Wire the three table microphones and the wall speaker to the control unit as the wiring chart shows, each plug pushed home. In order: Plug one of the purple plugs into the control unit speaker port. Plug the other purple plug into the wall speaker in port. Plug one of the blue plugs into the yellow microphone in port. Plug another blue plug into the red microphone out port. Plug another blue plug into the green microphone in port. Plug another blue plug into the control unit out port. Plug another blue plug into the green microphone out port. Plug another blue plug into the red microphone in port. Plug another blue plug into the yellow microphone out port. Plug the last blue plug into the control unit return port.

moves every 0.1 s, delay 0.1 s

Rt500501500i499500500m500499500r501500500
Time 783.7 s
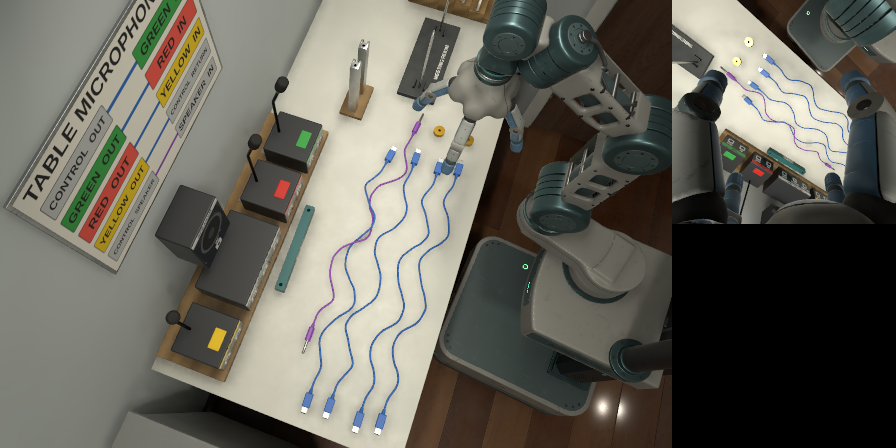C571 R561708371500600500456500410160t500407658i593500658m500593658r407500658e619680350

R497503497500499501500t500512500i488500500m500488500r512500500
R493507492501497502500
R488511486501496502500t500511499i489500499m500489499r511500499
R483515481501494503500t500511499i490500499m500490499r510500499
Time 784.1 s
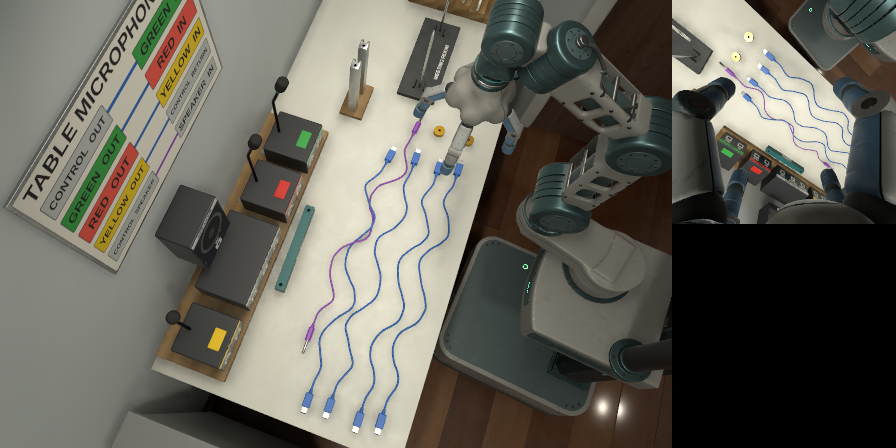C571 R559710369499600501459500409145t500418658i583500658m500583658r417500658e620680349

R480518479501493504500t500512500i489500500m500489500r511500500
R480519478501493504500t500513500i488500500m500488500r512500500
R481519477500493505500t500513500i488500500m500488500r512500500
R480519478500493505500t500512500i488500500m500488500r512500500
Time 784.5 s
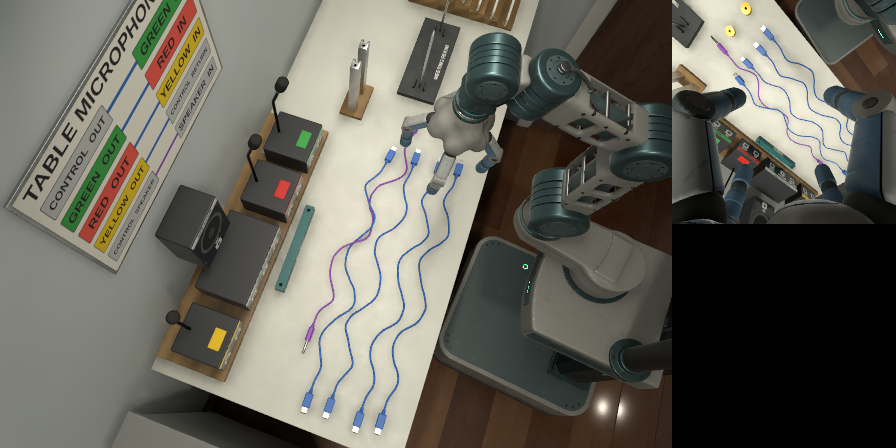C571 R550719358493600502469499405113t500435657i568500658m500568658r432500658e621680347

R480519478500493505500t500512500i488500500m500488500r512500500
R480519478500493505500t500512500i488500500m500488500r512500500
R481518479499493504500t500512500i488500500m500488500r512500500e497499512
R481517480499493504500t500512500i488500500m500488500r512500500e495499523
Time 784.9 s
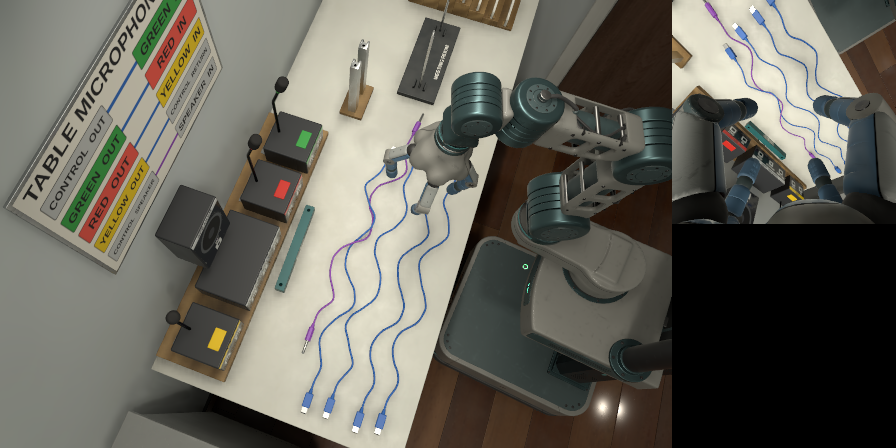C571 R541727349486599501479498402084t500451657i554500658m500554658r446500658e620680347

R481518480498493504500t500512500i488500500m500488500r512500500e494499521
R482518477498493505500t500512500i488500500m500488500r512500500e493500513
R481519476498493505500t500512500i488500500m500487500r512500500
R480519478498493504500t500511500i487500500m500487500r513500500
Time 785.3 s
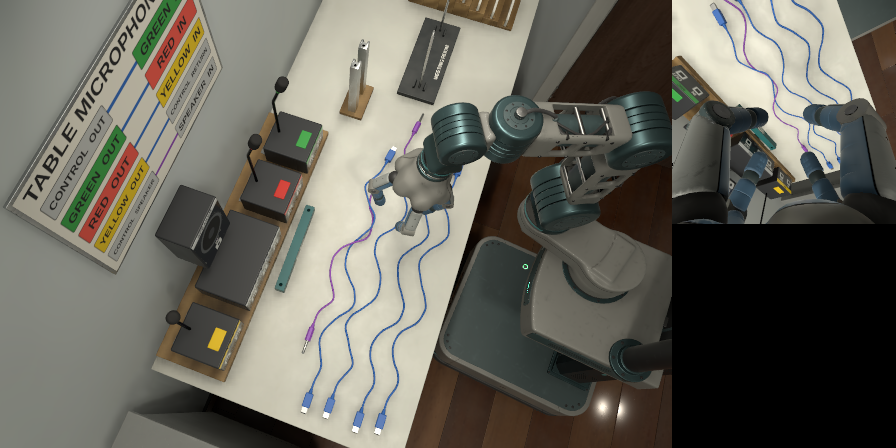C571 R533735340481598497490495401054t500466658i539500658m500539658r461500658e616680352

R480519479497493504500t500505500i487500500m500487500r513500500
R480519479497493504500t500504500i494500500m500494500r506500500
R480519479496493504500t500501500
R479520478496493504500t500506498i494500497m500494497r506500497
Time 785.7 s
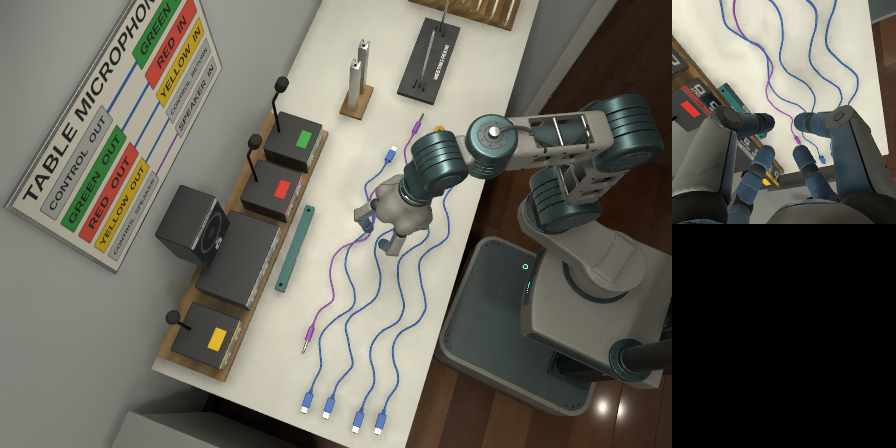C571 R525742332477597492499492400037t500472658i529500658m500529658r471500658e612680351

R480519479496493504500t500501500i497500500m500498500r503500500
R480519479496493503500t500503499i494500498m500494498r506500498
R480519479496493503500t500505498i491500497m500490497r509500497
R479519479496493503500t500498501i501500501m500501501r499500501
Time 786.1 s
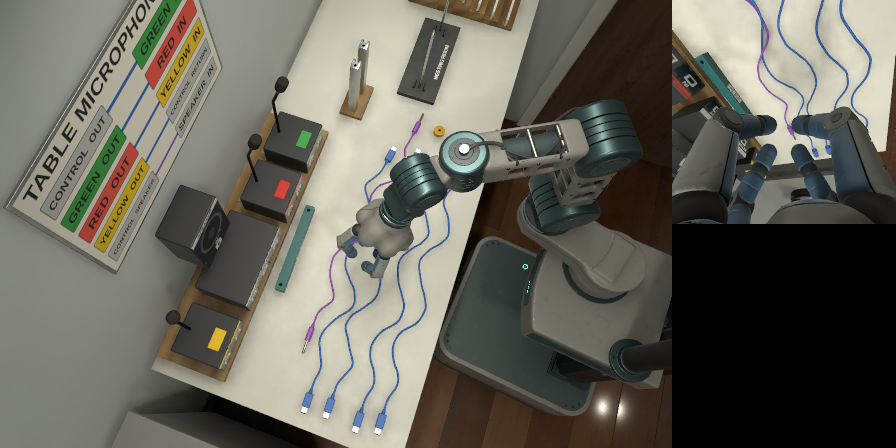C571 R516750322474595484510486401029t500476657i524500656m500524656r476500656e604681349

R479519479496493503500
R479519479496493502500
R479519479496493502500
R479519479495493502500
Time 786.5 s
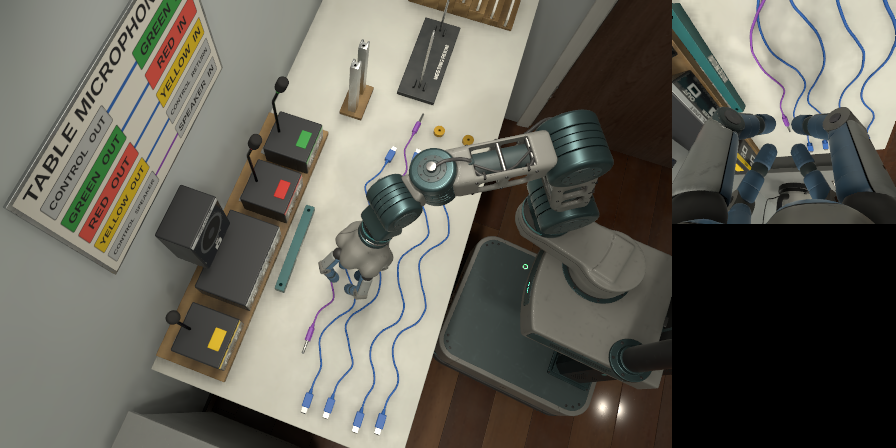C571 R508758313474594476520481404033t500474658i526500657m500526657r474500657e594684346

R479519480495493502500
R479519480495493502500
R479519479495493501500
R479520479495493501500
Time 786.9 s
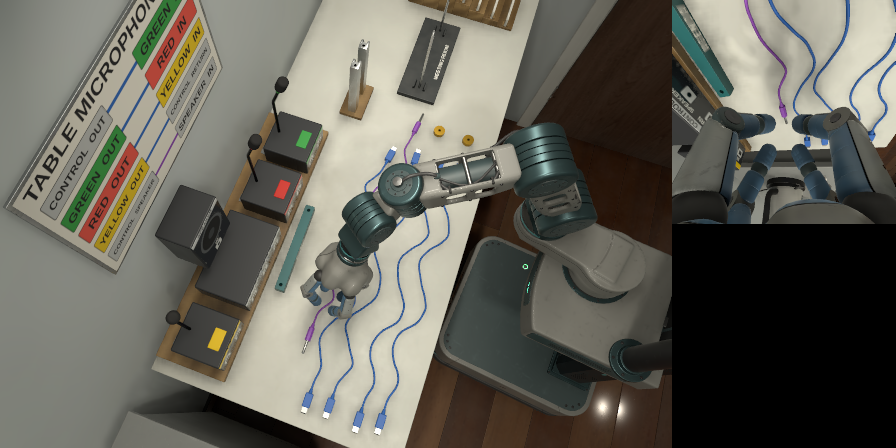C571 R499767303475591467531475408034t500473658i526500658m500526658r474500658e583689343

R480521479495493500500
R481521480495493500500
R484522482495494500500
R489524485496494500500
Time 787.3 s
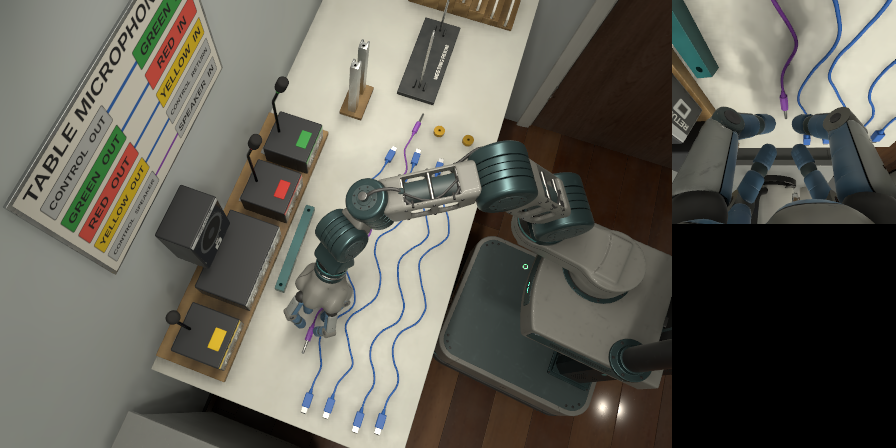C571 R491775294479589459540469414034t500473658i526500658m500526658r474500658e570697340

R493522489497495500500
R496516494497496500500
R499510497
hold
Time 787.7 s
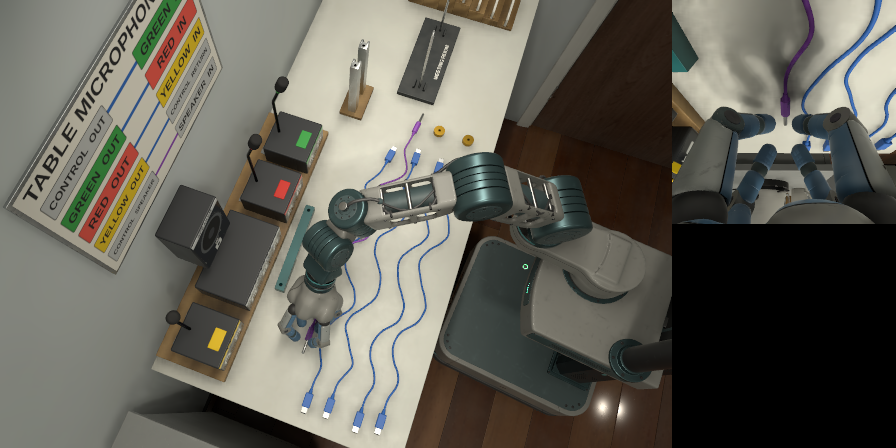C571 R488784290483587453546465418034t500473658i526500658m500526658r474500658e562704339

hold
hold
hold
R500501500
R500503500499499500500
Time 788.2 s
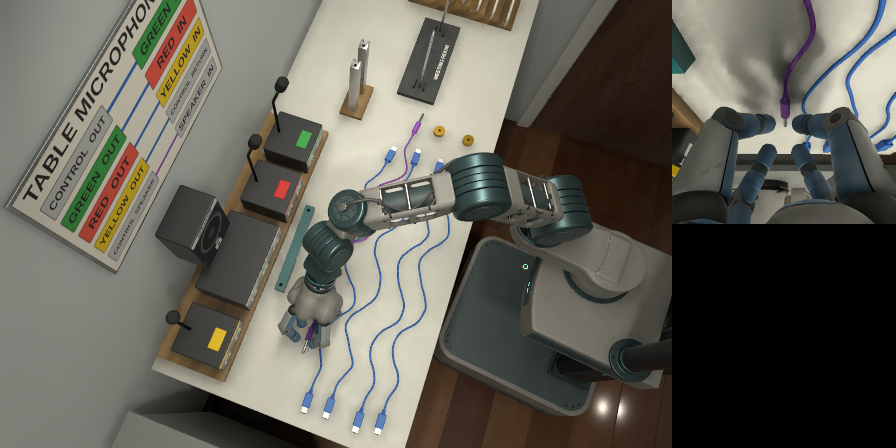C571 R488784290483587453546465418034t500473658i526500658m500526658r474500658e562704339

R501505500
R501506500
R501506500
R500506500
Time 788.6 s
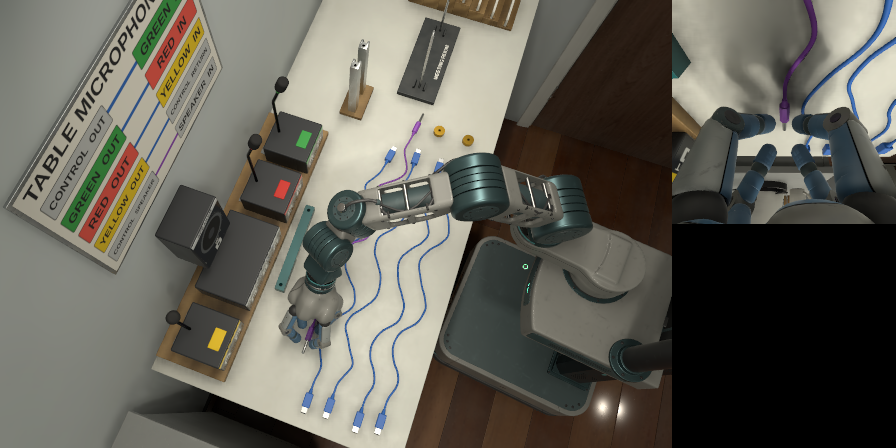C571 R488786290483586452546464419034t500473658i526500658m500526658r474500658e561705339

R500506500
R500506500
R500505500
R500505501
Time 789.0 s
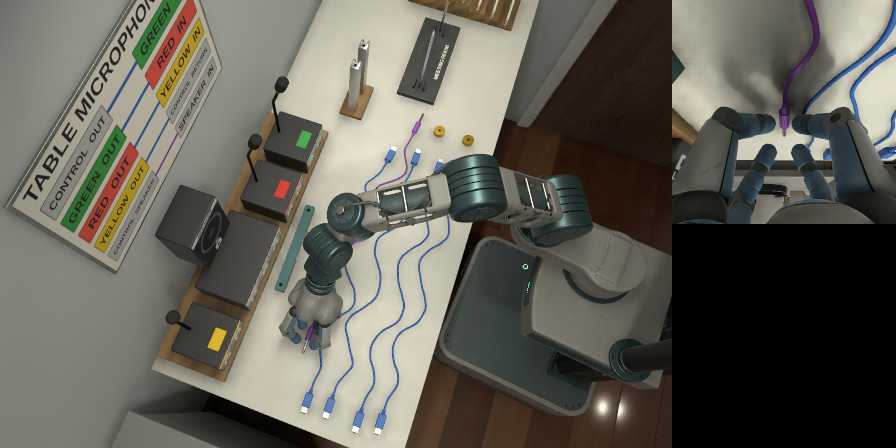C571 R488789290483586452546464419034t500473658i526500658m500526658r474500658e561706339

R501506500
R500506500
R500506500
R500505500
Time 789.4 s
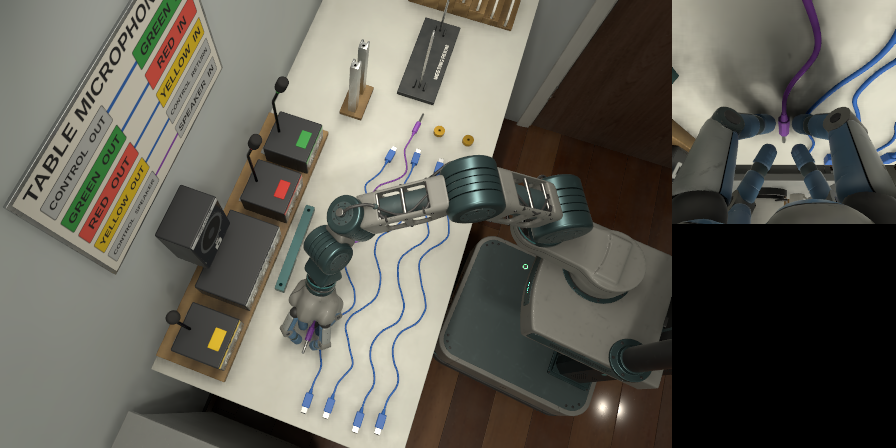C571 R488791290483586452546464419033t500474657i526500657m500526658r474500658e560707339

R500500500t500499500i501500500
hold
hold
hold
hold
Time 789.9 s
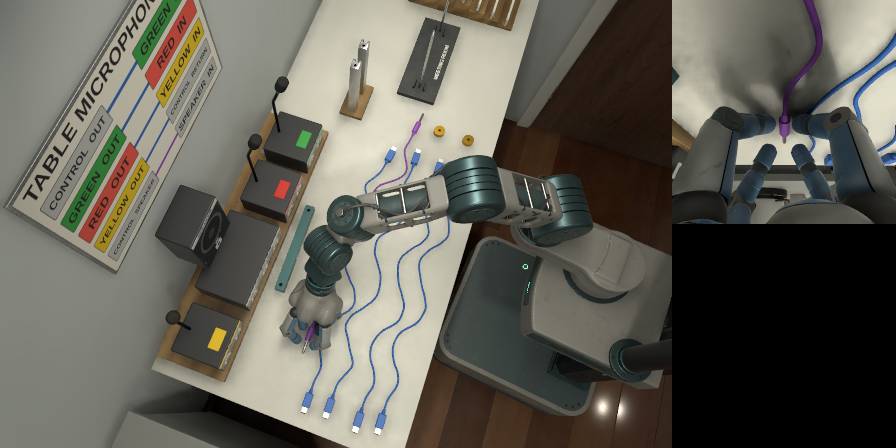C571 R488791290483586452546464419033t500474657i526500657m500526658r474500658e560707339

hold
R500501500t500504500i496500500m500495500r505500500
Rt500511500i489500500m500488500r512500500
R500502500t500505500i496500500m500496499r504500499
Rt500510495i485500493m500484492r516500492
Rt500517490i473500483m500474483r526500483
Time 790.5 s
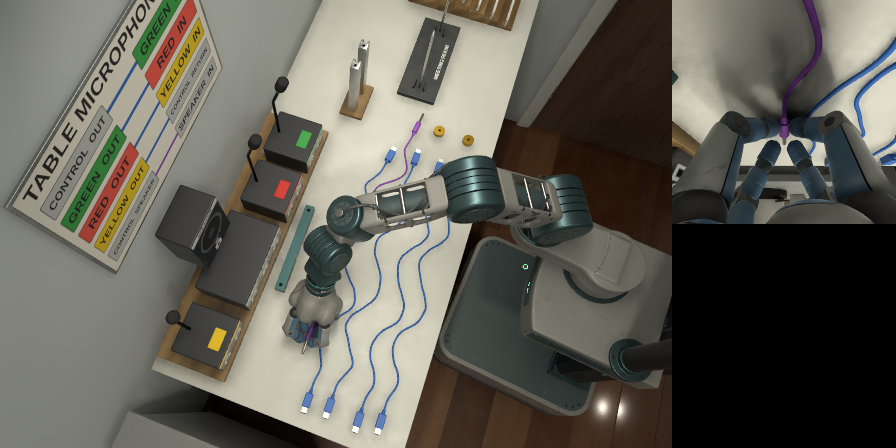C571 R488792290483586452546464419016t500481657i519500657m500517656r483500656e560707339

Rt500523486i464500475m500466476r534500476
Rt500521487i467500476m500472479r528500479
R500499500t500519489i470500479m500476483r524500483
R500497500t500514492i477500485m500483489r517500489
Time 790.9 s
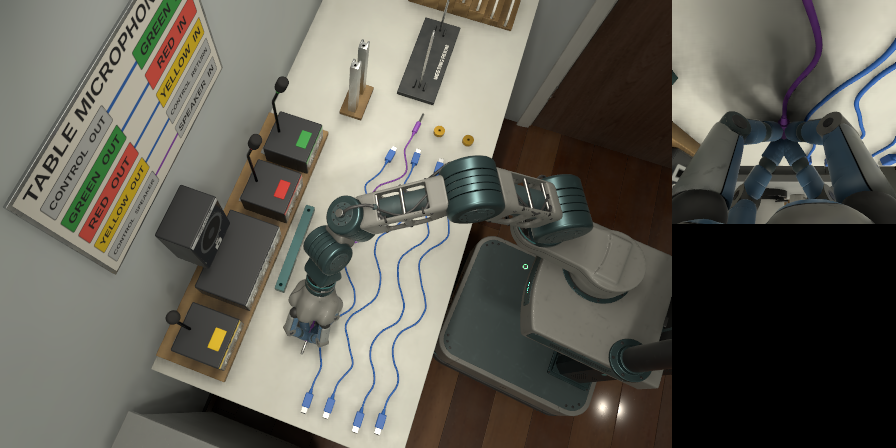C571 R488792290483586452546464419005t500485655i515500655m500509652r492500652e560707339

R500493500t500508496i485500492m500491495r509500495
R500489500t500507497i486500493m500492496r508500496
R500485500
R500481500
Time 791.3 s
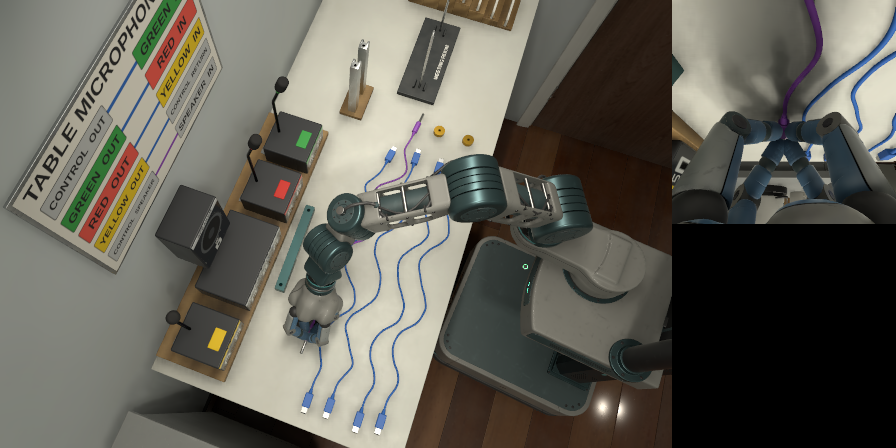C571 R488788290483586452546464419006t500484655i515500655m500510653r490500653e561705339

R501481500
R501488500
R500495500
hold
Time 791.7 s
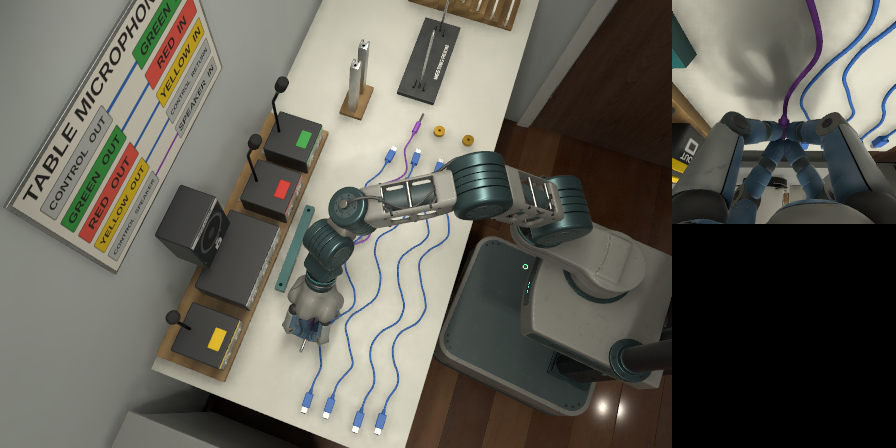C571 R488782290483586453546464419006t500484655i515500655m500510653r490500653e562704339

hold
hold
R500493500500504500500
R500486501500509500500
R501483505500514500500
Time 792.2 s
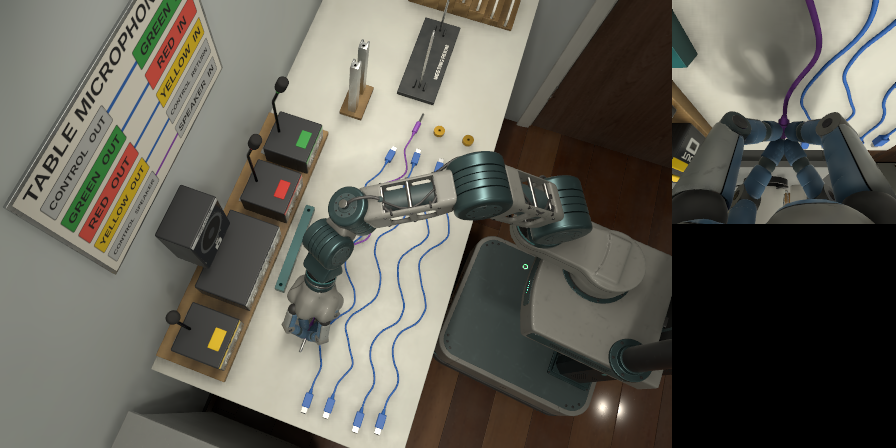C571 R488781290483586453545464418006t500484655i515500655m500510653r490500653e563703339

R502486509500517500500
R502489513501518500500t500510494i483500489m500487492r513500492
R502491515501519500500t500513492i479500486m500483489r517500489
R501494516501519500500t500515491i475500483m500480486r520500486
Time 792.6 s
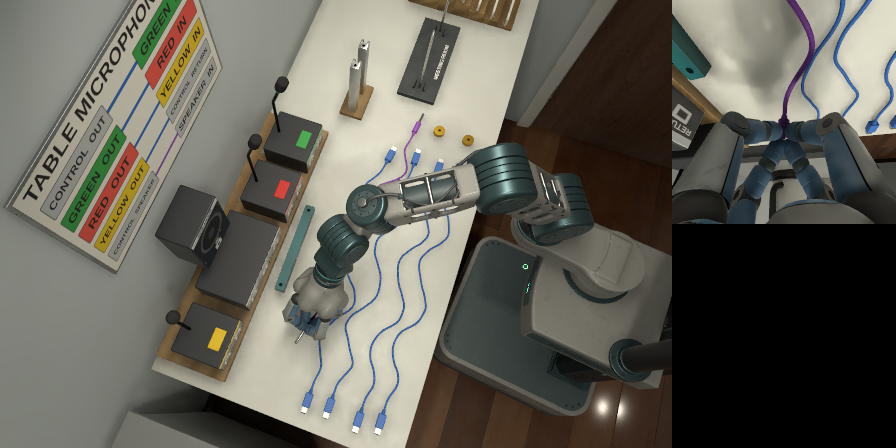C571 R488775293472586458525464410006t500484655i515500655m500510653r490500653e571696339

R501496516500519499500t500518489i472500480m500477483r523500483
R501497516500519499500t500520487i469500477m500474480r526500480
R501498517501520500500t500521486i467500475m500473478r527500478
R500499517501520500500m500473479r527500479
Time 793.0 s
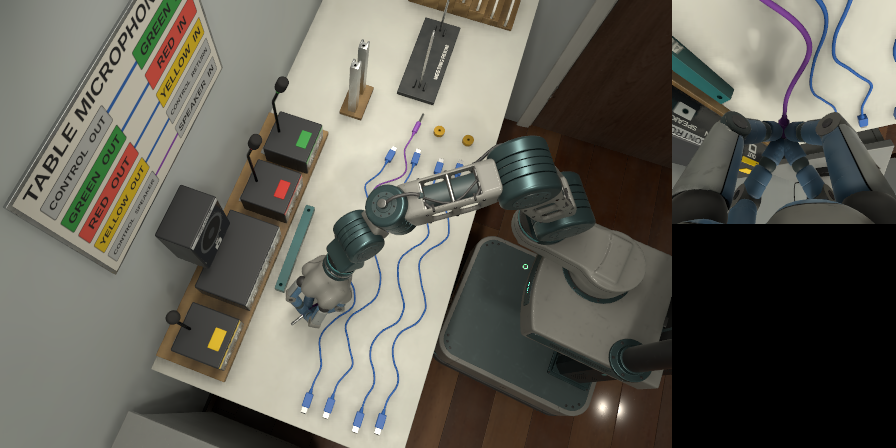C571 R489773300462587468498464407005t500484655i514500655m500509652r491500652e578691339

R499500517500519500500
R498502517500519500500
R498502516501519500500
R497503514501519499500
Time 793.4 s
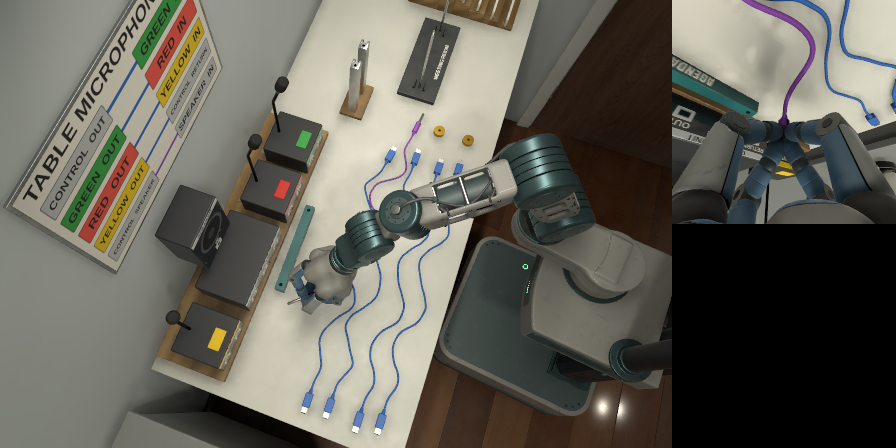C571 R488774309454587482468464412005t500484655i514500655m500509652r492500652e582688338

R495506514501519499500
R493508513500520500500
R491509509500519500500
R489510507501519500500
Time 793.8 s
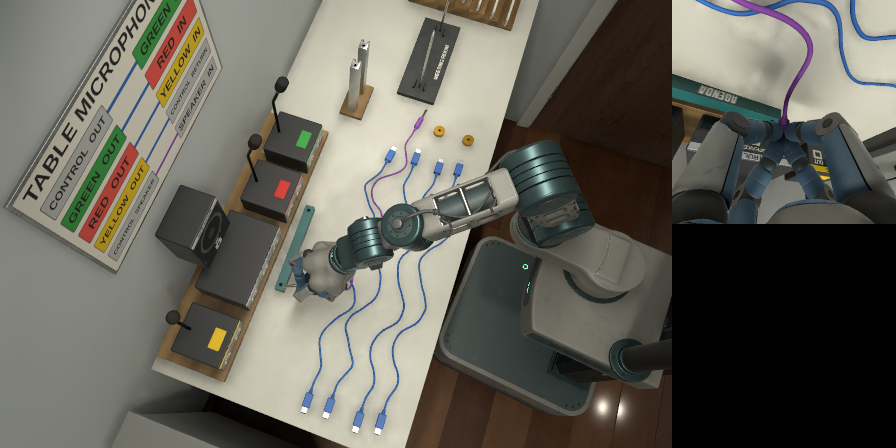C571 R486776314452587494447465422005t500484655i514500655m500509652r492500652e581689335

R487511505501519500500t500519488i470500478m500476482r524500482
R486510504500518500500t500520488i469500477m500475481r525500481
R486508504500516500500t500521486i467500475m500473479r527500479
R488506504500513500500t500517490i473500481m500479485r521500485
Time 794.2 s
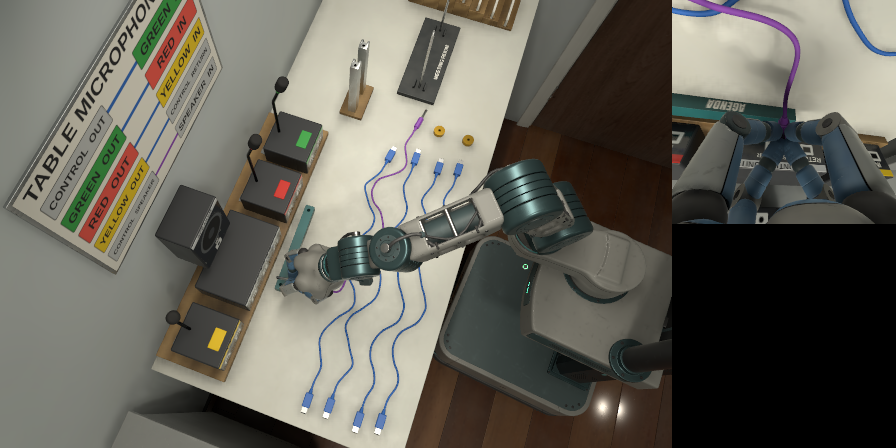C571 R480781318452588508426465442005t500484655i514500655m500509652r492500652e573693327

R491504503501509500500t500512494i481500488m500486491r513500491
R495502502501505500500t500507497i487500493m500492496r507500496
hold
hold
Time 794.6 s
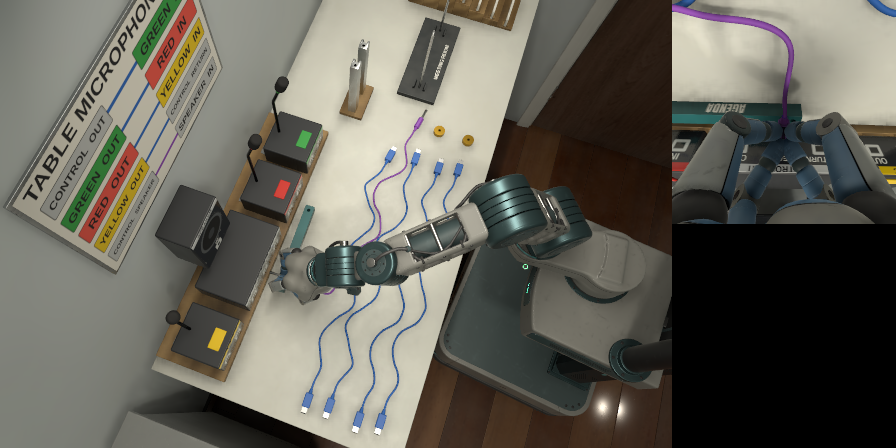C571 R477782319454588514420466450006t500484655i515500655m500509653r491500653e570695324

hold
hold
R499500500500501501500
R498500501500502502500
R496500502
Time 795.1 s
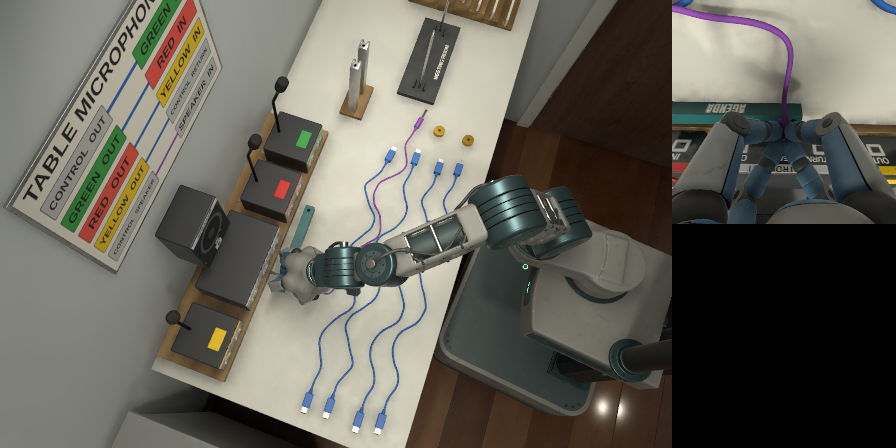C571 R476782319453587515420465451006t500484655i515500655m500510653r490500653e570695324

R495500502
R495500502
R495499502
R495499502
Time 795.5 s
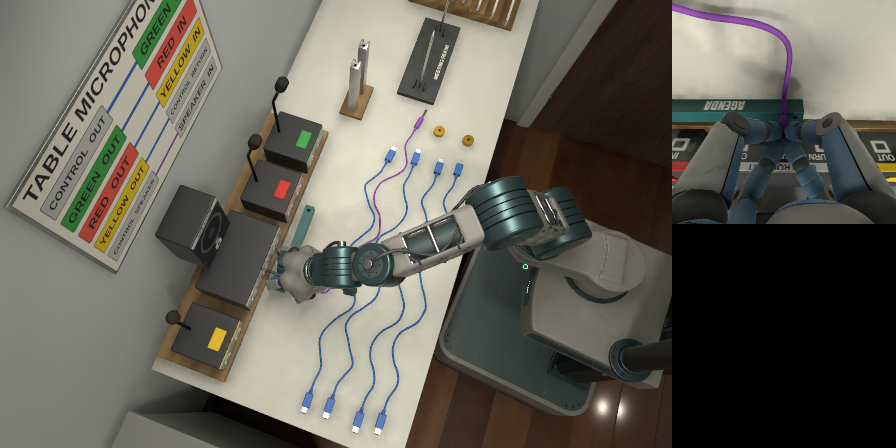C571 R474782320453587515420465452006t500484655i515500655m500510653r490500653e569696324

R494500502
R494500502
R495500502
R495500502
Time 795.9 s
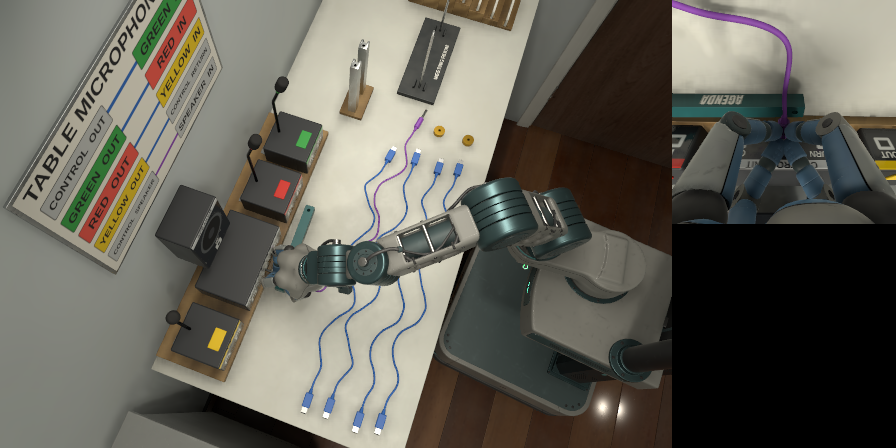C571 R472782321453587515420465452006t500484655i515500655m500510653r490500653e567697324

R494500503t500509495i485500491m500489493r511500493
R493500503t500512493i481500488m500485490r515500490
R500500500500500500500t500516491i475500483m500480486r520500486
R501499500500500501500t500517490i474500482m500479485r521500485
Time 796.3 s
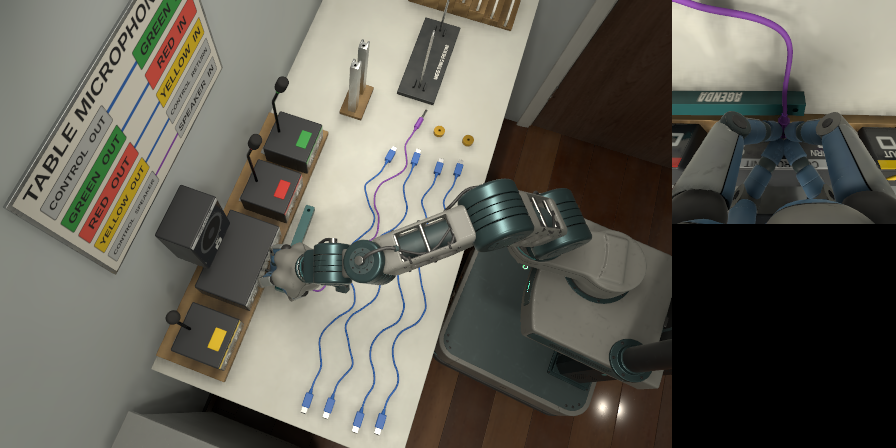C571 R471782321453587515420465452006t500484655i514500655m500509653r491500653e566698324

R501500500
hold
hold
hold
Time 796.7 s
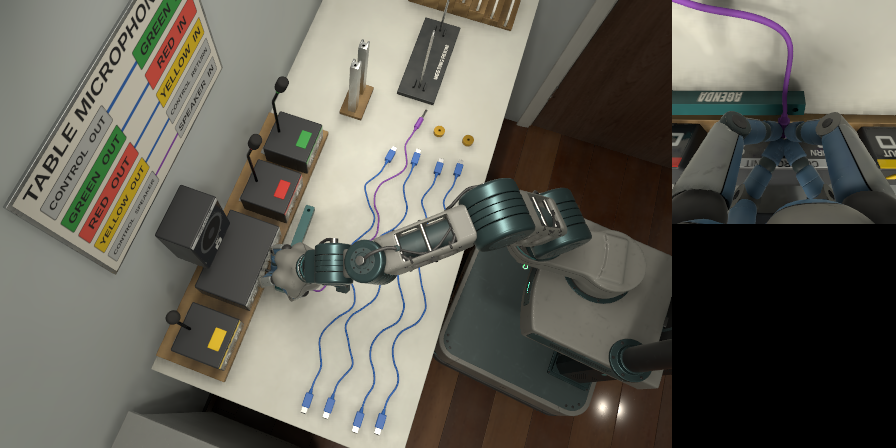C571 R471782321453587515420465452006t500484655i514500655m500509652r491500652e566698324

hold
Rt500513493i479500487m500484490r516500490
R501500500500501501500t500504498i492500495m500498498r502500498
R504501499502502506500t500496502i504500502m500510504r490500504
R509502497505502512500t500494503i507500503m500512505r488500505
R513502495506502516500t500494503i508500503
R514503495506503516500t500495502i508500502
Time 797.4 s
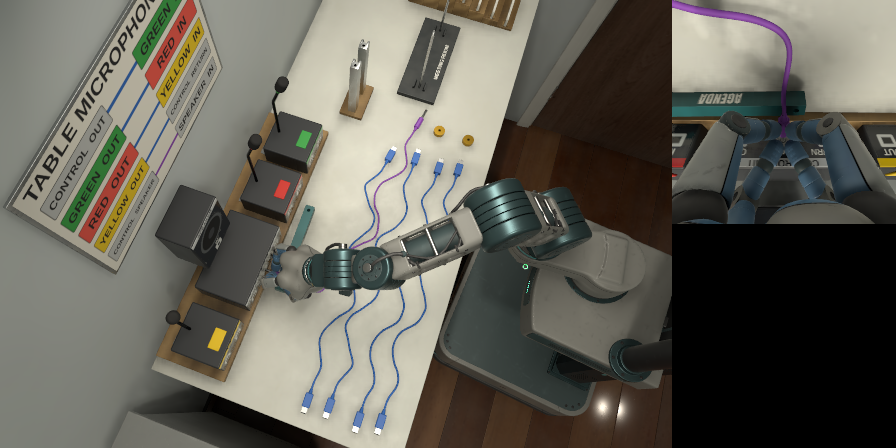C571 R473782320443580520423457452019t500480657i518500657m500518656r482500656e571695322

R510505497504502511500
R505508498502501505500t500504500i497500500m500497500r503500500
R502508500t500506500i494500500m500495500r505500500
R501506500t500507499m500495500r505500500
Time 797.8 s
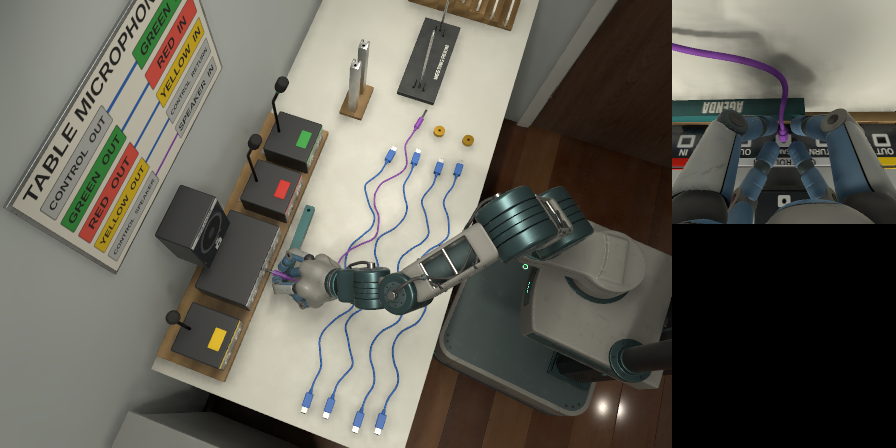C571 R476785319434570525428450452021t500479658i522500658m500520658r480500657e572695319

Rt500505499i494500500m500496500r504500500
Rt500504498i495500498m500496498r504500498
Rt500505498i492500496m500492496r508500496
Rt500505497i493500495m500491495r509500495
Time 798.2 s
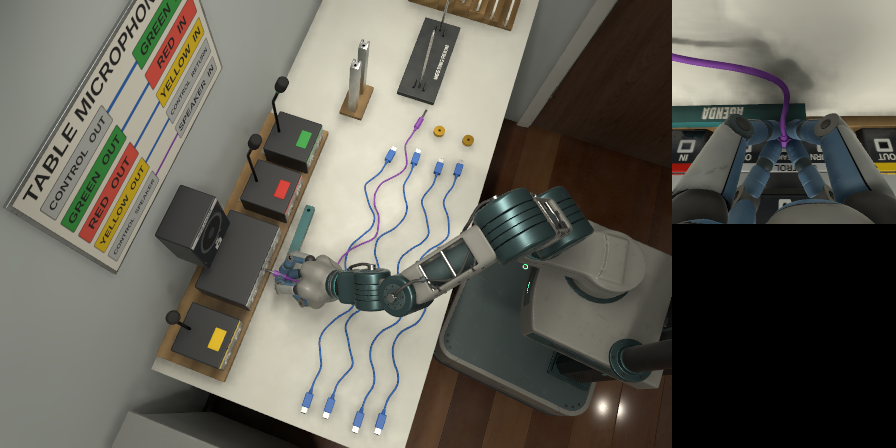C571 R476786319434570525428450452012t500485657i515500657m500516658r484500657e572695319

Rt500507497i491500495m500489495r511500495
Ri490500495m500488494r512500494
Rt500508497m500487494
R500500500i490500495r512500494
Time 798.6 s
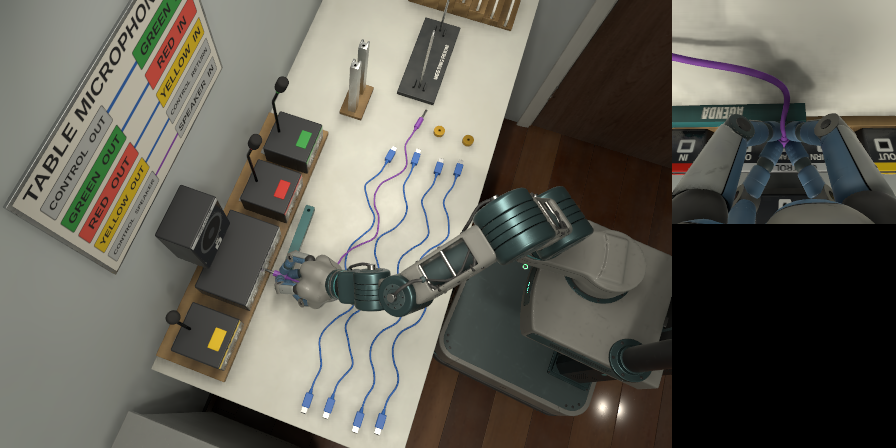C571 R476786319434570525428450452010t500486657i514500656m500515657r485500657e572695319

R498499501m500488494
R496498502t500507497i491500496m500489495r511500495
R494498502t500506497i492500496m500490495r510500496
R493499503i491500496m500489495r510500495
R492499503t500507496
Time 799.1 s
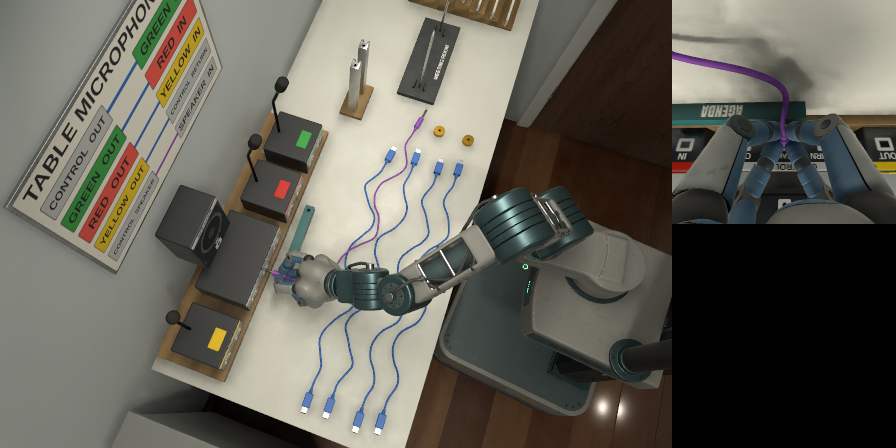C571 R476785320434571525428450451010t500486657i514500656m500515657r486500657e571696319

R492500503i490500495m500488494r511500494
R493499503t500507497i491500496m500489495r510500495
R491500504t500507497i490500495m500489494r511500495
R490500504t500508496i489500494m500488493r512500494
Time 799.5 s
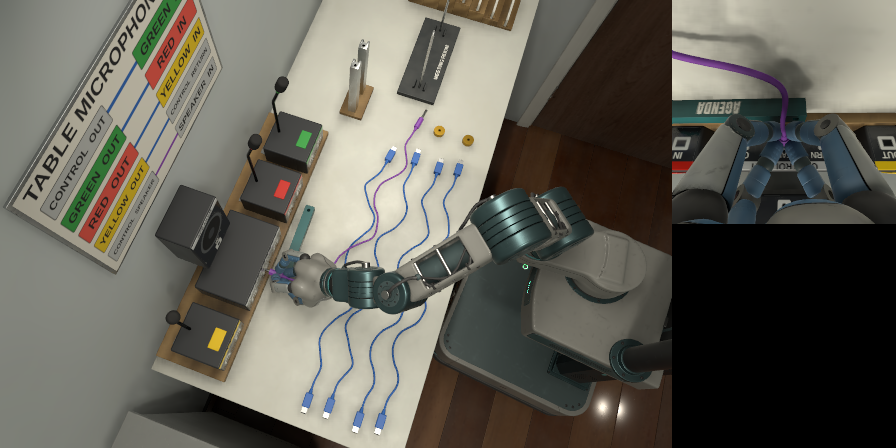C571 R474785320434571525428450451009t500486657i514500656m500514657r486500657e570696319

R489499505m500488494
R487500506
R488500505t500509496i488500494m500487494r513500494
R490499504m500487493r513500493
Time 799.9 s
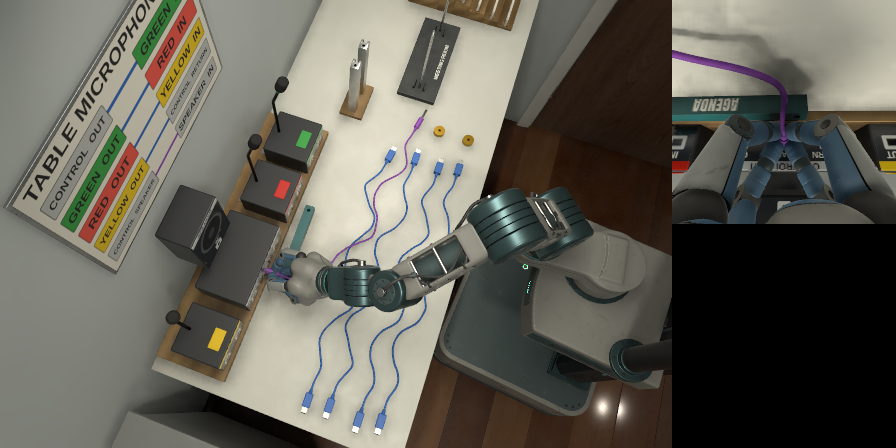C571 R471785321434571525428450452009t500486657i514500656m500514657r486500657e569697319

R490500504
hold
Rm500488494r512500494
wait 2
R496499503
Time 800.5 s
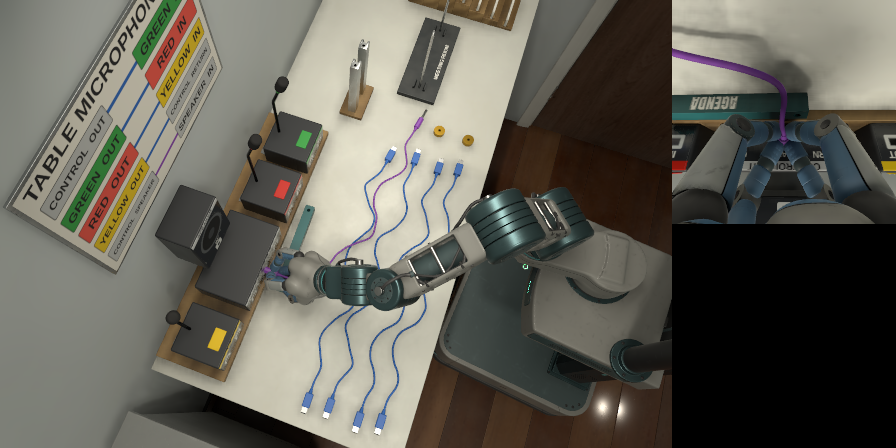C571 R471785321435571525428451451009t500486657i514500656m500514656r486500656e569698319

R500498503t500508496i489500494
R501498502t500503497i495500496m500494496r505500496
R501498502t500492499i506500499m500506499r494500499
R502498501t500486501i514500501m500514501r485500501
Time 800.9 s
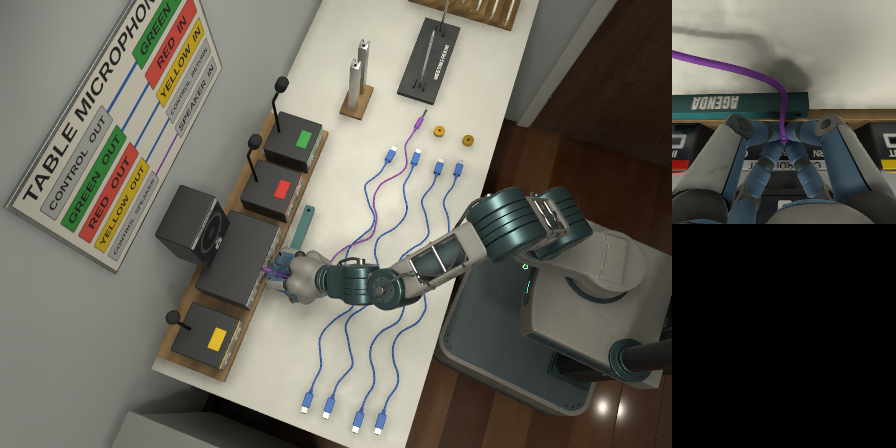C571 R471785321434571525428450451010t500485656i515500656m500515657r486500656e569697320

R503498501t500485501i515500501m500515501r484500502
R503500499t500491501i511500502r489500502
R503500499i504500501
R505498497m500501500r499500500
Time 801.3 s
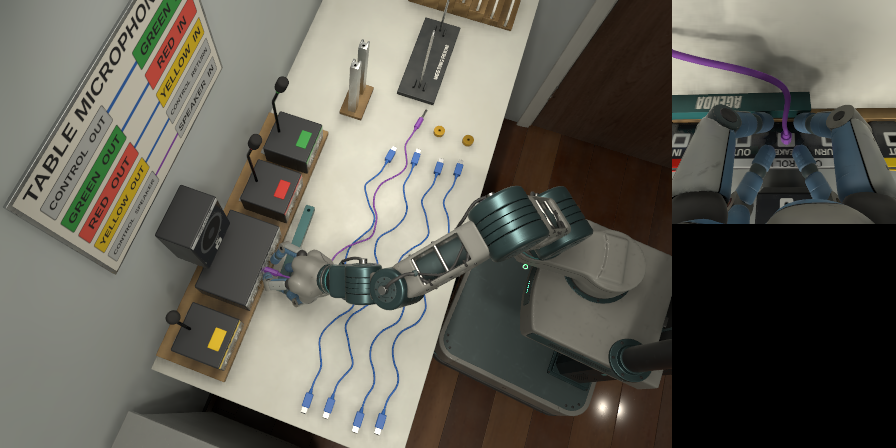C571 R472784322434571525428450452040t500470657i530500657m500529657r471500657e570696320

R507496497
R508492496t500501500
R509488497t500503500i497500500m500497500r503500500
R511483496500504499500t500505498i490500497m500491497r509500497
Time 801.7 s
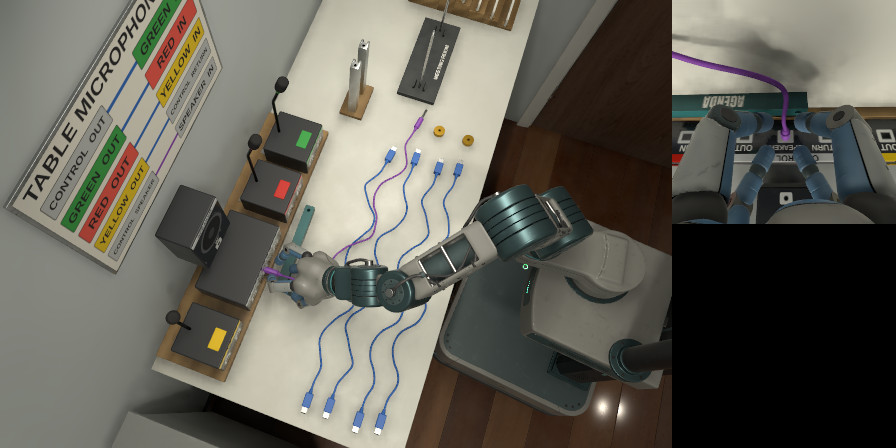C571 R476781320434570525428450452039t500471657i529500658m500529657r471500657e574694320

R513480497499508499500t500502500i498500500m500498500r502500500
R518479503499512499500t500507498i489500496m500490496r510500496
R524480515499515498500t500498501i502500501m500503501r498500501
R528486526499517497500t500498501i503500501
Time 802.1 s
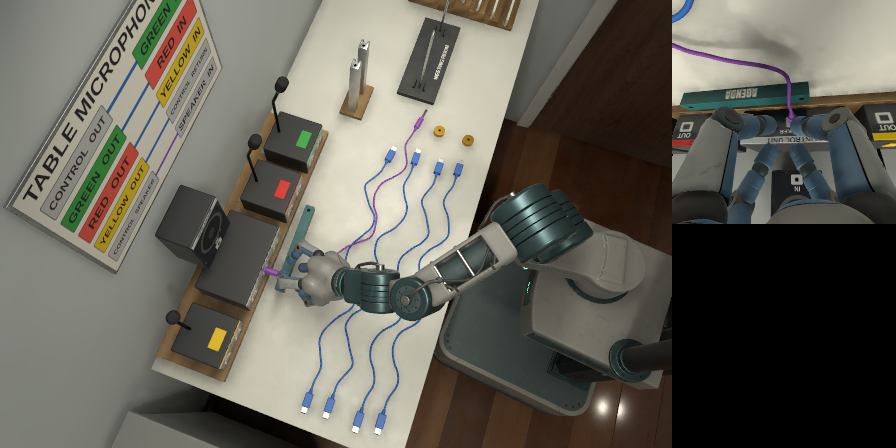C571 R482774321438572532422450462026t500476656i521500656m500522655r478500655e578691318

R529493535499517497500r495500502
R529498541499518498500
R530500543499518498500m500501501
R529500542499518498500
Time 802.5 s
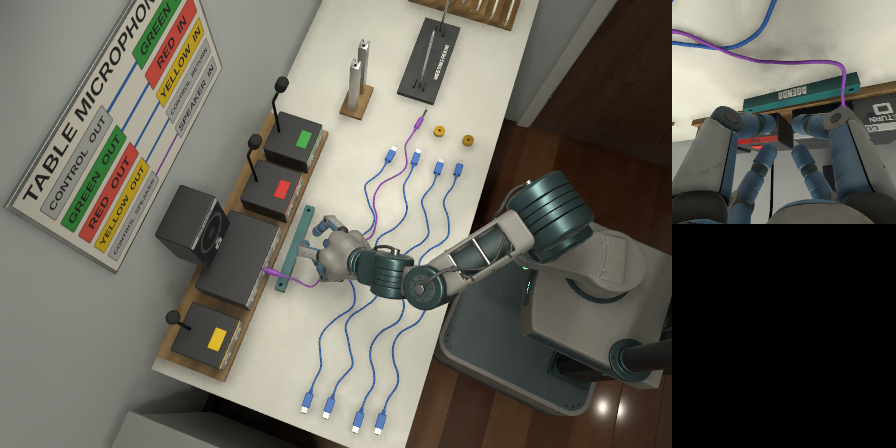C571 R497771338452574546413452486035t500473657i526500657m500527657r474500657e584687323

R529500542498518498500
R529501542498517498500
R529500542498517498500
R528500542498518498500
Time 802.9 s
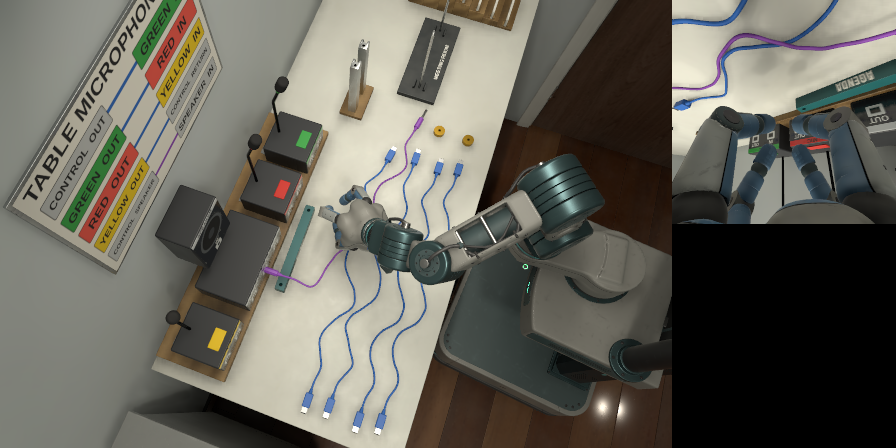C571 R509771356466577554412454510035t500473657i526500657m500527657r474500657e588685330

R528500542498518498500
R529500542498517499500
R529499541498517499500
R529500542498517499500
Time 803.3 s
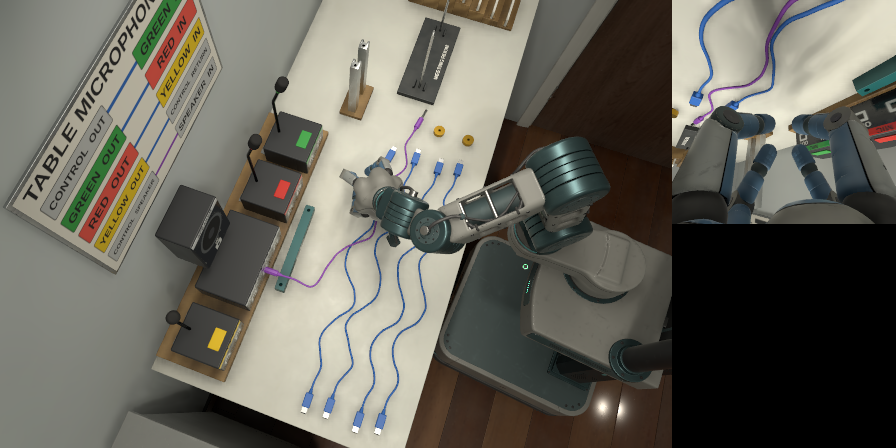C571 R522771374482579558416456533035t500473657i526500657m500527657r474500657e591683336

R528500542497517499500
R529501542497517499500
R529502542498517500500
R528504541498517500500
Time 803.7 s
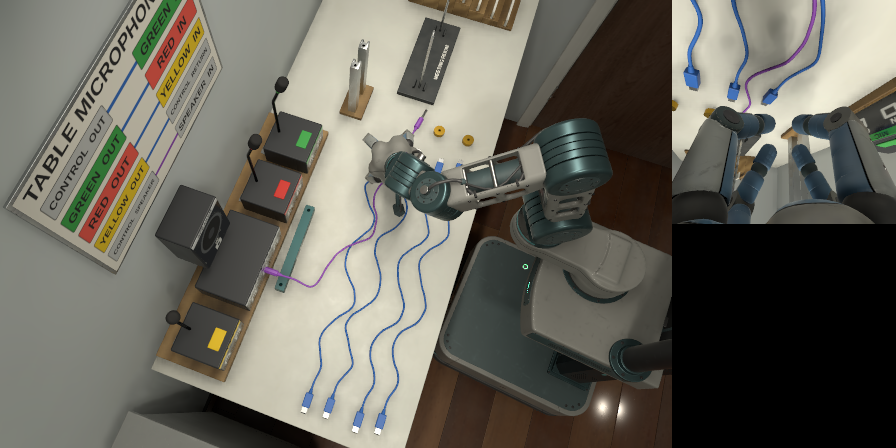C571 R533771390495582558425459552035t500473657i526500657m500527657r474500657e593683342

R528506542498517500500e501503523
R528508542498517500500
R528509541498517500500
R527512539497517500500
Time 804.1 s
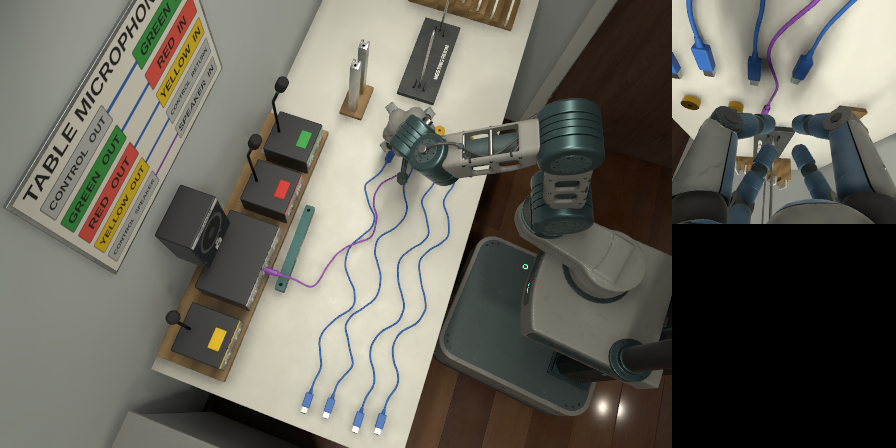C571 R547775410511583554444461573035t500473657i526500657m500527657r474500657e593684353

R524514536497516501500
R518518528498515501500
R511521517499514501500
R504518509499511501500
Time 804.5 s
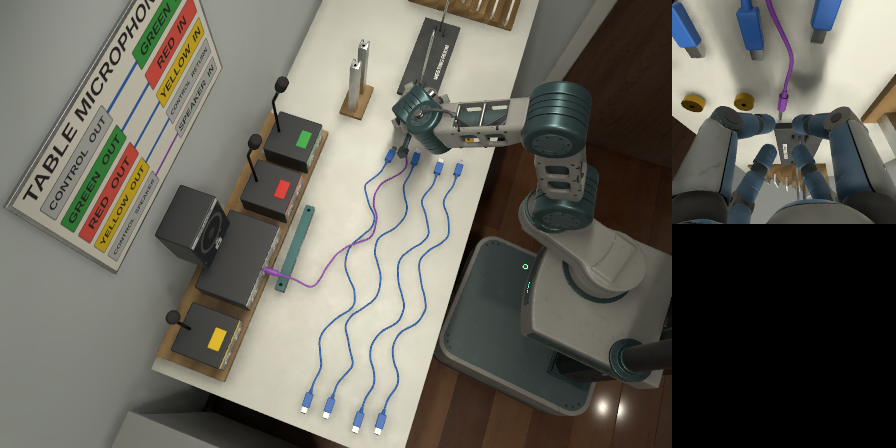C571 R555782421522585547462463585035t500473657i526500657m500527657r474500657e589688362

R502512505499508501500
R501505502
R501502500500501500500
hold
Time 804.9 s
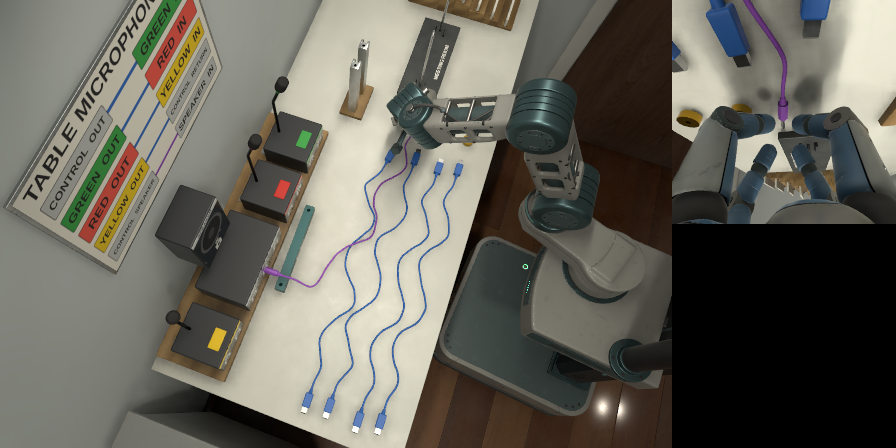C571 R556786422525586545469464588035t500473657i526500657m500527657r474500657e586689364

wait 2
R500501500
R499503499499500500500
R499505499499501500500
R500505499
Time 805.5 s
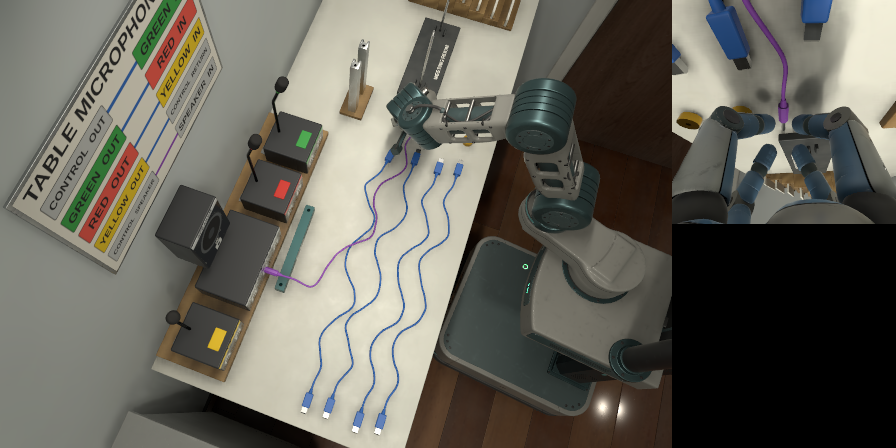C571 R556786422525586544469464588035t500473657i526500657m500527657r474500657e586690364

R500506499
R500506500
R500506500
R500505500
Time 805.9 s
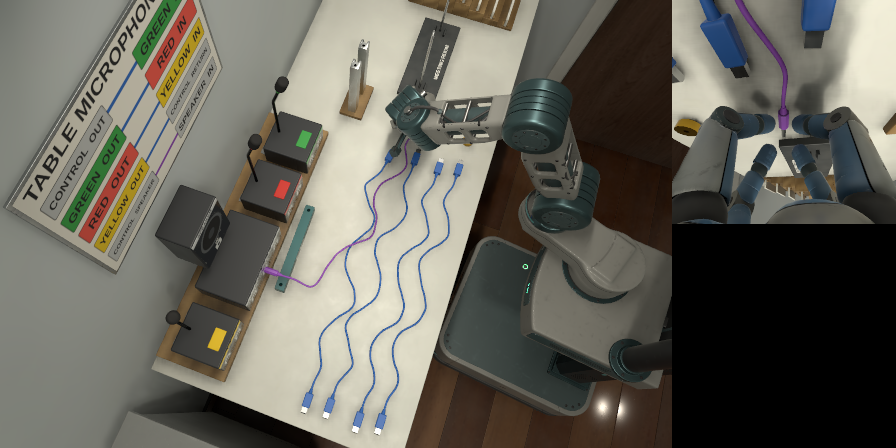C571 R556789422525586544469464588035t500473657i526500657m500527657r474500657e585691364

R500505500
R500506500
R500506500
R500506500
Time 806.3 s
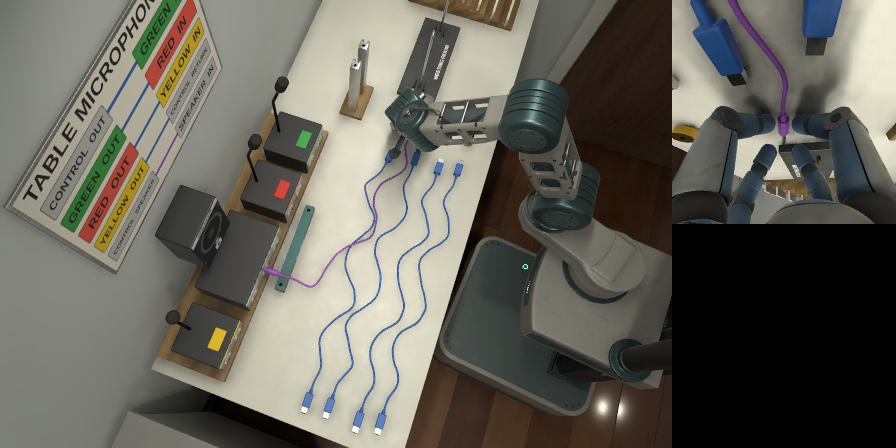C571 R556791422525586544469464588034t500474657i526500657m500527657r474500657e584691365

R500500500t500510500i490500500m500489500r510500500
Rt500510501i490500501m500488500r511500501
Rt500505500i495500500m500494499r505500500
Rt500501499i496500498m500496498r503500498
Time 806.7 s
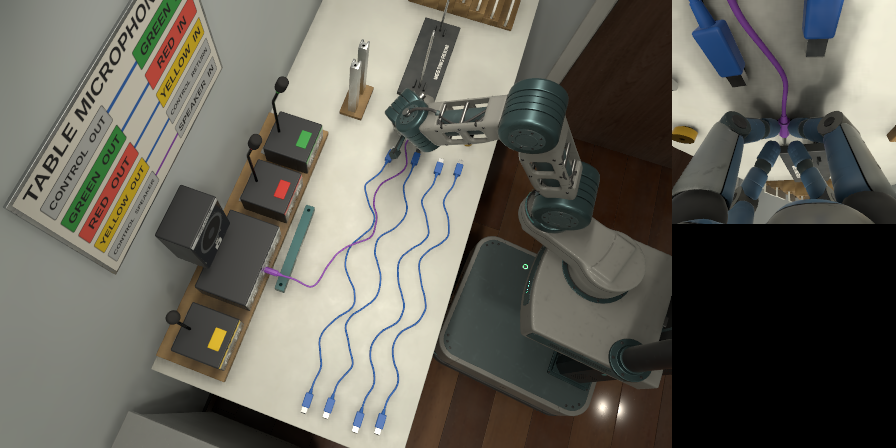C571 R556791422525586544469464588017t500482658i519500658m500518657r482500658e584691365

hold
Rt500505498i493500497m500495498r505500498
Rt500511496i485500493m500486494r514500494
Rt500519490i472500483m500473484r527500484
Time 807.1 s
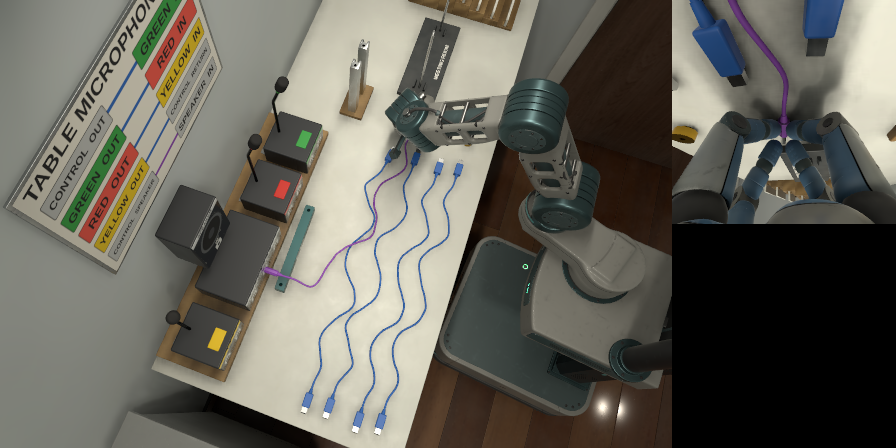C571 R556791422525586544469464588012t500483656i515500656m500514655r485500655e584691365

Rt500525483i463500472m500466474r534500474
Rt500520488i470500480m500476483r524500483
Rt500515492i478500487m500484490r516500490
Rt500510495i485500492m500492495r509500495
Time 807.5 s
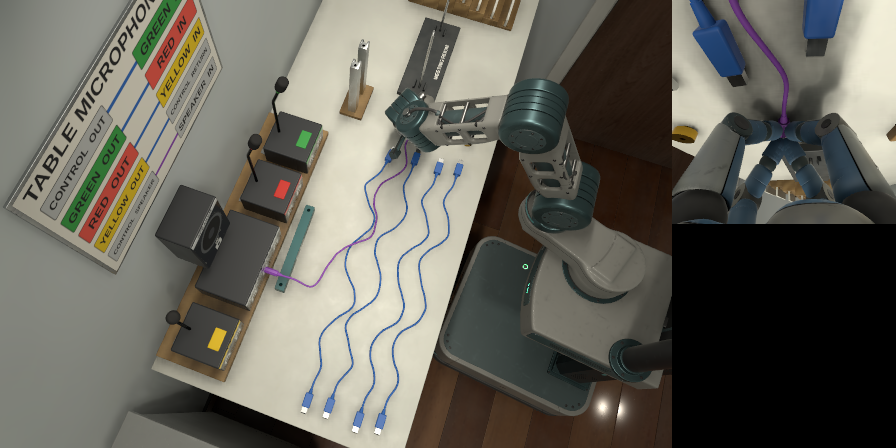C571 R556791422525586544469464588005t500484656i515500656m500509653r491500653e584691365

R500499500r508500495
R500497500t500509495i486500492m500492495
R500493500t500509496i486500493r508500495
R500489500
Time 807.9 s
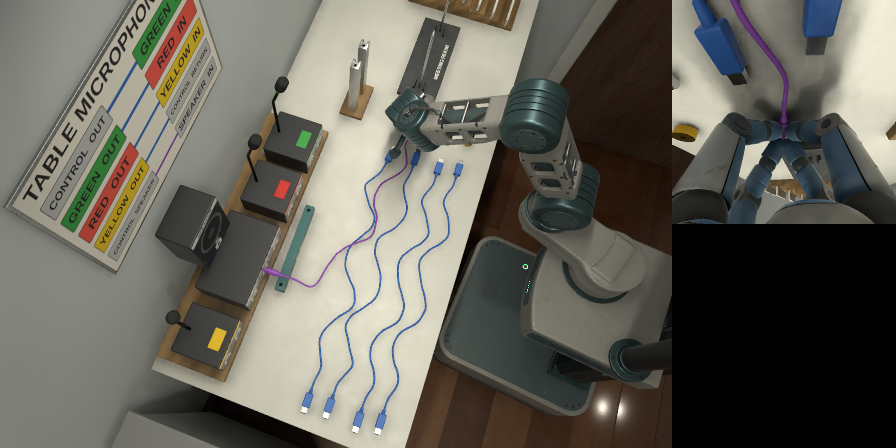C571 R556790422525586544469464588006t500484656i515500656m500510654r490500654e584691364

R500485500
R500481500
R500481500
R500488500t500508496i487500493m500493496r507500496
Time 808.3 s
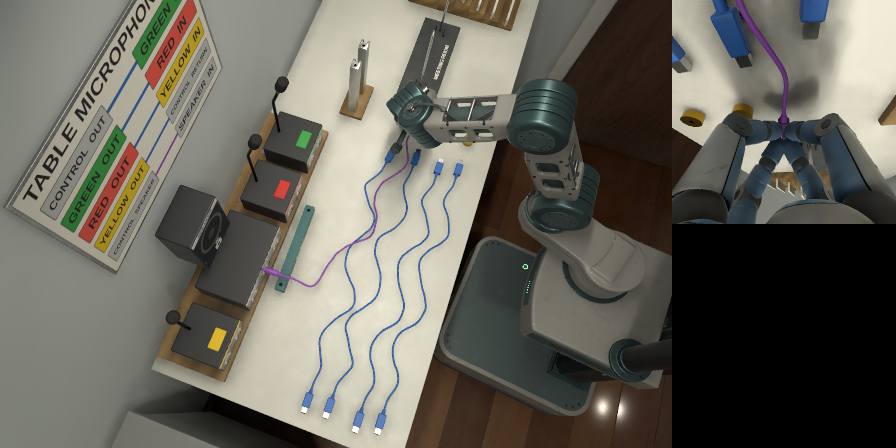C571 R555784422525586544469464588006t500484656i515500656m500510654r490500654e587689363

hold
hold
Ri488500493
R500497500
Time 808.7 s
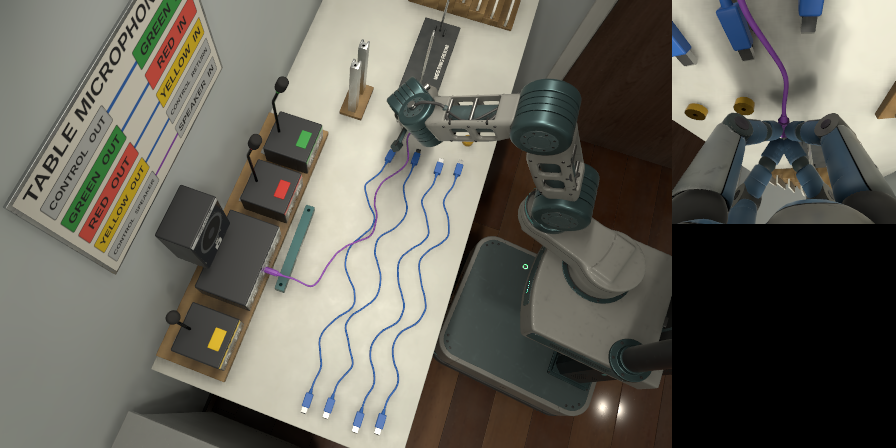C571 R556782422525586544469464588006t500484656i515500656m500510654r490500654e587689363

R500491500i488500494e501491501
R500482500e501482501
R500476501e501477500
R500474501e502477499
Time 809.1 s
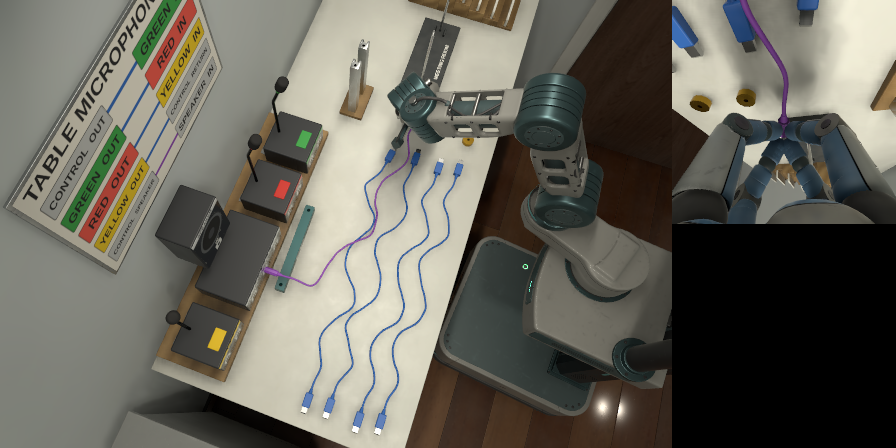C571 R555775422525586544469464588006t500484656i515500656m500510654r490500654e588682363

R500476500e502478499
R501478500e501479500
R500482500e500479500
R500488500e498482501
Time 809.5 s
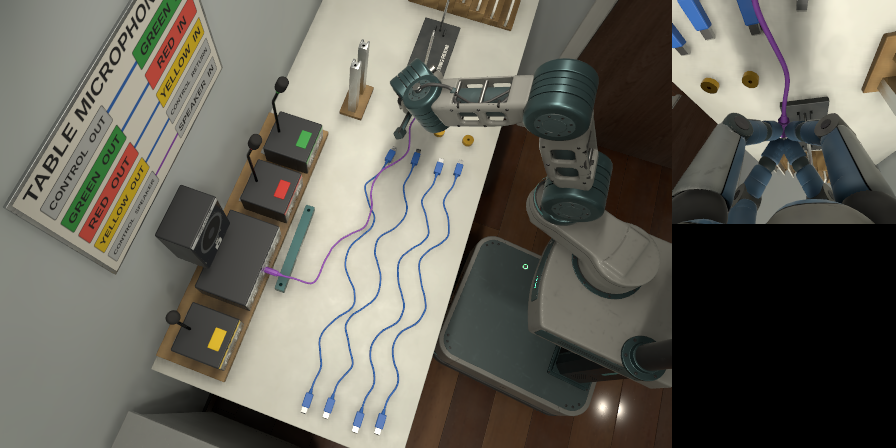C571 R556765422525586544469464588006t500484656i515500656m500510654r490500654e588673363

Re498491501
hold
hold
hold
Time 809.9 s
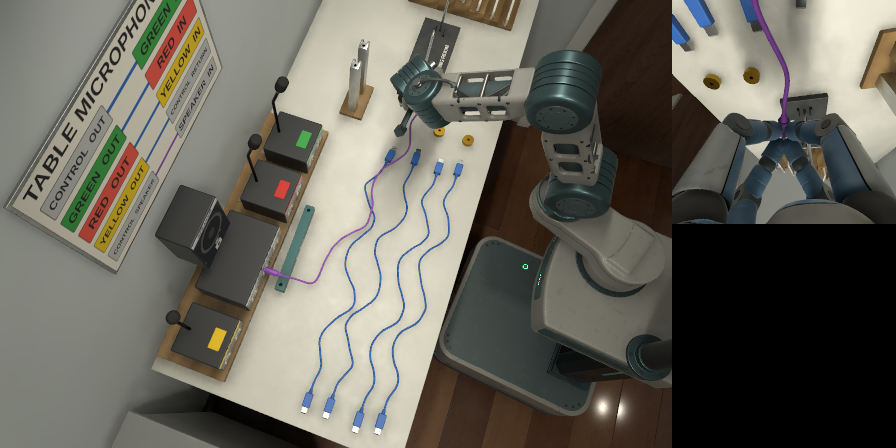C571 R556764422525586544469464588006t500484656i515500656m500510654r490500654e588671363

hold
hold
R495497495499496500500
R490494488499492500500
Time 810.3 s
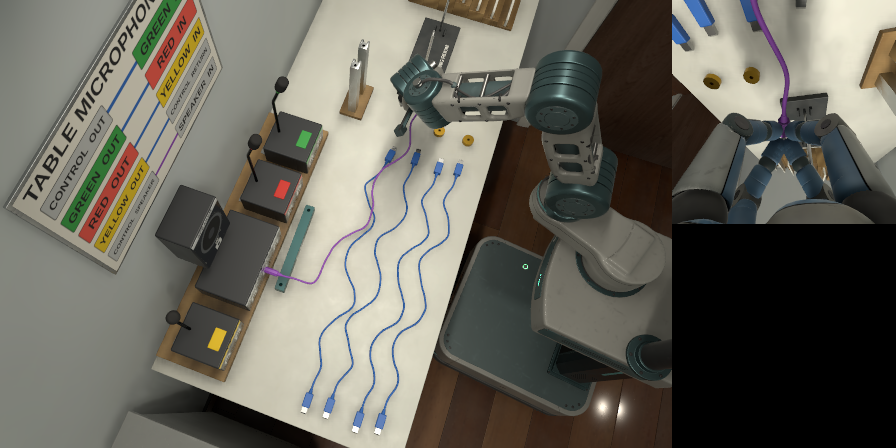C571 R555764421524587544468465588006t500484656i515500656m500510654r490500654e588671363

R484491480500487500500
R479488475500484500500
R474485469500483500500
R470483465499483500500i487500493m500492496r508500496
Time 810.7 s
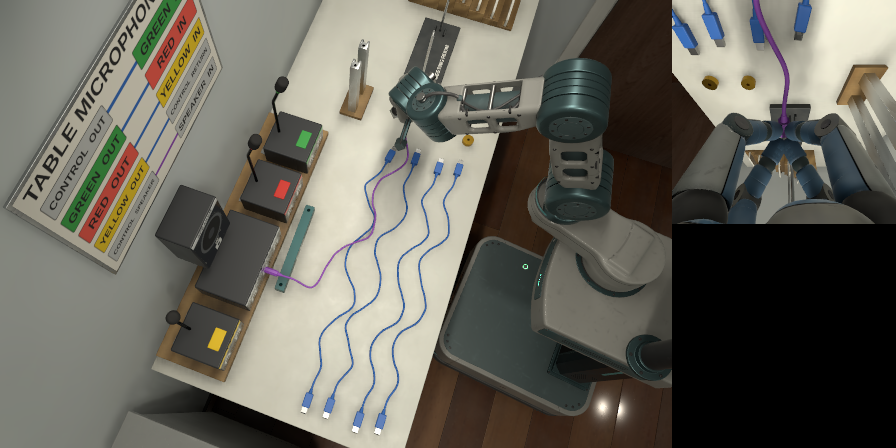C571 R548760413516587547452465580006t500485656i515500656m500510654r490500654e590669358

R467483462499483500500i488500494m500494497r506500497
R467484462500483500500i487500493m500492496r508500496
R467486462500483500500t500507497i488500494m500493497r507500497
R466489461499483500500
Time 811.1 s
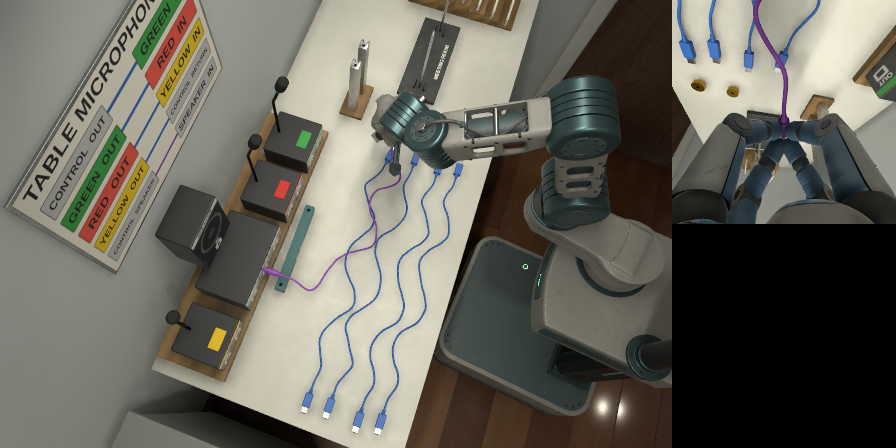C571 R532752395502587549431465564006t500484656i515500656m500510654r490500654e590667348

R466492461499483500500i489500494m500494496r506500496
R466493461500483500500m500494496r506500496
R466493461500483501500
R465493461499483501500t500506497i490500495m500495497r505500497
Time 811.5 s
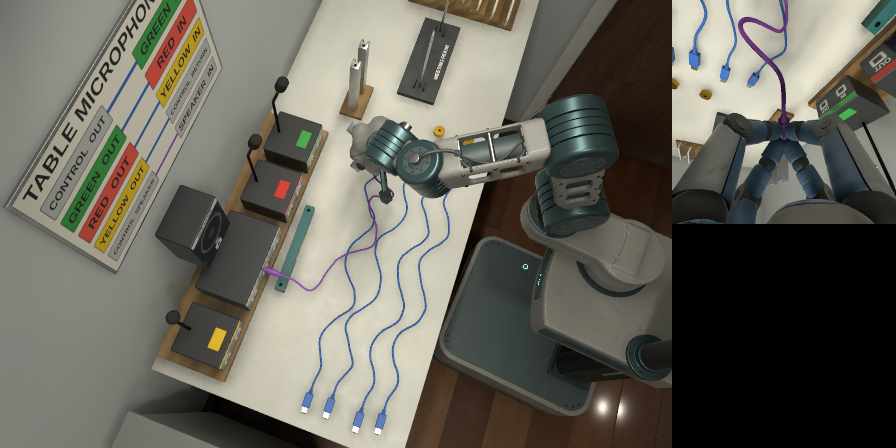C571 R519749381491587548419466547006t500485657i515500656m500510654r490500654e588668342

R466493461499483500500
R466494461500483500500
R466494461500482500500m500494497r506500497
R466493461500482500500t500507496i488500493m500493496r507500496
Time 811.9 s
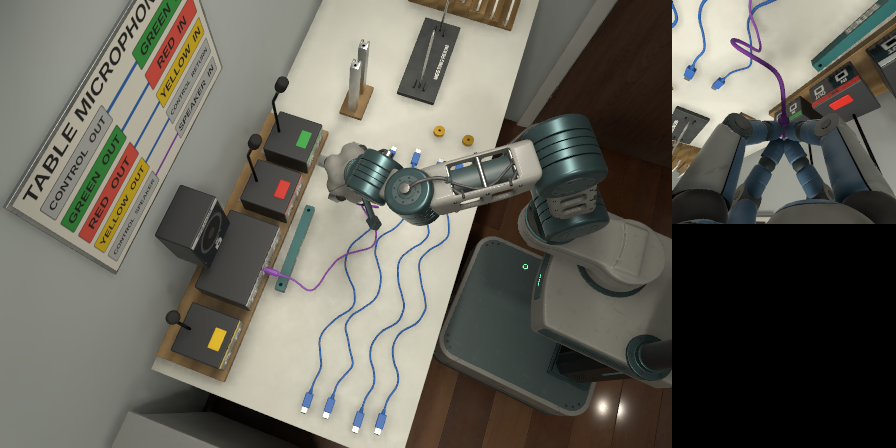C571 R504747364480588544410466526007t500485657i515500656m500510654r490500654e583669336

R465493462499483500500
R465493461499483501500i489500495m500494497r506500497
R466491462500483501500t500508496i487500493m500492496r508500496
R466490462500482500500t500511494i483500490m500488493r512500493
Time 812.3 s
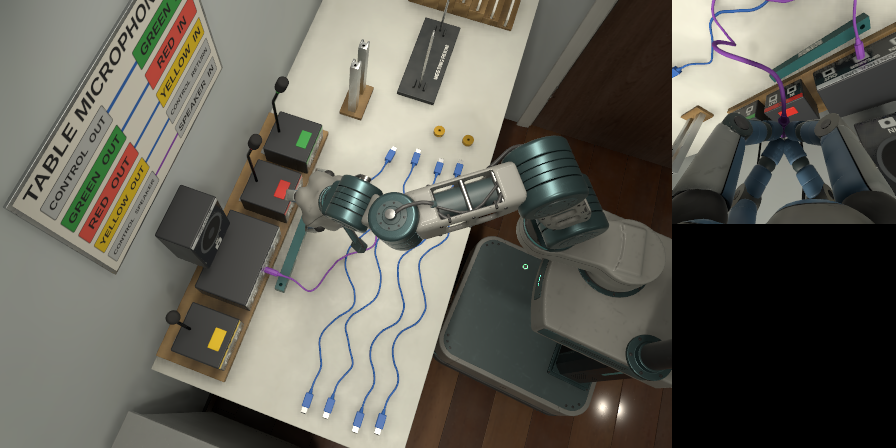C571 R489744347470588537406466502007t500485656i515500656m500510654r490500654e576672329

R466490462500482500500t500510495i484500491m500490494r510500494
R466490463500483501500t500509496i486500492m500491495r509500495
R466490465499483501500t500511494i483500490m500489493r511500493
R466491470499483500500t500513493i480500488m500486491r514500491
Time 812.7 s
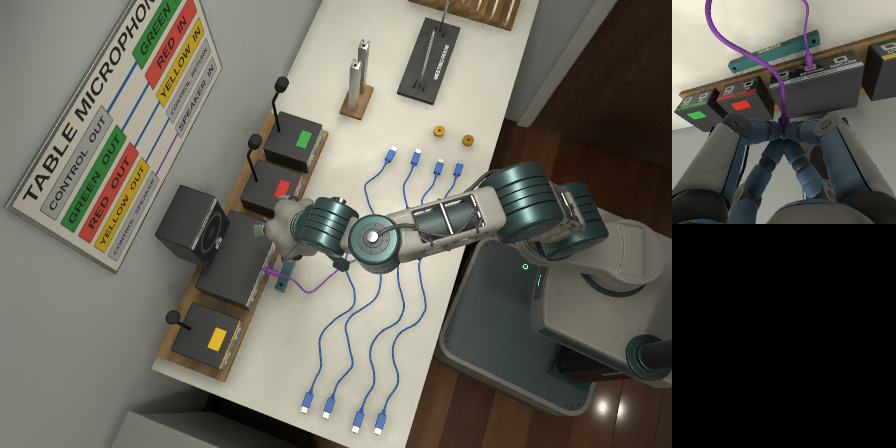C571 R474739331462588527408467478006t500485656i515500656m500510654r490500654e569677321

R468495484500484500500t500514492i477500486m500483489r517500489
R472498497500485501500t500516491i475500484m500481488r519500488
R480499505500488501500t500518489i472500481m500479485r521500485
R488499507500492501500
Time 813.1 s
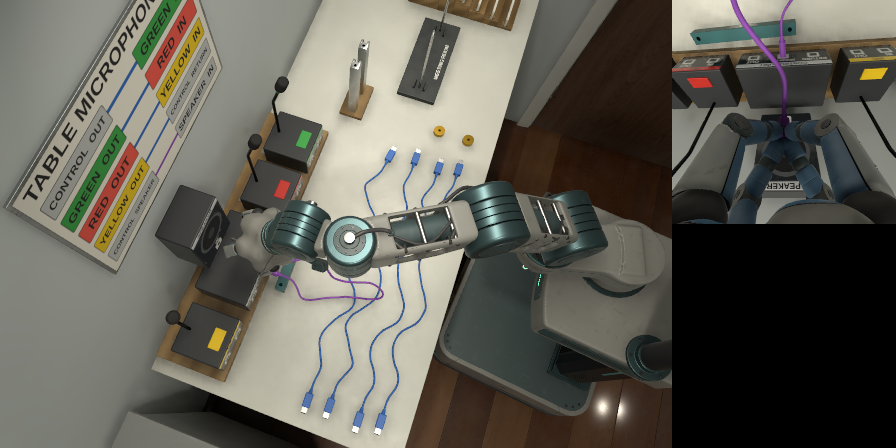C571 R461738324457589518415467458005t500485656i515500656m500509653r491500653e560685318

R494499503t500516491i475500484m500482488r518500488
Rt500510494i483500490m500490494r510500494
Rt500507496i488500493m500494497r506500497
R500500500
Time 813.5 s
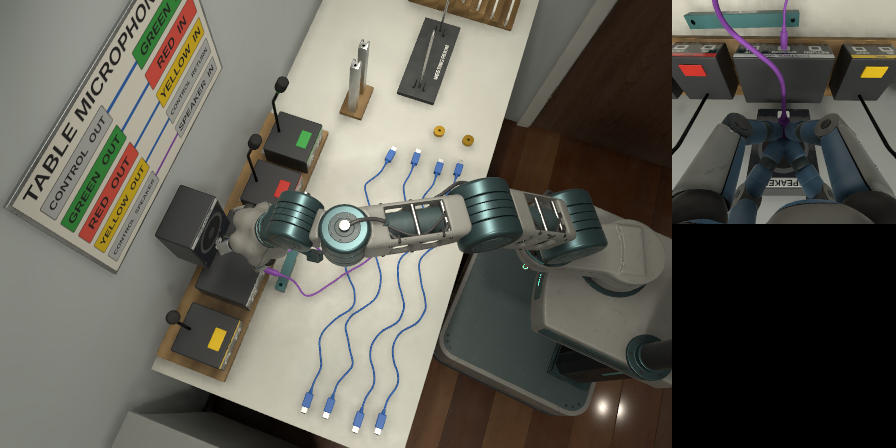C571 R459738326456588516417467454006t500485656i515500656m500509654r491500654e558687320

Rt500508496i487500493m500492496r508500496
R500500500500499500500i486500493
hold
hold
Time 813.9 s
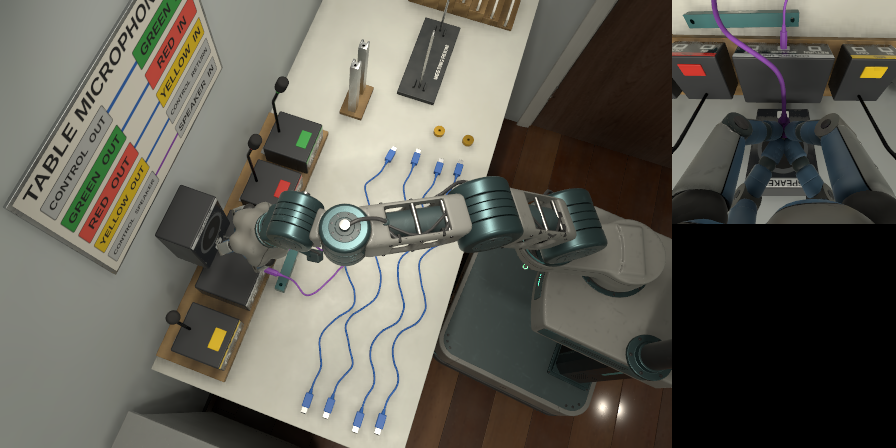C571 R459738326456588516418467454006t500484656i515500656m500510654r490500654e558687320

hold
hold
hold
hold
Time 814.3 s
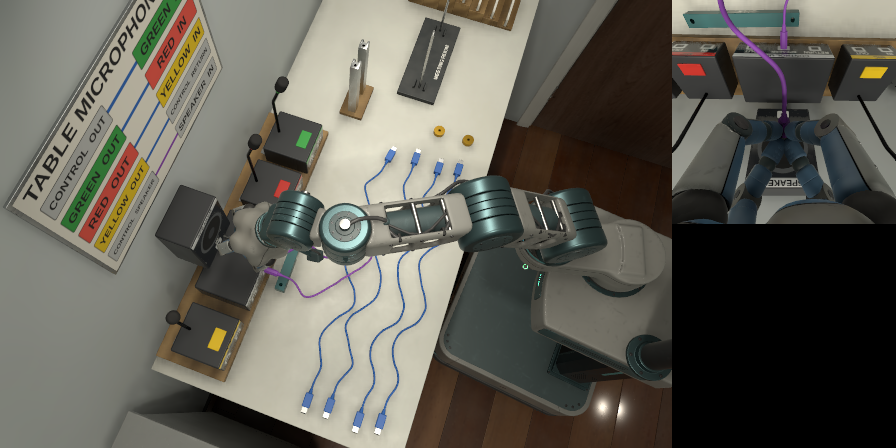C571 R459738326456588515418467454006t500484656i515500656m500510654r490500654e558686320

R499506500
R498513501
R498520501
R498522501499500500500
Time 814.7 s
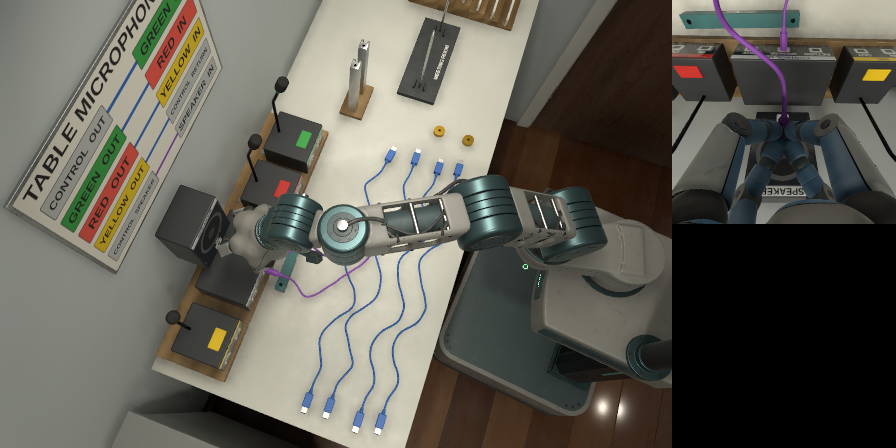C571 R458743326456588516418467454006t500484656i515500656m500510654r490500654e558687321

R498523500499499500500
R497523502t500509496i486500492m500491495r509500495
R496523502t500508496i487500493m500492495r508500495
R495522502500499500500
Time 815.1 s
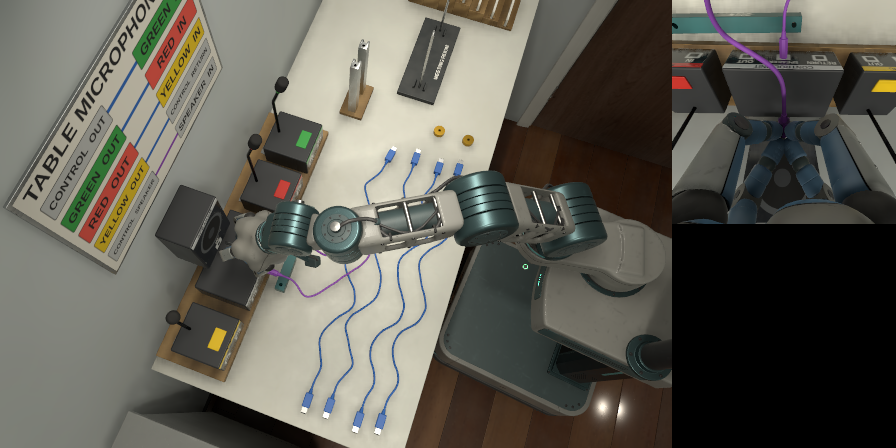C571 R457753326456588515418467453006t500484656i515500656m500510654r490500654e557689323

R494516502m500493496r507500496
R495509502
R497503501
hold
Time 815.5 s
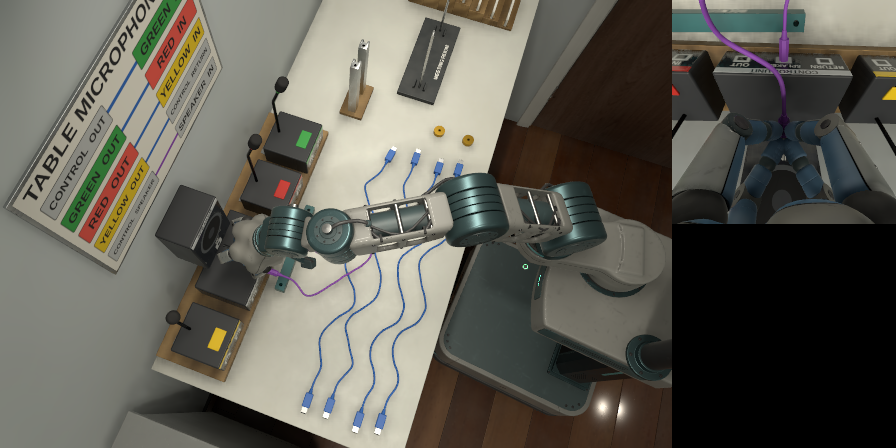C571 R455757327456588515418467453006t500484656i515500656m500510654r490500654e555691324

hold
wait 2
R498499501
R497499502500501501500
R496500502
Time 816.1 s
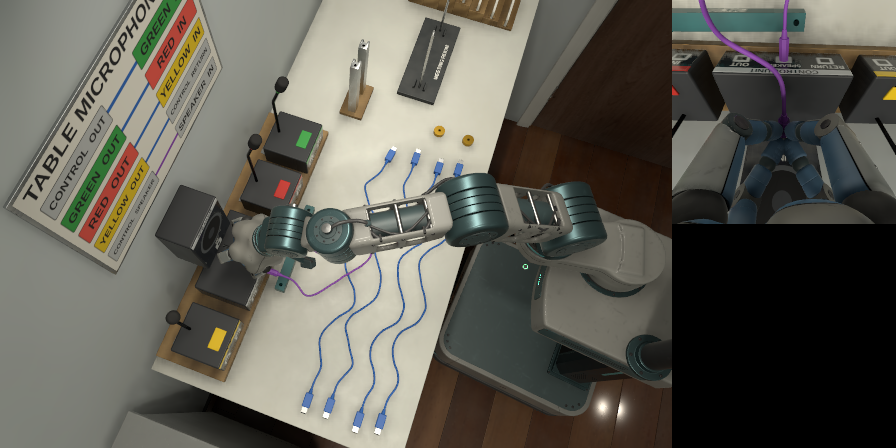C571 R455757327455588514419467453006t500484656i515500656m500510654r490500654e554692324

R496499502
R495499502
R495500502
R494500502
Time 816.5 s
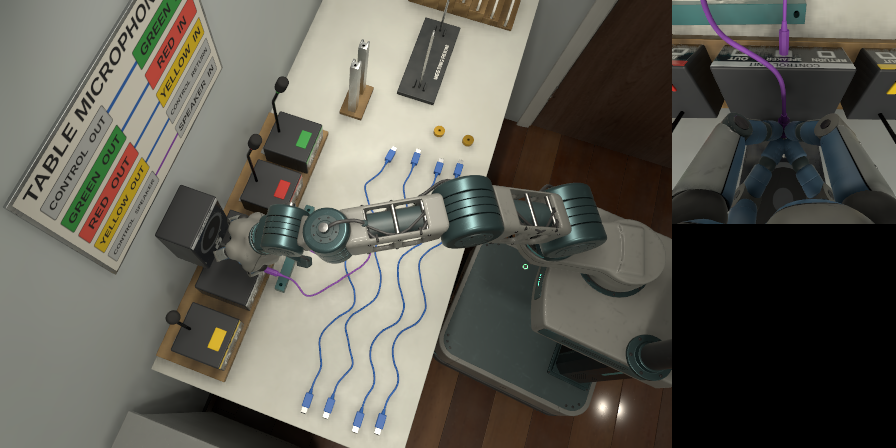C571 R453757328455588515418466453006t500484656i515500656m500510654r490500654e553694323

R494500502
R494500502
R494500502
R494500503
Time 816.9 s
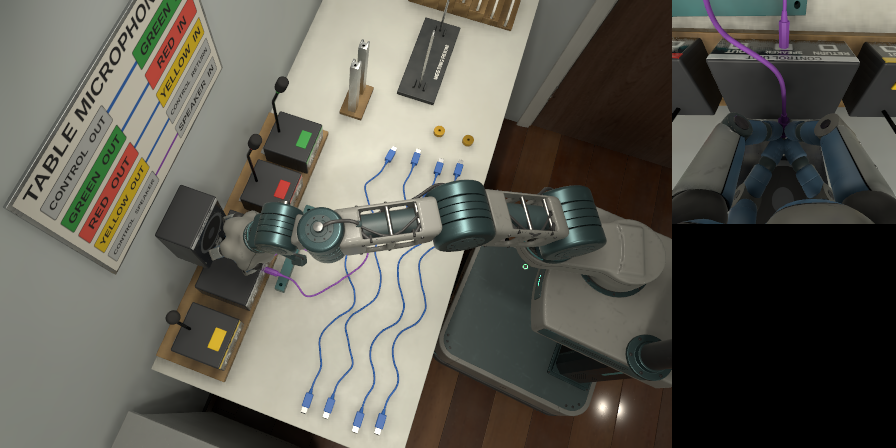C571 R450757329455588515418466453006t500484656i515500656m500510654r490500654e550698323

R494500503t500510495i484500491m500489494r511500494
R495500503t500512494i481500489m500486492r514500492
R496499502t500515492i478500486m500483489r517500489
Rt500517491i475500484m500481487r519500487
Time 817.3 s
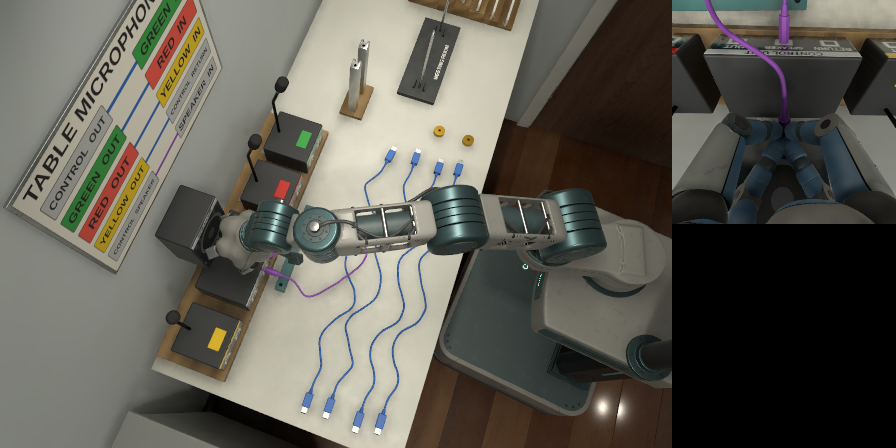C571 R449757329455588515418466453006t500484656i515500656m500509654r491500654e549700322

Rt500518489i472500481m500479485r521500485
Rt500519488i471500480m500478484r522500484
R499500501t500518489i472500481m500479485r521500485
Rt500512493i481500488m500487492r513500492
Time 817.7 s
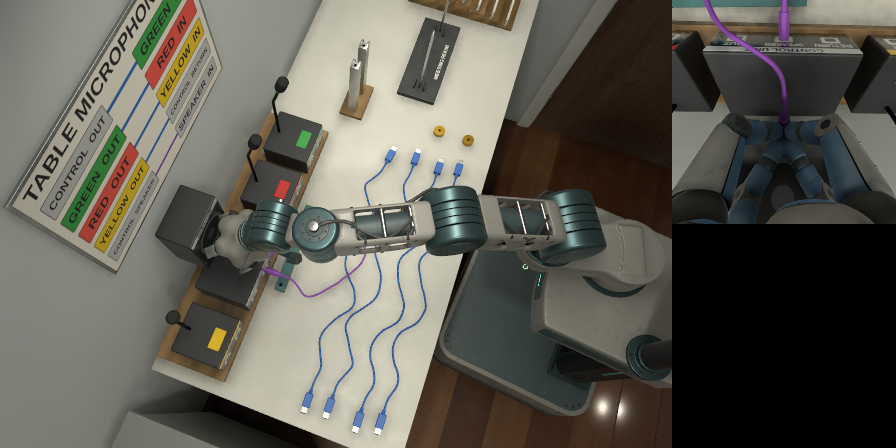C571 R448757329455588515418466453005t500484656i515500656m500509653r491500653e549700322

Rt500502499i496500497m500502500r498500500
Rt500495501i506500501m500512504r488500504
Rt500494502i507500502
R500500500t500493502i508500502m500509503
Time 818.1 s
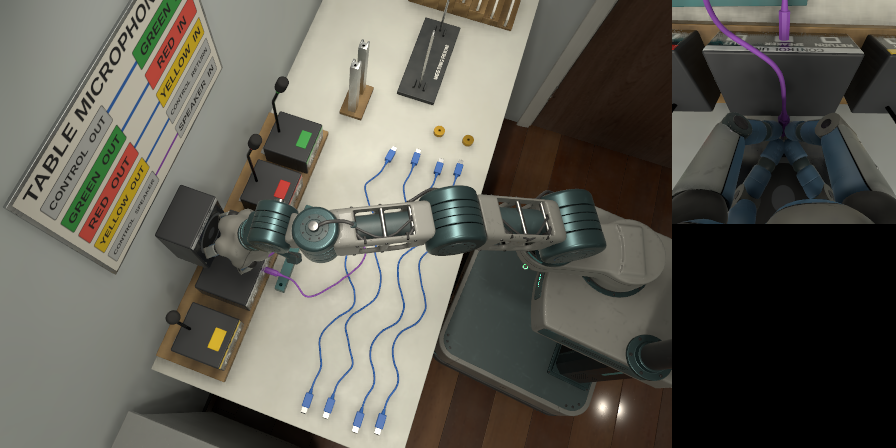C571 R448757330455588515418466453014t500482656i517500656m500515656r485500655e549700322

R500500500501500501500t500497501i504500501r494500502
R503501499503500506500i501500500r495500501
R507502498504501510500r495500501e520475506
R510502498504501512500t500501500r497500501e522476506
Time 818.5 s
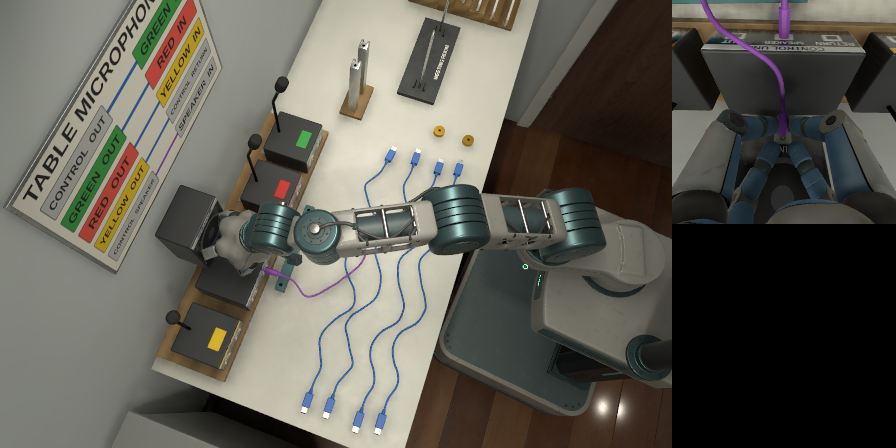C571 R448758329452586517420464453024t500478658i522500658m500521657r480500657e551697323

R509503497504501512500r501500500e519482503
R509503496505501512500
R508504497504501511500
R506508498503501507500
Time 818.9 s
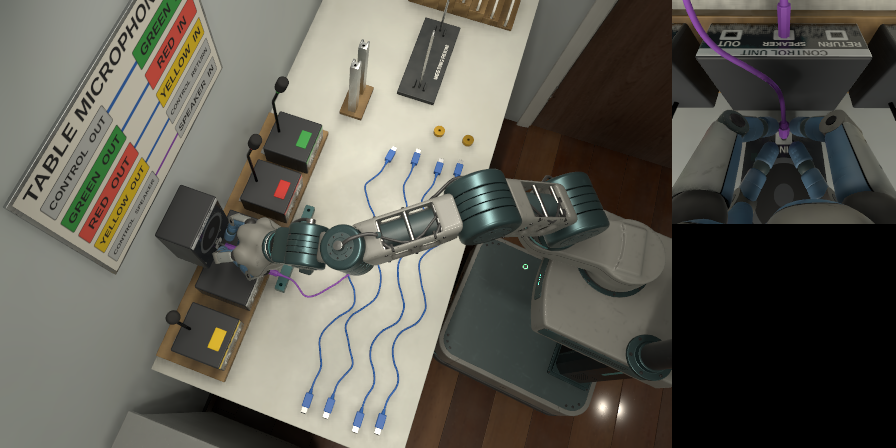C571 R452758328436573524427452451024t500478658i522500658m500521658r478500658e561688324

R504510499501500502500
R502507499
hold
R500500500
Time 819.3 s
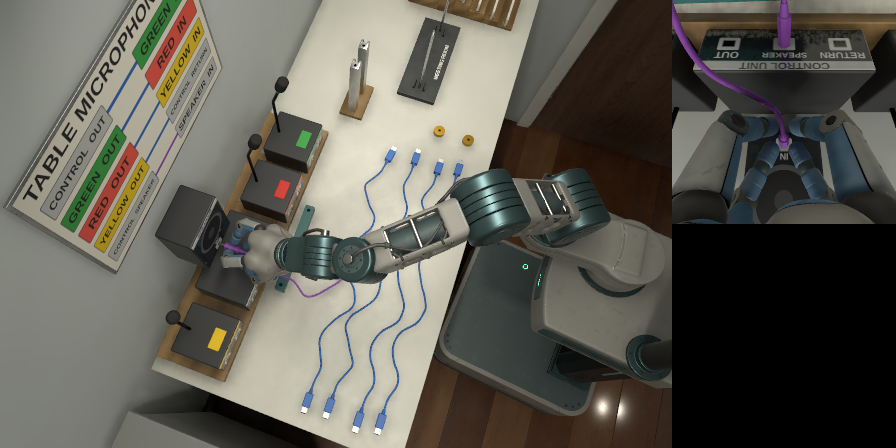C571 R454761328433570525429450450024t500479658i522500658m500521658r479500658e561688323

Rt500506500i494500500m500495500r505500500
hold
R500500500t500506500i494500500m500495500r505500500
Rt500503499i497500499m500497499r503500499
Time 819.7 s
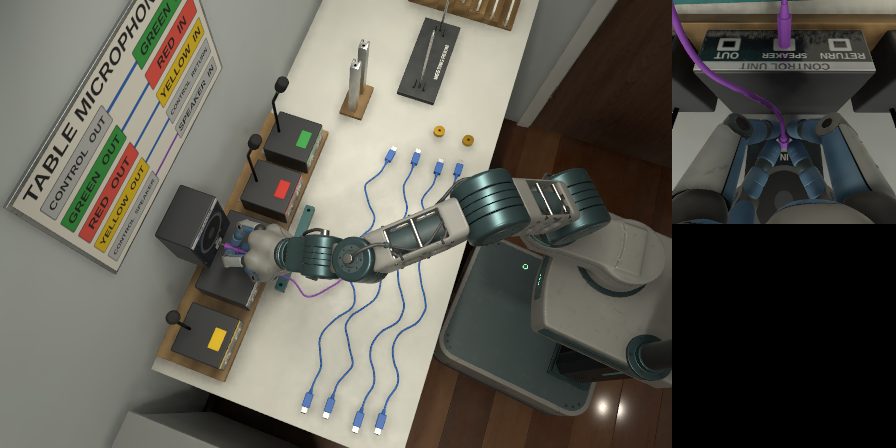C571 R453761328433570525429450450014t500485658i516500658m500518658r482500658e561688323

Rt500505497i493500496m500492496r508500496
Rt500505496i492500495m500491495r509500495
Rt500504498i494500497m500492496r508500496
Rt500505497i493500496m500491495r509500495
Rt500506497i492500495m500489494r511500494
Ri491500495
R499499500
R497498501t500507497i490500495m500488494r512500494
R495497502t500506497m500489494
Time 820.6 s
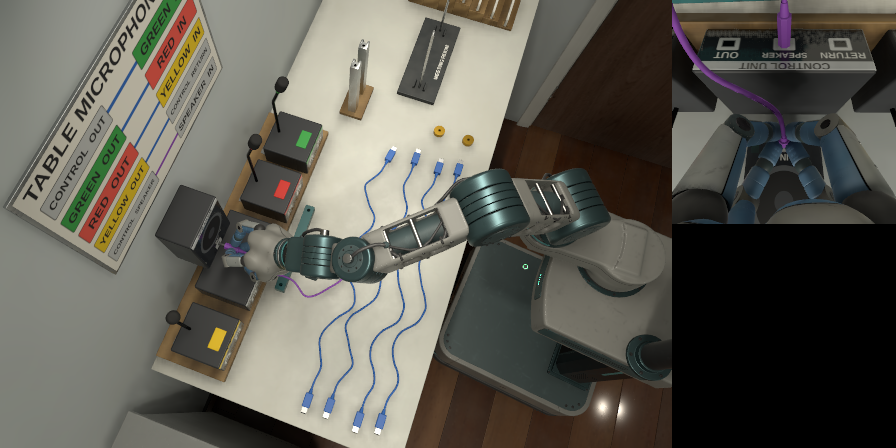C571 R453761328433570525429450450011t500486656i514500656m500516657r484500657e560688323

R494498503t500507496i489500494m500487493r513500493
R493499503t500509495i487500493m500485492r515500492
R492499504t500510495i485500492m500484491r516500491
R491499505
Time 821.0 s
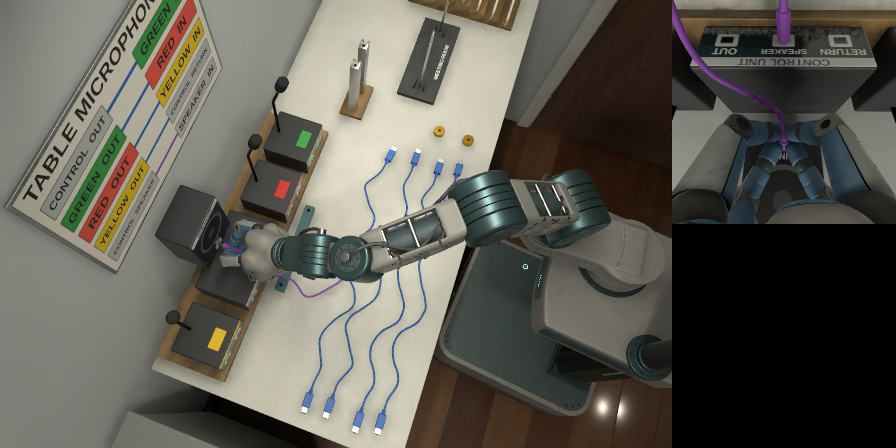C571 R452761328434571525429451450010t500486656i514500656m500515656r485500656e560689323

R489498505
R488498506
R488499505
R490499505
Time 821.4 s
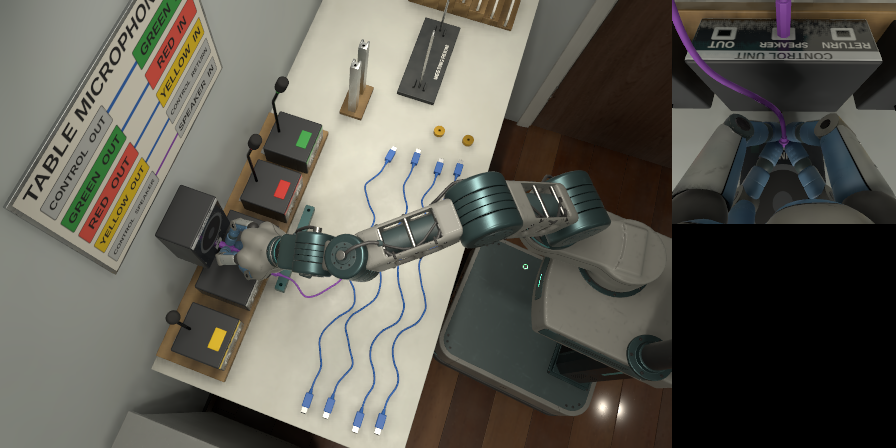C571 R450761329434571525428451450010t500486656i514500656m500515656r485500656e558690323

R491498504
hold
hold
R496498504t500512494i482500490m500481490r519500490
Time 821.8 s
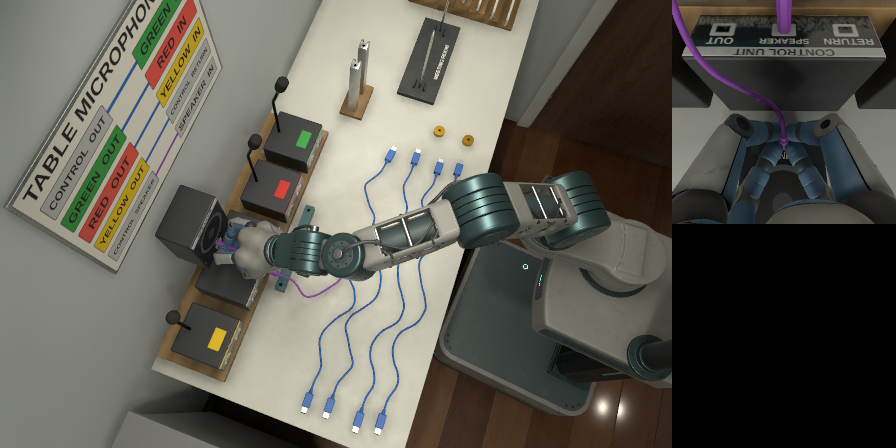C571 R449761329434571525428451450010t500486656i514500656m500515656r485500656e558691323

R500498504i483500490m500482490r518500490
R501498503t500504498i494500497m500494497r506500497
R501498502t500498500i501500500m500501500r499500500
R502498502t500496500i504500500m500503500r496500500
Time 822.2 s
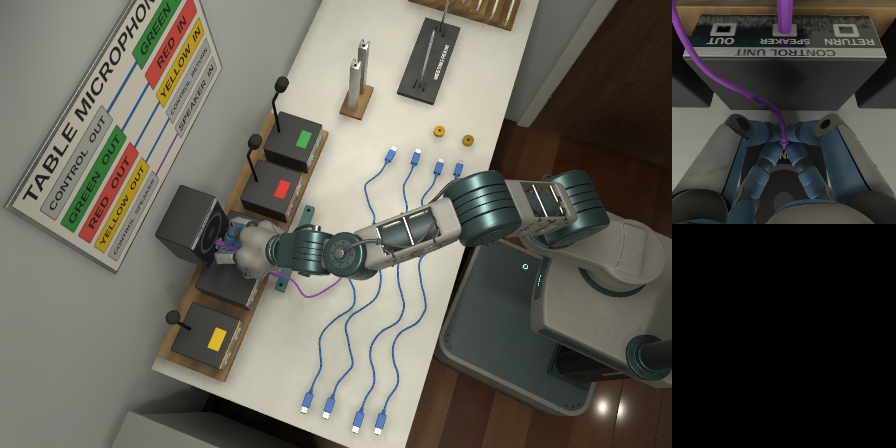C571 R450761329433571524429450450012t500485656i515500656m500516656r484500656e559690324

R503498502t500495500i505500500m500505500r495500500
R503499501t500487501i513500500m500513500r488500501
R504500499i514500500
R505498497t500492501i510500501m500508501r492500501
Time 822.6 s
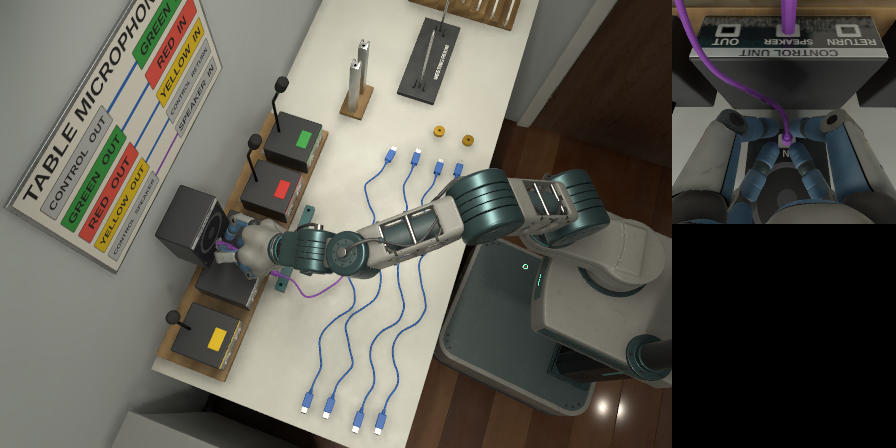C571 R451760330433570525429450451034t500474657i526500656m500526657r475500657e560689324

R506495497i503500501
R508492497
R510489497t500499500
R511483496500496500500
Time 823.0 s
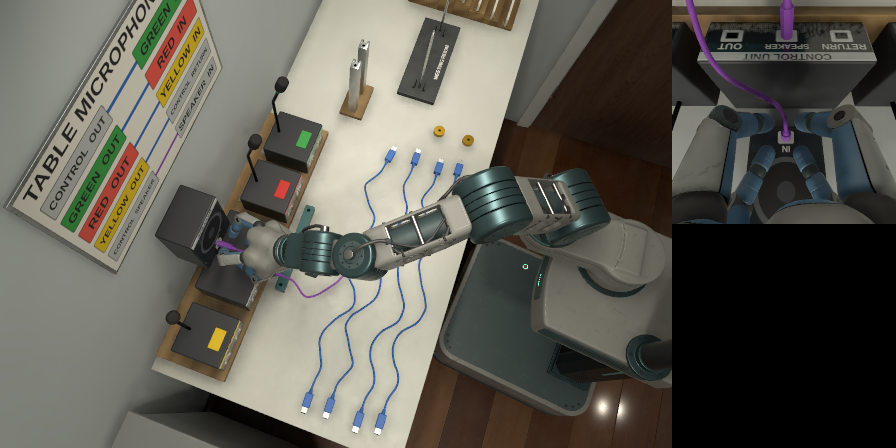C571 R454758328433570525429450451039t500471657i530500657m500530657r471500657e561687324

R513480495500491500500
R516482490500487500500
R518488482500484500500
R518497473500482500500
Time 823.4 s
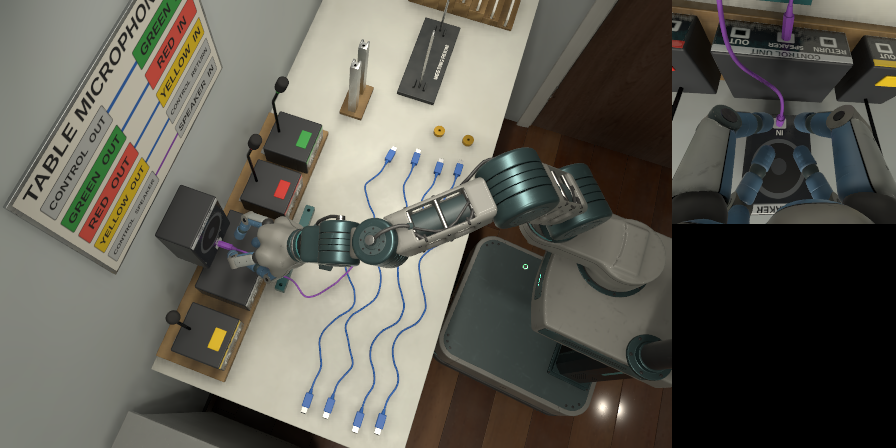C571 R460751325430570515437450441040t500471657i529500657m500530657r471500657e569680328

R517505470500482499500
R516511469499482499500
R514513469499482500500
R514514469499481500500
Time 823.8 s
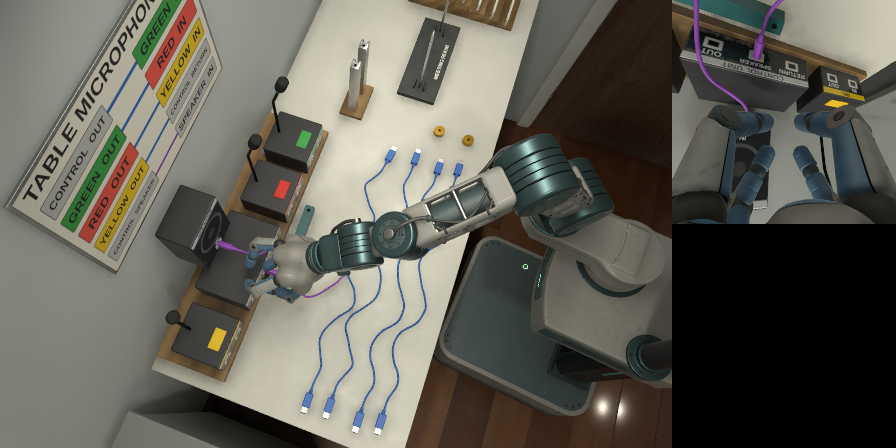C571 R467753311429570496454450426040t500470657i529500657m500530657r471500657e575676332

R514515469500481500500
R514515469500481500500
R514514469499481500500
R514514470499482500500
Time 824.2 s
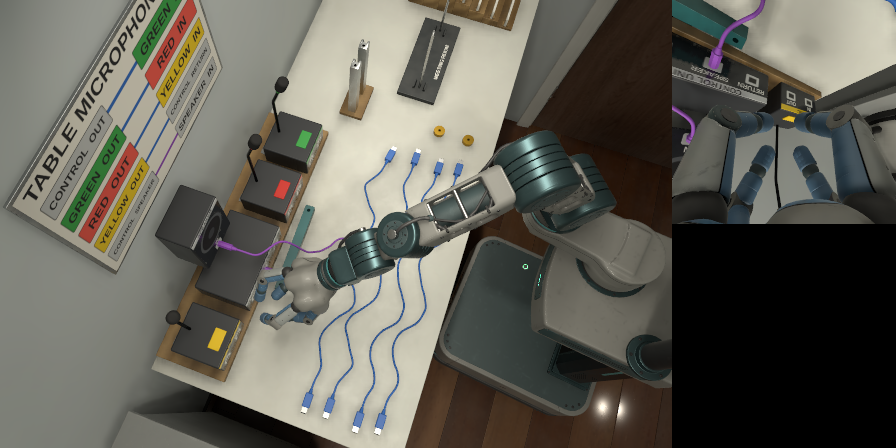C571 R474760296433570475479450416040t500470657i529500657m500530657r471500657e575677333

R513514469500482500500
R513515468500481499500
R513514469499481500500
R514514470499482500500
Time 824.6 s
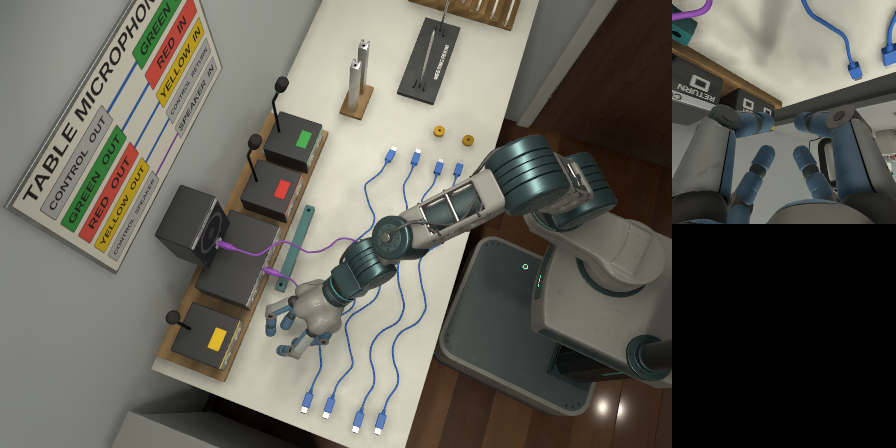C571 R479765283441570460499450413040t500470657i529500657m500530657r471500657e573679333

R513514469499482500500
R513514468500481500500
R512515470500481500500
R512516471500482500500
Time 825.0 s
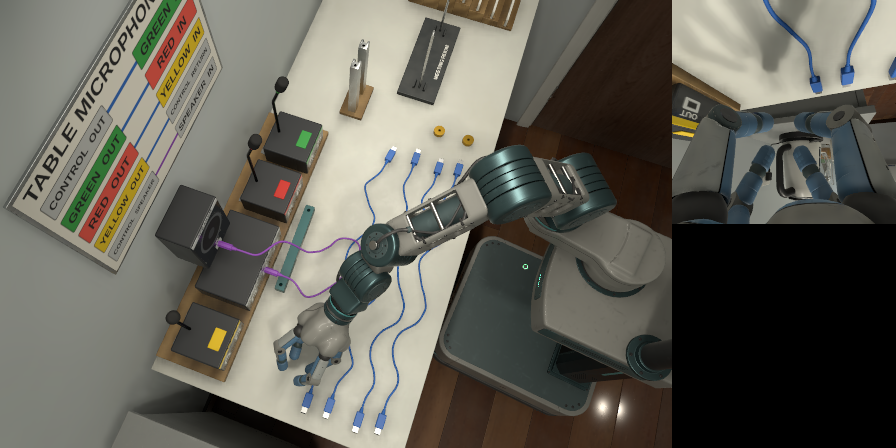C571 R486772268456570444525450417040t500470657i529500657m500530657r471500657e567686331

R510519471499482499500
R505522476499483499500
R500523485499485500500
R498518492500488500500
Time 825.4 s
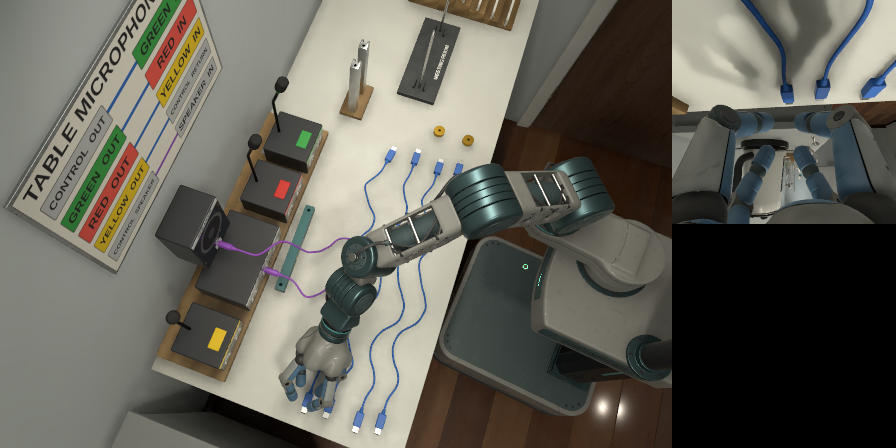C571 R488781258471570434544449426040t500470657i529500657m500530657r471500657e558696328

R498512496500491500500
hold
R500502500
hold
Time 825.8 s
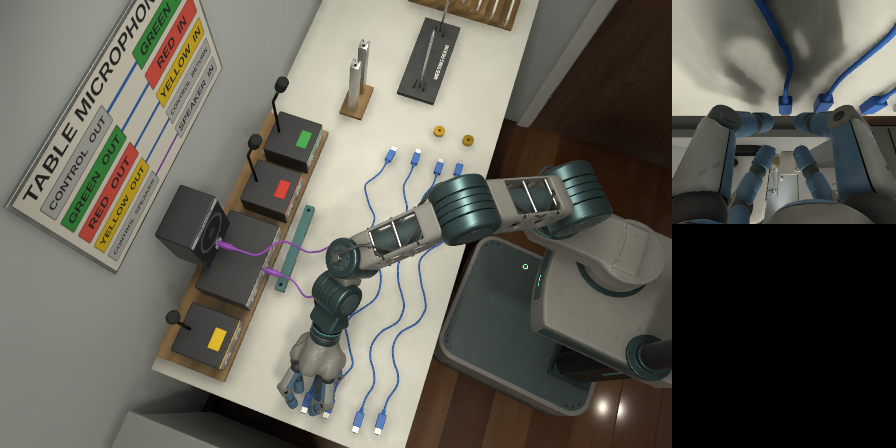C571 R488784257477570432550449430040t500470657i529500657m500530657r471500657e555700327

hold
hold
R500502499501499500500
R501505498
R501508497501500500500
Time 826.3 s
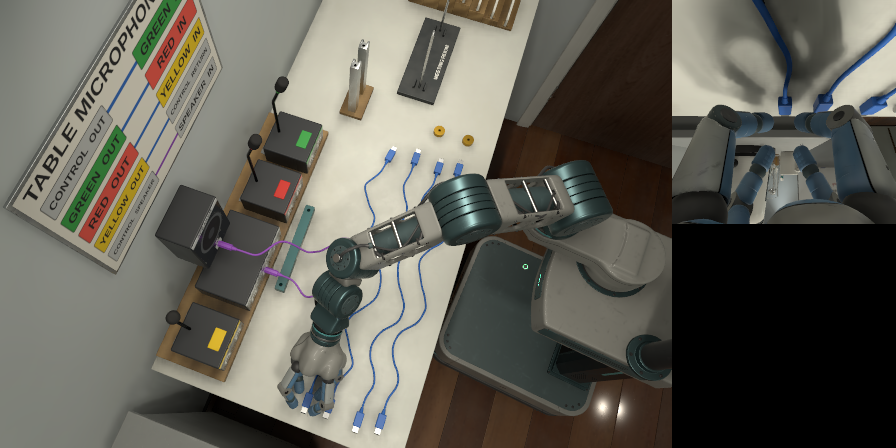C571 R488785256477570433551450430040t500470657i529500657m500530657r471500657e554701327

R500509499
R500510500
R499510501
R500507500
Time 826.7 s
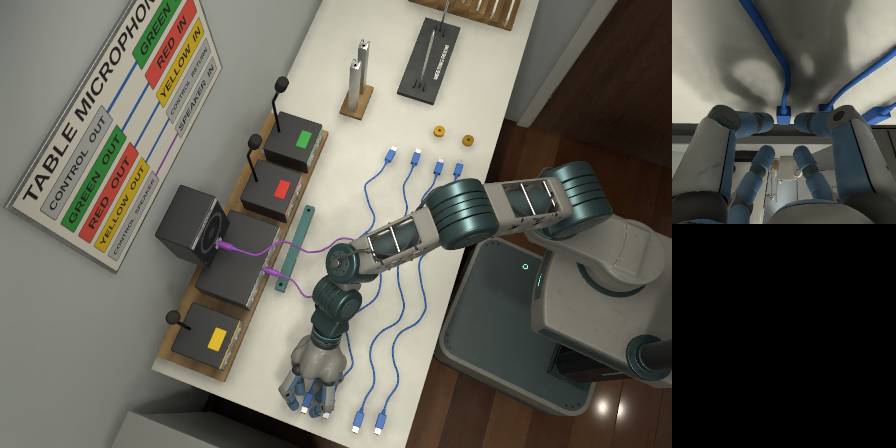C571 R488789256477571433551450430040t500470657i529500657m500530657r471500657e553703326

R500503500
hold
hold
R500501500t500511500i488500500m500488500r512500500
hold
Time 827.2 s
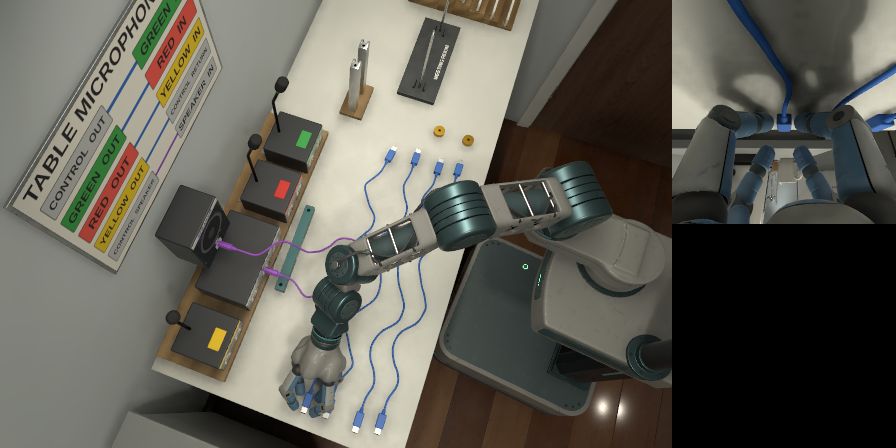C571 R488790256477571433551450430040t500471657i529500657m500530657r471500657e553704326

Rt500512500i488500500m500488500r512500500
Rt500503497i493500495m500494496r506500496
Rt500513491i477500485m500482487r518500487
Rt500522484i464500473m500471477r529500477
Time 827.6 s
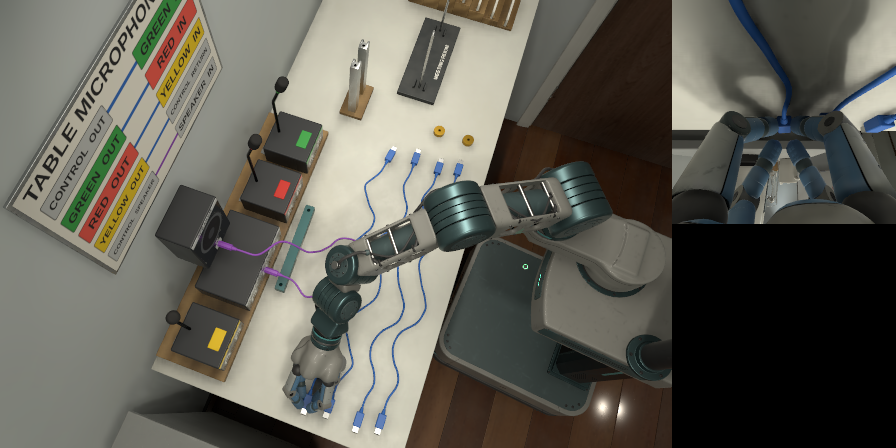C571 R488791256477571433551450430018t500478658i522500658m500516656r485500656e553704326

R500498500t500524485i463500473m500473479r527500479
R500496500m500477483r523500483
R501491500i464500475
R501487501
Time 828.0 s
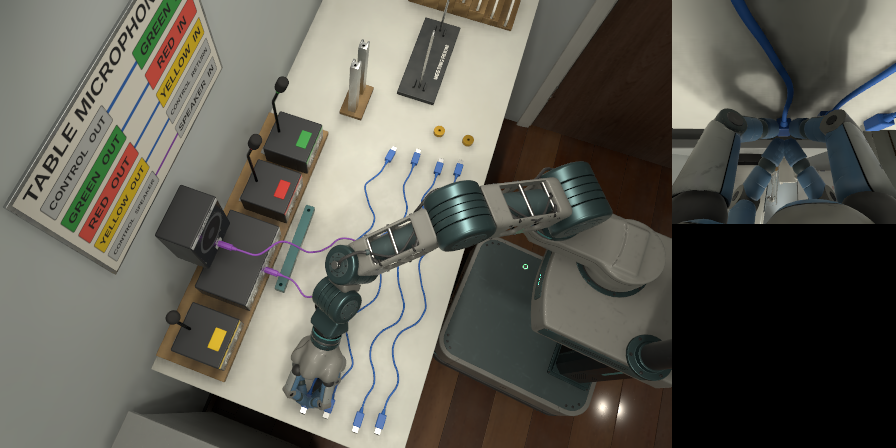C571 R488790256477571433551450430010t500480655i520500656m500509650r492500650e553703326

R500483501
R500480500
R500483499
hold
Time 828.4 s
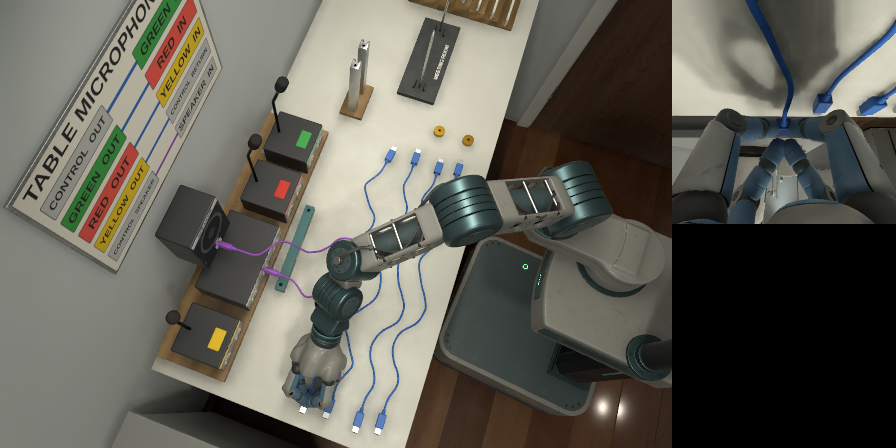C571 R488783256477571433550450430010t500480655i520500656m500509650r492500650e555699327

hold
R500500500
hold
hold
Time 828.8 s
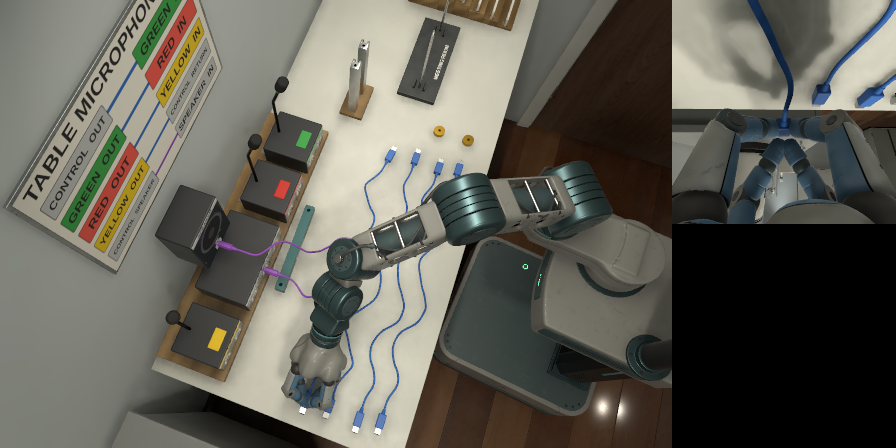C571 R488781256477571433551450430010t500480655i520500656m500509650r492500650e556698327

hold
R500492500500504500500
R500485501500509500500
R497483502500514500500
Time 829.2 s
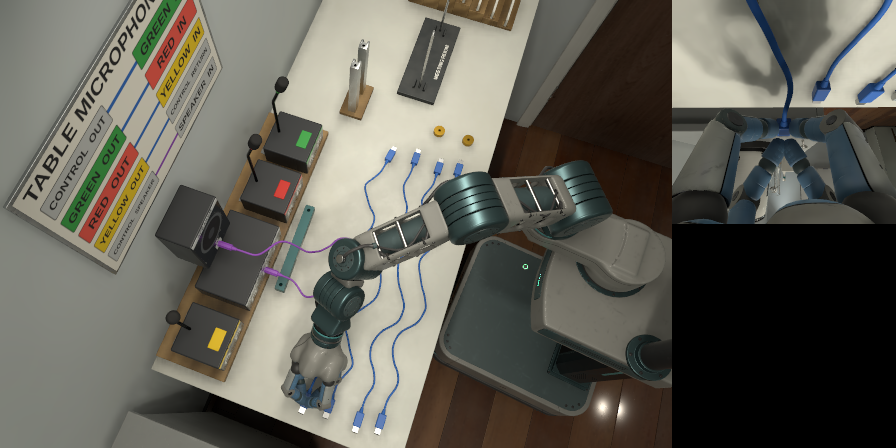C571 R488779256474571434548450428010t500480655i520500656m500509650r492500650e556697327

R492487504500518499500
R488490506501519499500
R487492508501519500500
R486494508500520500500
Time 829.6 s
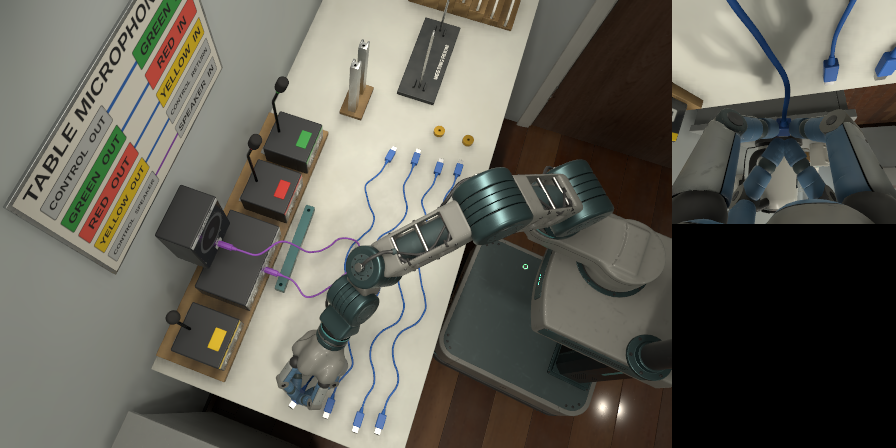C571 R484774258459571443528450418010t500480655i520500656m500509650r492500650e562689325

R486497508500520500500
R486499507501520499500
R485499508501520499500e505500487
R485500508501520500500
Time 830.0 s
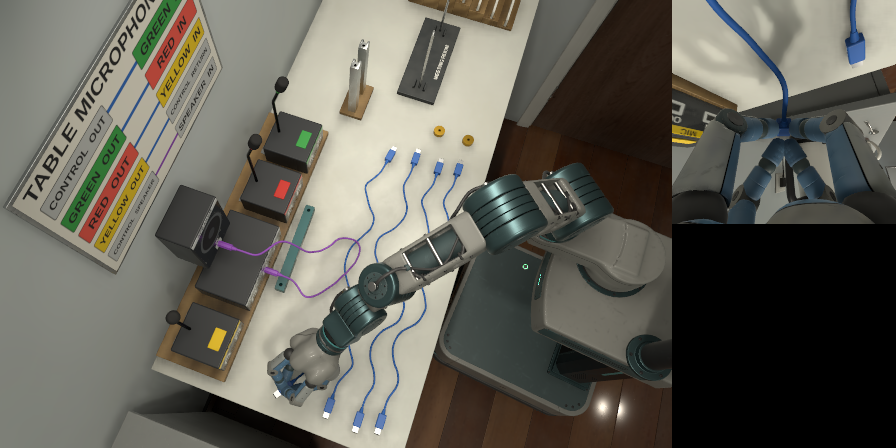C571 R478773262445572457502450414010t500480655i520500656m500509650r492500650e566686320

R485501509500520500500
R485502506500520500500
R484503506501520500500
R485504507501520500500t500522487i464500473r522500483
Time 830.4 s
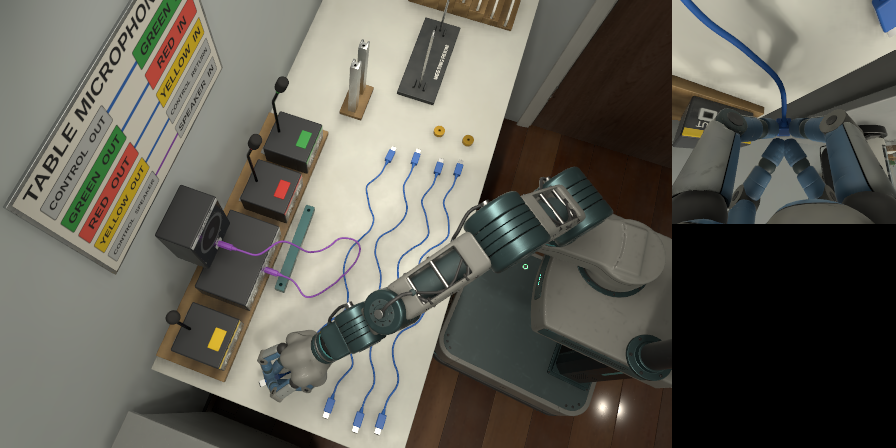C571 R470774266435572477474450417010t500480655i520500656m500509650r492500650e566688311

R485505507500520499500
R485507506500520499500
R486509505500520500500
R487510504500520500500
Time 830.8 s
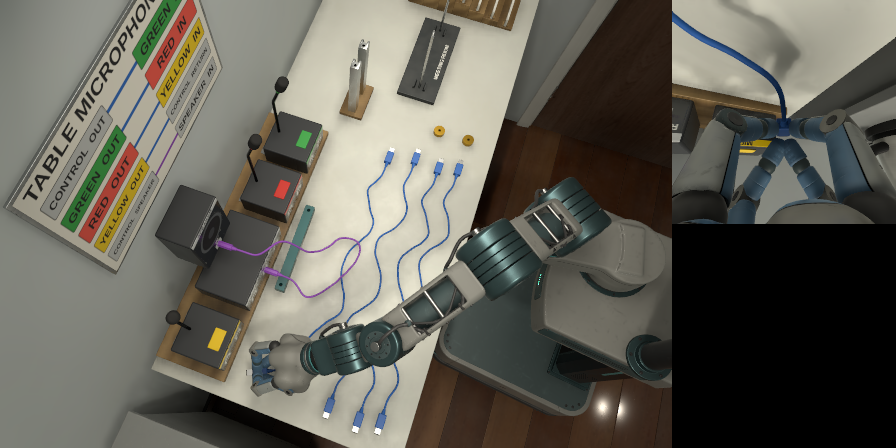C571 R463777270432573496451450429010t500480655i520500656m500509650r492500650e562693302

R487511504500520500500
R486511504501519500500
R485510504501517500500
R487507504500513500500
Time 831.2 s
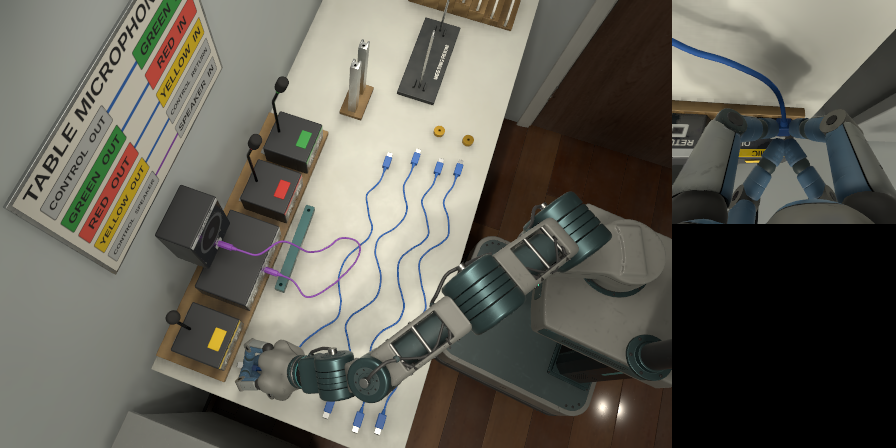C571 R457781272434573514433450444010t500480655i520500656m500509650r492500650e558703290

R491504503500509500500
R495501502500505500500
hold
hold
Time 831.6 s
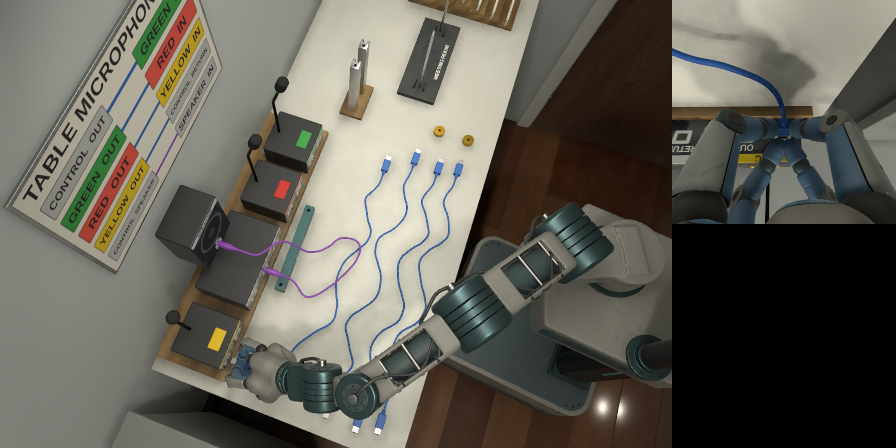C571 R455782273435574520428451451010t500480655i520500656m500509650r492500650e556708287

hold
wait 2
R499500500501500500500
R498500500
R496500501
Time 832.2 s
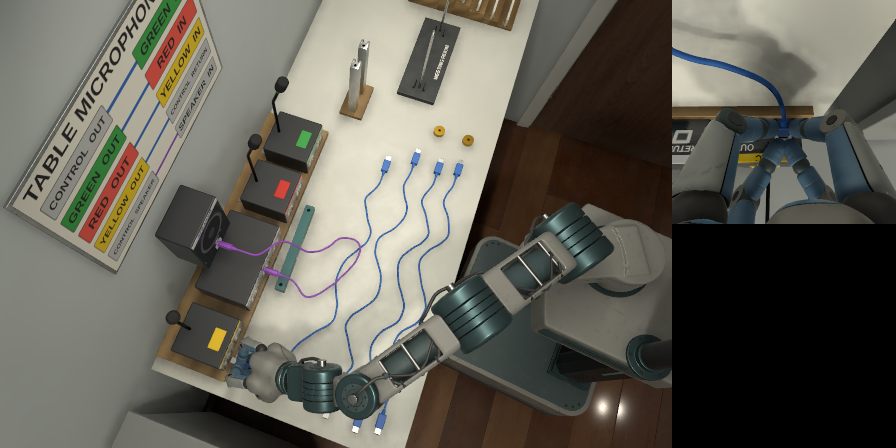C571 R455782273435573520429451450010t500480655i520500656m500509650r492500650e556708286

R495499503
R495500503
R495500502
R494500502
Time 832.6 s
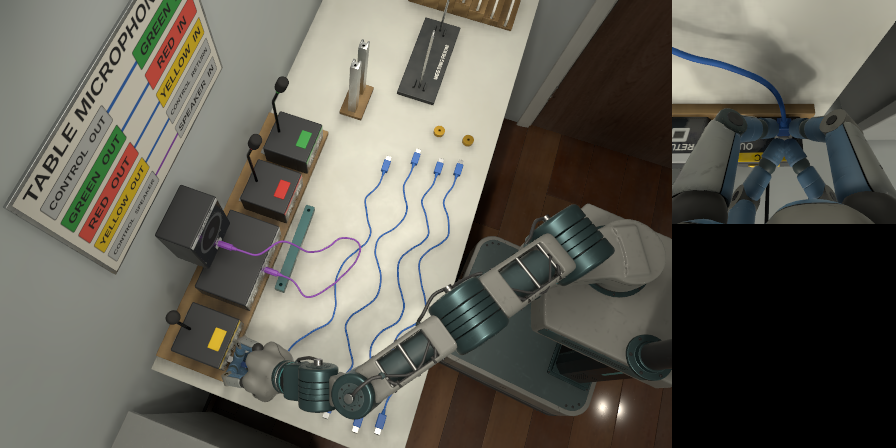C571 R453782274435573521429451450010t500480655i520500656m500509650r492500650e555710286

R493499502
R493500503500501500500
R492500503
R492500504
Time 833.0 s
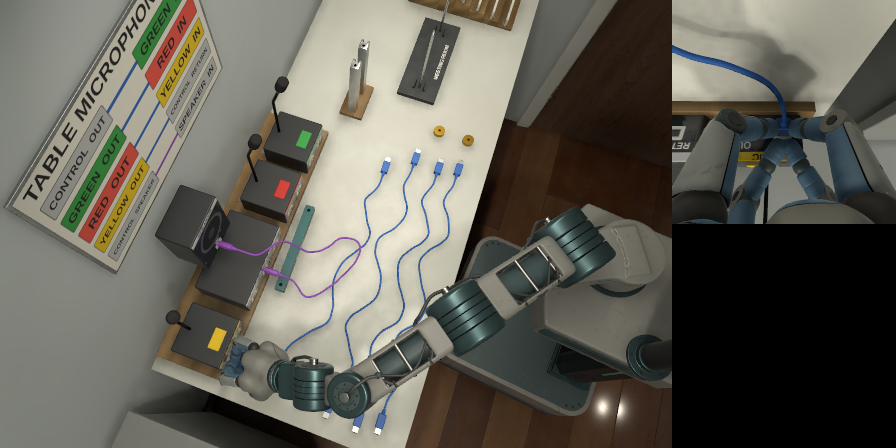C571 R451782274436574521428452450010t500479655i520500656m500509650r492500650e554712286

R490500505
R489500506
R488500506t500524486i465500475
R489501505
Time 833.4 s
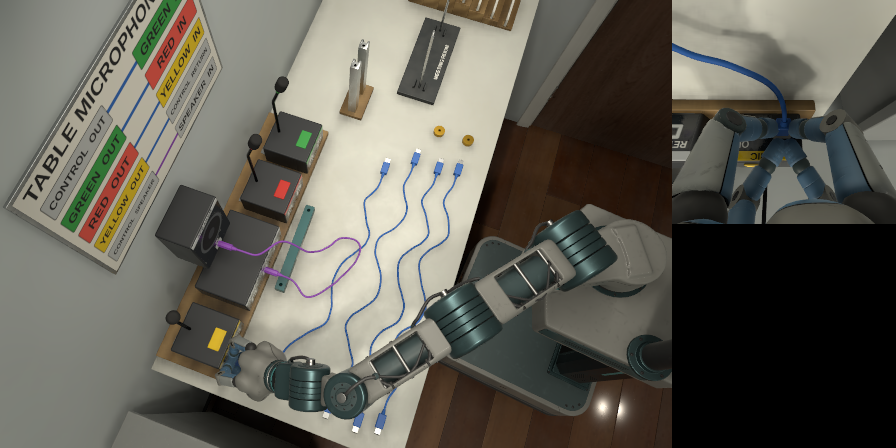C571 R450782274437575521427453450011t500479655i519500655m500509650r492500650e553715285

R487500507
R486500508
R498502500500500500500
R499502500
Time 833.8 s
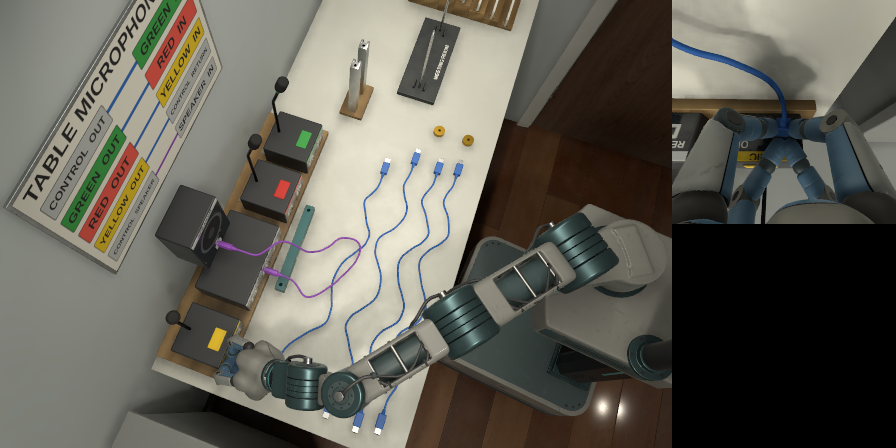C571 R449782274437575521427453450011t500479655i519500655m500509650r492500650e552716285

hold
hold
R497501501
hold
R498501500t500516492i476500486m500485490r515500490
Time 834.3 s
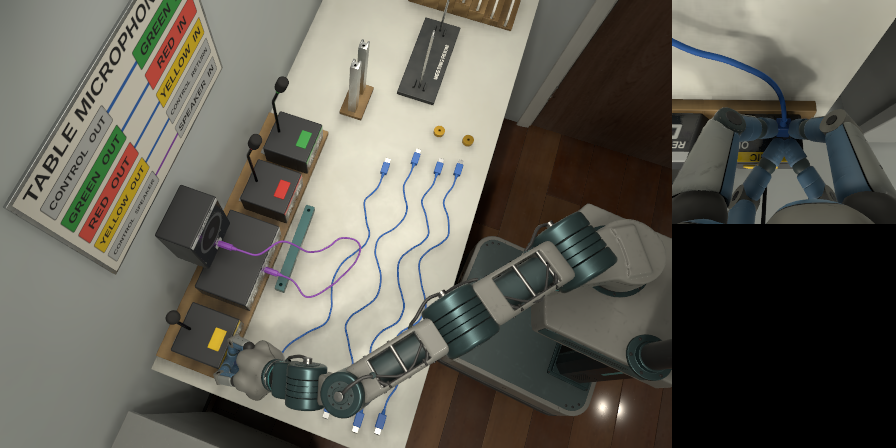C571 R450782274438575521427454450011t500479655i519500655m500509650r492500650e552715285

R499501500t500504498i494500497m500496498r504500498
R500502499t500499500i502500500m500501500r499500500
R501502499t500497500i503500500m500503500r497500500
R502502498t500497500i503500500m500503500r497500500
R503501498
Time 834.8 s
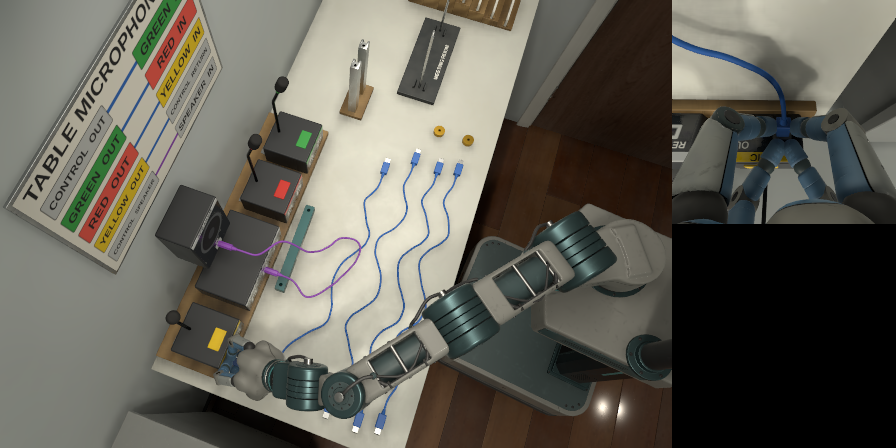C571 R450782274437575521427453450016t500476655i522500656m500512651r489500651e553714285

R504499498
R506497498
R507495498
R508491498
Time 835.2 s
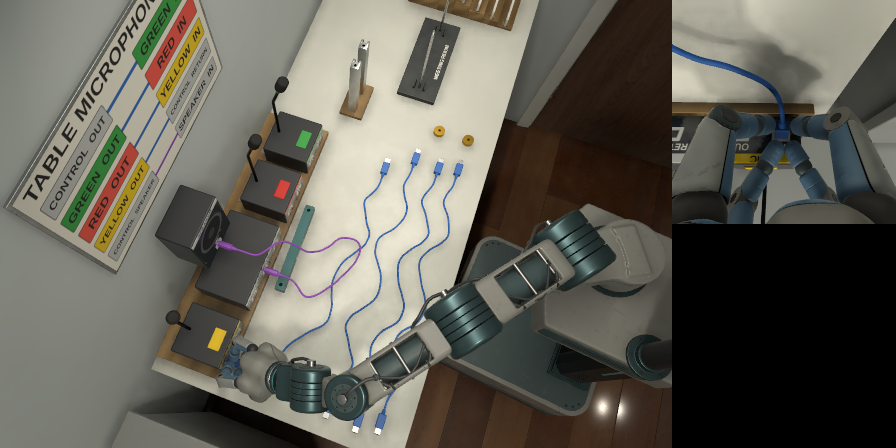C571 R452782273437575521427453450021t500474655i524500656m500514651r487500651e554711285

R509487497500501500500t500500501i503500501m500507503r492500503
R511482497500504500500t500499501i504500501m500511504r488500504
R514480499500508500500t500498501i504500501m500512504r487500504
R520480507500511500500t500498501i503500501m500509503r491500503
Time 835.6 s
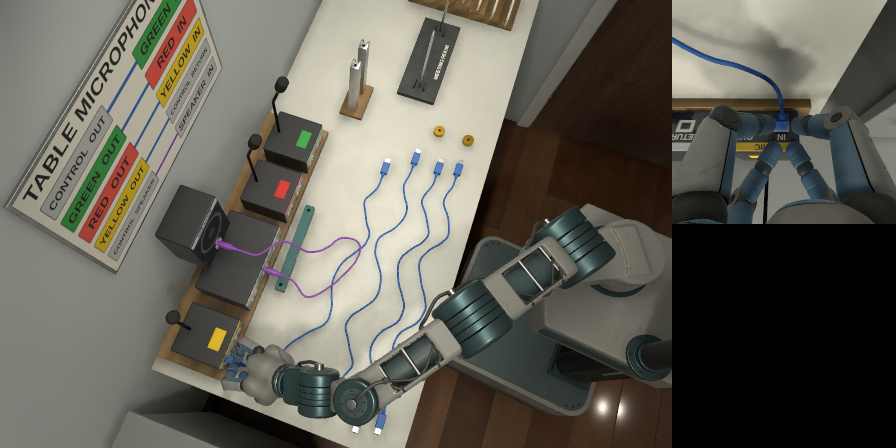C571 R455777272437575522426453452026t500474656i526500656m500519654r481500654e556707284

R524482518500513500500t500498501m500506502r494500502
R527489531501514500500m500504502r496500502
R528497539501515500500i501500500
R527501543501515500500
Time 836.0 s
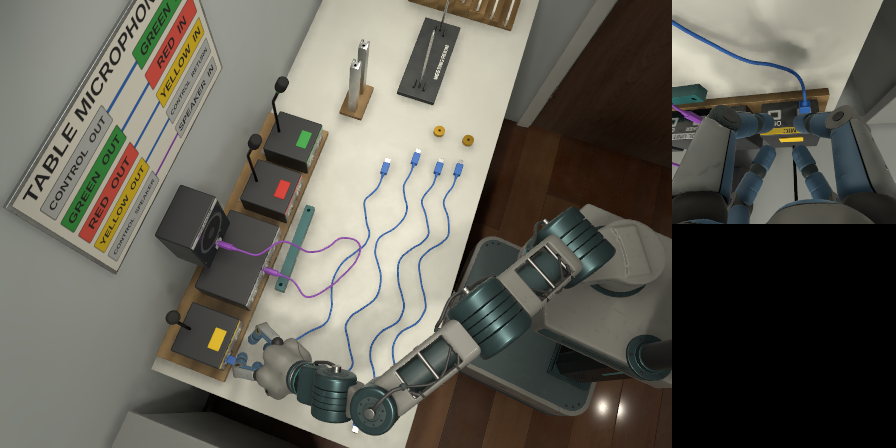C571 R467770281443574535418452467038t500471657i528500657m500528657r472500657e562697286

R527502545501515500500
R527503545500515500500
R527502544500516500500t500499500
R526502543501515500500
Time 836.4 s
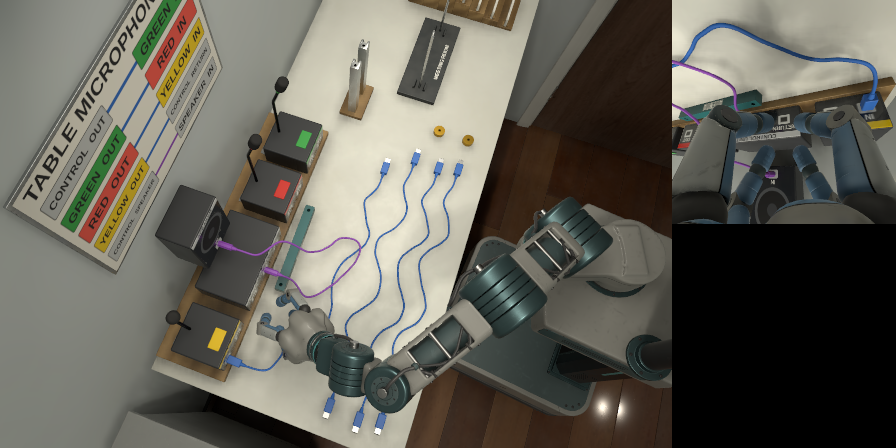C571 R477771297449574545414452483039t500471657i529500657m500529657r471500657e564692292

R526502543501515500500
R527501544501515499500e504493519
R527500544501515499500
R526501544501515500500
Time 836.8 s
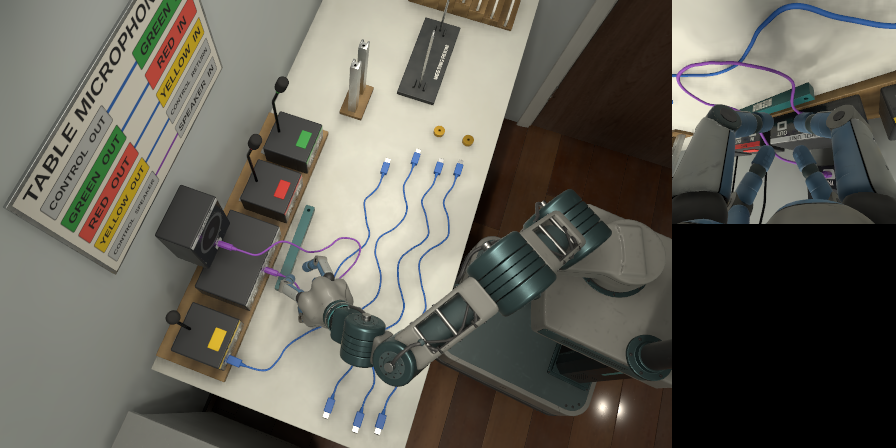C571 R490771319462573557413451503040t500470657i529500657m500529657r471500657e567687301

R526501543500515500500
R526501544500515500500
R526501544501515500500
R526501543501515500500
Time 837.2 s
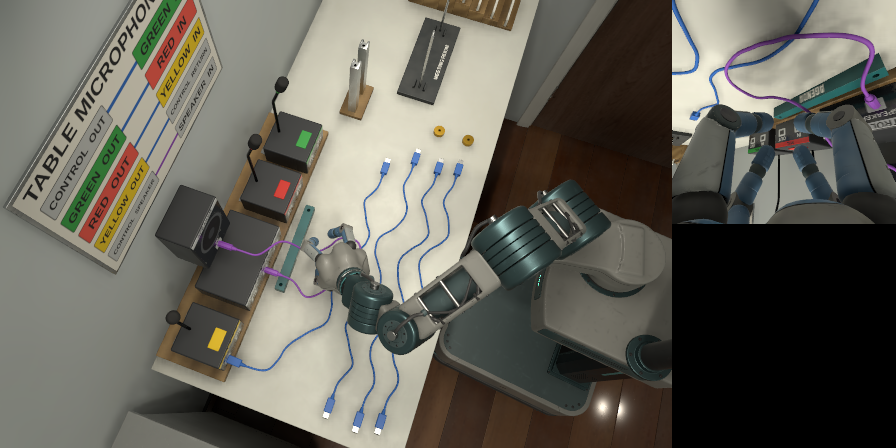C571 R501772337474573564416451522040t500470657i529500657m500529657r471500657e568683310

R526501543501515499500
R526502544500515499500
R526503544500515500500
R526505543501514500500
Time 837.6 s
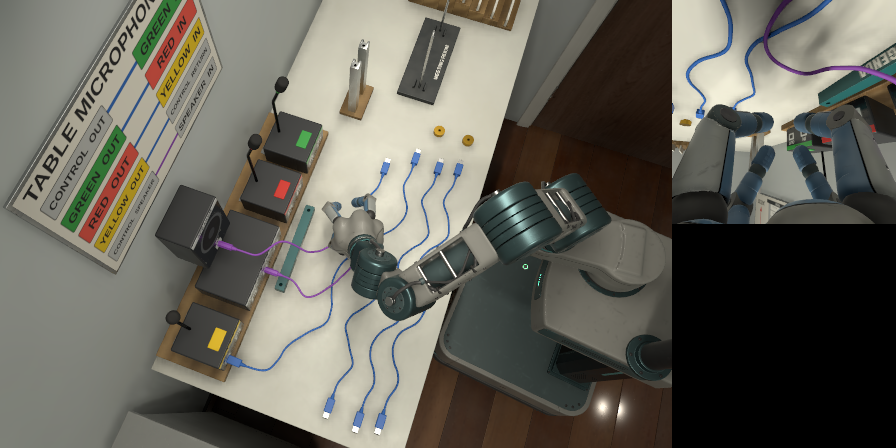C571 R512772356489572568422451539040t500470657i529500657m500529657r471500657e568681319

R525506543501514500500
R525507543501515500500
R525508543501515499500
R524510541500514499500
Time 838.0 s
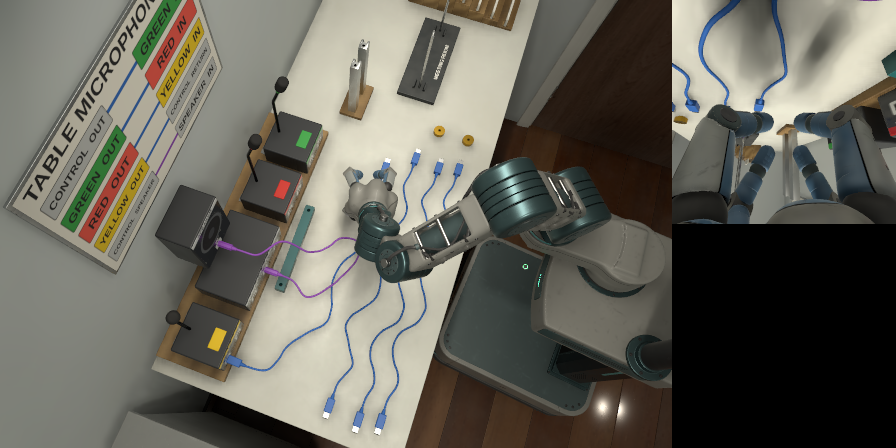C571 R524775374504571570432450554040t500470657i529500657m500529657r471500657e567681328

R521513537500514500500
R515518527501513500500
R507521516501512500500
R502517508500509500500
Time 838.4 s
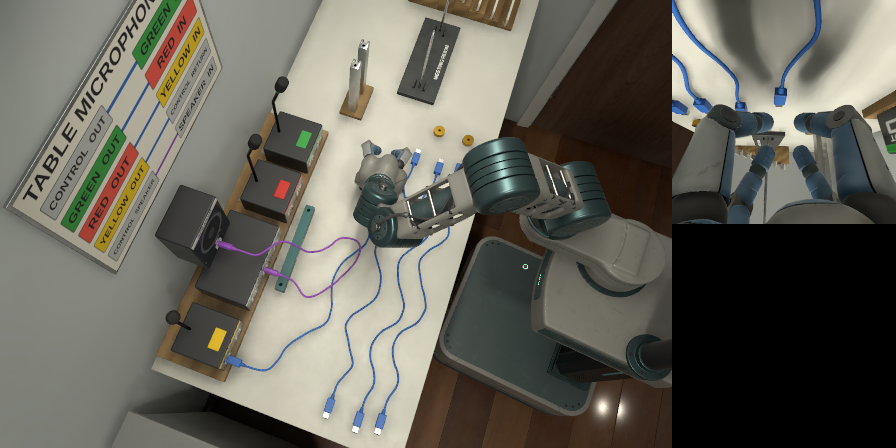C571 R532780387516571569443450565040t500470657i529500657m500529657r471500657e564684335

R501511505500506500500
hold
hold
hold
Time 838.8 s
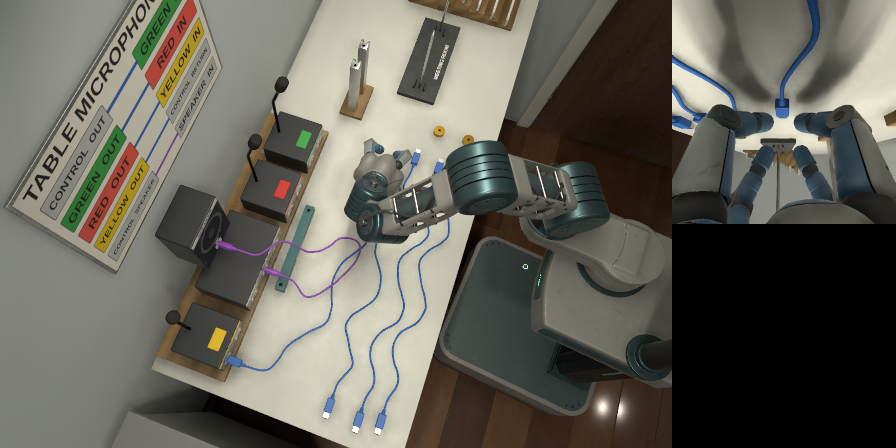C571 R532785390523570567450450570040t500470657i529500657m500529657r471500657e559689336

hold
R501505500
R502510499
R502511500
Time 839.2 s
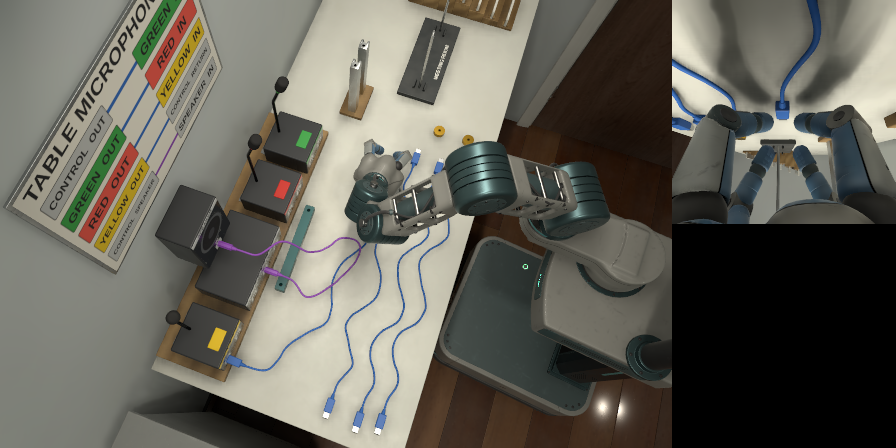C571 R533787390523570567449450570040t500470657i529500657m500529657r471500657e559690336

R500509500
R500507500
R500505500
hold
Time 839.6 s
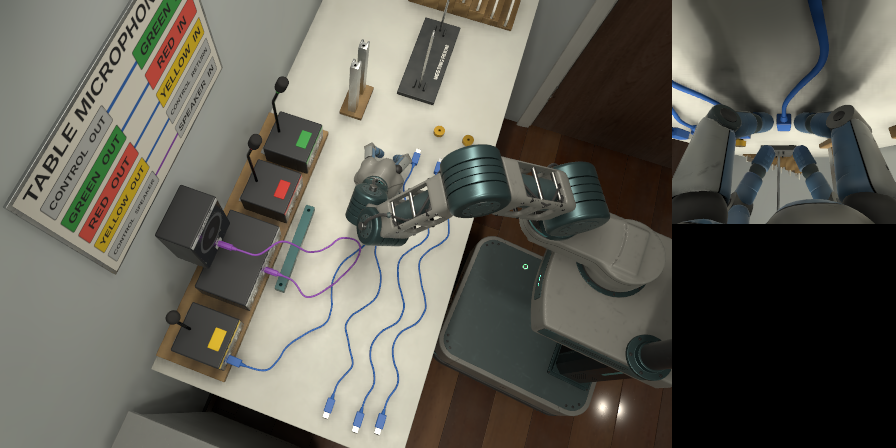C571 R533790390523570567449450570039t500471657i529500657m500529657r471500657e557692336

hold
Rt500504501i495500501m500494500r506500500
Rt500510501i489500501m500488500r512500500
Rt500511500i489500500m500488500r512500500
Rt500504499i497500499m500497499r503500499
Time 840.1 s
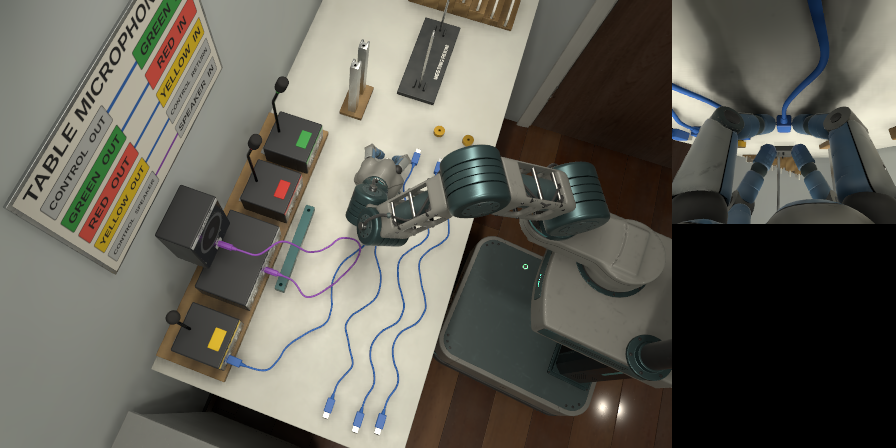C571 R533791390523570567449450570026t500477658i523500658m500522658r478500658e557692336

Rt500509494i484500490m500488492r513500492
Rt500518488i469500479m500475482r526500482
R500499500t500525484i461500472m500467475r533500475
R500497500t500524485m500476481r524500481
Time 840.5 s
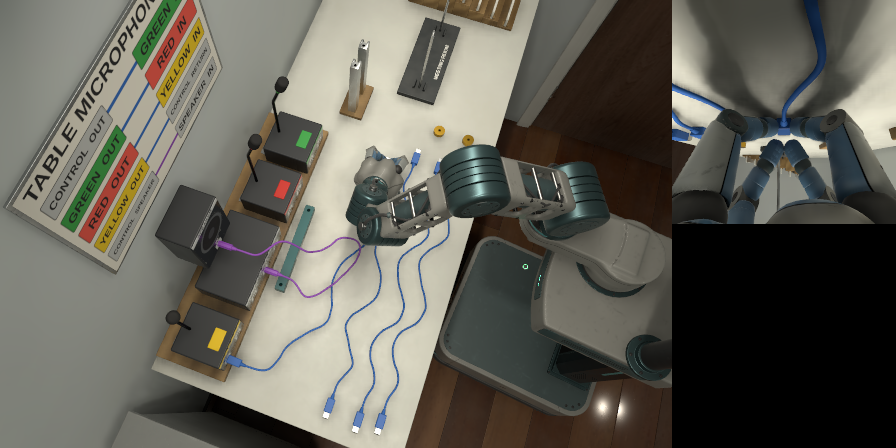C571 R533791390523570567449450570012t500479656i521500656m500510651r490500652e557692336

R500494500t500523486i464500474m500477483r522500483
R500489500t500522487
R500485500
R500481500
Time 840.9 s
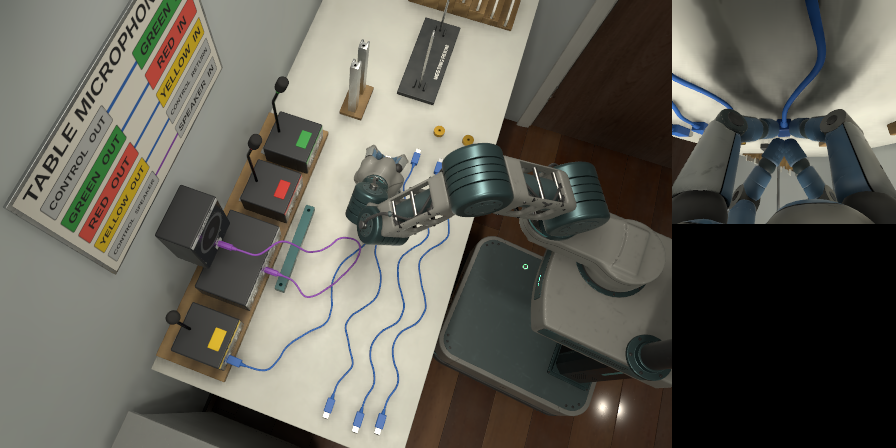C571 R533788390523571567449450570010t500480655i520500656m500509650r492500650e558691336

R501481500
R501488500
hold
hold
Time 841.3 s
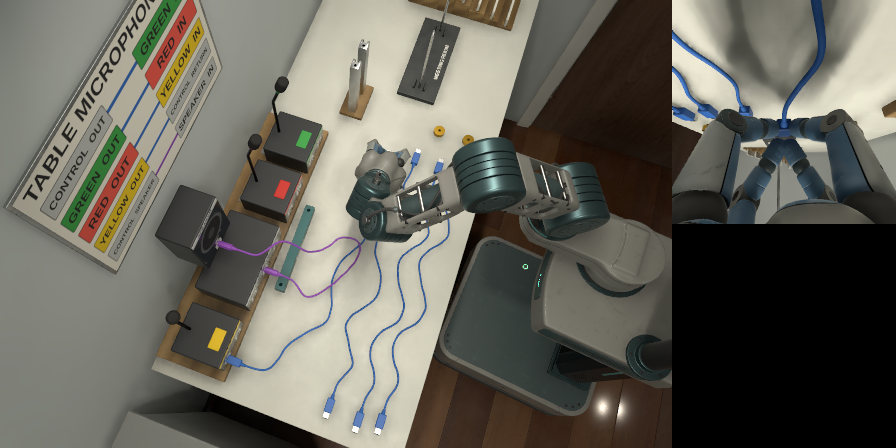C571 R533781389523571567449450570010t500480655i520500656m500509650r492500650e561687336

hold
hold
R500492500500495500500
R499484499500490500500
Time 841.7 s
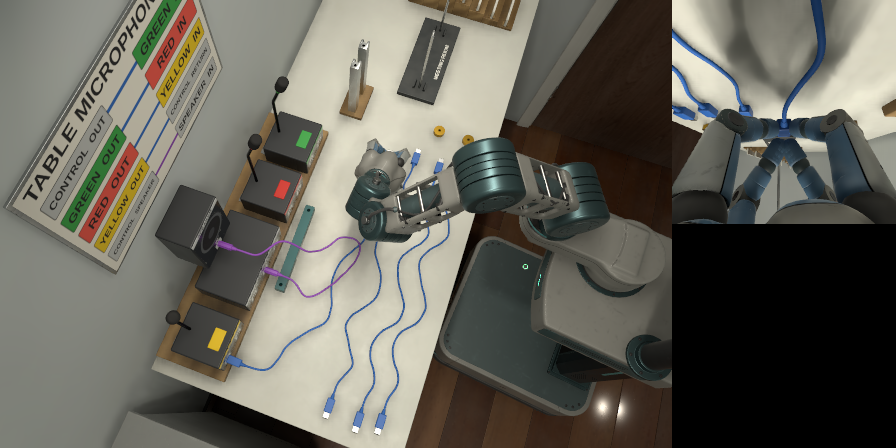C571 R533781390523570567449450570010t500480655i520500656m500509650r492500650e561687336

R496483494499486501500
R490486489499483501500e520486499
R485490486500481500500
R484493486500481500500
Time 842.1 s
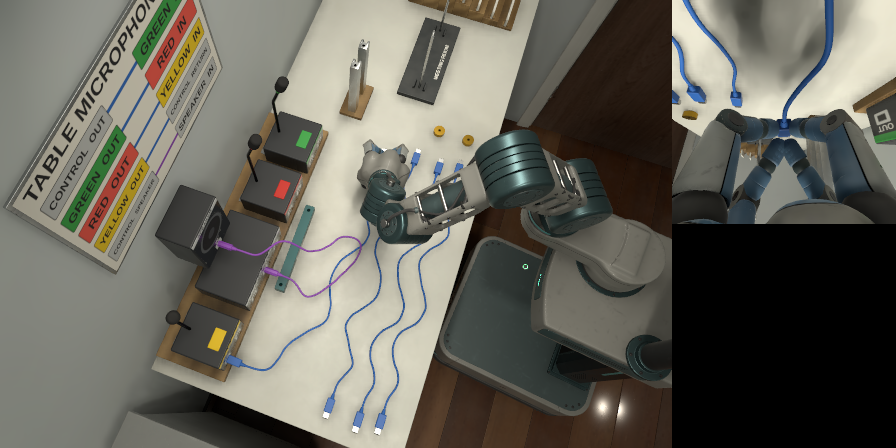C571 R530774386507571570435450557010t500480655i520500656m500509650r492500650e569680336

R483495485499481501500
R483496484499481501500
R483497484499480501500
R483498484500480500500
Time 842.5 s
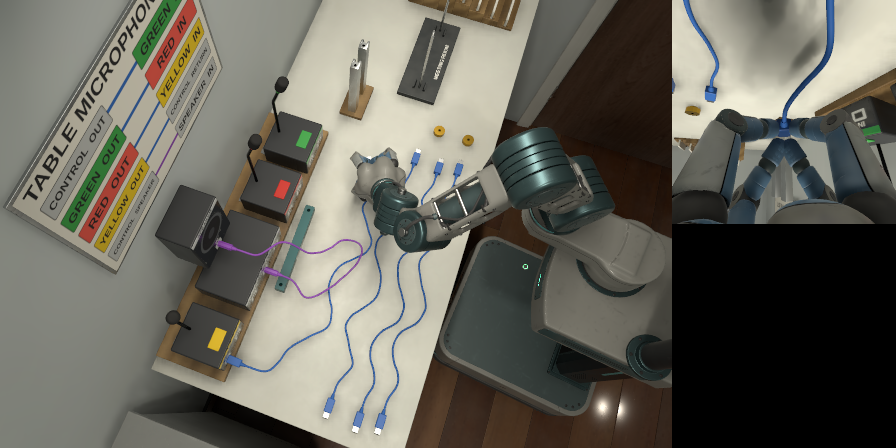C571 R522773380486572568422450537010t500480655i520500656m500509650r492500650e575676334

R483498485500480500500i463501473
R483499485499480501500
R483500486499481501500
R482502486499481500500
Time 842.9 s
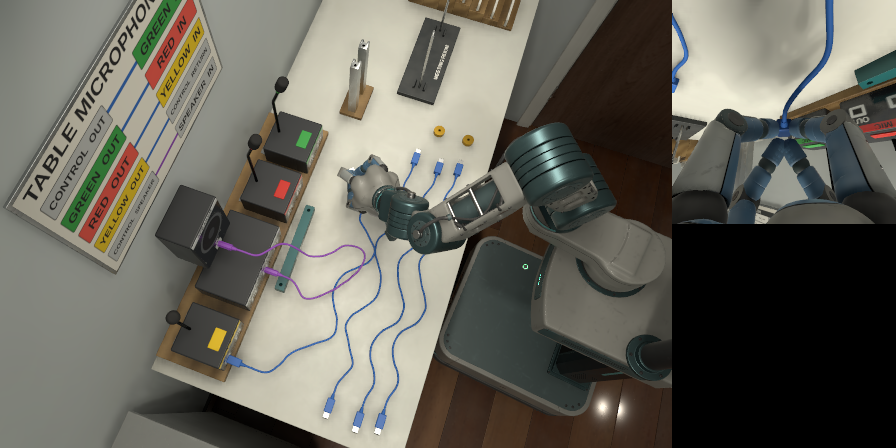C571 R513772372464572560415449510010t500480655i520500656m500509650r492500650e580673335

R481504487499480500500
R481504488499480500500
R481505490499480500500
R480508493498480501500
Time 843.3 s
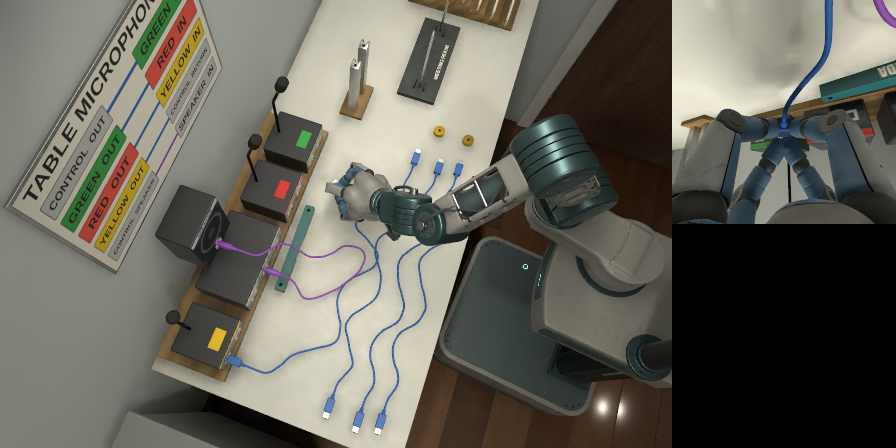C571 R504774367449573547415450486010t500480655i520500656m500509650r492500650e581673339

R481511499498480501500
R481513504499480500500
R481514507499482500500
R482513508499484500500
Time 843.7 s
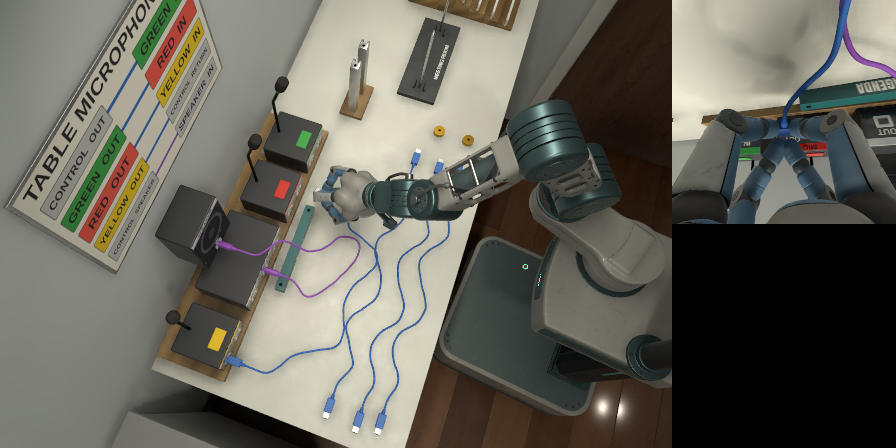C571 R496779367439573530422449464010t500480655i520500656m500509650r492500650e580676347

R486508507499486500500
R490504506499490500500
R495502504499495500500
hold
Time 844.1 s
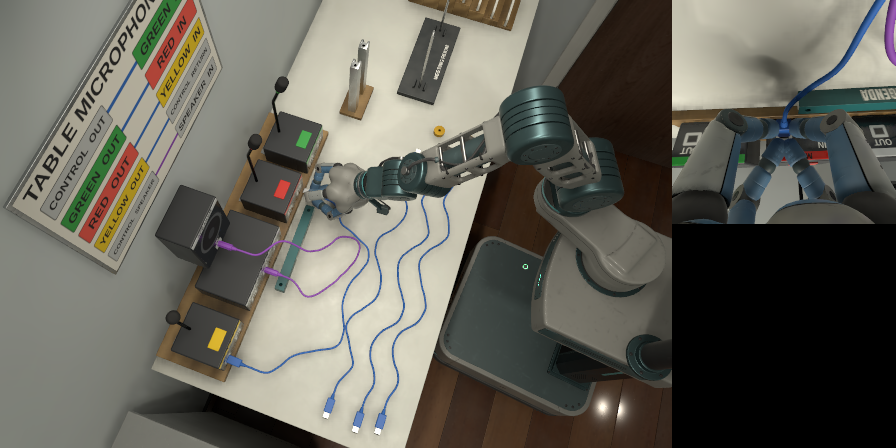C571 R491782369435573520428449453010t500480655i520500656m500509650r492500650e578678353

hold
hold
hold
R498500501500499500500
R497500501t500521488i463501473
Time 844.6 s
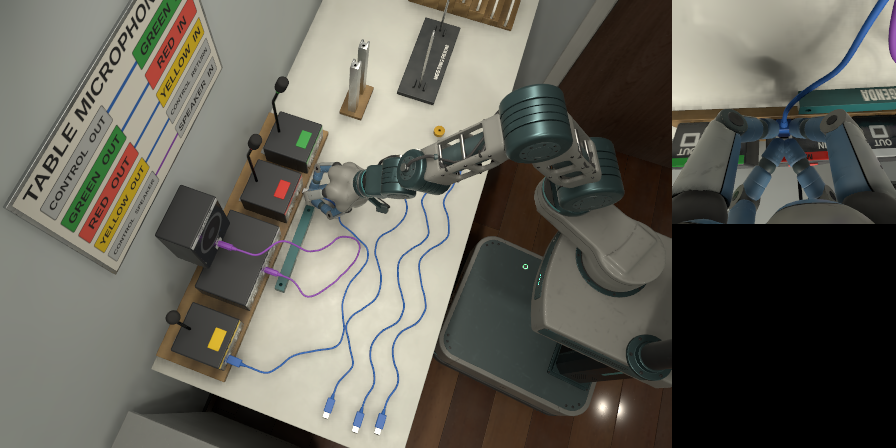C571 R491782369435573519428449453010t500480655i520500656m500509650r492500650e578678354

R496500502i463501473
R495500502i463501473
R494500502i463501473
R495500502i463501473
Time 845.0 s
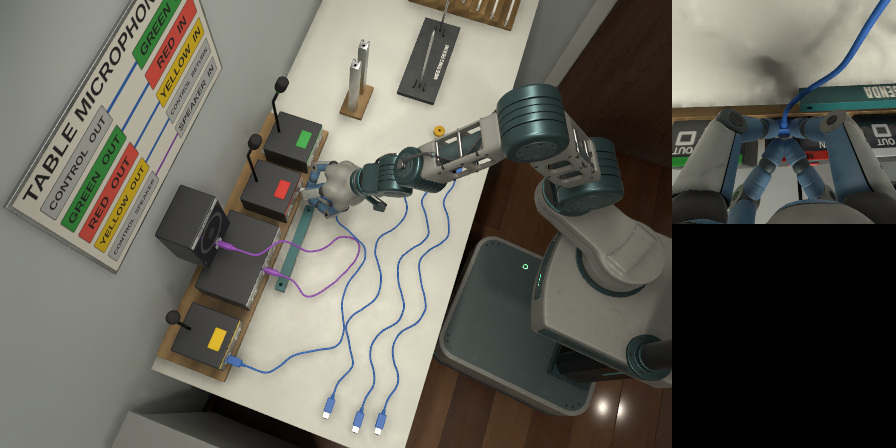C571 R489782370435573519429449452010t500480655i520500656m500509650r492500650e578679354

R495500502i463501472
R494500502i463501472
R493500503i463501473
R492500503i463501473
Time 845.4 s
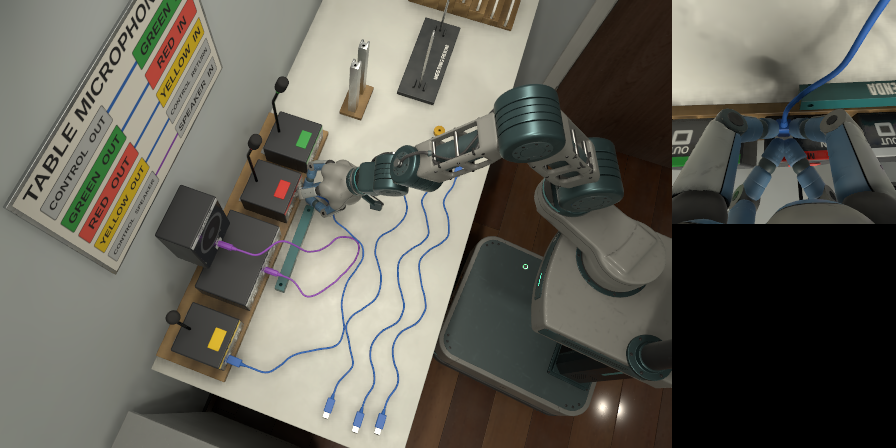C571 R487782370435574519428449452010t500480655i520500656m500509650r492500650e576680355

R492499504i463501473
R490500505i463501473
R489500505i463501473
R489500505i463501473
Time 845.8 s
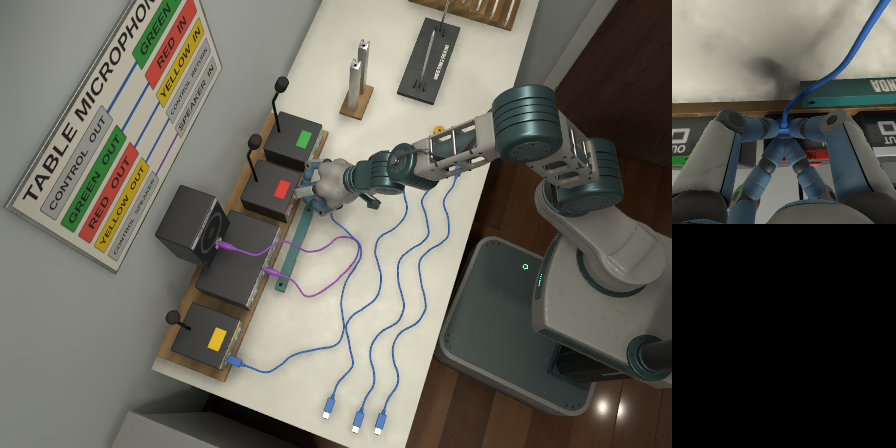C571 R485782371435574519428449452010t500480655i520500656m500509650r492500650e576680355

R489499506t500523486i464500474
R487499506
R486499507
R499501501500500501500
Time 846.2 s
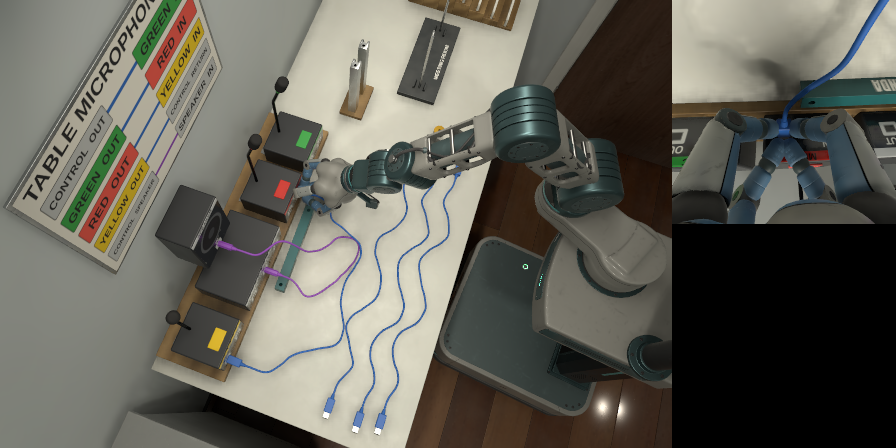C571 R485782371437575518427450452010t500480654i520500655m500509650r492500650e575681356

R499500501
hold
hold
hold
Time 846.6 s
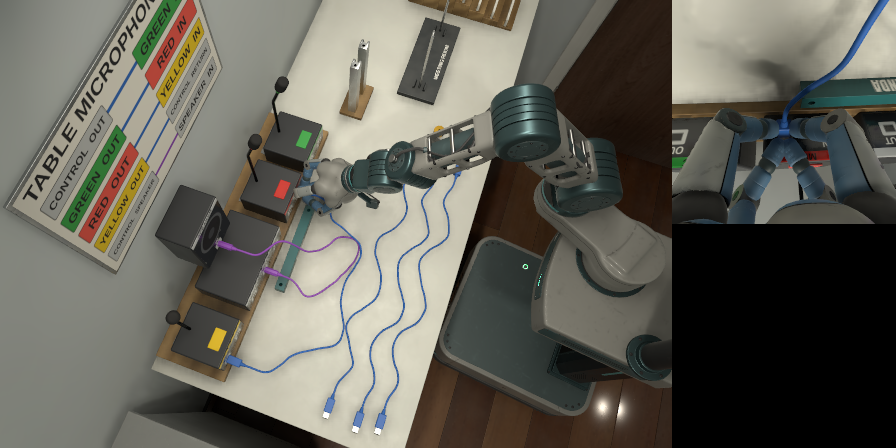C571 R485782371436575518428450453010t500480654i520500655m500509650r492500650e575681356

hold
R499499501501501503500t500515493i475500486m500485490r515500490
R500499501t500504499i494500498m500496498r504500498
R501499500t500499500i501500500m500501500r499500500
R502500500500500500500t500497500i503500500m500503500r497500500
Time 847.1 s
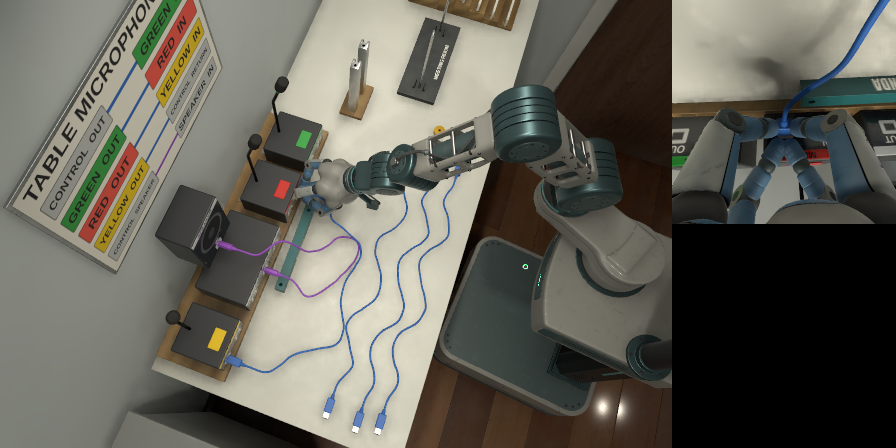C571 R486782371434573519429448453013t500478656i523500657m500511651r490500652e576680355

R503501499t500497499i503500499m500503499r497500499
R504501499
R505498499
R507496498
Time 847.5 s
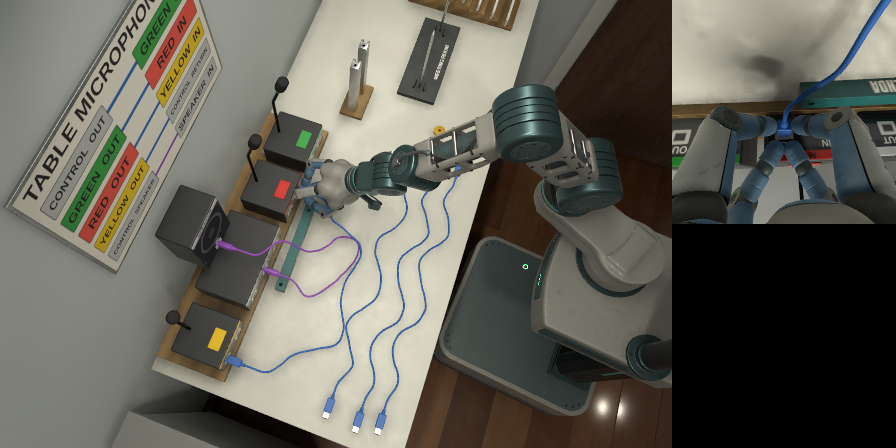C571 R487782370435573519429448453019t500475655i526500656m500514651r487500651e577680355

R508492497t500501500m500504501r496500501
R509487496500501500500t500498502i502500501m500509504r490500504
R511483496500504500500t500497502i503500501m500512505r488500505
R512481495500508500500t500496502m500511505r489500505
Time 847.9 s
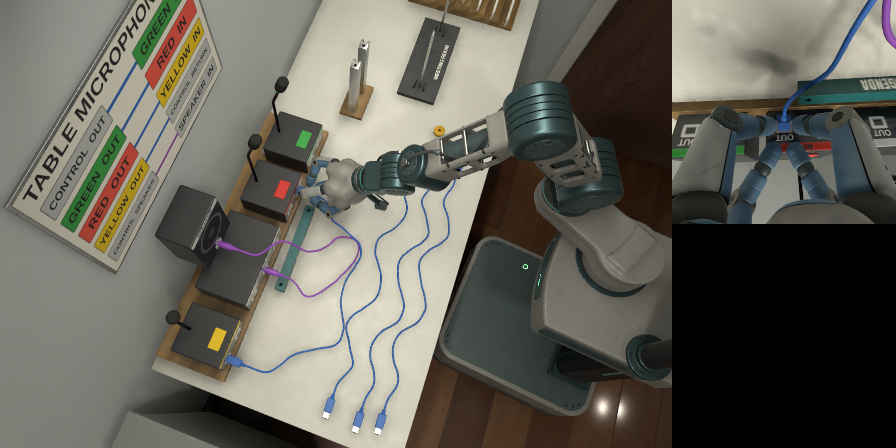C571 R491777369435573521428448454028t500474656i527500656m500521654r479500654e581676353

R515481497501513500500i502500501r492500503
R520484499501516500500t500498501i502500501m500504502r495500502
R525489504501518500500m500503501
R527495509501519500500
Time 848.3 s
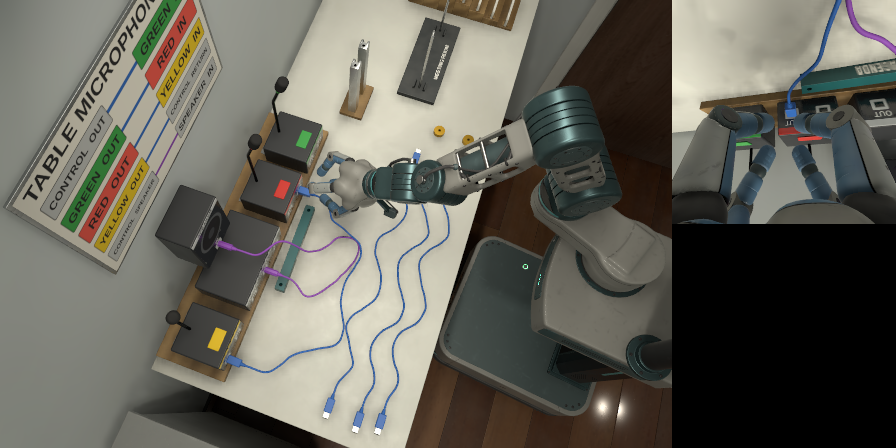C571 R498771369439573532421448468037t500471657i529500657m500528657r472500657e586672349

R527499511501519500500
R527501511501519500500
R527502511502519500500
R527502512502519500500
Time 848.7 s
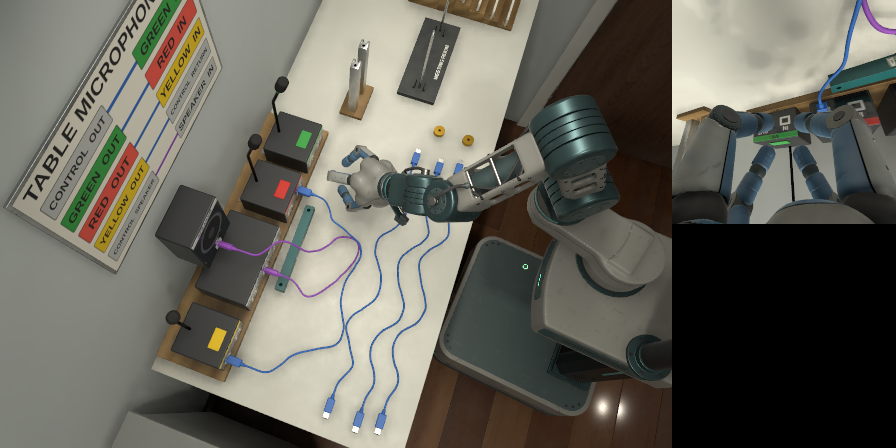C571 R511770374452572550415448492039t500471657i529500657m500529657r471500657e587670342

R527502512501519500500
R527502513501519499500
R527502513501519499500
R526502513501519499500
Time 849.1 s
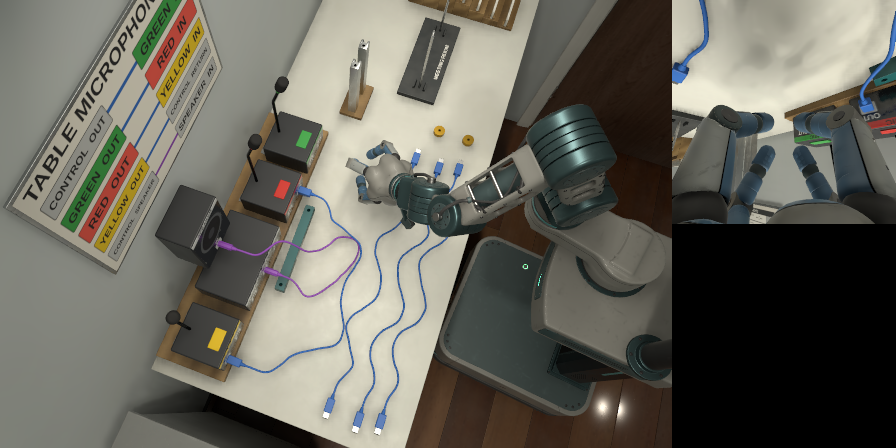C571 R523771380467571562416448515039t500471657i529500657m500529657r471500657e586670339

R526502513501519499500
R526503512501519499500
R526504513502519499500
R526505513501519499500
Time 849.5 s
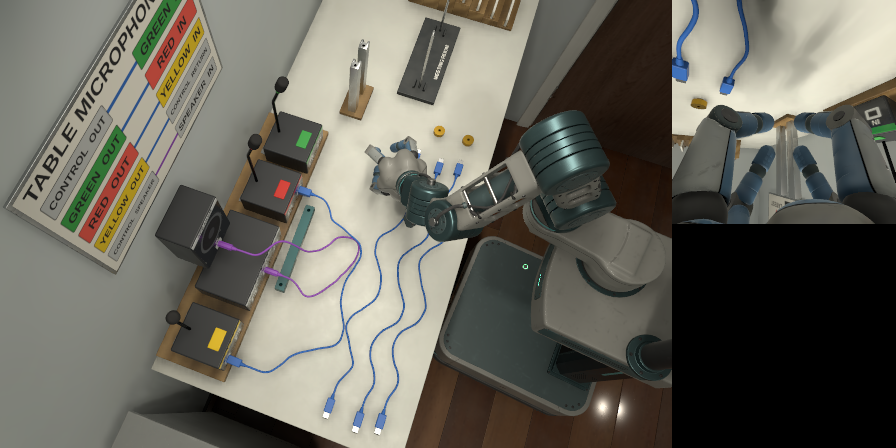C571 R534772385484571569421449534039t500471657i529500657m500529657r471500657e584671338

R526506513501518500500
R525508513501518500500
R524511513501519499500
R521514513501519499500
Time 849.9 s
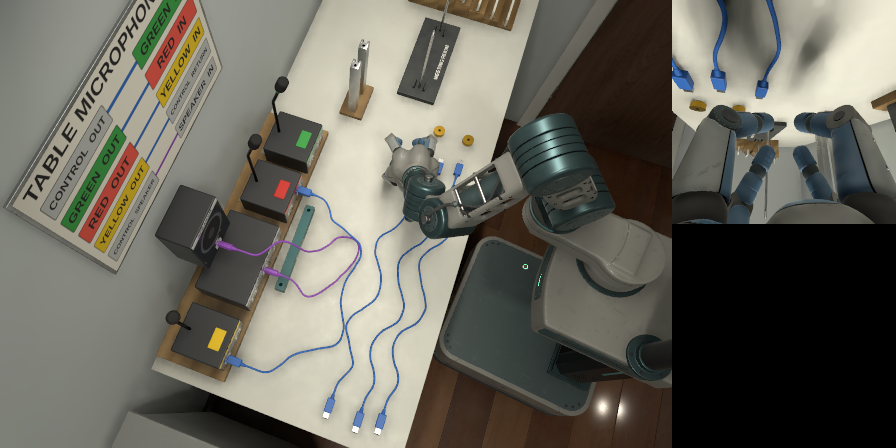C571 R546775391506570572435448556039t500471657i529500657m500529657r471500657e578674338

R516518513500517499500
R509521511500515499500
R505518508500512499500
R501512505500508500500
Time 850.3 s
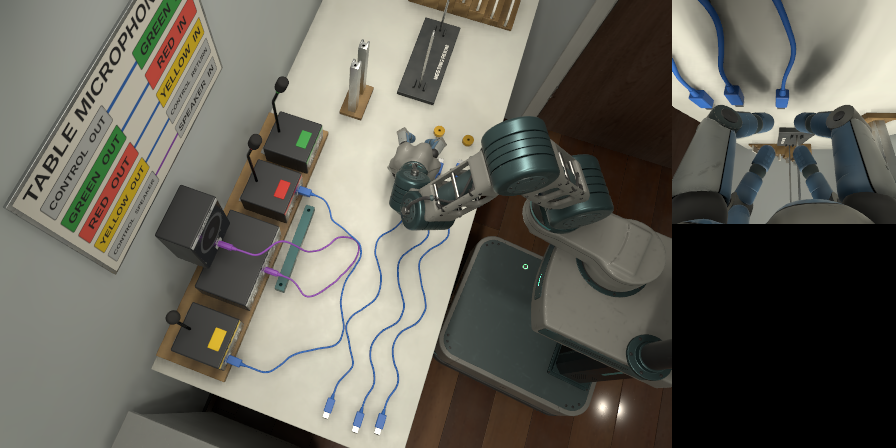C571 R551783396523569569448449569039t500471657i529500657m500529657r471500657e569680341

R501506502500504500500
hold
R500500500
hold
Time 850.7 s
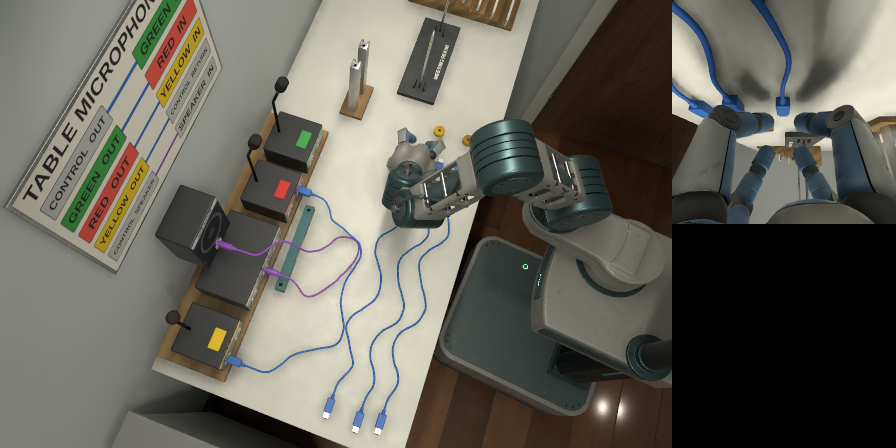C571 R552785396525569568451449570039t500471657i529500657m500529657r471500657e567682341

hold
R500506500499500500500
R500512499498499501500
R501513499498499501500
R501510499
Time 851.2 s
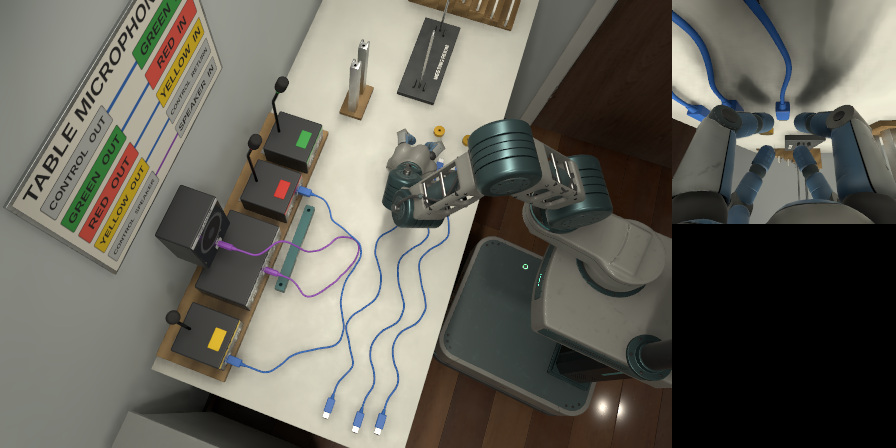C571 R552788396524570567451449571039t500471657i529500657m500529657r471500657e566683342

R500506500
R499504500
R500502500
hold
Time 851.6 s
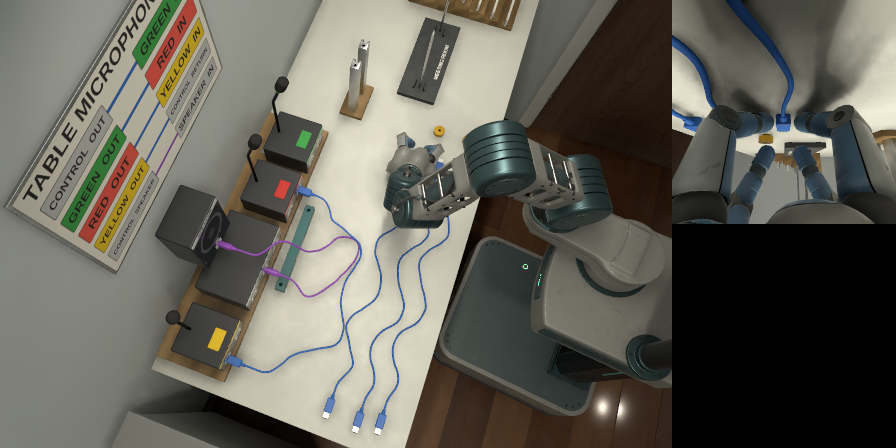C571 R552790396524571567451450571039t500471657i529500657m500529657r471500657e565684342

Rt500505500i495500500m500495500r505500500
Rt500511500i489500500m500489500r511500500
Rt500512500i489500500m500489500r511500500
Rt500505500i495500500m500492500
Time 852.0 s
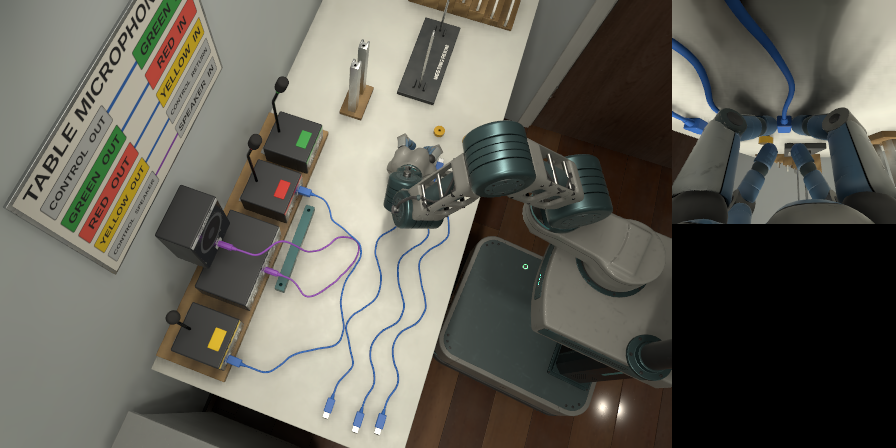C571 R552791396524571567451450571023t500479658i524500659m500521657r479500657e565684342

Rt500508494i485500491m500489493r512500493
Rt500518488i469500480m500476483r524500483
Rt500525483i460500471m500469475r531500475
R500497500t500524485i462500473m500476481r524500481
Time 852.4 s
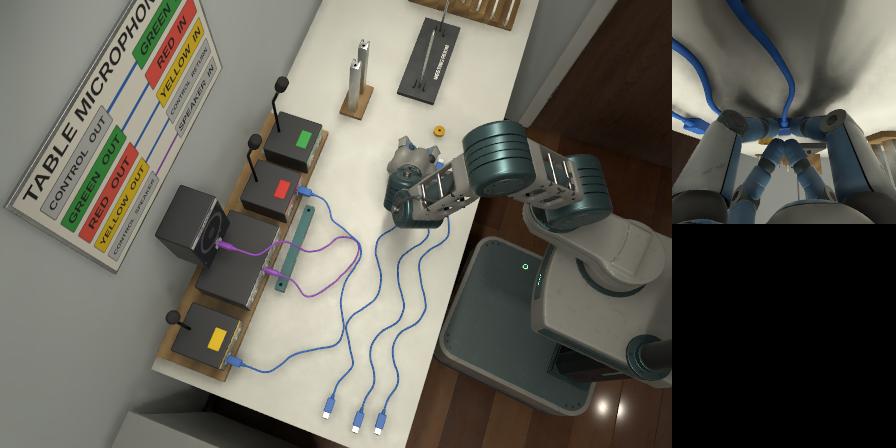C571 R552791396524571567451450571009t500481656i521500657m500509650r492500650e565684342

R500493500t500522486m500478483r522500483
R500489500
R500485500
R500482500
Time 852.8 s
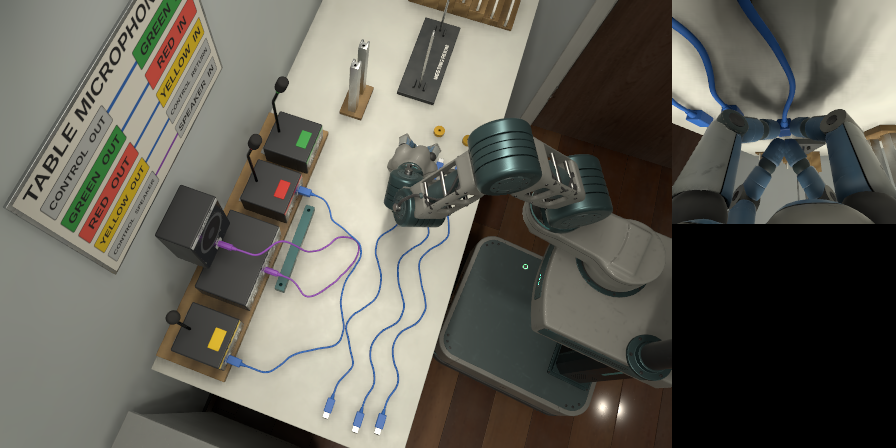C571 R552786396524571566451450571009t500481655i521500657m500509650r492500650e568682342

R500481500
R501488500
R500496500
hold
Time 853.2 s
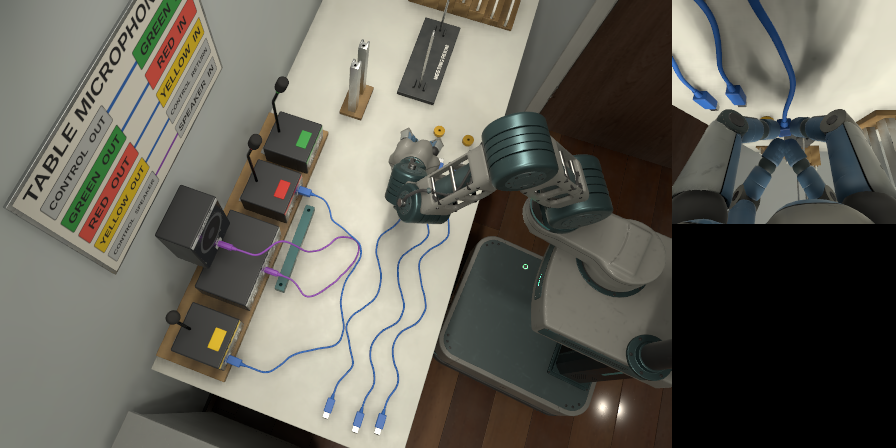C571 R552781396524571566451450571009t500481655i522500657m500509650r492500650e571679342

hold
hold
R501492500500496500500
R499485500500492500500t500521488i462501472
R493483497500487501500
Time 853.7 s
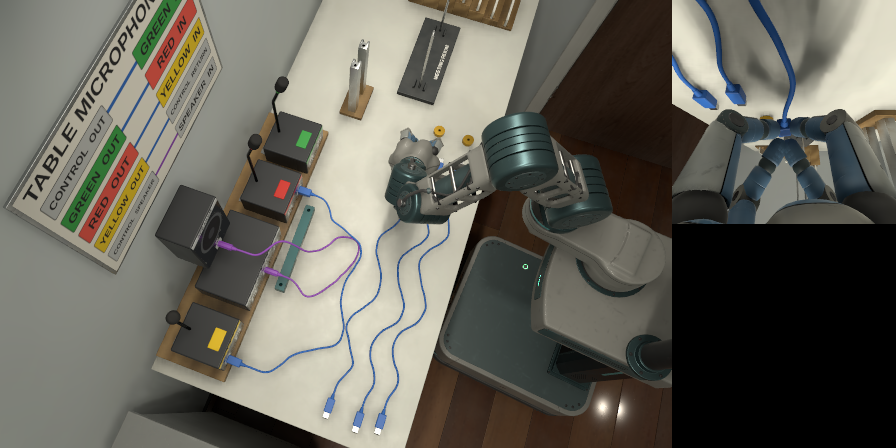C571 R552780396523571567449450570009t500481655i522500657m500509650r492500650e572678342

R486486495500484501500
R482490494500483501500
R480493494500483502500
R478495493500482502500
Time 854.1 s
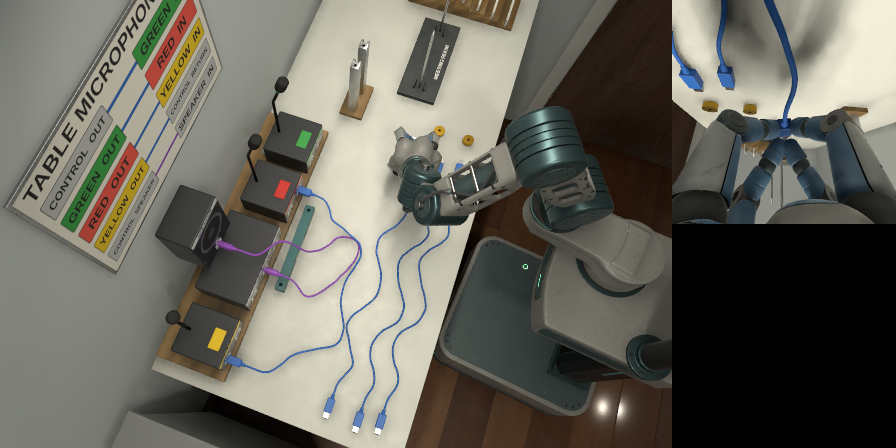C571 R545774394504571570434449556009t500481655i521500657m500509650r492500650e581672341

R479496493500481501500i462501472
R479497493499482501500i462501472
R479498494499482501500i462501472
R478498493499482502500i462502472
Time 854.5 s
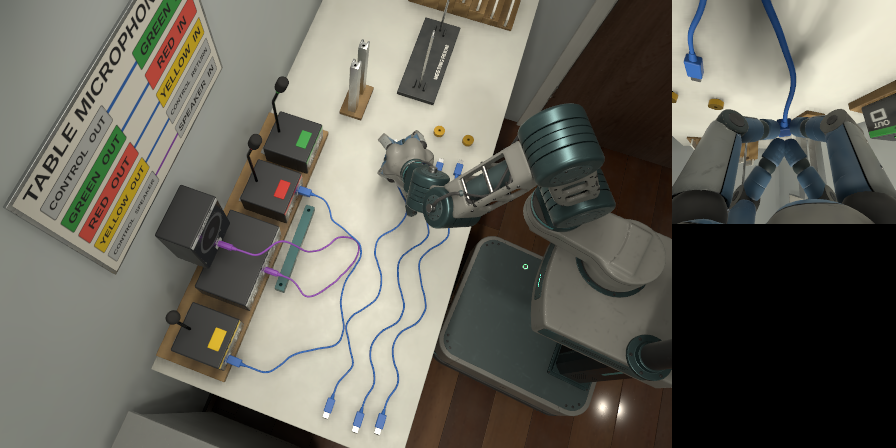C571 R537772391487571569424448539009t500481655i521500657m500509650r492500650e584671341

R477498493499482502500i462502472
R478499493499482501500i462502472
R478500494499481501500i462502471
R478501495499481502500i461502471
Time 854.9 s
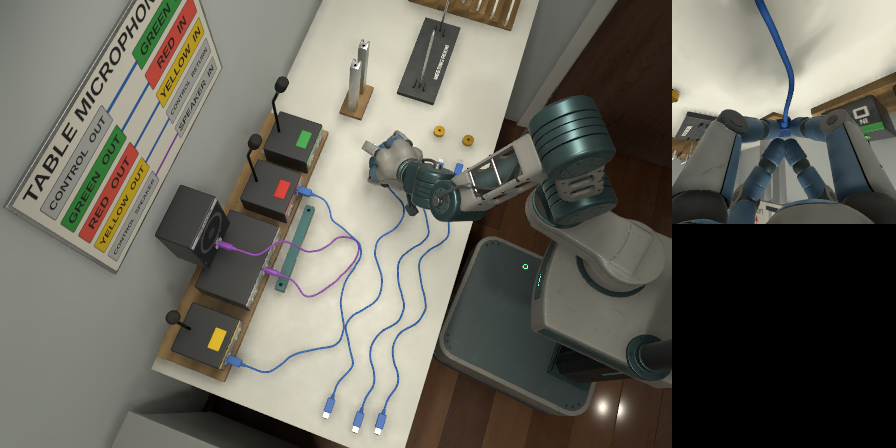C571 R525772388466572561417447516009t500481655i521500657m500509650r492500650e588669345

R478503495499482501500t500520489i461502472
R478504496499482501500i461502472
R478505497498481501500i461502471
R479506498498481501500i461502471
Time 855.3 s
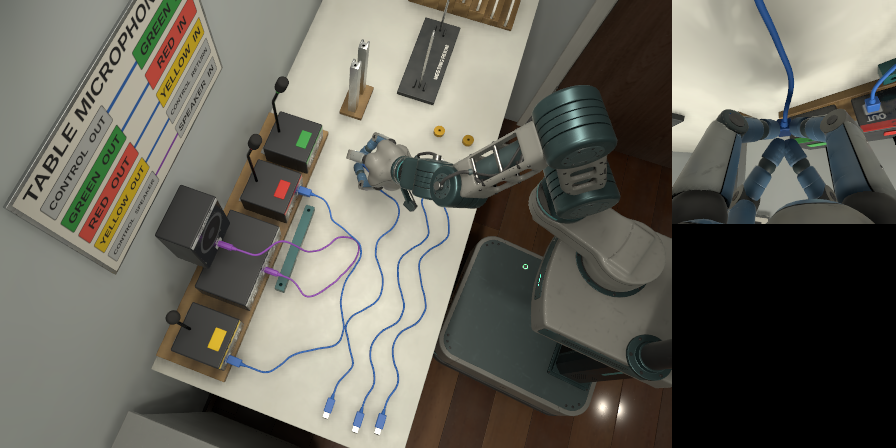C571 R515773385450572548416446494009t500481655i521500657m500509650r492500650e589670350

R479507500498482501500i461502471
R479510502498482500500i461502471
R481512506498482500500i461502471
R482513508498482501500i461502471
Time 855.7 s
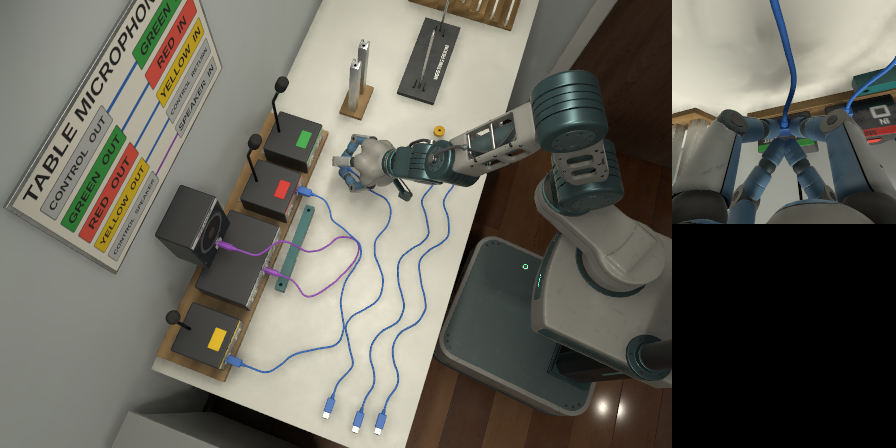C571 R506777385439573532420446473009t500481655i521500657m500509650r492500650e588673359

R483513509498484501500i461502471
R486509508499488500500i461502471
R490505505499491500500i461502471
R495502502i461502471
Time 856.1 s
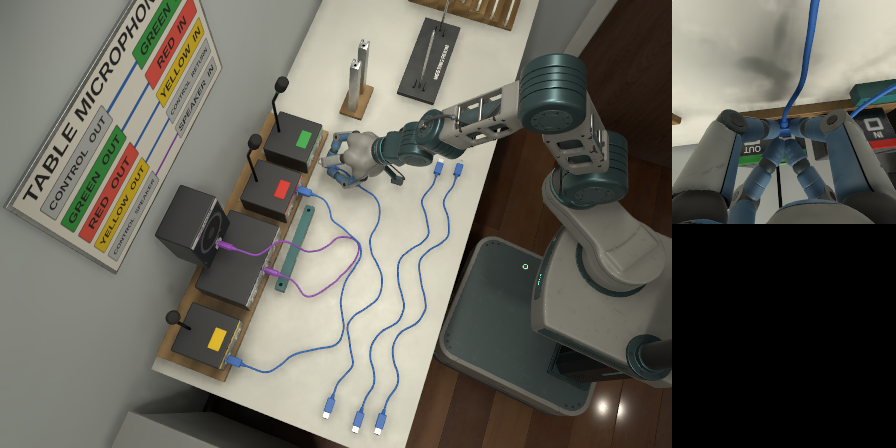C571 R500781388434573519427445460009t500481655i521500657m500509650r492500650e586677366

R499500502499498500500i461502471
R500500500t501520489i461502471
Rt501520489i461502470
Rt501520489i461503470
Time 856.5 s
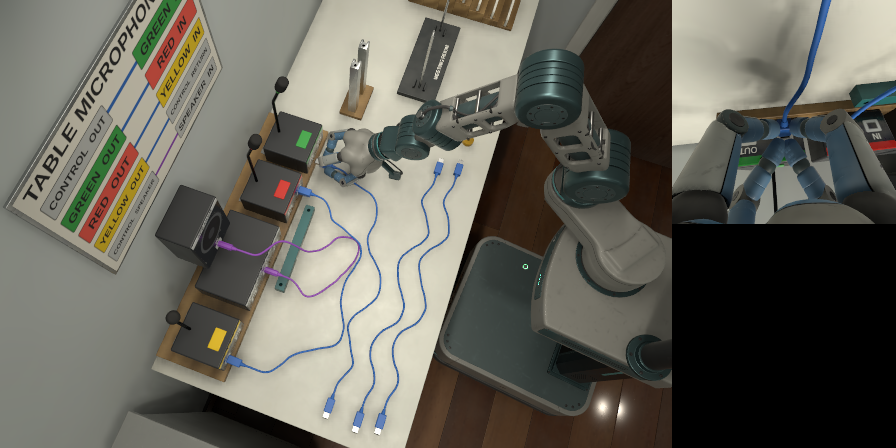C571 R498782388433573515429444457009t500481655i521500657m500509650r492500650e586678369

R499500500t501520489i461503470
R498501500501500500500t501520489i461503470
R497501500t501520489i461503470
R495500501t501520489i461503470
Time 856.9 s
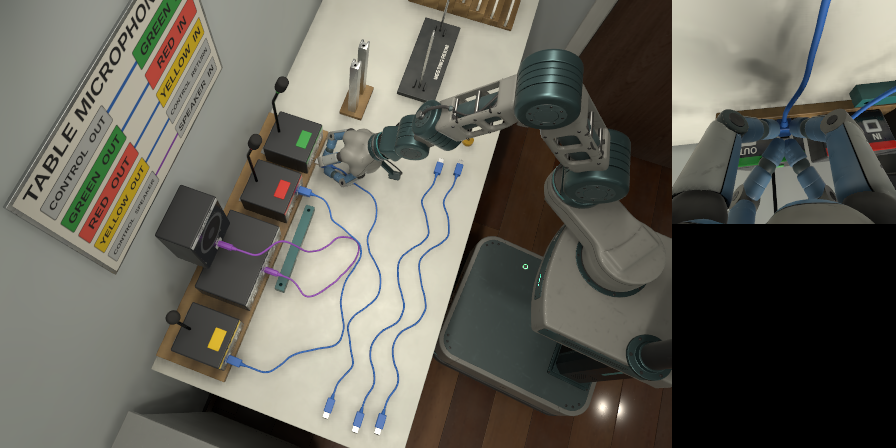C571 R498782388433573516429445456009t500481655i521500656m500509650r492500650e585678368

R495499502t501520489i461503470
R495500502t501520489i461503470
R495500502t501520489i461503470
R494500502t501520489i461503470
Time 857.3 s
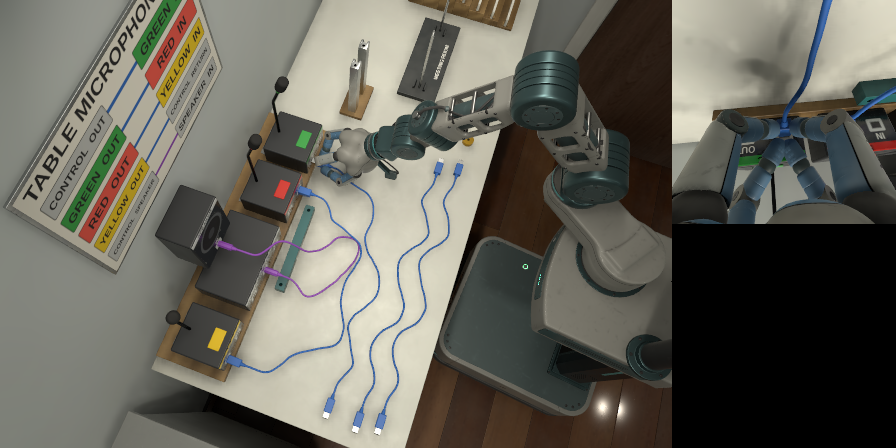C571 R496782389433573516429445456009t500481655i521500656m500509650r492500650e584679369

R494500502t501520489i461503470
R493500503t501520489i461503470
R492500503i461503470
R492499503i461503470
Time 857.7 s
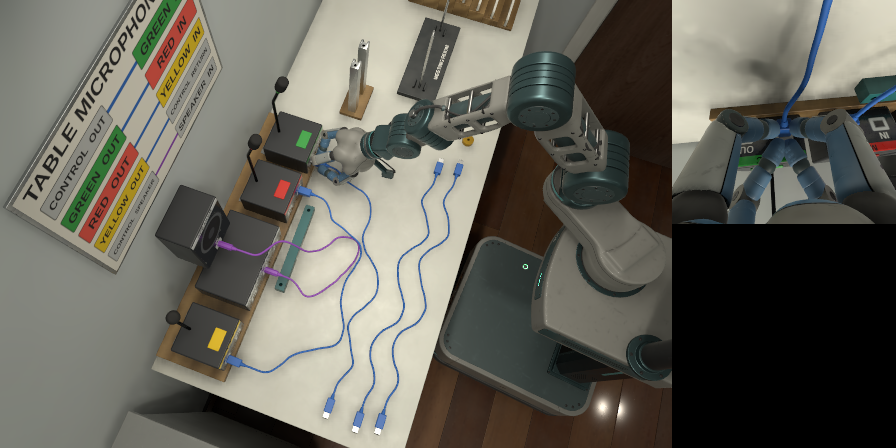C571 R494782389434573516429445456009t500481655i521500656m500509650r492500650e583680369

R490500504i461503470
R489500504i461503470
R489500504i461503470
R489500504501500502500t500523486i463500474
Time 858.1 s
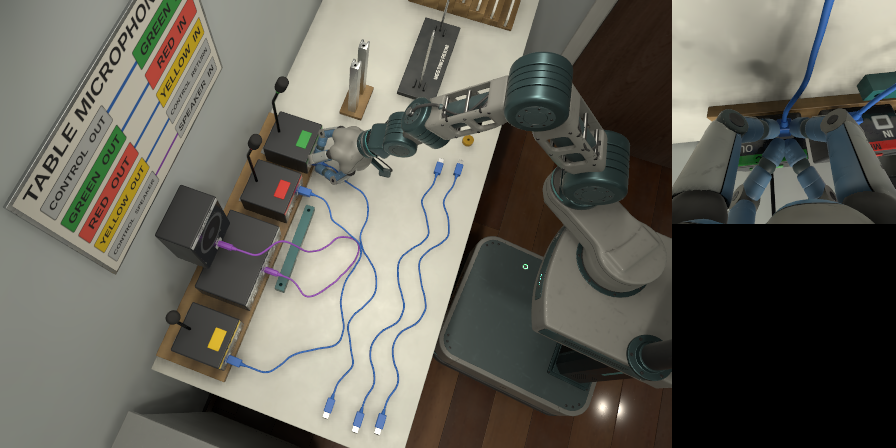C571 R493782390434574515428446456009t500481655i521500656m500509650r492500650e582680369

R487500505
R486500505
R498501500500500501500
R499500500
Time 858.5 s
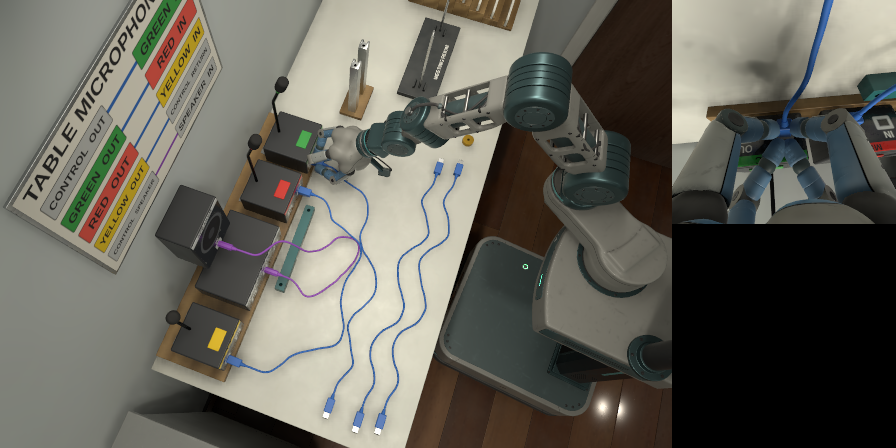C571 R493782390435574515428446456009t500481655i521500656m500509650r492500650e582680369

hold
R497500501501500501500
R497501501
hold
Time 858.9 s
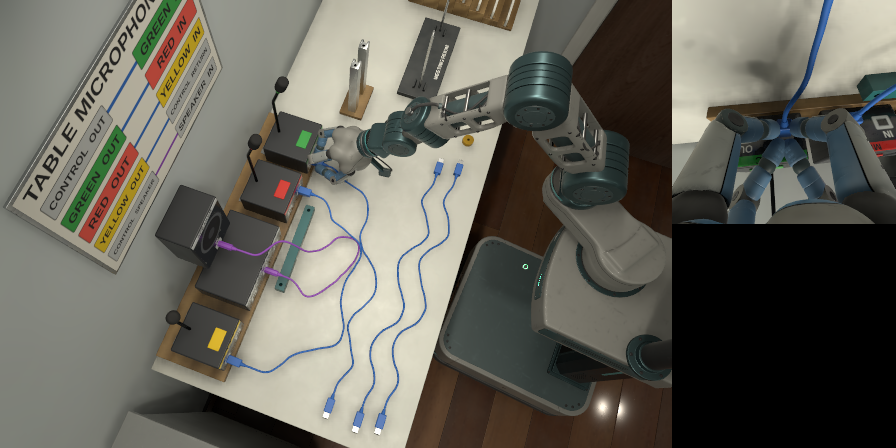C571 R493782390434574515428446456009t500481655i521500656m500509650r492500650e582680369

R498500500501500502500t500514493i476500487m500486491r513500491
Rt500502499i496500498m500498499r502500499
R500500500t500498500i502500500m500502500r498500500
R501500499t500497500i503500500m500503500r497500500
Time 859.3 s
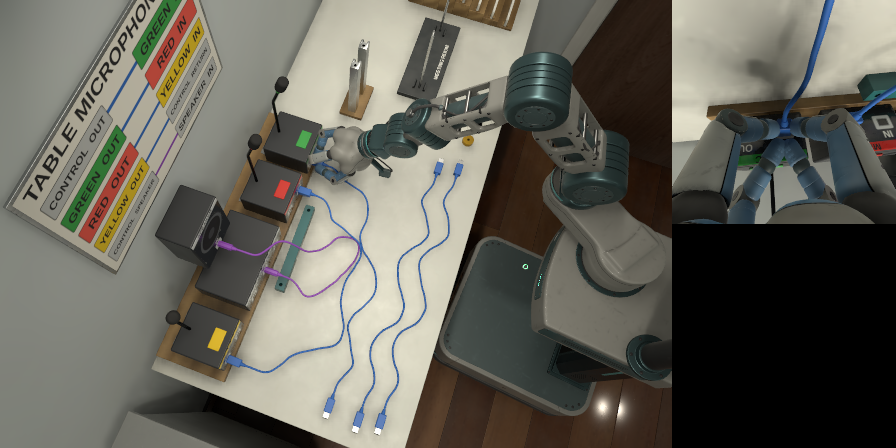C571 R493782390433573516429445456011t500480655i522500656m500510651r491500651e582680369

R502501498t500497500i503500500m500503500r497500500
R503501498
R504499498
R505497498t500499499i500500499
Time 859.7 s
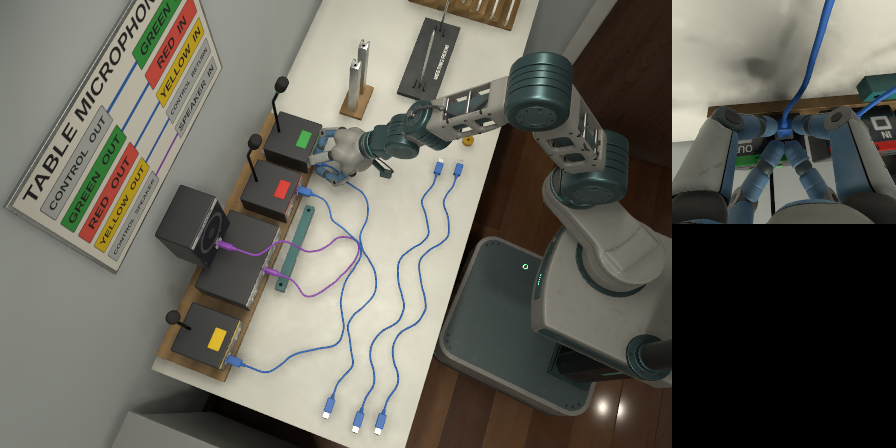C571 R493782390433573516429445456019t500476655i526500657m500514651r487500651e582680369

R507494498
R509491497t500499500m500503501r496500501
R510487497500499500500t500498502i502500501m500509504r490500504
R511483496500496500500t500497502m500511504r488500504
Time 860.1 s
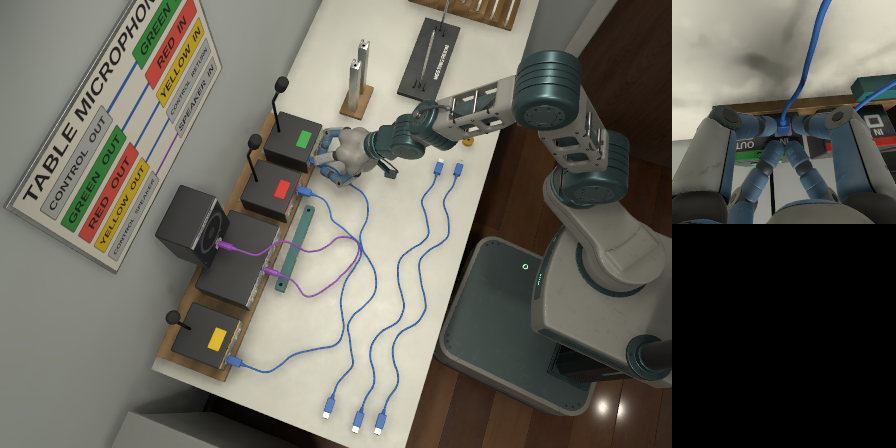C571 R497779388433572516430445456021t500475655i526500656m500516652r485500652e587676368

R512480492500492500500t500497502i503500501m500510504r489500504
R512479482501488500500i502500501m500507503r493500503
R510483470501485500500t500498501m500505502r495500502
R505491457501484500500
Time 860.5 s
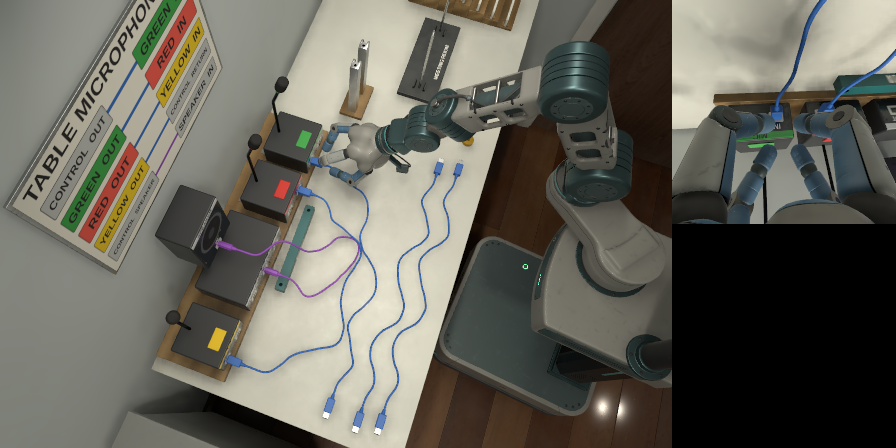C571 R501772384431572510435445448035t500472657i528500657m500526656r474500656e595672368

R502498451501485500500
R499501447501485500500
R499502447500484500500
R498503448500484501500m500501500
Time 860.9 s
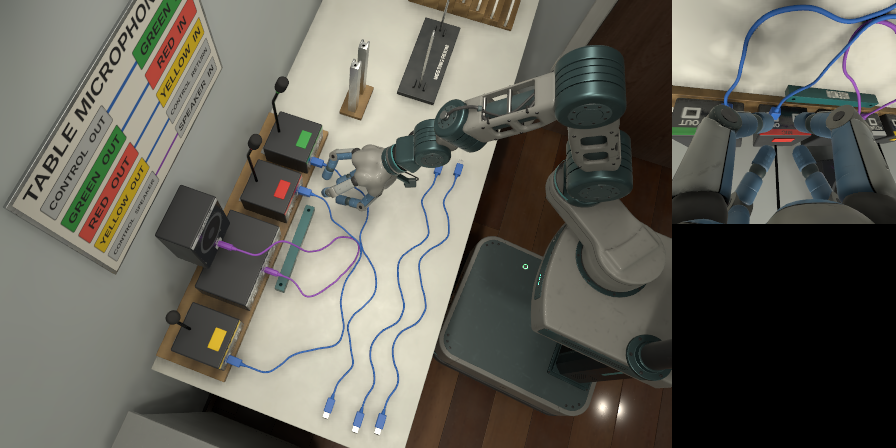C571 R503770361431572493450446432039t500471657i529500657m500529657r471500657e596670363

R499502448501484501500
R499502447501485501500
R499501447500485501500
R498501448500484500500
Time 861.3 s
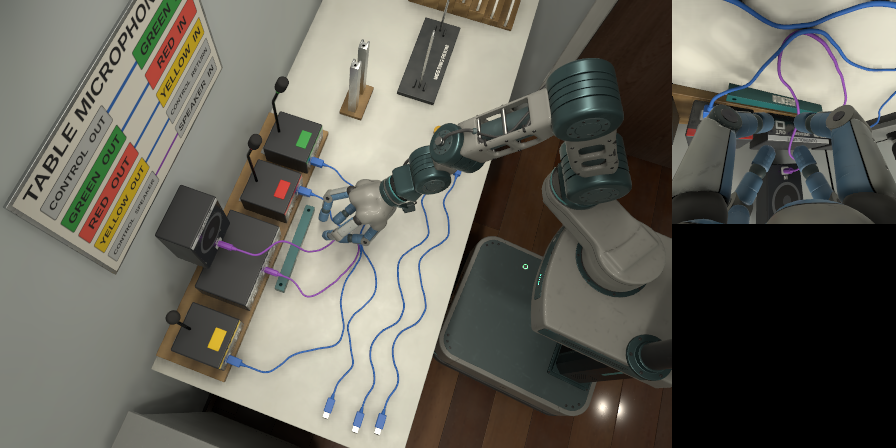C571 R502771341433571480466446423039t500471657i529500657m500529657r471500657e594671358

R498500448501484500500
R498500447501485501500
R499501447500485501500
R498501448500484501500
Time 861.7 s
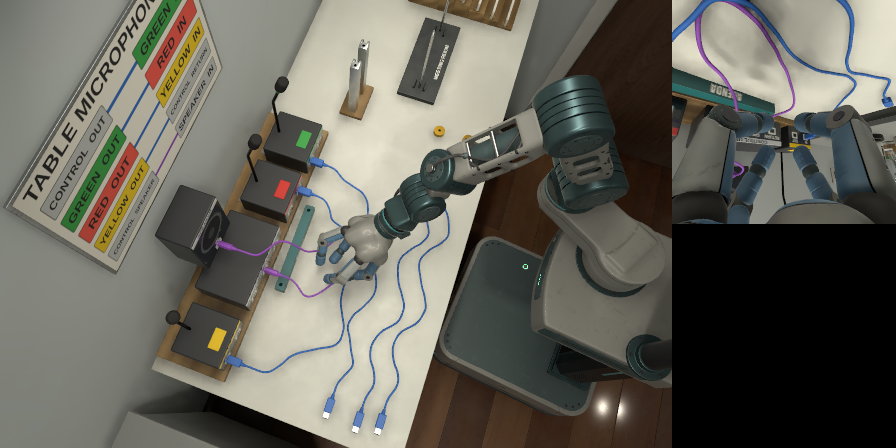C571 R502771315439571465487447416040t500471657i529500657m500529657r471500657e588672350

R498501448500484501500
R499502448501485501500
R499503447500485501500
R498504448500484502500
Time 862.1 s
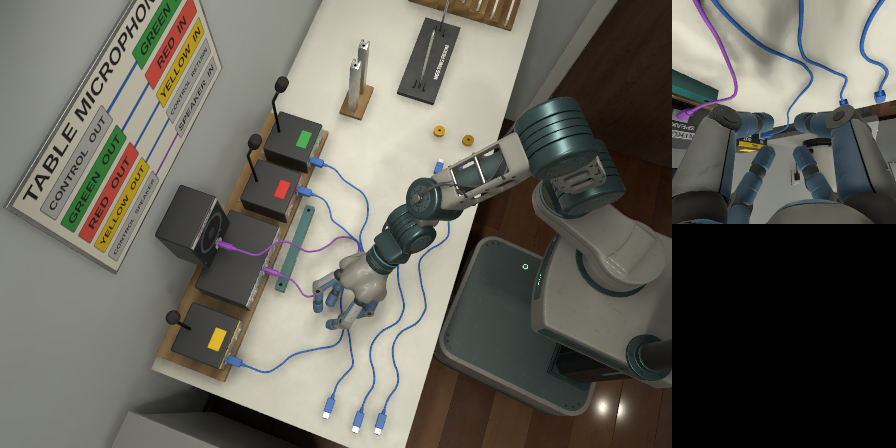C571 R501772293448571452507448415040t500471657i529500657m500529657r471500657e581676342

R498506449500484501500
R498507448500485501500
R498508449500485501500
R498510452500485502500
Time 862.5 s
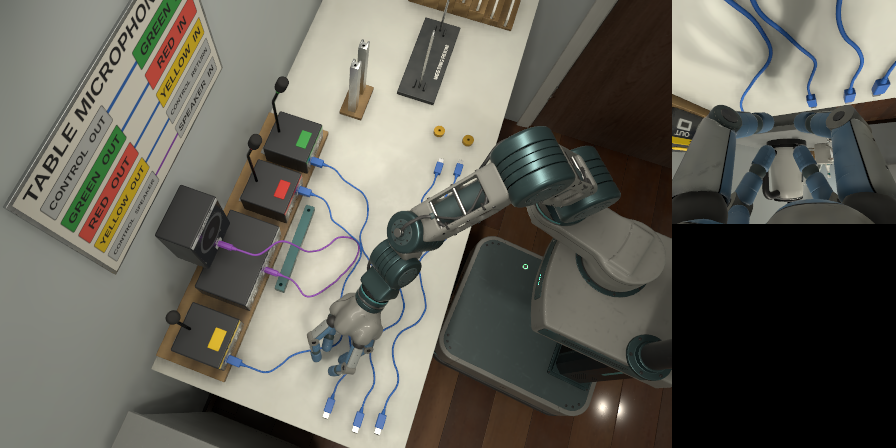C571 R501774273458570443524448418040t500471657i529500657m500529657r471500657e574680335

R497514460500485502500
R497519473500486501500
R496520485499488501500
R497516493499491501500
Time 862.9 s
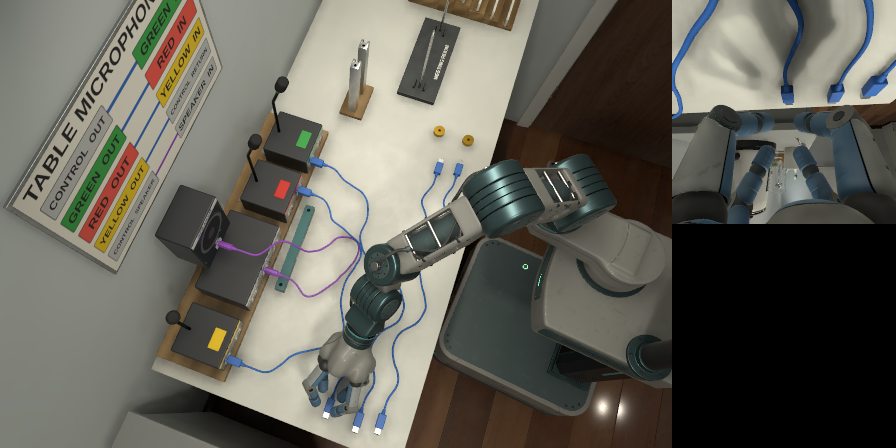C571 R500780255470570435543449425040t500471657i529500657m500529657r471500657e565689326

R499510497500494501500
R500504499
R500501500
hold
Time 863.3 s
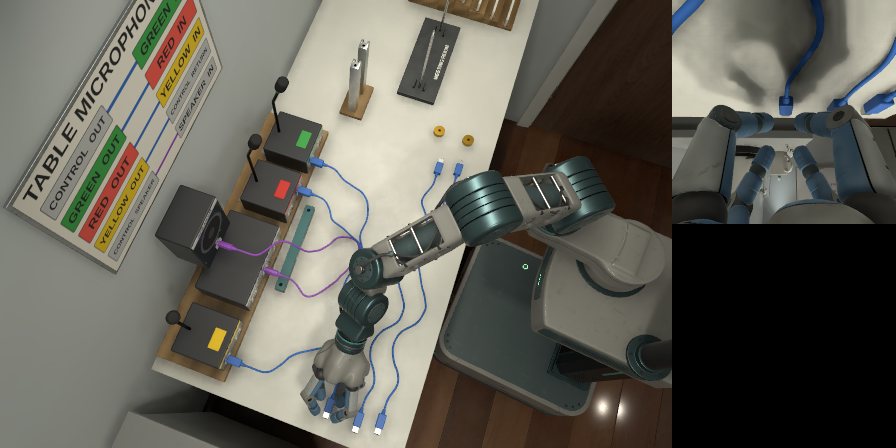C571 R499785253476570432550450430040t500471657i529500657m500529657r471500657e560694326

hold
R501506500500501499500
R502511500501501499500
R502512500
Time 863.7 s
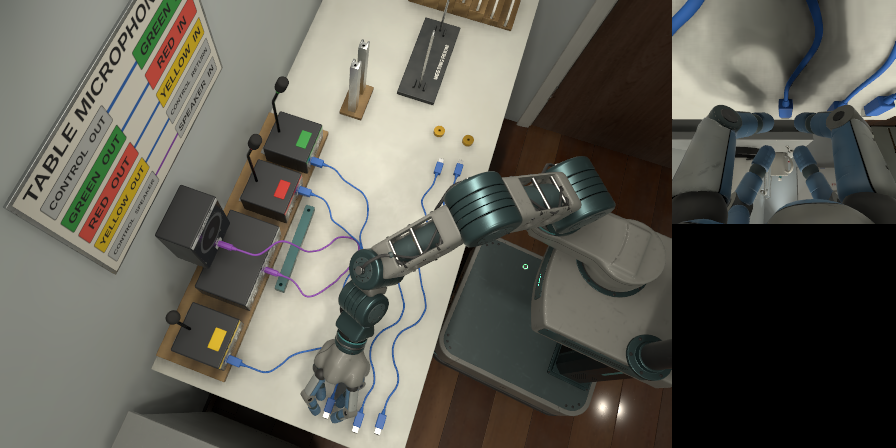C571 R500787253476570433549449429040t500471657i529500657m500529657r471500657e560695325

R501510500
R500507501
R499504500
R500502500
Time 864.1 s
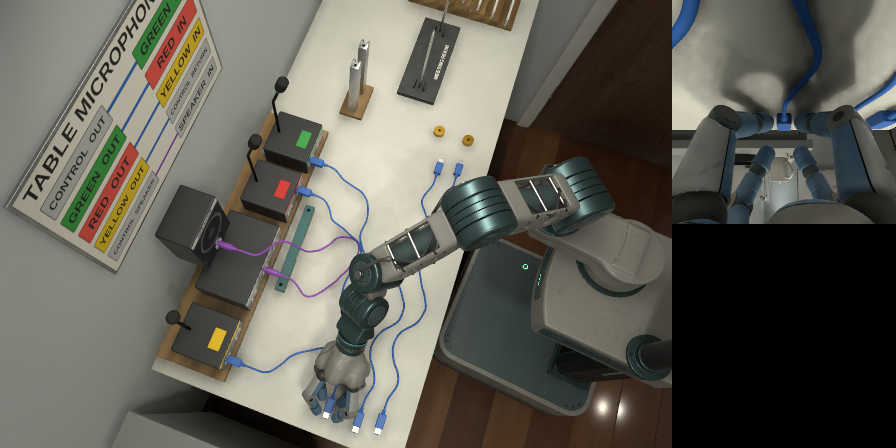C571 R500790253476570433549450429040t500471657i529500657m500529657r471500657e559697324

hold
Ri501500500
Rt500505500i495500500m500495500r505500500
Rt500512500i489500500m500489500r511500500
Rt500512500i489500500m500489500r511500500
Rt500505500i495500500m500492500
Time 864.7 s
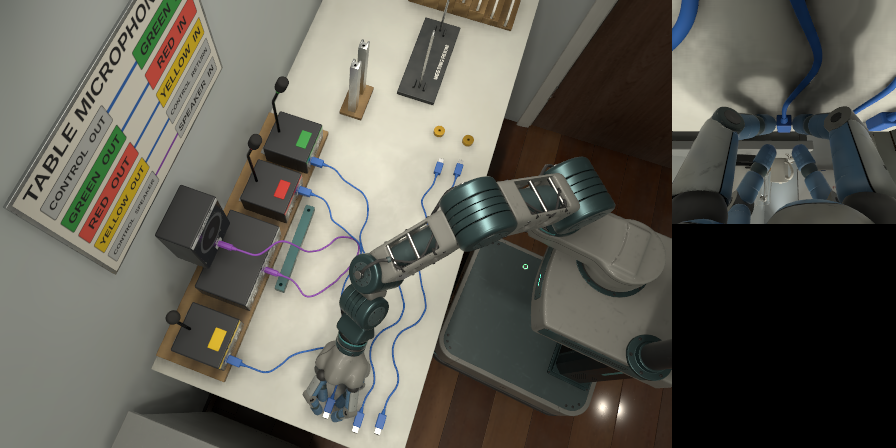C571 R500791253476570433549450429026t500478658i524500658m500523657r478500657e559697324

Rt500508494i484500491m500488493r511500493
Rt500518488i469500480m500476483r524500483
R500499500t500525483i460500470m500469475r531500475
R500497500i462500473m500477482r524500482
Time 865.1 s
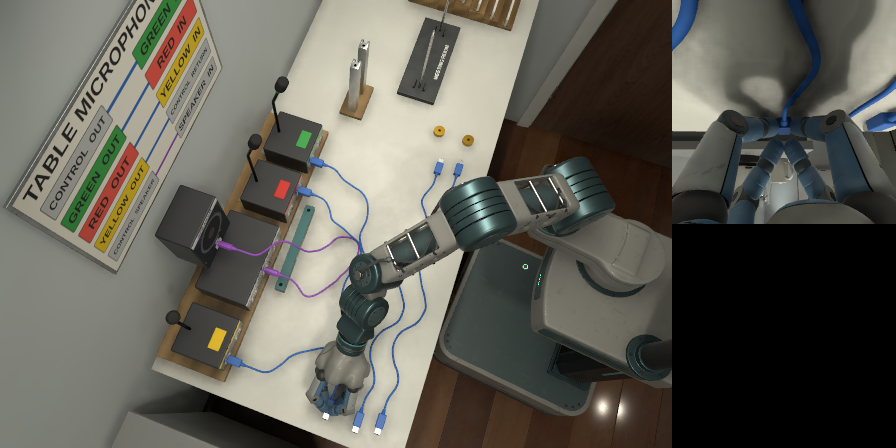C571 R500791253476570433549450429011t500480656i521500657m500510652r490500652e559697324

R500494500i463500473r522500483
R500489500t500522486
R500485500
R500481500
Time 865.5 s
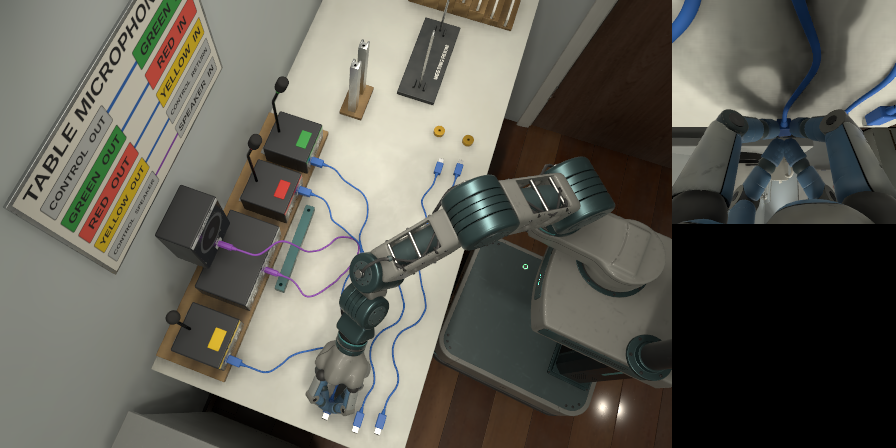C571 R500787253475570433549450429009t500481655i521500657m500509650r491500650e560694325

R500481500500500499500
R500487500
hold
hold
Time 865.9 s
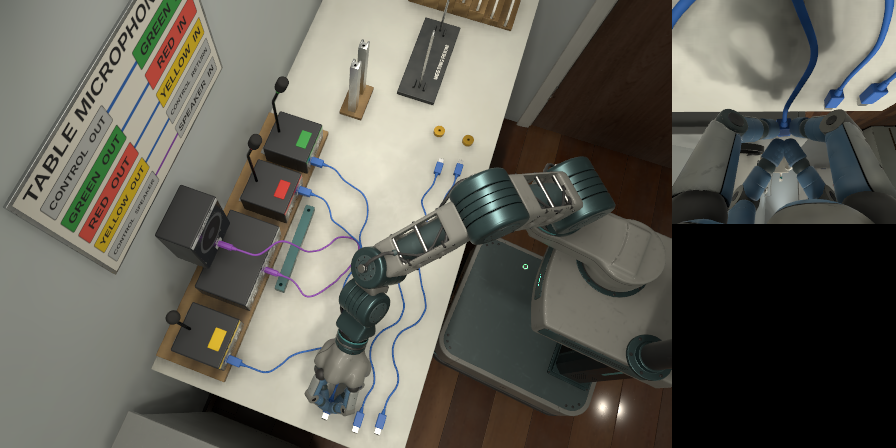C571 R500781253476571433549449429009t500481655i521500657m500509650r491500650e562691326

hold
R501492500500504500500
R501485502500509500500
R501483510500514500500
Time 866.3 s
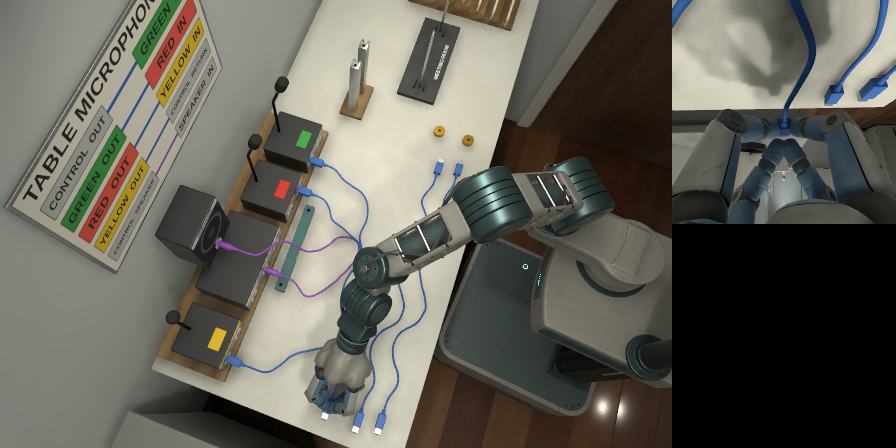C571 R500779253473570434546449427009t500481655i521500657m500509650r491500650e563690325

R500487519500518499500
R500491525500519499500
R501494527500519499500e521486508
R500496528500519499500t500522488i462501472
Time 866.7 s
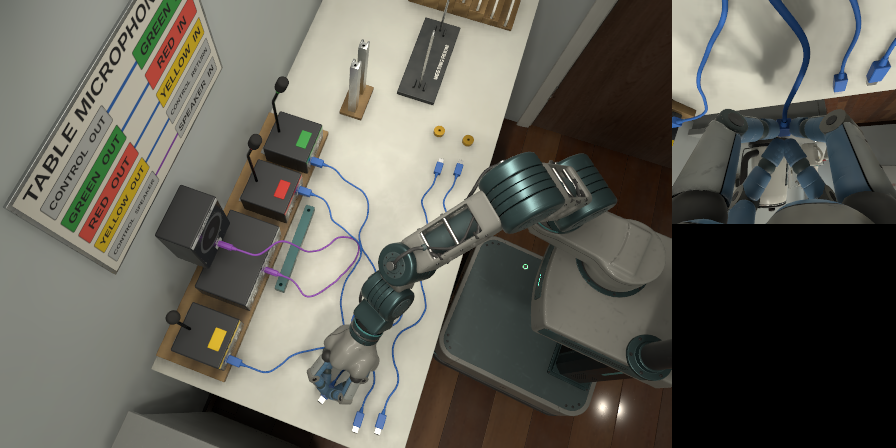C571 R499774262458571443525449418009t500481655i521500657m500509650r491500650e571682327

R500496528500520499500
R500497528500520499500
R500497527500519499500
R499497528500519499500
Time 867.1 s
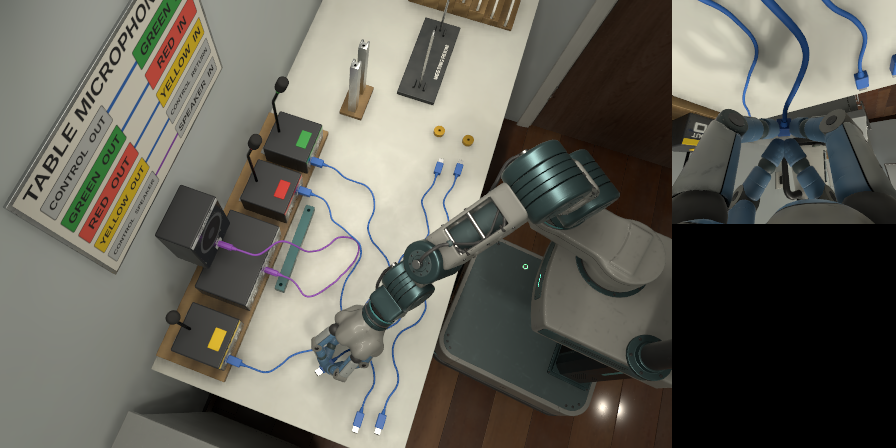C571 R499772276443571458497448415009t500480655i521500657m500509650r491500650e580676330

R499497527500520499500
R498498527500520499500
R497499527500520499500
R495501526500520499500
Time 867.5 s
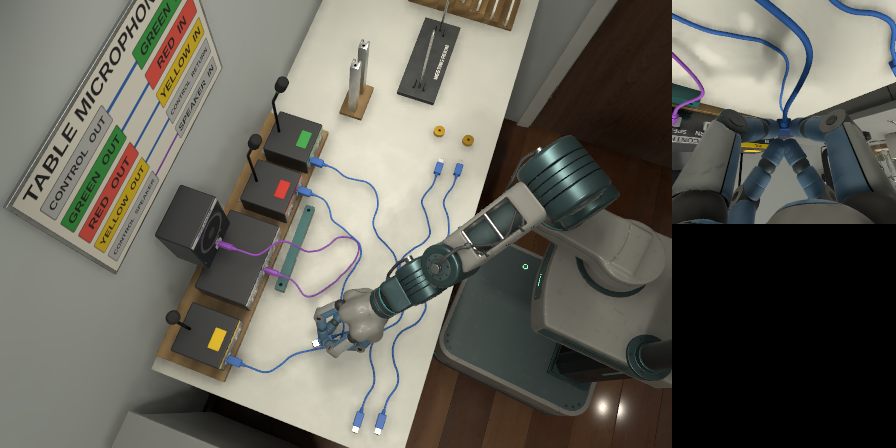C571 R498772287436572473475447419009t500480655i521500657m500509650r491500650e584673329

R493501525500519499500
R491502526500519499500
R491503526499520499500
R490503526499520500500
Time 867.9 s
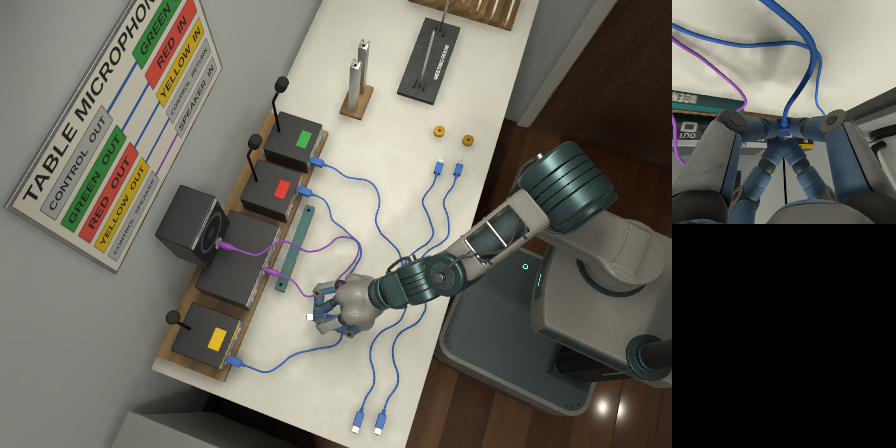C571 R494773300432573494450447431009t500480655i521500657m500509650r491500650e583673326

R490504525500520500500
R489505525500518500500
R488505525500516500500t500522488i462501471
R488506525500513500500
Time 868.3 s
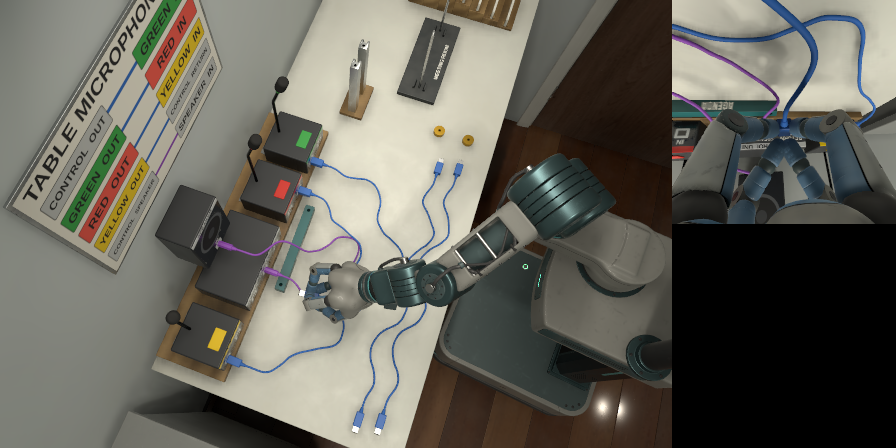C571 R490774311432573511434447447009t500480655i521500657m500509650r491500650e579676322

R488507525500510500500
R487509524
R487509525
R488508526
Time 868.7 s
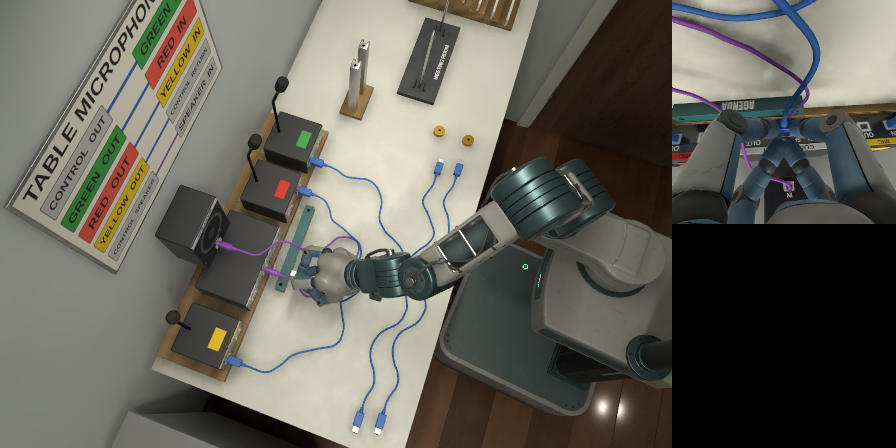C571 R485778320434573517429447454009t500480655i521500656m500509650r491500650e575678323

R489508525
R491508525
R492507526
R493504520t500525485i463500473m500478483r523500483
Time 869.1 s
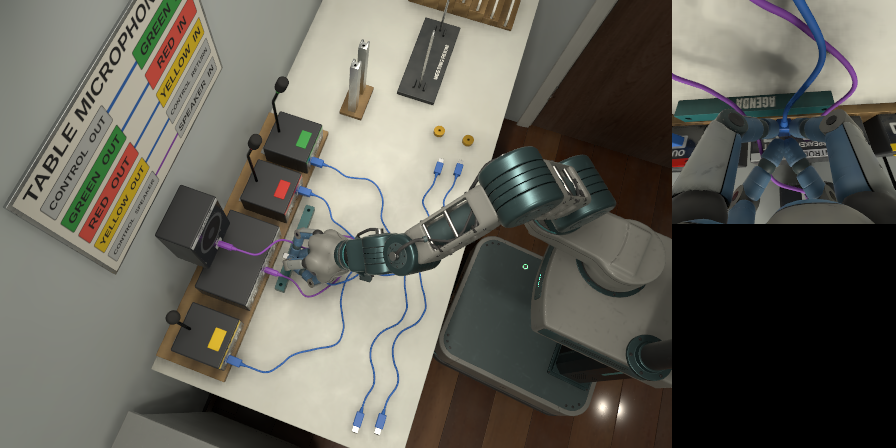C571 R480781332434573517429447453009t500480656i521500656m500509650r491500650e570682331

R495502513
R497501505
hold
hold
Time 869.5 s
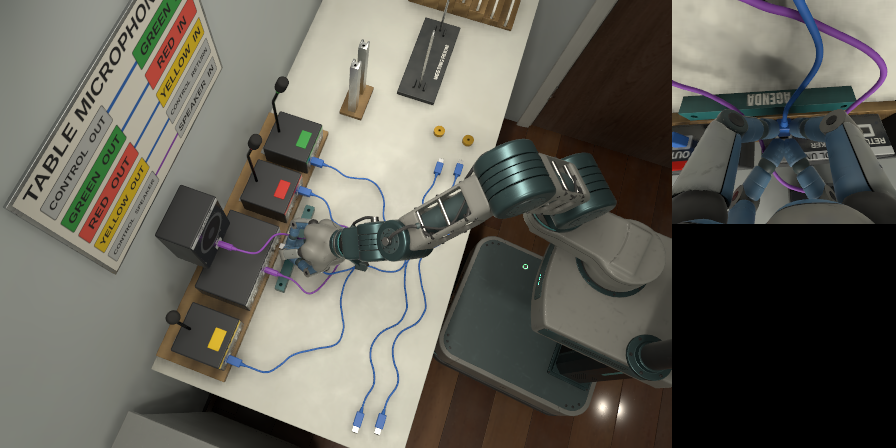C571 R478782336434573517429447453009t500481655i521500657m500509650r491500650e569682333

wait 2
R499499500500501500500
R498499500
R496500501
R495500502501500500500
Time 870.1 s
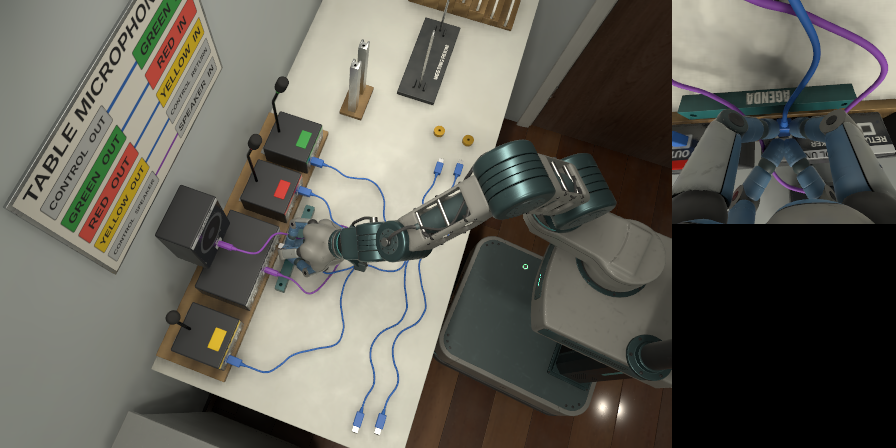C571 R478782336434573518429447454009t500481655i521500657m500509650r491500650e569682333

R495500502
R495500502
R495500502
R494500502
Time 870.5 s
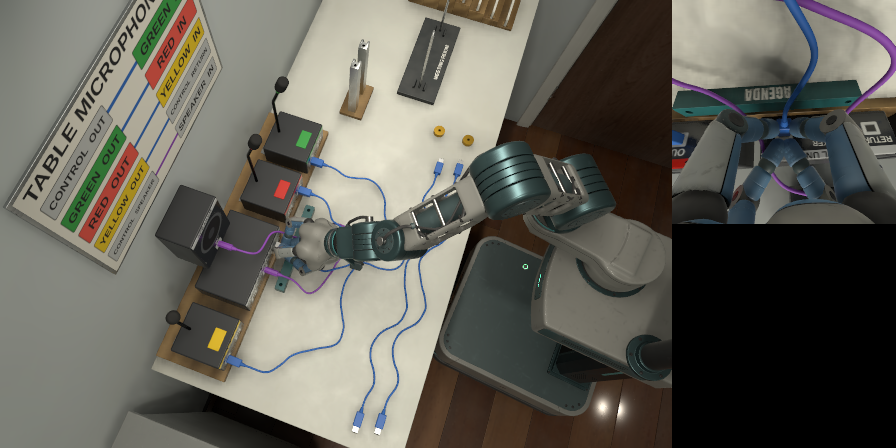C571 R476782337434573518429447453009t500481655i521500657m500509650r491500650e568684333

R493500503
R492500503
R492499504
R490499504
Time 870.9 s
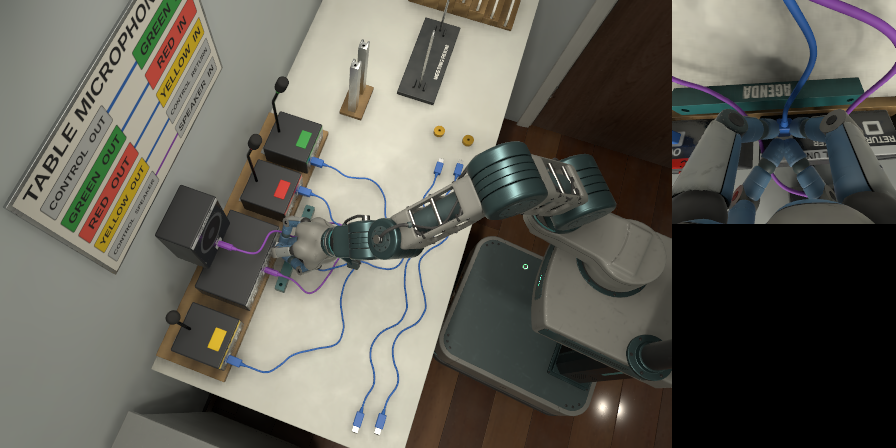C571 R474782337434573518429448453009t500481655i521500657m500509650r491500650e567684333

R489500505
R489500504
R489499504500500502500
R487500505
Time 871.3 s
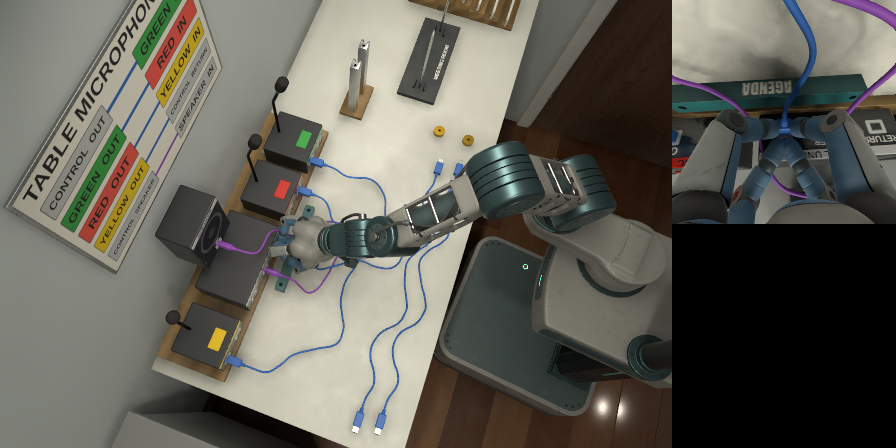C571 R473782337435574518428448453009t500481655i521500656m500509650r491500650e566685333

R486499506
R498501500500500500500
R499500501500500502500
R498501501
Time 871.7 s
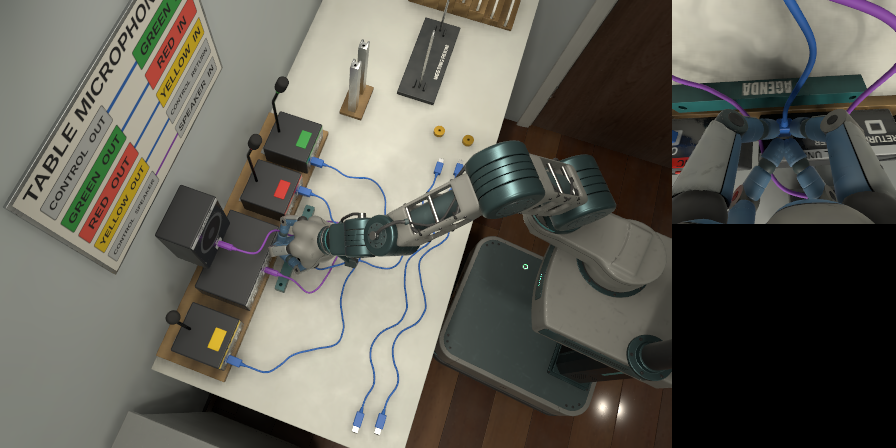C571 R473782337435574517428448453009t500481655i521500656m500509650r491500650e566684334

hold
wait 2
R498499501500501501500t500523487i463500475m500478484r522500484
R499499501t500515492i473500484m500488492r512500492
R500500500t500500499i493500496m500507503r493500503
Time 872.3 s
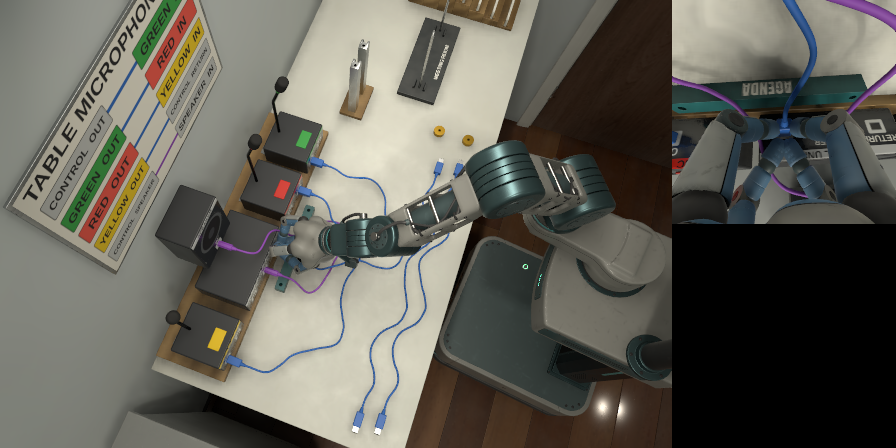C571 R473782337434573518429447454009t500481655i521500656m500509650r491500650e566684333

R502500500t500491502i507500501m500519507r481500507
R503500499t500490502i508500501m500519506r479500507
R504500499t500490502i508500501m500517505r478500506
R503497500t500496501m500515504r481500505
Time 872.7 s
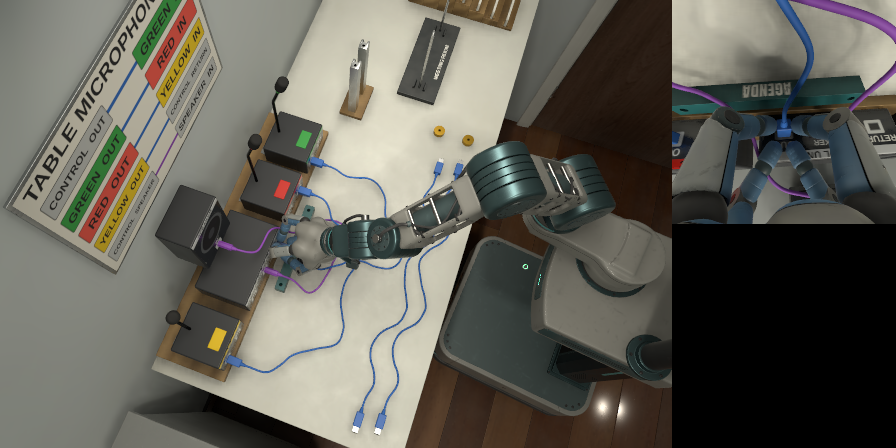C571 R474782337434573518429447454027t500473657i526500657m500519654r481500654e567684333

R503495500t500500501i501500500m500513503r483500504
R505491499t500502500m500511503r485500504
R508487498t500501500
R510482497500504501500m500503502
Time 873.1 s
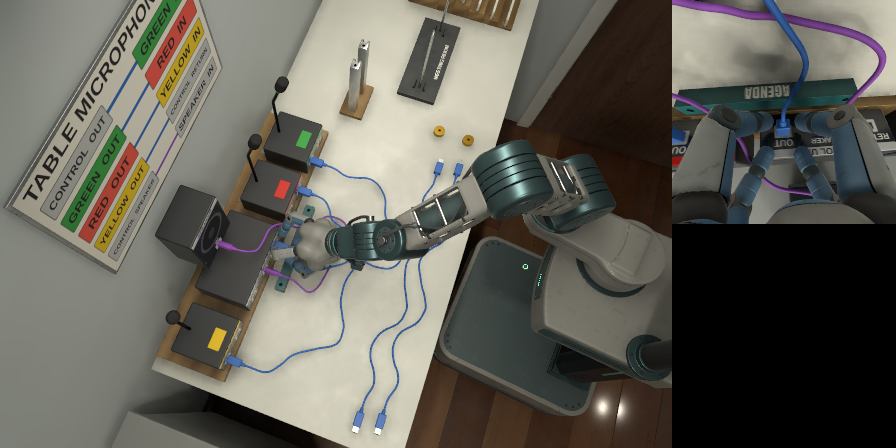C571 R477780336434573518429447454045t500470658i530500658m500534658r466500658e570681333

R513480497501509500500m500496500
R521480500501513500500m500494499r502500500
R530482506501516500500r505500500
R536488515501518500500m500497499r508500499
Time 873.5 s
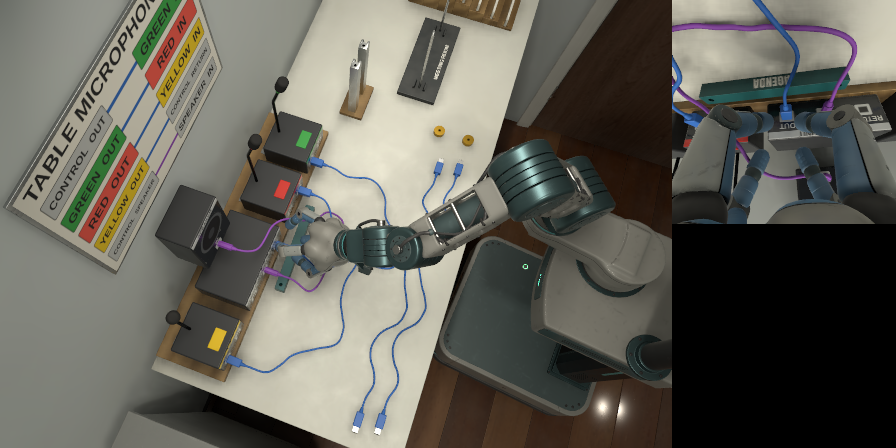C571 R484772336437572527424447464043t500470658i530500657m500532658r462500659e577675329

R539496521501519499500r507500498
R539502524501519499500r506500498
R540503525502519500500
R540503526502519500500
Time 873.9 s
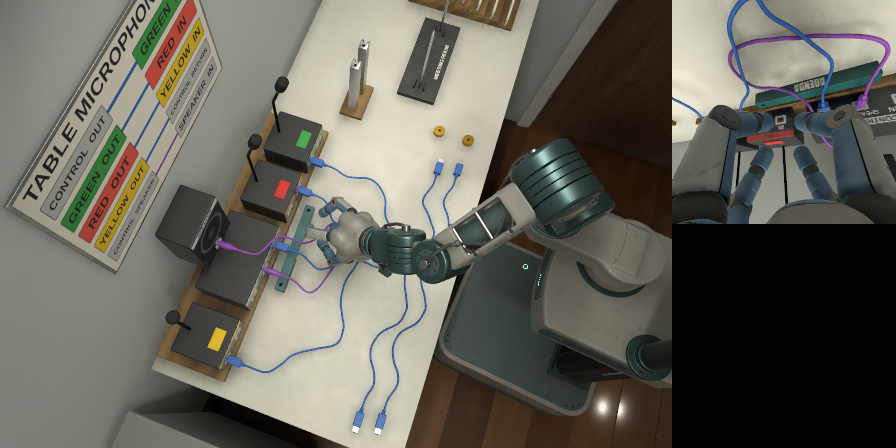C571 R499770344445572542417447482041t500470658i530500657m500530658r469500658e581673328

R539502526501519499500
R539502526501519499500
R540501526501519499500
R539501525501519499500
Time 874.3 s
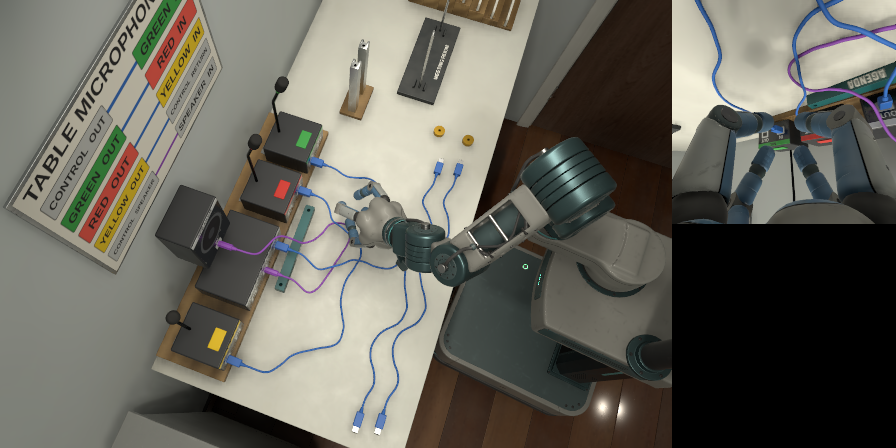C571 R516771355458571556415447504041t500470658i530500657m500530658r470500657e584671327

R539502526501519499500
R539502527501519498500
R540502527501519498500
R539503526501519499500e504501511
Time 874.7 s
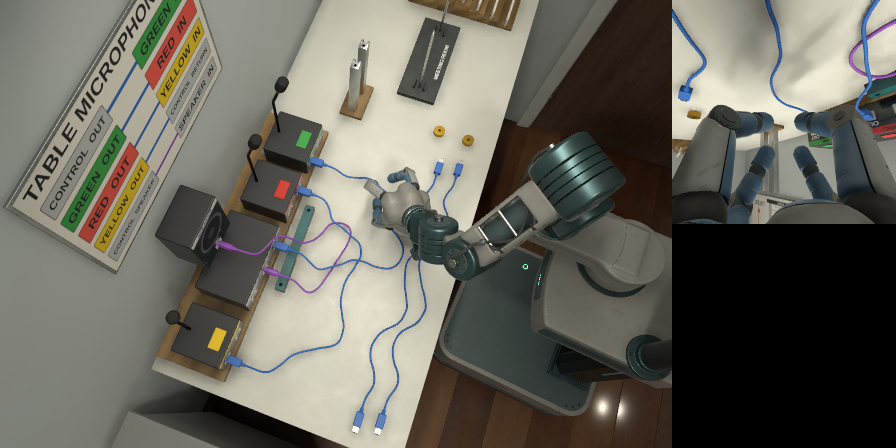C571 R533771366475571566419448526041t500470658i530500657m500530658r471500657e587669329

R538505526501518499500e505503516
R539507527501518499500e505505518
R538509526500519499500e503505517
R536512525500519498500e499507516
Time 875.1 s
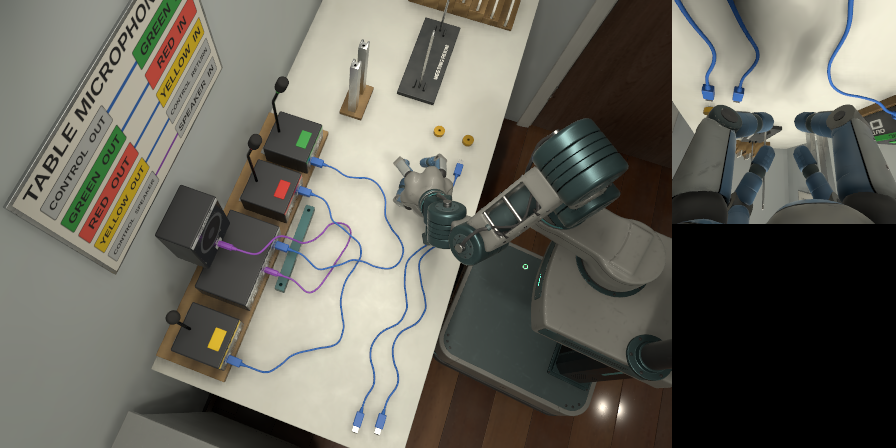C571 R552773379497570571430448548041t500470658i530500657m500530658r471500657e589671336

R533515525500518498500e494509515
R524519521500517499500e486512511
R513521515500515499500e479515507
R504518508500512499500e479515504
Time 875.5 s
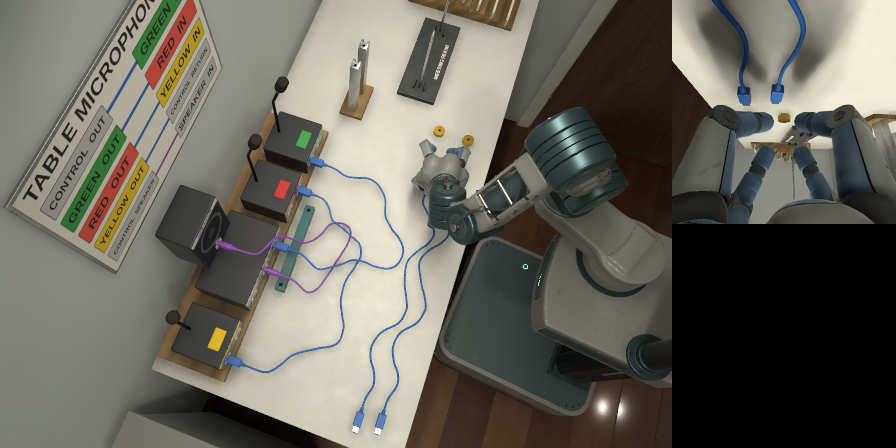C571 R564780388516570570444449565041t500470658i530500657m500530658r471500657e584676341

R501512505500509500500
R501506502
R500502501500501500500
R500500500
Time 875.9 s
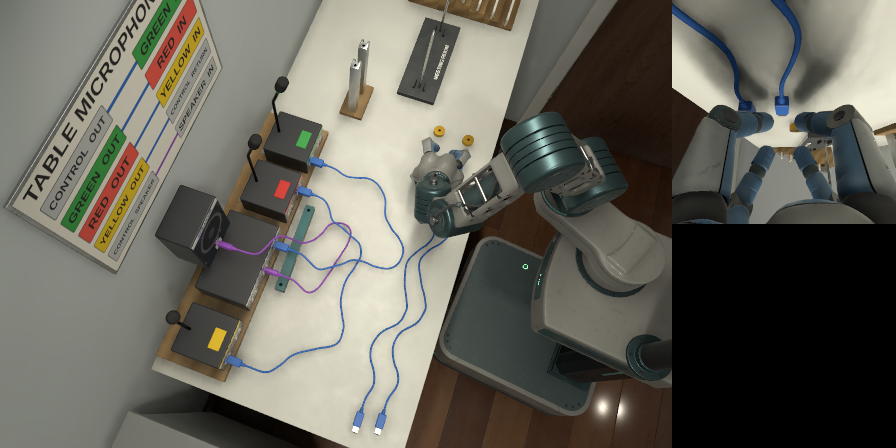C571 R565785390524570567451449570041t500470658i530500657m500530658r471500657e580679342

hold
hold
R501502499499500500500
R501505498498499500500
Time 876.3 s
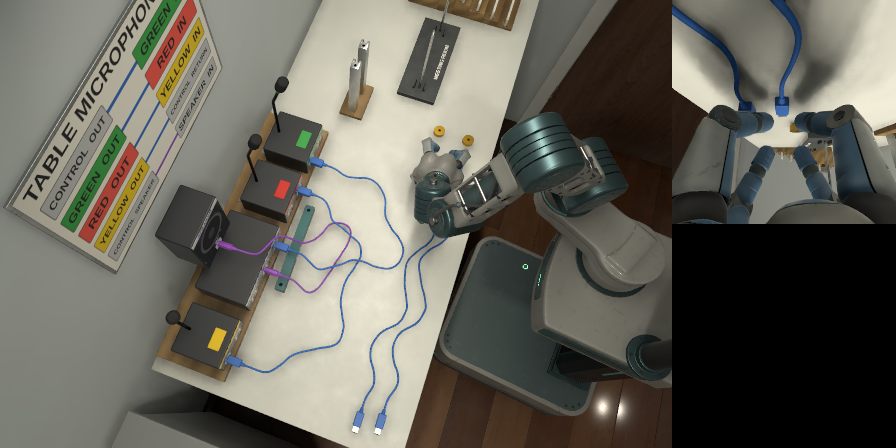C571 R565785390524570567450449570041t500470658i530500657m500530658r471500657e580679342

R501507498
R501508499
R500509500
R500508500
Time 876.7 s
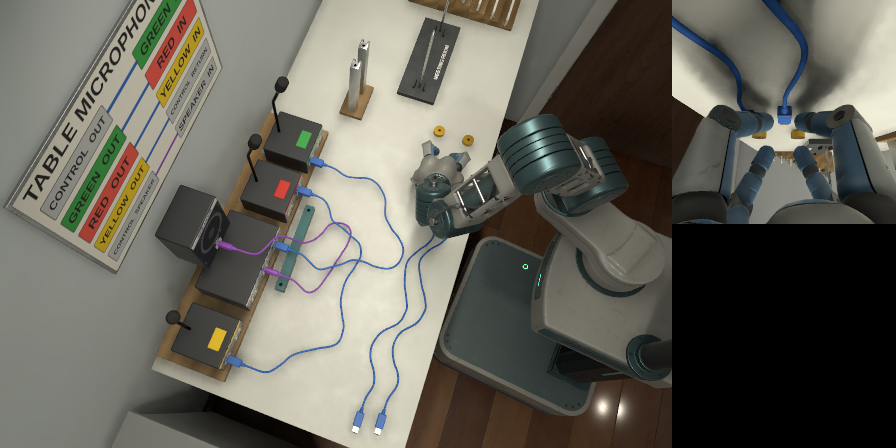C571 R566788390524571567450450571041t500470658i530500657m500530658r471500657e579680342

R500506500
R500504500
hold
hold
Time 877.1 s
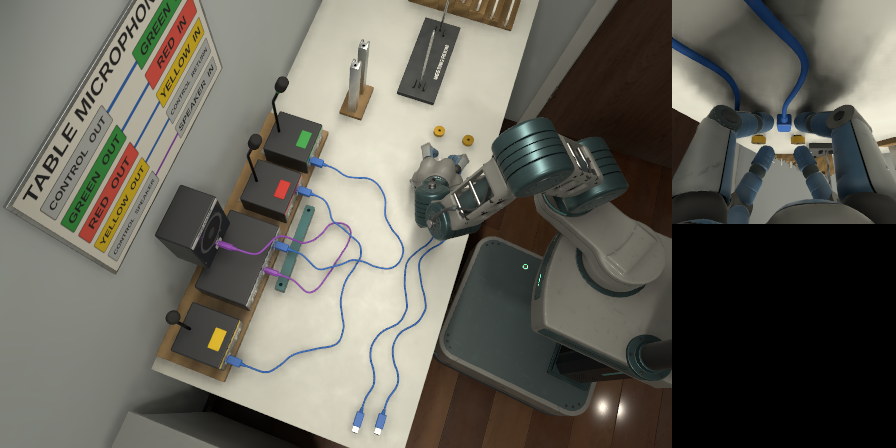C571 R566790390524571567450450571040t500471657i529500657m500530658r471500657e577681341

Rt500506500i495500500m500493500r506500500
Rt500512500i489500500m500487500r512500500
Rt500512500i489500500m500487500r512500500
R500500500t500503500i494500500m500497499r505500500
Rt500508494i485500491m500488492r512500493
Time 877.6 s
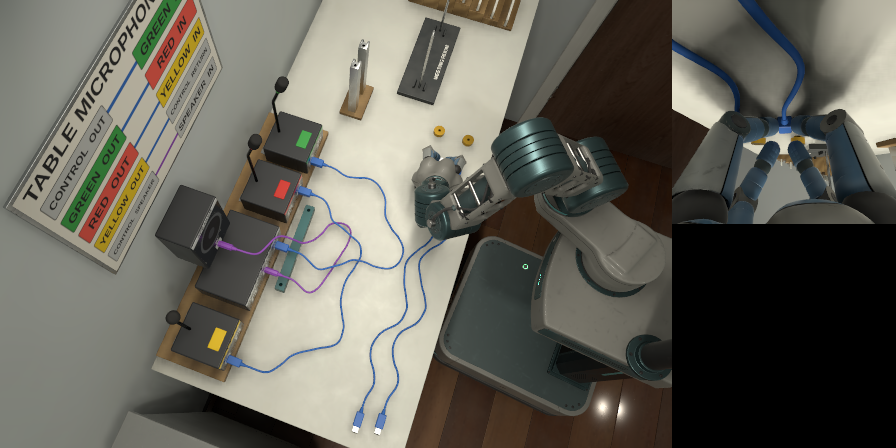C571 R566791390524571567450450571020t500479659i524500659m500518658r482500657e577682341

Rt500518488i470500480m500475482r524500483
Rt500526482i461500471m500467474r532500474
R500497500t500524485i463500474m500475481r524500481
R500493500m500477483r522500483
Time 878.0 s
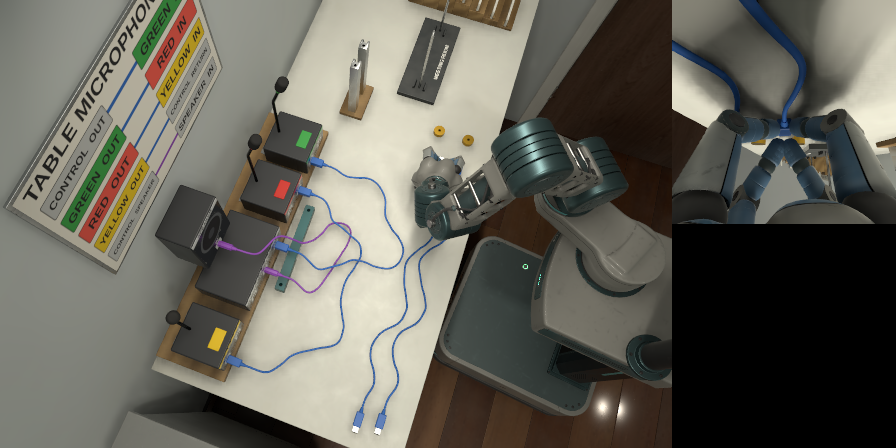C571 R566790390524571567450450571008t500481655i522500657m500509650r491500650e577681341

R500489500t500522487
R500485500
R500482500
R501481500
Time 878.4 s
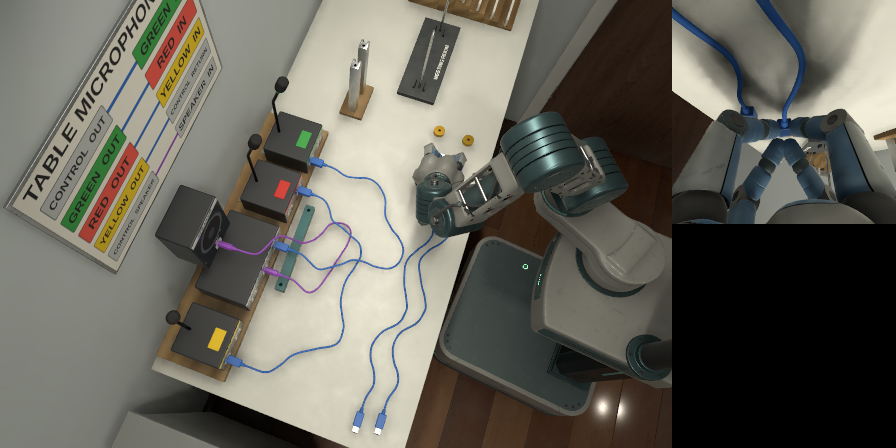C571 R566784389523571566450450571008t500481655i522500657m500509650r491500651e581677342

R501488500
R500496500
hold
hold
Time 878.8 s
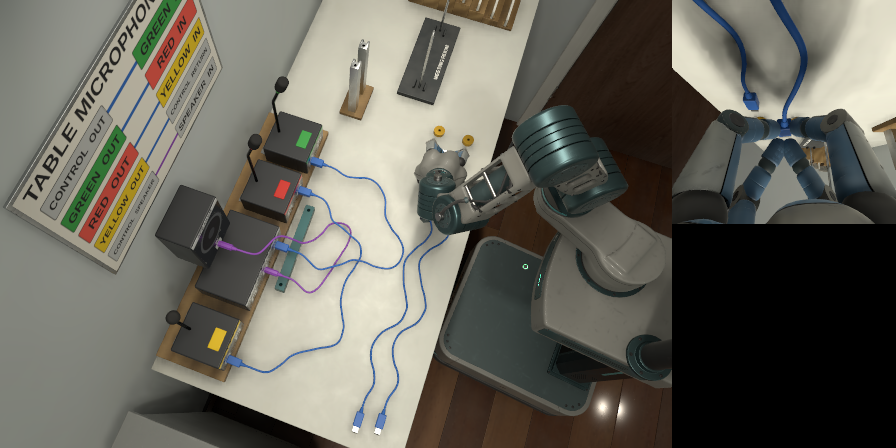C571 R566781390524571566450450571008t500481655i522500657m500509650r491500651e583676343

hold
R500492500500496501500
R499485500500491501500t500521487i463501473
R492482501500486501500
R482484503500483501500
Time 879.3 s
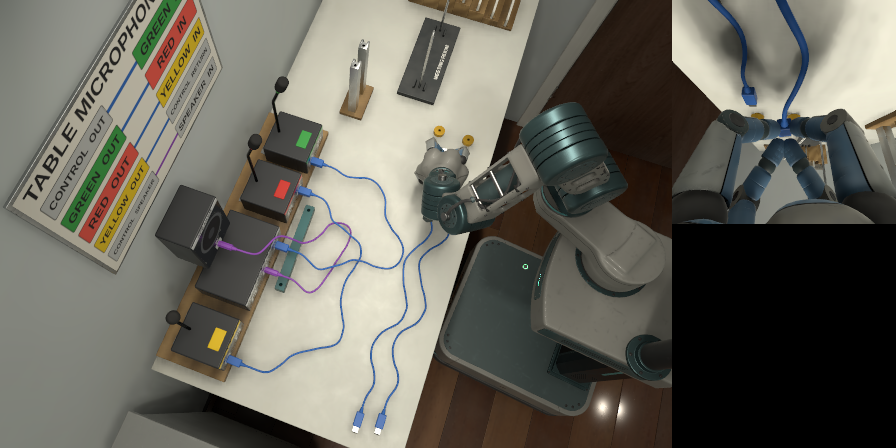C571 R565777390517571568444450566008t500481655i521500656m500509650r491500651e589672343

R475488504500481501500
R472491504500481501500
R471494504500481501500
R470496504500480502500
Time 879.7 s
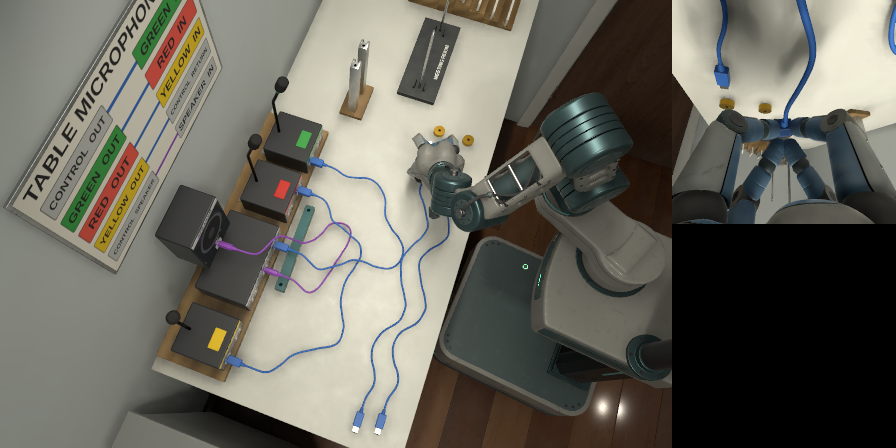C571 R554772391497572570429449549008t500481655i521500656m500509650r491500651e593670345

R471498504499480502500
R471498504499480502500t500521488i463501473
R471499505499480502500i463501472
R471500505499480501500i463501472
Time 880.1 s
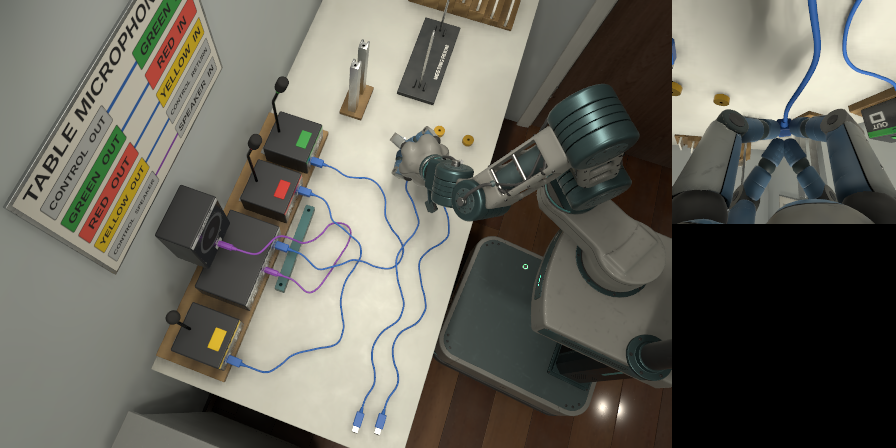C571 R542771393478572566420448530008t500481655i521500656m500509650r491500651e595669348

R470501505499480501500i463501472
R470502505499480501500i463501473
R471503505499480502500i463501473
R471504506498480501500i462501473
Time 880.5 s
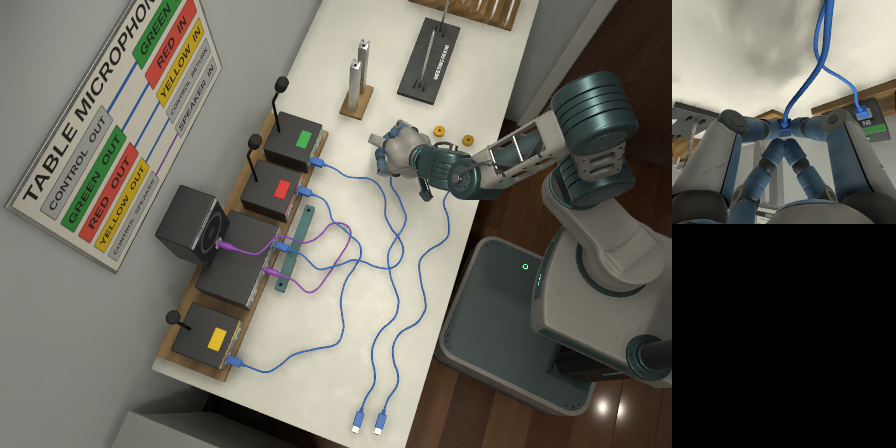C571 R529772394460572556415448507008t500481655i521500656m500509650r491500651e597670354

R471506506498480501500i462501472
R472508507498480501500i462501472
R474511508498480501500i462502472
R475514509498480501500i462502472
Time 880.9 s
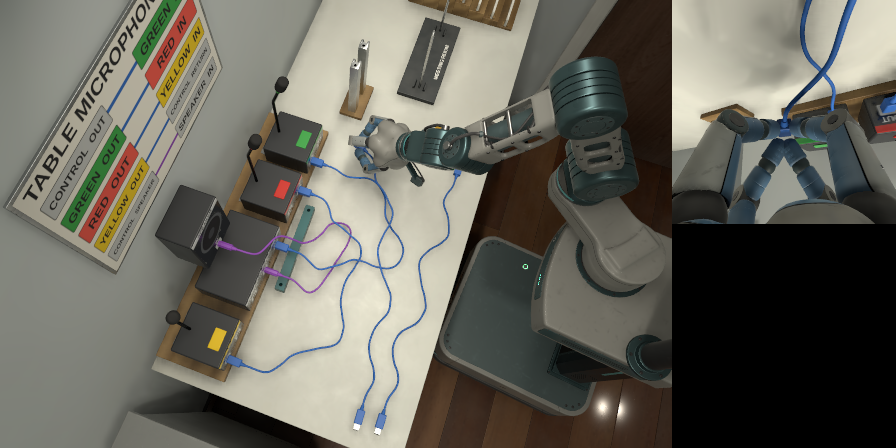C571 R516774396445573541417447483008t500481655i521500656m500509650r491500651e596672362

R476516509498481501500i462502472
R478515509498483501500i462502472
R484511508498486500500i462502472
R489505506498490500500i462502472
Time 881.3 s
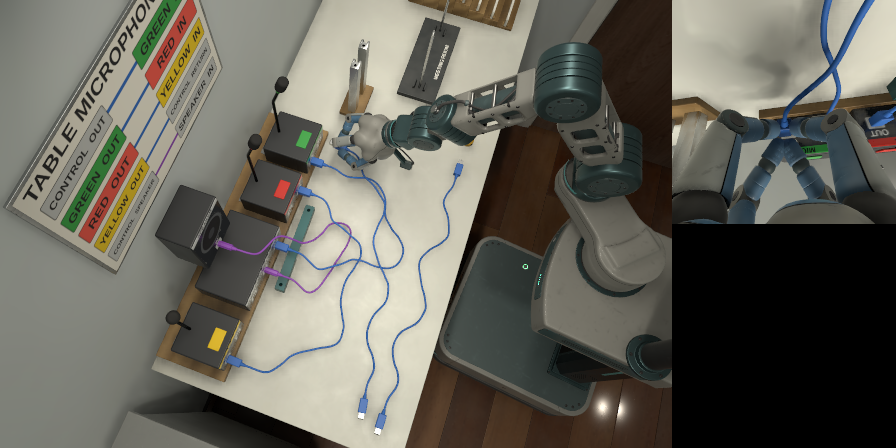C571 R506780399436573524424446463008t500481655i521500656m500509650r491500651e592678372

R495502503i462502472
Rt500520489i462502472
R500500499500499501500i462502472
Ri462502472
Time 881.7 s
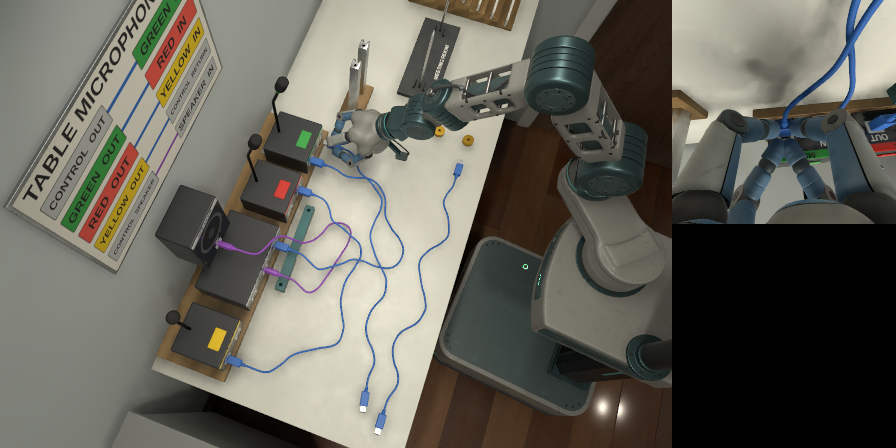C571 R503782401434573517428445457008t500481655i521500656m500509650r491500651e592680377

Ri462502472
R500501500i462502472
R499501500501500499500i462502472
R497501501i462502472
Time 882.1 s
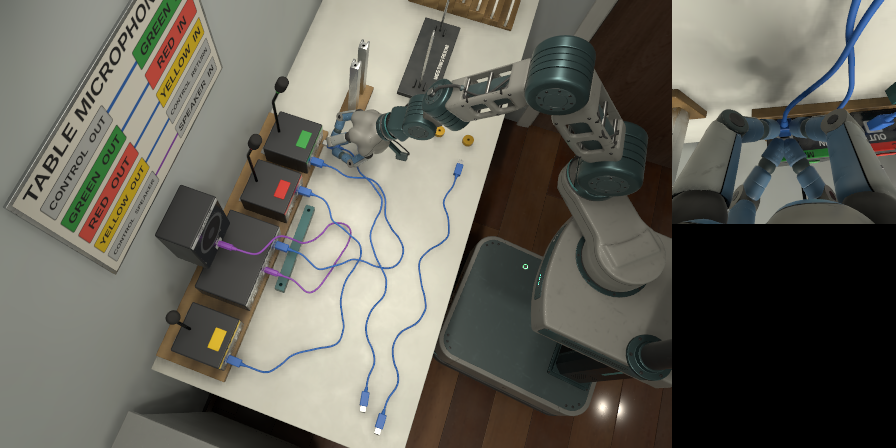C571 R503782401434573517429445457008t500481655i521500656m500509650r491500651e592680377

R495500501i462502471
R495500502i462502471
R495500502i462502471
R495500501i462502472
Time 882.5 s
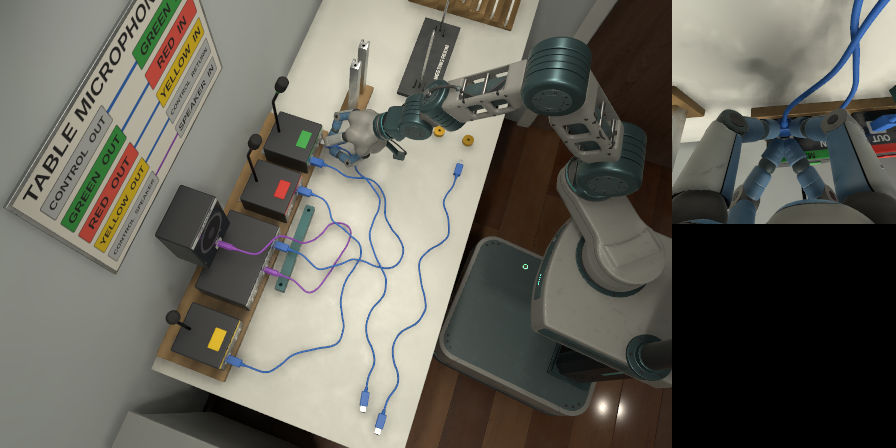C571 R501782401434573518428446456008t500481655i521500656m500509650r491500651e590681377

R494499501i462502471
R494500502i462502471
R493500503i462502471
R492500503i462502471
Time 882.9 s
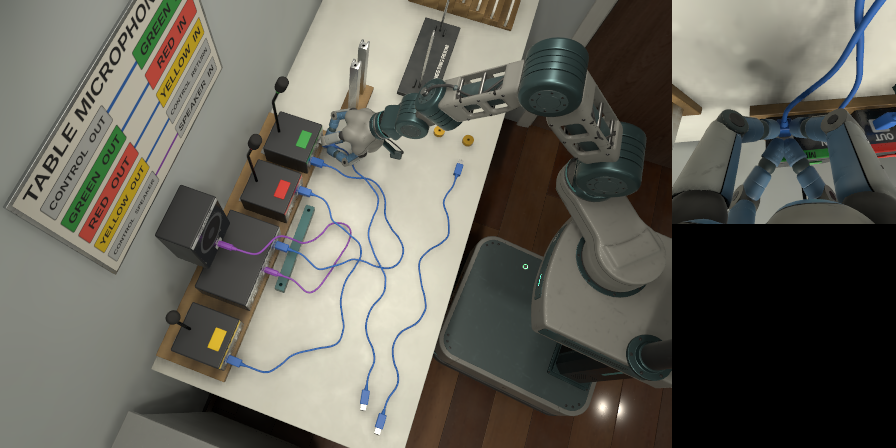C571 R499782402434573518428446456008t500481655i521500656m500509650r491500651e589682377

R492500503i462502471
R490500503i462502471
R489500504i462502472
R487499504t500523486i464500475
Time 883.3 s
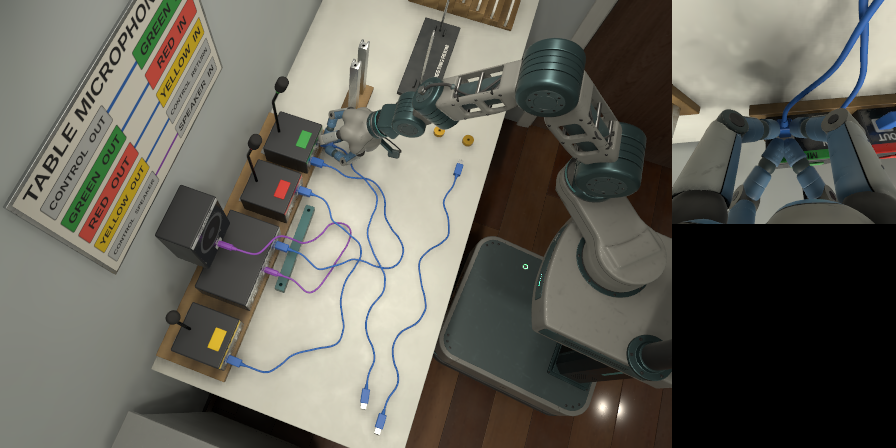C571 R498782402435574517428447456008t500481655i521500656m500509650r491500651e588682377

R489500504
R487500505
R486500505
R498501500500500501500
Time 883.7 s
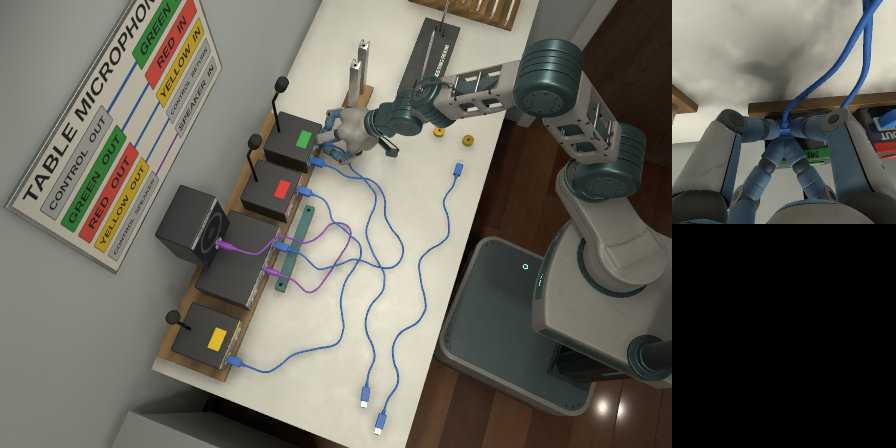C571 R497782403436575517427447457008t500481655i522500656m500509650r491500651e587683377

hold
R498501500501500501500
hold
hold
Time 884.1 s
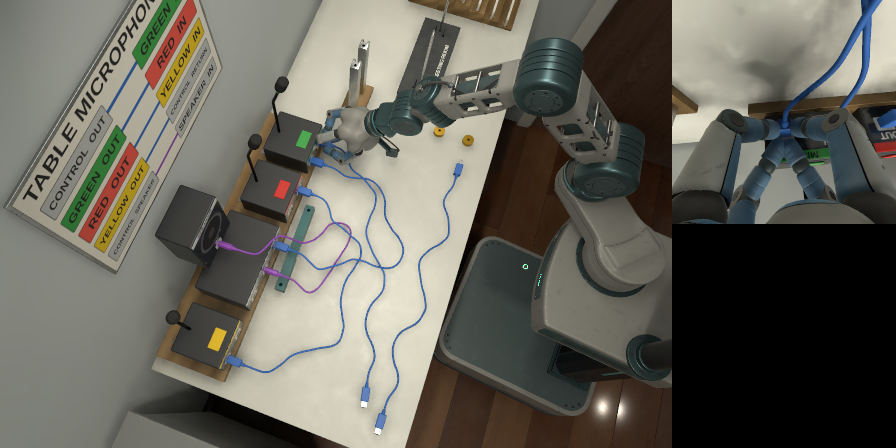C571 R497782403435574517427447457008t500482655i522500656m500509650r491500651e588682377

hold
R498500500501500502500t500516492i473500485m500484489r516500489
R499500499t500505498i492500496m500495497r505500497
R500500499t500499500i501500500m500501500r499500500
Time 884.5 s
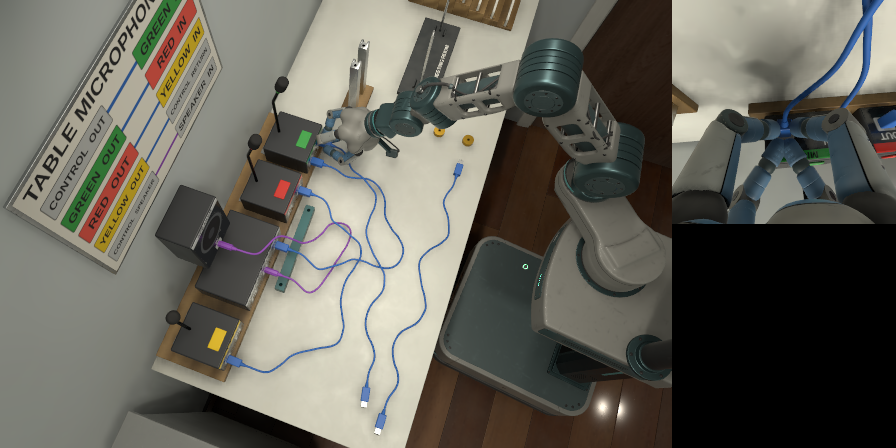C571 R497782403435574518428447456008t500481655i522500656m500509650r491500651e588682377

R501500499t500497500i503500500m500503500r497500500
R502501498t500496500i504500500m500504500r496500500
R504501498
R505498498
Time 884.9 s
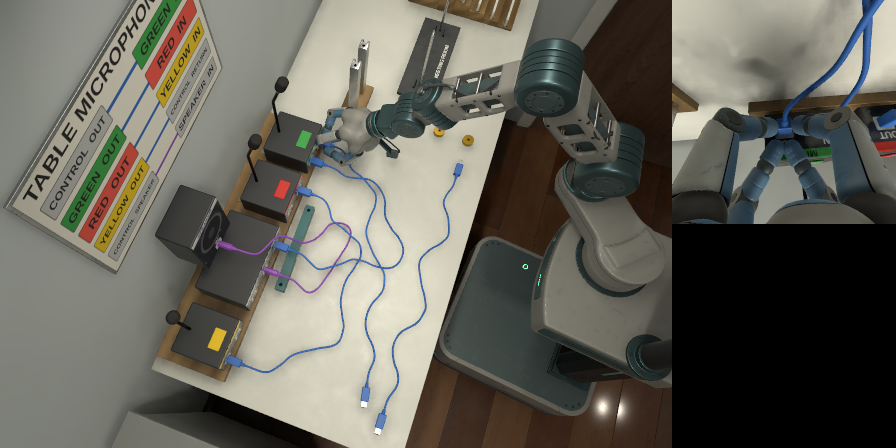C571 R498782402434573518428446456016t500477655i526500656m500513651r487500652e588682377

R506495497i498500500
R508492497i499500500m500505502r495500502
R510488497500499500500t500497501i501500501m500510504r490500504
R511483497500496500500t500496502m500511505r489500505
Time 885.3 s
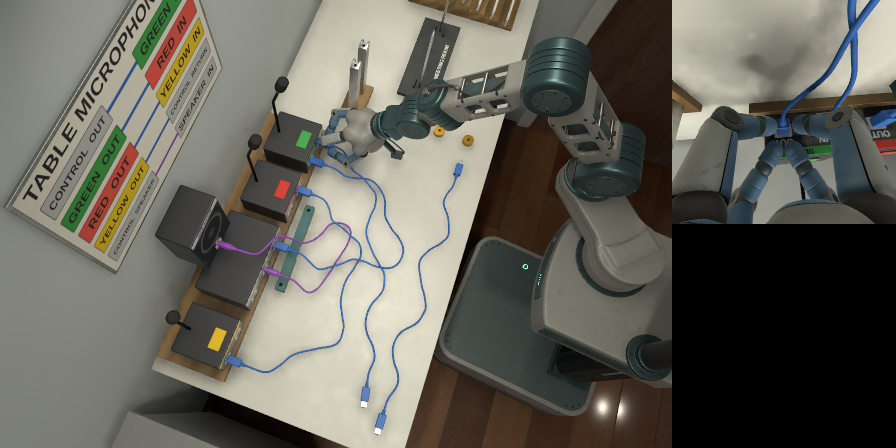C571 R501780401434573518428446456021t500476655i526500656m500516652r484500652e592679376

R512480494500493500500t500496502i503500501m500510504r490500504
R513480485500489500500
R513482474501486500500t500498500m500504501r496500501
R511488462501484500500t500499500m500503501
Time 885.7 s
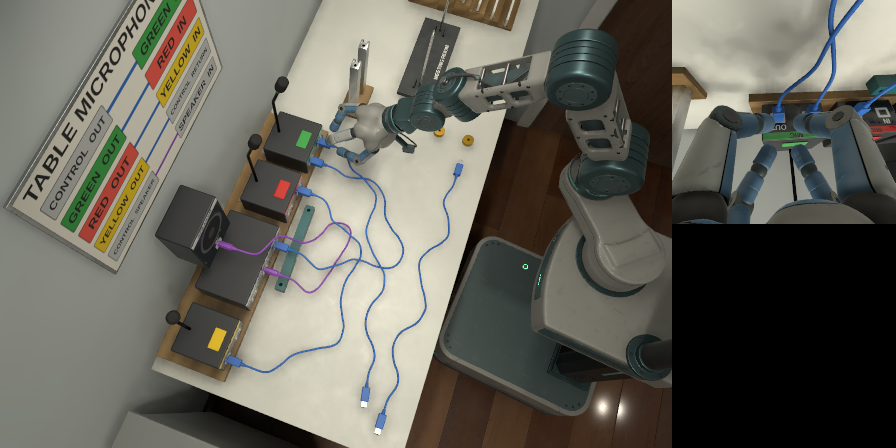C571 R506773397433573512433446449036t500472657i528500657m500527656r473500657e600675376

R508495454500484500500
R505500450500483501500r499500500
R503502449501483501500
R504503450501484500500
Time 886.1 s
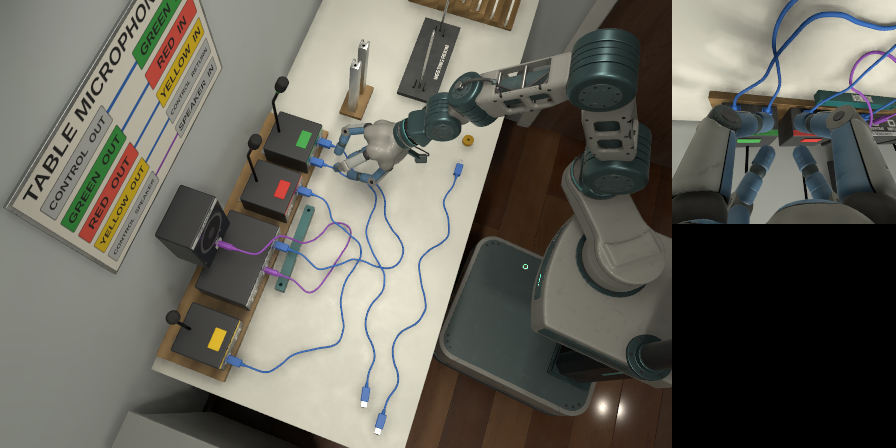C571 R509769379431572496447446434039t500471657i529500657m500529657r471500657e605672373

R504503449500484500500
R504502449500484501500
R504501450500484501500
R504501449500483500500
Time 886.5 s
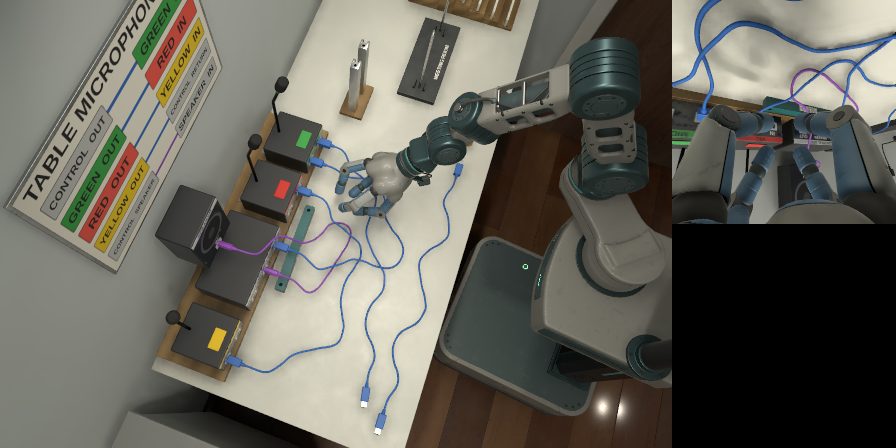C571 R511771357433572481465447423039t500471657i529500657m500529657r471500657e603671368

R503500450500483500500
R503500450500484501500
R504501450500484501500
R504501449501484501500
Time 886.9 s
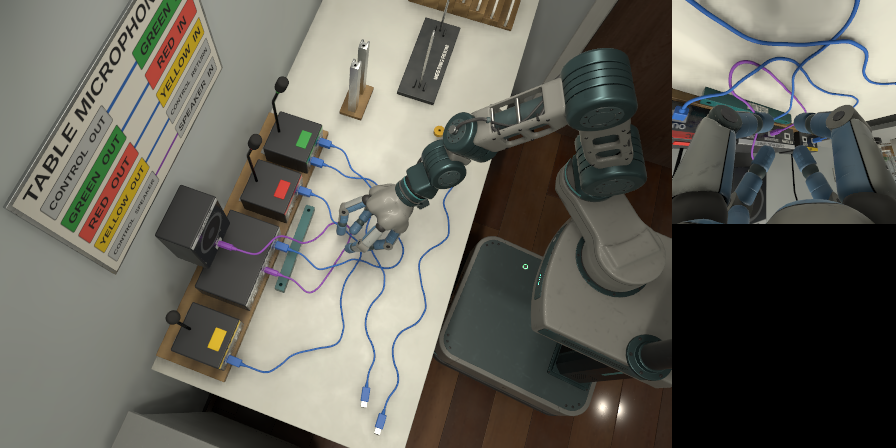C571 R513771332440571464487447416039t500471657i529500657m500529657r471500657e599672362

R503501450500484501500
R503501449500484501500
R503501449500484501500
R504502450500484501500
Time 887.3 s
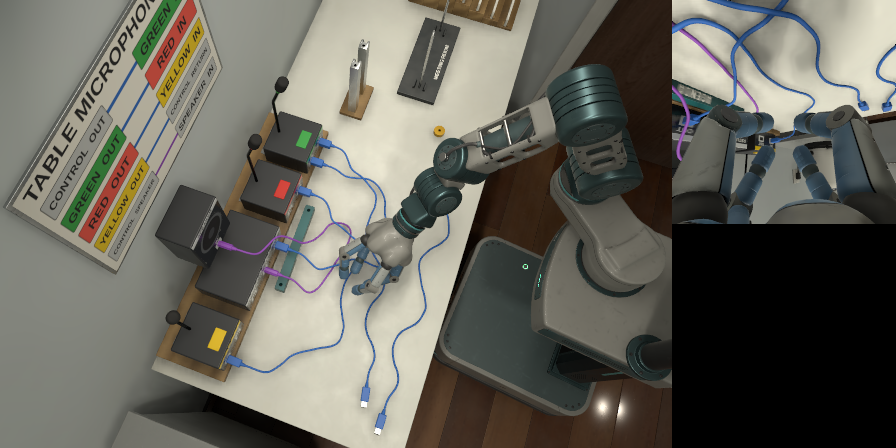C571 R514771313447571453505448415039t500471657i529500657m500529657r471500657e595673357

R504502450500484501500
R504504450500484501500e483511482
R503505449500483501500e481513481
R503507450500484501500e478514478
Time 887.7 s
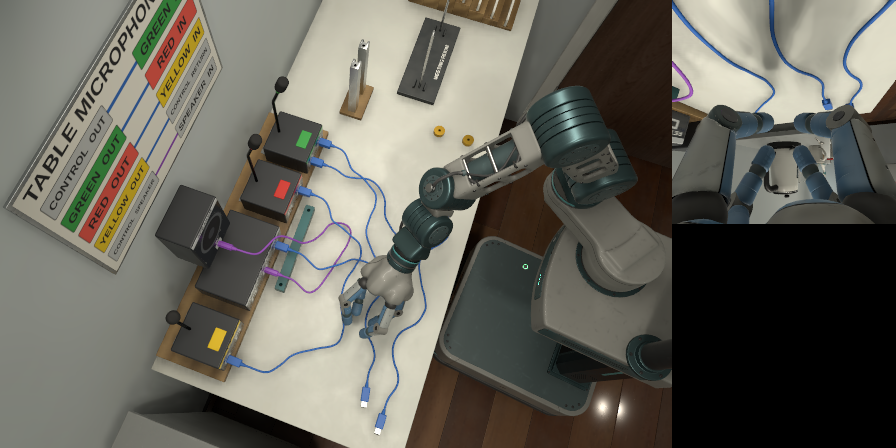C571 R516772291459570442526448419039t500471657i529500657m500529657r471500657e588676350

R503508451500484501500e479515478
R503510452499484501500e476517477
R502512456499484501500e476519478
R500517468500485501500e477521483
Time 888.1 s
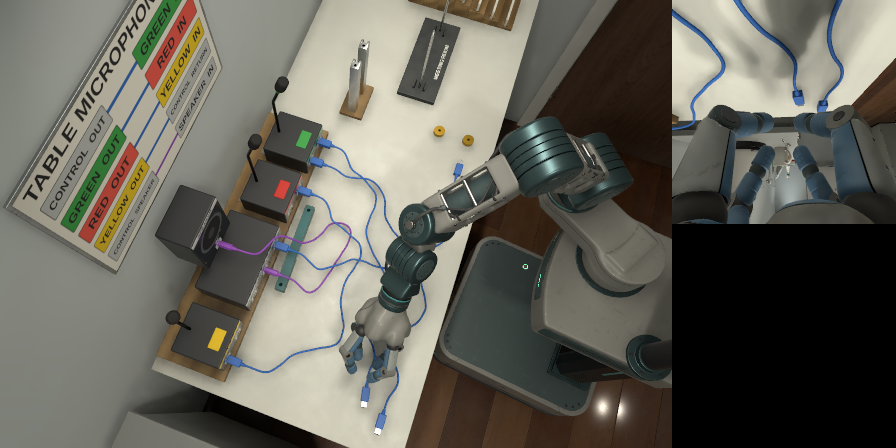C571 R518777267475570433548448429039t500471657i529500657m500529657r471500657e576684338

R499520481500487501500e477521488
R499518491499490501500
R499512494499493500500
R500505498499496500500
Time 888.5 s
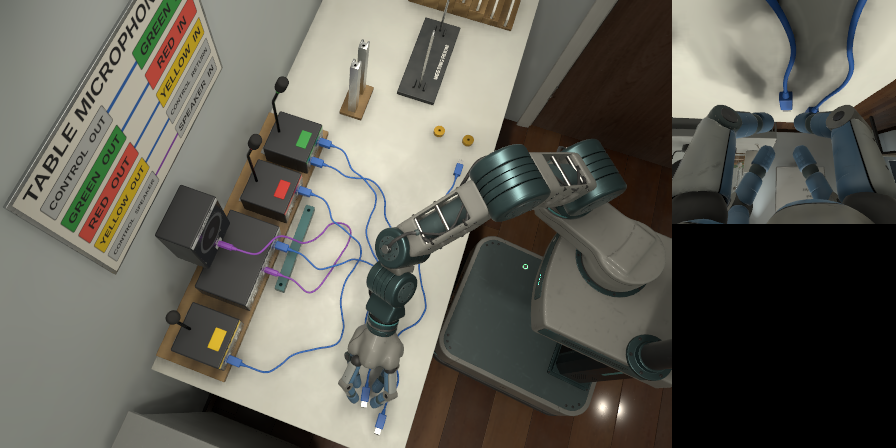C571 R518784259487570429560449439039t500471657i529500657m500529657r471500657e568692334

R500502500
hold
hold
hold
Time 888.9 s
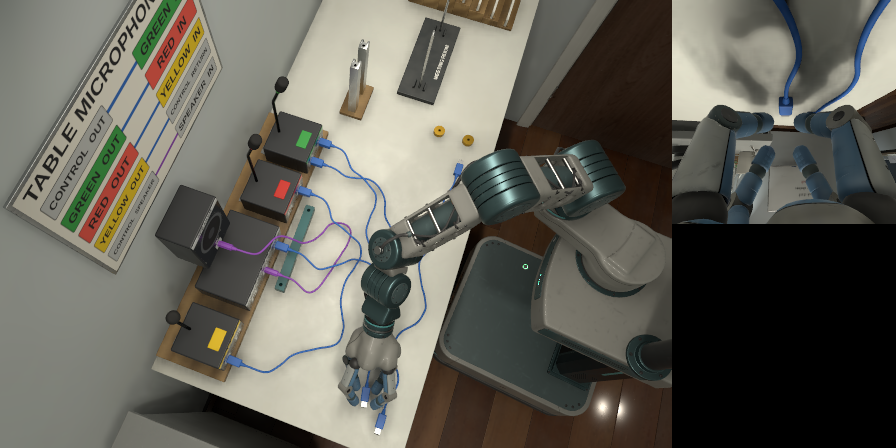C571 R518785259488569429562449440039t500471657i529500657m500529657r471500657e567693334

R501502501502501500500
R502504501503501500500
R502506499
R501508500
R500509500
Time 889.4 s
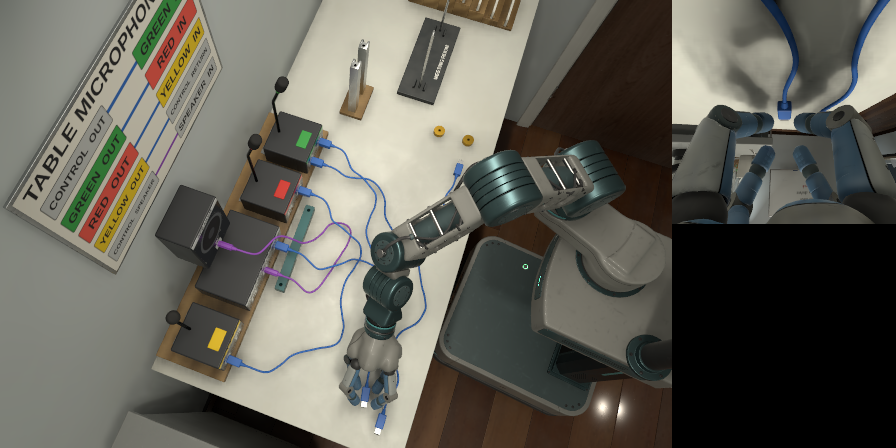C571 R519787259488571431561450438039t500471657i529500657m500529657r471500657e567693333

R500509500
R500507500
R500504500
hold
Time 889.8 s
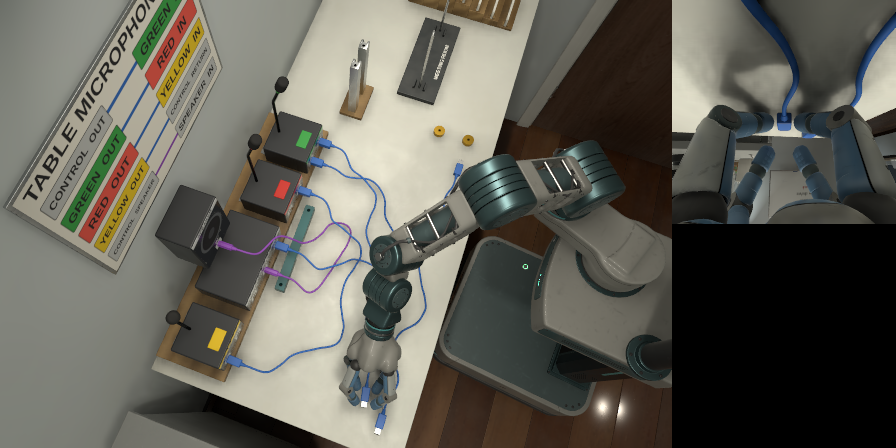C571 R519790259488571431561450438039t500471657i529500657m500529657r471500657e566695332

Rt500505500i495500500m500495500r505500500
Rt500512500i489500500m500488500r511500500
Rt500512500i489500500r511500500
Rt500505500m500492500r508500500
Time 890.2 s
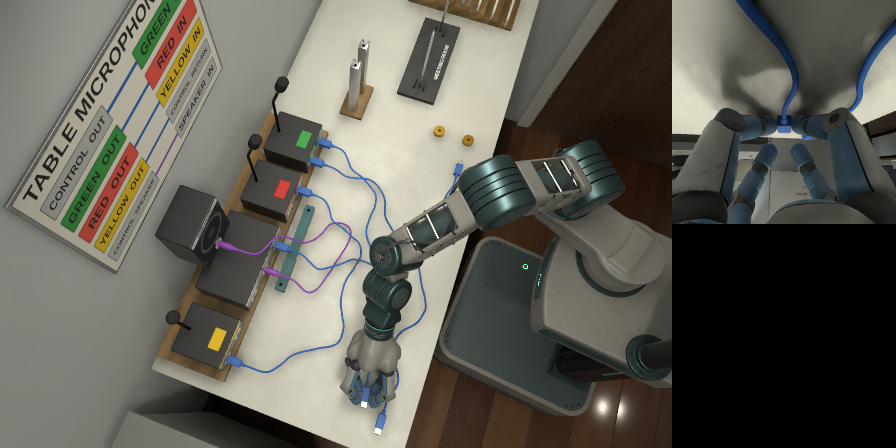C571 R519791259488571431561450438023t500479658i524500659m500520657r479500657e566695332

Rt500508494i484500491m500489493r511500493
Rt500518488i470500480m500476483r524500483
Rt500525482i461500470m500469474r531500475
R500497500t500524485i463500473m500476481r524500482
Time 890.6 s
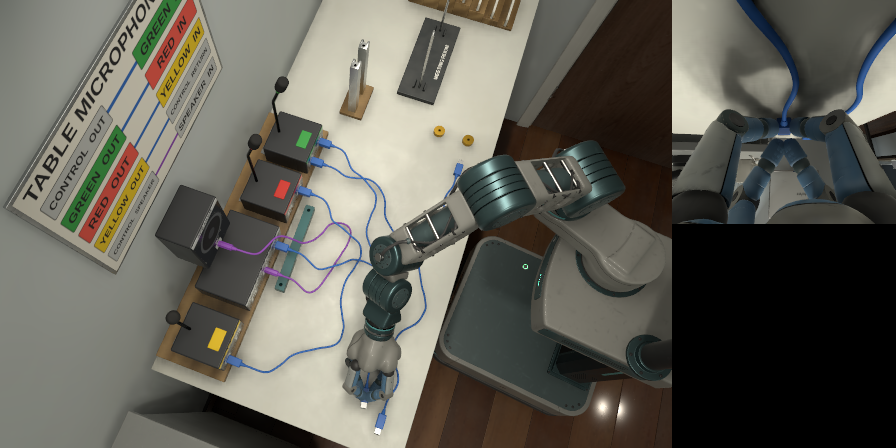C571 R519791259488571431561450438009t500480656i521500657m500509650r491500650e566695332

R500494500m500478483r522500483
R500489500t500522487r521500484
R500485500
R500481500
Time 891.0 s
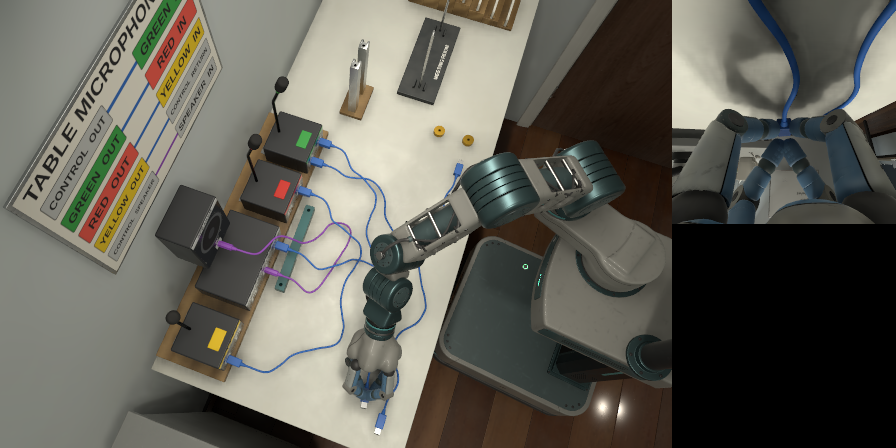C571 R519786259488571431561450438009t500481655i521500657m500508650r491500650e568692333

R500481500
R500488501
R500495500
hold
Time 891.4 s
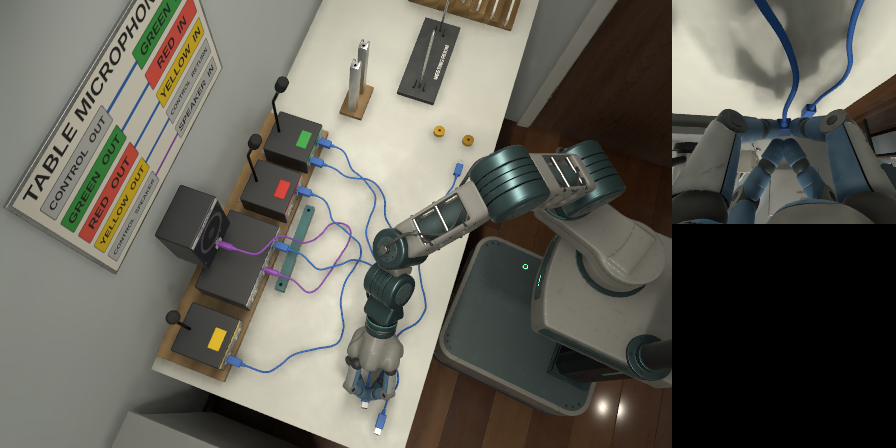C571 R519781259488571431561450438009t500481655i521500657m500508650r491500650e570689334

hold
hold
R500493501500504500500
R500485503500509500500
R499482513500513500500
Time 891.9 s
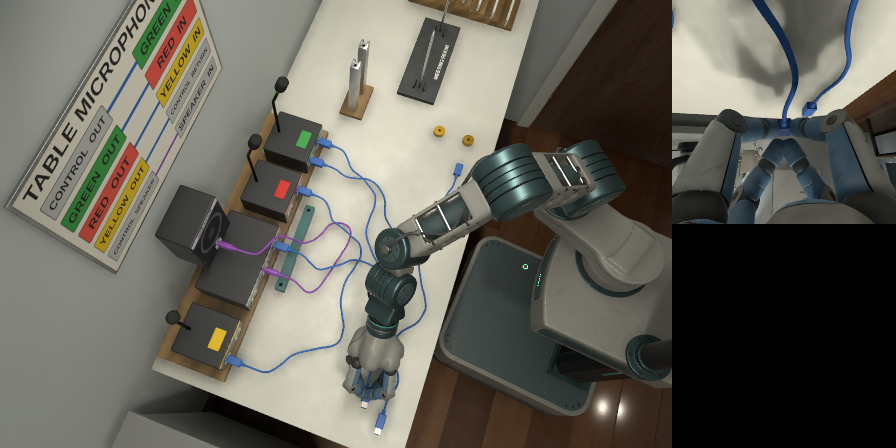C571 R519779259485571431558450436009t500481655i521500657m500508650r491500650e571688334

R496484525500516499500i463501473
R493488535500518499500
R493492540500518499500
R492494542500518499500
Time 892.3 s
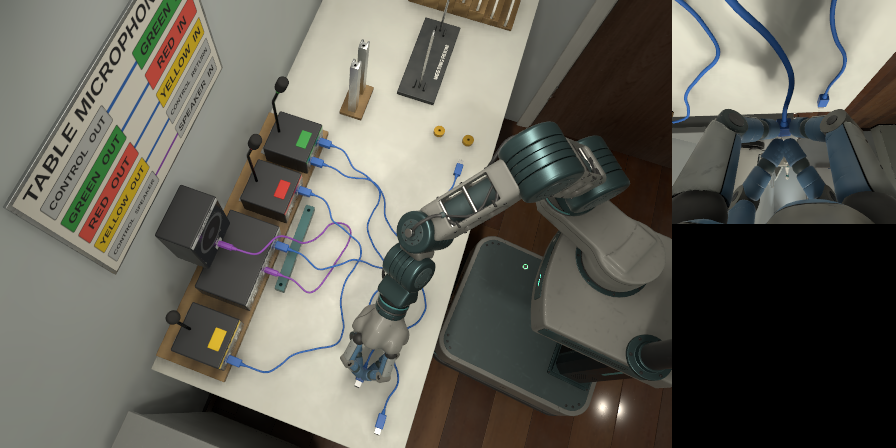C571 R516773273468571437538449423009t500481655i521500657m500508650r491500650e582679341

R491496542500518499500
R492497542500518499500
R492498542500518499500
R492499542500519499500t500521488i462501472
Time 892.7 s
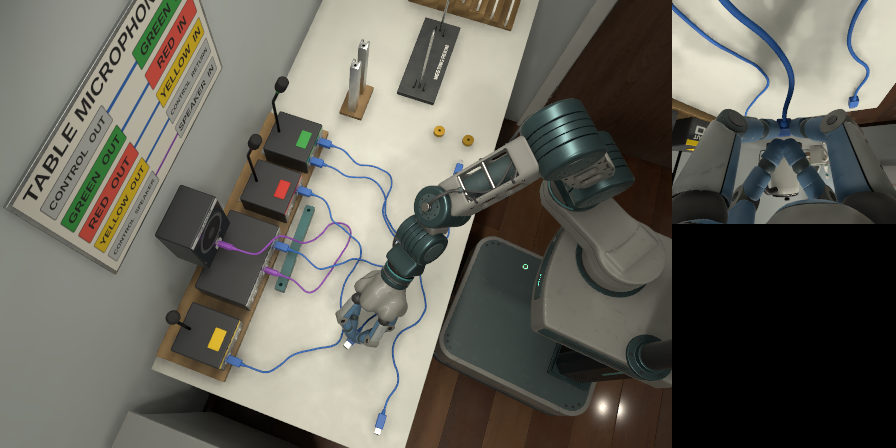C571 R512772289455571446519449416009t500481655i521500657m500508650r491500650e587676346

R491500542500519499500
R491500542500518499500
R491500543500518499500
R492500542500519499500
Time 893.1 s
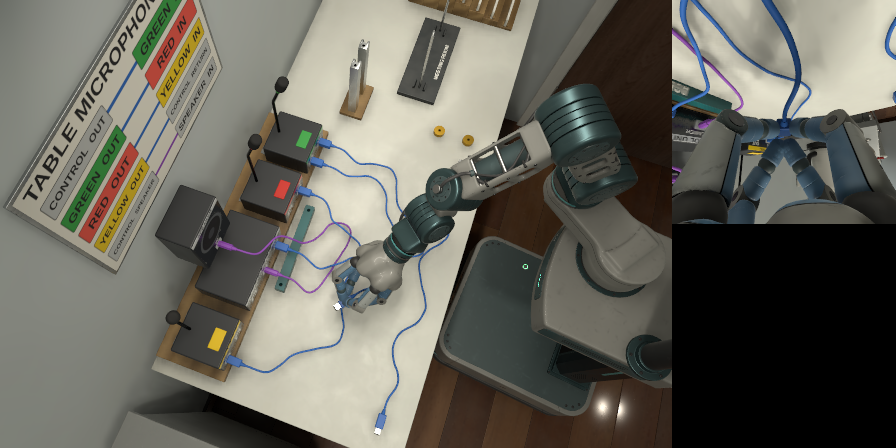C571 R508772310442572462492448415009t500481655i521500657m500508650r491500650e593673351

R492500542500519499500
R491500542500519500500
R491501542500518500500
R491502541500518499500
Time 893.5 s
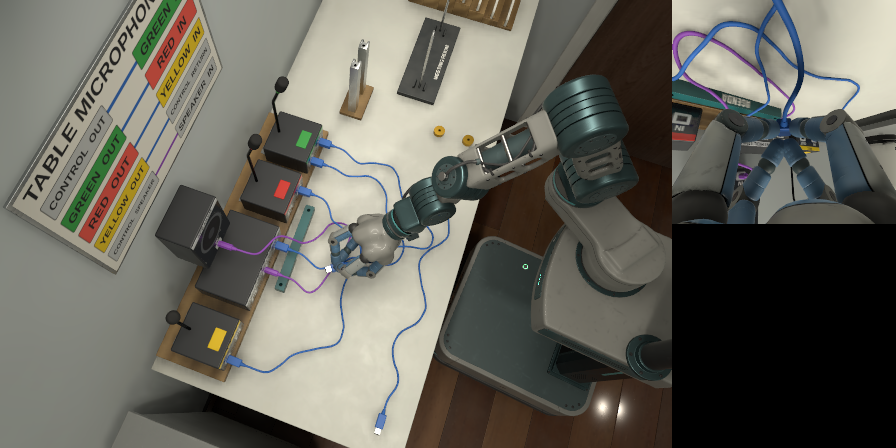C571 R504772326435572476471448420009t500481655i521500657m500508650r491500650e594672353

R490502542500519499500
R489504541499519500500
R487507539499519500500e492509503
R482512534500518500500e483511498
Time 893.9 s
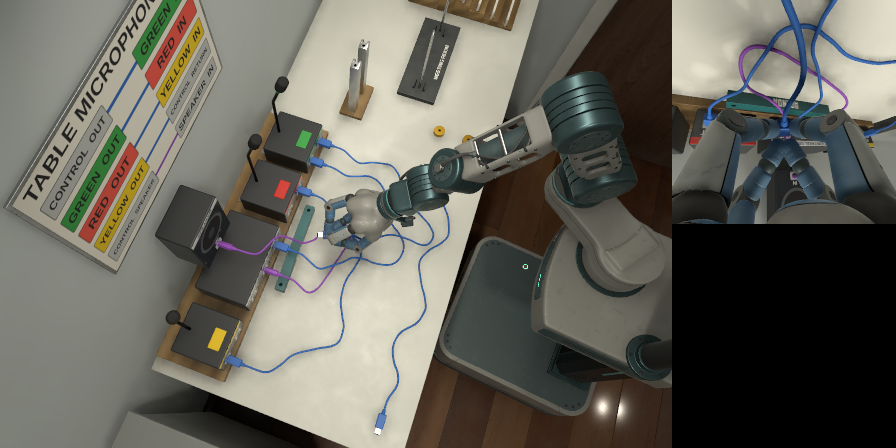C571 R500773344432573493450447431009t500481655i521500657m500508650r491500650e593672355

R478517528500518500500i462501472e475514493
R475518517500517500500i462501471
R478516510500516500500
R484510505500512500500
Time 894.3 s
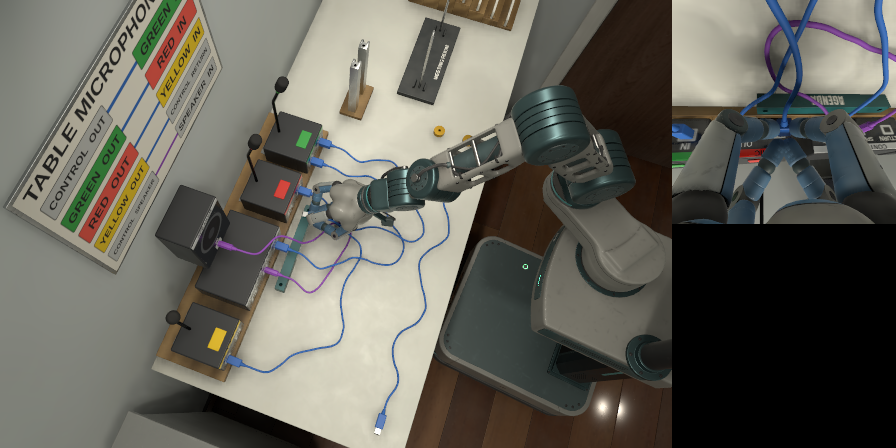C571 R490781356433573512433447448009t500481655i521500656m500508650r491500650e581680351

R488505502500509500500
hold
R498500500
hold
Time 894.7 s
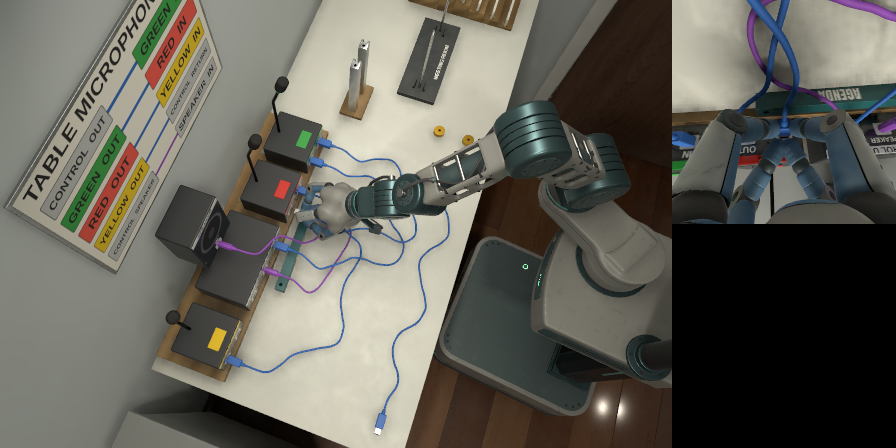C571 R486782356434573517429447454009t500481655i521500656m500508650r491500650e578682349

R500500499500500500500t500521489i462501471
R500500499i462501471
Ri462501471
R498500500i462501471
R496500501i462501471
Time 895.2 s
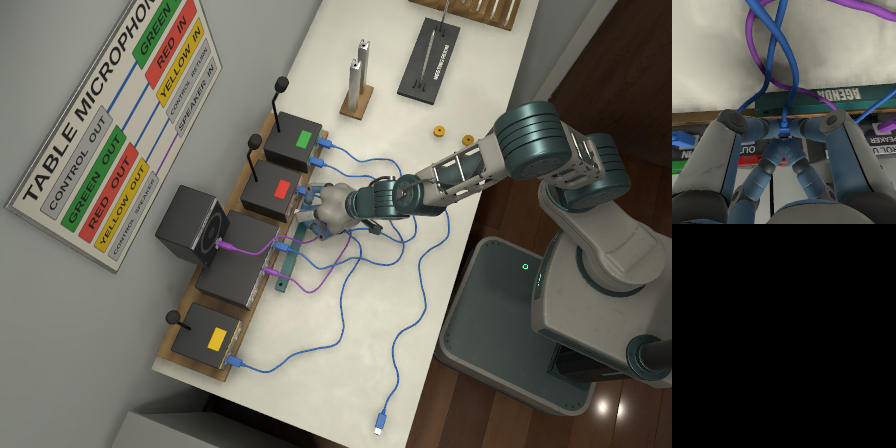C571 R486782356434573517429447454009t500480656i521500656m500508650r491500650e578682349

R495500501i462501471
R495500502i462501471
R495500502i462501471
R495500502i462501471
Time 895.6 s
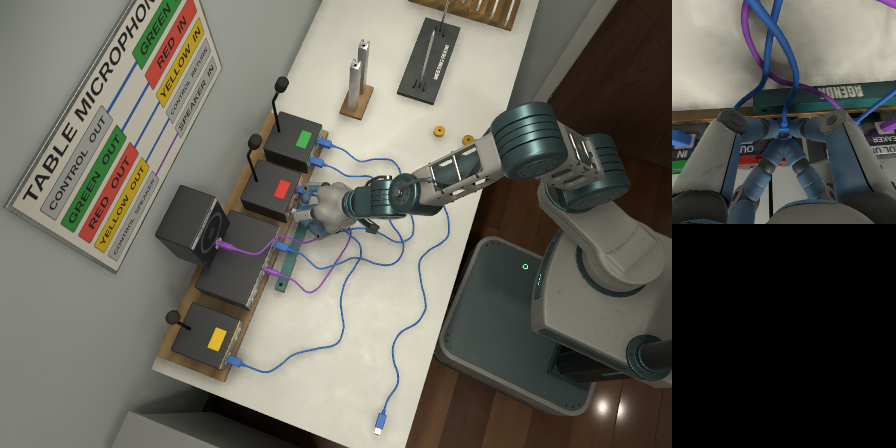C571 R484782357434573517429447454009t500480656i521500656m500508650r491500650e577682349

R494500502i462501471
R493500502i462501471
R493500503500500500500i462501471
R493500503
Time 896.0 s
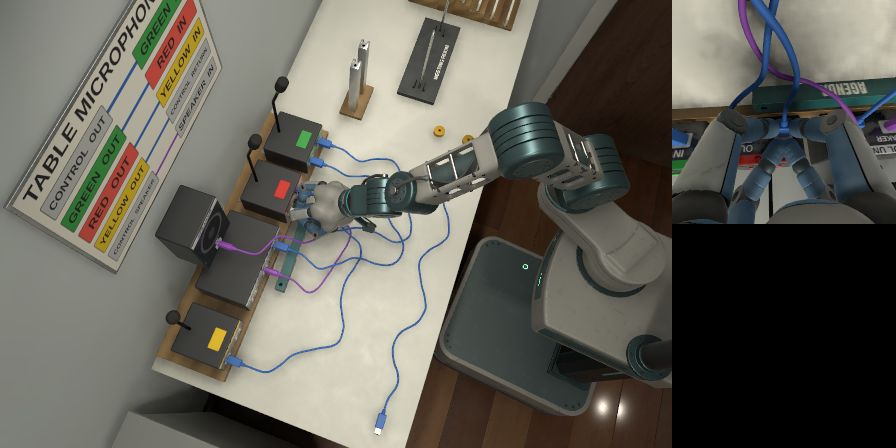C571 R482782357435574517429447454009t500480656i520500656m500508650r491500650e575683349

R491500503i462501471
R490500504
R488500504
R487500505t500524486i464500475
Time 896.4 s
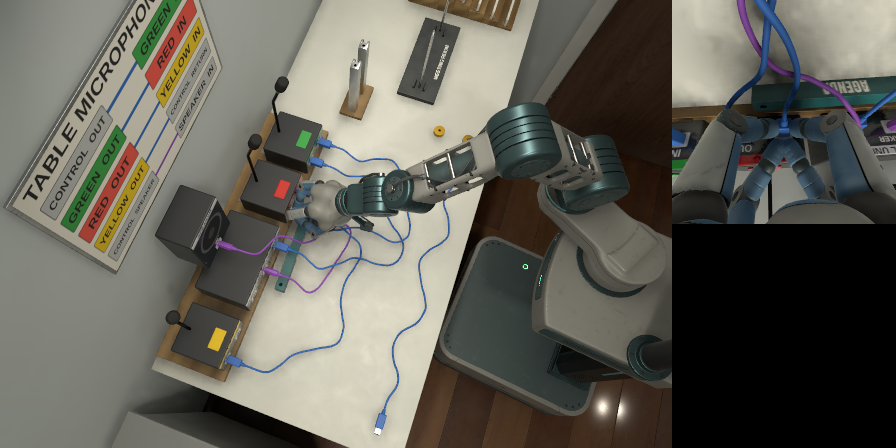C571 R481782358435574517428448454009t500480656i520500656m500508650r491500650e574684350

R488500504
R486500505
R498502500500500500500
R499501500500500502500
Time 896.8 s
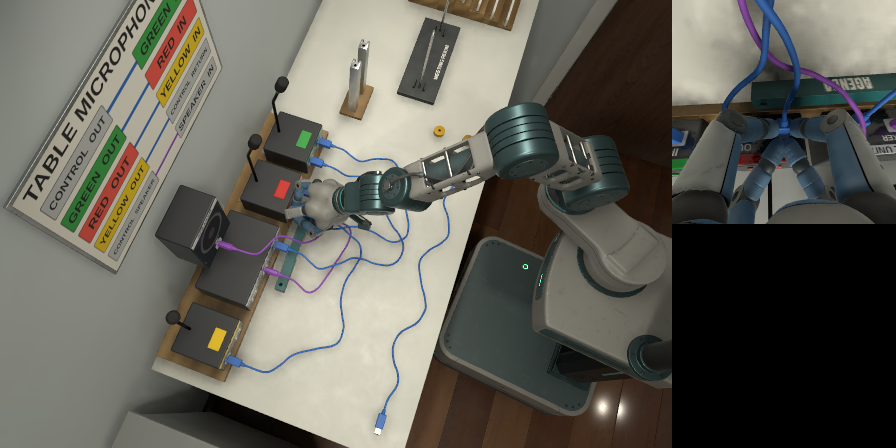C571 R481782358436575517428449454009t500480655i521500656m500508650r491500650e574684350

hold
hold
hold
hold
R498500500501501501500t500520488i468500479m500481486r519500486
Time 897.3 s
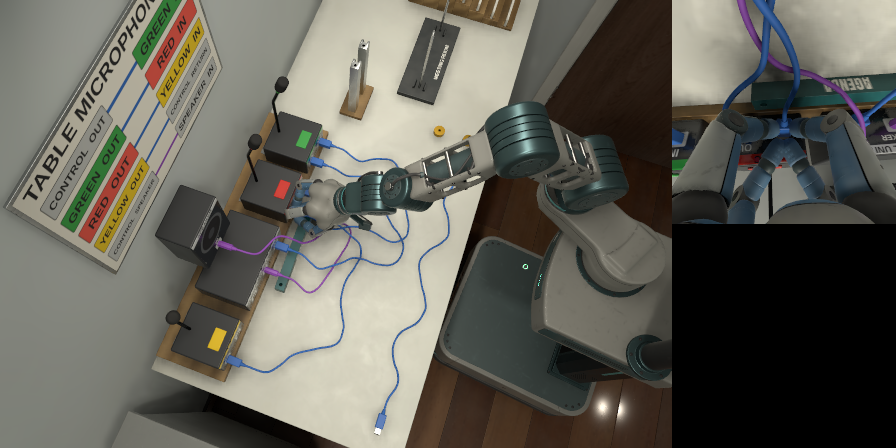C571 R481782358435574517428448454009t500481655i521500656m500508650r491500650e574684350

R499500500t500509496i486500493m500492495r508500495
R500500500t500499500i501500500m500501500r499500500
R501500499t500497500i503500500m500503500r497500500
R503501499t500496500i504500500m500504500r496500500
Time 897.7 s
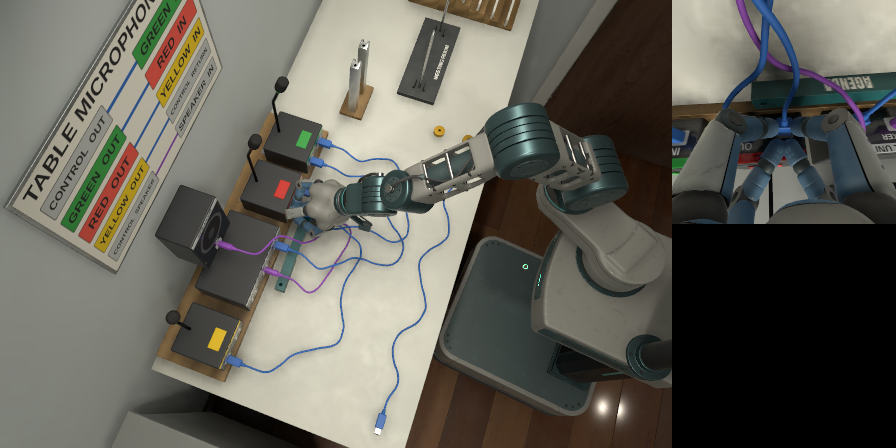C571 R481782358435574518428447454013t500478656i523500657m500511651r489500651e574684349

R504501498t500497500
R505498498r498500500
R506495498t500499500
R508492497i501500500m500505502r495500502
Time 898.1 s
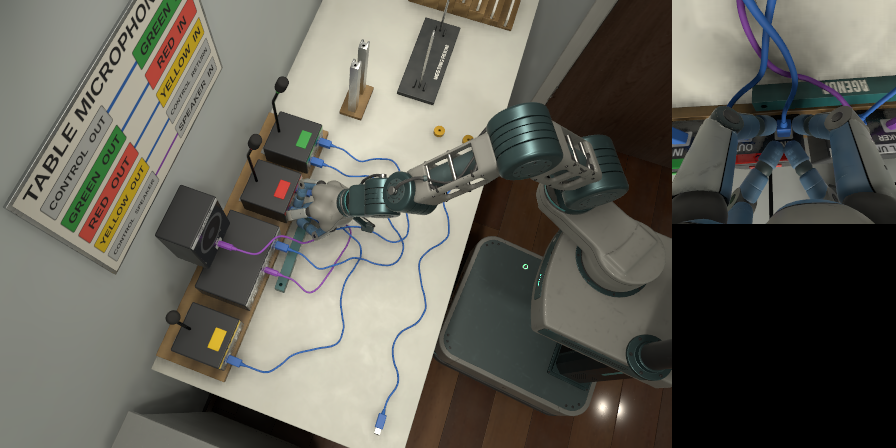C571 R483782357435574518428447454020t500475656i526500656m500514651r486500651e575683349

R510488496500499500500t500498501i502500500m500510504r491500504
R511483496500496500500t500497501i502500501m500512505r489500505
R513480495500492500500t500497501i502500501m500510504r490500504
R516480487501487500500m500507503r493500503
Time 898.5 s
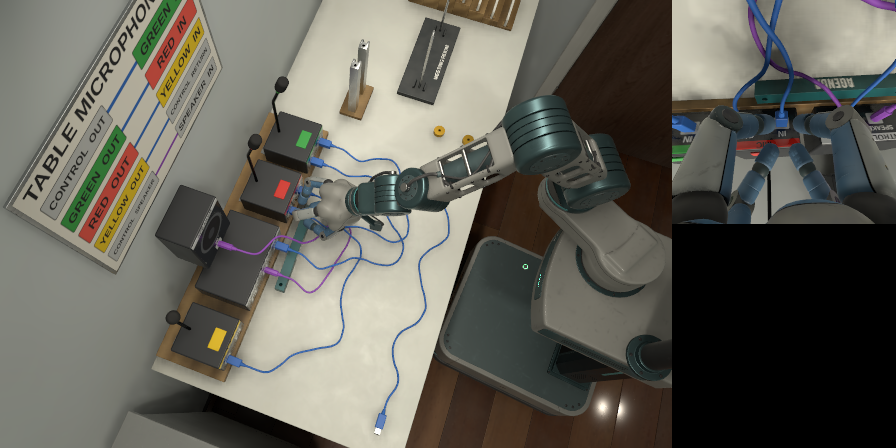C571 R488775355434573514431447450034t500472657i528500657m500525656r475500656e583677350

R518482475501484501500
R520489462500483501500t500499501i501500500
R520496454500482500500
R519501449501482500500m500501500r499500500
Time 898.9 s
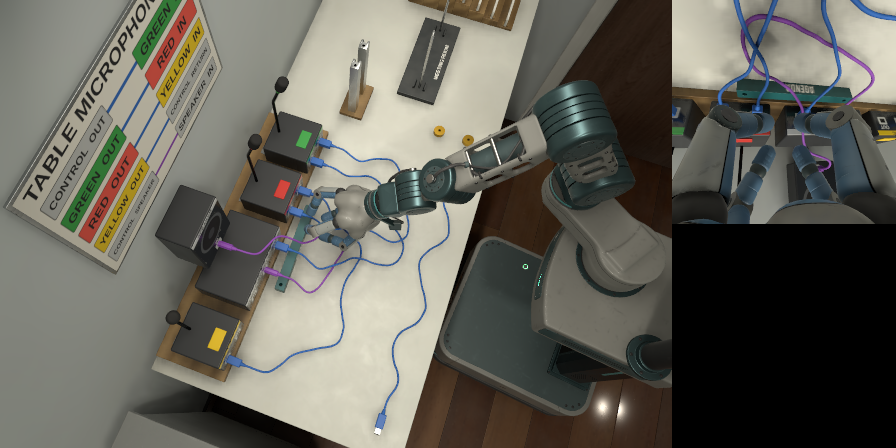C571 R496770340431572498446447434038t500471658i529500657m500528657r472500657e592672351

R518503448501482500500
R517502447501482501500
R518502448500482501500
R518502448500481500500
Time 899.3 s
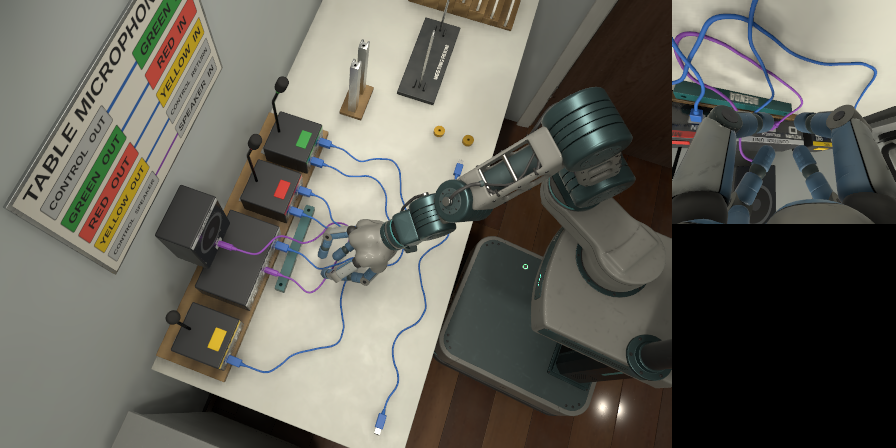C571 R503770320432572484463448423039t500471658i529500657m500529657r471500657e594671348

R518501448500481500500
R517501448500482501500
R518501447500482501500
R517501448500482501500
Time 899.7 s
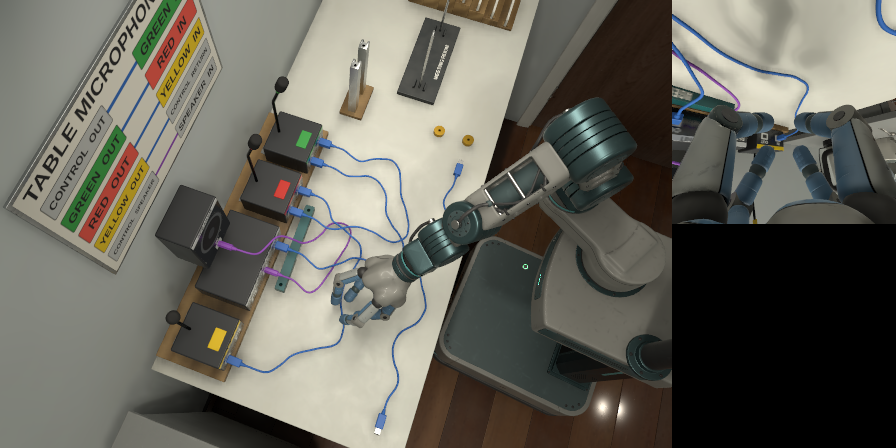C571 R512771295440571465489448415039t500471658i529500657m500529657r471500657e594671341

R517502448500482501500
R518504448500482501500
R518505448500482501500
R517506448500482501500
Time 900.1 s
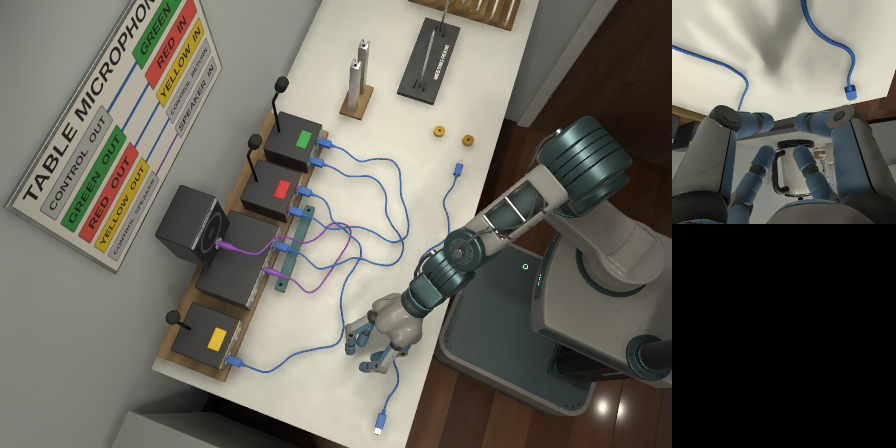C571 R518772275448571452509449415039t500471658i529500657m500529657r471500657e592672336

R516509449500482501500
R515512452500482501500
R512514458500482501500e484516482
R506518470499483501500e480522488
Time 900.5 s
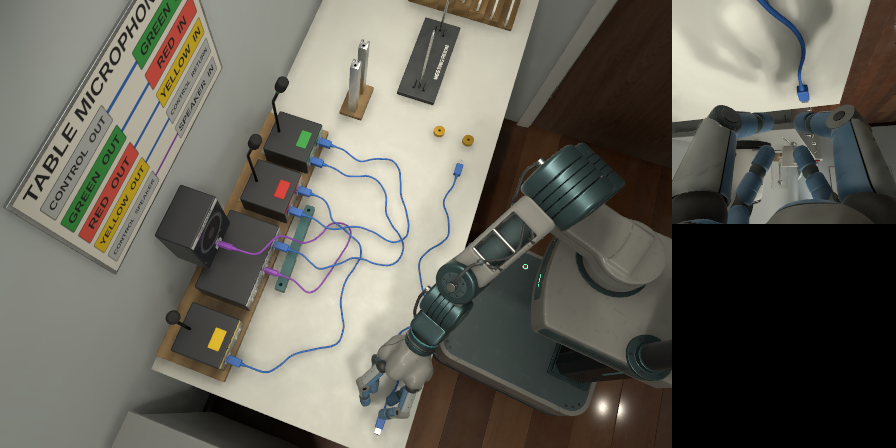C571 R526777251463570439535450421039t500471658i529500657m500529657r471500657e584678325

R501521482499485501500
R498518492499488500500
R498512496500491500500
R498505499
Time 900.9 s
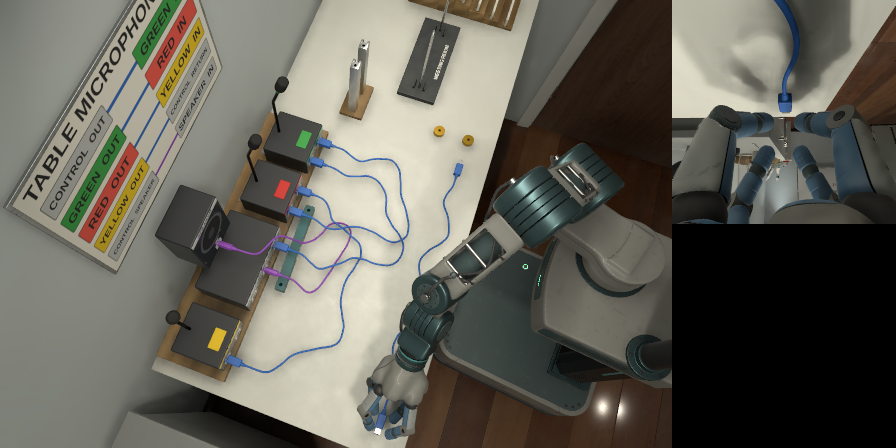C571 R526785246475570433549450429039t500471658i529500657m500529657r471500657e576686323

hold
R500500501499500500500
hold
hold
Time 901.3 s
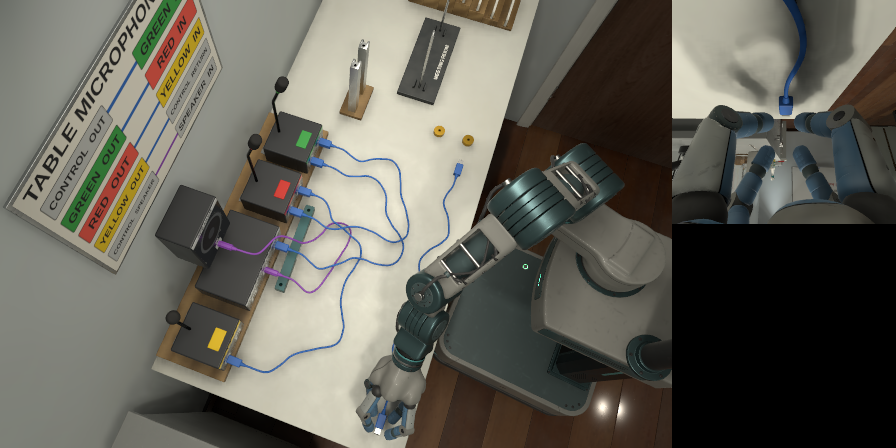C571 R526785246475569432550449430039t500471658i529500657m500529657r471500657e576687323

R501502500501500500500
R502505500502500499500
R502508500
R500509500
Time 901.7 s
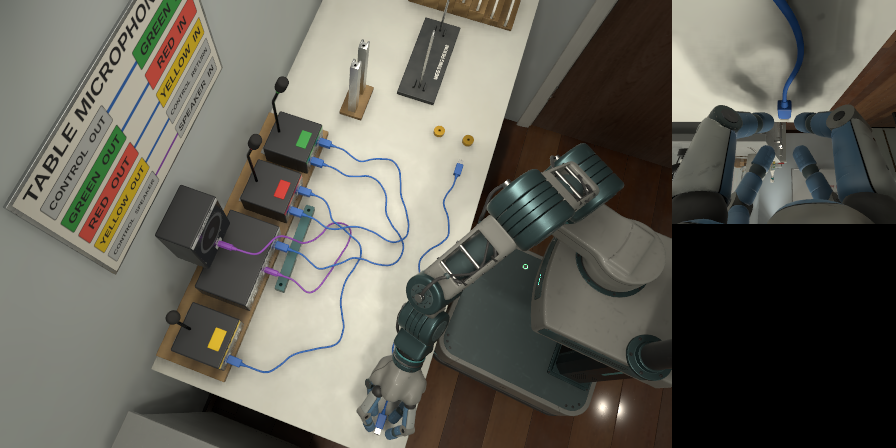C571 R527786246476571433549450429039t500471658i529500657m500529657r471500657e576687322

R499509500
R500508500
R500506500
R500504500
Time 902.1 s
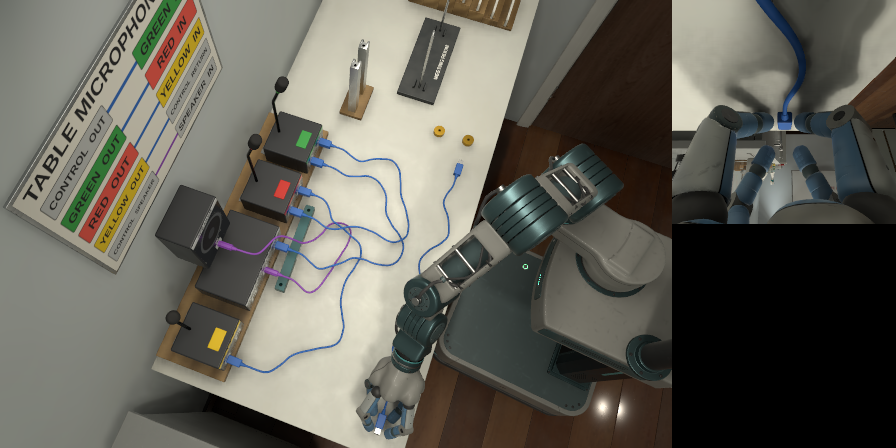C571 R527790246476571434549450429039t500471658i529500657m500529657r471500657e574689321

hold
Rt500499500
Rt500506500i495500500m500495500r505500500
Rt500512500i489500500m500489500r511500500
Rt500512500i489500500m500489500r511500500
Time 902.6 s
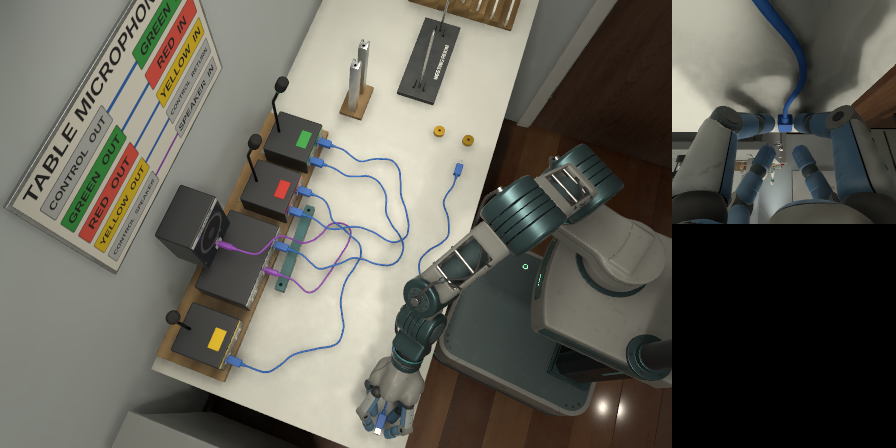C571 R527791246476571434549450429033t500474658i527500657m500527657r473500657e574689321

Rt500501499i495500500m500492500
Rt500509494i485500491m500489493r511500493
Rt500519487i470500480m500476483r524500483
Rt500527483i461500472m500469475r531500475
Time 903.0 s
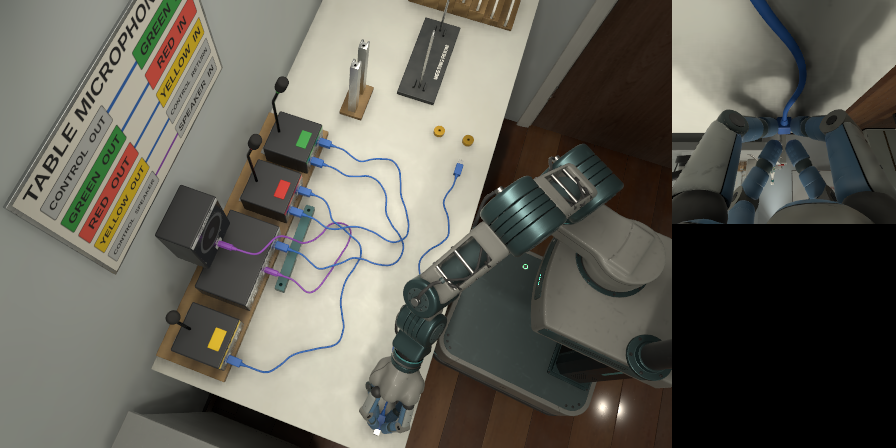C571 R527791246476571434549450429011t500480656i522500657m500510652r490500652e574689321

R500497501t500525485i463500474m500476482r524500482
R500494501t500523487m500478484r522500484
R501489500
R500485499i463500474
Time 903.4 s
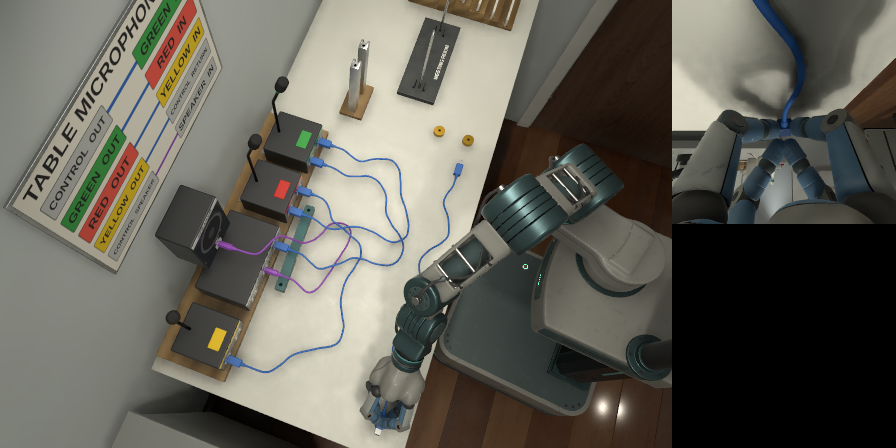C571 R527789246476571434549450429008t500481655i522500656m500509650r491500650e575688321

R500481500
R500481501
R500487500
hold
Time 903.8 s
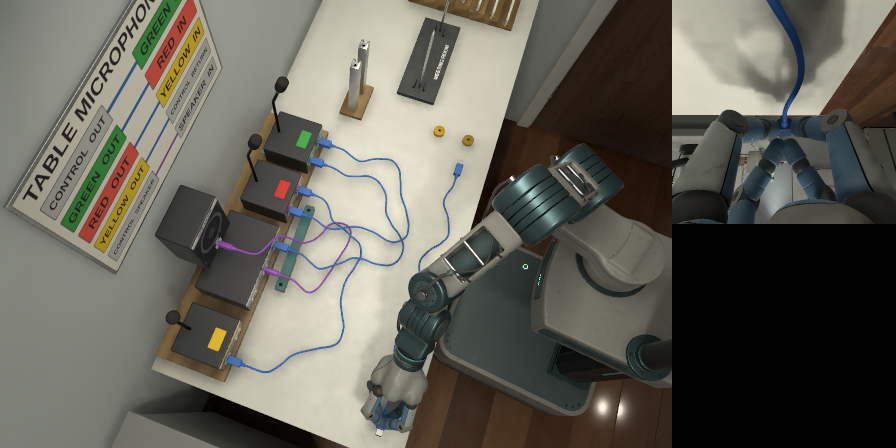C571 R527782246476571434549450429008t500481655i522500656m500509650r491500650e577684323

hold
hold
hold
R500492500500504500500
R499485501500508499500i462501473
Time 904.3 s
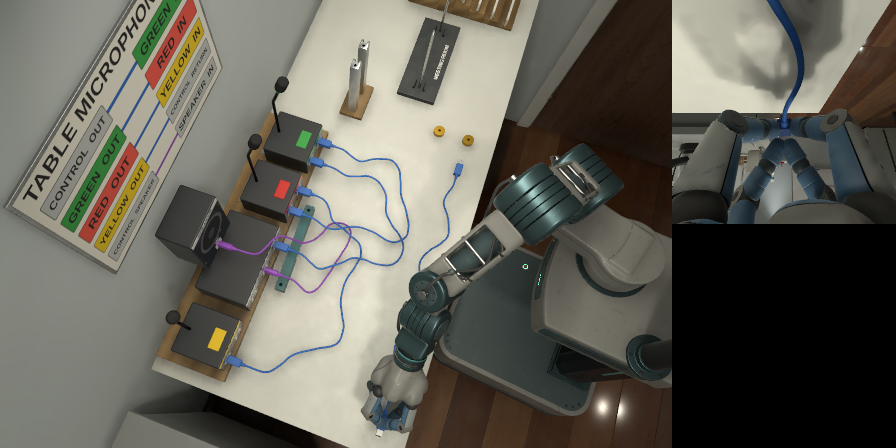C571 R527781246476571434549450429008t500481655i522500656m500509650r491500650e577684323

R492482506500513499500
R482483512500516499500
R476487516500517499500
R474491517500518499500
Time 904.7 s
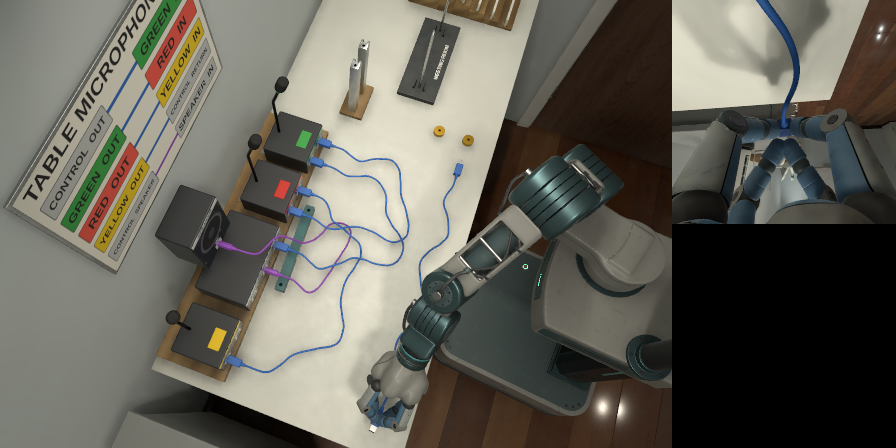C571 R523775248466571438536449422008t500481655i522500656m500509650r491500650e582679324

R473494518500519499500
R472495518500519499500
R472497518500518499500
R472498518499518500500
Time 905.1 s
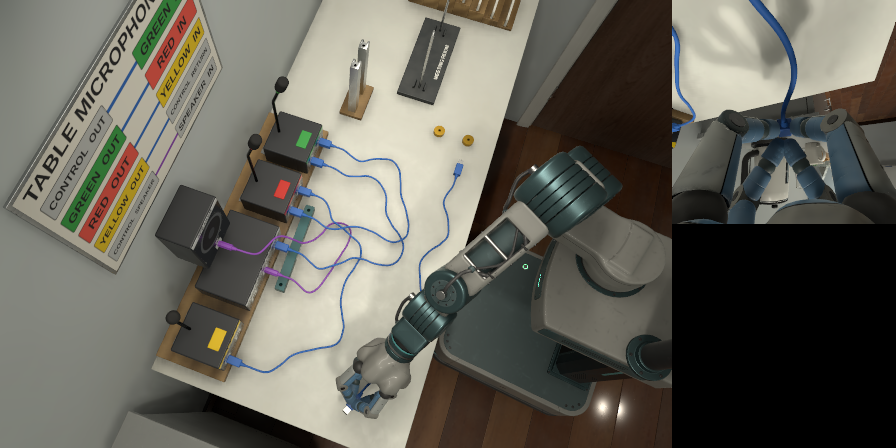C571 R509772257451572451510448415008t500481655i522500656m500509650r491500650e583677324

R472500518499518500500
R473500518500519499500t500522487i462501472
R473500518500519499500
R472500518500518500500
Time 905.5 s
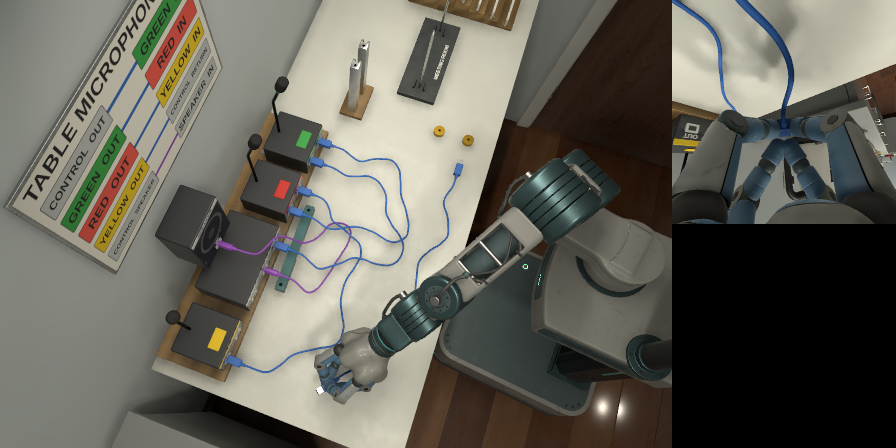C571 R499771264441572463489448416008t500481655i522500656m500509650r491500650e581678322

R472500518499518500500
R472501518499518500500
R472503518499519499500t500522488i462501472
R472504517499519499500i462501472
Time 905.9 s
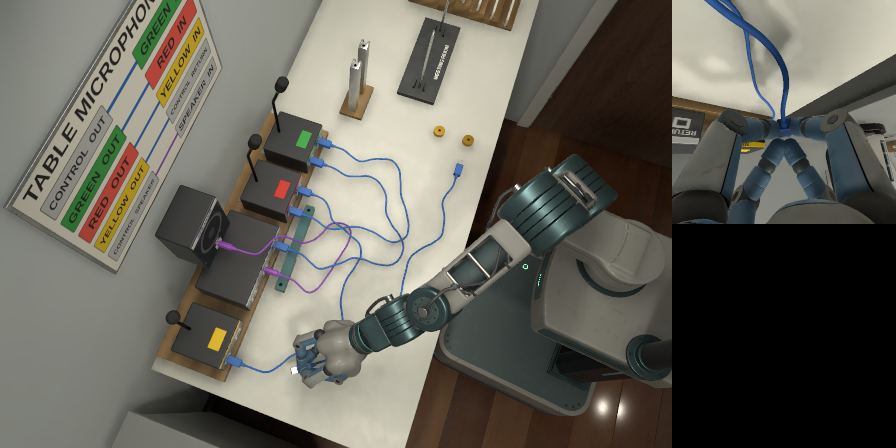C571 R486772272434572479467447422008t500481655i522500656m500509650r491500650e577681318

R472505516500518500500i462501472
R472507516500518500500i462501472
R472511514499518500500i462501472
R473515512499518500500i462501472
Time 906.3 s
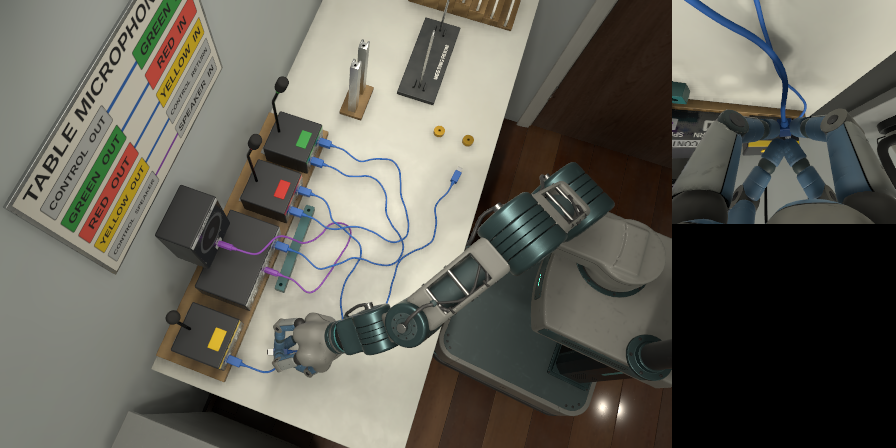C571 R473775281432573498444447436008t500481656i521500656m500509650r491500650e568689310

R475516509499517500500i462502472
R478515507500516501500i462502472
R484510506500512501500i462502472
R489505504500508501500i462502472
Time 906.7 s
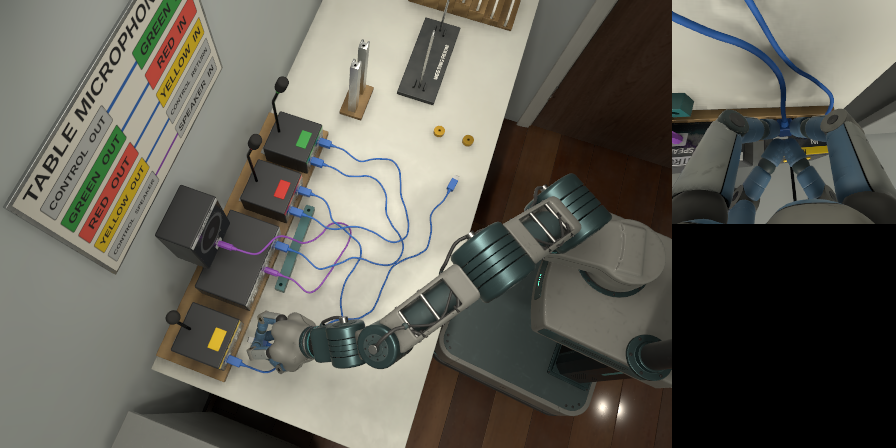C571 R462781285433573514431446452008t500481656i521500656m500509650r491500650e560698302

R495501503500505500500i462502472
Ri462502472
R500500499i462502472
Ri462502471
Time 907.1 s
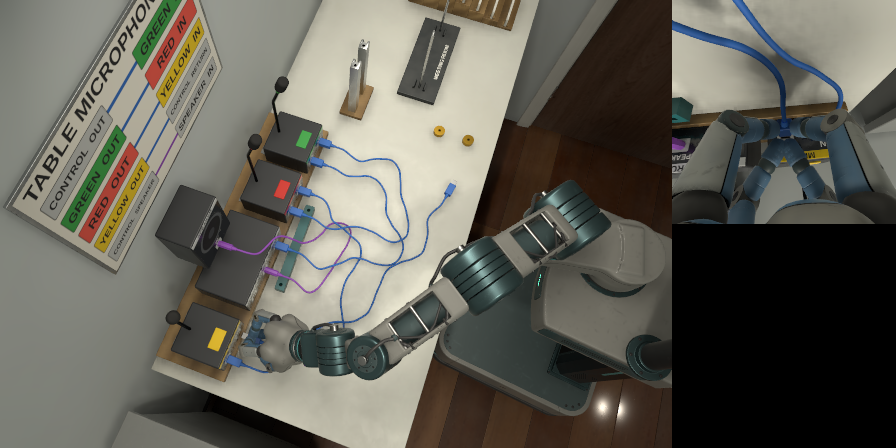C571 R460782286434573518428446457008t500481656i521500656m500509650r491500650e559700300

Rt500521488i461502471
Ri462502471
R499500500501500501500i462502471
R497500500i462502471
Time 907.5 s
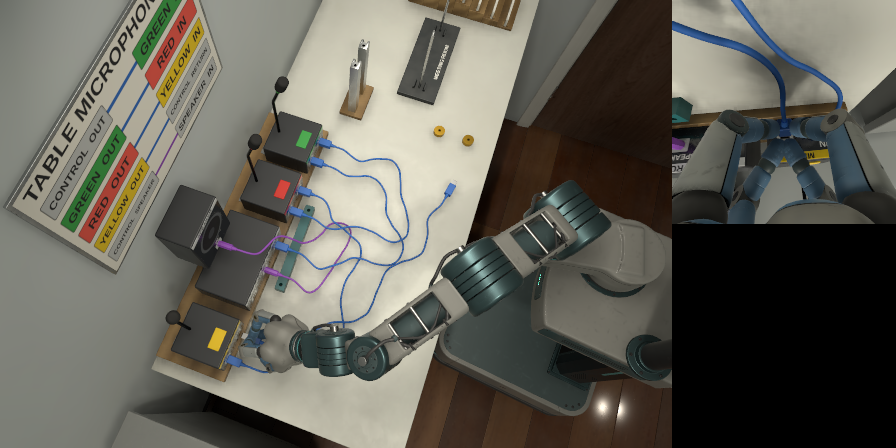C571 R460782286434573518428446456008t500481656i521500656m500509650r491500650e559700300

R495500501i462502471
R494500502i462502471
R494499502i462502471
R495500501i462502471
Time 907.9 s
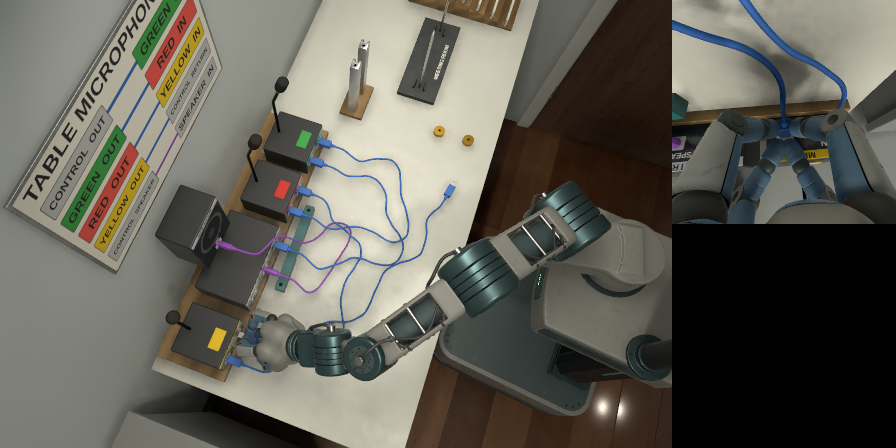C571 R458782287434573518428446456009t500481656i521500656m500509650r491500650e558702299

R495500502i462502471
R494500503i462502471
R493500503i462502471
R492500503i462502471
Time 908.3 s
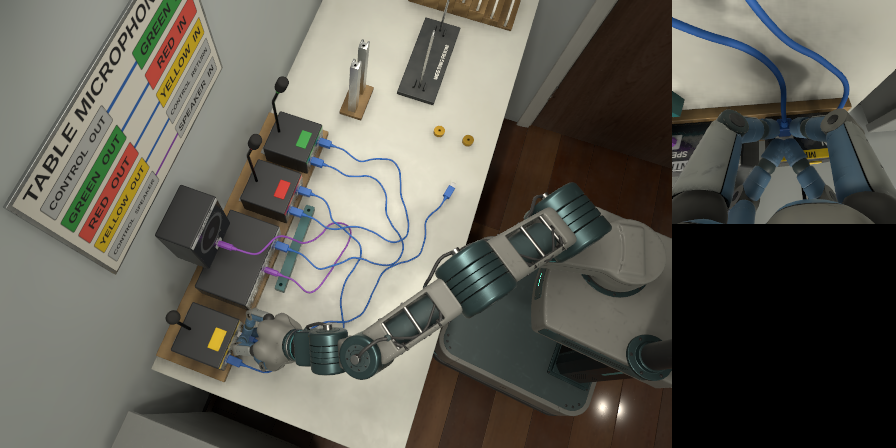C571 R456782287434573518428446456009t500481656i521500656m500509650r491500650e557703299

R492499504i462502471
R490500505i462502471
R489500505i462502471
R487500505i462502471
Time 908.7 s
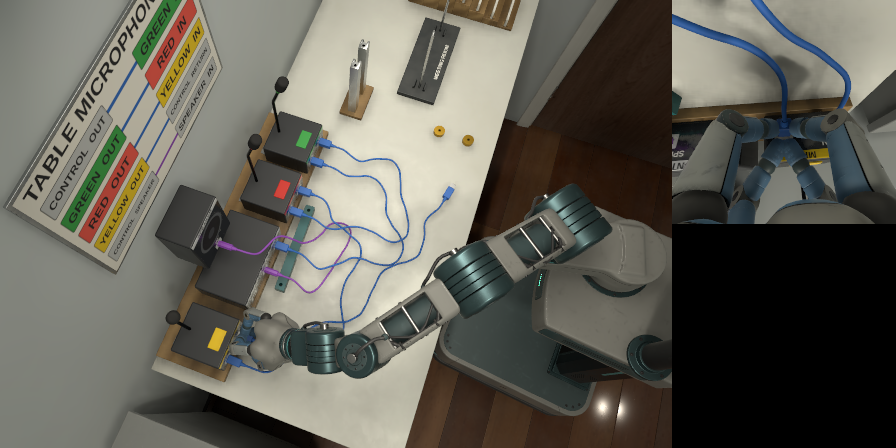C571 R455782287434573518428447456009t500481656i521500656m500509650r491500650e556703299

R488500505t500524486i464500475
R487500506
R486500506
R499501501500501501500
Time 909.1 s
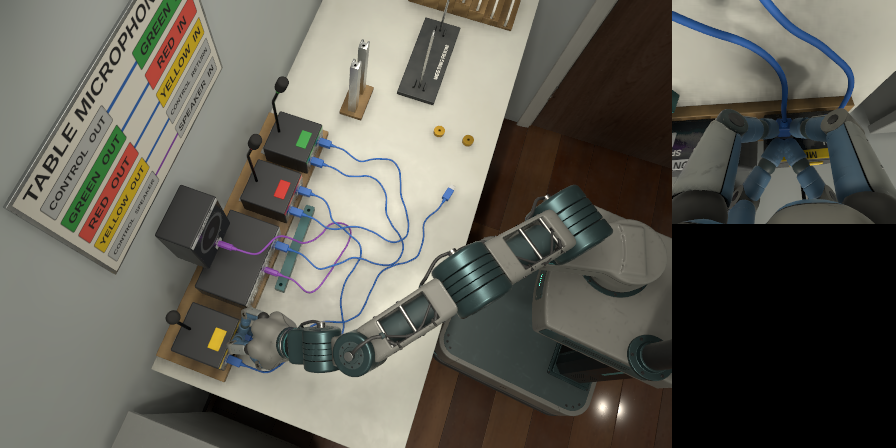C571 R455782288435574518428448455009t500481655i521500656m500509650r491500650e555704299

hold
hold
hold
R497500501500500501500
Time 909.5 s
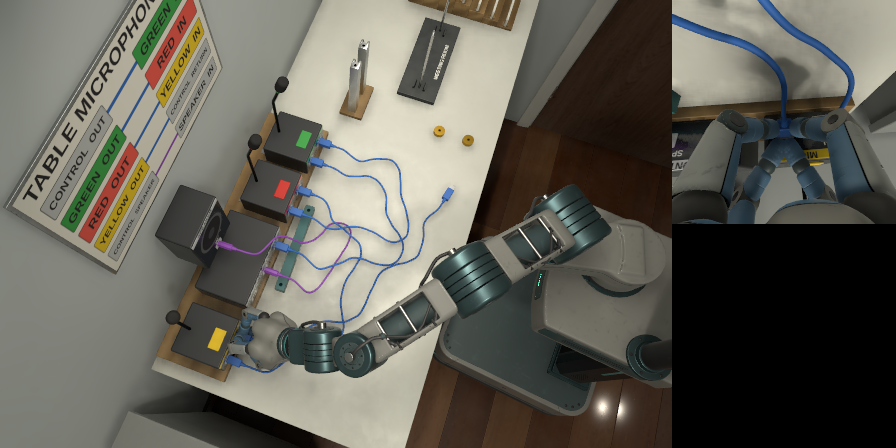C571 R455782288435574518428447455009t500481655i521500656m500509650r491500650e556704299

hold
R498500501t500513494i480500490m500489493r511500493
R499500501499501502500t500501500i501500500m500501500r501500500
R500500500t500498500i502500500m500502500r498500500
R501500499t500496500i503500500m500503500r496500500
R502501499t500494500i504500500m500508502r492500502
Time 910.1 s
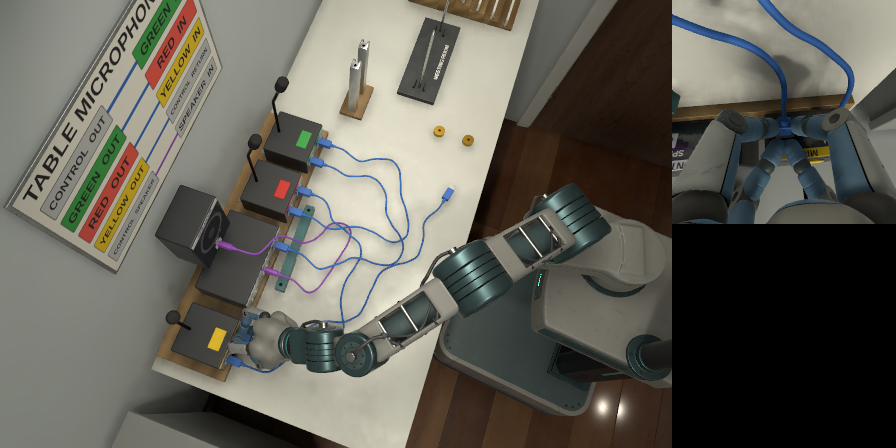C571 R455782288434573518428446457014t500478656i524500657m500512651r489500651e556703300

R504501498t500493501i506500500m500512504r488500504
R505499499t500493502m500513505r487500505
R505496499t500497501i502500501m500510504r490500504
R506493499m500508503r493500503
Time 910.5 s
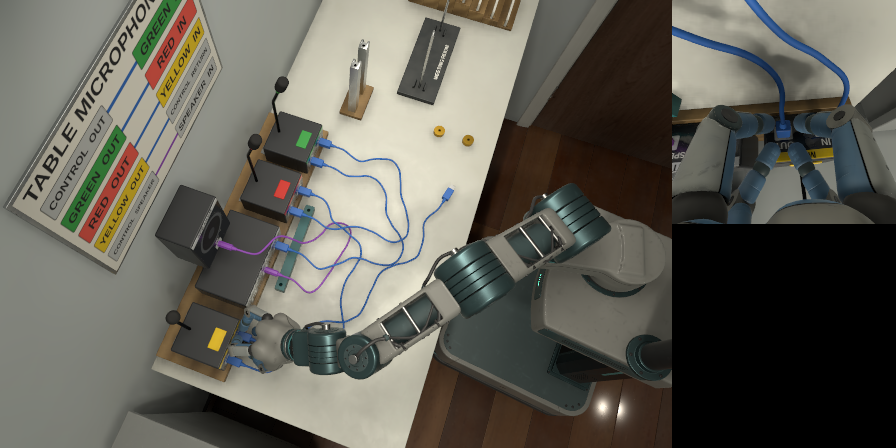C571 R456782287434573518428446456031t500471657i529500657m500522655r478500655e557702299

R508490498m500507502r494500502
R510486497500502500500m500503501r497500501
R512482496501506499500
R517479498501510499500
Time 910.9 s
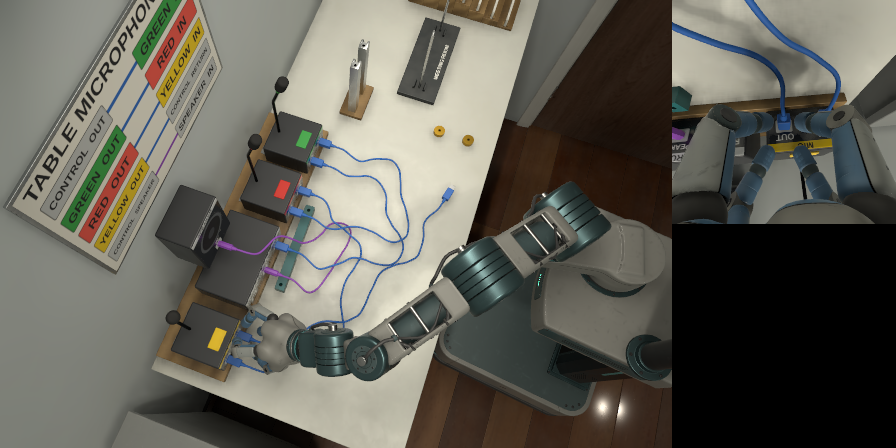C571 R460777286434573520428445458040t500470657i530500658m500530657r471500657e560698298

R524480504501514500500
R533484515501517500500
R539492525501518500500
R542498532501519500500
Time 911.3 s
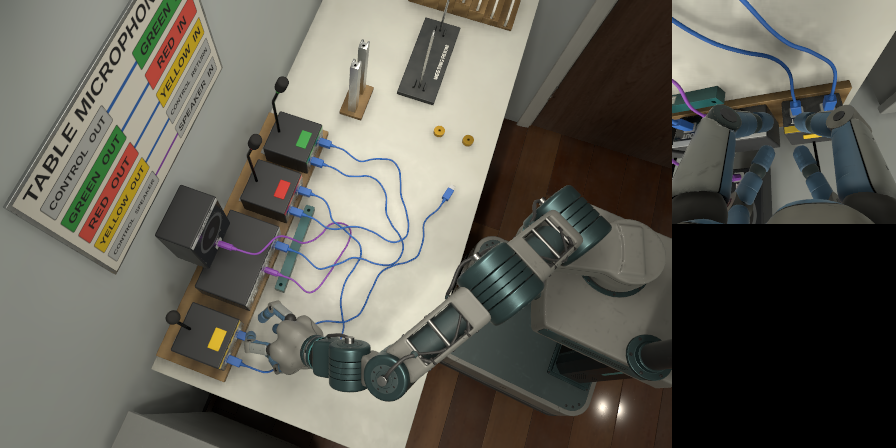C571 R472769290440572533420446473040t500470657i530500658m500530658r471500658e566691296

R543502536501519500500
R542503536501519499500
R542503536502519499500
R542502536502519499500
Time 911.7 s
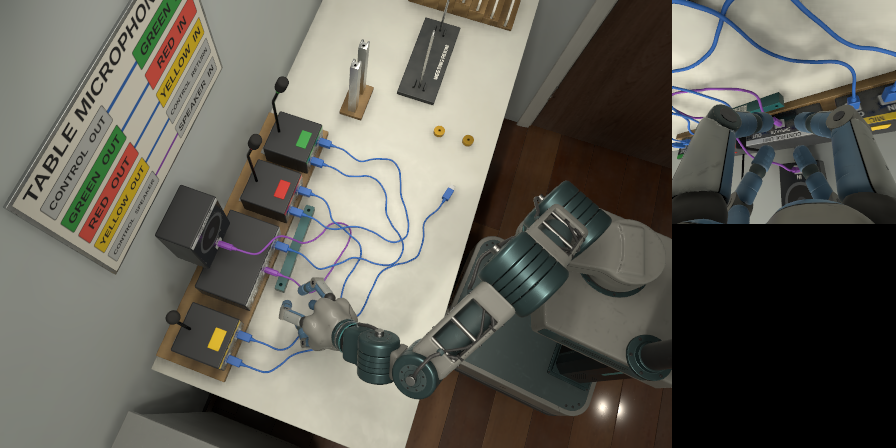C571 R490770305450572548416446494040t500470657i530500658m500530658r471500658e572686299

R543502536501519499500
R543501537501519499500
R542501537501519499500e509495515
R542501536501519498500e508495516
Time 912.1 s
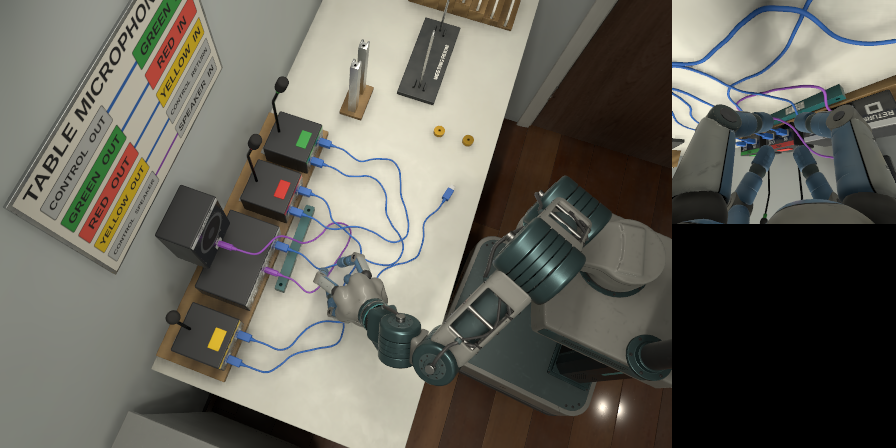C571 R508771320465571561417446516040t500470657i530500658m500530658r471500658e576682304

R542502537501519498500
R542502537501518499500
R542501536501518499500
R543501537500519498500
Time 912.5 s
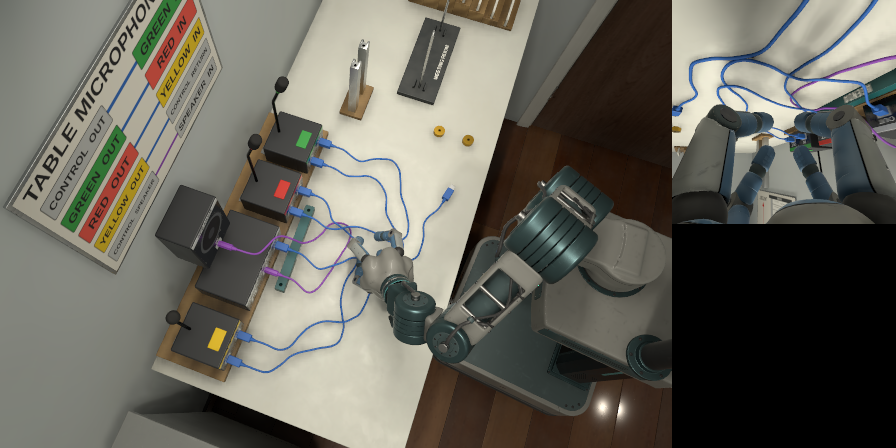C571 R526771335482571568423447536040t500470657i530500658m500530658r471500658e580678311

R542503536500519498500
R542504536501519498500
R542505537501519498500
R542506537500518499500
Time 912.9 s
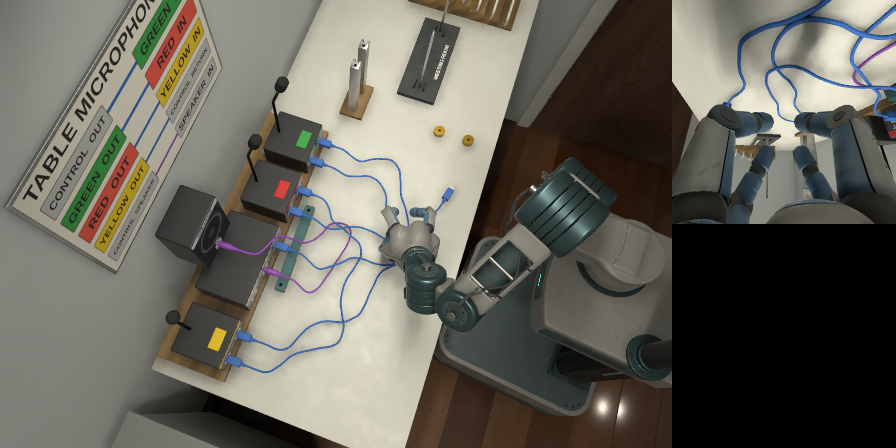C571 R545772351502570571435447555040t500470657i530500658m500530658r471500658e583675320

R541508536500518499500
R540509534500518498500
R536511532500518498500
R528515527500518499500
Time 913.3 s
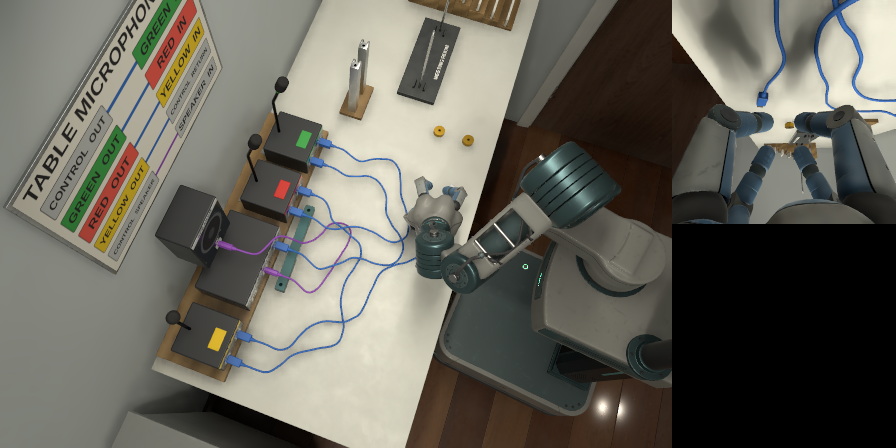C571 R562776365522570568450448569040t500470657i530500658m500530658r471500658e585674330

R518520519500517499500
R509520511499513499500
R503515506499510500500
R502509504500506500500
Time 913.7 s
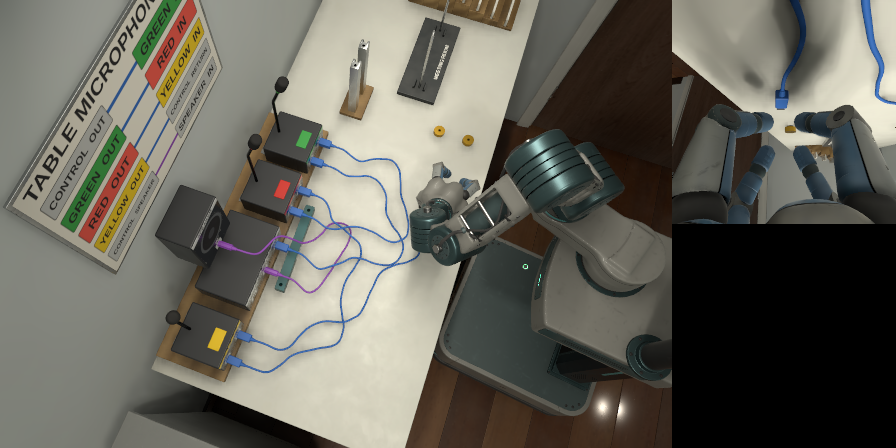C571 R569783372536569562465448578040t500470657i530500658m500530658r471500658e580678334

hold
hold
hold
hold
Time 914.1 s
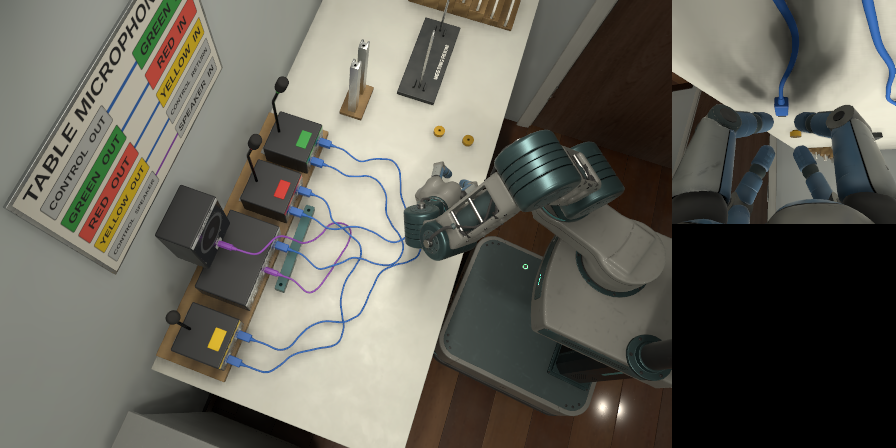C571 R570785373539569560469448580040t500470657i530500658m500530658r471500658e577680335

R500502499498500500500
R501505498497500500500
R501507499
R500508499
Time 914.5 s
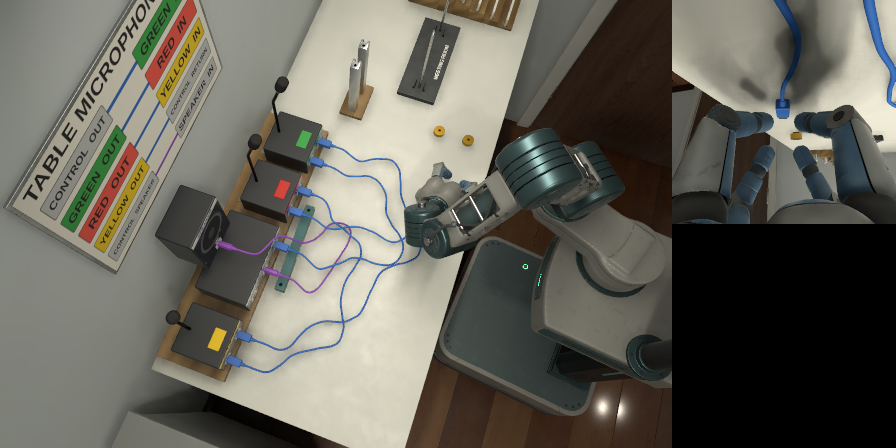C571 R570786373539571559469450581040t500470657i530500658m500530658r471500658e578679336

R500509499
R500509500
R500506500
R500504500
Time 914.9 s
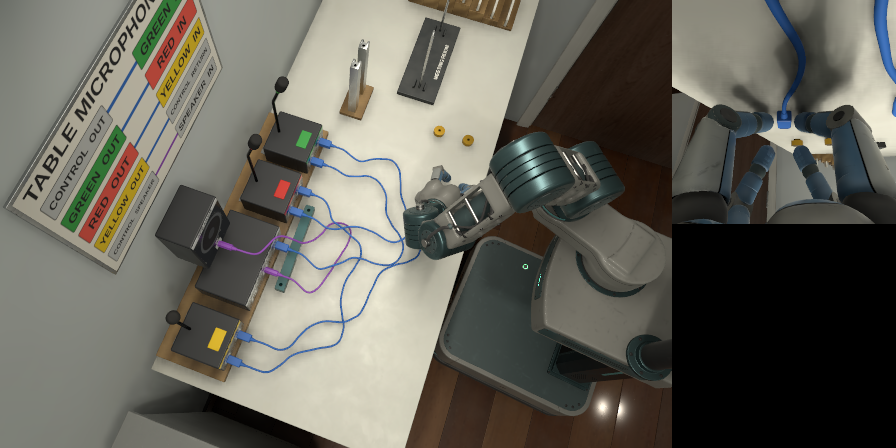C571 R570790373539571559469450581040t500470657i530500658m500530658r471500658e576682335

hold
hold
Rt500505500i495500500m500494500r506500500
Rt500511501i489500501m500488500r512500500
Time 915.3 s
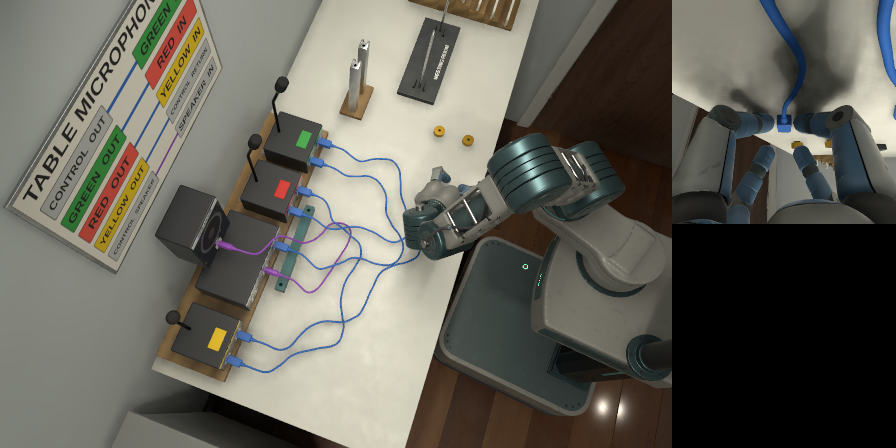C571 R570791372539571558469450581037t500472657i527500657m500529658r472500658e575682335

Rt500511500i489500500m500488500r512500500
Rt500504499i497500499m500497499r503500499
Rt500508494i484500490m500488492r512500492
Rt500517488i469500479m500475482r525500482
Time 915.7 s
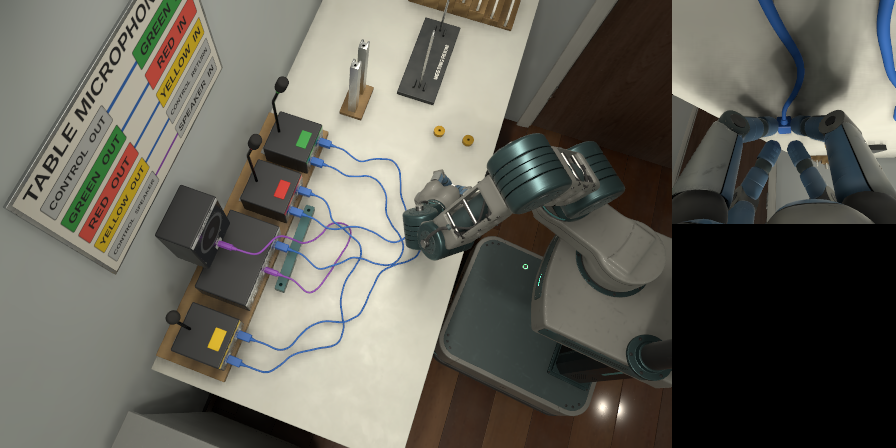C571 R570791372539571558469450581020t500479657i523500658m500518656r483500656e575682335

Rt500524484i461500472m500467475r533500475
R500497500t500523486i464500474m500476482r524500482
R500494500
R500489500m500478484r522500484
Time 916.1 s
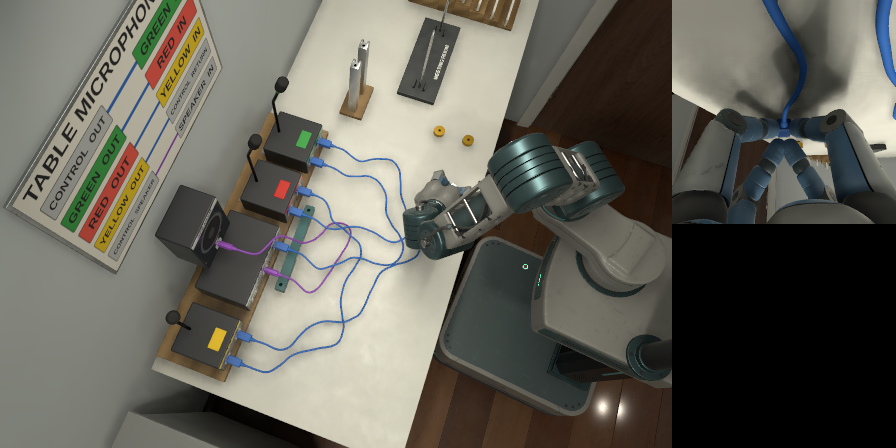C571 R570790372539571558469450581010t500480655i520500656m500509650r492500650e576681335

R500485500
R500482500
R501481500
R500488500
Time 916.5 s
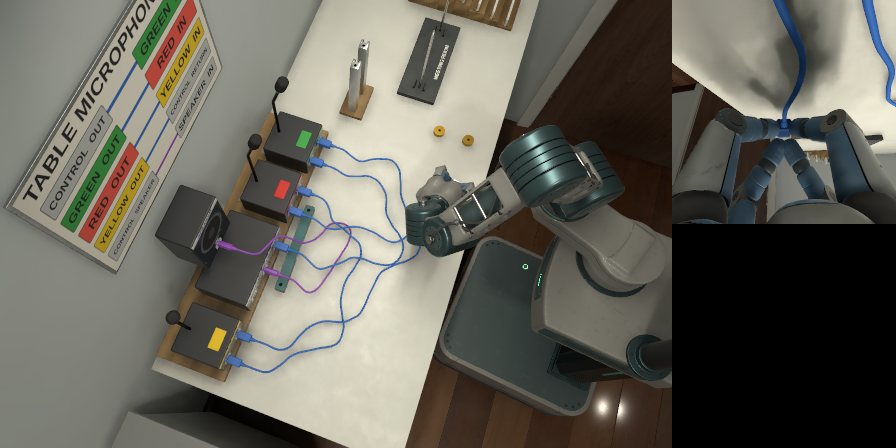C571 R570783372539571558469450581010t500480655i520500656m500509650r492500650e579678336

R500496500
hold
hold
R500492500500496500500
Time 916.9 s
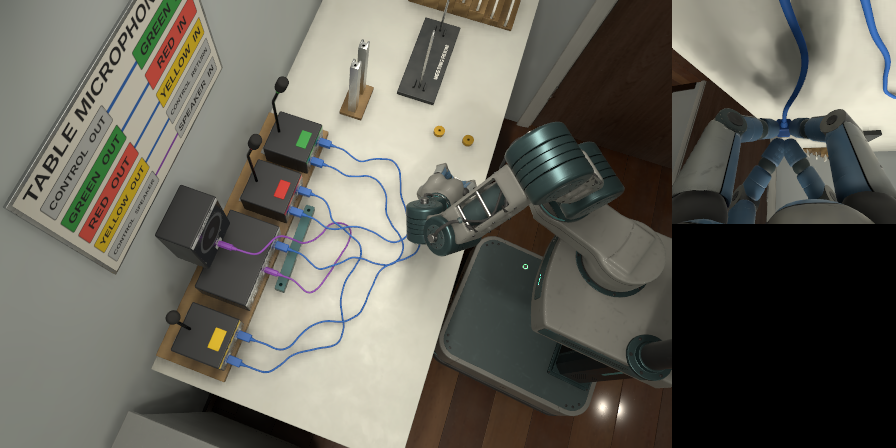C571 R570781372539571558469450581010t500480655i520500656m500509650r492500650e581677336

R499484499500491500500
R491483491500486501500
R480485483500483501500
R469489474500481500500
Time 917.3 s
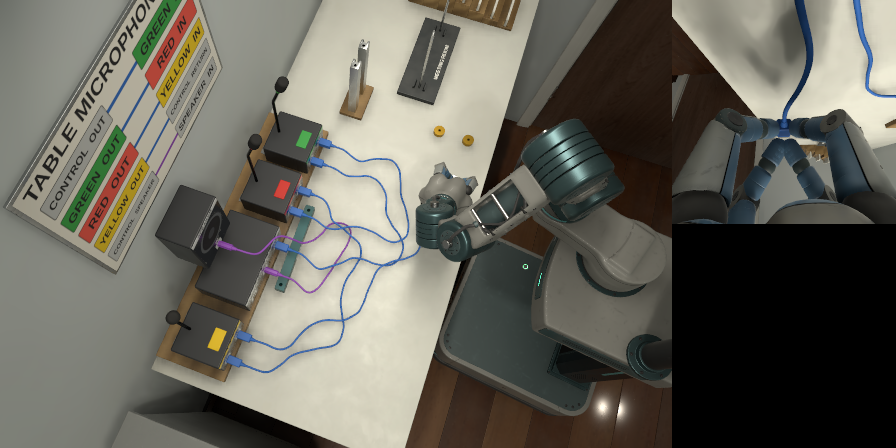C571 R566775369527572564455450574010t500480655i520500656m500509650r492500650e586673334

R463492469500481500500
R460494467501481500500
R459495466500480501500e495507477
R459497466500480501500e495507478
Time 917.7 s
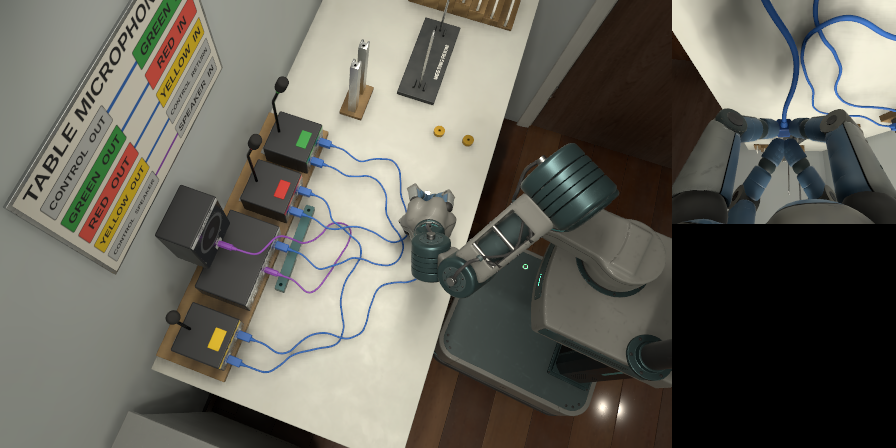C571 R551772357510572569438450561010t500480655i520500656m500509650r492500650e585673326

R460498467500480501500e494508479
R459499467500481501500t500521488i464500474
R459500467500480501500
R459500468499480501500
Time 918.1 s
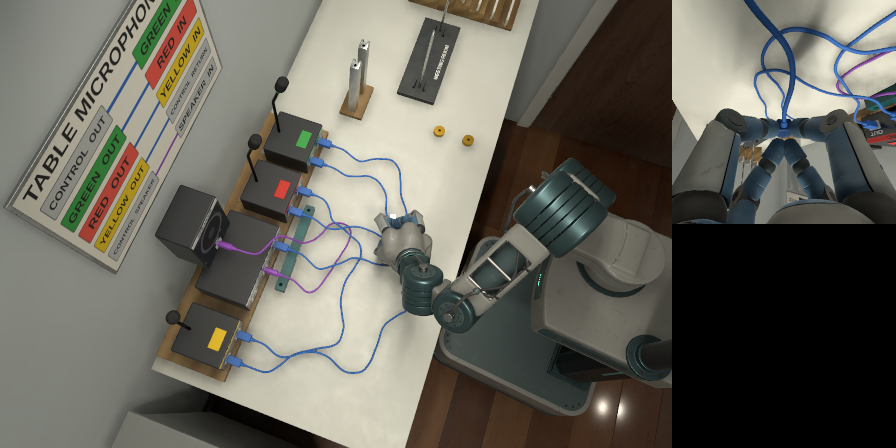C571 R531771341488572568422450538010t500480655i520500656m500509650r492500650e581677315

R459500467499480501500
R459500468499480501500
R459500467499480501500
R459500468499480501500
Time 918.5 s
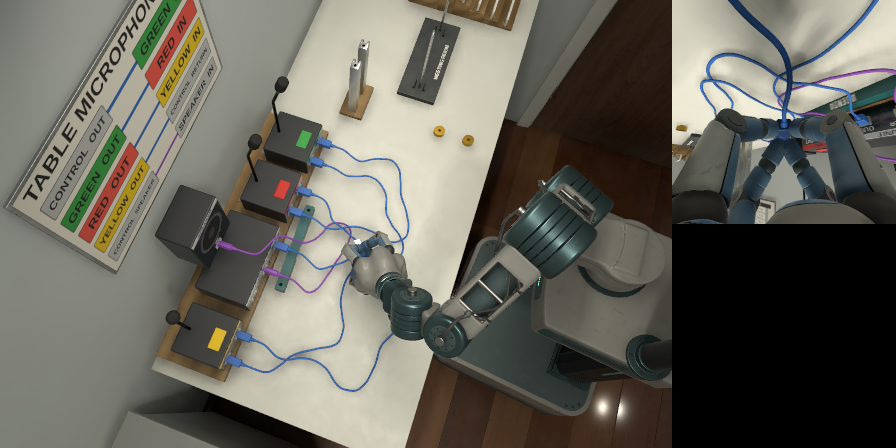C571 R512771327469573561415450515010t500480655i520500656m500509650r492500650e578680309

R459501468499480501500
R458502468499480501500
R458502468499480500500
R458504470499480500500
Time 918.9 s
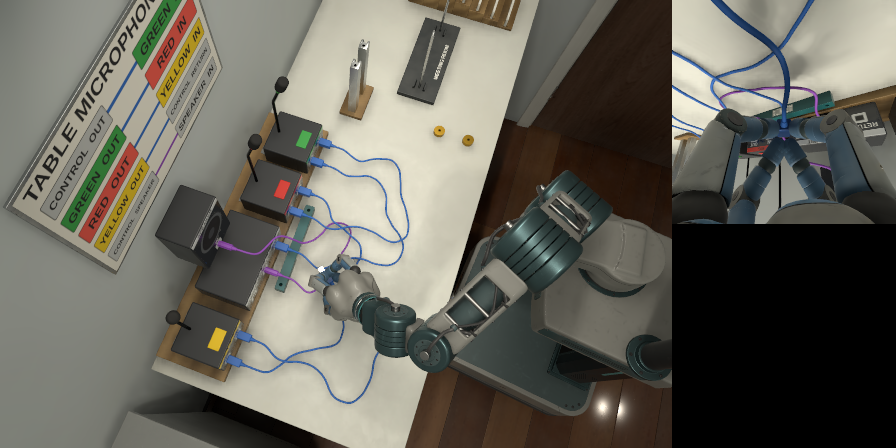C571 R494772313453573549414451491010t500480655i520500656m500509650r492500650e573684305

R457507473499480501500
R458513482499480501500
R461517491498480500500
R468518501498482500500
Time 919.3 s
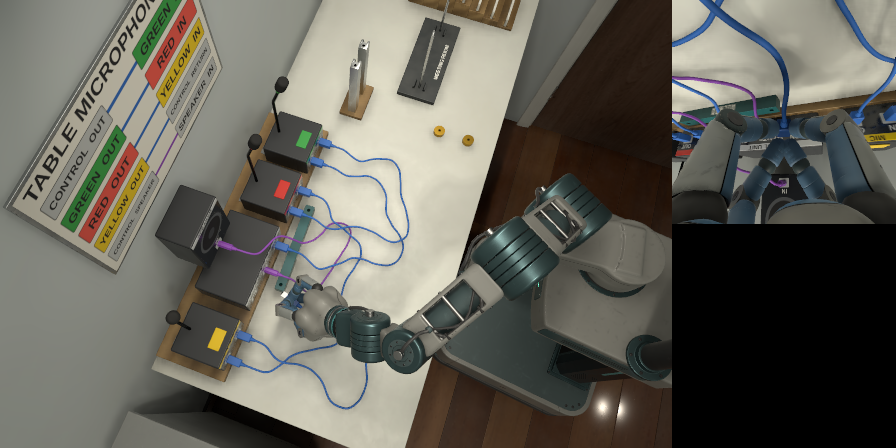C571 R477777304441574533419451467010t500480655i520500656m500509650r492500650e566690305

R475516508498484501500
R483511508499486501500i463500473
R489505507499490500500
R495502504499495500500
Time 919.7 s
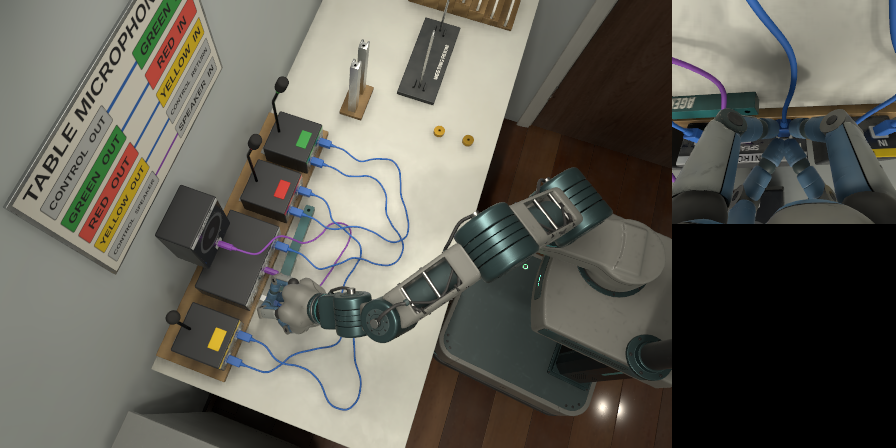C571 R468782306436574521427450453010t500480655i520500656m500509650r492500650e563692312

R498501502499498500500
hold
hold
hold
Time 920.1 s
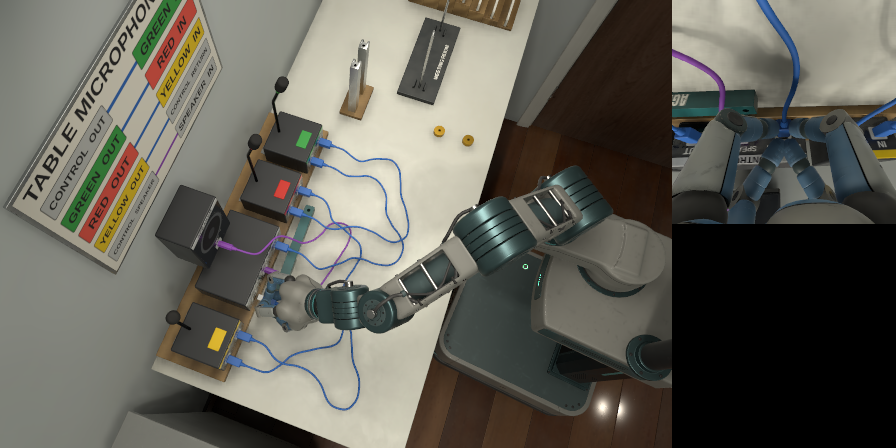C571 R468782306435574519428450452010t500480655i520500656m500509650r492500650e563692314

hold
R499500501
R497500502
R495500502
R494500502
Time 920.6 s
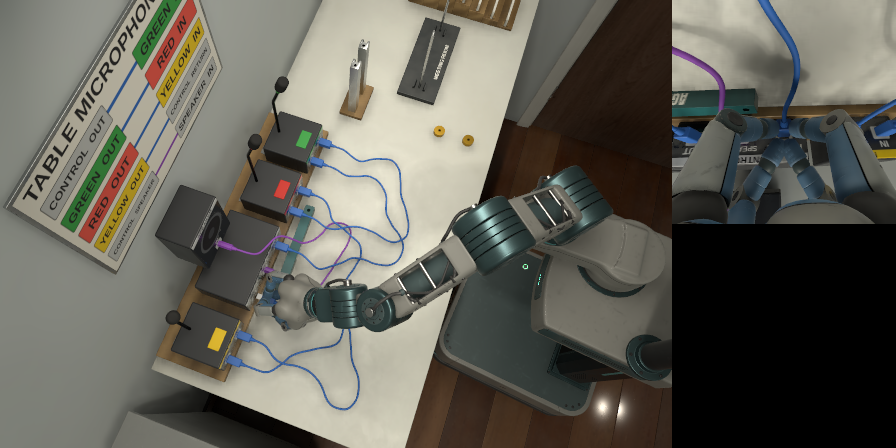C571 R467782307436574519428450452010t500480655i520500656m500509650r492500650e562692314

R495500502
R495500502
R494500503
R493500503
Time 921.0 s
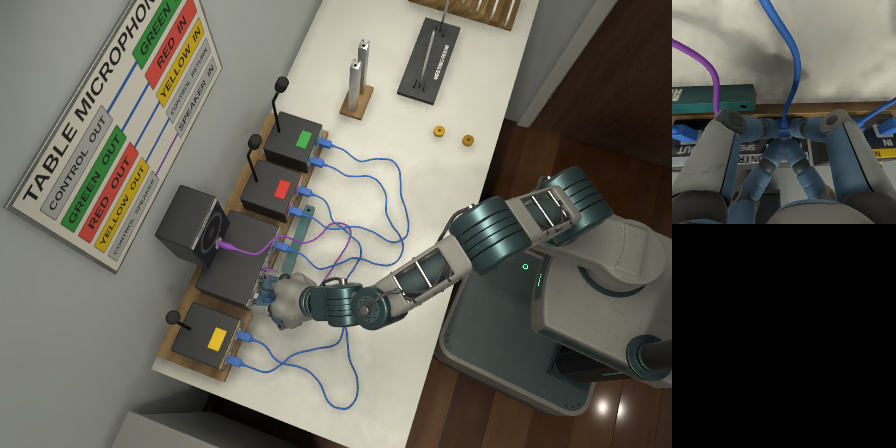C571 R465782307436574519428450452010t500480655i520500656m500509650r492500650e561693314

R493500503
R492499504
R491500504
R490500505
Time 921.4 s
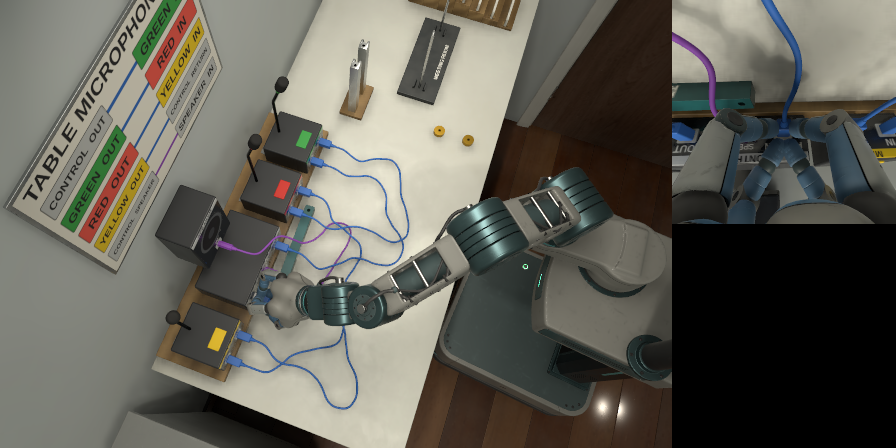C571 R463782308436575519428450452010t500480655i520500656m500509650r492500650e560694314

R488500506
R489501505
R487500506t500523487i465500475
R486500506
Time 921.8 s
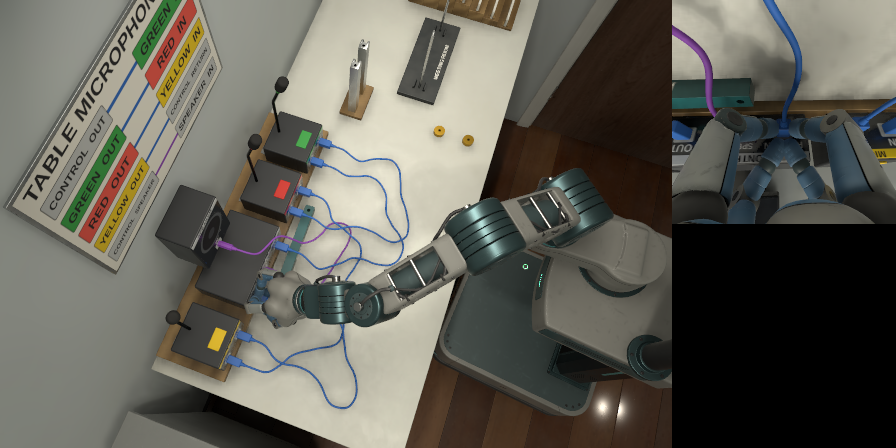C571 R462782308437575518428451451010t500479655i520500656m500509650r492500650e559695314

R499501501500500500500
R499501501500501501500
R498501501
hold
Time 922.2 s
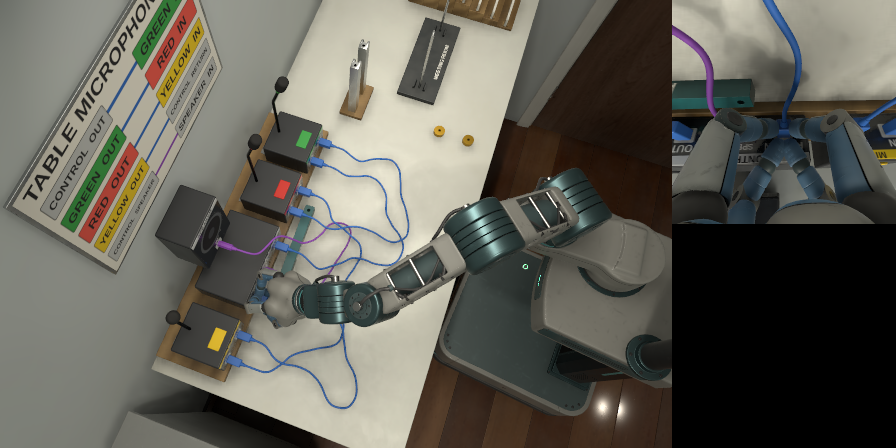C571 R463782308437576519427451452010t500480655i520500656m500509650r492500650e560694314

R497500502500500501500
R497500501
R498500501t500517491i472500483m500483488r517500488
R499500501500501502500t500506497i490500495m500494496r506500496
R500500501t500499500i501500500m500501500r499500500
R501500500t500497500i503500500m500503500r497500500
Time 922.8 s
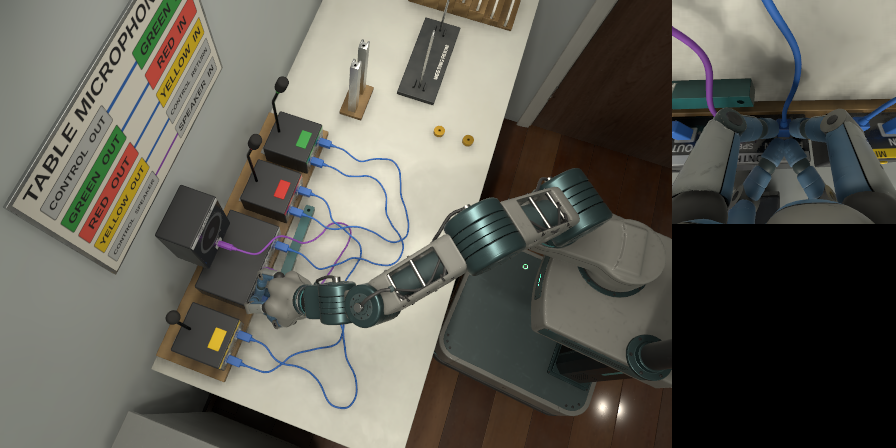C571 R462782308436574519428450452012t500479655i521500656m500510651r491500651e560694314

R502501499t500496500i503500500m500503500r497500500
R503501499
R504500499
R505497499
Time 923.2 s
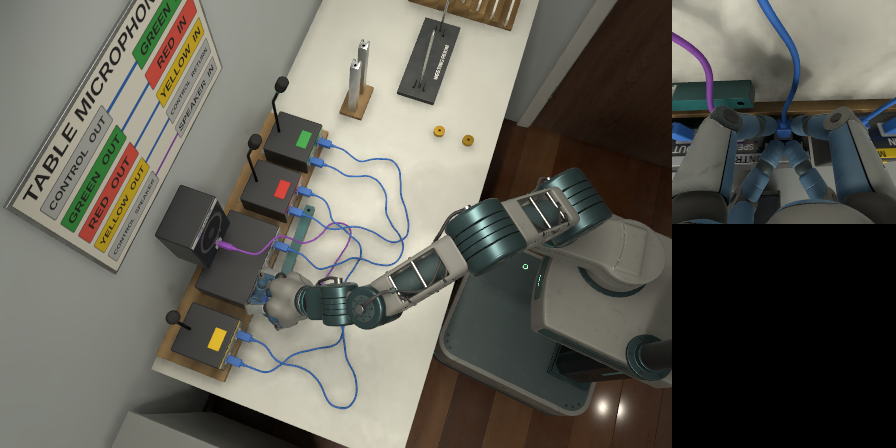C571 R463782308436574519428450452020t500474655i525500656m500513651r487500651e560694314

R506495498t500501500i501500500m500504501r496500501
R508492497t500499502i503500501m500509504r490500504
R510488497t500498502i503500501m500512505r488500505
R511483496t500497502i503500501m500511505r489500505
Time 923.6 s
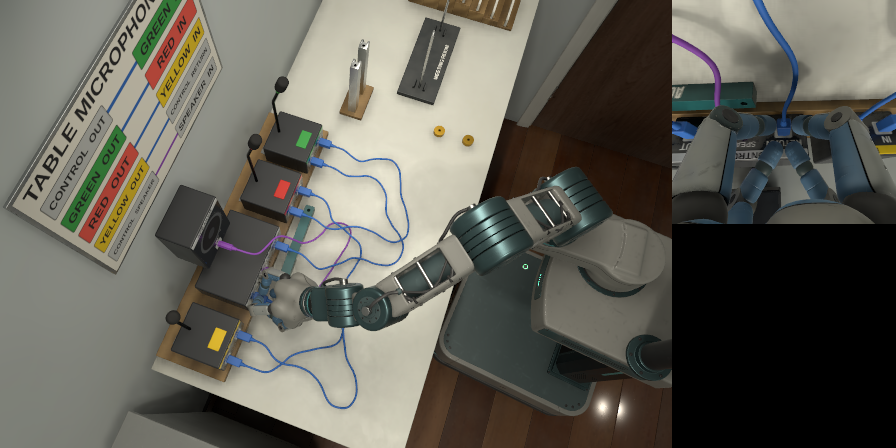C571 R466780307436574519428450452026t500474656i526500657m500519653r481500653e563690314

R513480496m500508503r492500503
R519475493t500498500i502500500
R525471491r497500501
R530471489i501500500
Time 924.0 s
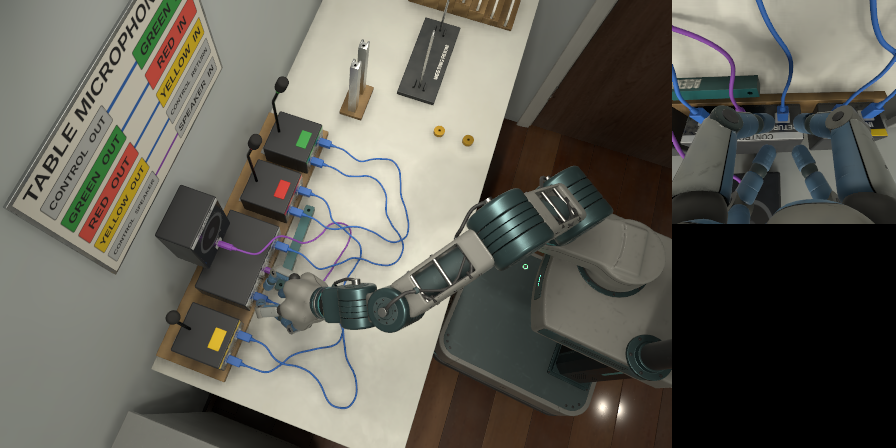C571 R473770304436574519428450452038t500471657i529500657m500528657r472500657e571683315

R531474489
R528478490m500501500
R524483491
R517489493
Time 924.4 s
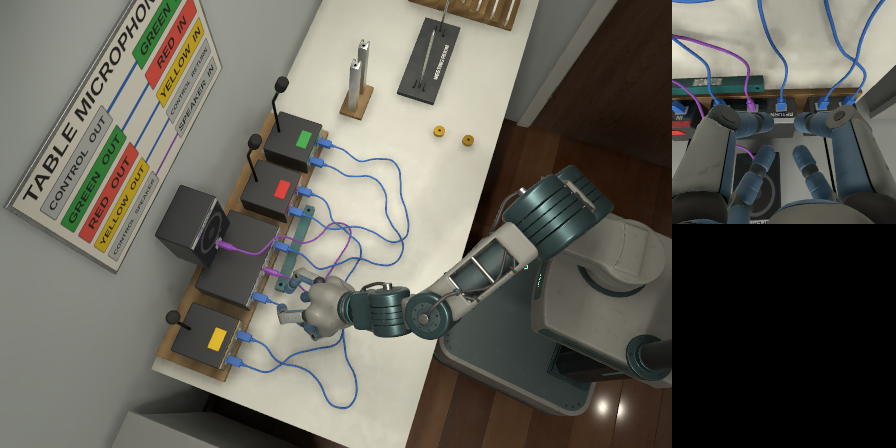C571 R485760300435574519428449452039t500471657i529500657m500529657r471500657e581675316

R511493496
hold
hold
R500500500
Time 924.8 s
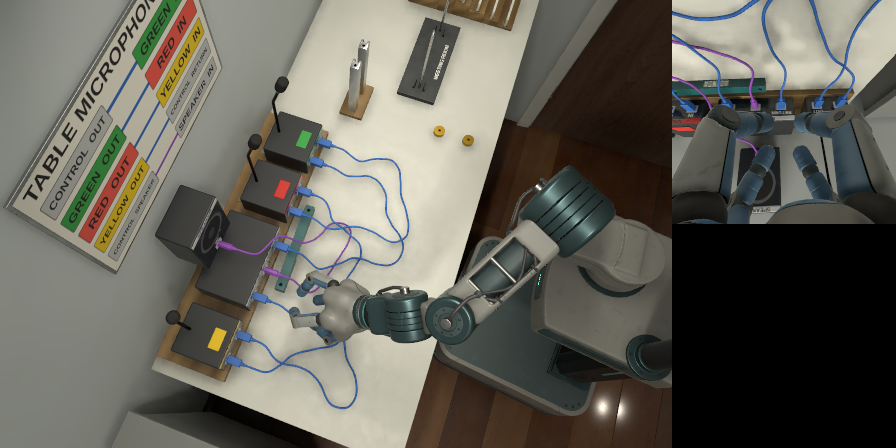C571 R489757298436574519428450452039t500471657i529500657m500529657r471500657e583674316

hold
hold
hold
hold
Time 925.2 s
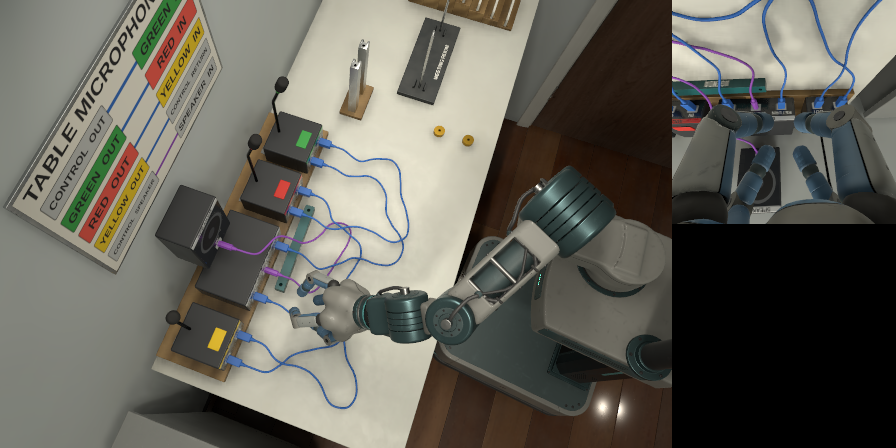C571 R489757298436574519428450452039t500471657i529500657m500529657r471500657e583674316

hold
hold
hold
hold
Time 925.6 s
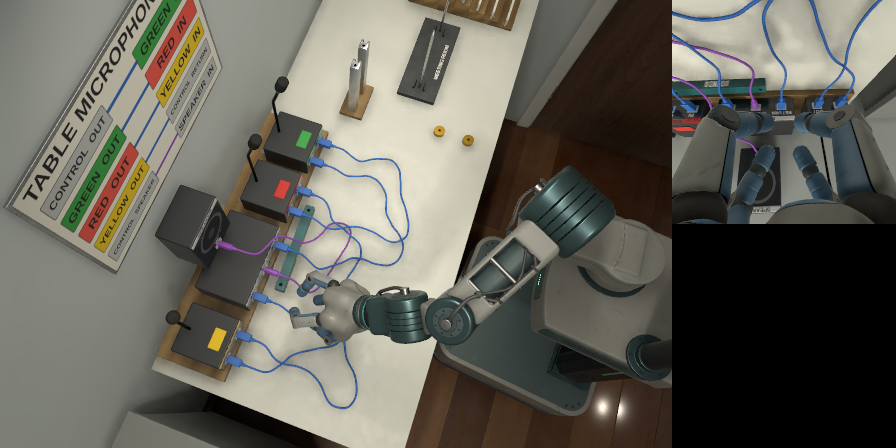C571 R489757298436574519428450452039t500471657i529500657m500529657r471500657e583674316

done
